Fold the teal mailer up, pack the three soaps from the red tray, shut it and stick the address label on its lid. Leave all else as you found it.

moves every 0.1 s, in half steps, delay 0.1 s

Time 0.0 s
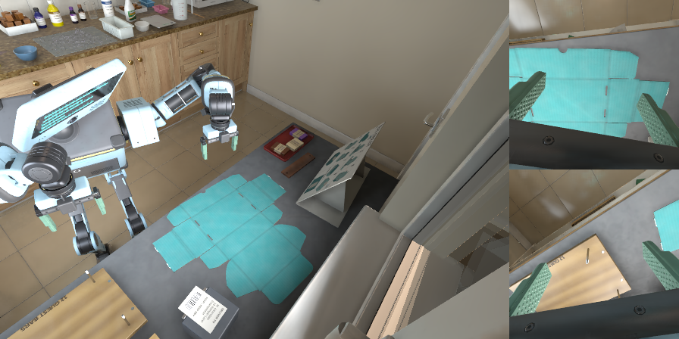C546 R397676361500600500586500550110e324643354 L485687450500600499586500552110e466649523

hold
R500496500 L500496500
R500484502e507504495 L500484500e502490502
R500470502e511500493 L498470502e502478502
R498460500e510488497 L500460502e500466502
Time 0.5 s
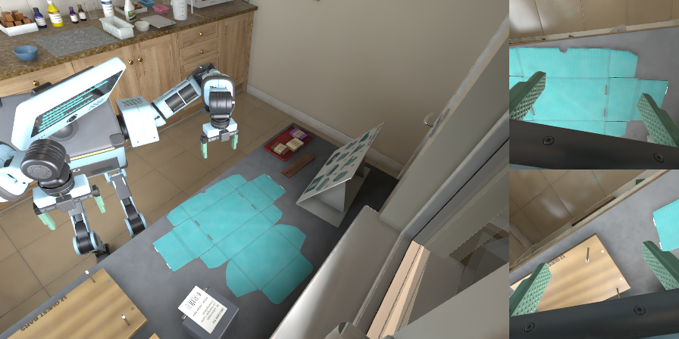C546 R397671361500600500586500550110e325643353 L485682451500600499586500552110e466646523

R498450500498500500500e510480503 L500452500500500500500e498458500
R500450500e510476505 L500450500e496456500
R500458500e508474505 L500458500e498460502
R500462500e504472504 L500462500e498460502
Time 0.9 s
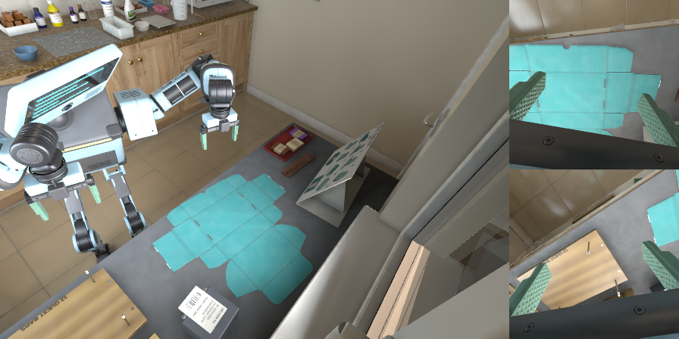C546 R397662361500600499586501550110e327637354 L485673451500600499586500552110e465637523

R502460500e504470504 L500460500e498460502
R500460500e504470504 L500460500e498460502
R500460500e502468504 L500460500e498460502
R500462500e502468504 L500462498e498458502
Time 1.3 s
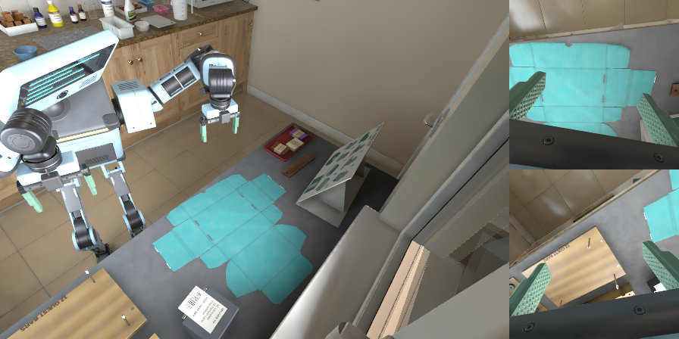C546 R397652361500600499586501550110e328630355 L485664451500600499586500552110e465628523

R500460500e503466506 L500458498e498456502
R500460500e503466506 L500458500e498458502
R500460500e503466506 L500460500e498458502
R502464498e502466504 L500464500e498458502
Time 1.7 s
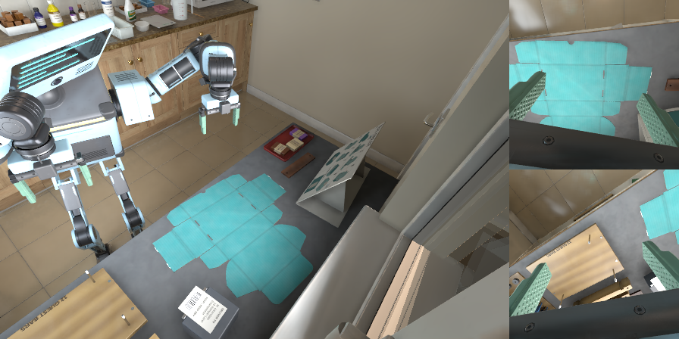C546 R397644361500600499586501550110e328623356 L485655451500600499586500552110e465618523

R502474498e498468502 L500474498e502462502
R500490498502500500500e498482500 L500488498
R500500498 L502498498
hold
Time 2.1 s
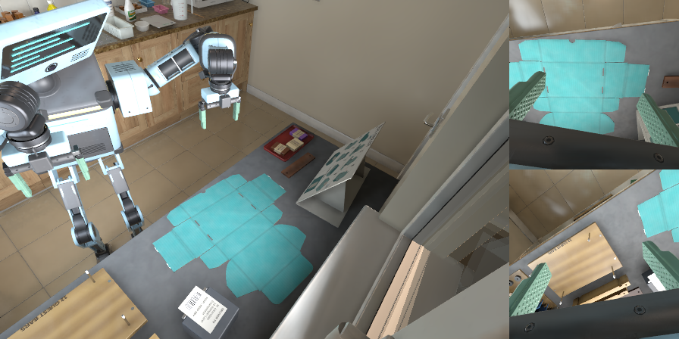C546 R397641361499600500586500550110e328619356 L485652450500600500586500552110e465613523

hold
hold
hold
L500500500
L500502502
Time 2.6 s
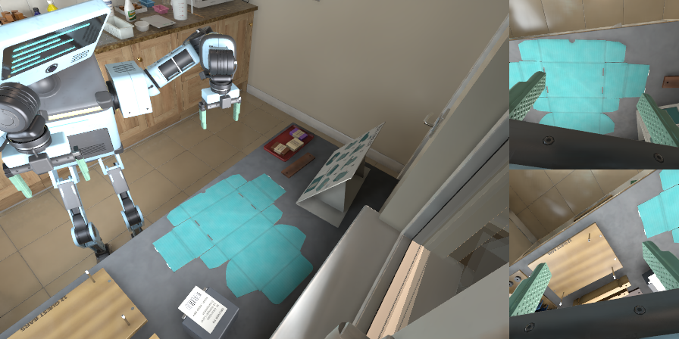C546 R397640361500600500586500550110e328619357 L485651450500600499586500552110e465613523

L502506504498498502500
L505508507498496504500
L509514509496494504500e501512510
L509518509496492504500e501514516
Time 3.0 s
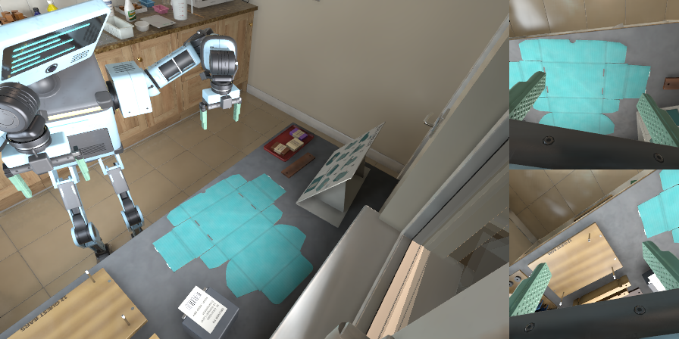C546 R397640361500600500586500550110e328619357 L486653451498600498585503553110e465616525

L509524509493492505500e503522516
L509530509493490507500e505530516
L509534509493490507500e507536517
L508536505491490509500e507538517
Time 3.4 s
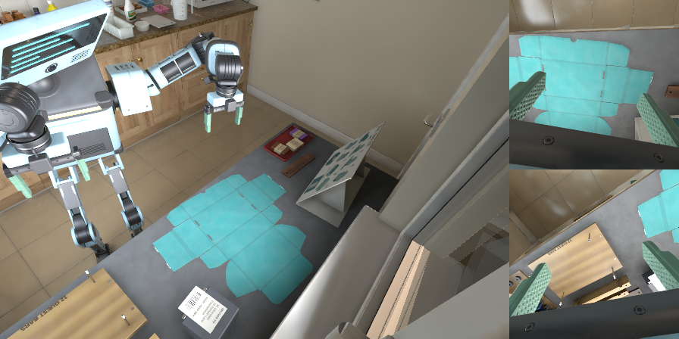C546 R397640361500600500586500550110e328619357 L488659453494600493580509559110e466622529

R500500500 L506542501491492509500
L502546496491492511500
L499550490491492511500e511550507
L496552482491494511500e514554501
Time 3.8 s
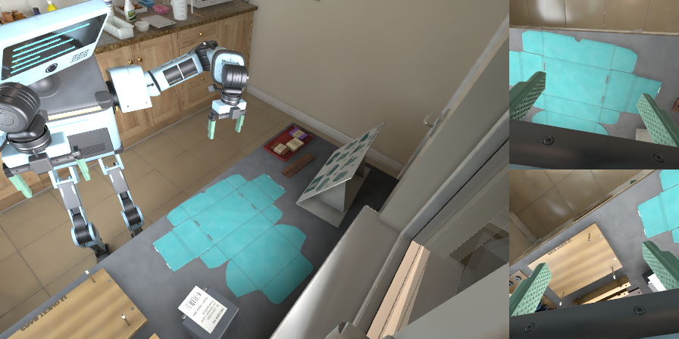C546 R397640361500600500586500550110e328619357 L489668453487598485575520563110e468632531

L490552475491496513500e514554497
L485554469491498513500e517556487
L479552460493500511500e518552483
L476552452495500512500e523548472
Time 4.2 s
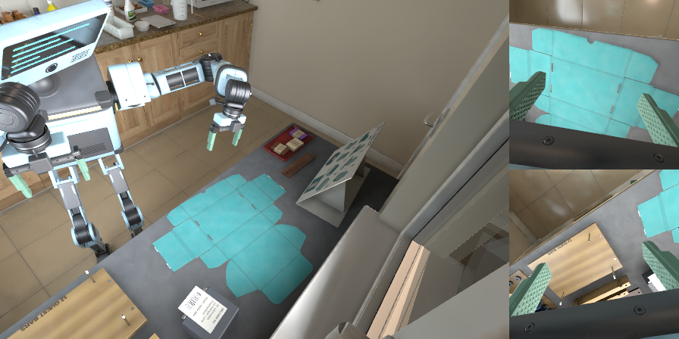C546 R397640361500600500586500550110e328619357 L486682446477595478571532563110e472644529

L471550447497500510500
Re500500502 L465548443501502508500e522546454
L463542440503504506500e525540444
L458536432504506504500e523534440
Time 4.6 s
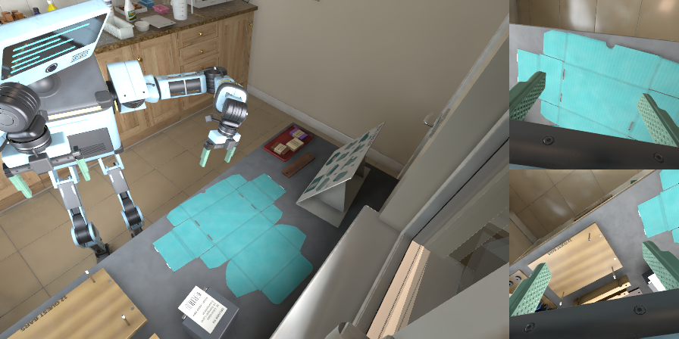C546 R397640361500600500586500550110e328619357 L479692433470593479570536562110e477654519

L456532434504508502500e522520438
L457526440504510498500e518512437
L459520444505510494500e516504437
L459516446505508492500e512498435
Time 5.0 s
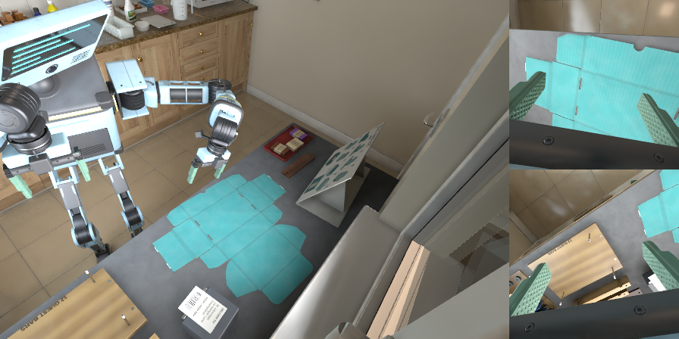C546 R397640361500600500586500550110e328619357 L470697421469594483574534558110e481657505

L462512450505508490500e509492439
L466508457505508488500e507484442
L471508463507508487500e505480444
L475504468505508486500e503476448
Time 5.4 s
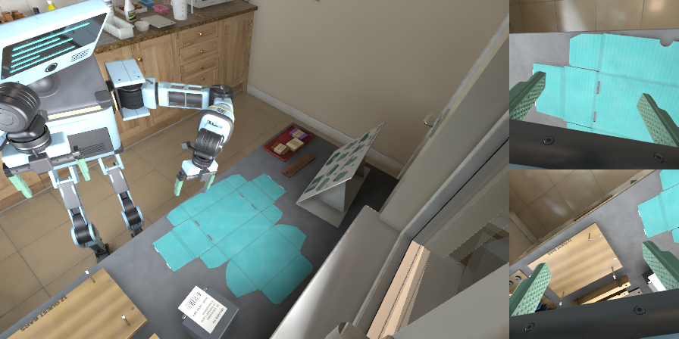C546 R397640361500600500586500550110e328619357 L461700410477597490580524555110e483654492

L480502472505506486500e502476458
L484502476505504488500e500478460
L488498481503504488500e499478470
L491498485503504488500e498480476
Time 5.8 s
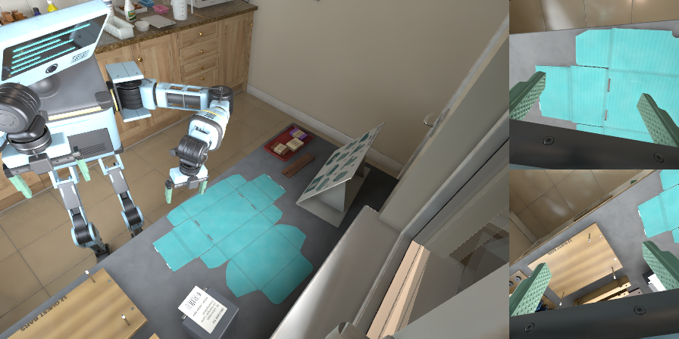C546 R397640361500600500586500550110e328619357 L458700405485599494584516552110e483649483

L493500487503502490500e498478480
L497498490501502492500
L499500494501502494500
L498500498
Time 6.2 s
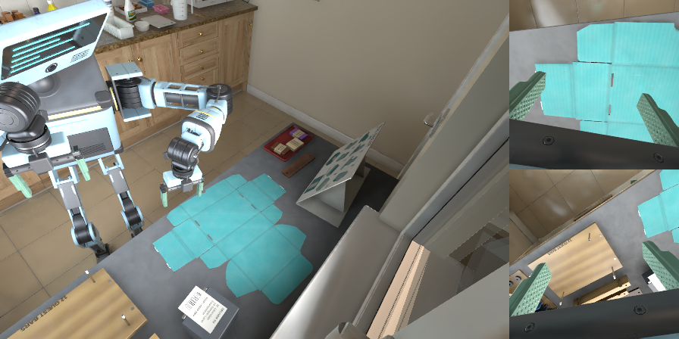C546 R397640361500600500586500550110e328619357 L457700402493600496586509551110e482646479

hold
hold
R475534488e460506478 L500500500500500500460
R448570475500500498460e417510459 L500500500500500500460
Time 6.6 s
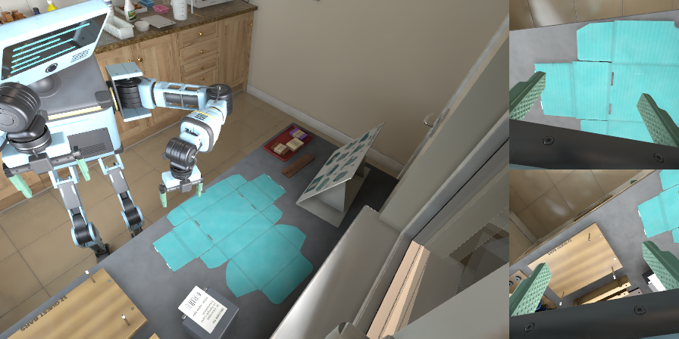C546 R395643360500600500586500551110e325619355 L457700402493600496586508551101e482646479

R434586470502500496460e401506459 L498500498500500500460
R436584472504500496460e411520464 L498498498500500500460
R438584472502500498460e419538467
R440584473502500498468
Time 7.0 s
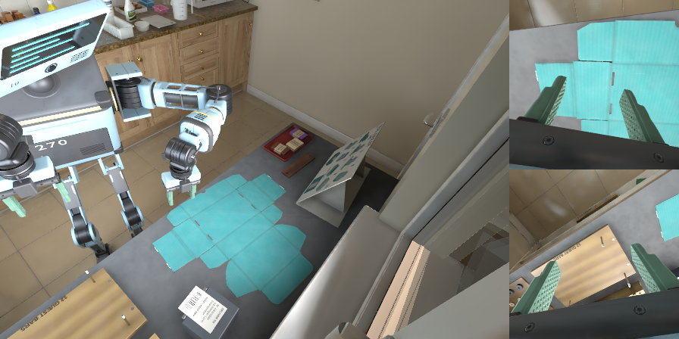C546 R381662354502600501586497551063e305624346 L456700402493600496586508551046e482646479

R438584472502500498500
R438584472502500496500 L500500500
R438584470
R438582470500500498500
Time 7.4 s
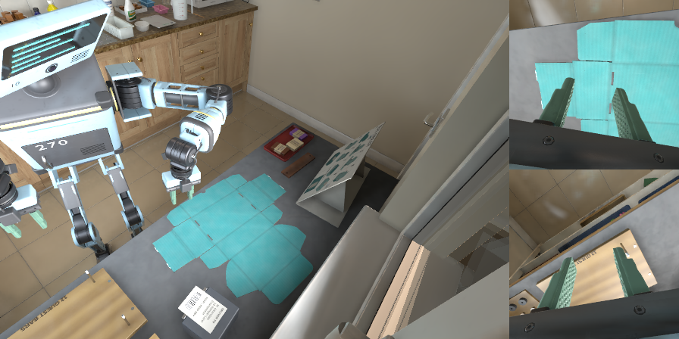C546 R369678349504600503586495550046e289636342 L457700402493600496586508551046e482646479

R440582473502500498500
R444578475502500498500
R454562478500500498500
R467544485500500498500
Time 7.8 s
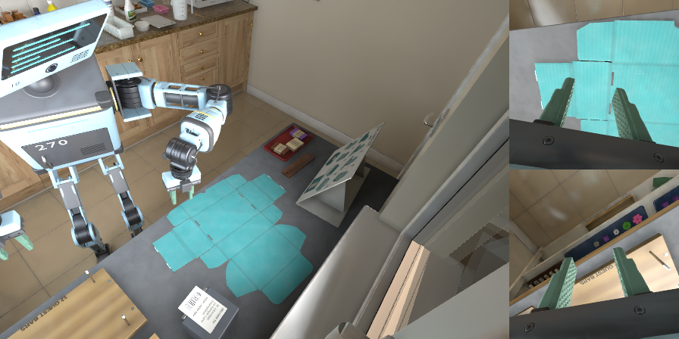C546 R356696343506600504586493551046e275645342 L457700402493600496586508551046e482646479

R483524492
R494508497
hold
hold
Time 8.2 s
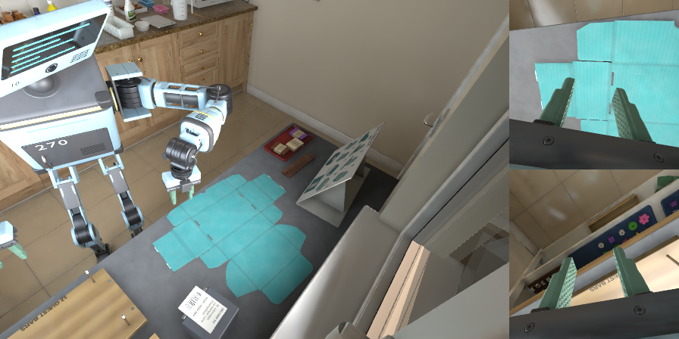C546 R353700341507600504586492551046e272647343 L457700402493600496586508551046e482646479

hold
hold
R502500504502502498500
R505502512506504497500
R506502519510506497500
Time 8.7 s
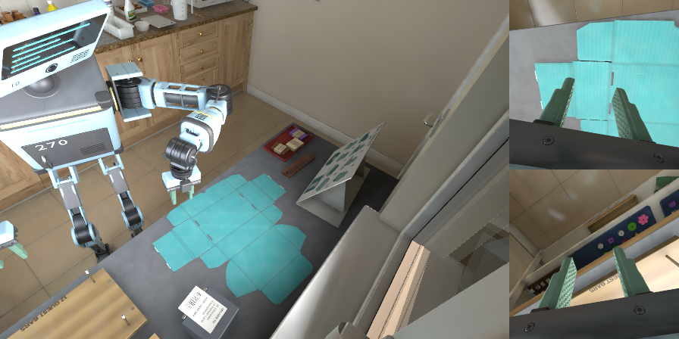C546 R354700343508600506587490549046e272647343 L457700402493600496586508551046e482646479

R508502523514508495500e502500500
R511500529516510495500e500500500
R513498535521514494500e500502500
R514498541525516494500e498502500
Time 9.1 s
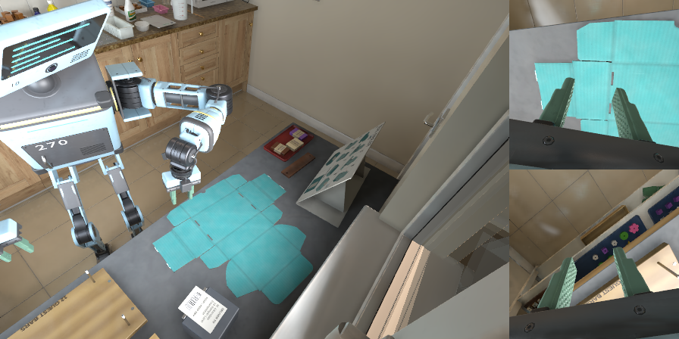C546 R356700349512598517590482540046e272648343 L457700402493600496586508551046e482646479

R516496546527518494500e496502502 Le502492502
R518492550531522493500e496504502
R519488554535524493500e496504502
R521486556539526495500e494504501
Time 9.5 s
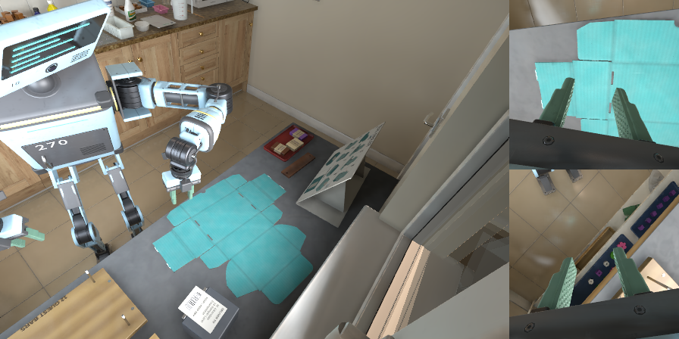C546 R360699360521591536593470520046e271648343 L457700402493600496586508551046e482645479

R525478556542530498500e494502501
R527472557546532498500e494506501
R527466555550534500500e492508501
R528460551552536505500e492508501
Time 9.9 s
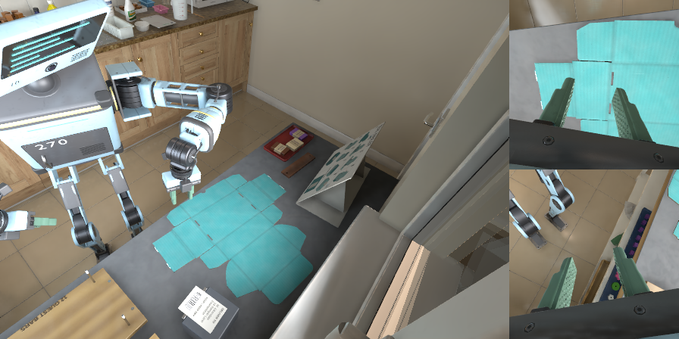C546 R366693372534574558594469486046e270649343 L457700402493600496586508551046e482645479

R532454545556538507500e492508501
R535448539559540509500e494506501
R535444531563540514500e492508501
R536442521567542516500e494508501
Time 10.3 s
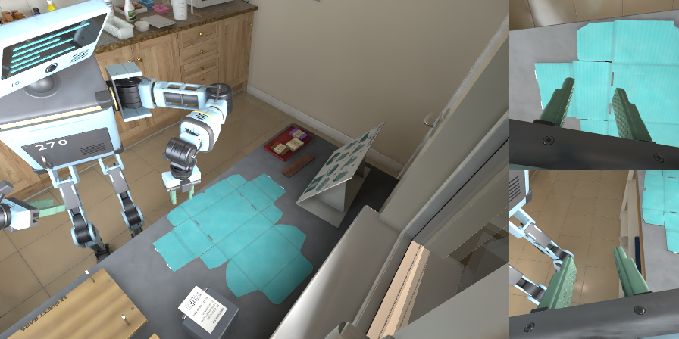C546 R374680382551544574583496445046e269651343 L457700402493600496586508551046e482645479

R537442509571542518500e494508501
R538444497574542523500e490508503
R537446485576542527500e492508503
R537454473578542531500e490508503
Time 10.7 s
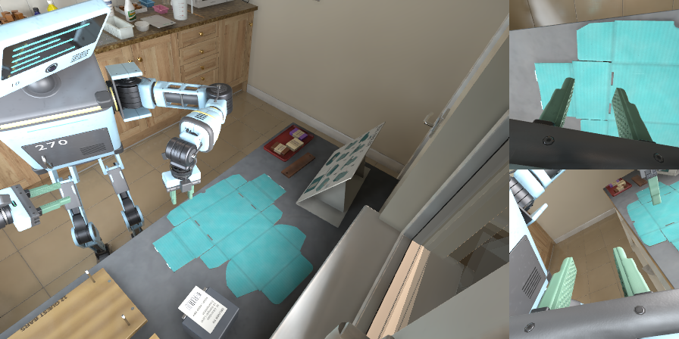C546 R381669381568517572562539432046e268652344 L457700402493600496586508551046e482645479

R537464463581542533500e494508501
R536472453583540534500e490510503
R535484443585540536500e490512503
R532496435587542538500e490506503
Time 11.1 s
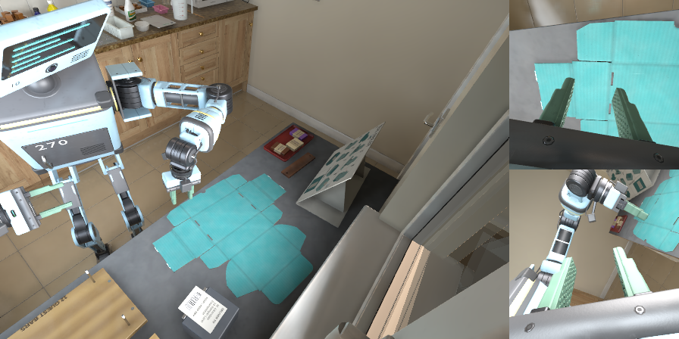C546 R390663369588498548521592466046e266654344 L457700402493600496586508551046e482645479

R528514428591542542500e496504502
R525524422593544542500e496504502
R521540418594546545500e500504500
R513552419594548547500
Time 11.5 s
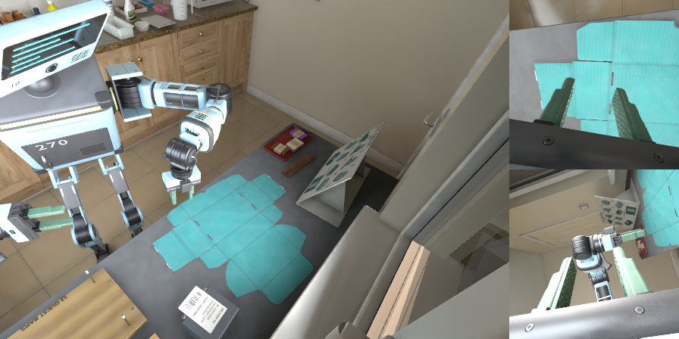C546 R395669354598504520491596525046e265654345 L457700402493600496586508551046e482645479

R505556424588548546500
R496558433581548541500
R487560443573548541500e506500499
R478558452567548538500e506492499
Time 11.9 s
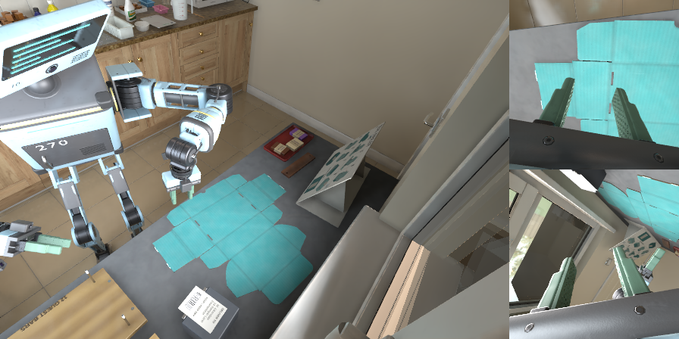C546 R394682339594532495485557581046e266654344 L457700402493600496586508551046e482645479

R473550461561548536500
R466550471557546535500
R462544479553544535500
R459538486549544532500
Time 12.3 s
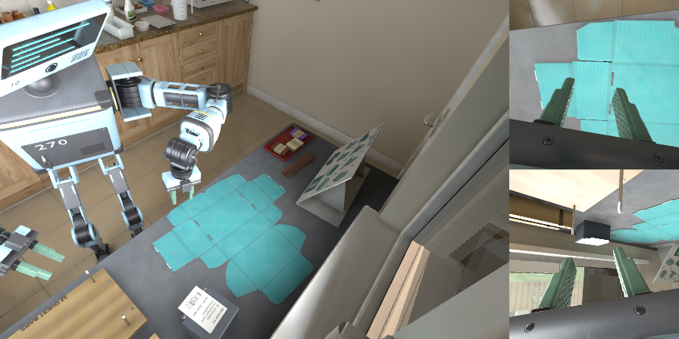C546 R387692332578561484508515599046e268652344 L457700402493600496586508551046e482645479

R456534494543544532500
R452530500539542532500
R451526506538540529500
R451520510536538529500
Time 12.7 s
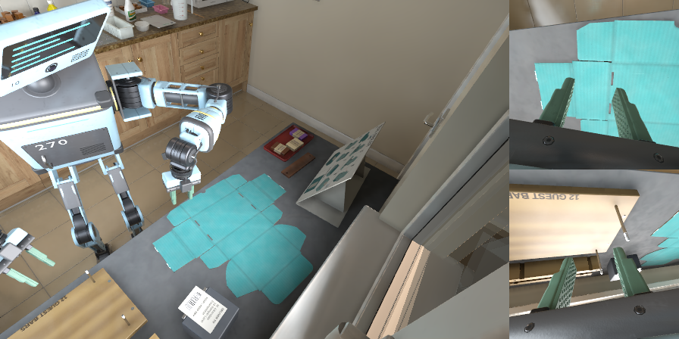C546 R376700332553583486543488590046e269650343 L457700402493600496586508551046e482645479

R453516512532536529500e510498497
R455512514528534529500
R456508516524530526500
R458500516520528524500
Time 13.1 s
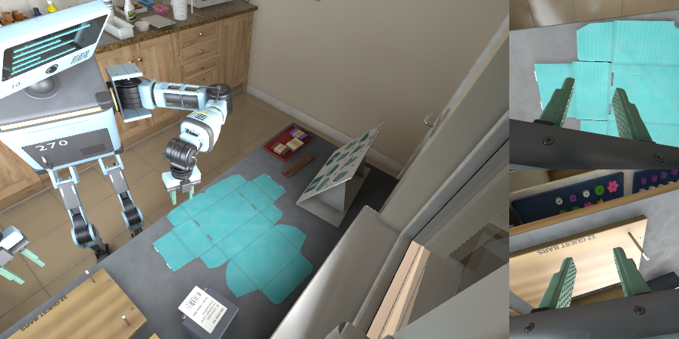C546 R366702336532594493566483573046e271649343 L457700402493600496586508551046e482645479

R460502517518524524500
R464500517516522522500e508500499
R467498515512520519500e502502500
R471496513511516517500e502496500
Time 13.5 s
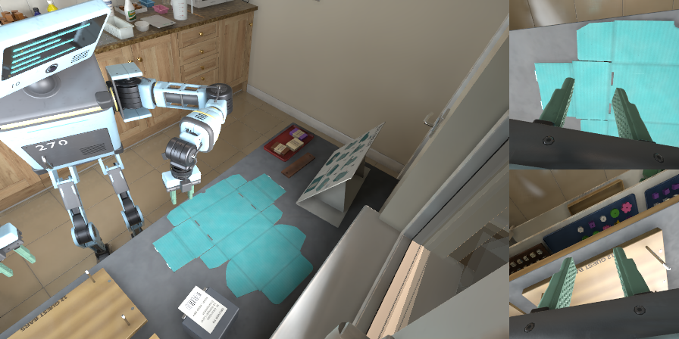C546 R359701339518598499579486560046e272648343 L457700402493600496586508551046e482645479

R477496512509514515500e506496499
R481498510507512513500e504500498
R485496507505508510500
R488496505503506506500
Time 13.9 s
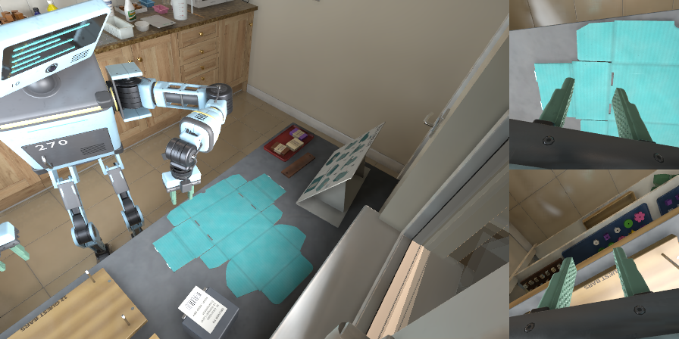C546 R354700341509600503585491552046e272647343 L457700402493600496586508551046e482645479

R492498503502504504500
hold
hold
hold
B500501501
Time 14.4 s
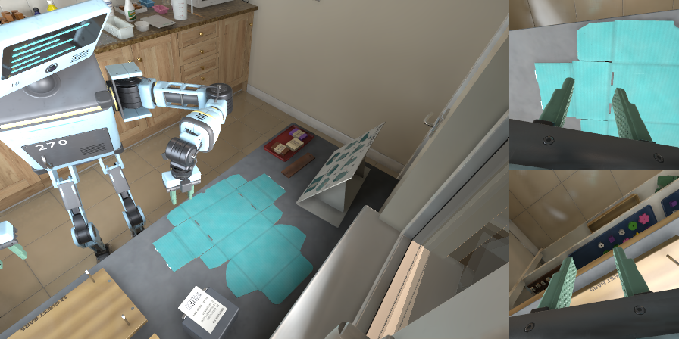C546 R353700341507600504586492551046e272647343 L457700402493600496586508551046e482645479

B501505502
B502509504
B503513505
B504517507
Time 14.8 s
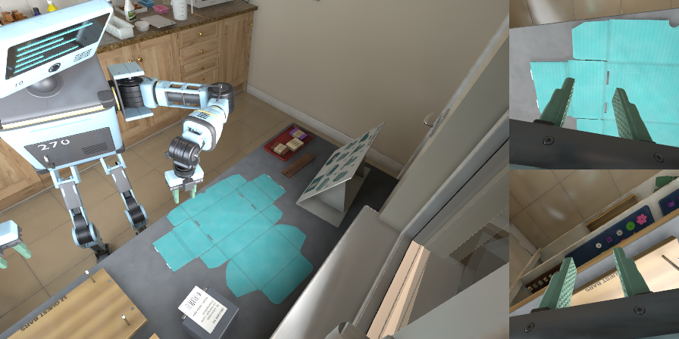C546 R358700343507600504585492552046e277647343 L461700405493600496585508551046e485645482

B505521509
B505525511
B505528512
B506530513
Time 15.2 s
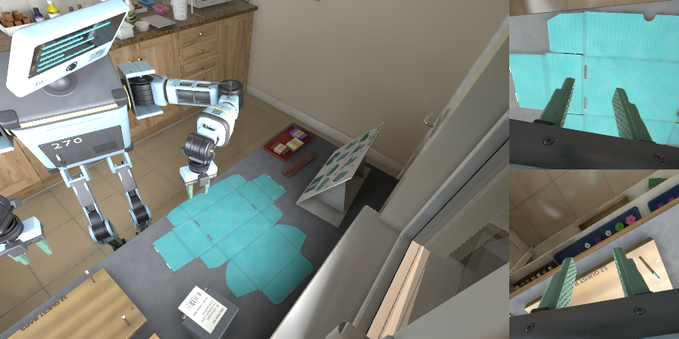C546 R374700348507600504583492555046e291647345 L475700413493600496583508555046e495645490

B507533514
B507535515
B507536516
B508537516
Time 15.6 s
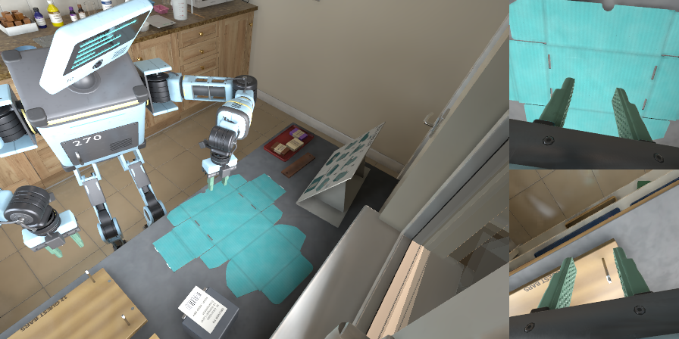C546 R395700355507600504581492558046e311647348 L492700425494600495581508558046e509645502

B508538516
B508538516
B507537516
B507536516
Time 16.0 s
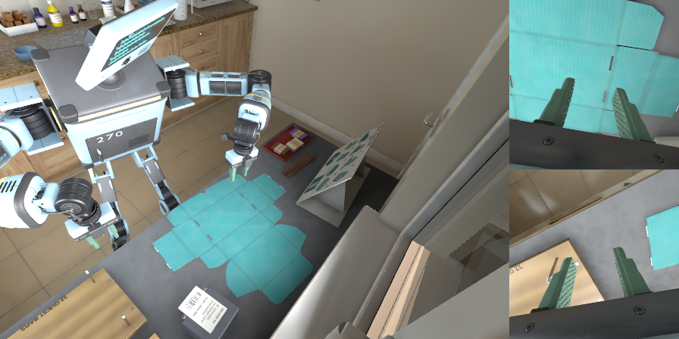C546 R417700364506600505578492562046e334647353 L510700439494600495578508562046e523645516

B507535515
B507533514
B506530513
B506528513
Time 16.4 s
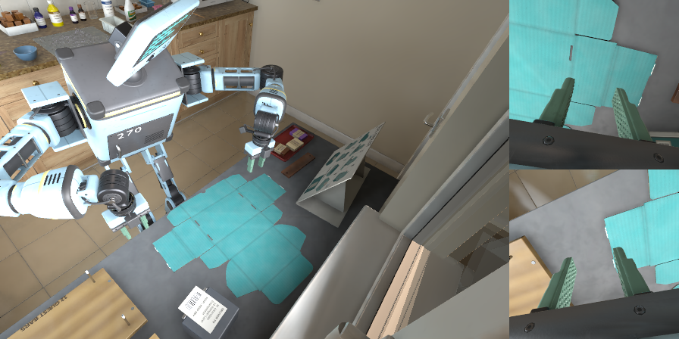C546 R433700371506600505575492565046e353647358 L524700450494600495575508565046e535645530

B505525511
B505521509
B504517508
B503514506
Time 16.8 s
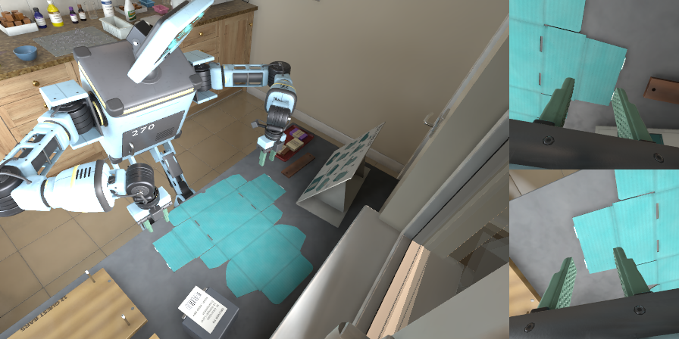C546 R446700378506600505573492568046e366647361 L534700459494600494573508568046e542645539

B502510504
B501506502
hold
hold
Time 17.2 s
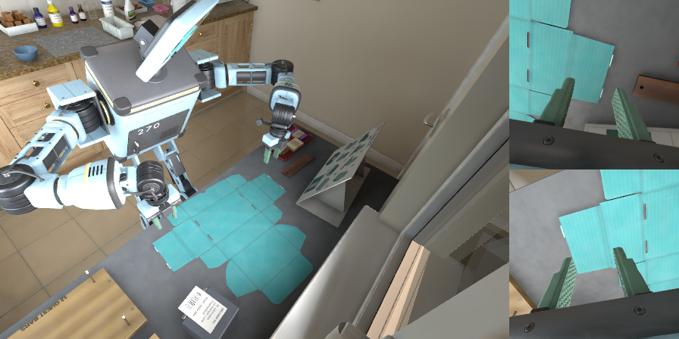C546 R449700379506600505573492568046e369647363 L536700461494600494573508568046e544645541

R494536477 L511534491
R492570459 L524570484
R490586451 L528586482
R492584453 L526582484
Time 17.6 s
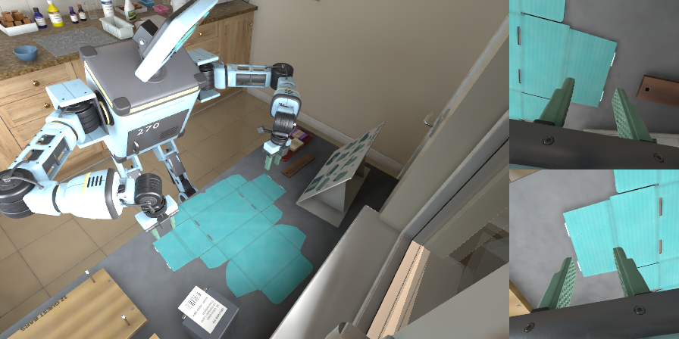C546 R447712372506600505573492568046e367653363 L540712458494600495573508568046e545650538

R493586465e496530502 L517580489e502526482
R496582478 L509576495
R499568490 L504562496
R500552498 L500544498
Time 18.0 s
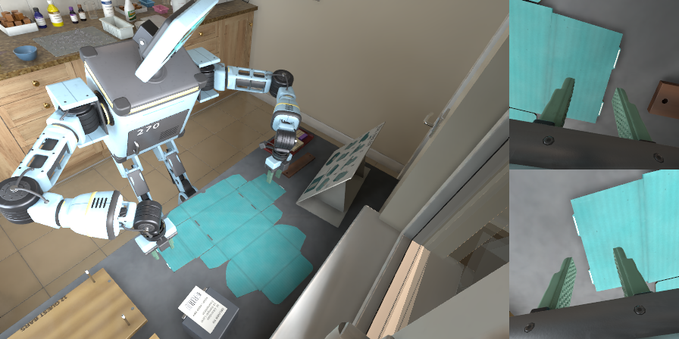C546 R446730367506600505573492568046e367659363 L542729457494600495573508568046e545656535

R500528500 L500522500
R498508500500502500500
hold
R498508500502500500500
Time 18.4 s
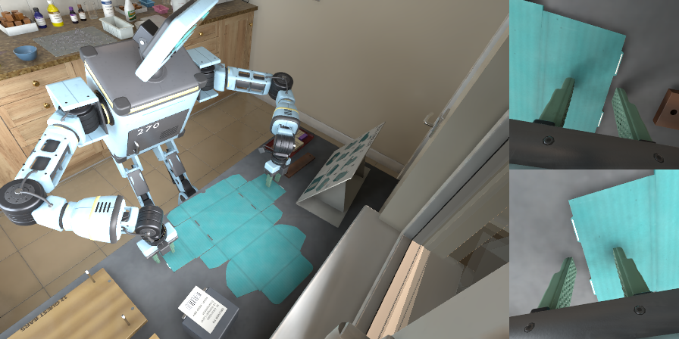C546 R446732367506600505573493568046e367661363 L542732457494600494573508568046e545657535

L500500500
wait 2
L500504498
L500506498
hold
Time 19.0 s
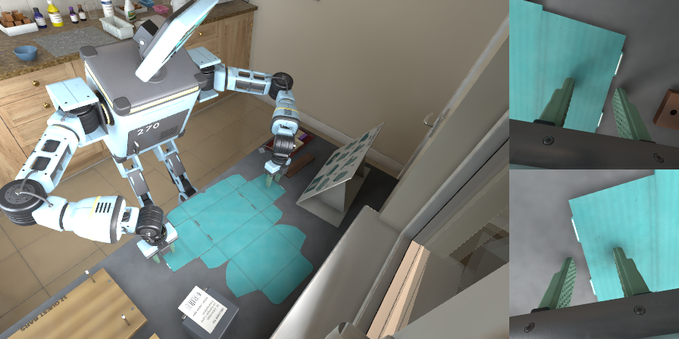C546 R446732367505600505573493568045e368661363 L542732457494600494573508568046e545658535

hold
R505504507 L495502493
R513502513 L487500487
R518500520 L481500482
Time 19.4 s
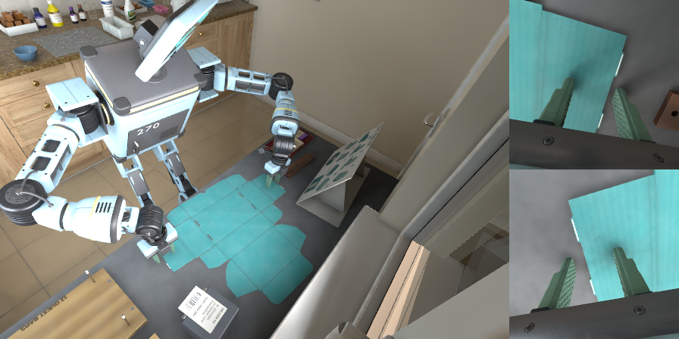C546 R447732367505600505573493568047e369661363 L541732455494600495573508568046e545658533

R518500520 L483500484
R513500513 L489500489
hold
hold
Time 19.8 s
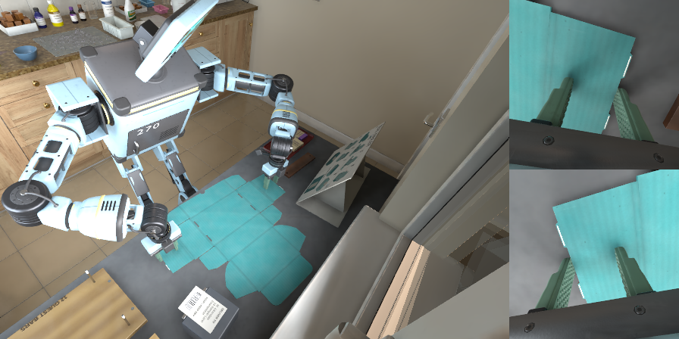C546 R448732369504600504573494568050e370661363 L540732454496600496573506568050e545658532

R507486509 L491486491
R505472507504500496507 L491470491498502504506
R509458509505500494500e496478498 L487458489496502504500e500480498
R515454515 L481456484e500480496
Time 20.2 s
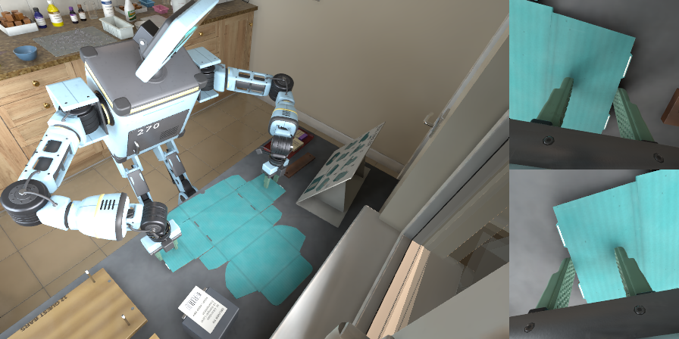C546 R448729369505600505574494567049e370659363 L540728454496600496573506568048e545656532

R522452522507498493500 L476454478491500507500e500484496
R530454529511498489500 L470456473489500513500
R535458533516500481500 L463460467484502519500
R539464538520500478500 L459466464480502522500
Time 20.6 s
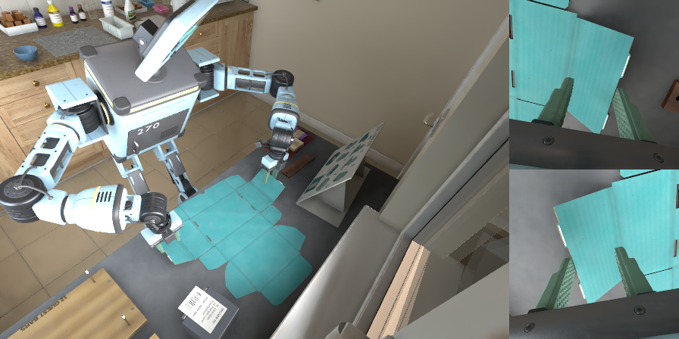C546 R452718372509599509573487567049e370655363 L536718450491599491572512568048e545652532

R541476540522498476500 L457478462478502524500
R541484538522498478500 L461488462480500522500
R530480523 L476482472487500515510
R524474500 L498474476
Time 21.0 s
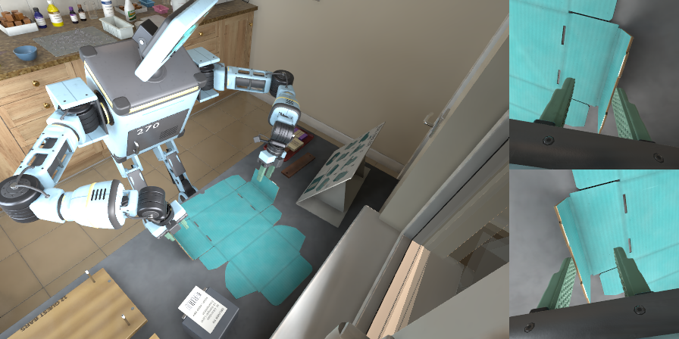C546 R459712379524595522569468564047e370657363 L528711443477595478569531565046e545654532

R541478470498500500500 L528478458500500500494e499486462
R559492447493500505500e568488504 L551494440507500495500e494486427
R568506438491500511500e589486510 L561506429511500489500
R570512438487500513500e595488516 L559514429513500485500
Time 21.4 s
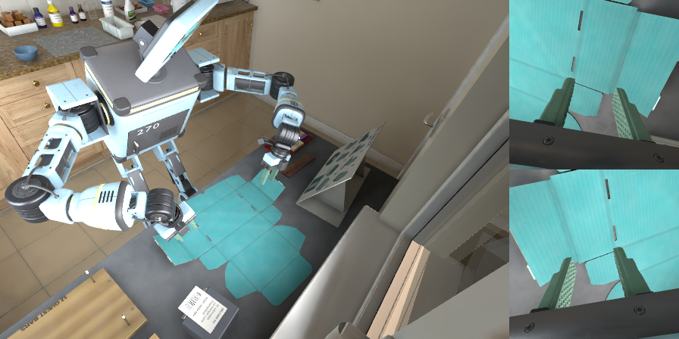C546 R469709372521596520570471565046e383654364 L536708433479596480570529565046e544651518

R552542456485500515500e587506520 L543544446514500483500
R536566475485502515500e572518521 L523568462514500483500
R523584490487502515500e554528521 L508584479513500485500
R514586497487500511500e541532518 L501586488511500487500
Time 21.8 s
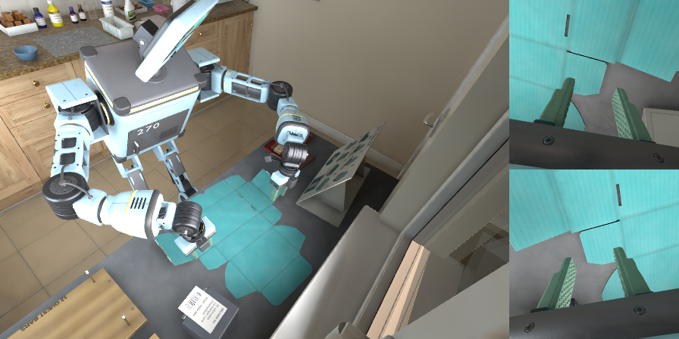C546 R480720363510599510573486567046e400658368 L543719422490599491573514567046e539655502

R508568501491500505500e523528512 L499568492
R502552502e511524507 L498552498
R500526502 L500526500
hold
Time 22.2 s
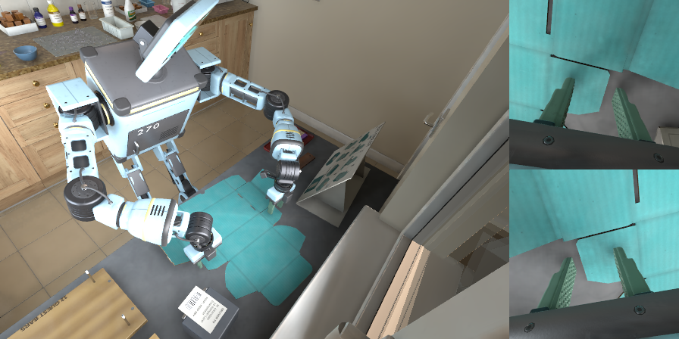C546 R481732363506600505573492568046e403662370 L543732421494600494573508568046e538660499

hold
R502504502 L491504491
R506502505 L483500482
R511500509 L478500476
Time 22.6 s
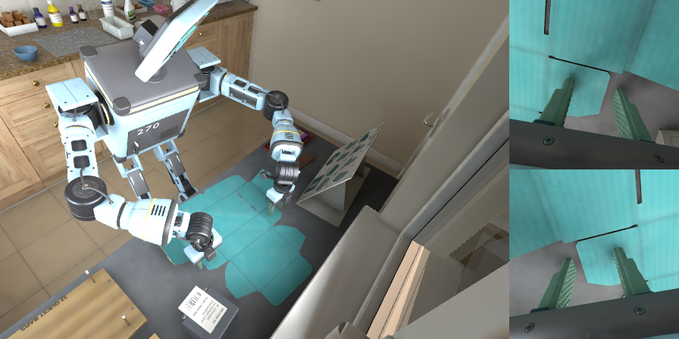C546 R481733363506600505573493568047e403662370 L542732420495600495573507568047e537660497

R517500514 L481500482
R513500511 L489500491
hold
hold
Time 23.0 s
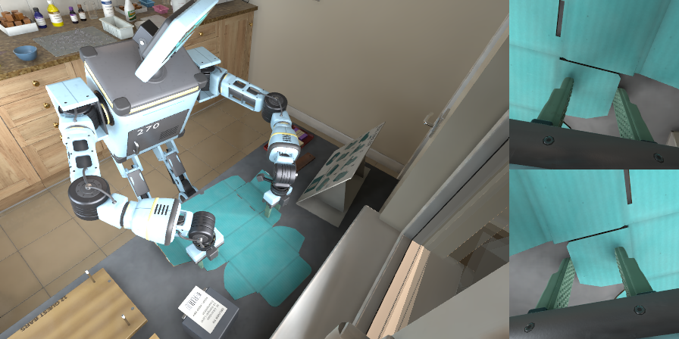C546 R482733364505600504574494567049e405662371 L540732418495600495573507568049e536660495

R507488509 L491488491
R503476506 L491476491
R507464509505498494500 L487464489496500504500
R513460515507498493500 L481460486493500507500
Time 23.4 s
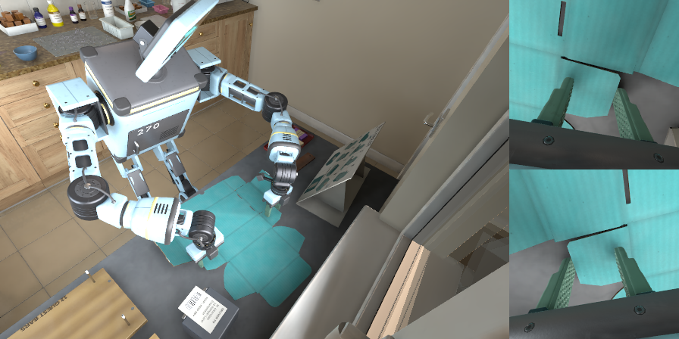C546 R482729364505600504573493568048e404660370 L540729417495600495573507568048e536658496

R520456522511500489500 L476456482489502511500
R526454526515500485500 L470456475487502515500
R531460533518498481500 L466462471482502519500e504492504
R535468535520498478500 L463470469480500524500
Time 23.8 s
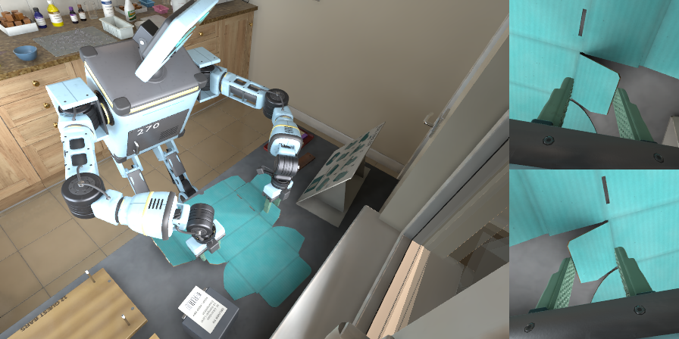C546 R486720367513599511573483567048e403658370 L536719414489599489572516567048e537655497

R539480538524498474500 L459480464475500528500
R537490537529498472500e486524497 L459490464475502528500
R535504535527500472500e486530497 L463506469475502528500
R531518531524500476500 L468518471477500528500
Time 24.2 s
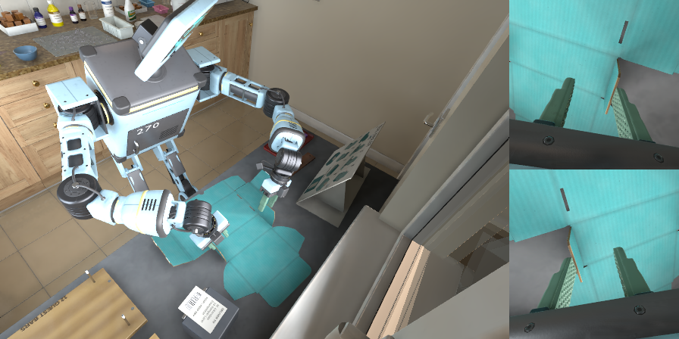C546 R494713375533590529566456561045e400661369 L528712406469590470567543561045e538659499

R528532527522500482500 L474532476482500522500
R526542524517500485500 L476542478486500517500
R526526522 L476528476
R520528522 L476530480
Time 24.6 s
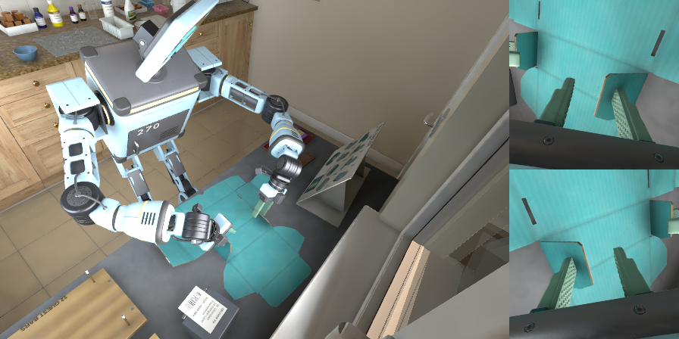C546 R500719380542582539561443556046e401669371 L523718401459583462560556556046e537667499

R517536518 L481536484
R513536511 L487536487
R507524507 L495524493
R500502500 L500500500
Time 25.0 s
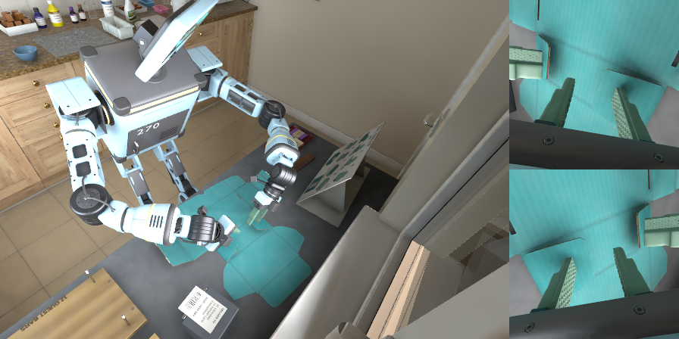C546 R503726383542582539560443556047e404673373 L519726398458582462560557556046e534671496

R487456489 L513460513e513474515
R472418475496500504500 L526428524502500498500e520456526
R453412462489500511500 L541420538507500491500e522448526
R433432460484500517500 L544434550513500487500e520448528
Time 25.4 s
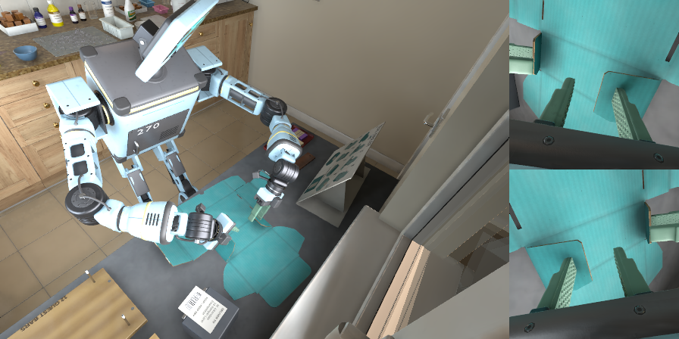C546 R499714380540584537561446557046e399664369 L523715402460583462561555557046e538663500

R417468489484500519500 L526458567515500485500e522454544
R405500526484500519500e436472478 L501482582516500483500
R401518549482500520500e437476482 L478504590516500483500
R405520556482500519500e443478487 L464514589516500483500
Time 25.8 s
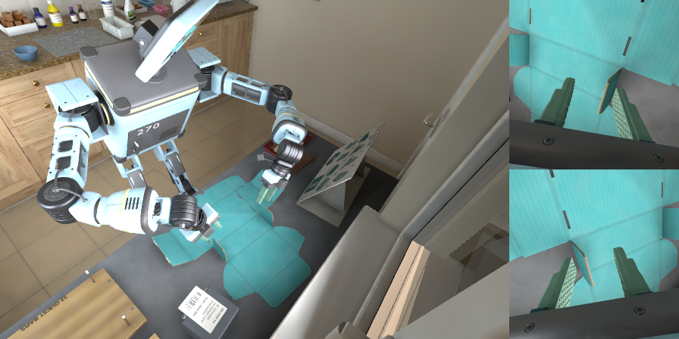C546 R477709381527593524569465563046e386657364 L526708420472592473567539563046e543654512

R405526558484500519500 L456524588518500483500
R405526556484500519500 L456520586516500483500
R405528556484500521500 L456522588516500483500
R409534554484500519500 L458522589517500485500e503488532
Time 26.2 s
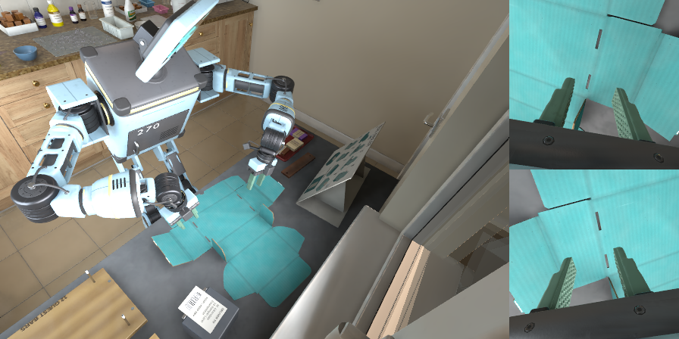C546 R459714392515598513572480566046e376655363 L517712437483597482571525566046e545653523

R430558542489498515500 L458528585517500485500
R454580526495498510500 L463538579515502485500
R477578514498500504500 L473562558509502491500
R495558506e504524502 L485574533504500496500
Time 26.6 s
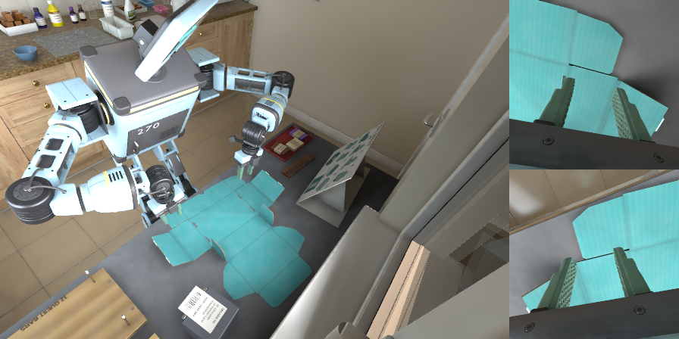C546 R445728400506600506573492568046e374661363 L509719455494600493573509568046e545654528

R502532502 L491568515
L496552504
R500510500502500500500 L500528498e499508494
L500510498
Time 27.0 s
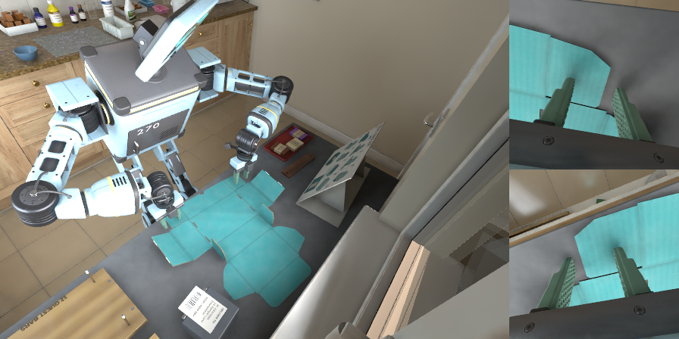C546 R445732400506600504573493568046e375662363 L507732458494600495573508568046e545658527

L500508498
hold
R502510502 L498508496
R503506506 L493504489
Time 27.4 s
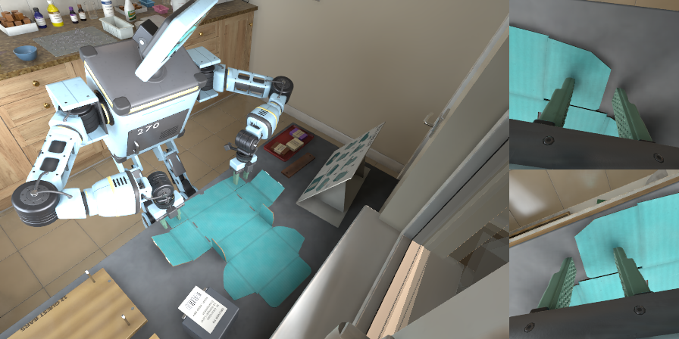C546 R445732400505600504573493568046e375662363 L507732458495600495573507568046e545658527

R505502510 L485500483
R511500515 L480500478
R515500517 L482500480
L489500489
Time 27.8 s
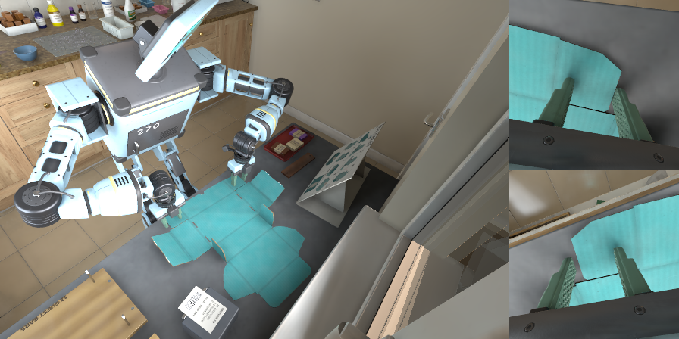C546 R446732402505600504573493568048e377662364 L504732455495600496573507568048e544659523

hold
R507500509
hold
R507498509504500496506 L493498491496500504506
R505490507 L493488491496502504500
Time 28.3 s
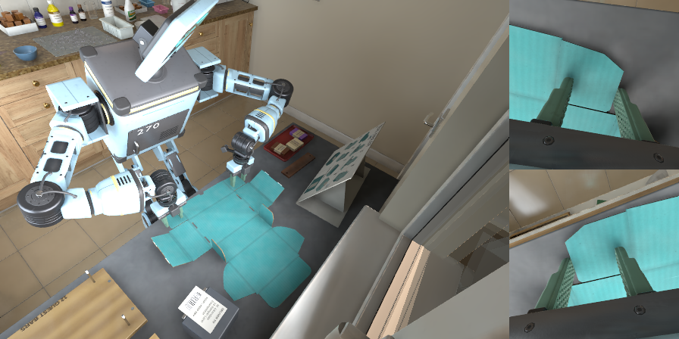C546 R446732402504600504574494567049e378662364 L504732455496600496573506568049e544659522

R506476505 L491476491
R509464509505500494500 L487464489496502504500
R515460513507500493500 L483460486493502507500
R522456520511500489500 L478456480489502513500
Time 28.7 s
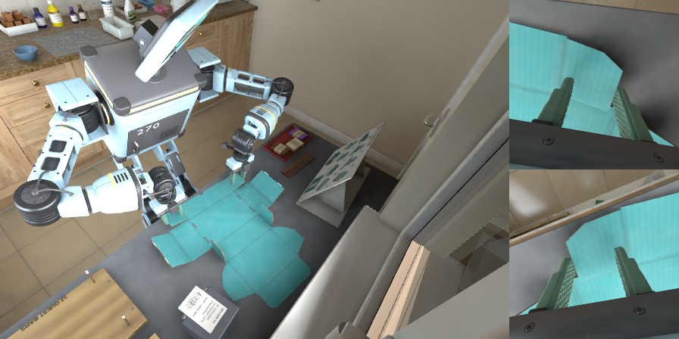C546 R447726403506600505574492567049e377660363 L503726454494600495573508568049e544656523

R528456527516498483500 L472456475484502517500e503486512
R533460531518498480500 L467462469480500520500
R537468533522500476500e486500499 L463470467478500522500
R539480536527500472500 L461480464475502528500
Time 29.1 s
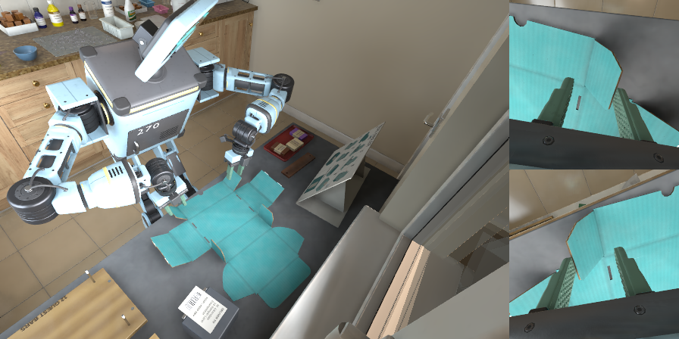C546 R453715409520596518571473565047e375657363 L497715448481596482571526565046e545654525

R539490536527500470500 L461492464473502530500
R537506533527500472510 L463506467473500530510
R533518531524500474500 L466518471475500528500
R530536527520500480494 L470534473482500522500
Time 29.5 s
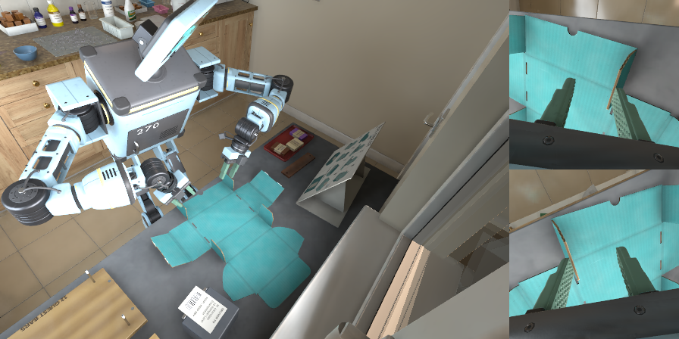C546 R460712415537587532564451559052e371662363 L490712442465587466564549559052e545659529

R528550525517500485500 L474550478488500517494
R528532521 L478530474
R520528520503500494500 L480528480496500504500e496514478
R517534516 L481534484
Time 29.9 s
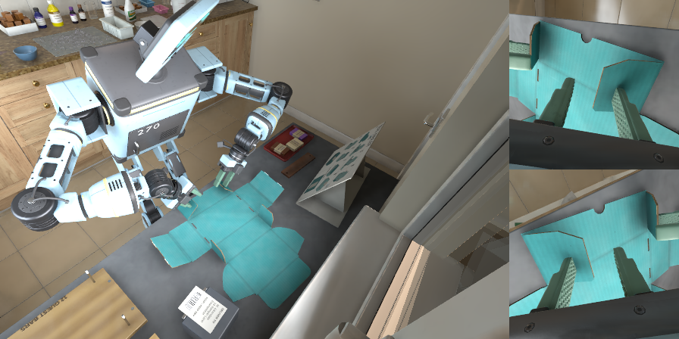C546 R465721420542582538561443555046e373670365 L485721437458582462560557556046e544665526

R515534511e520514506 L487534487
R509522507 L493522493
R502504500498500502500 L496502498500500498500
R492480495491500509500 L496476502509500489500
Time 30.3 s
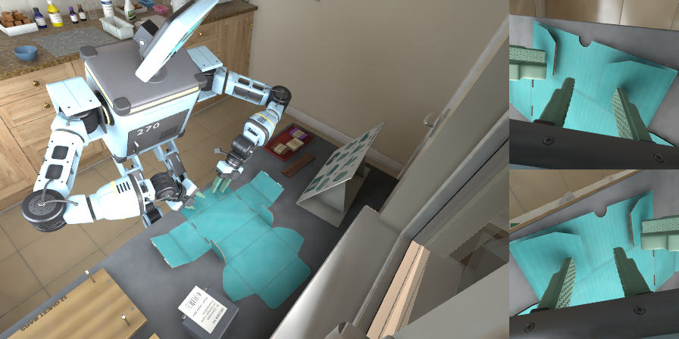C546 R467726421542582538561443555046e376671365 L483725436458582462561557556046e543667524

R487458491484500517500 L498452502518500481500
R485448487482500520500 L514436499520500478500
R483448484480498520500 L529436495520500478500
R474450480483484513500 L524464482516500483500
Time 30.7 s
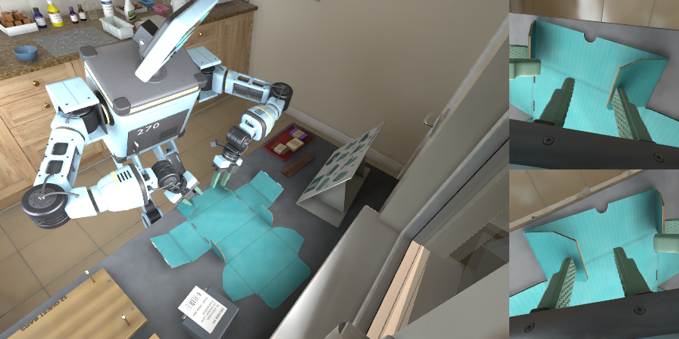C546 R464715418530592527567460562046e381662364 L486713435472592474568538563046e543657515

R464454475488470505500 L511496469511502489500
R470472479490466501500e478472494 L503512464509500491500
R485490493490466499500 L501514464507500491500e484490450
R494498499492466499500 L503514464507500493500
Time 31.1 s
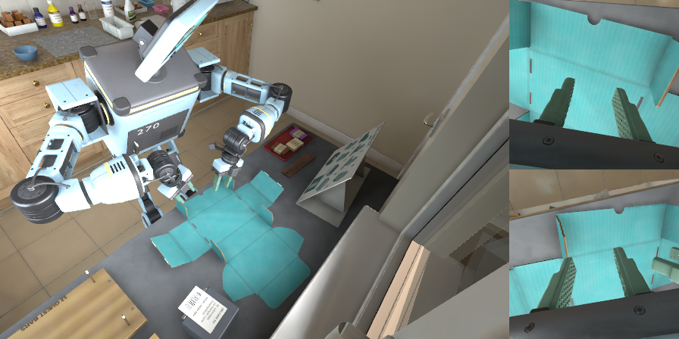C546 R458709415522594525551467580046e379656363 L487714428479596481571528565046e540654504

R496500498492466499540 L505512464507500493540
R494500497490466499540 L505514464507500491540
R494500497490466499539 L505516466507500491540
R492500497490466499500 L509518469509500493540
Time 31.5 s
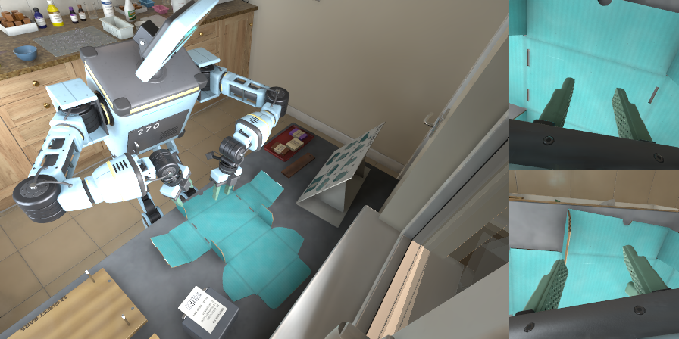C546 R457709414517596523528473592081e381655363 L488717420486598486572520566046e536654494

R494500499490468497500 L513522471509500493540
R494500499490468499500 L514526475507500493540
R494500497490466499500e508488501 L516526479507500491540
R492500497490466499500 L518528481507500491530
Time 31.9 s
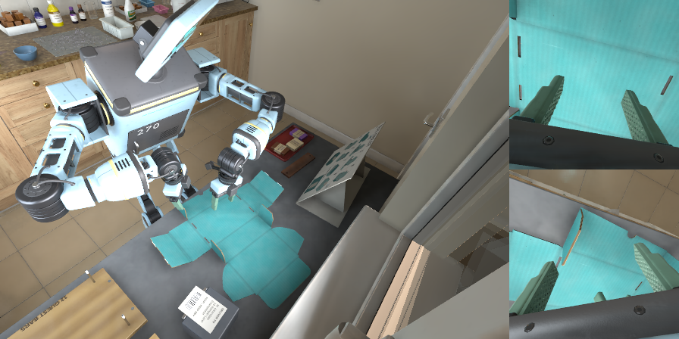C546 R455709414512597519500480598092e382654364 L492723414492599493573510567091e532655487

R492500497492468499500 L516530483507500493500
R494500499492468499500 L511530487507500493500
R494500497490466499500 L507526493505500492500
R494500497490466499500 L502524496505500494500
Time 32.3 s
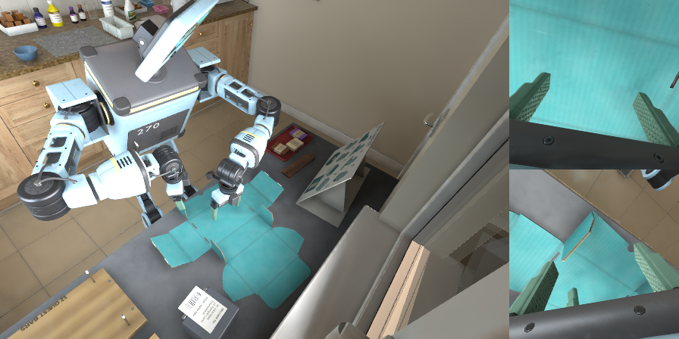C546 R454709413509598516478486597092e384653364 L494728412497600497574504567100e528658482

R494500499490468499500 L502520498504500496500
R492500497490468499500 L500518500502500496500
R492500497490466499500 L500516500502500496500
R494500499490466499500e506488501
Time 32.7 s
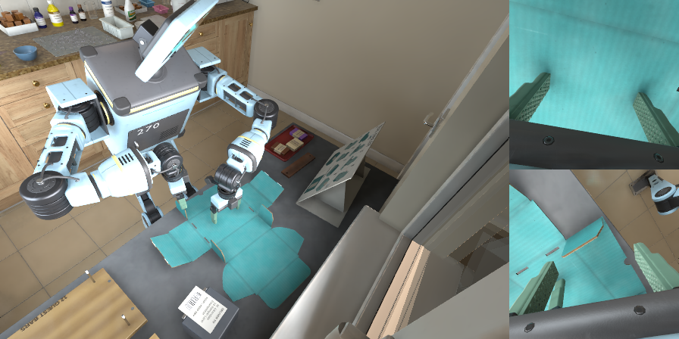C546 R452708413506599510451494587092e385652364 L494732412500600500574500567099e526659480

R496504500492468499500
R500532498492470499500
R502562498492474499500
R504572498496484500500
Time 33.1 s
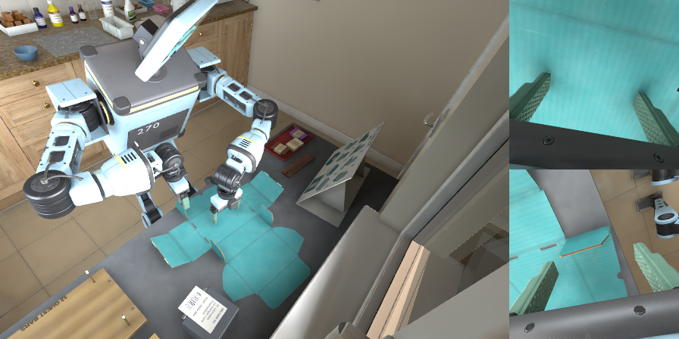C546 R452715413505600505435499576092e387654365 L494732412500600500574500567100e526659480

R502568498498494500500 L500508500
R500556496 L500518500
R498540496 L500526500e496506496
R500522498e500506500 L500528500
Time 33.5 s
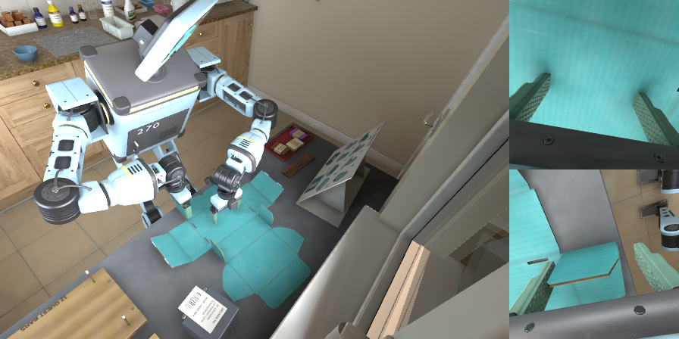C546 R452727413505600504433500574092e388661365 L494732412500600499574500567100e526659480

hold
R502500496
hold
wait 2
R504502496
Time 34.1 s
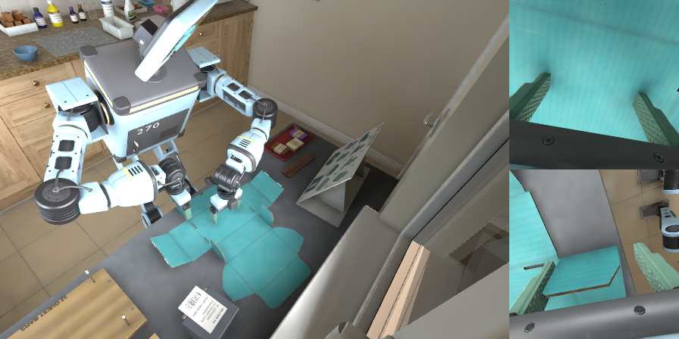C546 R452728413505600504433500574092e388661365 L494732412500600500574500567100e526658480

R505502494
hold
hold
hold
R508500481
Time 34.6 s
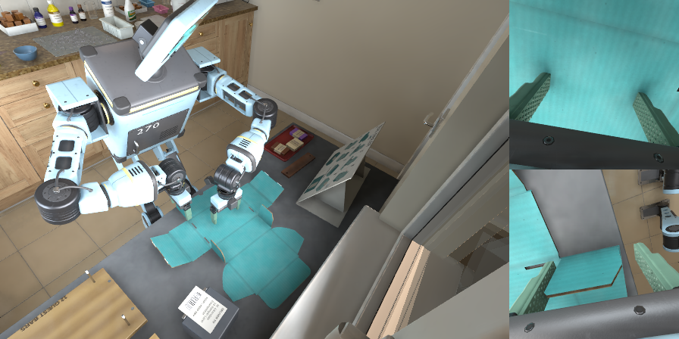C546 R452728412505600505433500574092e388661365 L494732412500600500574500567100e526658480

R515494465
R517480469
R514464479
R520454476
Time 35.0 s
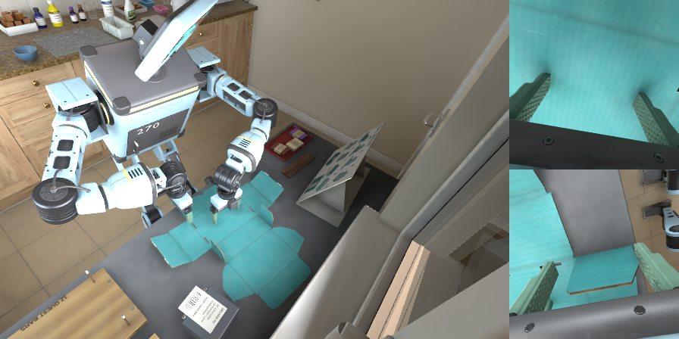C546 R454725408505600505433499574093e387659365 L494732412500600499574500567100e526658480

R529454468
R538458461
R544464454498500498500e512474501
R547476450
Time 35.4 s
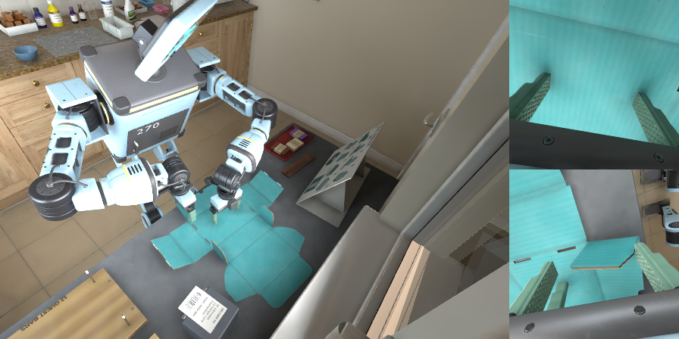C546 R461714400504600506433499574093e389653365 L494732411500600499574500568099e526658479

R549488446498500498500
R551502446
R551512448
R542520462
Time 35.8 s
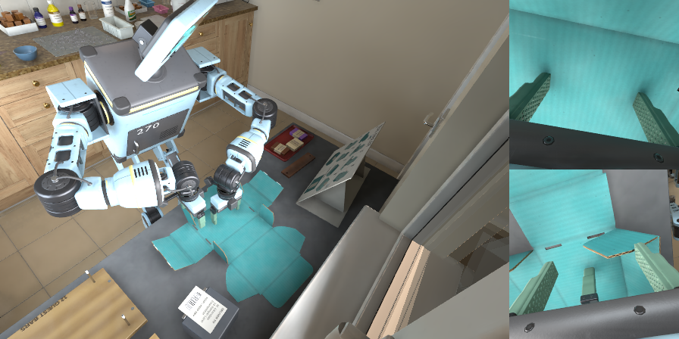C546 R469712391504600506432498574092e395653366 L494732411501600499574500568099e526658479

R530522475
R517518487
hold
hold
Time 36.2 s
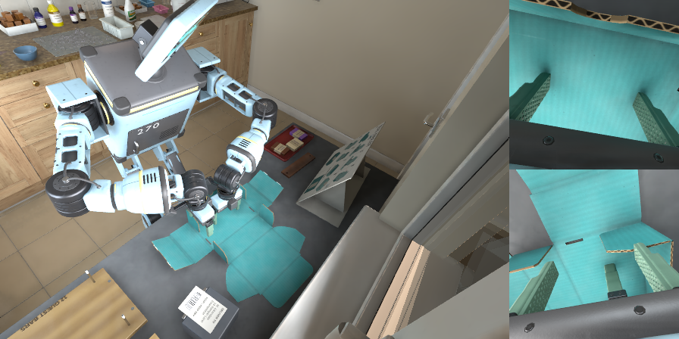C546 R475714387504600506432499574092e397654367 L494732411500600499574500568099e526658479

hold
L496502504502498500500
L494476501502496500500
L492450497500496500500
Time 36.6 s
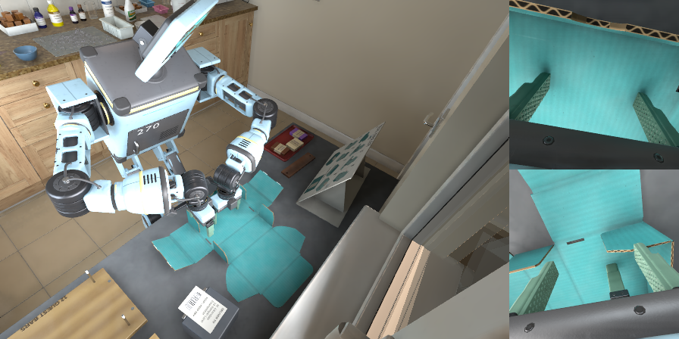C546 R475714387504600506433499574092e397654367 L494730412500600500573499569100e526658479

L492434497500496500500
L487440507500496500500
L485446515e505464507
L484450519e507462511
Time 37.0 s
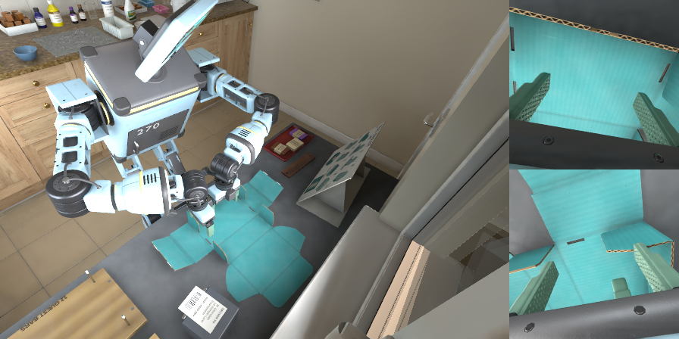C546 R475714387505600506433499574092e397654367 L491717413501600500571500570100e527650480

L482450520
L465462535
L452478548
L462504539
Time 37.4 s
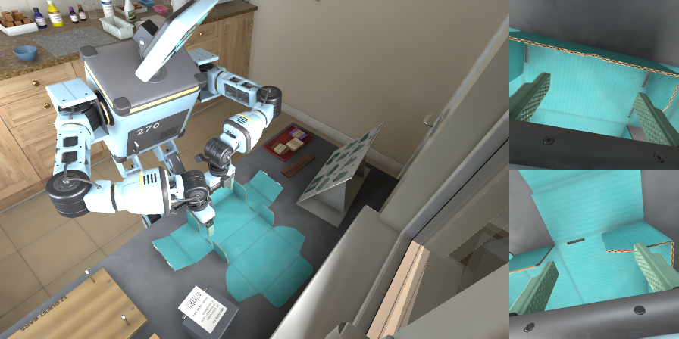C546 R475714387505600506433499574091e397654367 L483709422501600499571500570100e529645483

L482524519
L496532504
R500506500 L500528500
R502484496 L500516500
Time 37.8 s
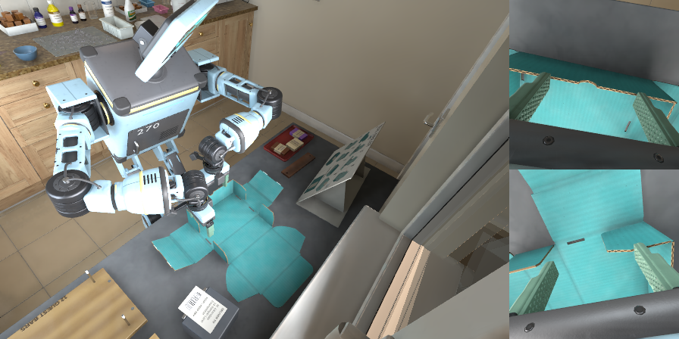C546 R475714387504600505433499574092e397654367 L481713423500600500571500570099e529648483

R511462487498500500504e508476503
R536466461498498500500e527478510
R558488435500496500500e545492518 L504514498
R569500424500494500500e558502525 L504522496
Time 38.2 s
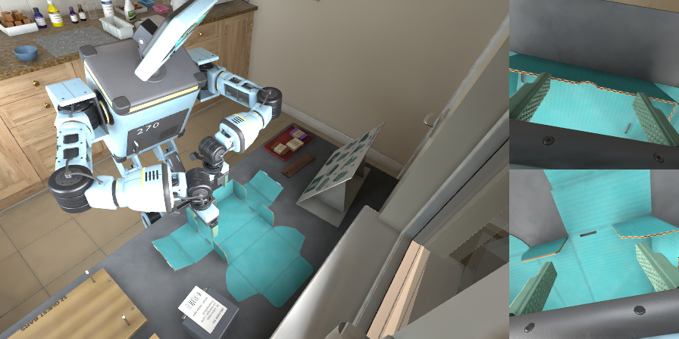C546 R482708379505600505431499573096e403650369 L481713423500600500571500570099e529648483

R565500427e562502530 L507528495
R540498453500498498500 L504530496
hold
R503504494
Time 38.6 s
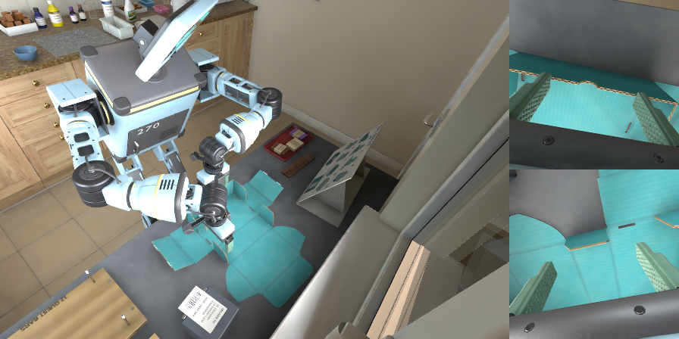C546 R490707369505600505430500571096e411651373 L481713423500600500571500570099e529648483

hold
R504508496
R509536491
R513568487
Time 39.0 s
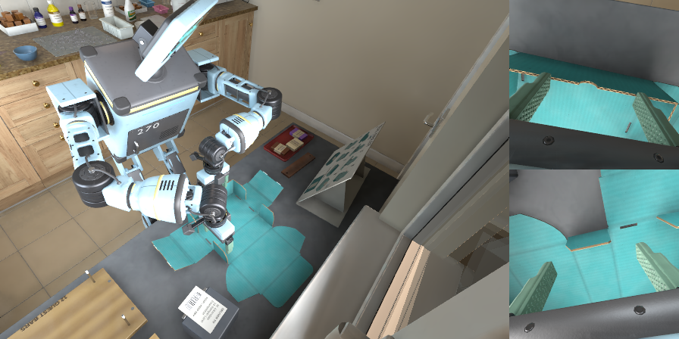C546 R491710369505600505430500571096e412652374 L481713423500600500571500570099e529648483

R511578489
R507572495
R502560496
R498544500
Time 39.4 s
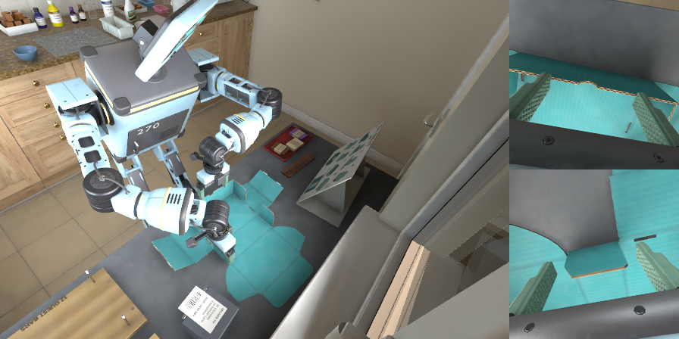C546 R492726368505600505430500571096e414661376 L481713423500600500571500570099e529648483

R491522507e491502493
R485504515
R483480515
R485466513
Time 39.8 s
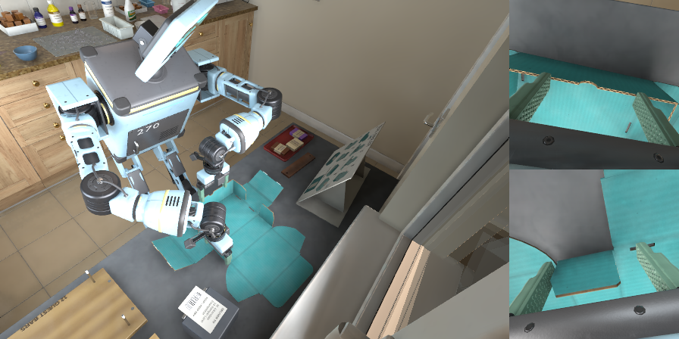C546 R489725370506600504430501571097e410660373 L482713423500600500571500570099e529648483

R478458520
R471454528
R465460537
R460466543
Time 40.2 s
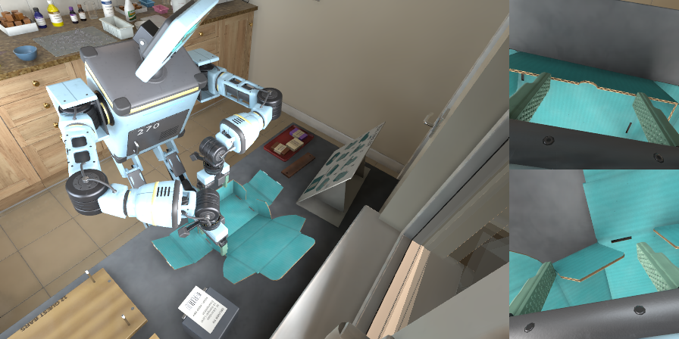C546 R484716375506600504430501572097e404655370 L482713423500600500571500570099e529648483

R458476546e465480485
R456488546502498504500
R463496537
R472502526502500502480
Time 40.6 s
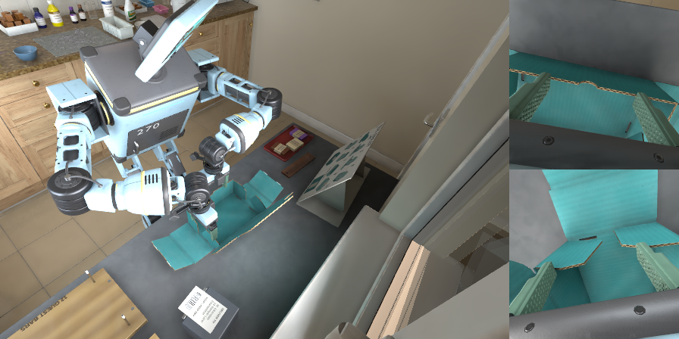C546 R475712385506600504430501571096e397652367 L481713423500600500571500570099e529648483

R480508516
R485514511
R493516505
R498516500
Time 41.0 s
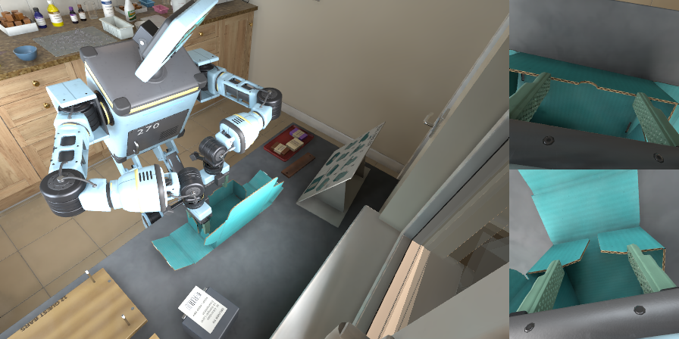C546 R472713388506600504430502571077e395653366 L481713423500600500571500570099e529648483

R500516498
R500514496504500504486 L504530496
R502514496
hold
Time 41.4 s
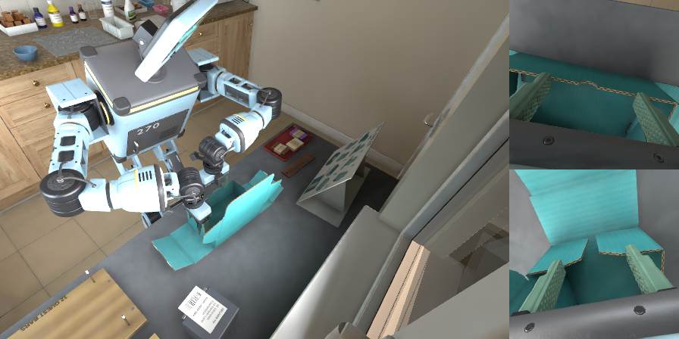C546 R472714388505600505430500571063e395653366 L482713422500600499571500570099e529648483

hold
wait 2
R502514496
R502516496500500500490
hold
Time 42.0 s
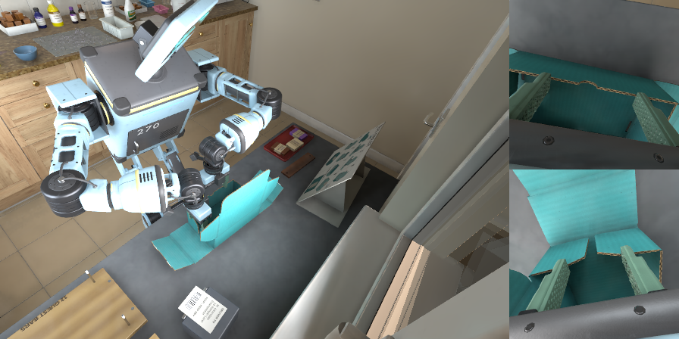C546 R472714388505600505430500571062e395653366 L482713422500600499571500570099e529648483

hold
hold
hold
hold
L495490506e500486502
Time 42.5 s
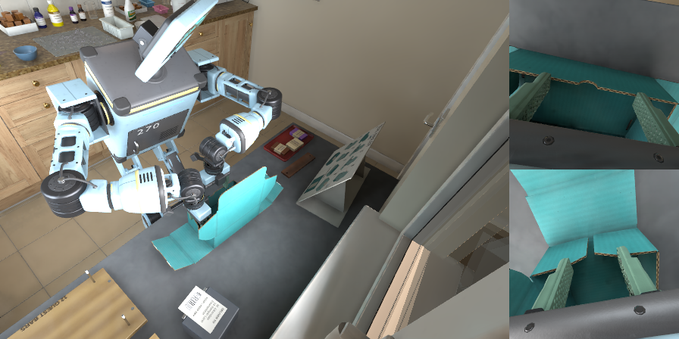C546 R472714388505600505430500571054e395654366 L482713422501600499571500570099e529648483

R505514494 L499456512502500502460e505470510
R504514496 L532452525493500507460e533478553
R506514503500500502500 L568476546487500515460e558502597
R510514505 L588490552482500519460e563514626
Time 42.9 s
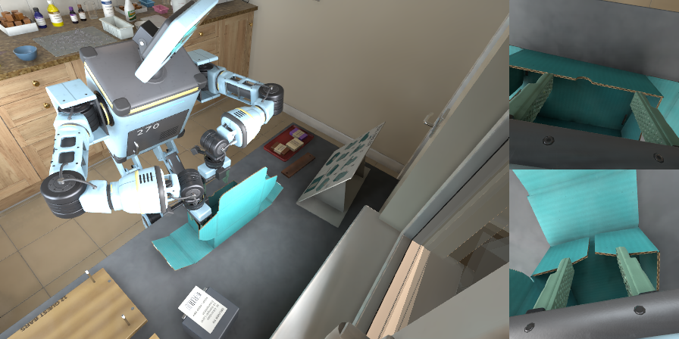C546 R472714388506600505430501571052e395654367 L486706427497600496571505570079e536645494

R510516505 L590496554482500519500e551520629
R506516503 L586494552484500519500e537522626
L584496552484500519500e525522625
L588500550482500517500e513520620
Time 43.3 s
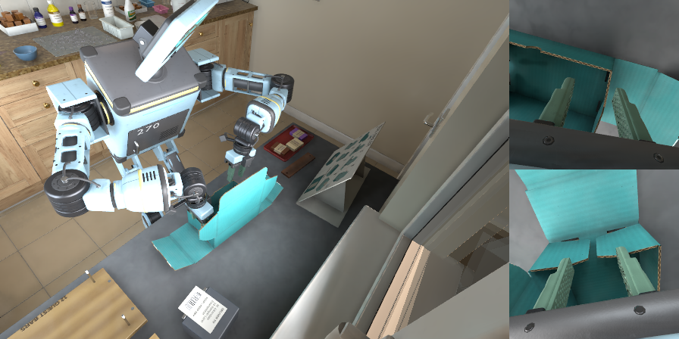C546 R474714389505600505430501571052e396653367 L505704438483597483569524568046e544649523

L588508550482500517500e504524613
L588518548484500519500e497526600
L588524544484500519500e491526583
L587528542484500519500e488526571
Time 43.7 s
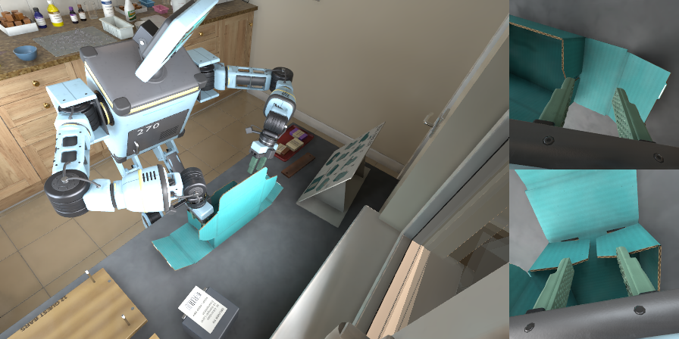C546 R474714389505600505430501571052e397653367 L524706449470591470564542564046e544655545

L581530537482500517500e489516551
L555548517487500513500e494520524
L523560494491500509500
L494564477
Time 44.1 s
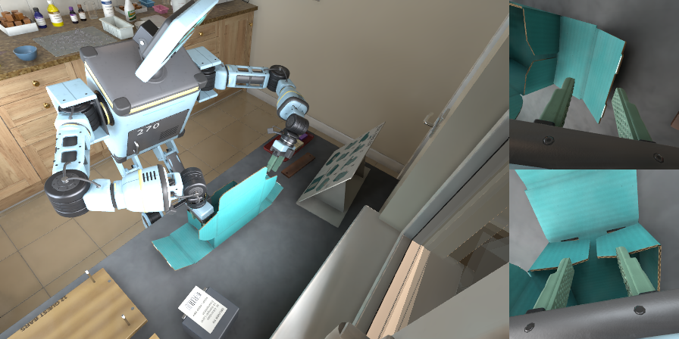C546 R474714389505600505430501571052e397653367 L539714456461583461559556559046e543659551

L480558474498500500500
L485534483
L495512493500500500500
hold
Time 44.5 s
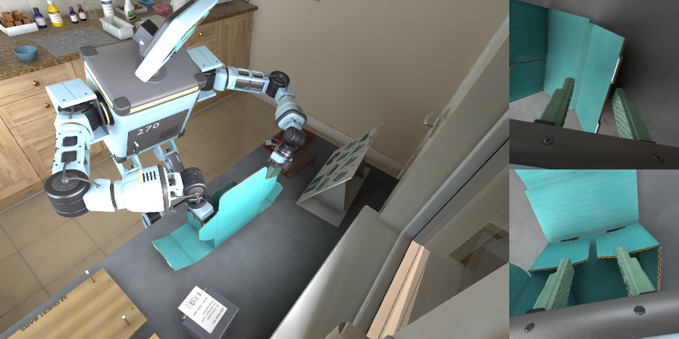C546 R474714389505600505430501571052e397653367 L536724452460582459558557558046e543663548

hold
hold
hold
L502502498
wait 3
L485490485
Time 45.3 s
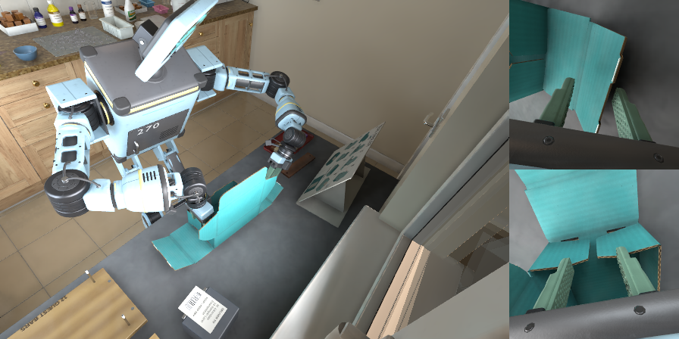C546 R474714389505600505430501571052e397653367 L536724452460582459558557558046e543663548

L472482471500500500477
L478488474
L489500487
L496504496
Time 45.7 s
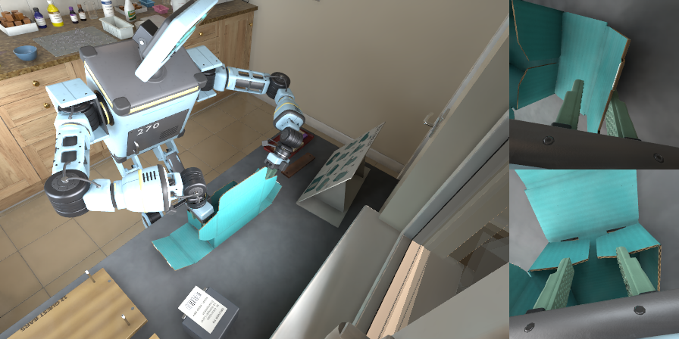C546 R474714389505600505430501571052e397653367 L532722447460582459558557558023e543663545

hold
hold
L500500498500500500476
hold
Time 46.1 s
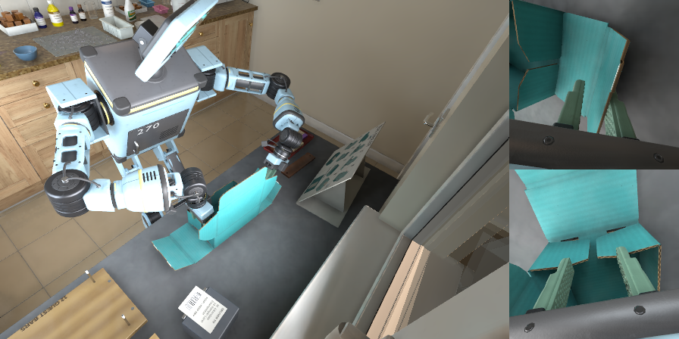C546 R474714389505600505430501571052e397653367 L531722447460582459558557558009e543663545

hold
L500502498
L496498496502500500500
L489476487511500489500
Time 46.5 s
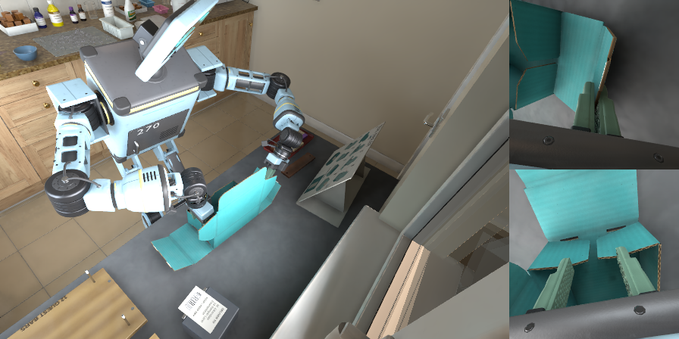C546 R474714389505600505430500571052e397653367 L532722447461583460558556558002e543663545

L480454478522500480500
L469440467526500474500e510448435
L461440460526500474500
L452446452526502474500
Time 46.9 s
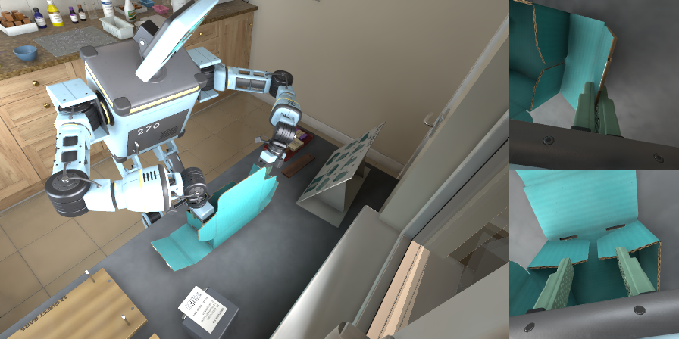C546 R474714389505600505430500571052e397654367 L527710442477595477567532567002e545653532

L447456445526502474500
L439472438526500474500
L441486441524500476528
L461500460513500485500
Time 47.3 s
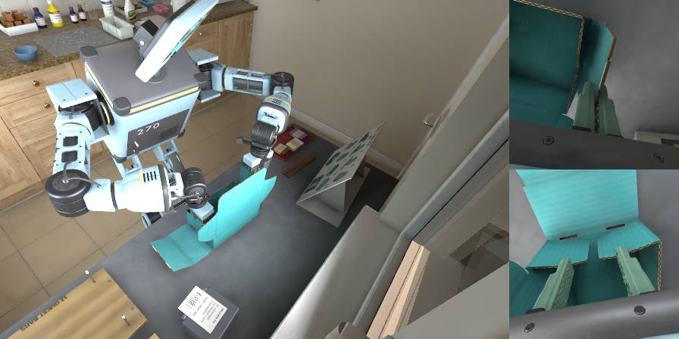C546 R474714389505600505430500571052e397654367 L515702431497600497570504571003e540643505

L485506485
hold
L498500496e498494498
L480500478498502504500e493496485
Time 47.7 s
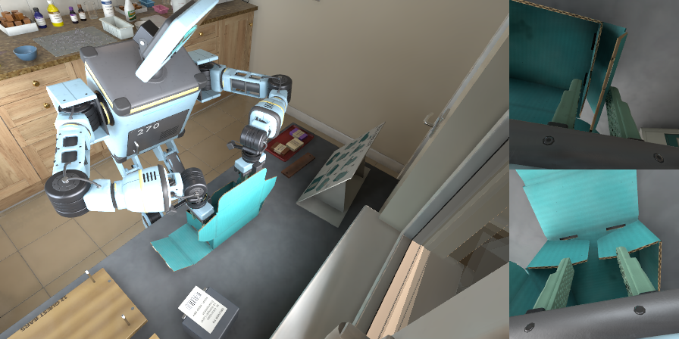C546 R474714389505600505430500571052e397653367 L513703429499600499570501571030e539643502

L463498461495502506500e487500469
L460506456493500507500e487506469
L462512458493500507500
L465524465498500504500
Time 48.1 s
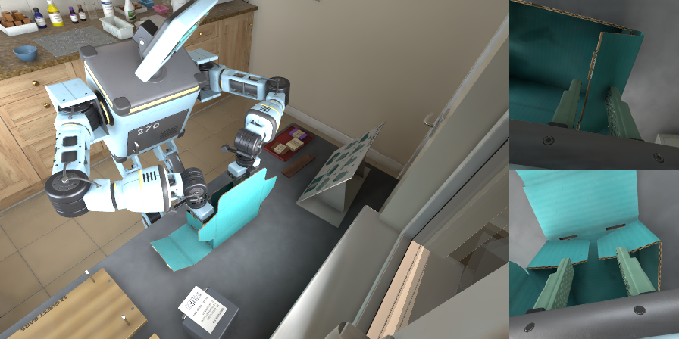C546 R474714389505600505430500571052e397653367 L504704419494600494571508570030e536644495

L469536467500500496500
L480542474499498486500
L492544481496498478469
L507550489490500475500
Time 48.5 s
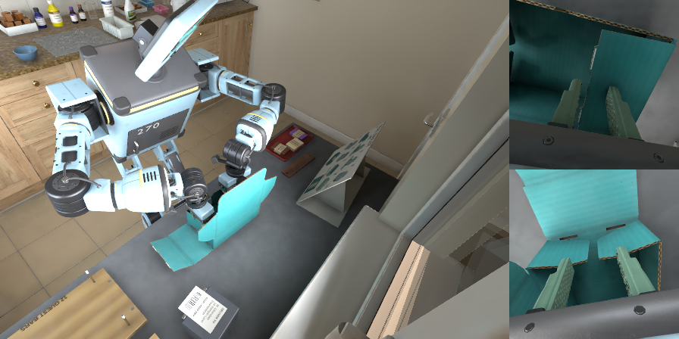C546 R474714389505600505430500571052e397653367 L500713415507600493571501571021e532646487

L517554493486500479500
L530554501497498486500
L537552507513496489500e491514485
L539552510521496492500e486514479
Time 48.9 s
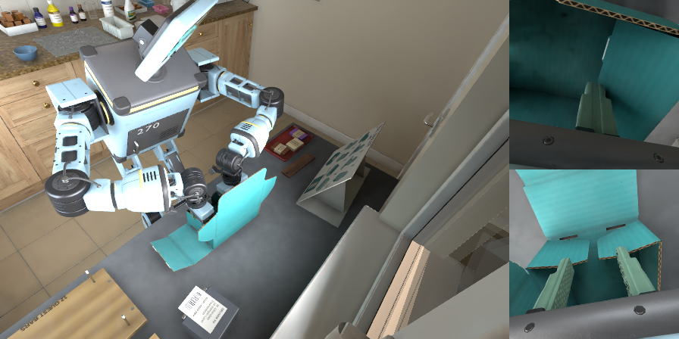C546 R474714389505600505430500571052e397653367 L506724415517598495569491572000e531650485

L535548511519498494500
L523542508510500497500
L511538507504500498500
L507526507
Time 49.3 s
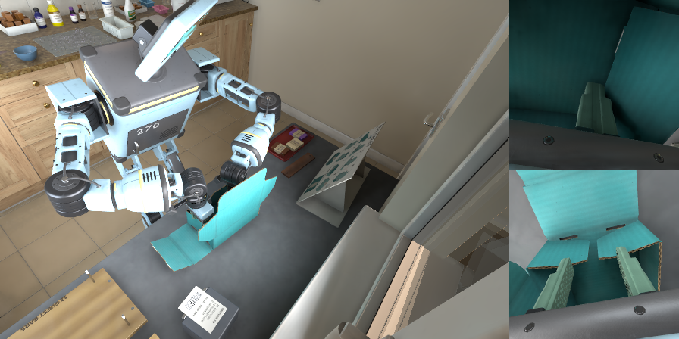C546 R474714389505600505430500571052e397653367 L510731417520598502569485571000e529654483

L507512507500500500535
L511510509
L513510511
L513510511502498498500
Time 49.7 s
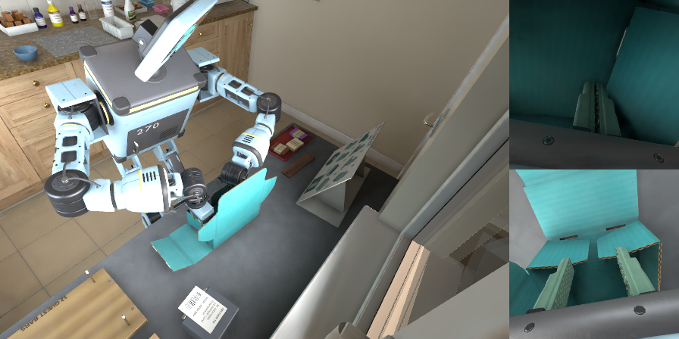C546 R474714389506600505430500571052e397653367 L511732417518598501569486571004e530654485

L515510513
hold
hold
hold
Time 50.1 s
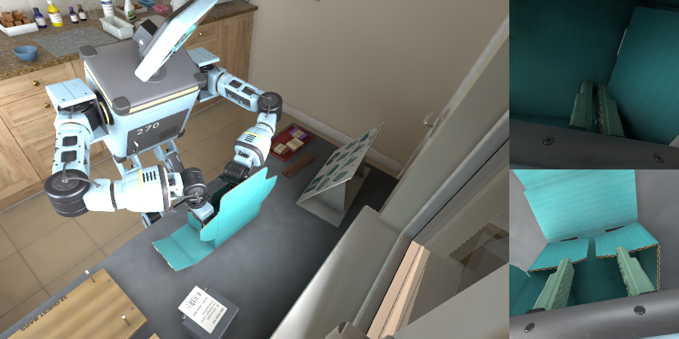C546 R474714389506600505430501571052e397653367 L511732418517599501569487571008e531654486

hold
hold
hold
hold
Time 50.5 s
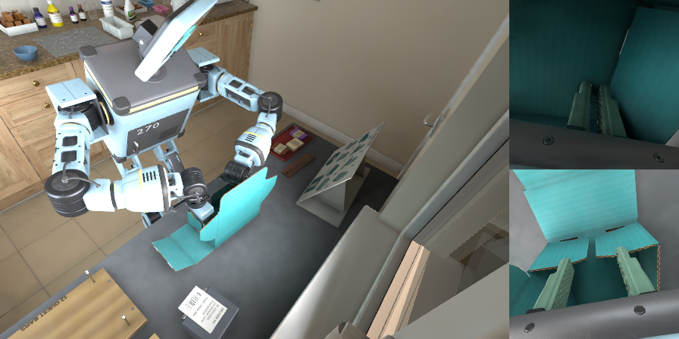C546 R474714389506600505430501571052e397653367 L512732419517599501569487571010e531654486

hold
hold
hold
hold
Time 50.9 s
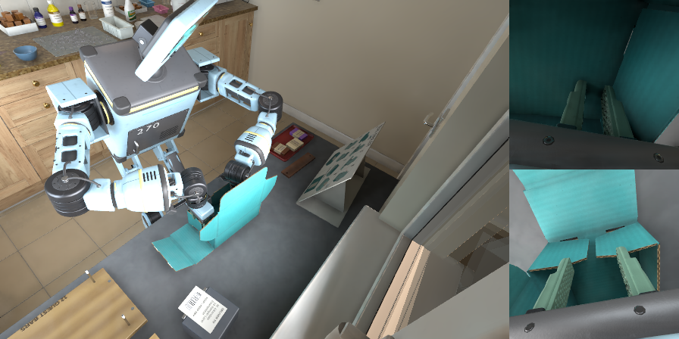C546 R474714389506600504430501571052e397653367 L512731420518598502569486571020e531654486

hold
hold
hold
hold
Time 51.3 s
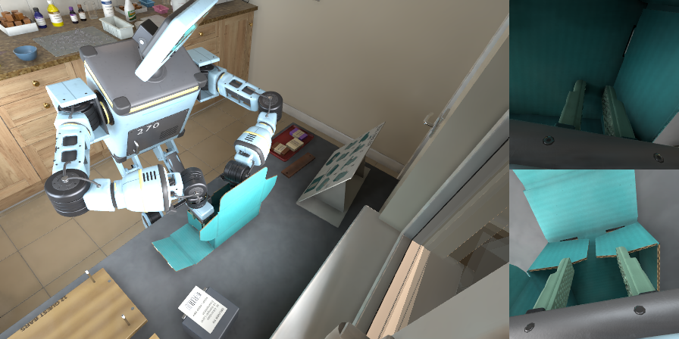C546 R474714389506600504430501571052e397653367 L513731420519598502569485571022e531654486

hold
hold
hold
hold
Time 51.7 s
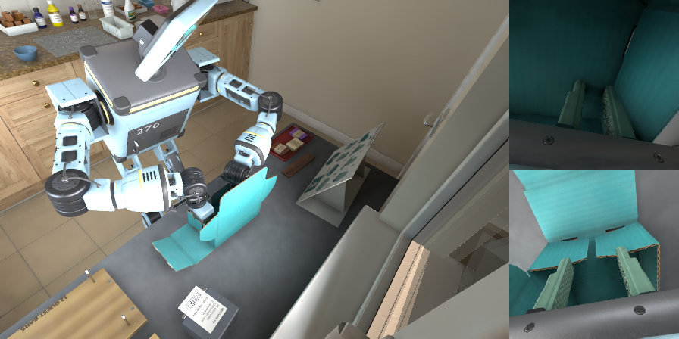C546 R474714389506600504430501571052e397653367 L513731420519598502569485571022e531654486

hold
hold
hold
hold
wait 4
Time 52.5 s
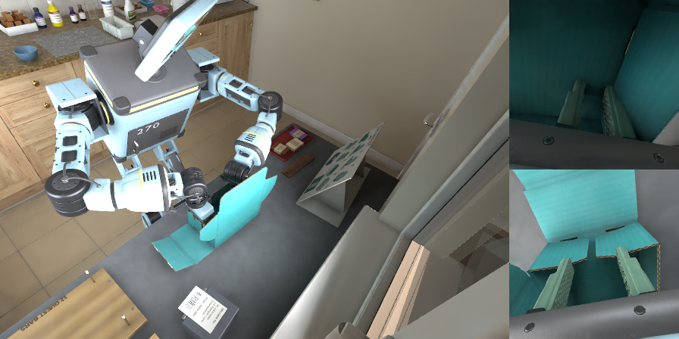C546 R474714389506600504430501571052e397653367 L513731420519598502569485571023e531654486

hold
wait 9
L500512496489498487500
L501512494478498476500
L500512496474496472500e500492500
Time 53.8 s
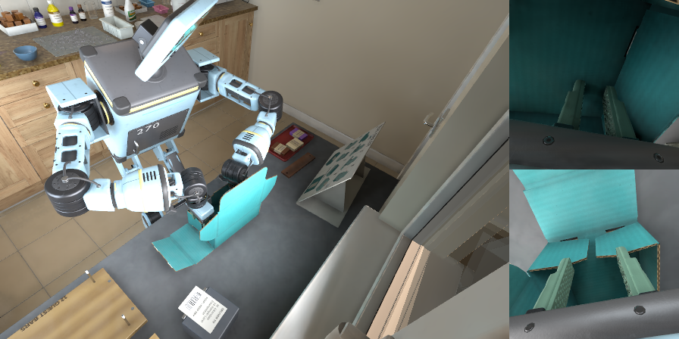C546 R474714389506600504430501571052e397653367 L512731419527596495567485572025e531653487

L500514496475496470500e497494494
L502514498479496470500e493500489
L502516498482496474500e489508485
L502528500486494479500
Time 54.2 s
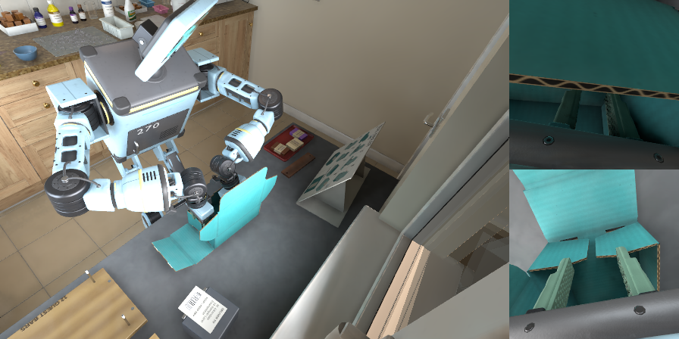C546 R474714389506600505430501571052e397653367 L512730418544588481564484575031e530651485

L504540502492492481500
L504542502493494487500
hold
hold
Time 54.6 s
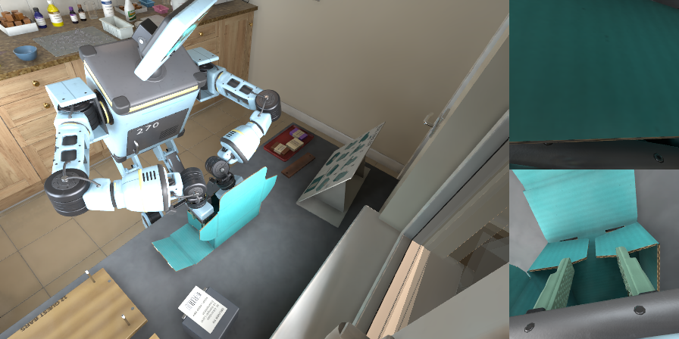C546 R474714389506600505430501571051e397653367 L512730418550584480562481576032e529651483

L504542504494494495490
hold
hold
hold
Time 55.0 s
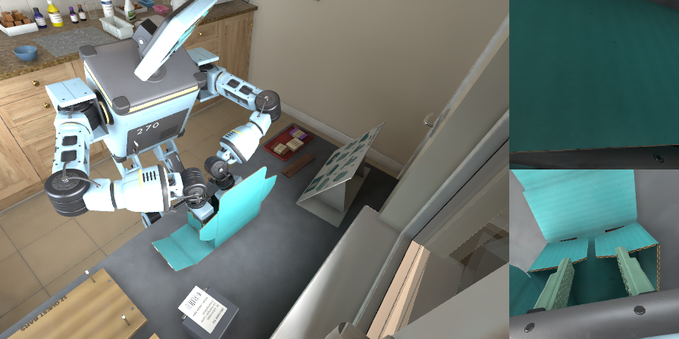C546 R474714389506600505430500571051e397653367 L511730418551583479562482576023e529652483

hold
hold
R498478500 L505526507501498508500
R492446501502502502500 L502512504502502518500
R486450495506514501500 L500496500502506524500
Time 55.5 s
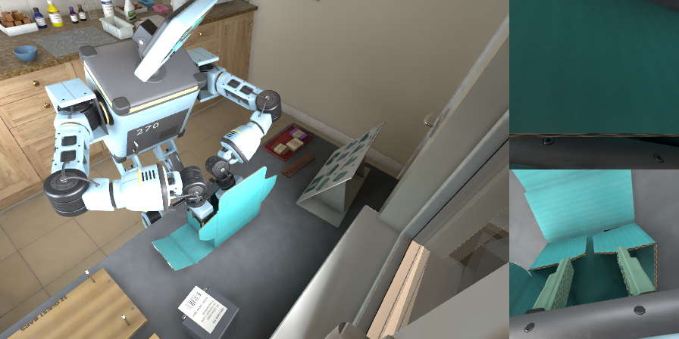C546 R473709389505600506430499572053e396651367 L511730418545587480563484576022e530652485

R477478488512526501493 L496482498500506526500
R471494483514532501500 L488480499506506527500e516486526
R468498481516534501500e459500490 L484490505511504529500e509492513
R470498481516534501500 L483500509515502531500
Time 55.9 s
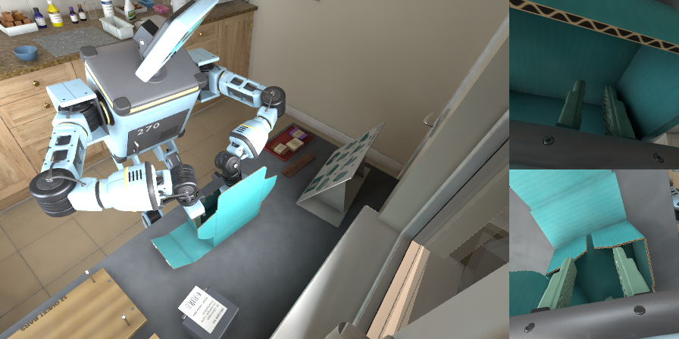C546 R467706386506599514448491585046e388651365 L509727418525595484568495573022e534650490

R472496481516532501500 L485504511515502531500
R472498481516532501500 L485510509515502533500
R472500479516534501500 L488514505513502531500
R474502478516534503500 L491528505510502521500
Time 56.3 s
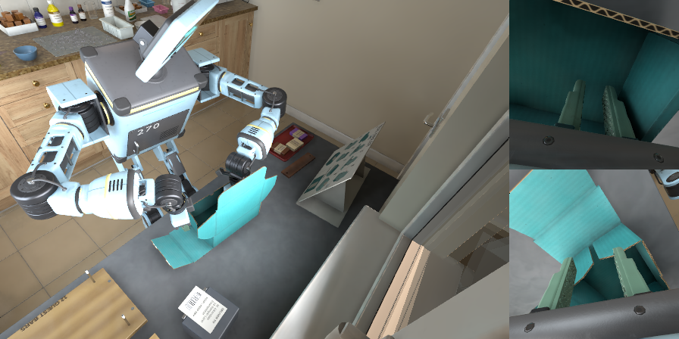C546 R461705382510597524471480594046e378652363 L506729420501600494570503572022e535654492

R474504476516532503500 L495536506505502509500
R476506474516532501500 L498526504502500502500
R476506472516532501500
R479510468516534501500
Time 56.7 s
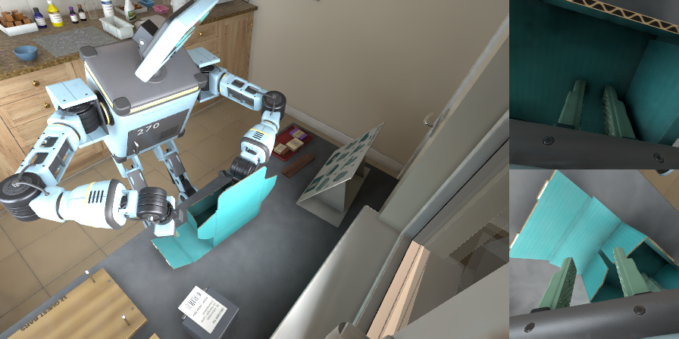C546 R455705377515594532495468595046e370654363 L506732421498600496570504571022e534656492

R481512468516534501500e466504501
R481512468514532501500 L498516502
R483512468514532501500
R481512466516534503500
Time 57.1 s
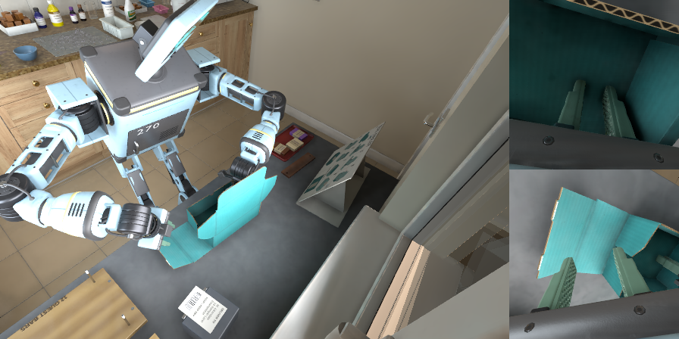C546 R450708369524589538522457587046e362656363 L506732421498600497570504571022e534656492

R481512466516534503500
R481512466516532501500
R481514466516532501500
R481516466514534501500
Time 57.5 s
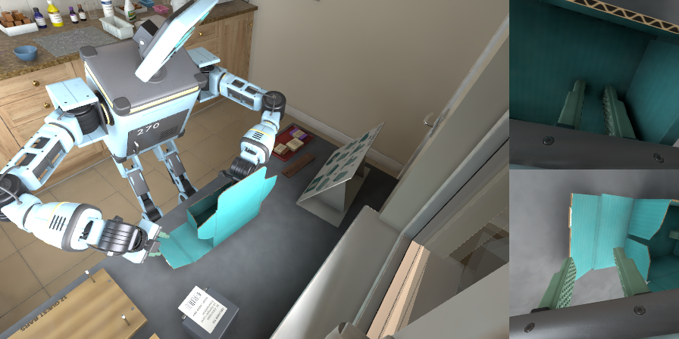C546 R446710362532586541541449575046e356658364 L506732421498600497570504571022e534656492

R485520471514532501500
R501532490514528501500
R521546510510522501500e504510500
R530554523e514514499
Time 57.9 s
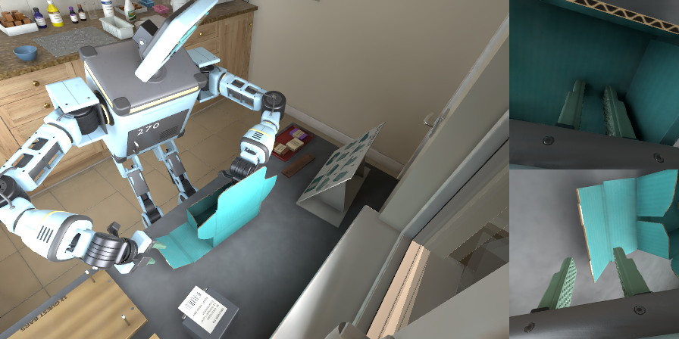C546 R447719361540582541557443559046e353661365 L506732421498600497570504571022e534656492

R528550525
R517534516500500500500
hold
hold
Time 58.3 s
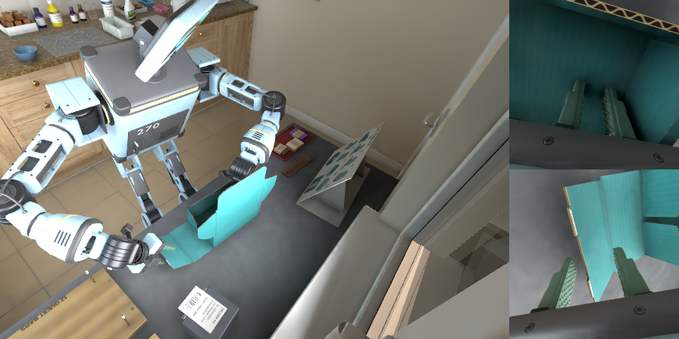C546 R450724364540582541557443559046e356664365 L506732421498600497570504571022e534656492

hold
hold
R500502500
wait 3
R495500508502504500500
R492498517502506500500
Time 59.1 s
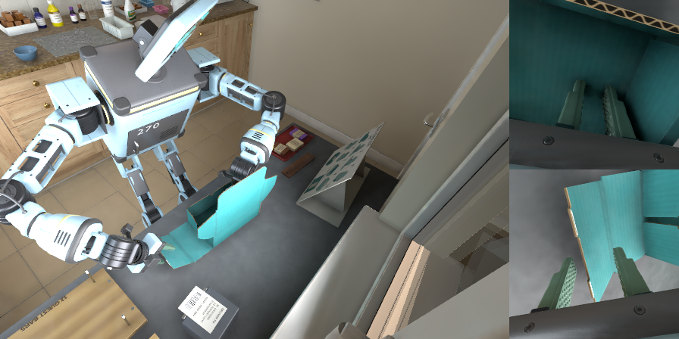C546 R449724365541582541558442557046e355664365 L506732421498600497570504571022e534656492

R506490527500504500500
R524484528500502500478
R524490520
R513500511
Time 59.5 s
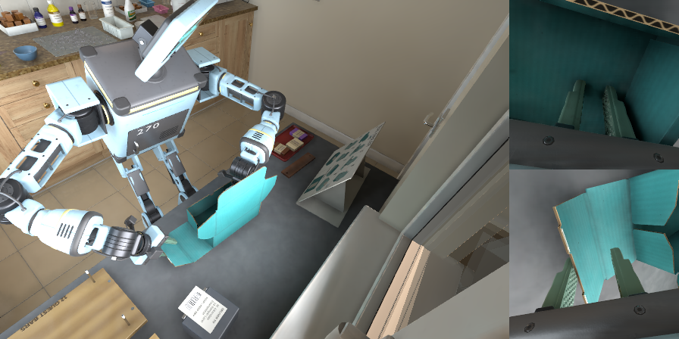C546 R452722370542582540559442557025e355663365 L506732421498600497570504571022e534656492

R506504505
hold
hold
R502502498500500500476
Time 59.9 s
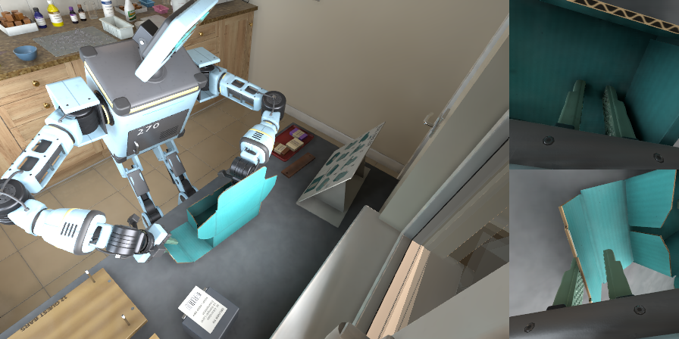C546 R452722371542582540559442557024e356663365 L506732421498600497570504571022e534656492

hold
hold
R500500500
R504496502498500502500
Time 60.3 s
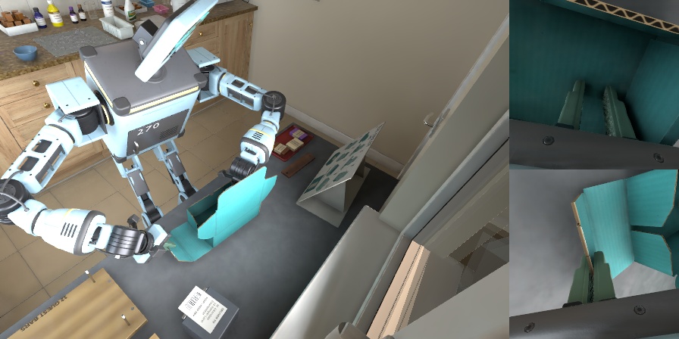C546 R452722370541582540559443557002e356663365 L506732421498600497570504571022e534656492

R511476511489498513500
R520454520478498522500
R531440531474500526500e561444489
R541440540476500526500
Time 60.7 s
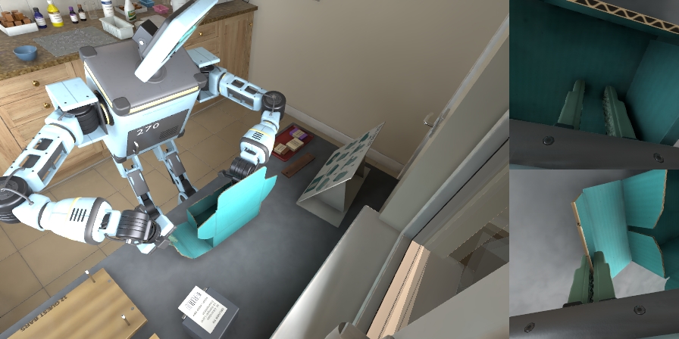C546 R456712374525594524568465564003e364655363 L506732421498600497570503571023e534656492

R550446549476498524500
R557458555476498526500
R563474562476498526500
R563490562478498522528e616464528
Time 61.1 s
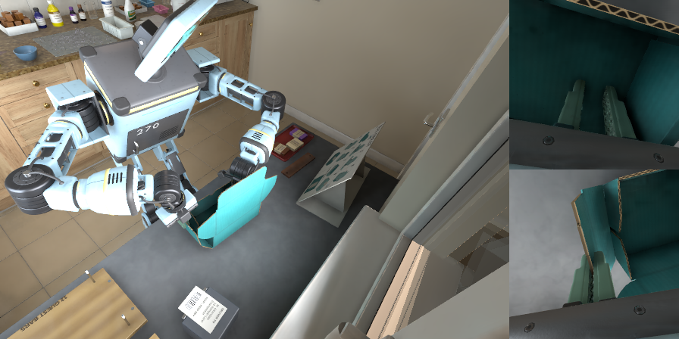C546 R468702385505600505572493569003e387644365 L506732421498600497570503571023e534656492

R540504542487500513500
hold
hold
R504500502
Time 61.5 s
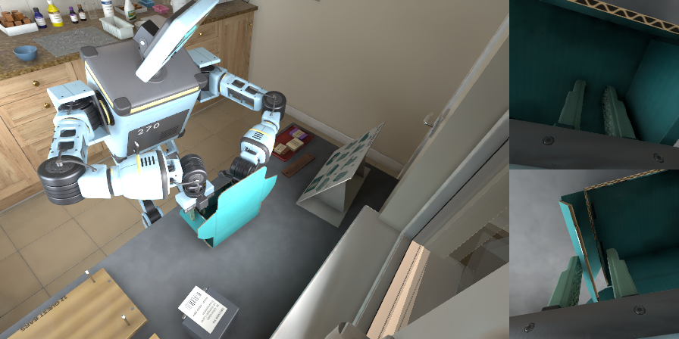C546 R471703389501600501572498569031e397641368 L506732421498600497570504571023e534656492

R522498520504498496500
R539498536507498495500
R545506540507500495500
R541514538507500495500
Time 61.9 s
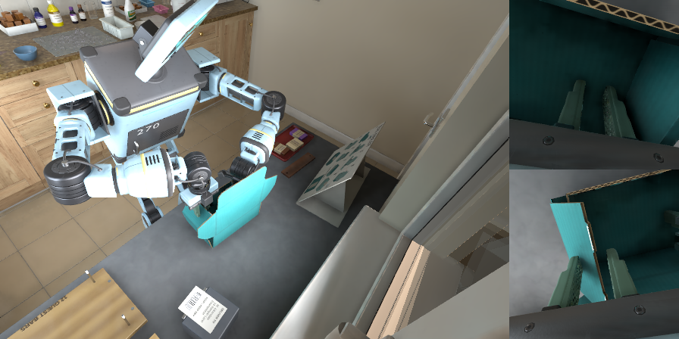C546 R478703395504600504572494569031e402643370 L506732421498600497570504571022e534656492

R537524533502500496500
R534534529498500500500
R528542519486500501500e536504519
R519544508476502496469e531500517
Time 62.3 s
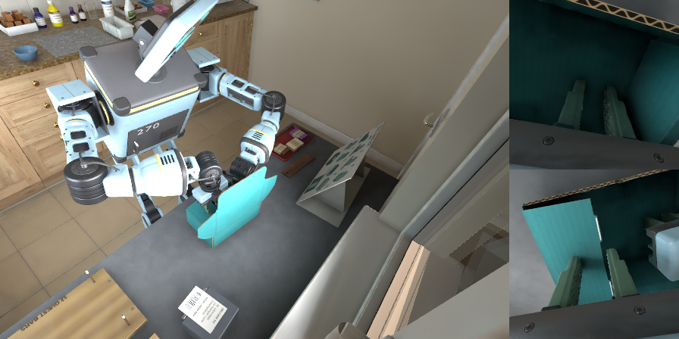C546 R485710401505600501572496570031e410645373 L506732421498600497570504571023e534656492

R511550493475502490500e513504507
R506556482479500486500
R499554470486502499500
R491552463491504513500
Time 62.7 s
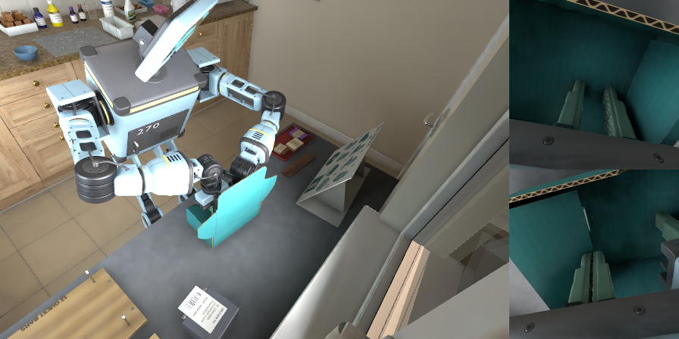C546 R485722397508598484573505568000e412648374 L506732421498600497570504571022e534656492

R489552461492502519500
R487550463492502519500
R490544475497502512500
R493536487
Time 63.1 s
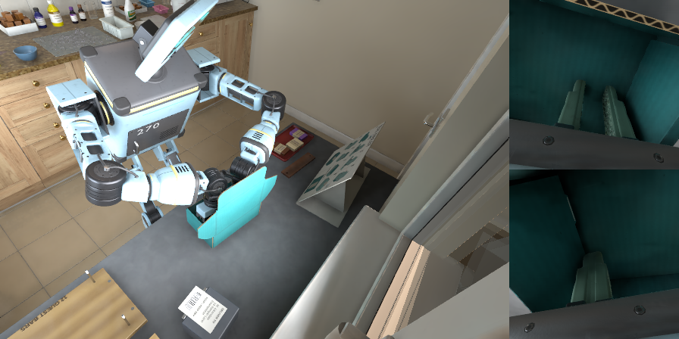C546 R483731391497598481573515567000e416653376 L506732421498600497570504572022e534656492

R495524491
R495510491500500500535e496496498
R491510489
R489510487
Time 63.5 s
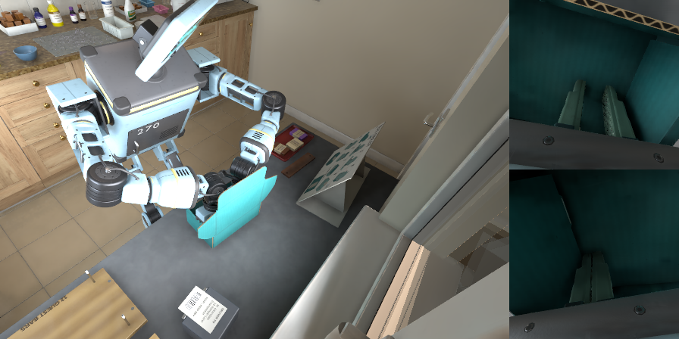C546 R483732391498598482572514568003e415653376 L506732421498600497570504572022e534656492

R489510487
R487510485
hold
R491510487494502503500
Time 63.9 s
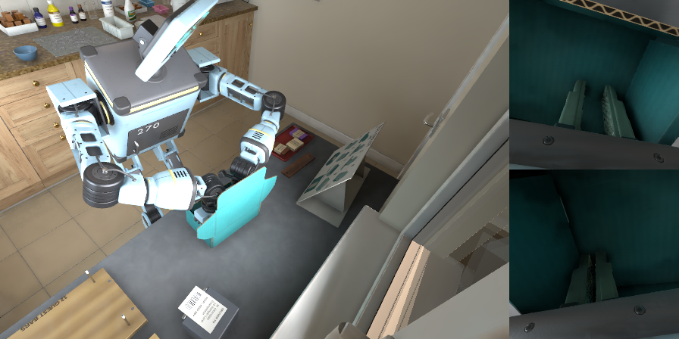C546 R482732390499599483572513568010e413653375 L505732420498600496570504571022e534656492

hold
hold
hold
hold
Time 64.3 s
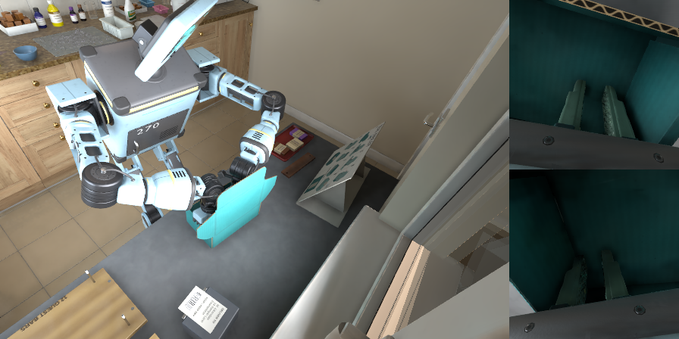C546 R481732389498598482572514568020e413653375 L505732420498600496570504571022e534656492

hold
hold
hold
hold
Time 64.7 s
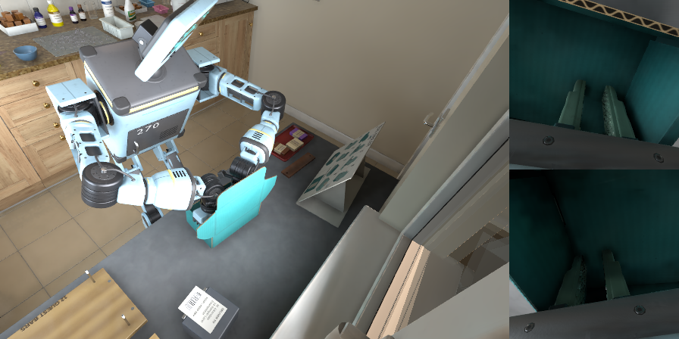C546 R481732389497598482572515568021e413653375 L505732420498600496570504571022e534656492

hold
hold
hold
hold
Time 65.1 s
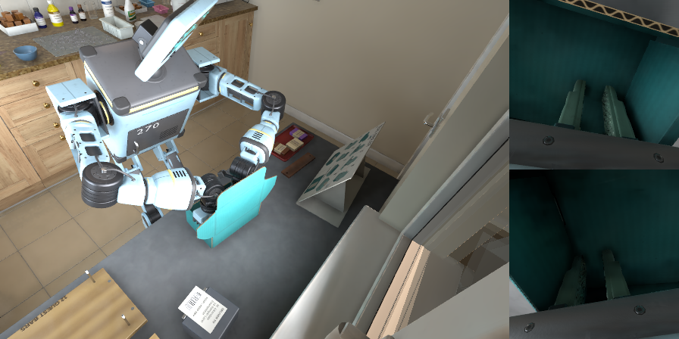C546 R481732389497598481572515568021e414653375 L505732420498600496570504571022e534656492

hold
hold
hold
hold
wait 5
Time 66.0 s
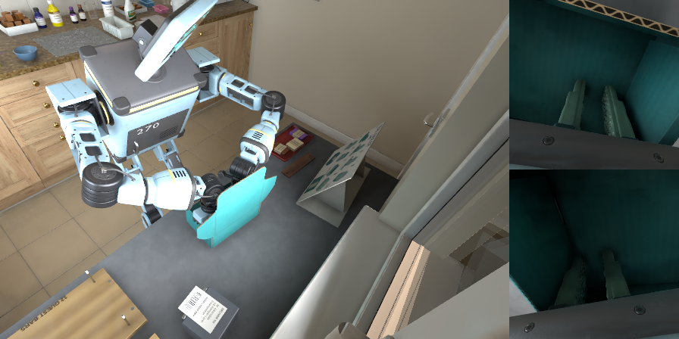C546 R481732389497598481572515568021e414653375 L505732420498600496570504571022e534656492

hold
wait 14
R502512498496502498500
R502512498487502489500
R502512498476502480500
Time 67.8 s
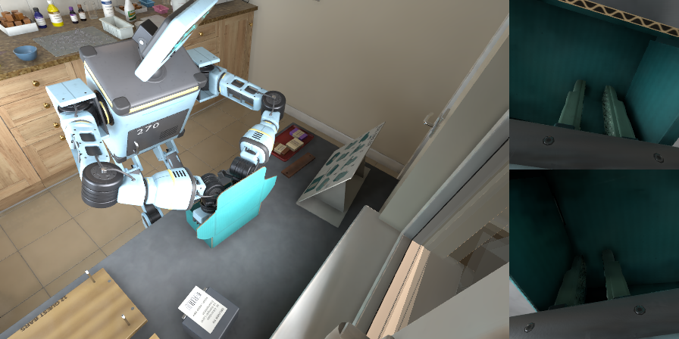C546 R481731389499598480572515568021e413652375 L505732420498600496570504571022e534656492

R502512498472502475500
R502514498472502475500
R500514498472504479500
R498518498474506482500e515504509
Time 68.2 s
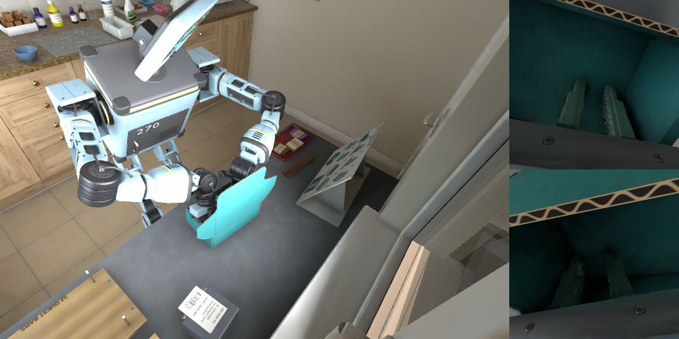C546 R482730390516590459575516564029e413651375 L505732420498600496570504571022e534656492

R496530496479506486500
R494540495483506490500
R494542495
hold
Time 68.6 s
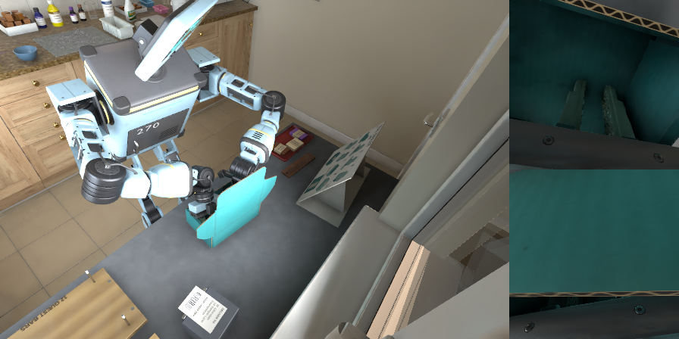C546 R482730390520585451576519562032e415650376 L505732420498600496570504571022e534656492

hold
R494542495495506493490
hold
R494542495496506496500
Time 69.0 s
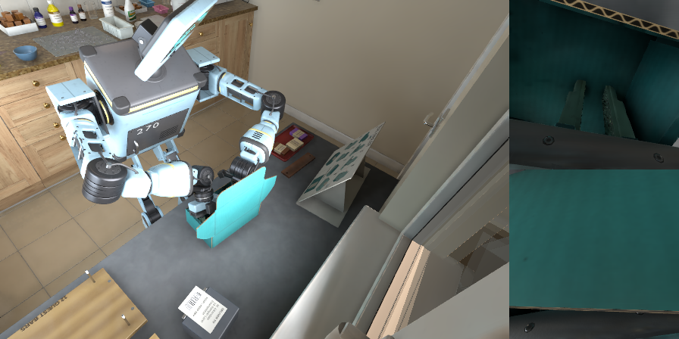C546 R482730390521584450576518562027e415650376 L505732420498600496570504571022e534656492

hold
hold
hold
R491522493506504499500 L500470504e504478504
R490504495518500502500 L500422504e507452511
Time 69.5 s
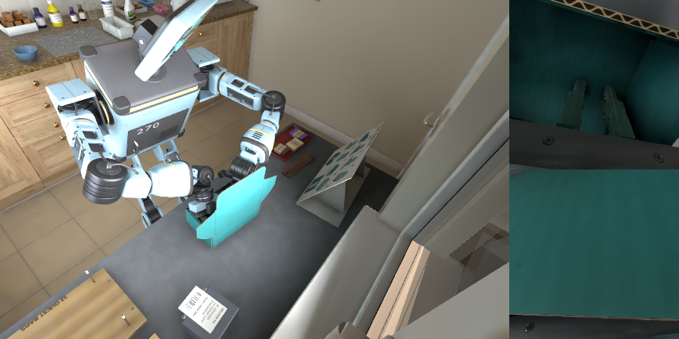C546 R483730390521584451576517562023e414650376 L505731421498600496570504571022e535655492

R494484497522496502500 L502390498e507440513
R500464502522494500500 L502392504500502500500e505444514
R499452510522494500500 L517414532500512500500e515458537
R497452512522496502500 L537440560500524500540e525468562
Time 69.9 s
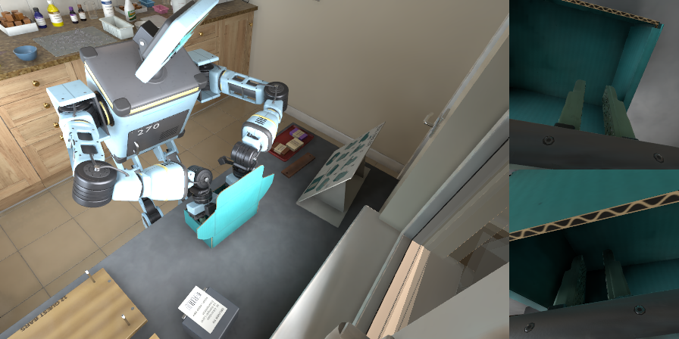C546 R481725390520592466574508567022e408646372 L506709422498600496571504570022e537643497

R495456514522496504500 L549472581502532500540
R493452511522496506500 L556492589502534498540
R481438510528496506500 L558504594502534498540
R471424507530494507500e453470486 L558508594500536500536e519506602
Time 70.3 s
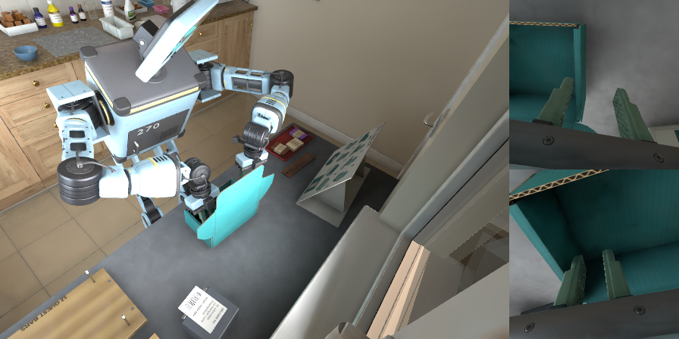C546 R480714393518597483572499570022e401642369 L517704440498600497586503552063e543642517

R466444497516486499500 L556508593500536500500
R469474485501476488500 L556508593500534498500
R470490477493470483500 L558510595502534498500
R470490475491470483540 L558508594502536498500
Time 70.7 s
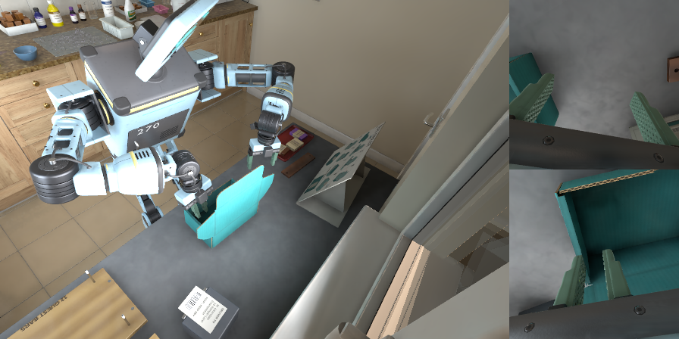C546 R473704391523597494562490578022e388640365 L530705460498600498596503527092e544645541

R470488477491470483540 L558508594502536500500e485508599
R470488477491470483540e432504492 L556508593502536500500e478510592
R472488475491470483500 L556508593500534498500e474510588
R474486476491470483500 L558508594500534498500
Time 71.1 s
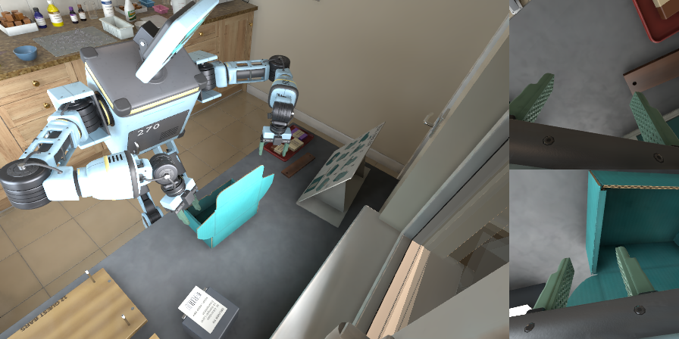C546 R466700385539592495538489592070e372641363 L544707484498600498600502497092e540647562

R472492477491470483500 L558510594502536498500
R472486475491470483500 L558506594500536498500
R472488477493470483500 L556508593500536500500
R474488478493470483500 L556508593500536500500
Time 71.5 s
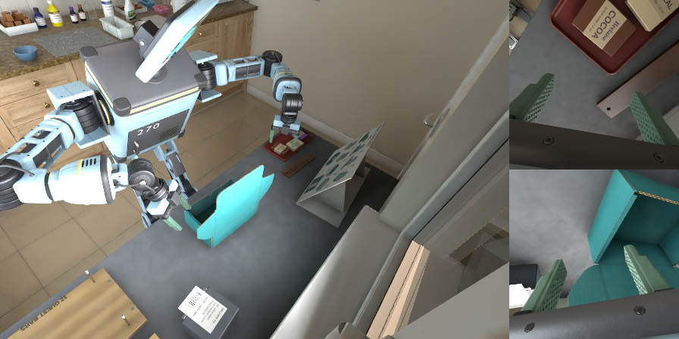C546 R460698381549587499517491598070e357645364 L555708502498600499597501474092e532651578

R474488478491470483500 L558508594500534498500
R474488478491470483500 L558508594502534498500
R472486477491470483500 L558508594502536498500
R478488474493472483500e457504514 L556508591500536498500
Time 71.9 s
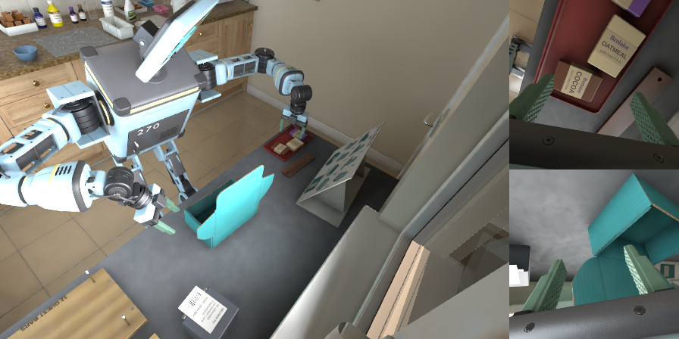C546 R455695376559580507494496600070e344648367 L568710522499600500586501450092e524653588

R508492457497480488500 L554508591500532498500
R542496435499490492500 L552508587500526498500
R559502427501496494500 L544506568
R559502425500496496500 L532504547500504500500
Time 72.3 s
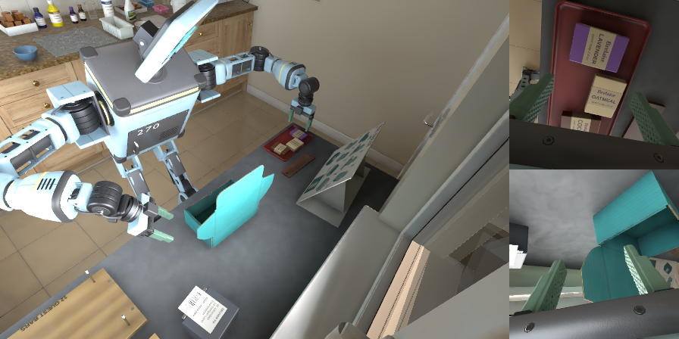C546 R458694365565575513481500598070e348649365 L579711542500600500574500433092e520653592

R555500425500496496500 L516502526
R555500429501496494500e567506488
R561502449501498494500
R563504473500498496500
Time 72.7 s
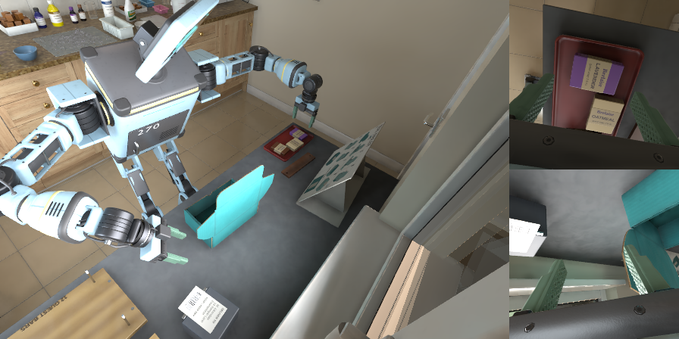C546 R471694349567572516478499598070e362650363 L582711547500600499573500432092e520653592

R552504503500498496500
R536502521
R519502518
hold
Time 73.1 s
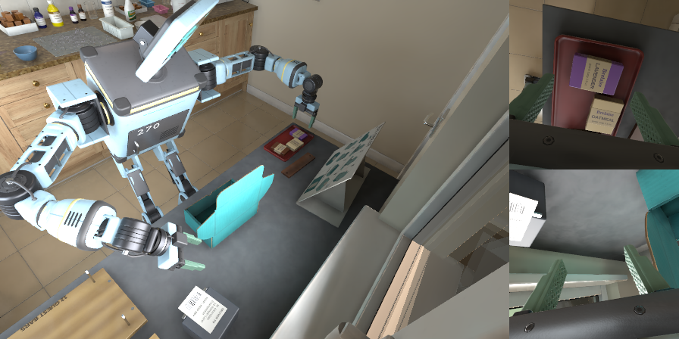C546 R481695350569571517477500597070e369652363 L582712547500600500573500432092e520653592

R500500502
R500500500500498500500
R500500500
hold
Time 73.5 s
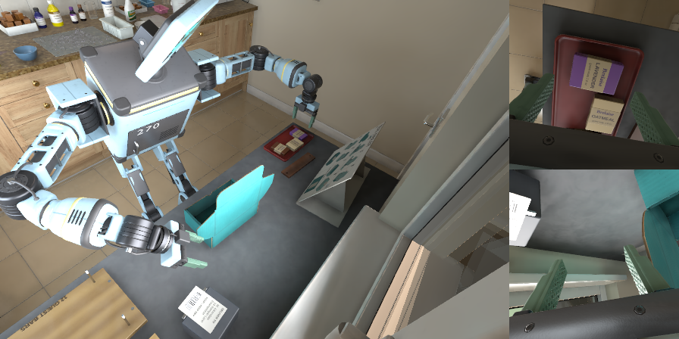C546 R481695351568571517476500597070e370652363 L582712547500600500573500432092e520653592

hold
hold
R498500500
R498500502
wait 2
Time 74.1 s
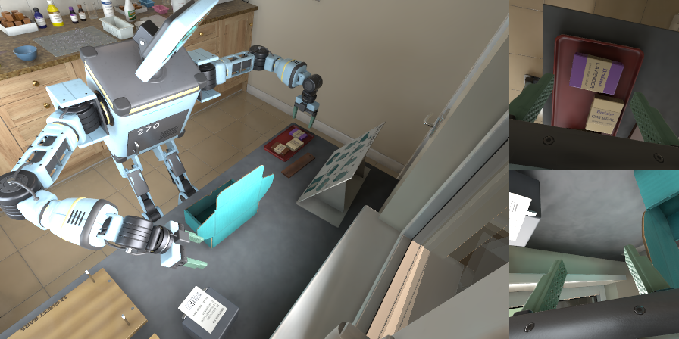C546 R481695351568571517476500597070e369652363 L582712547500600500573500432092e520653592

hold
L496530496e500508500
Re500496500 L493562491
L495570491500502500500
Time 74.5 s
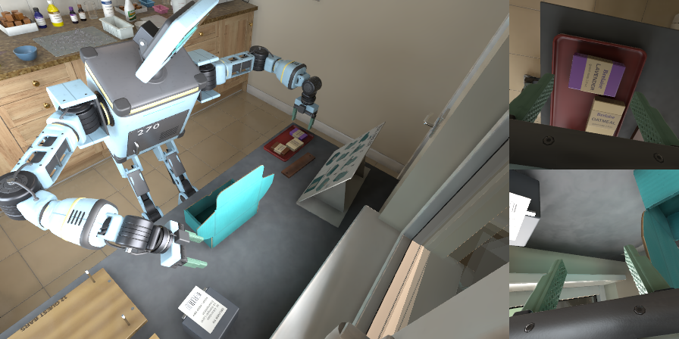C546 R481695351568571517476499597070e369652362 L581718546499600500573500432092e520654592

L499560492
L498550498
L498536500
L500518500
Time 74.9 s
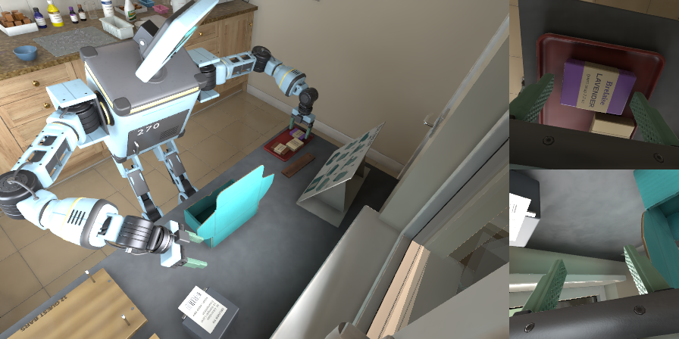C546 R481695351568571517476500597070e369651363 L581729545500600500573500431092e522654590

L500506500
hold
L500500500500500500460
L500500500500500500460
L500500500500500500460
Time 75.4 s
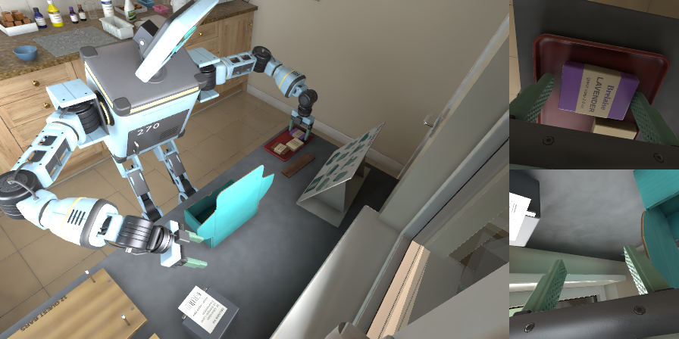C546 R481695351568571517476500597070e369651363 L581730545500600500573500431080e522654590

L500500500500500500490
L500492500500500500490
L498454498500500500490e489504507
L495418491e487502511
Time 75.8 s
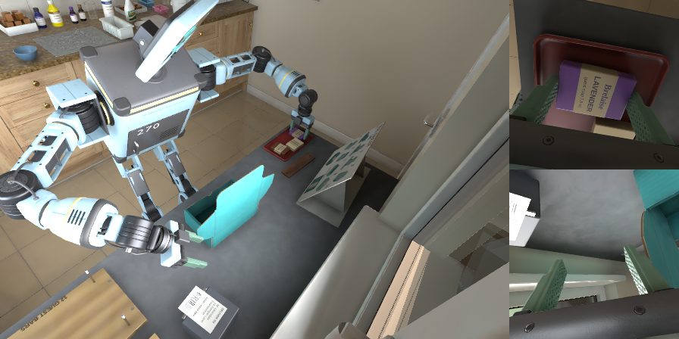C546 R481695351568571517476500597070e369652362 L581726545500600500573500431079e521654591

L475422468e493500505
L457448440e500498496
L445474421502500500500
L441486414
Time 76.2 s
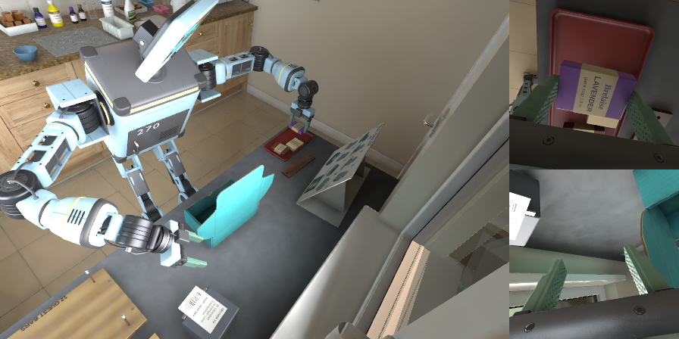C546 R481695351568571517476500597070e369651363 L575714536500600500573500432079e521653591

L440490412
L440490412
L439490414
L439490414
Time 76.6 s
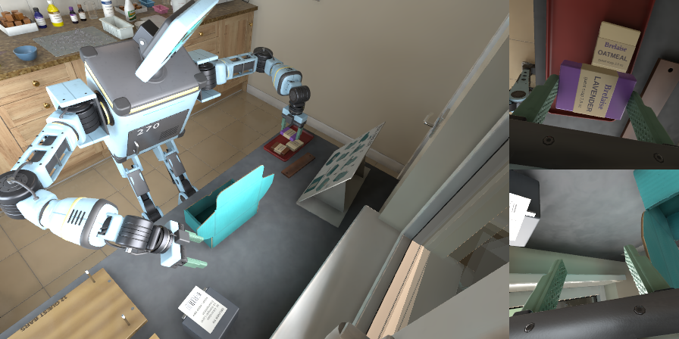C546 R481695351568571517476500597070e369651363 L561712516500600500573500432079e527652584

L442490412
L441490414e539488441
L439490414e538484437
L440488412e536484429
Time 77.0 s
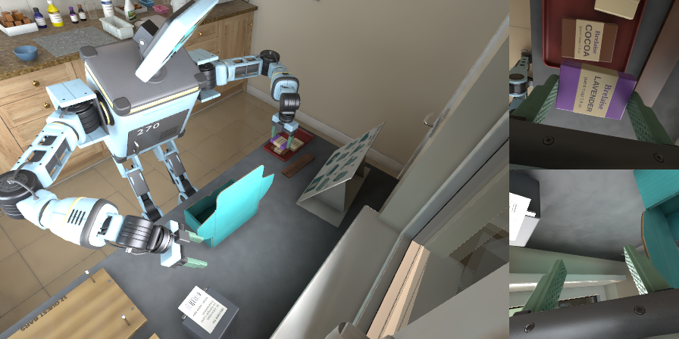C546 R481695351568571517476500597070e369651363 L548710497500600500573500432079e535649571

L440490412500502500500e537480419
L440490412
L441488414
L441488414
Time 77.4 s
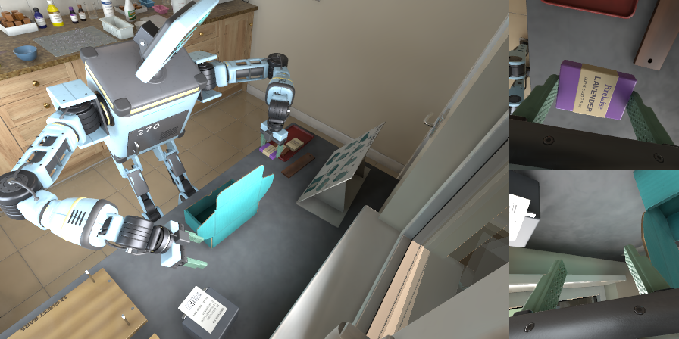C546 R481695351568571517476500597070e369652362 L535707478500600500572500431079e542646552

L441490414
L440490412
L440490412e501484396
L439490414e493484395
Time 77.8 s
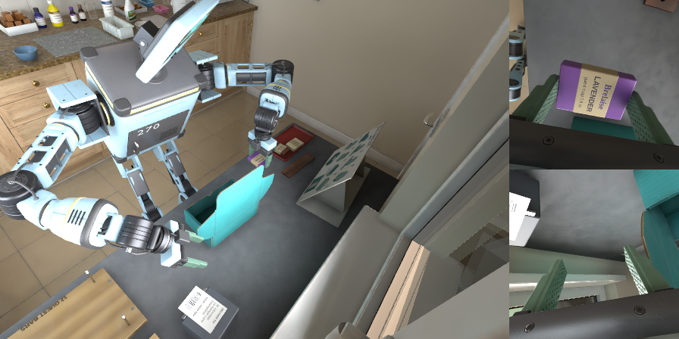C546 R481695351568571517476500597070e369651363 L521705459500600500572500431079e545643530

L440492412e487490396
L440496412e481496398
L440496412e473492399
L439498414
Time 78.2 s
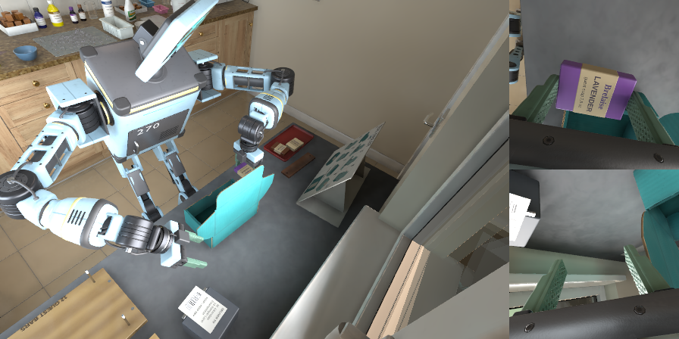C546 R481695351568571517476500597070e369652363 L508704440500600500572500431079e540641506

L439498414
L439500414
L440500412e448502411
L440500412e440500412
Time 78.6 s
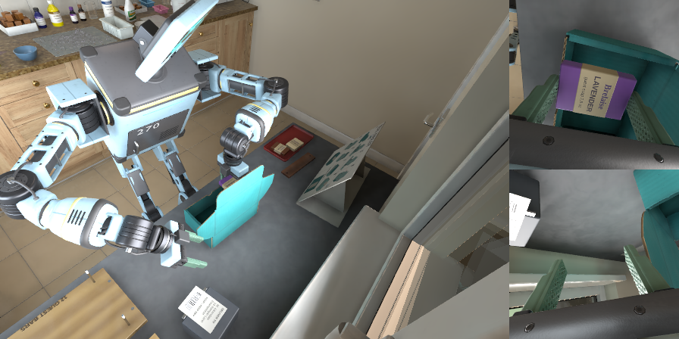C546 R481695351568571517476500597070e369651363 L495704421500600500572500431079e530642486

L439500414e435504418
L443510419e434508428
L459542438
L477576464
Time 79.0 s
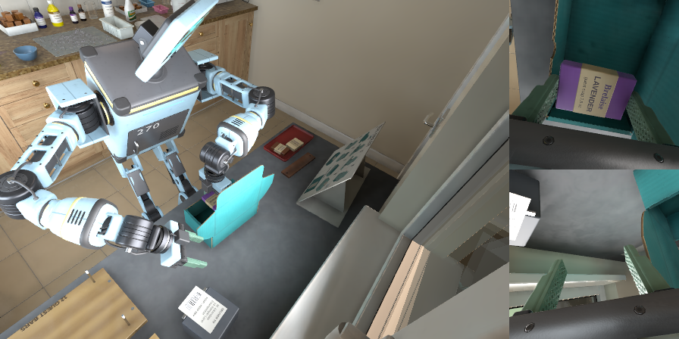C546 R481695351568571517476500597070e369651363 L482706403500600500572500431079e516644470

L491596485
L498594496
L502576500e496538498
L502554502e496524498
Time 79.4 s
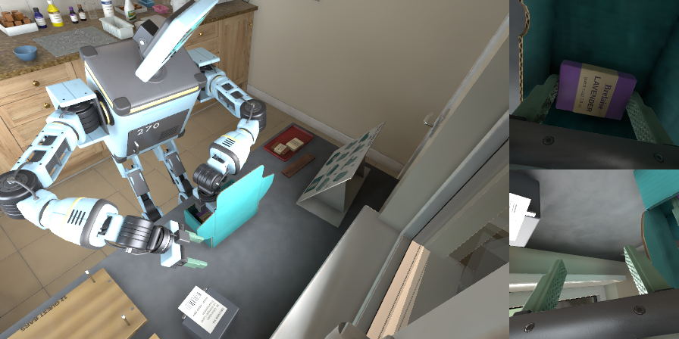C546 R481695351568571517476500597070e369651363 L480725399500600500572500431079e514655467

L500528502
hold
hold
hold
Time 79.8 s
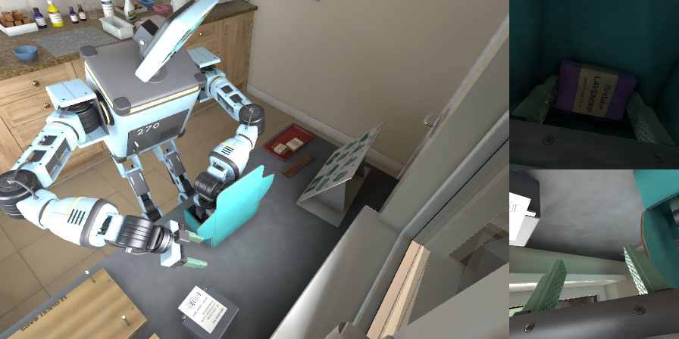C546 R481695351568571517476500597070e369651363 L480730400500600499572500431079e513657467

L502502500500500500511
hold
hold
hold
L498492500
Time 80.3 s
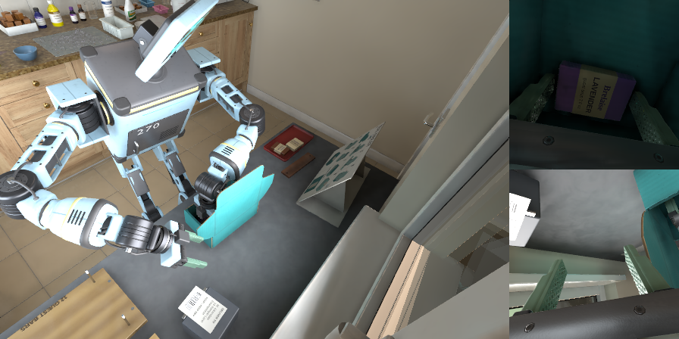C546 R481695351568571517476500597070e369651363 L480731400500600499572500431090e514657467

L498452500
L500410500
L504390504e511440509
L509396513e515438515
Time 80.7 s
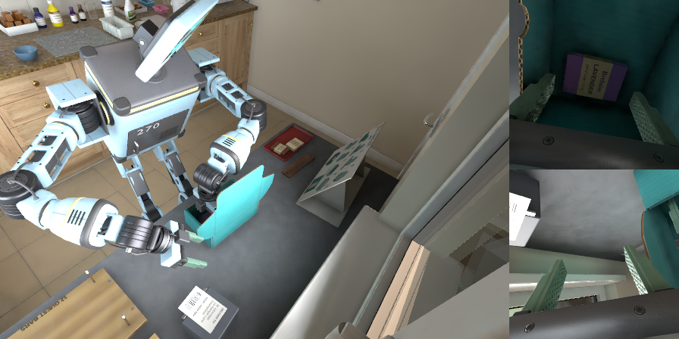C546 R481695351568571517476500597070e369651363 L480714400500600499572499431090e515649468

L526426543e537454537
L546462572502498500500e559472561
L560486588e569484580
L562498592500498500500e567494586
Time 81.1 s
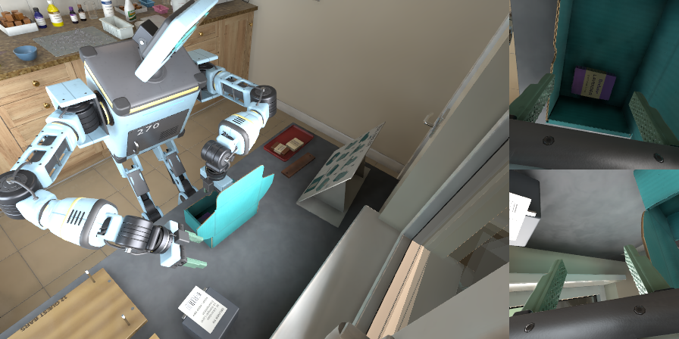C546 R481695351568571517476500597070e369651363 L489704413500600500573500432090e526641481

L562500594500498500500e562494594
L560504594502496500500
L560500592
L562500594500498500500
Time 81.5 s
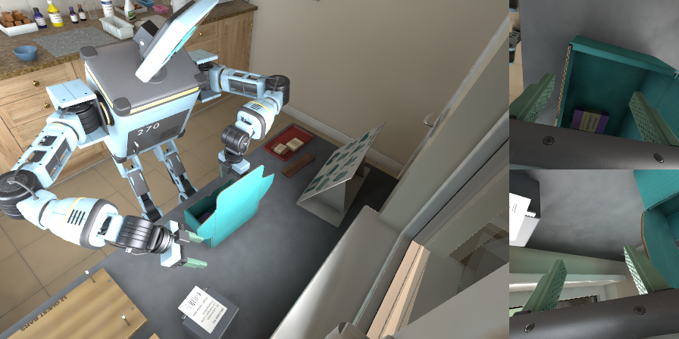C546 R481695351568571517476500597070e369651363 L504704436500600499575500433090e539641502

L562502594500498500500e533502607
L560504592502498500500e524500609
L560506592502498500500e517508608
L560510592502498500500e509510607
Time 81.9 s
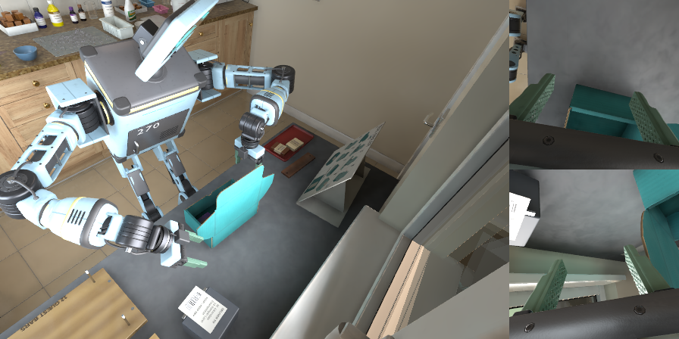C546 R481695351569571517476500597070e369651363 L516704454500600499575500434090e544642526

L560512594502496500500e500512608
L560510592e492514608
L560512592500498500500e484518607
L560510592500498500500e477518604
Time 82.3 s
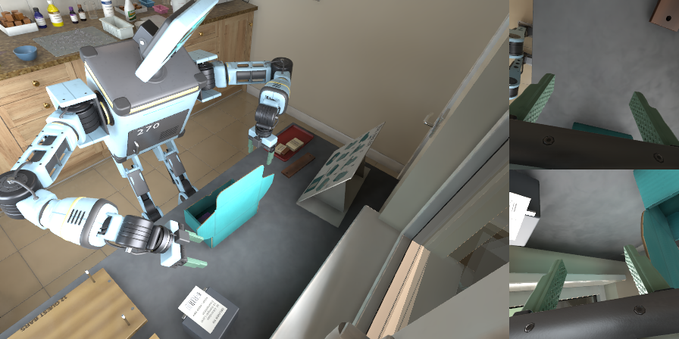C546 R481695351568571517476500597070e369651363 L529707474500600499577500436090e543645551

L560510592e471514600
L560512594502498500500
L560510592500496498500
L560510592500496498500
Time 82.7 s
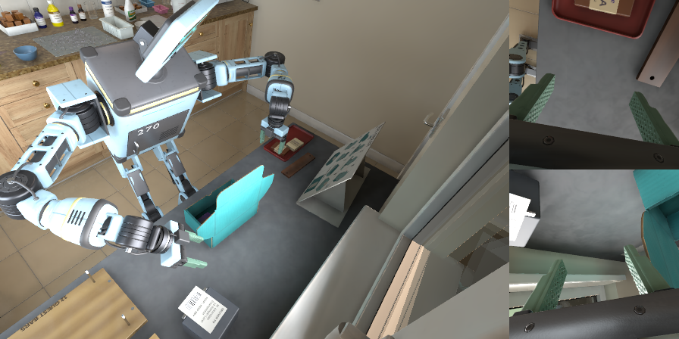C546 R481695351568571517476500597070e369652362 L542709495500600499578500437090e535649572

L558510590
L555510583502498500500
L544508568
L532506549
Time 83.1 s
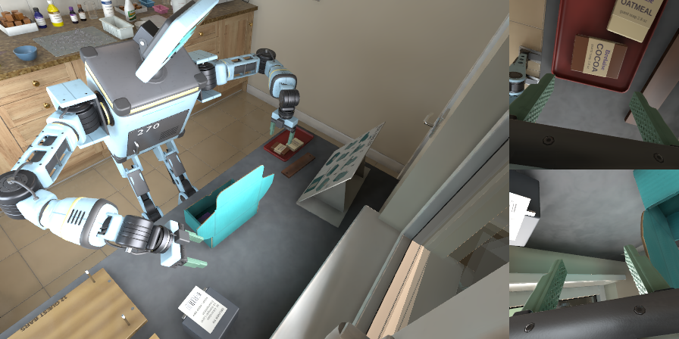C546 R481695351568571517476500597070e369652362 L554711513500600500579500438090e526652585

L518502526
hold
L500500500
hold
L498506498
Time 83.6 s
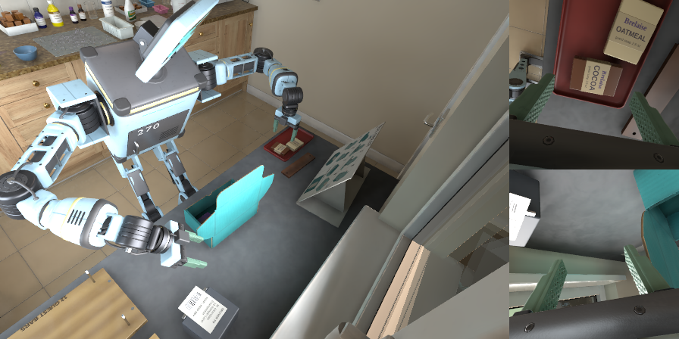C546 R481695351568571517476500597070e369652362 L556712516500600500579500438090e525653587

L495530491500496500500
L493558485500494500500
L495568488500496500500
L497562492500496500500
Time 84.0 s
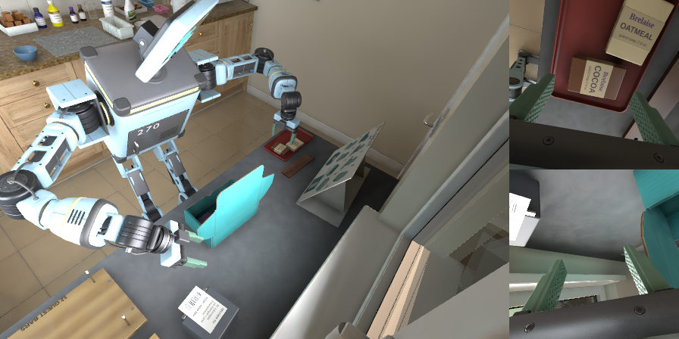C546 R481695351568571517476500597070e369652362 L555720514500600500580500441090e527653584

L498550496
L498536498
L500518500
L500506502
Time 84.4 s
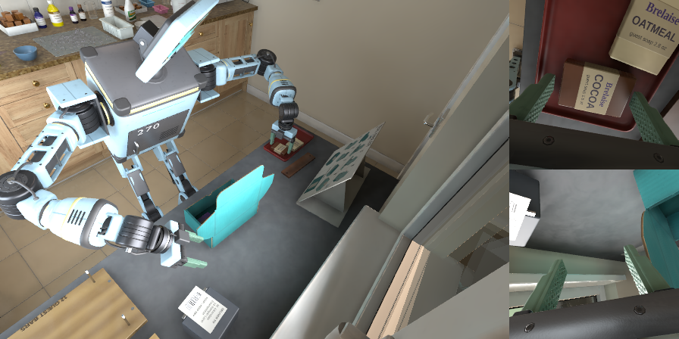C546 R481695351568571517476500597070e369652362 L555730513500600500581500442090e528654583

hold
L500500500500500500460
L500498500500500500460
L500500500500500500460
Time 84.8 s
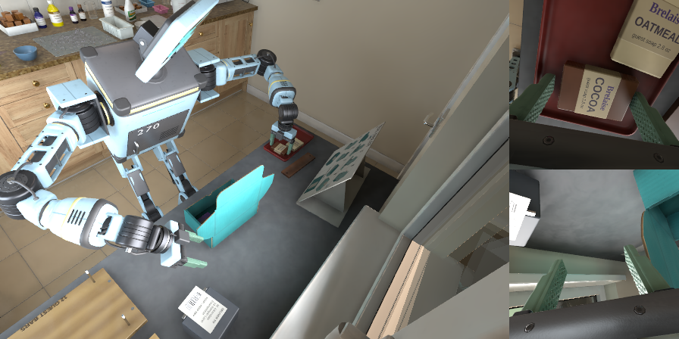C546 R481695351568571517476500597070e369652362 L555730513500600500581500442080e528654583

L500500500498500500490
L500492500500500500490
L498454498500500500490
L495418490
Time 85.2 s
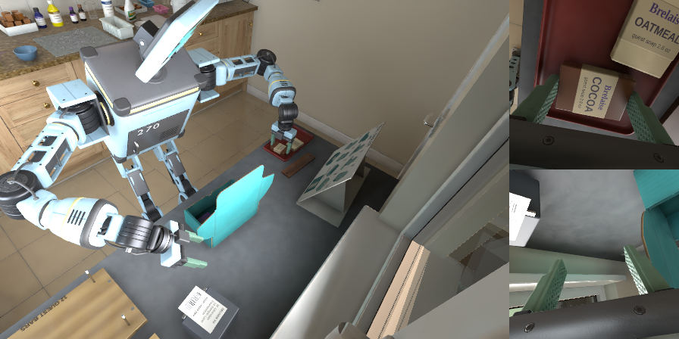C546 R481695351568571517476500597070e369652362 L554728513500600500581500442079e527654584

L477420466500502500500
L459444436500504500500
L449468417502504500500e543484442
L446480409500504500500e545480428
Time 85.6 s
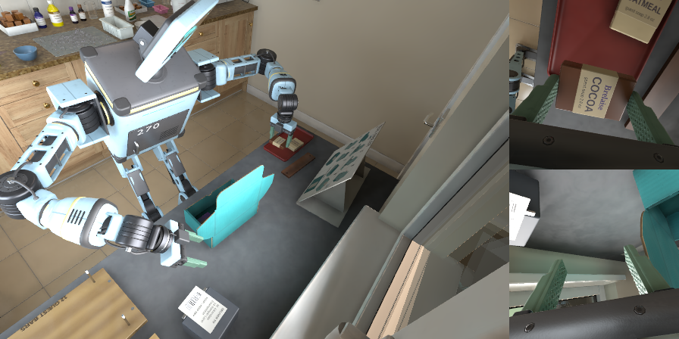C546 R481695351568571517476500597070e369651363 L548713504500600500580499440079e532651577

L446484409500504500500e543478420
L442486410500504502500e540480415
L444484409500504502500
L444484411500504500500
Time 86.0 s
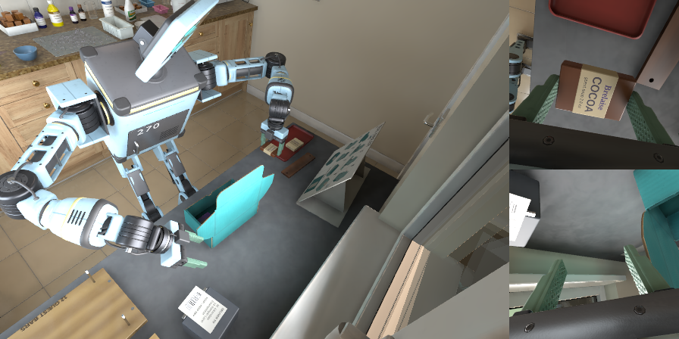C546 R481695351568571517476500597070e369652362 L536710484500600500579500438079e541647558

L444484409498504500500
L444484409498504500500
L444484411500504500500e508482392
L444486411500504500500e500480392
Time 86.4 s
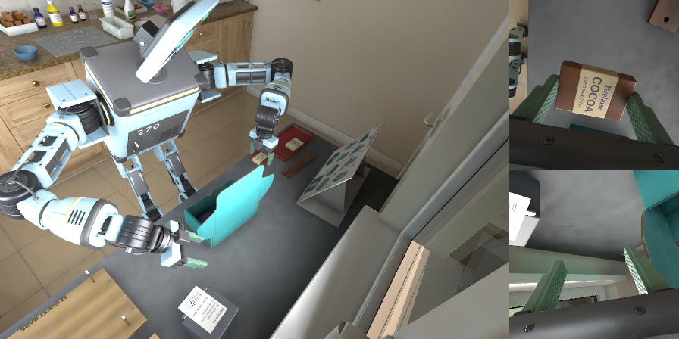C546 R481695351568571517476500597070e369651363 L524707464500600500577500436079e545643535

L444488409498504502500e493484397
L444490409498504502500e485488396
L444490409498504500500
L444496411500504500500
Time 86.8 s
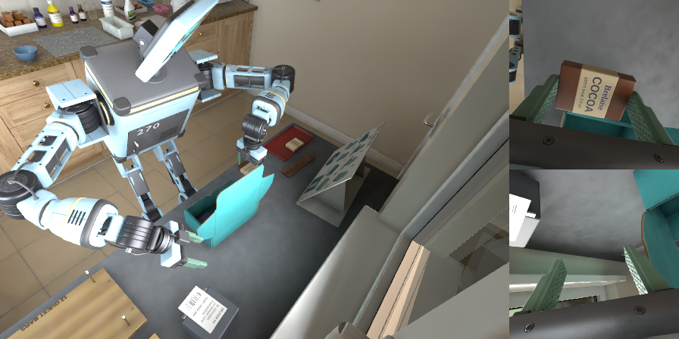C546 R481694351568571517476500597070e369651363 L511704444500600500575500434079e542640511

L444500411500504500500
L444500409498504500500
L442500408498504500500e452500407
L446506413e448500413
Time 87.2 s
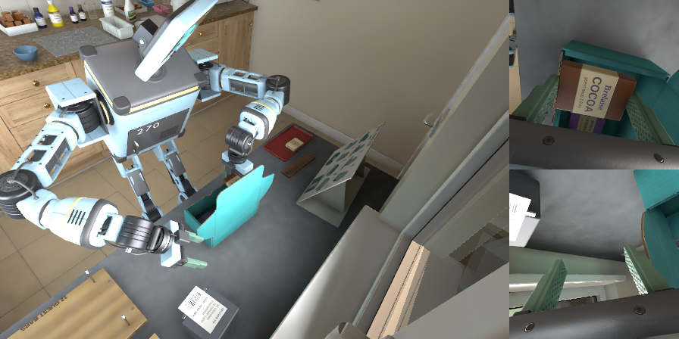C546 R481695351568571517476500597070e369651363 L499704424500600500573500431079e533641490

L460538434e458520434
L476572458e472540457
L490592481e484550474
L498596496e495552491
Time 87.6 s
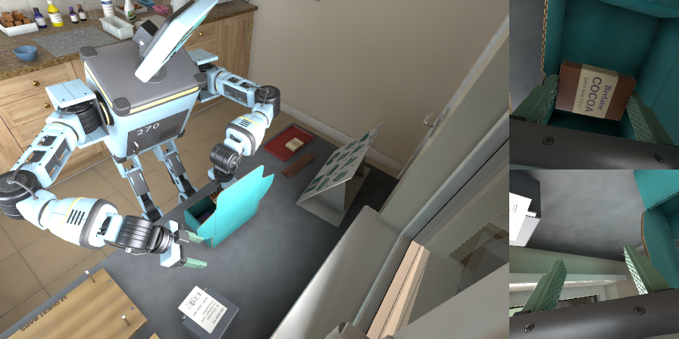C546 R481695351568571517476500597070e369651363 L491717411500600500572500431079e525648478

L502582502e498544498
L502556500
L500530500
hold
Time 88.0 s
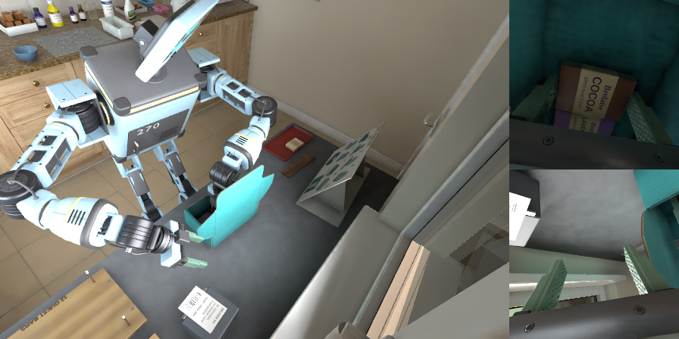C546 R481695351568571517476500597070e369651363 L491730411500600500572500431079e525656478

hold
L500500500500500500511
hold
hold
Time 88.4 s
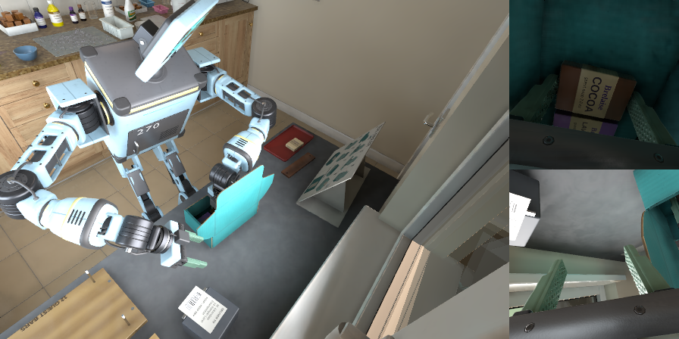C546 R481695351568571517476500597070e369651363 L491731411500600500572500431090e525656478

hold
L500494500
L500456500
L500414500
L502396504e507438511
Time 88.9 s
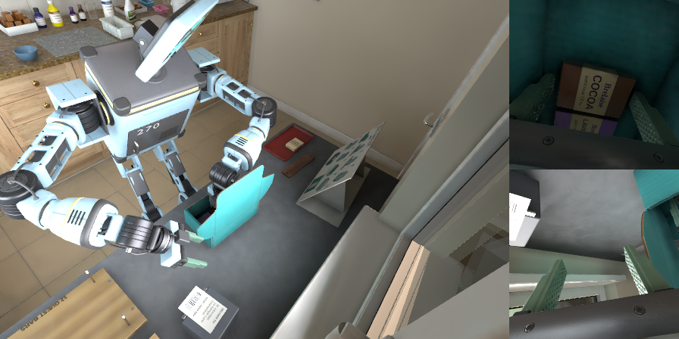C546 R481695351568571517476500597070e369651363 L491724411500600499572500431090e525651478

L505402510500496500500
L523426534500484500500
L543456560502472500500
L557478577502466500500
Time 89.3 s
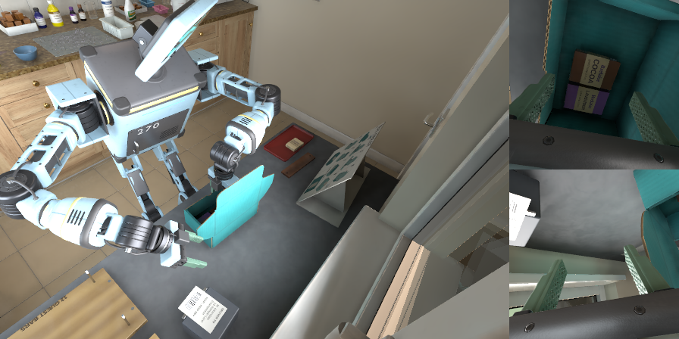C546 R481695351568571517476500597070e369651363 L494706416500600499578499437090e531642487

L559492584500464500500e547488586
L559500586500464500500e544492594
L559502586500466500500e536494594
L561502586502466500500
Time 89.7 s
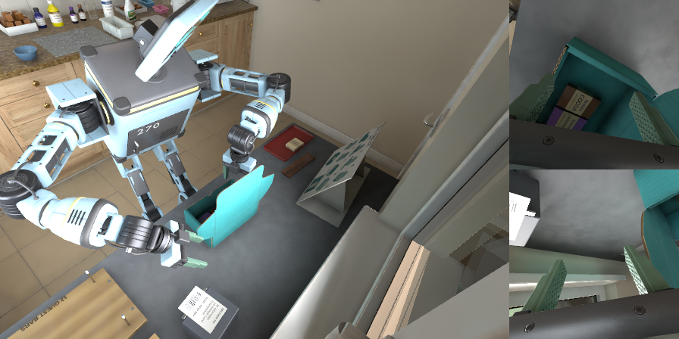C546 R481695351568571517476500597070e369652362 L507704434500600499592500460090e540640507

L561500584502466500500
L559508586502466500500
L559508586500464500500
L559508586500464500500e505506603
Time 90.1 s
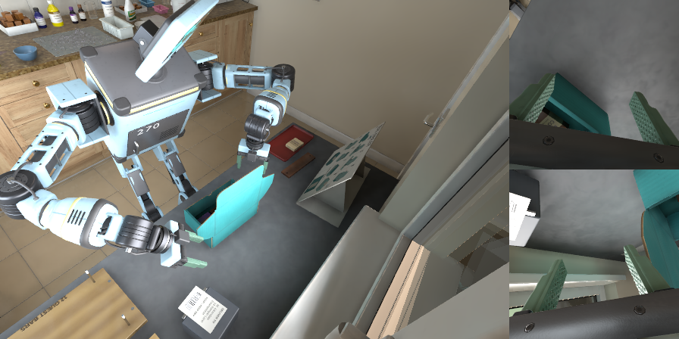C546 R481695351568571517476500597070e369651363 L520705453500600500599500485090e544642529

L559508586500466500500e497504600
L559508584502466500500
L561508584502466500500
L559508586502466500500
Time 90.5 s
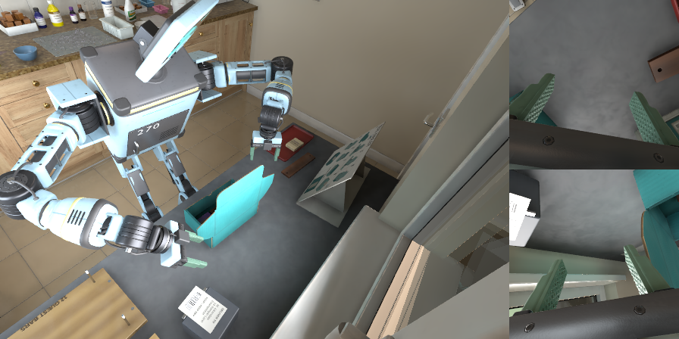C546 R481695351568571517476500597070e369652363 L533706472500600500599500512090e543644551

L559508586500464500500
L559508586500464498500
L559508586500466498500
L559508584500466500500
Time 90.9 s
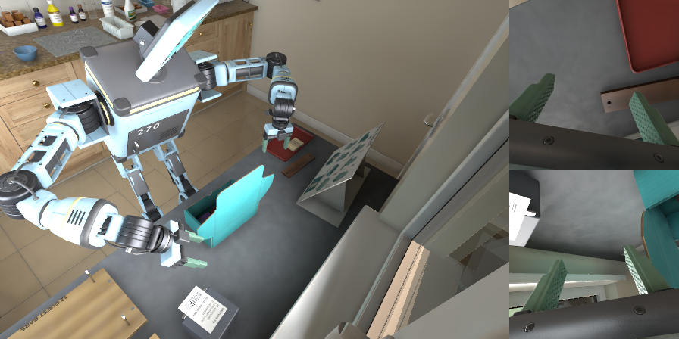C546 R481695351568571517476500597070e369652362 L546708491500600500592500538090e536649570

L561510584502464500500
L561510584502464500500
L559508584500466500500
L557506583500470500500
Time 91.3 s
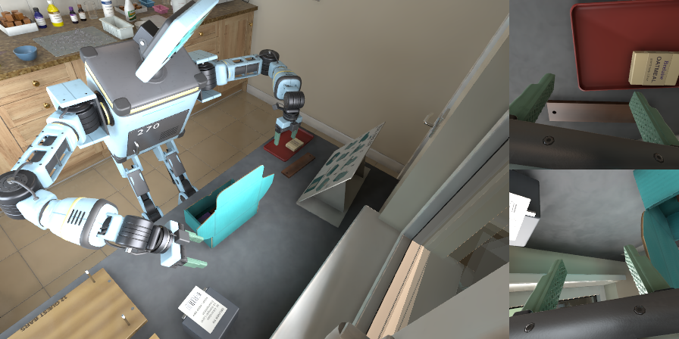C546 R481695351568571517476500597070e369652362 L559710509500600500579500562090e529652582

L553506577500476500500
L543506562
L530506543500496498500
L516502522
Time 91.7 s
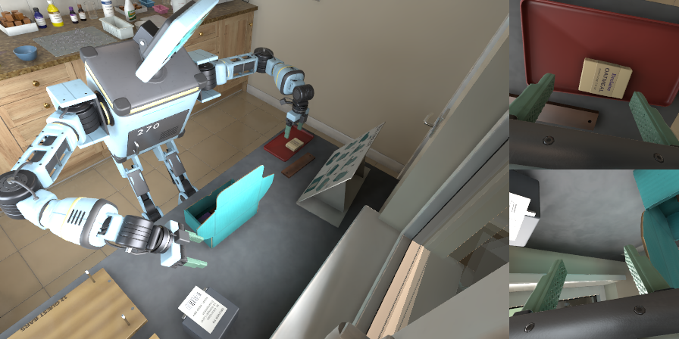C546 R481695351568571517476500597070e369652362 L570712525500600499569500572090e524653588

L505500507
hold
hold
L507530491
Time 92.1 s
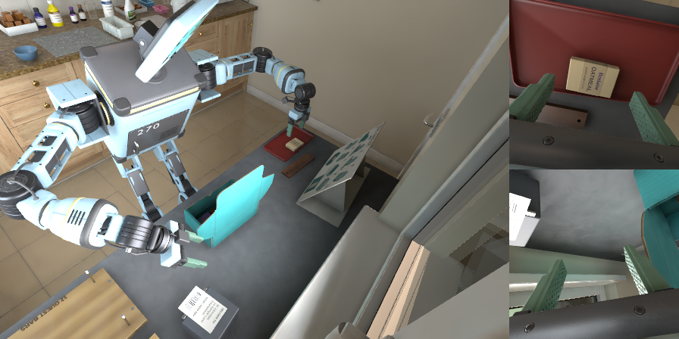C546 R481695351568571517476500597070e369652362 L571712526501600500569500572090e524653588

L512560483
L509570485
L507562491
L504550496500500500500
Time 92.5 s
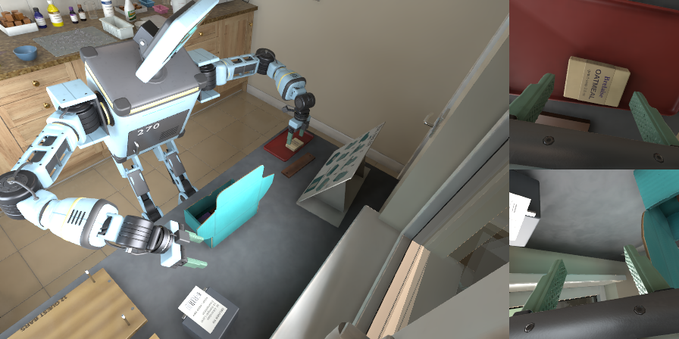C546 R481695351568571517476500597070e369652362 L573725523500600500569500572090e527653584

L500536498
L500518500
L500506500
hold
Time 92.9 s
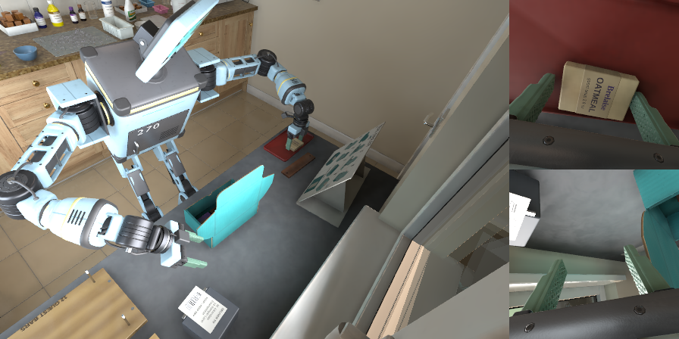C546 R481695351568571517476500597070e369652362 L573730523500600500569500572090e528654583

L500500500500500500460
L500500500500500500460
L500500500500500500460
L500500500500500500490
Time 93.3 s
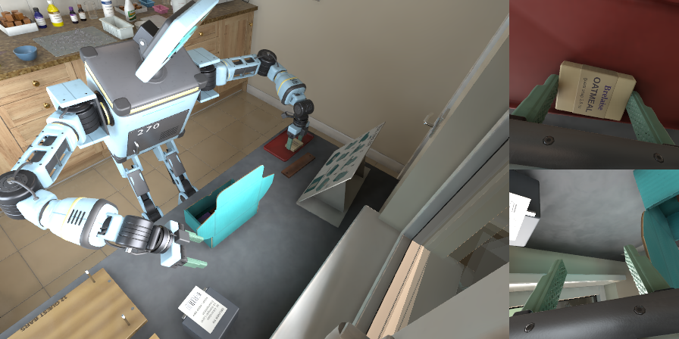C546 R481695351568571517476500597070e369652362 L573730523500600500569500572079e528654583

L500492500500500500490
L498454500500500500490
L495418493500502500500
L478422472500514500500
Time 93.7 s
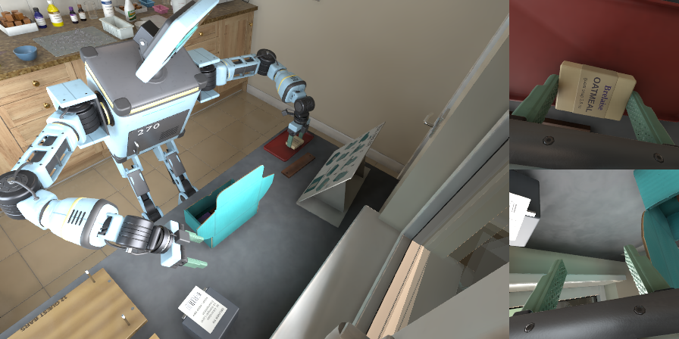C546 R481695351568571517476500597070e369652362 L573721523500600500570500572079e527653584

L462448448500526500500
L452472431500534500500
Re500500498 L448484425500536500500e525486466
L448490425500536502500
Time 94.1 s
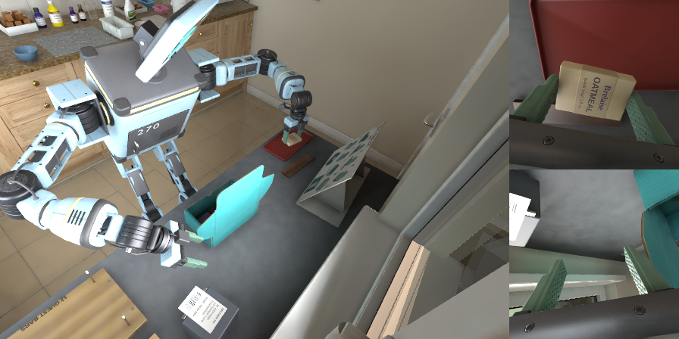C546 R481695351568571517476500597070e369652363 L563713509501600500584500554079e531652579

L447488423500538500500
L444492425502538500500
L446488425500536500500
L448488427500536502500
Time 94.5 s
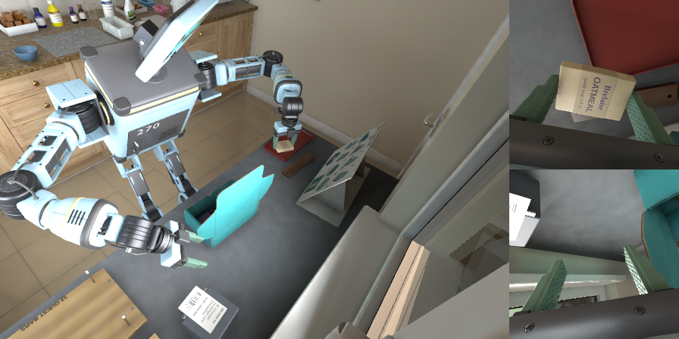C546 R481695351568571517476500597070e369652363 L550710491501600500597499525079e537649568

L448490427498536502500e526482438
L446490425498536500500
L446488425500538500500
L446488425500538500500
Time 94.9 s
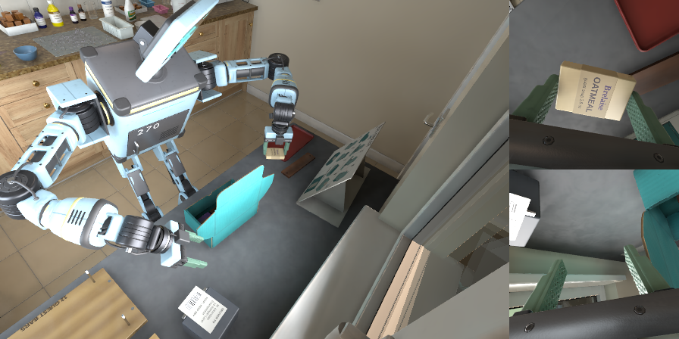C546 R481695351568571517476500597070e369652362 L540708476500600500600500500079e542645553

L448490425500536500500
L448490427500536500500e509480417
L448488427500536500500
L448488425498536500500
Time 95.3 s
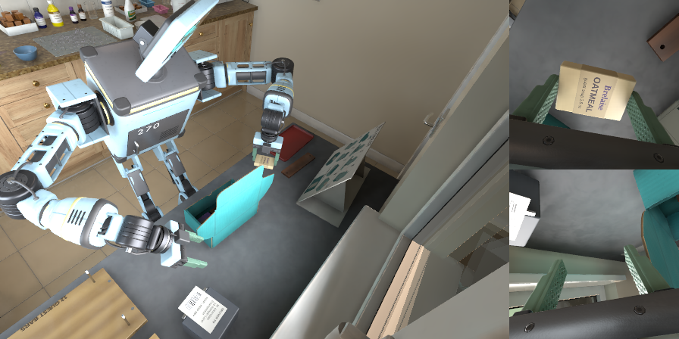C546 R481695351568571517476500597070e369651363 L528706460501600500596500473079e544641535

L446492425498536502500
L446490425500536502500
L446490427500536500500e486490412
L446494425500536500500e480490412
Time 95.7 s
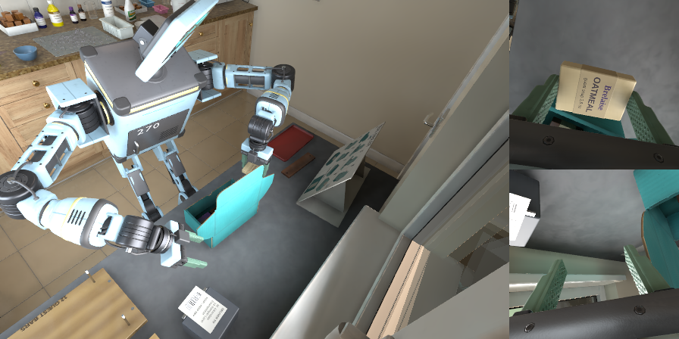C546 R481695351568571517476500597070e369652363 L515704442500600500583500445079e543640516

L448498425498534500500e476498413
L445500423498526500500e471498417
L446510425500516500500
L459540440500508500500
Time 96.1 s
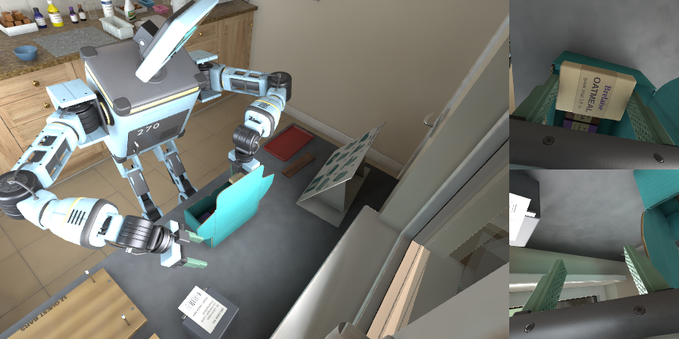C546 R481694351568571517476500597070e369651363 L505705427500600500573500432079e536640497

L475576464
L491592485e492548477
L498594498e497544490
L500576500
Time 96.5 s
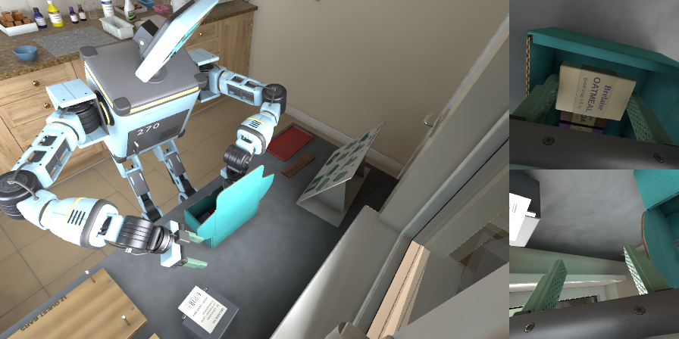C546 R481695351568571517476500597070e369652363 L501723422500600500572500431079e533650490

L500554500
L500536500
L500522500
hold
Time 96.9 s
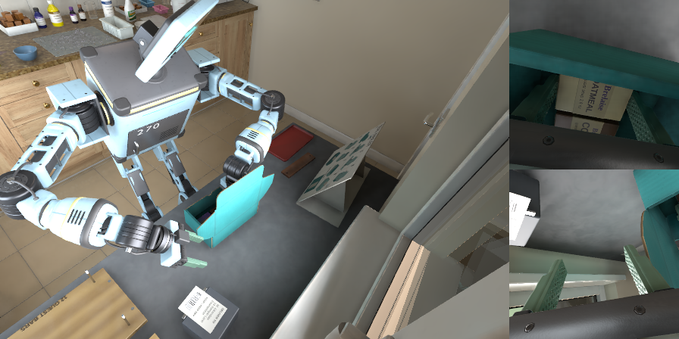C546 R481694351568571517476500597070e369652363 L501731422500600500572500431079e533654489

hold
hold
hold
R493500509 L500512500
R486500521 L500510500
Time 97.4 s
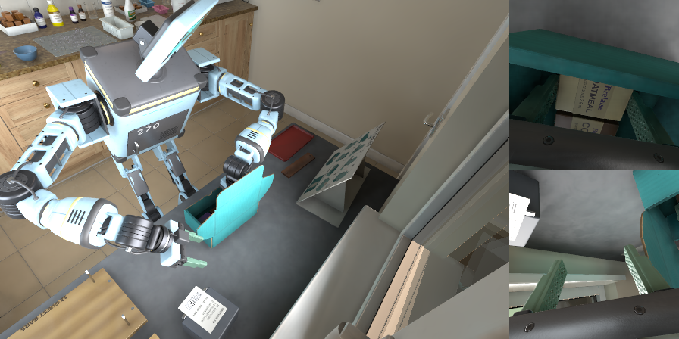C546 R481695351568571517476500597070e368652363 L501731422500600500572500431079e533654489

R486500521502492496500
R490500517505482494500
R495500516505478494500
R494500520505476494500
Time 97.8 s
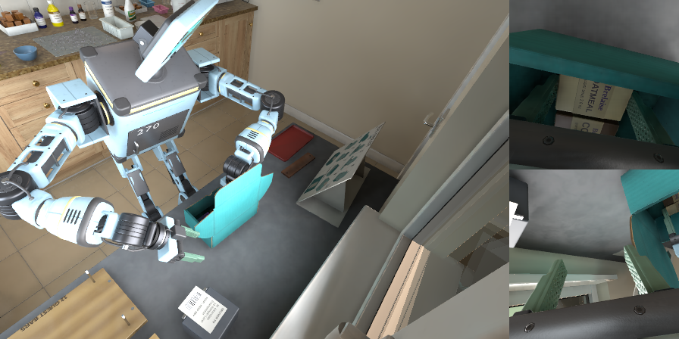C546 R478694356569569524468499595070e366654363 L501731422500600500572500431079e533654489

R495498532507472491500
R496496540509470489500e502516502
R502496540507474489500
R507496535507480491500
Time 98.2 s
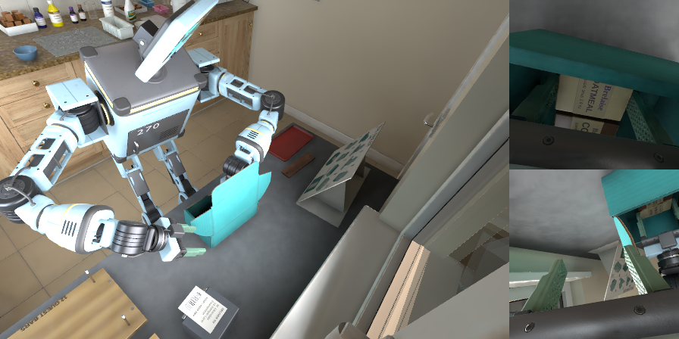C546 R477694364566561543447498585070e367658363 L501731422500600500572500430079e533654489

R507500531507482493500
R509498529507482493500
R513500529507482493500
R517498530507482493500
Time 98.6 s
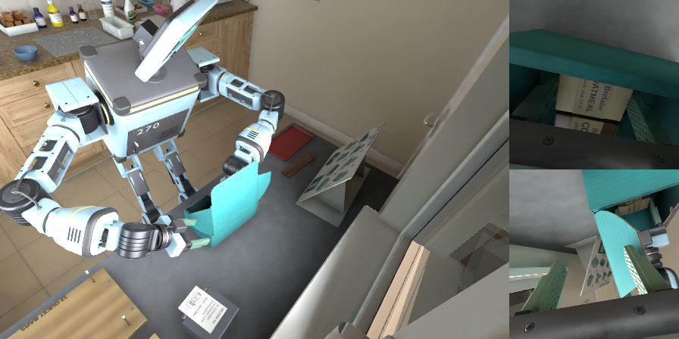C546 R478693369563556553437498578070e371662363 L501731422500600500572500430079e533654489

R518500528507484493500
R520498528507484495500
R523498534
R529496539502498498490e520494500
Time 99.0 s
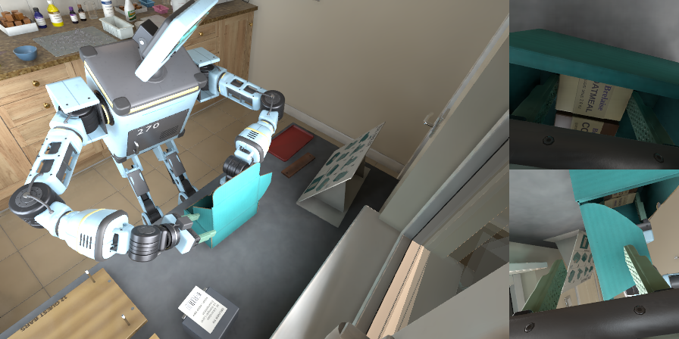C546 R482693376558550564427497569070e377664364 L501731422500600500572500431079e533654489

R527494537e516492499
R523494530500502500478 L502508500
R524494522
R527494514500500502472
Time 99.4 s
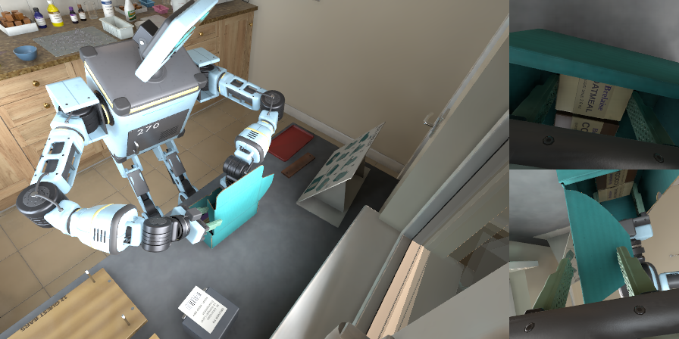C546 R487691383559550564428498569041e380663364 L501731422500600500572500431079e533654489

R526496506
R524496502
R514496499500500500497
hold
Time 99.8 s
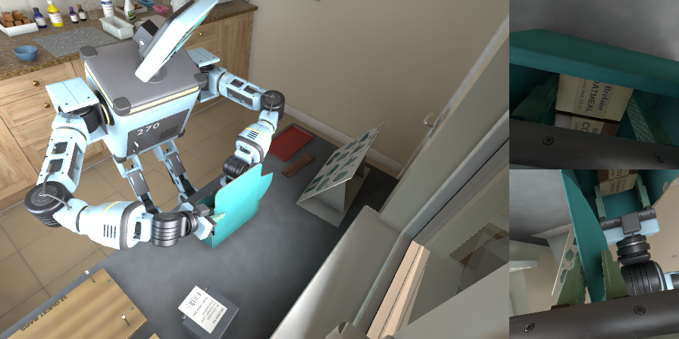C546 R492690384558551564427497568017e384663365 L501731422500600500572500431079e533654489

hold
R502500500502502498492 L500508502
R502500500502500498492
R500500500500500500497
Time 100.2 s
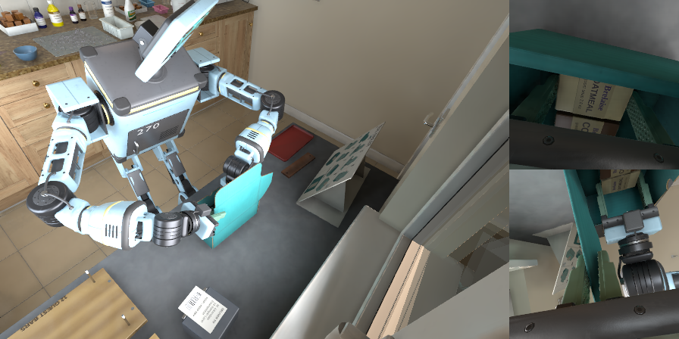C546 R492690384559550564428498569009e384663365 L501731422500600500572500431079e533654489

hold
hold
hold
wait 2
L500502502500500500511
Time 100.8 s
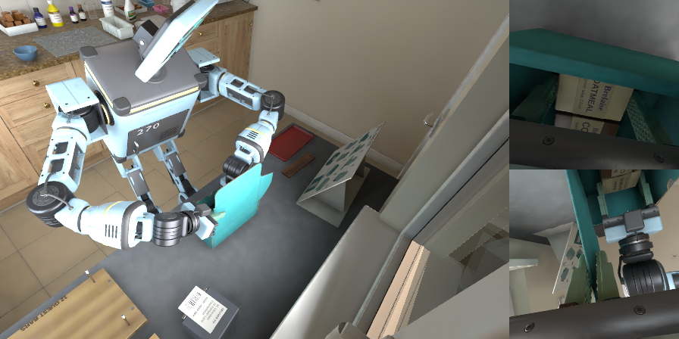C546 R492690384559550563427498569008e384663365 L501731422500600500572500431079e533654489

L500498502
L502494500
L500490500
L500464502
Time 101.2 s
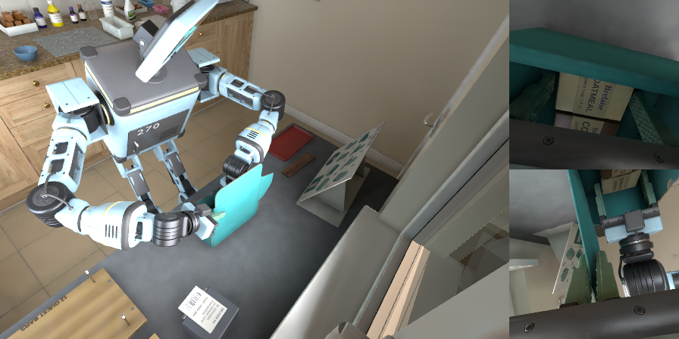C546 R492690384559550563427498569008e384663365 L501730422500600500572500431090e533654489

L498432504
L496416504e503450508
L495418506500498502500e503452510
L497428514500490504500e508462521
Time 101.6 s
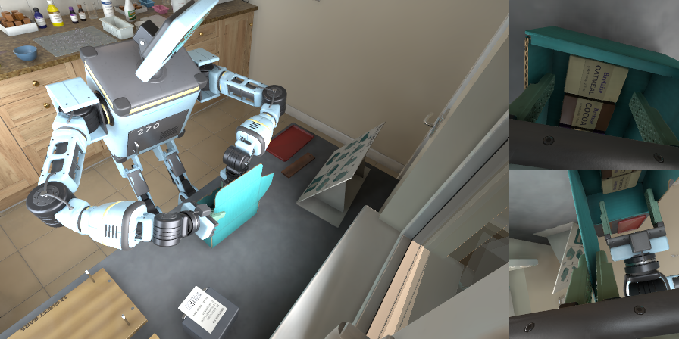C546 R492690384559550563427498569008e384663365 L501716423500600499572499431090e534645492

L500440524499482506460e513472531
L508454527497474508460e515480535
L514468525497468510460
L520478524497466512460
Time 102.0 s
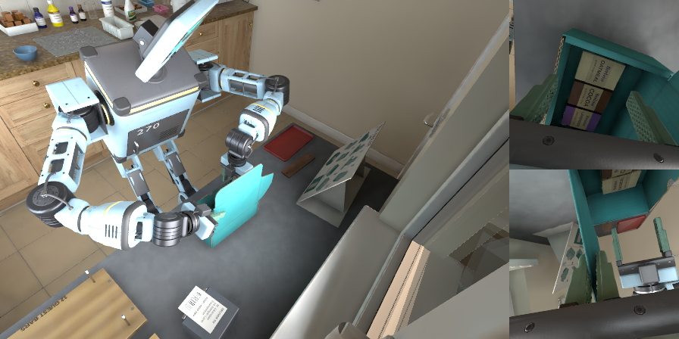C546 R492690384559550563427498569008e384663365 L502703428495600497584503446061e538640499

L524482524497464512460
L528484525497464512460
L530486525497466512468
L528488525497466512500
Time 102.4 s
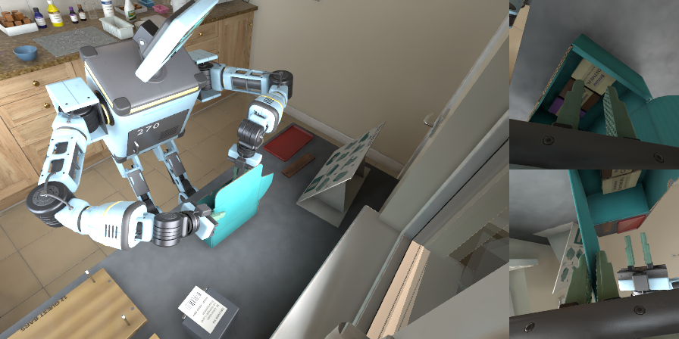C546 R492690384559550564427498569008e384663365 L507699433488599493594509467010e541641510

L528488523495464510500e512496551
L528486523495464510500
L530486525497466512500
L530488525497466512500
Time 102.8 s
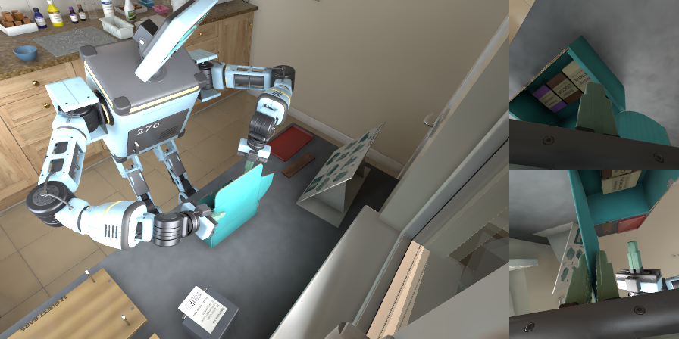C546 R492690384559550564428498569008e384662365 L513696438483597485598516493000e544641522

L528488525497466512500
L528488523497466512500
L532488519497466512500
L535488509495464510500
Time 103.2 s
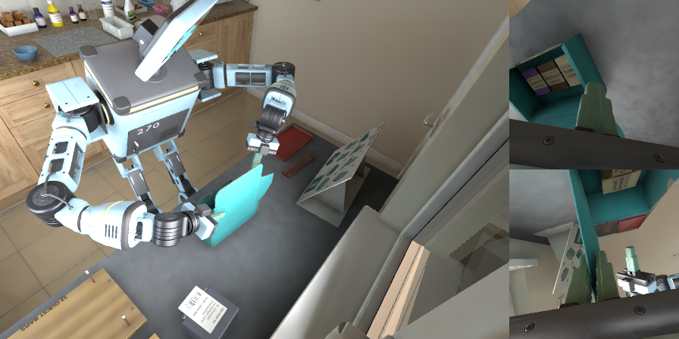C546 R492690384559550564428498569008e384663365 L521693443479595477594526521000e545642533

L536490499495464510500
Re498500500 L535492489497466512500e499496514
L534496481497466512500
L530498475497464510500
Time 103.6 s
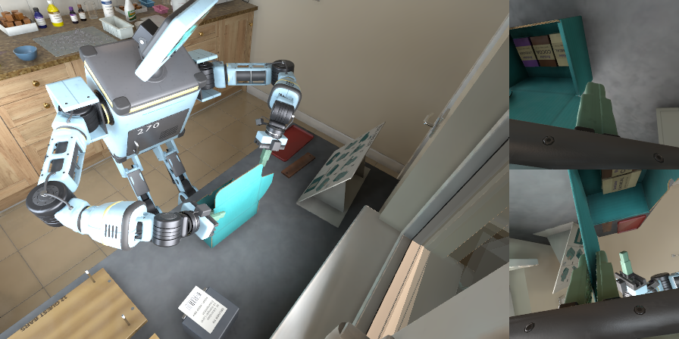C546 R492690384559550563428498569008e384663365 L528692442478593469585534541000e544642536

L531500473497466510500
L535498465495470510500
L542498456497476508500
L550498440498488504500
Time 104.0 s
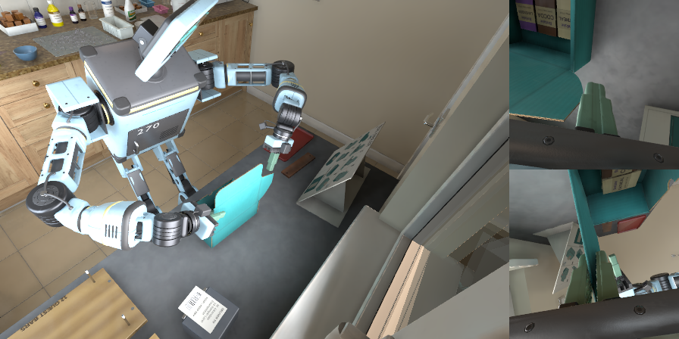C546 R492690384559550563428498569008e384663365 L537691434480590461568541561000e545643532

L546498430e496498429
L513500441500500500500e493490441
L479500460e495496465
L478502482e498496482
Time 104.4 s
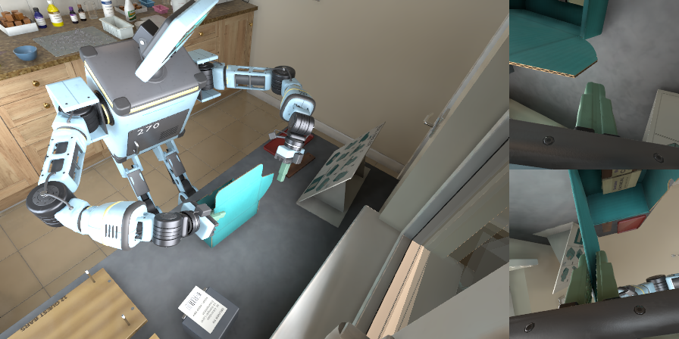C546 R492690384559550564427498569008e384662365 L540691421480590461567542561000e544643520

Le500502498
L500494498
hold
L498496500
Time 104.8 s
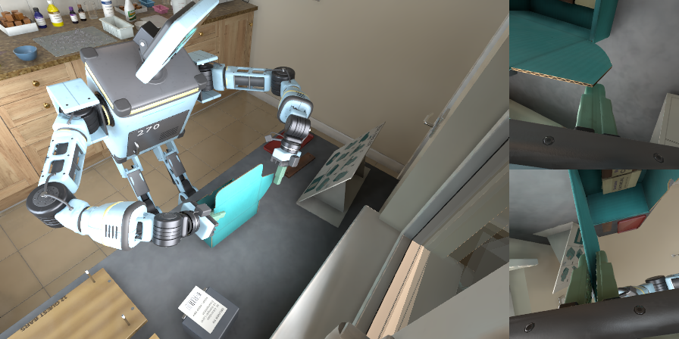C546 R492690384559550564428498569008e384663364 L539691421480590461567542561000e544643519

L491500511
L482500520500502500500
L471498528502504504500
L461498531503502508500
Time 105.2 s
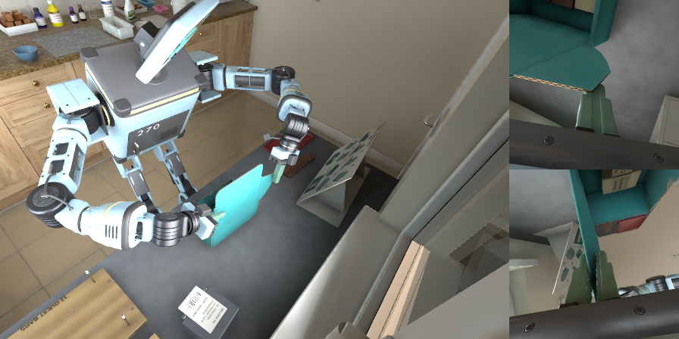C546 R492690384559550564427498569008e384663364 L535691425478590461567542561000e544643523

L452498526503500514500
L444498517500502518500
L438496500500502520500e500502502
L439496489498500520500
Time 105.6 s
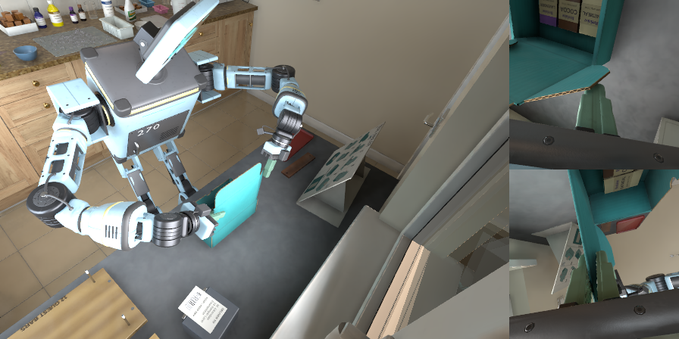C546 R492690384558550564427498568008e384663365 L525691429469588463563548561000e545644526

R502502500 L446496475497500514500
R500506502498502500500 L454500472
R493502509489502489500 L465502487498502502500
R484504517478502478500 L473512508
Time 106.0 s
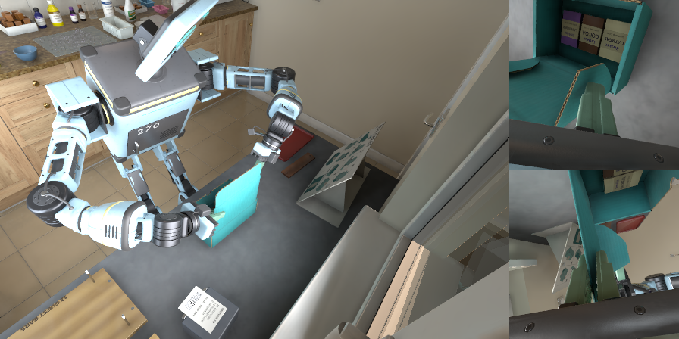C546 R491690385560550563427502568008e382663364 L514691424463584462559554560000e544645522

R480506520474502474500 L480518518
R480508520474502474500e448502495 L482522519
R482510520472502473500 L484526517e503506516
R482512520472502473500 L484528517e501502512
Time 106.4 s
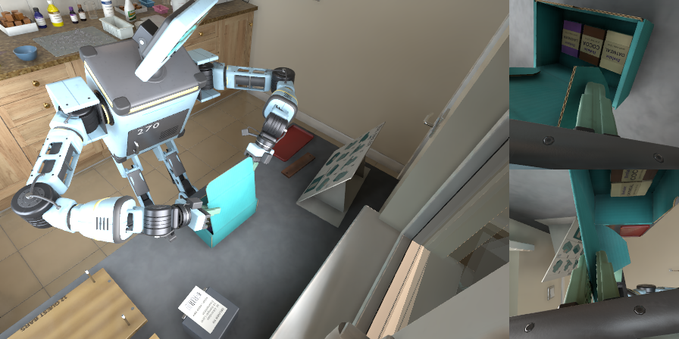C546 R487691389569549554430526566008e371664363 L510694427462584461559554560000e545646525

R482516520472502473500 L487528515
R482518519472500471500 L487528513
R482520519472500471500 L489532513
R484522517474502474500 L491532509
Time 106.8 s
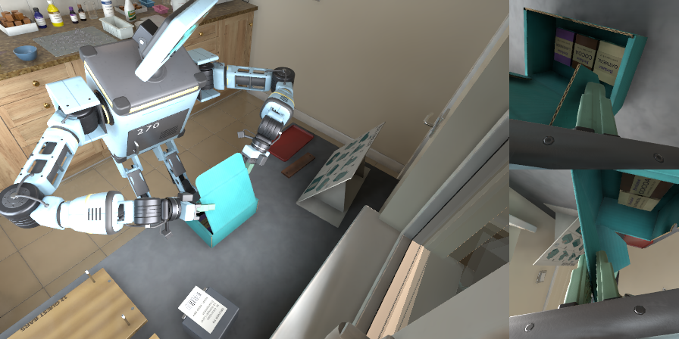C546 R483694393579543544438553558008e362667364 L507700431462584461559554560000e545648528

R487524515474502474500 L491532507
R489522513474500476500 L491530507
R493514507483500484500 L496520504
R498506502
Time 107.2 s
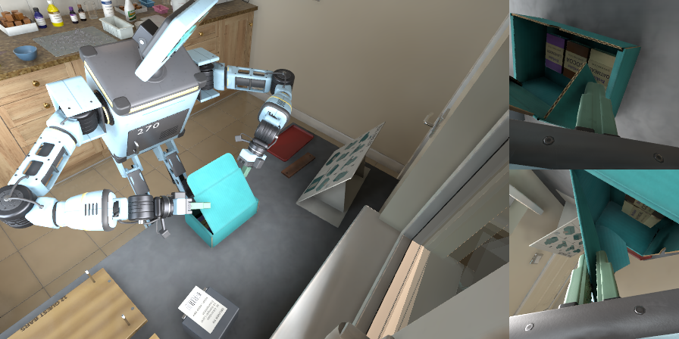C546 R480698396586536537450573546008e357670366 L505707433462584461559554560000e545651529

hold
hold
hold
L499474532
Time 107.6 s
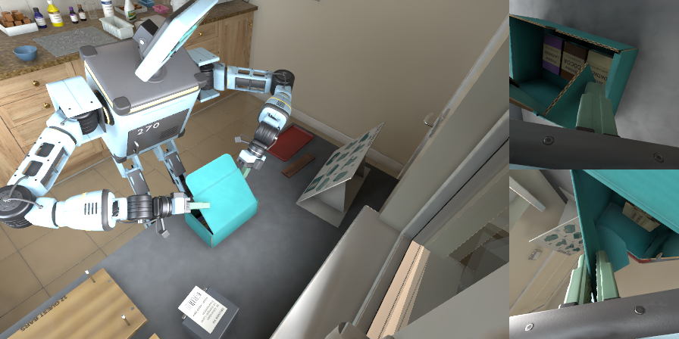C546 R480698396586535536451574545008e357670366 L505707433462584461559554560000e545651528

R500504500500500498500 L498444562500498498500
R498510504493502491500 L493422558503498490500e497454552
R493516505485502485500 L485414537506498482500
R494512503489500489500 L482410520506496476500
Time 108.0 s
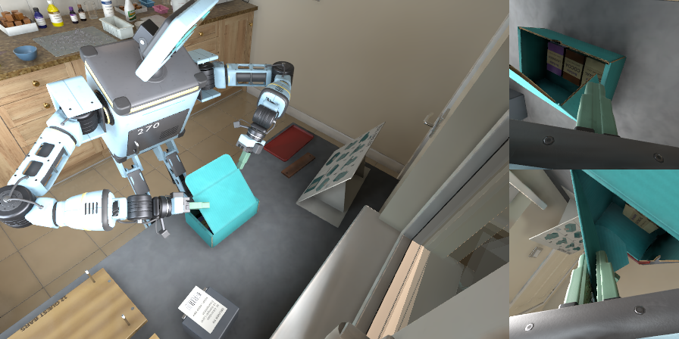C546 R479699397588532534455579541008e355671366 L503692444468587462562549561000e544642538

L479410512508496475500
L466424493508496477500e487432449
Re500496498 L451442469506498476500e481428422
L442470447506498476500e471434395
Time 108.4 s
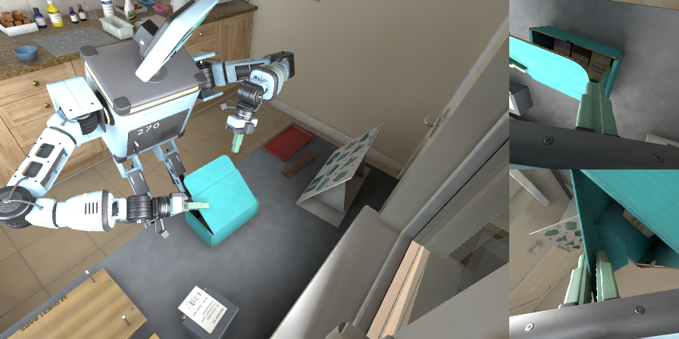C546 R479700398589531534457581540008e355671366 L496675442486593466568534565000e542628528

L440492432506496476500e461442378
L438504428506496476500e449452373
L436504428506496476500e439458378
L436510432506498482500e435470392
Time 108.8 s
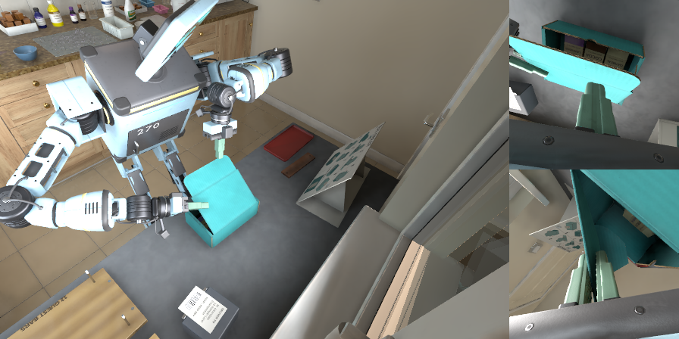C546 R479700398589531534456581540008e355671366 L482674427504596471571517569000e531617501

L437514436503498490500e442484410
L450522457
L464532481
L474538502
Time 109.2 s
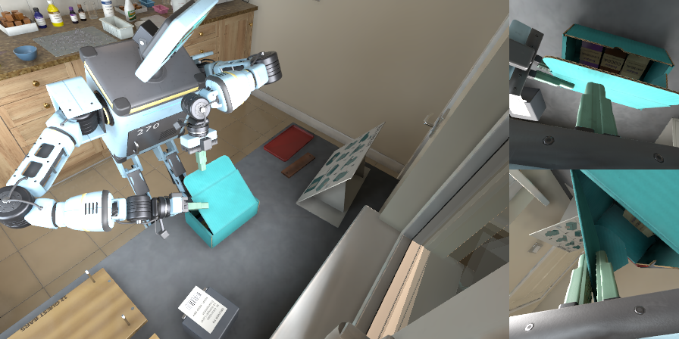C546 R479700397589531534457581540008e355671366 L471679418509596473571513570000e521616486

R500502500 L479544514
R500502500498500498500 L482554517
R500502500498500496500 L487564513e499524484
R500498500498500496500 L496568504e499524484
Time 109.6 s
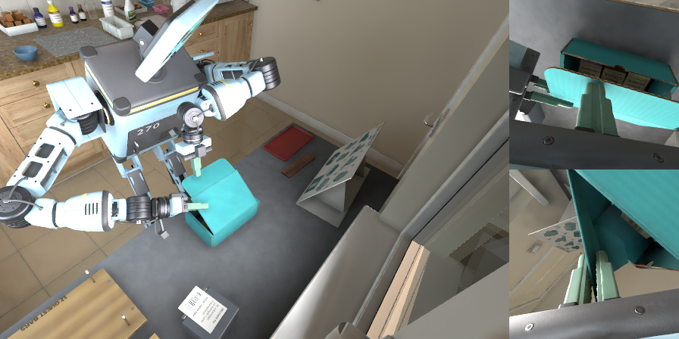C546 R478701398589531534457582539008e355672366 L467690421509596472571514569000e521620483

R500498500498502496500 L506566497
R500500502497502494500 L515564487
R498502504497500494500 L524560480
R498504504495500493500 L531552471
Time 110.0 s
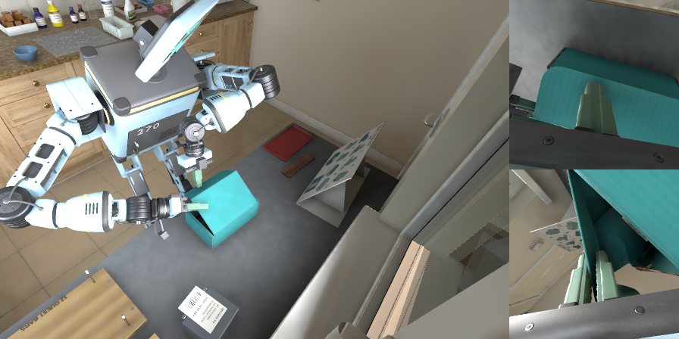C546 R478702398590529532460585536008e354672367 L469703418509596472571514569000e522627480

R498504504495500491500 L535540469
R495508506491500489500 L522524482
R493516509487500485500 L506508497
R491520511483498482500e484552521 L496500504
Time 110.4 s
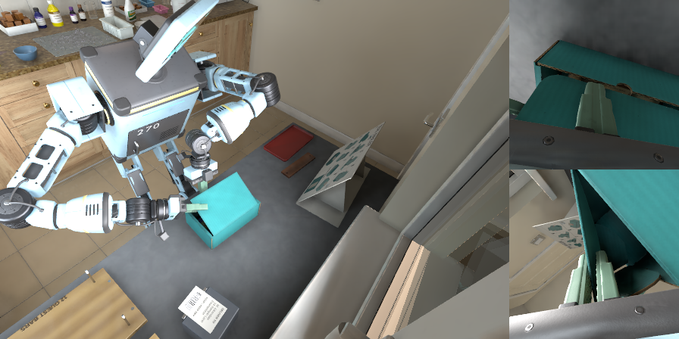C546 R478703398593523530468590529008e353675368 L473709415508596473571514569000e523631479

R493520511483498482500e479572532 L493498507
R495516508491498489500e486552525
R498508504496500496500e493522511 L500500502
Re498508504
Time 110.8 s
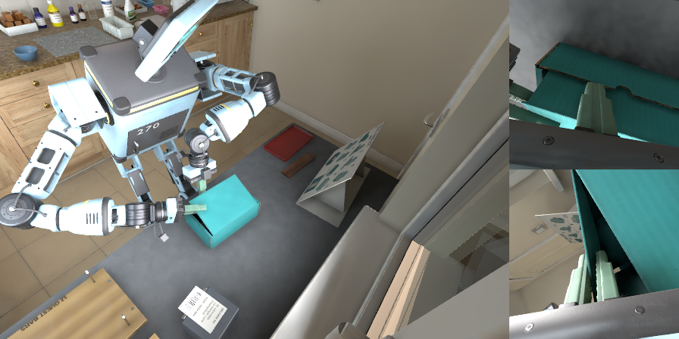C546 R477706399594518529476595522008e350684372 L472709416509596472571514569000e523631479

hold
hold
L491464509510502501500
L486432519520504504500e491460507
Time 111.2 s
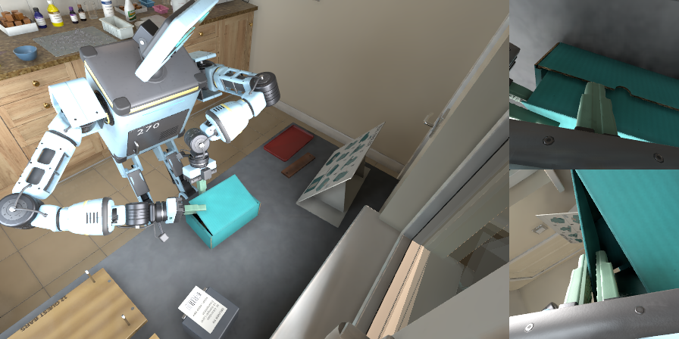C546 R477706399594517528476595522008e350684372 L471704417508597477571511569000e522629479

L513436515522504506500
L548458504521504508500
L569482496521504508500
R500502502500500500517 L569502492520502506500
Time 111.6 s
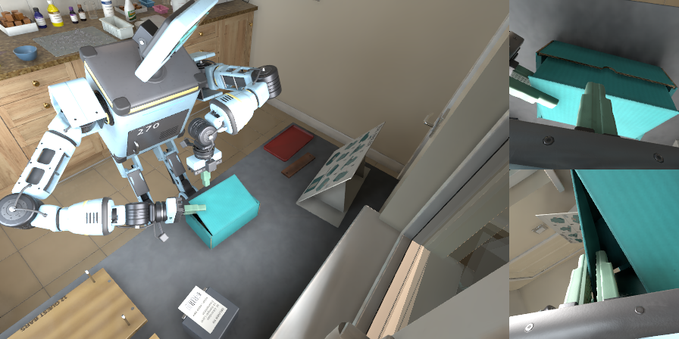C546 R477706399594517528476595522008e350685372 L480696418503600491573504568000e525627483

L547522492518502504500
R494498497 L520530496512502503500
R465492489 L504522498
R432484480 L502508500502500500500
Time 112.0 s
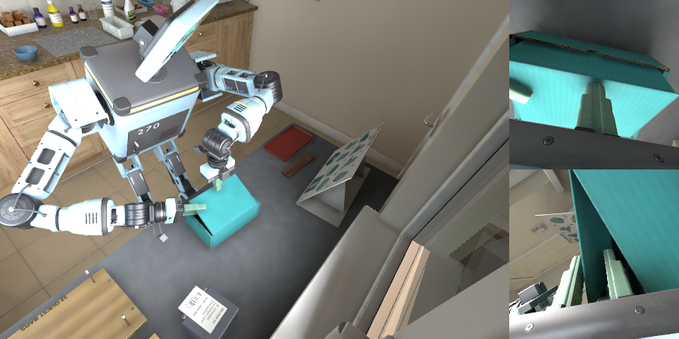C546 R474706398594518528476595522025e346686374 L486700417500600500574500568000e525631482

R422472477 L500504500
R430464474500500500500 L500506500
R454470454499506506500e449452504 L496524504
R474482429497514514516e482464496 L491544507e500514496
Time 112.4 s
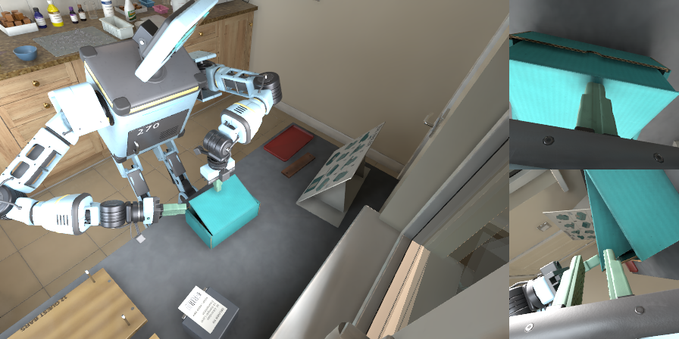C546 R459700391594520527474594522025e330681378 L486702417500600500574500568000e525633482

R488490413496522518500e490432481 L493552507e501516494
R492498413496526522500e496420476 L496548504
R494496405494528524500e504434480 L498540502
R500504408494528524500 L500544502
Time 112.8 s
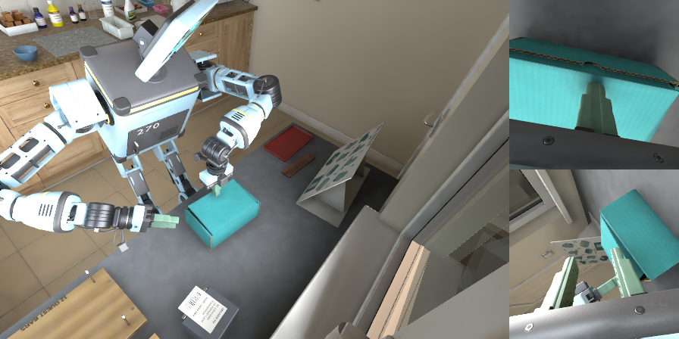C546 R457698370593537507463590524041e330668375 L485709418500600499574500568000e525635481

R504506408496528522500 L500546502
R504504408496528522500
R504502408494526522500
R504502408494526522500
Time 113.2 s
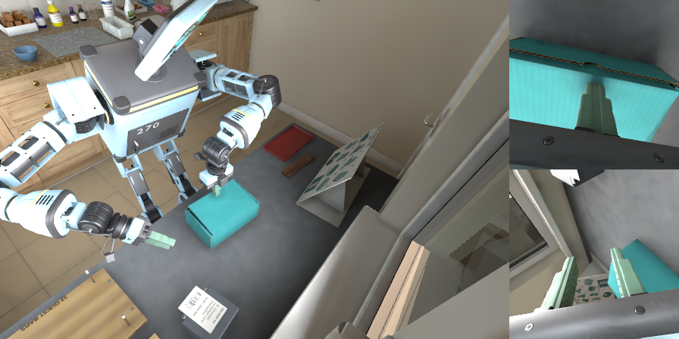C546 R457698351585551487454584528041e334667372 L485709418500600500574500568000e526635481

R506504408496528522500
R510508411496526522500
R519520417497516514500
R530532428497506506500
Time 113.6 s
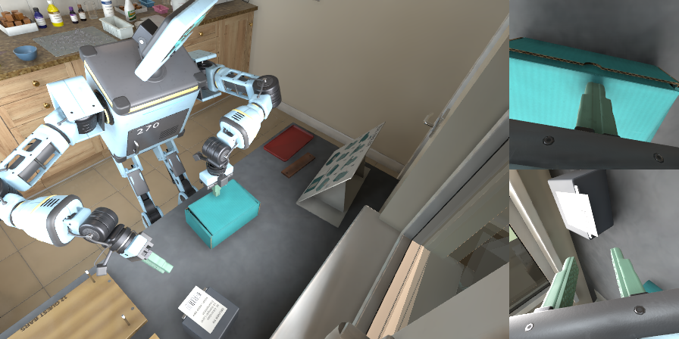C546 R460701333575561473448579533041e344669369 L485709418500600500574500568000e525635481

R534538453
R534534475
R521520490
R509508495
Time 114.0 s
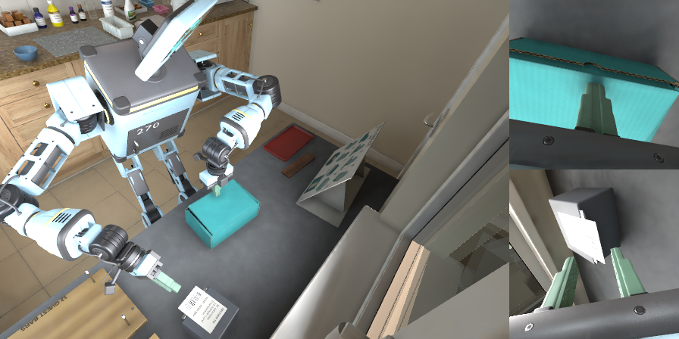C546 R465707328575561473448579533041e351673367 L485709418500600500574500568000e526635481

hold
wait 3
R503504494
hold
R505504494
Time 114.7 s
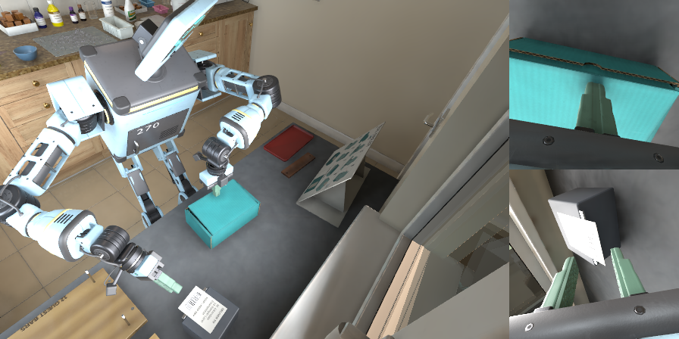C546 R465707328575561472448579533041e351673367 L485709418500600500574500568000e526635481

hold
hold
L500526502
L500510502
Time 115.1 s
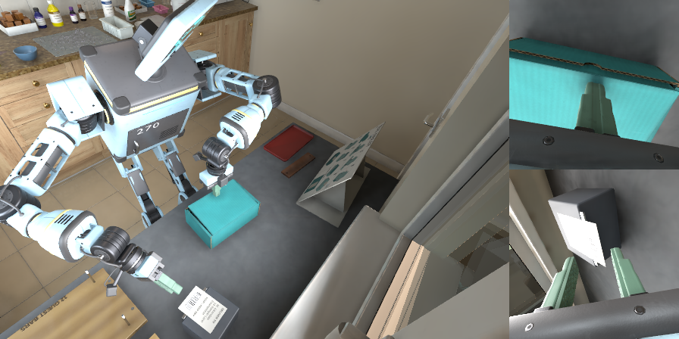C546 R465707328575561473448579533041e352673367 L485709418500600500574500568000e526635481

L500498500
L500488500
L500482500
L500482498
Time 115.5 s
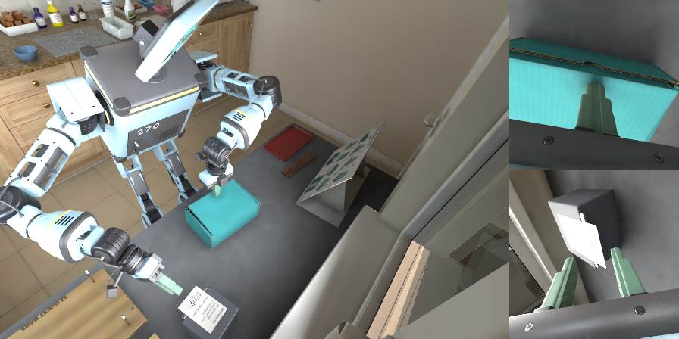C546 R466707327575561473448579533041e352673367 L485707418500600500574500568000e526634482

hold
hold
hold
L500500500
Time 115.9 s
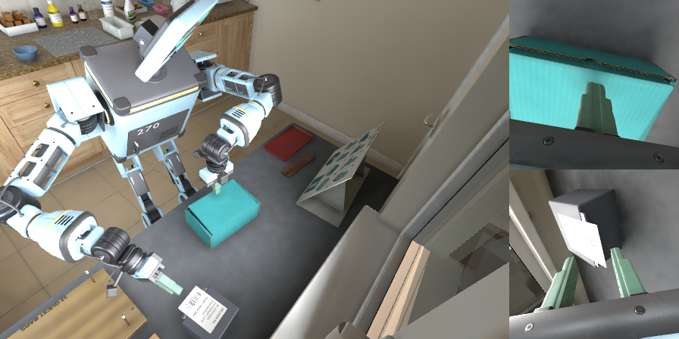C546 R466707327575561473448579533041e352673367 L485706418500600500574500568000e525634482

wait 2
L500512502
L498522504
L498524504
L498518502
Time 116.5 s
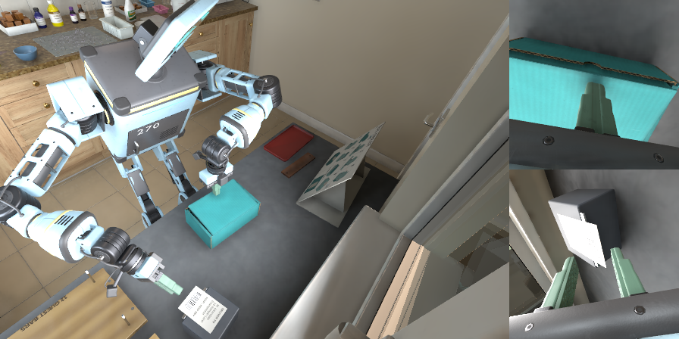C546 R466707328575561473448579533041e352673367 L484709419500600500574500568000e526635481

L500516500
R500502500 L500520500
L500520500
hold
hold
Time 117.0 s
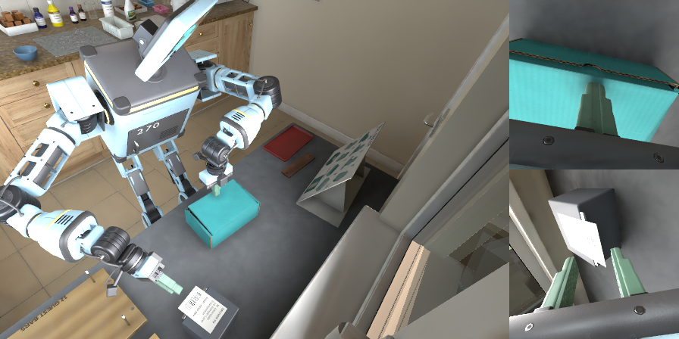C546 R465707328575561473448579533041e352673367 L484709419500600500574500568000e526636481

R475480512500500500530 L500500500
R455458530500498498500e443468507 L502482504e499482506
R463460557497488492500 L515478515498500502500
R485472583493476483500 L528484529496498504500
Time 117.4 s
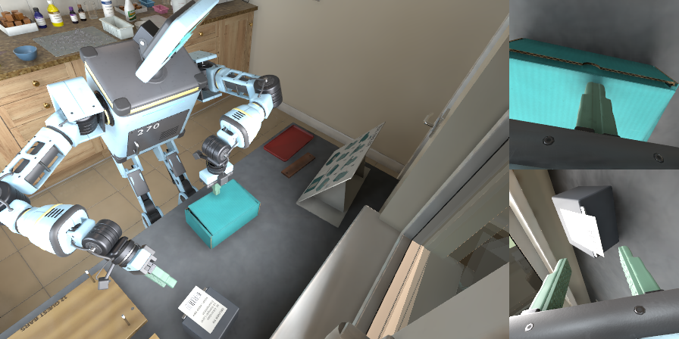C546 R459701334577558475449581530071e342668369 L486706420499600500574500568000e527633483

R498482594492470481500 L537494535496498504500
R500482594492468481500 L539496536496500504500
R496482594492468479500 L537496533496500504500
R494482594492468479500 L535496535496498504500
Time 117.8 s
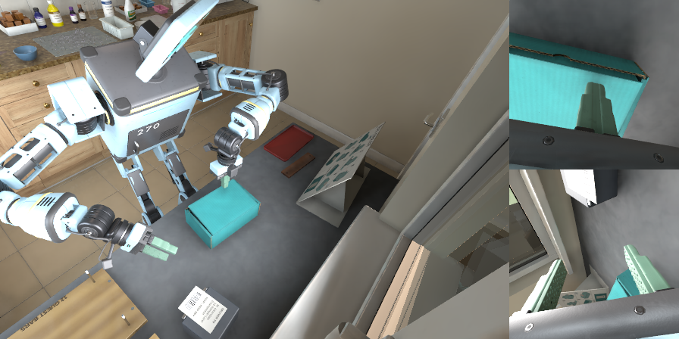C546 R458696357590543493458590512071e333667372 L495705429496600496573506568000e534634495

R496484594492468479500 L537498535495498506500e525502554
R498488594492468479500 L537500533495500506500e523500556
R500500588494470481500 L536504529498500504500
R503510583493472483500 L530508527498500504500
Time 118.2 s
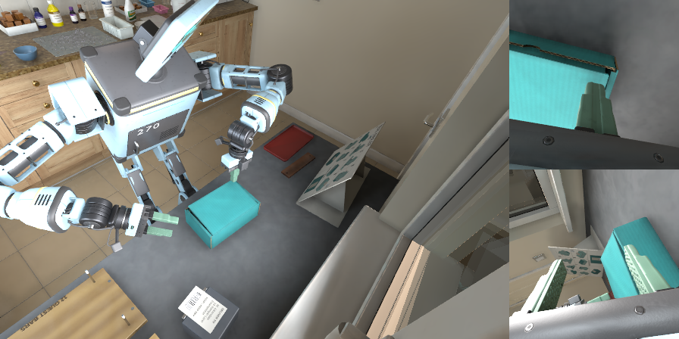C546 R457694375595531510469595500071e329667375 L502705435493600493572510568000e539635507

R513520581493476485500 L522514518
R523534582495484490500 L515524511498500502500
R528530565497490494500 L506524505498498502500
R529516541 L500518502
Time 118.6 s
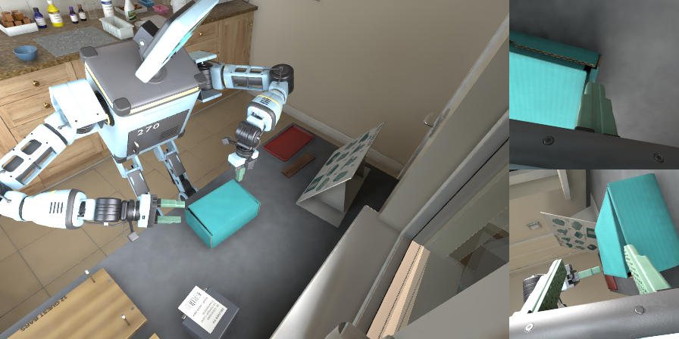C546 R461700391595523521478597493071e333674374 L505709438491599491572513569000e541638512

R528510527 L498514498498500502500
R522506518 L496510496
R515504511 L495504493
R509500507 L491500491
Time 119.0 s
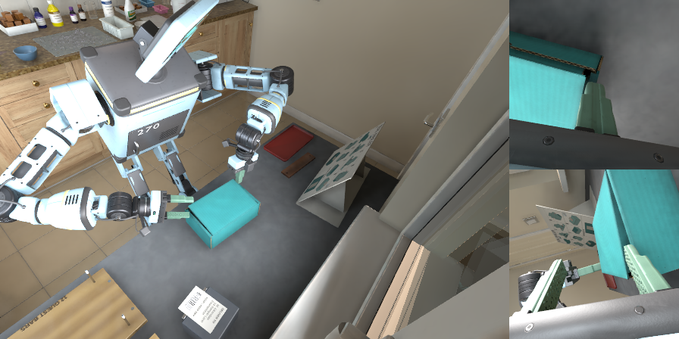C546 R466701396595524522478597493071e338681374 L504711437490599490572514568000e541639511

R507500507 L491500491
R508496503504500502500 L493496493
R508490499509500507500 L496488496
R510482497515500511500 L499478494
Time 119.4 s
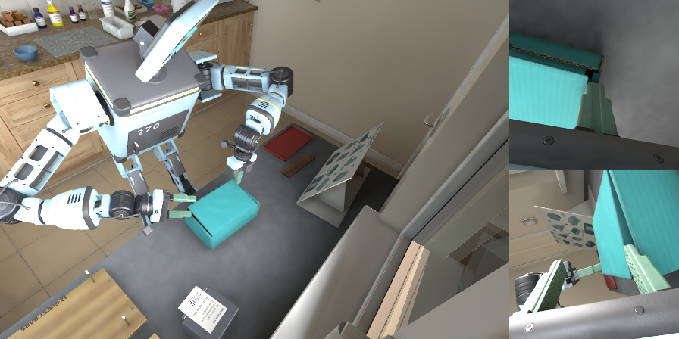C546 R468700396594527522473596496071e339681374 L503710436491599491571513569000e541639510

R512476495519500516500 L499472494
R515472493522500518500 L501468492e496478502
R515472491524498518500 L501466490e496480500
R510480495517498514500 L501476492
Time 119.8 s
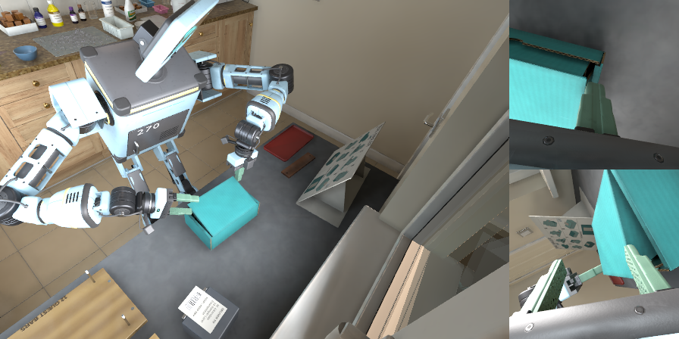C546 R470695394590535526461592509071e344677371 L504704435491599491571513569000e540635510

R506492501508500505500
hold
L498496498
L498494496
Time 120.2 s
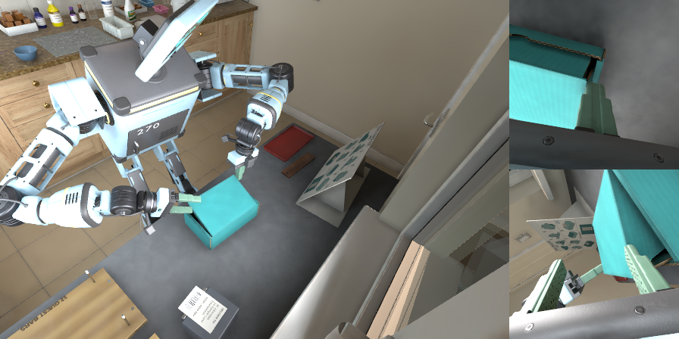C546 R470694393589537527459590512071e345676370 L504703435491599491571513569000e540635510

R508492499509500507500 L501486494
R515482491519500516500 L505474490
R521474486524500520500 L509464487
R524474482528500523500 L510462483
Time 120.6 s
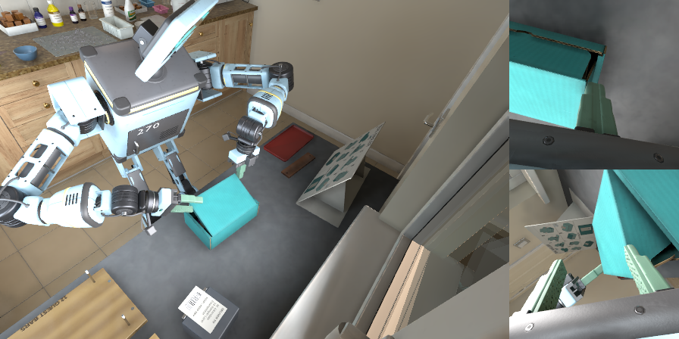C546 R472691391585543531450584521070e349675369 L506699434491599491571513569000e540633510

R524476482528498523500 L512466483
R522480482526500520500 L512470483
R506498480521506508500 L509480489
R484524476519512494500 L504492496
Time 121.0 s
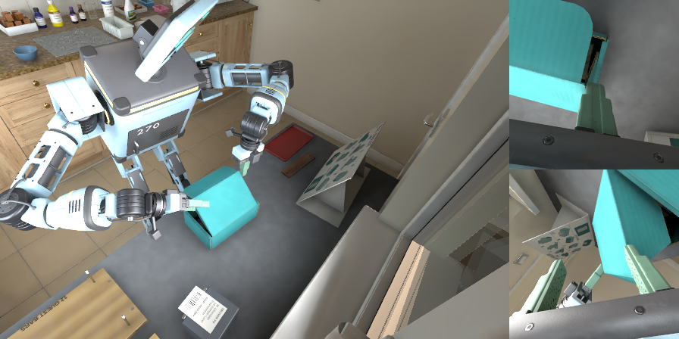C546 R476687386579548539439571536070e356674367 L508693431490599491572513569000e539631509

R479548486517516485500e450526518
R486558503516516483500e458530520
R500548518511510489500e481528514
R512526523505504494489e504516504
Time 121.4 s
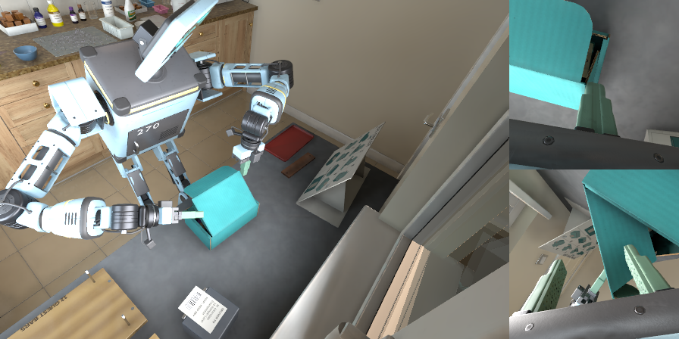C546 R473698386587536535451572549071e348680371 L508692431490599490572514568000e539632509

R518512524 Le498496498
R518506524500500500473
R518502524
R520500522500500500472
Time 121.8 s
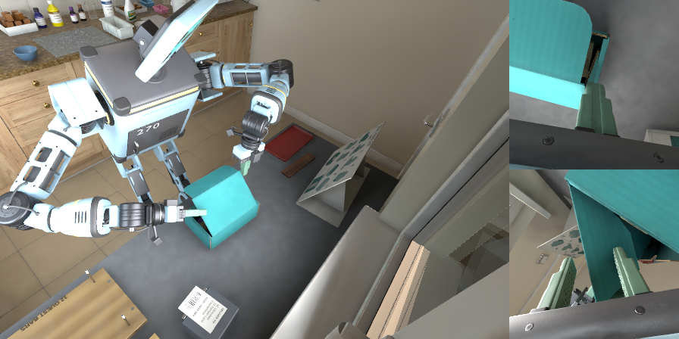C546 R477700392587535535451572550040e352681370 L508692431490599490572514569000e539631509

R519494516
R517488508
R512488503
R504494500
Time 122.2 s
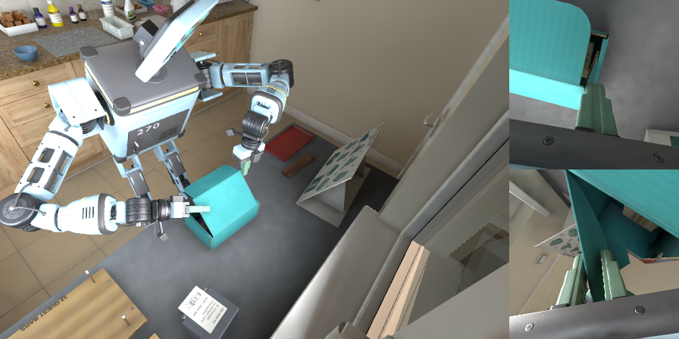C546 R480698394587535535451572550018e356681369 L509692431490599490571514569000e539631509

hold
R500500498500500500488
hold
hold
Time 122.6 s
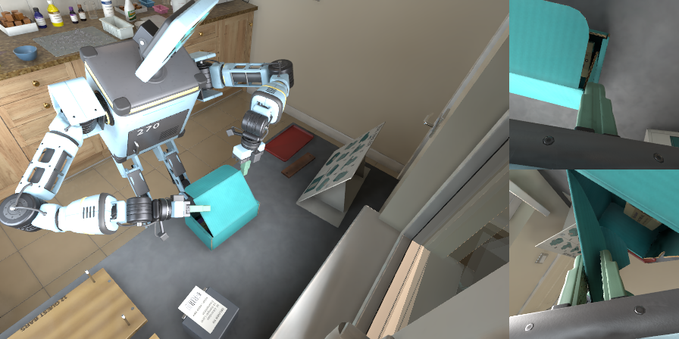C546 R480698394587535535451572550008e356681369 L509692431490599490571514569000e539631509

hold
hold
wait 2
L510500543495500491500
R500500500502502502500 L513504583489498483500
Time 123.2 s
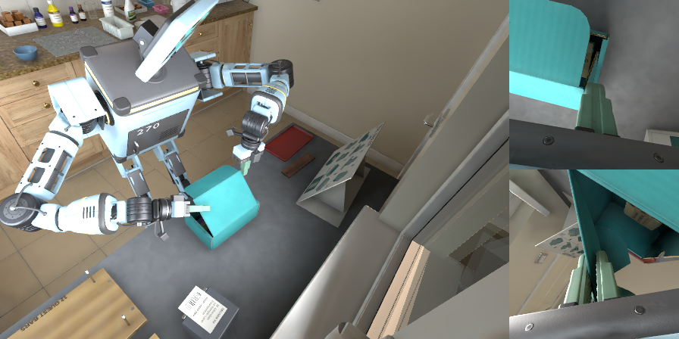C546 R480698393587535535451572549008e356681369 L509693434493599489572513568000e540631513

R507492495511502511500 L486512591484496476500e511488581
R511484489522500520500 L450522570483496470500e501480538
R511484485524500520500 L427526534481496468500
R511488487520500518500 L416526501481496468500
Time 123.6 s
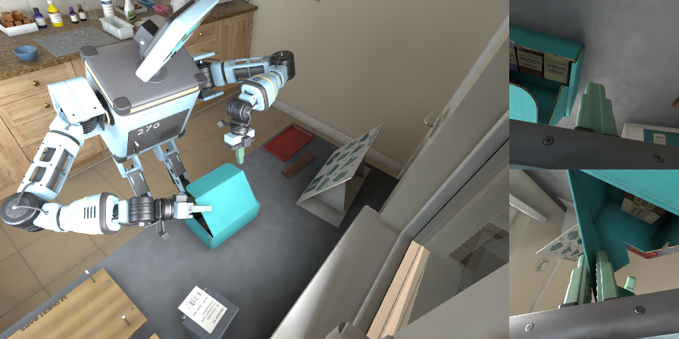C546 R482696392582541539443559557008e360679368 L501697449514596476572507569000e541627521

R511490487519500516500 L421520463481496468500
R509490489517500516500 L432516432481496470500
R507494493 L437514416484498476500e430494359
L437514414489498485500e426502379
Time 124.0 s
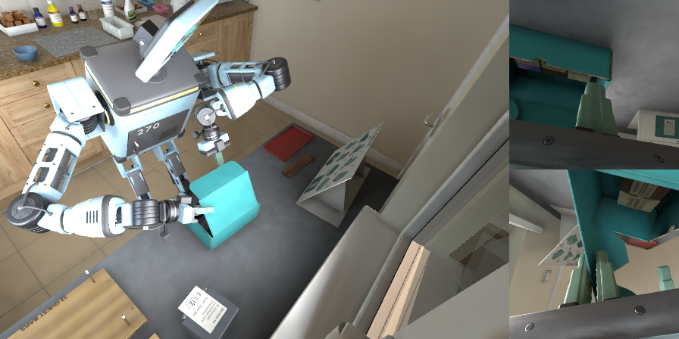C546 R484693390578544544438547563008e365678367 L485701437535587464572501570000e529625491

R500500500500502500500 L437518414e429514399
L444522411
L466536409
L490552413
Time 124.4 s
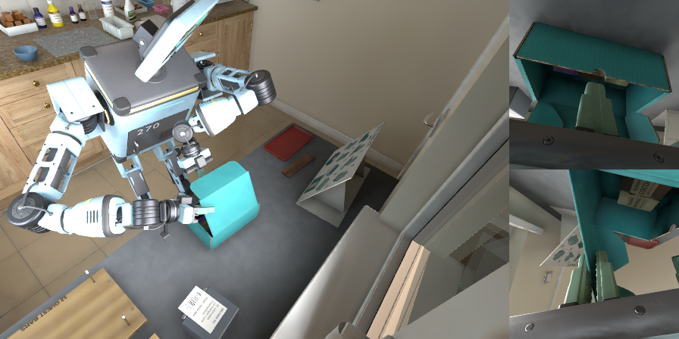C546 R484693390578544544438547563007e365678367 L473706418538585462571500571000e516630472

L515570427
L529578442e492550481
L532568461
L524552474
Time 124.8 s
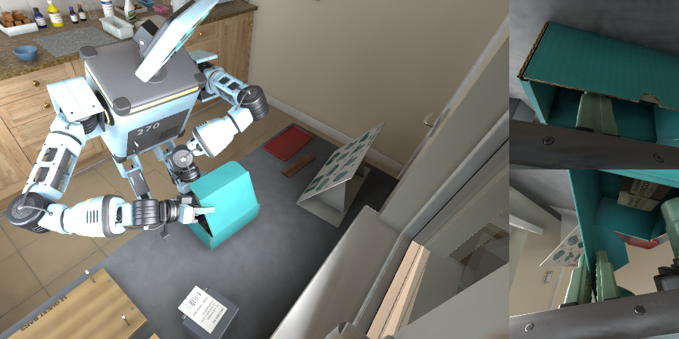C546 R484693390578544544438547563007e365678367 L477721404538585462571500570000e512641467

L517538485
L511526493
L504514498
hold
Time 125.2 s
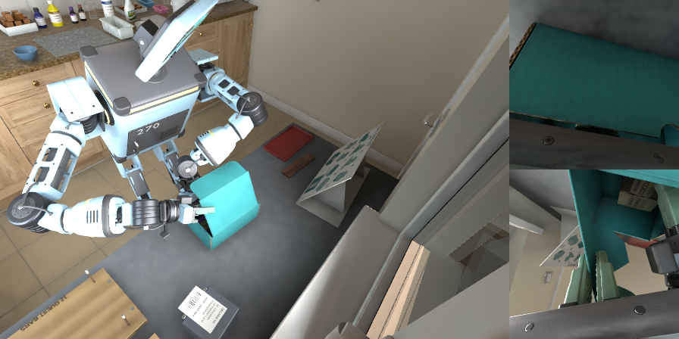C546 R484693390578544544438547563007e365678367 L479726402537585462571500570000e513645467

hold
L506508503
L509508507
L513508509
L515508513
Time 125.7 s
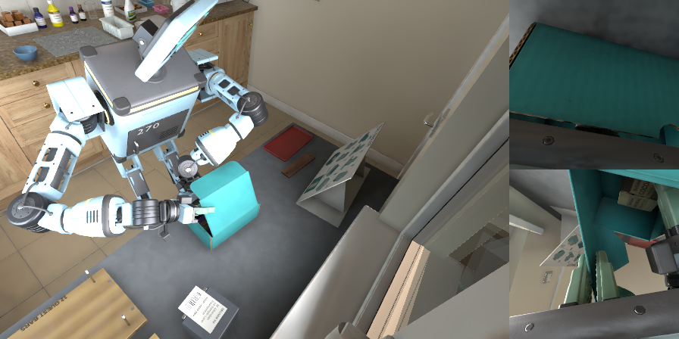C546 R484693390578544544438547563007e365678367 L480726403537584461571501570000e514645468

L515508513
L513508513
L507500511e502492502
L497486510e494482497
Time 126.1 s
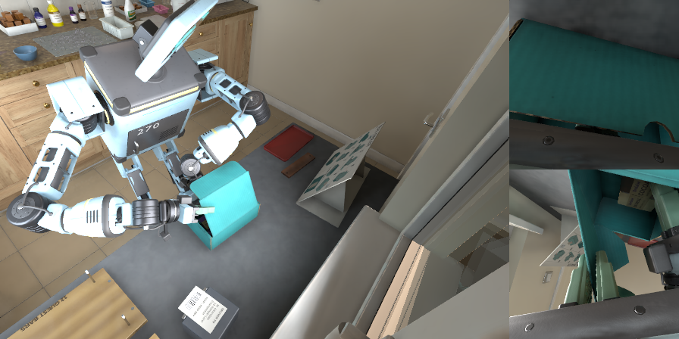C546 R484693390578544544438547563007e365678367 L482726405537585461571501570000e515644469

L482458517
L471432528
L469424535
L467424535502500500500e499450512
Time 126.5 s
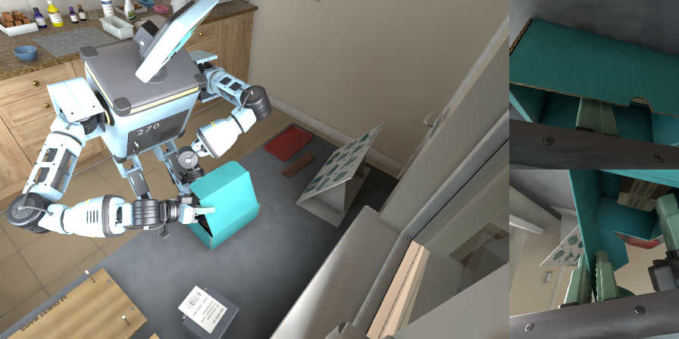C546 R484693390578544544438547563007e365678367 L478716409537585462571501570000e515636470

L469424533505502509500e506450521
L471424532509504517500e519458532
L475424528510504523500e525464538
L480422524512504527500
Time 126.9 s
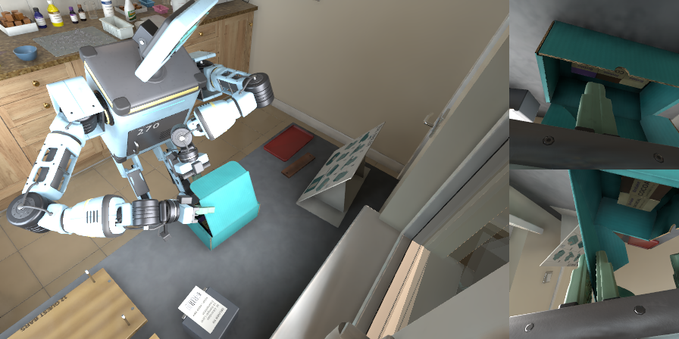C546 R484693390578544544438547563007e365678367 L471699417529589465573504569000e518626476

L482418519511506529500
L485422515512506527500
L491452507507504517500
hold
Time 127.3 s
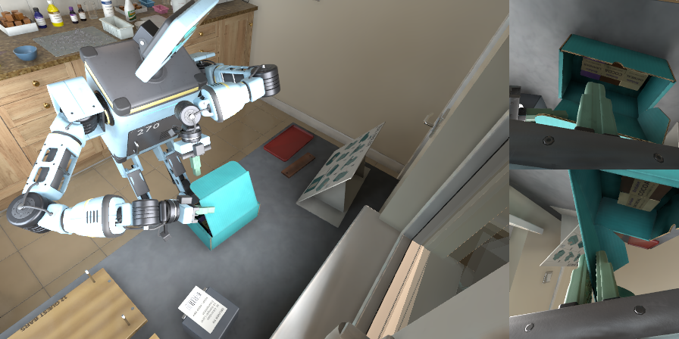C546 R484693390578544544438547563007e365678367 L467682420509595471573513567000e523623484

hold
hold
L500500500
hold
R496504504494500495500
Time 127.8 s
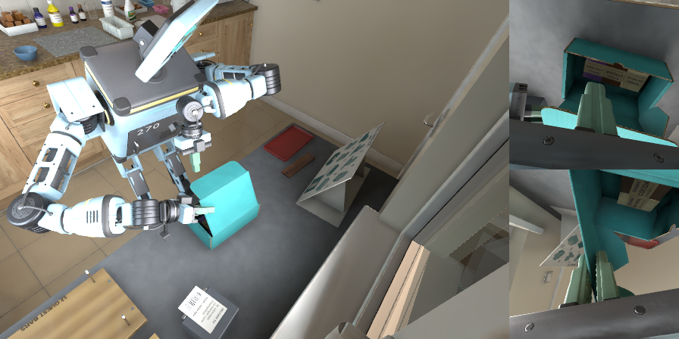C546 R484693390578544544438547563007e365678367 L467682420508595471573513567000e523623484

R489512511483500484500 L502504500502504500500
R487516515478500478500 L502514498
R489516513481500482500 L504528498
R491512509485500487500e480502504 L506542497e506518499
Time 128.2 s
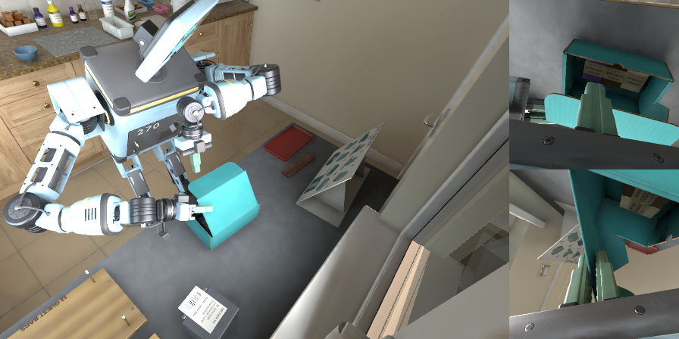C546 R482696392583540539444561556007e359680368 L467684420508596472575513565000e524625483

R491512507485500487500 L509556495e507526495
R491512507485500487500 L507562495e507532493
R491514509485500487500 L507558493e505530492
R493514509485500487500 L511552485498500500500e503528492
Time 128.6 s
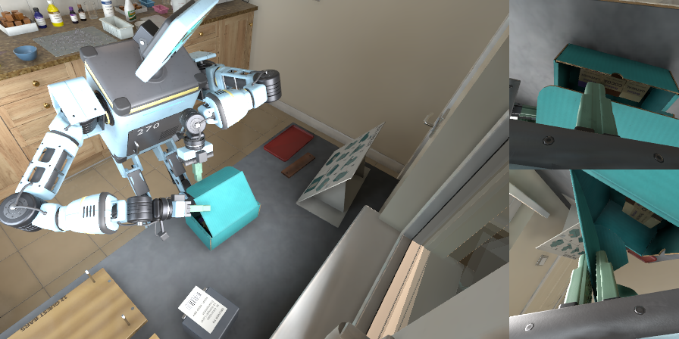C546 R480698393587535534452573549007e355681369 L469696420507596473575513565000e525632482

R493516511487500487500 L518550478e505530492
R493516511489498489500 L525544470e503526492
R493514511491498493500 L531536463
R495508506493498493500 L525524472
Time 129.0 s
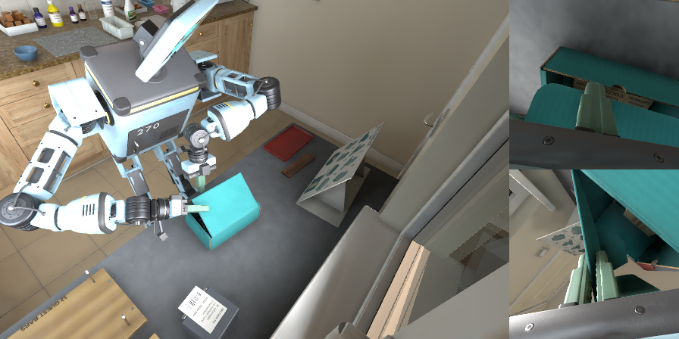C546 R479701395590530530459582541007e352684370 L473707415507596472575513565000e525638480

R498504504495500493500 L511510489
R498506504495500493500 L498502502
R497506506494498495500 L491500509
R497508506493500493500 L493500509
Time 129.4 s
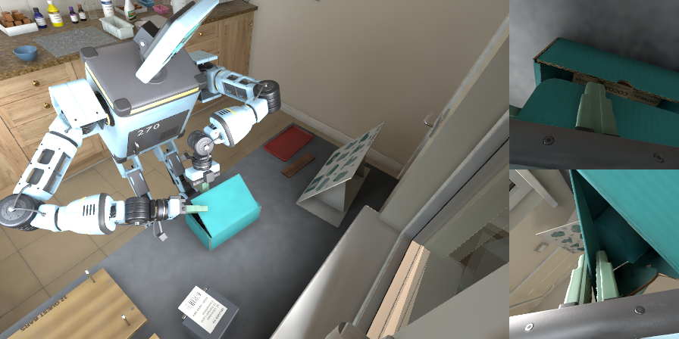C546 R478702396592527529464586536007e351685371 L474709414507596472575513565000e525639480

R495512506487500489500 L498500504
R495516506483500484500
R495520506481500482500
R495518506485500487500
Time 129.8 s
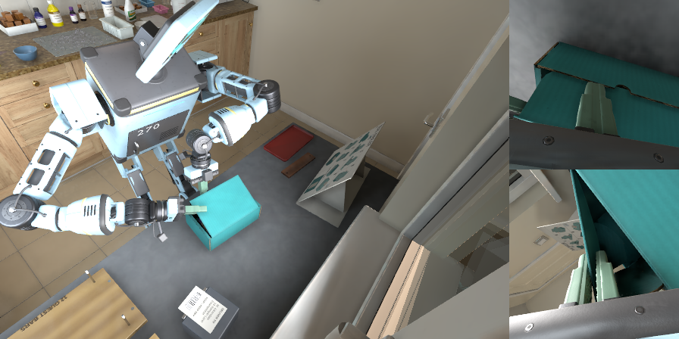C546 R477705397594521526472592527007e349687373 L473709414508596472575513565000e526639480

hold
hold
hold
L491466509510500503500
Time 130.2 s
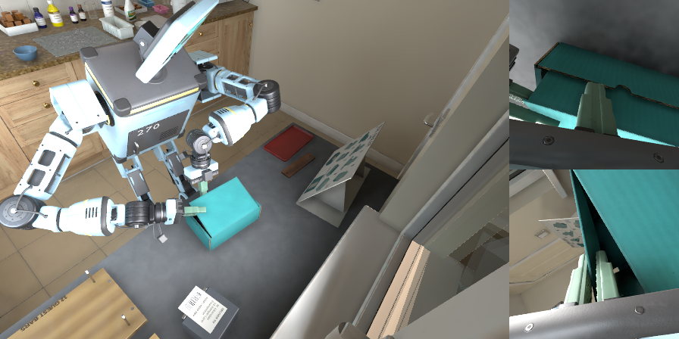C546 R477706397595518525476595522007e349688373 L473709414507596472575513565000e526639480

L488434519520502504500
L513436515524502506500
L544458506524502506500
L565482496522500506500
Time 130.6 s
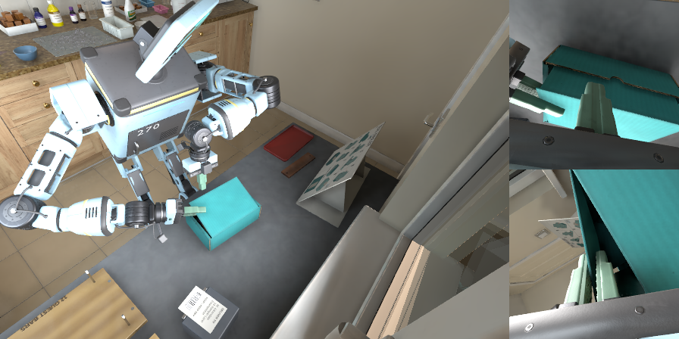C546 R477706397595518525476594522007e349688373 L475697417504599485575507566000e526634482

R500500500500500500517 L567502492520500506500e509508507
L545522492516500503500e502512498
R496498498e496500502 L519530494512502503500
R470496493e469504511 L502524498
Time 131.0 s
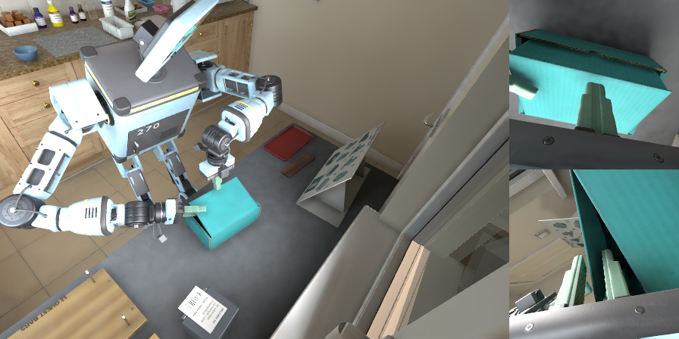C546 R477706397595518525476594522025e348687373 L486699415501600498575501566000e526637482

R441488485
R427476481 L500500500
R429464482500498498516
R445466461500504504500 L498516504
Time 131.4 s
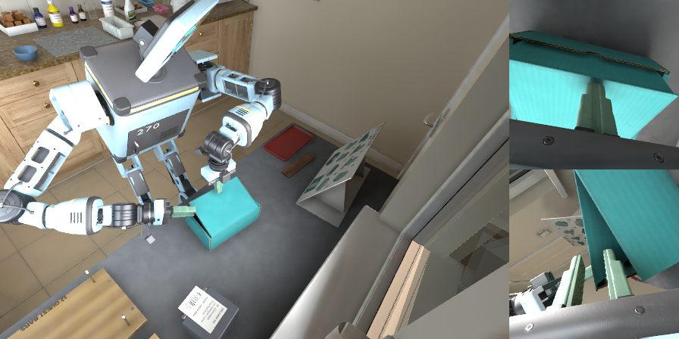C546 R464703394595518525476594522025e334685379 L487701415500600500575500566000e526637481

R464478429497514512500 L493536507
R482488410494520520500e486428481 L493548507
R492496409496524522500e500434478 L495546506
R498498407496526522500 L498540504
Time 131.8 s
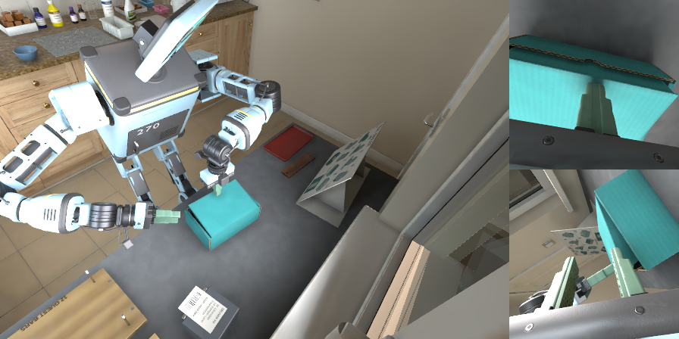C546 R457698376595530512468592523040e329671376 L485709417500600500575500566000e527642481

R501502404494528524500 L500536502
R503502400494530526500 L500524500
R503502400494530526500 L500512500
R503502400494530526500
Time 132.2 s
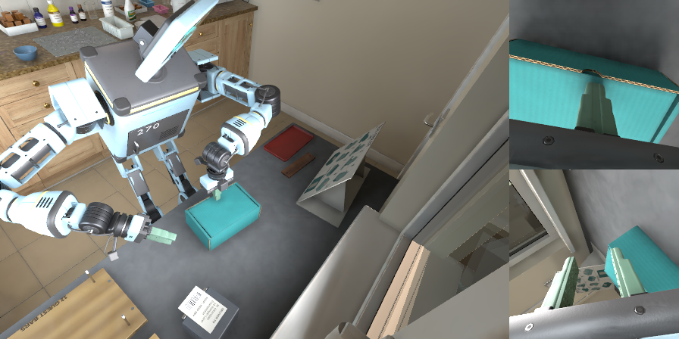C546 R457699357589545493458587527040e334670373 L485713417500600499575500566000e527644481

R505504400496530526500
R511508403496526522500
R522520410497516514500
R531532426497508508500
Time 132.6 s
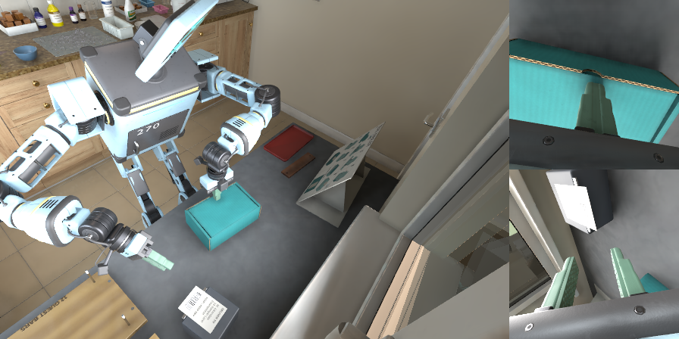C546 R460701334576560474449579533040e344672369 L485713417500600499575500566000e527644481

R536540457
R532532483
R516518495
hold
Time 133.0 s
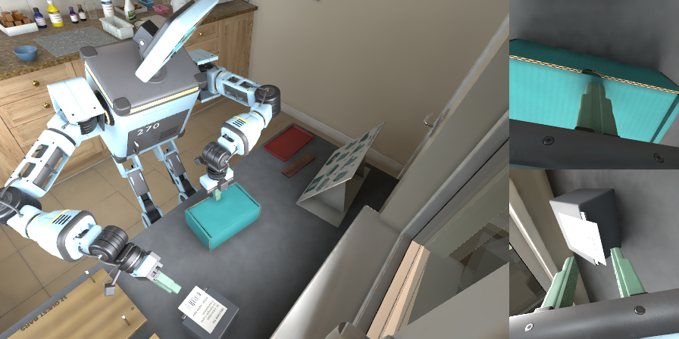C546 R465707328575561473448579533040e352675368 L485713417500600499575500566000e527644481

hold
hold
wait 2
R500500502
hold
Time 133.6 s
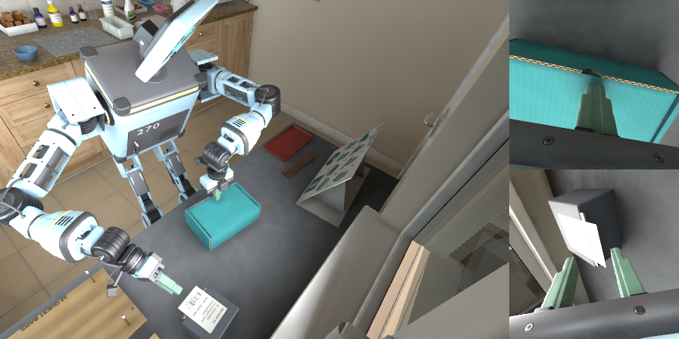C546 R465707328575561473448579533040e352675368 L485713417500600499575500566000e527644481

R500500500
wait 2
R523518492
R544536484
R544536484500502500500
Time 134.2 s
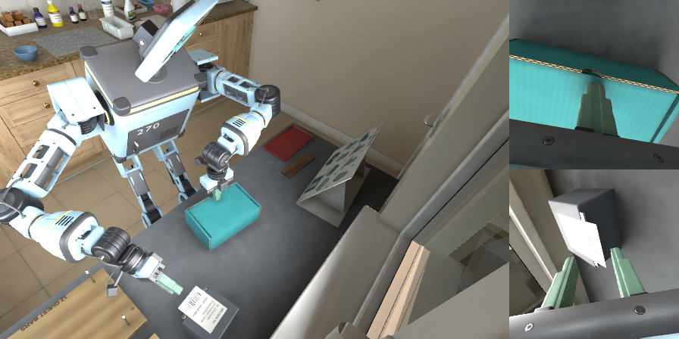C546 R468710327575561473448579533040e357678368 L485713417501600499575500566000e527644481

R531522487500502500500
R523498488
R517480489
R509482495
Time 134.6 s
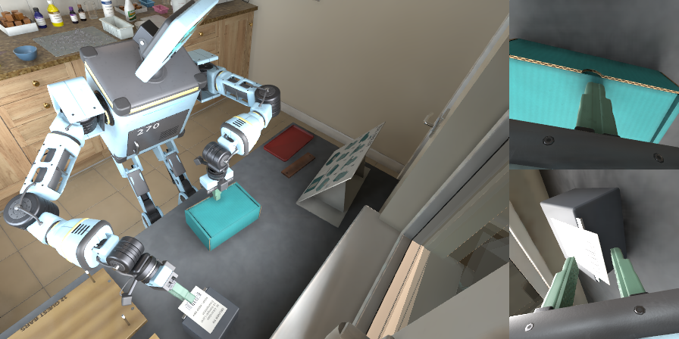C546 R475712324575561472448579533040e363679367 L485713417500600499575500566000e527644481

hold
R500500498
R500500498500500500460
hold
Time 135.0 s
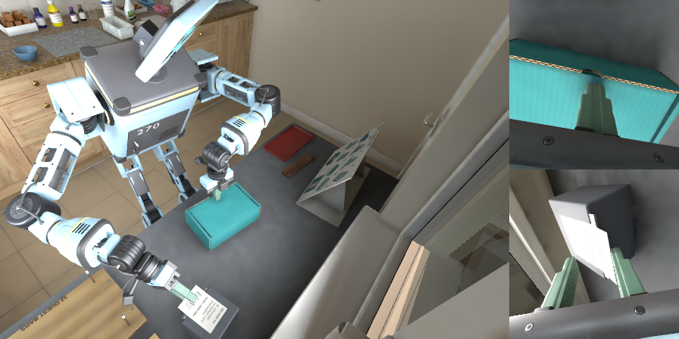C546 R476710324574561472448579533040e363678367 L485713417500600499575500566000e527644481

hold
hold
hold
hold
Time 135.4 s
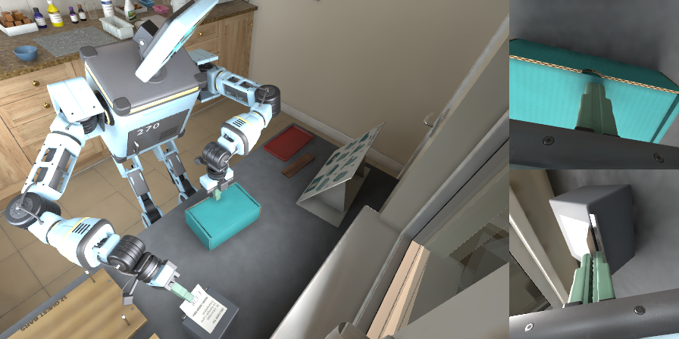C546 R475710324574561472448579533000e363678367 L485713417500600499575500566000e527644481

R502494498 L500506500
R500456500 L500478498502508500500
R495418506e491462489 L504450496502518500500e498470504
R487408529500504500500 L517438489500526500500e499468506
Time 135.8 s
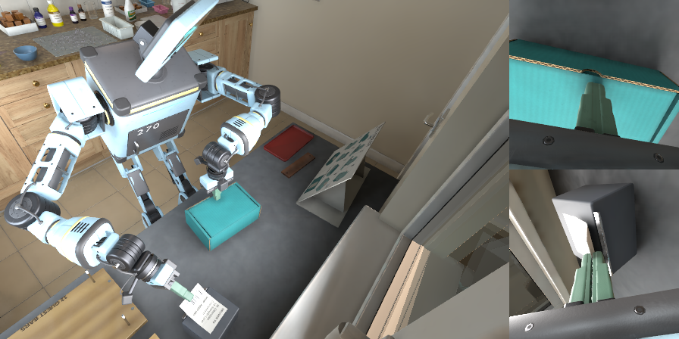C546 R476704324574561472448579534000e362674366 L485710416500600500578500562000e527641481

R485422557500506500500 L532448483500530500500e501476508
R487454579500508500500 L546464474500530500500
R488482593500510500500 L553476471500532500500
R487498601502510500500 L553482471500532500500
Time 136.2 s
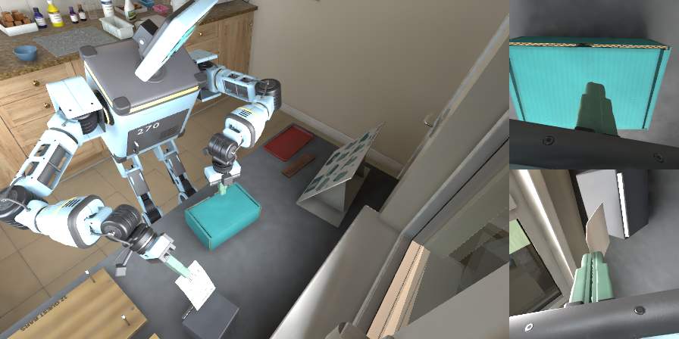C546 R472690337573560468450579536000e357671366 L493700412501600500590500544000e527638482

R485496603502510500500 L551478468500530500500
R485498605500510502500 L544480474500528500500
R487498603500510500500 L536486479500522500500
R487498603502510500500 L521494488500512500500
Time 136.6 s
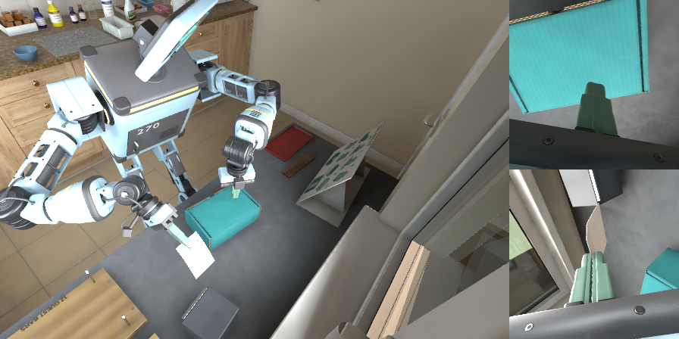C546 R469689363570560462454579540000e358673366 L505696406500600500598500521000e526639480

R491500604502510500500
R507502601500510502500
R528504597500510502500 L500500500
R548508591500510500500
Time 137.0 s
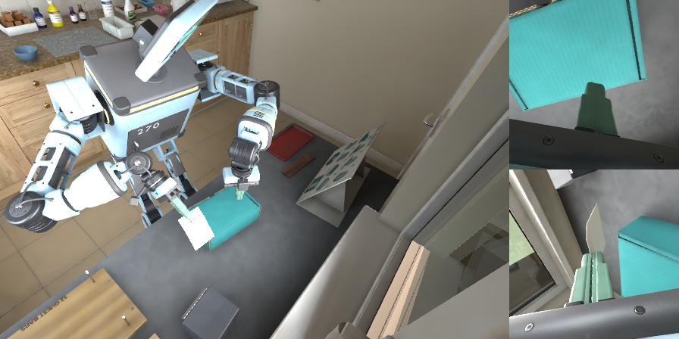C546 R469688382567561457457579544000e373679367 L505695405500600500598500520000e525639480

R561512584500510500500e630520526
R563518580e621516535
R559528578500504500500e601520541 L496502498
R542550566 L485518487
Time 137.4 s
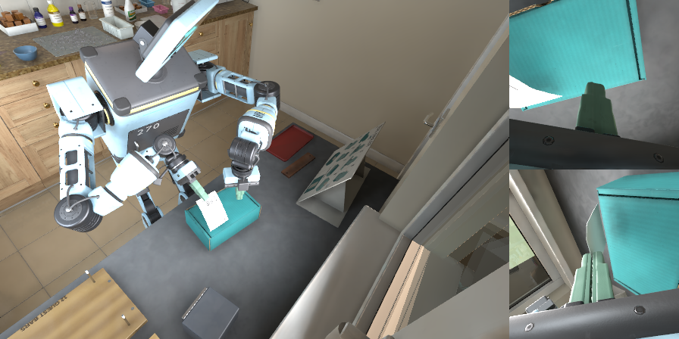C546 R482692401564561453459579546000e399683375 L506696405500600500598500520000e525639480

R521570552 L472538475e480512476
R505570533 L465548469
R500552520 L466542471
R499528510 L479526484
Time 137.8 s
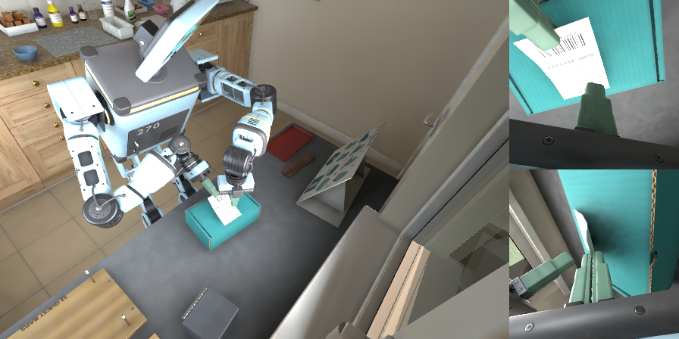C546 R486705411564560452460579546000e403691380 L499703400500600500598500520000e520643473

R500510504 L494508495
hold
hold
L500522496
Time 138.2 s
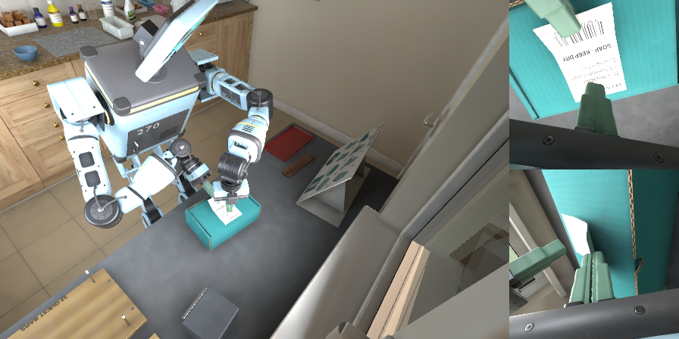C546 R486707412564560453460579546000e402692380 L498705399500600500598500520000e519644473

L503544494
L502544496
L500532500
L500516500
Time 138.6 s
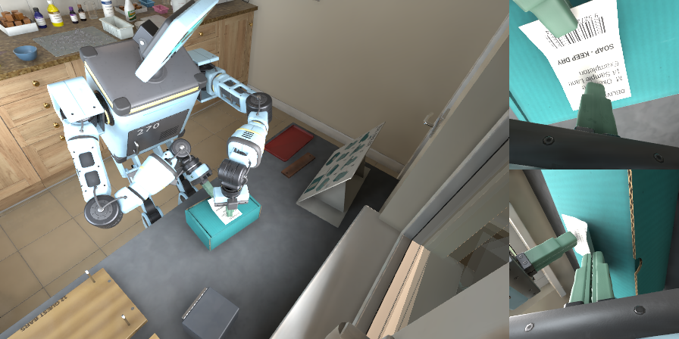C546 R486707412564560453460579546000e402692380 L498712398500600500598500520000e519648472

R500500500500498500513
hold
hold
hold
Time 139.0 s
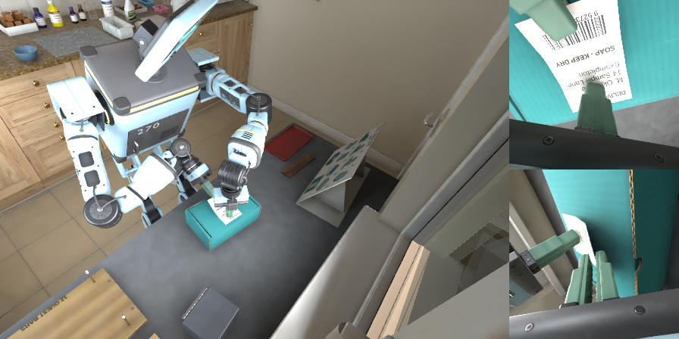C546 R486707412564560453460579546013e402692380 L498712398500600499598500520000e519648472

R500500500
R496492502
R490482505
R481474514
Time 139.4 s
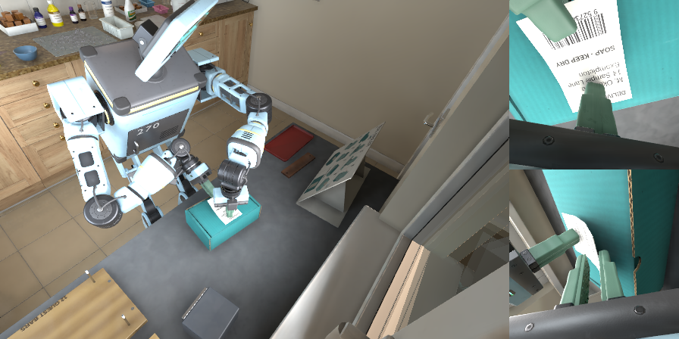C546 R485706412565560453460579546013e402691380 L498712398500600499598500520000e519648472

R471470513502500502500
R460472478511500511500
R453476438520502520533 L500512500
R443478421526500524500e422468455 L496494504
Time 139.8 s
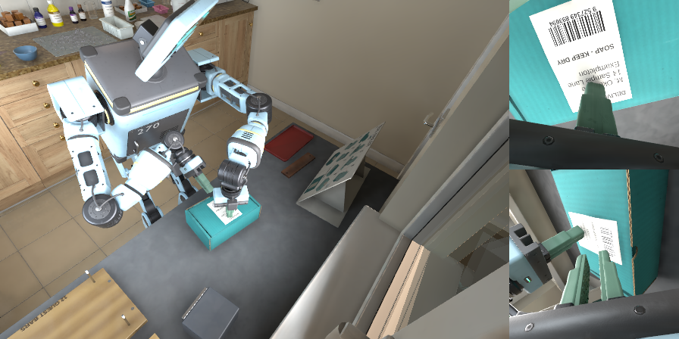C546 R478699411561566456455574550014e397688376 L498713398500600499598500520000e519648472

R435478420530500525500e414464456 L491476511
R435476422530500525500e415464464 L477476528e513476515
R439476422528500525500e424464473 L466490539
R443478421528500525500 L473508530
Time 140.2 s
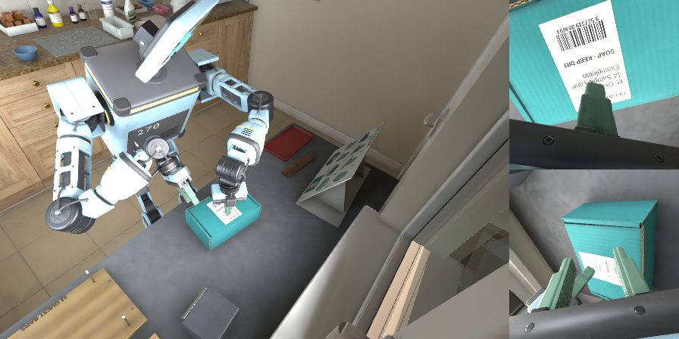C546 R462694391545586475443549565046e379680368 L494709403500600500598500520000e522644475

R449482423526500524500e437458480 L489520515
R459484436522500518500e453452486 L498524504
R470486453517500514500e469466491 L500524502
R484494476 L498516500
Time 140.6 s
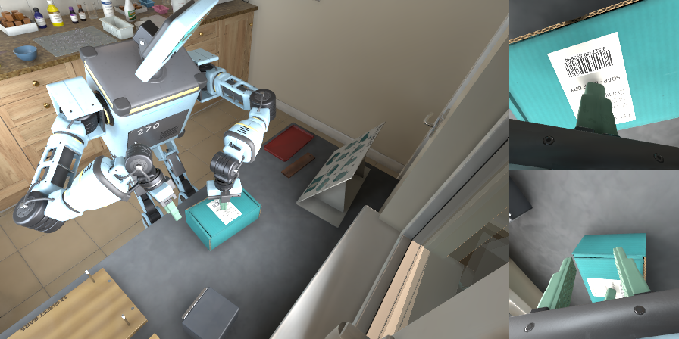C546 R454690378533594489437531572046e368672365 L492713405500600500598500520000e522646475

R495500491
hold
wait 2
L498510502
L495492506
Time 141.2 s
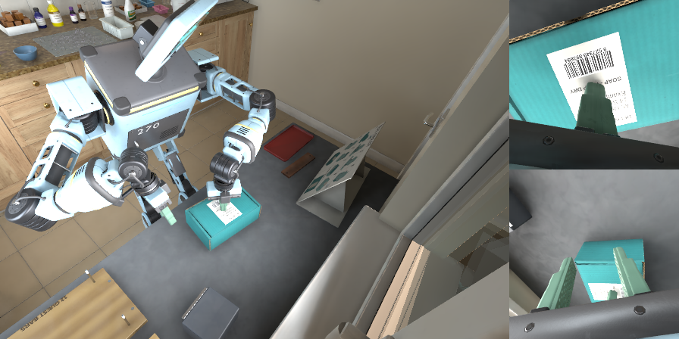C546 R452690376531594491437528572046e368671365 L492713405501600499598500520000e522646475

R502500500 L489474513
L478474526
L467490537
L475510530
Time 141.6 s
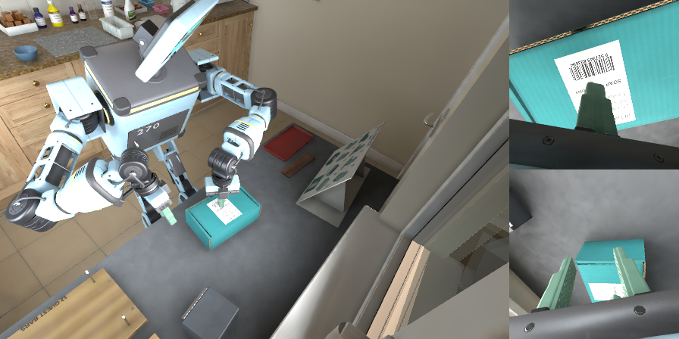C546 R452690376531594491437528572046e368671365 L488709409500600500598500520000e524644478

L489520515
L495526506
L498524500
L500516498
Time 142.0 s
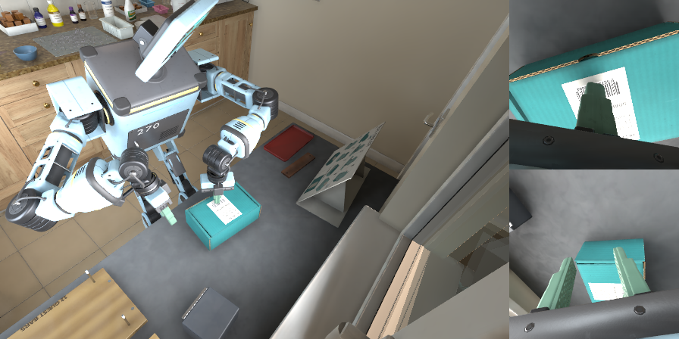C546 R452690376531594491437528572046e368671365 L486713412500600500598500520000e525646478

hold
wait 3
R500502498
R500502496
hold
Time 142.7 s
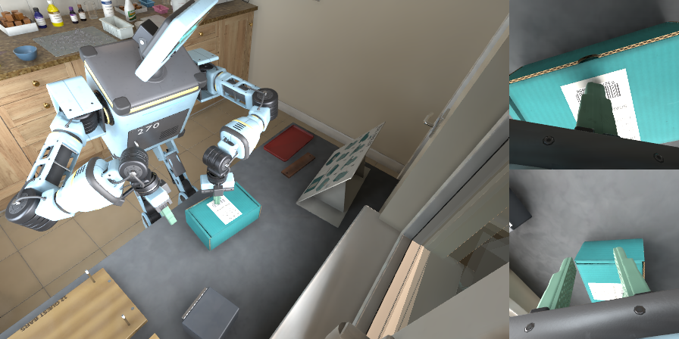C546 R452690376531594491437528572046e368672365 L486713412500600500598500520000e525646478

hold
hold
L500472502e501474506
L505432510500500500540
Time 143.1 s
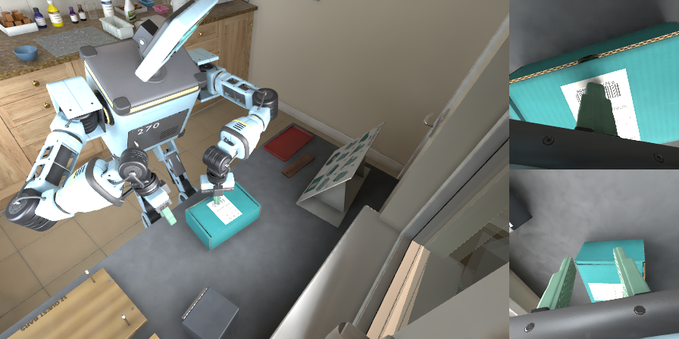C546 R453690375531594491437528572046e368672365 L486709412500600500598500520000e525644478

L522418528500500500540
R500500502500500502500 L540434548500500500540
L557450557500500500540
L563464562
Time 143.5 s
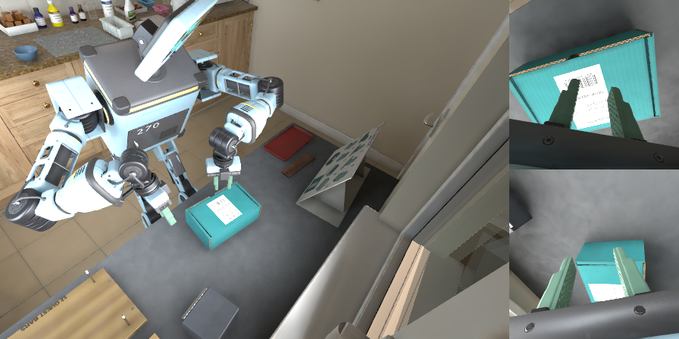C546 R452690376531595491437528572046e368671365 L494696421500600499598500520049e531637489

Re500500498 L563468564e537482578
L563468564e533484579
L563470564e527488577
R500500500 L559470559
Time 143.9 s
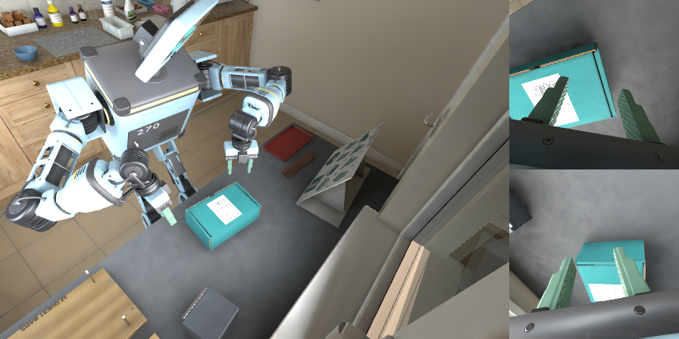C546 R452690376531595491437528572046e368671365 L509689437500600499598500520060e539633506

L548478548
L533484535
L517492518
hold
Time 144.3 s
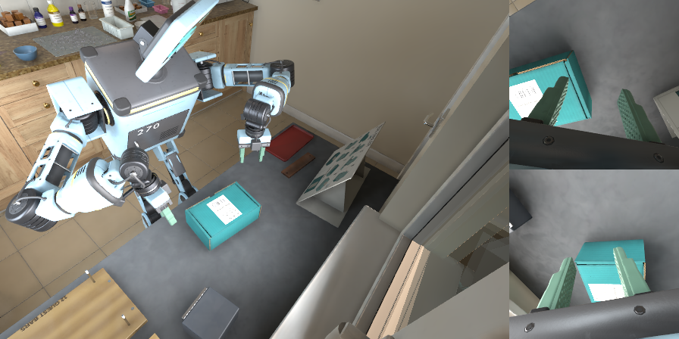C546 R452690376531595491437528572046e368671365 L515685443500600500598500520060e541633516

hold
hold
hold
hold
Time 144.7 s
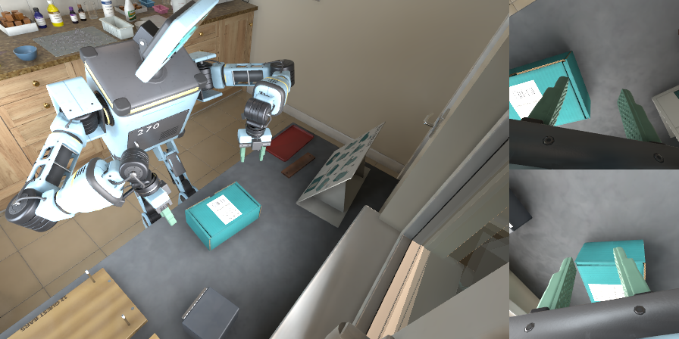C546 R452690375531595491437528572046e368671365 L515685443500600500598500520060e541633516

hold
hold
hold
hold
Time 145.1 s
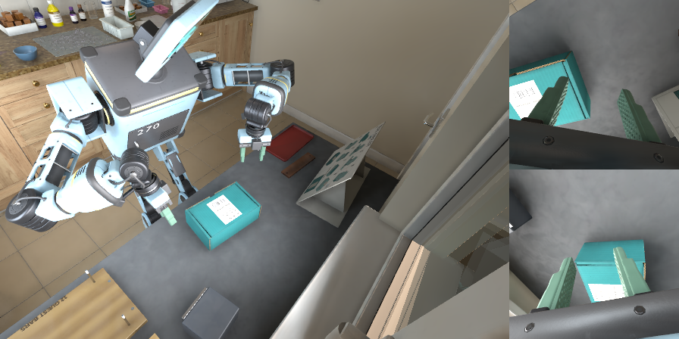C546 R452690376531595491437528572046e368671365 L515685443500600500598500520060e541633516

hold
hold
hold
hold
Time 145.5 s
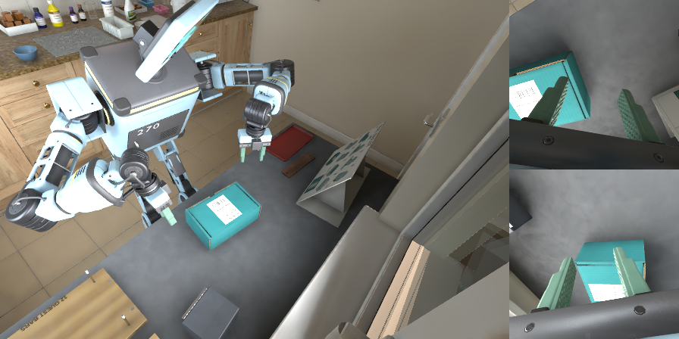C546 R452690376531595491437528572046e368671365 L515685443500600500598500520060e541633516

done
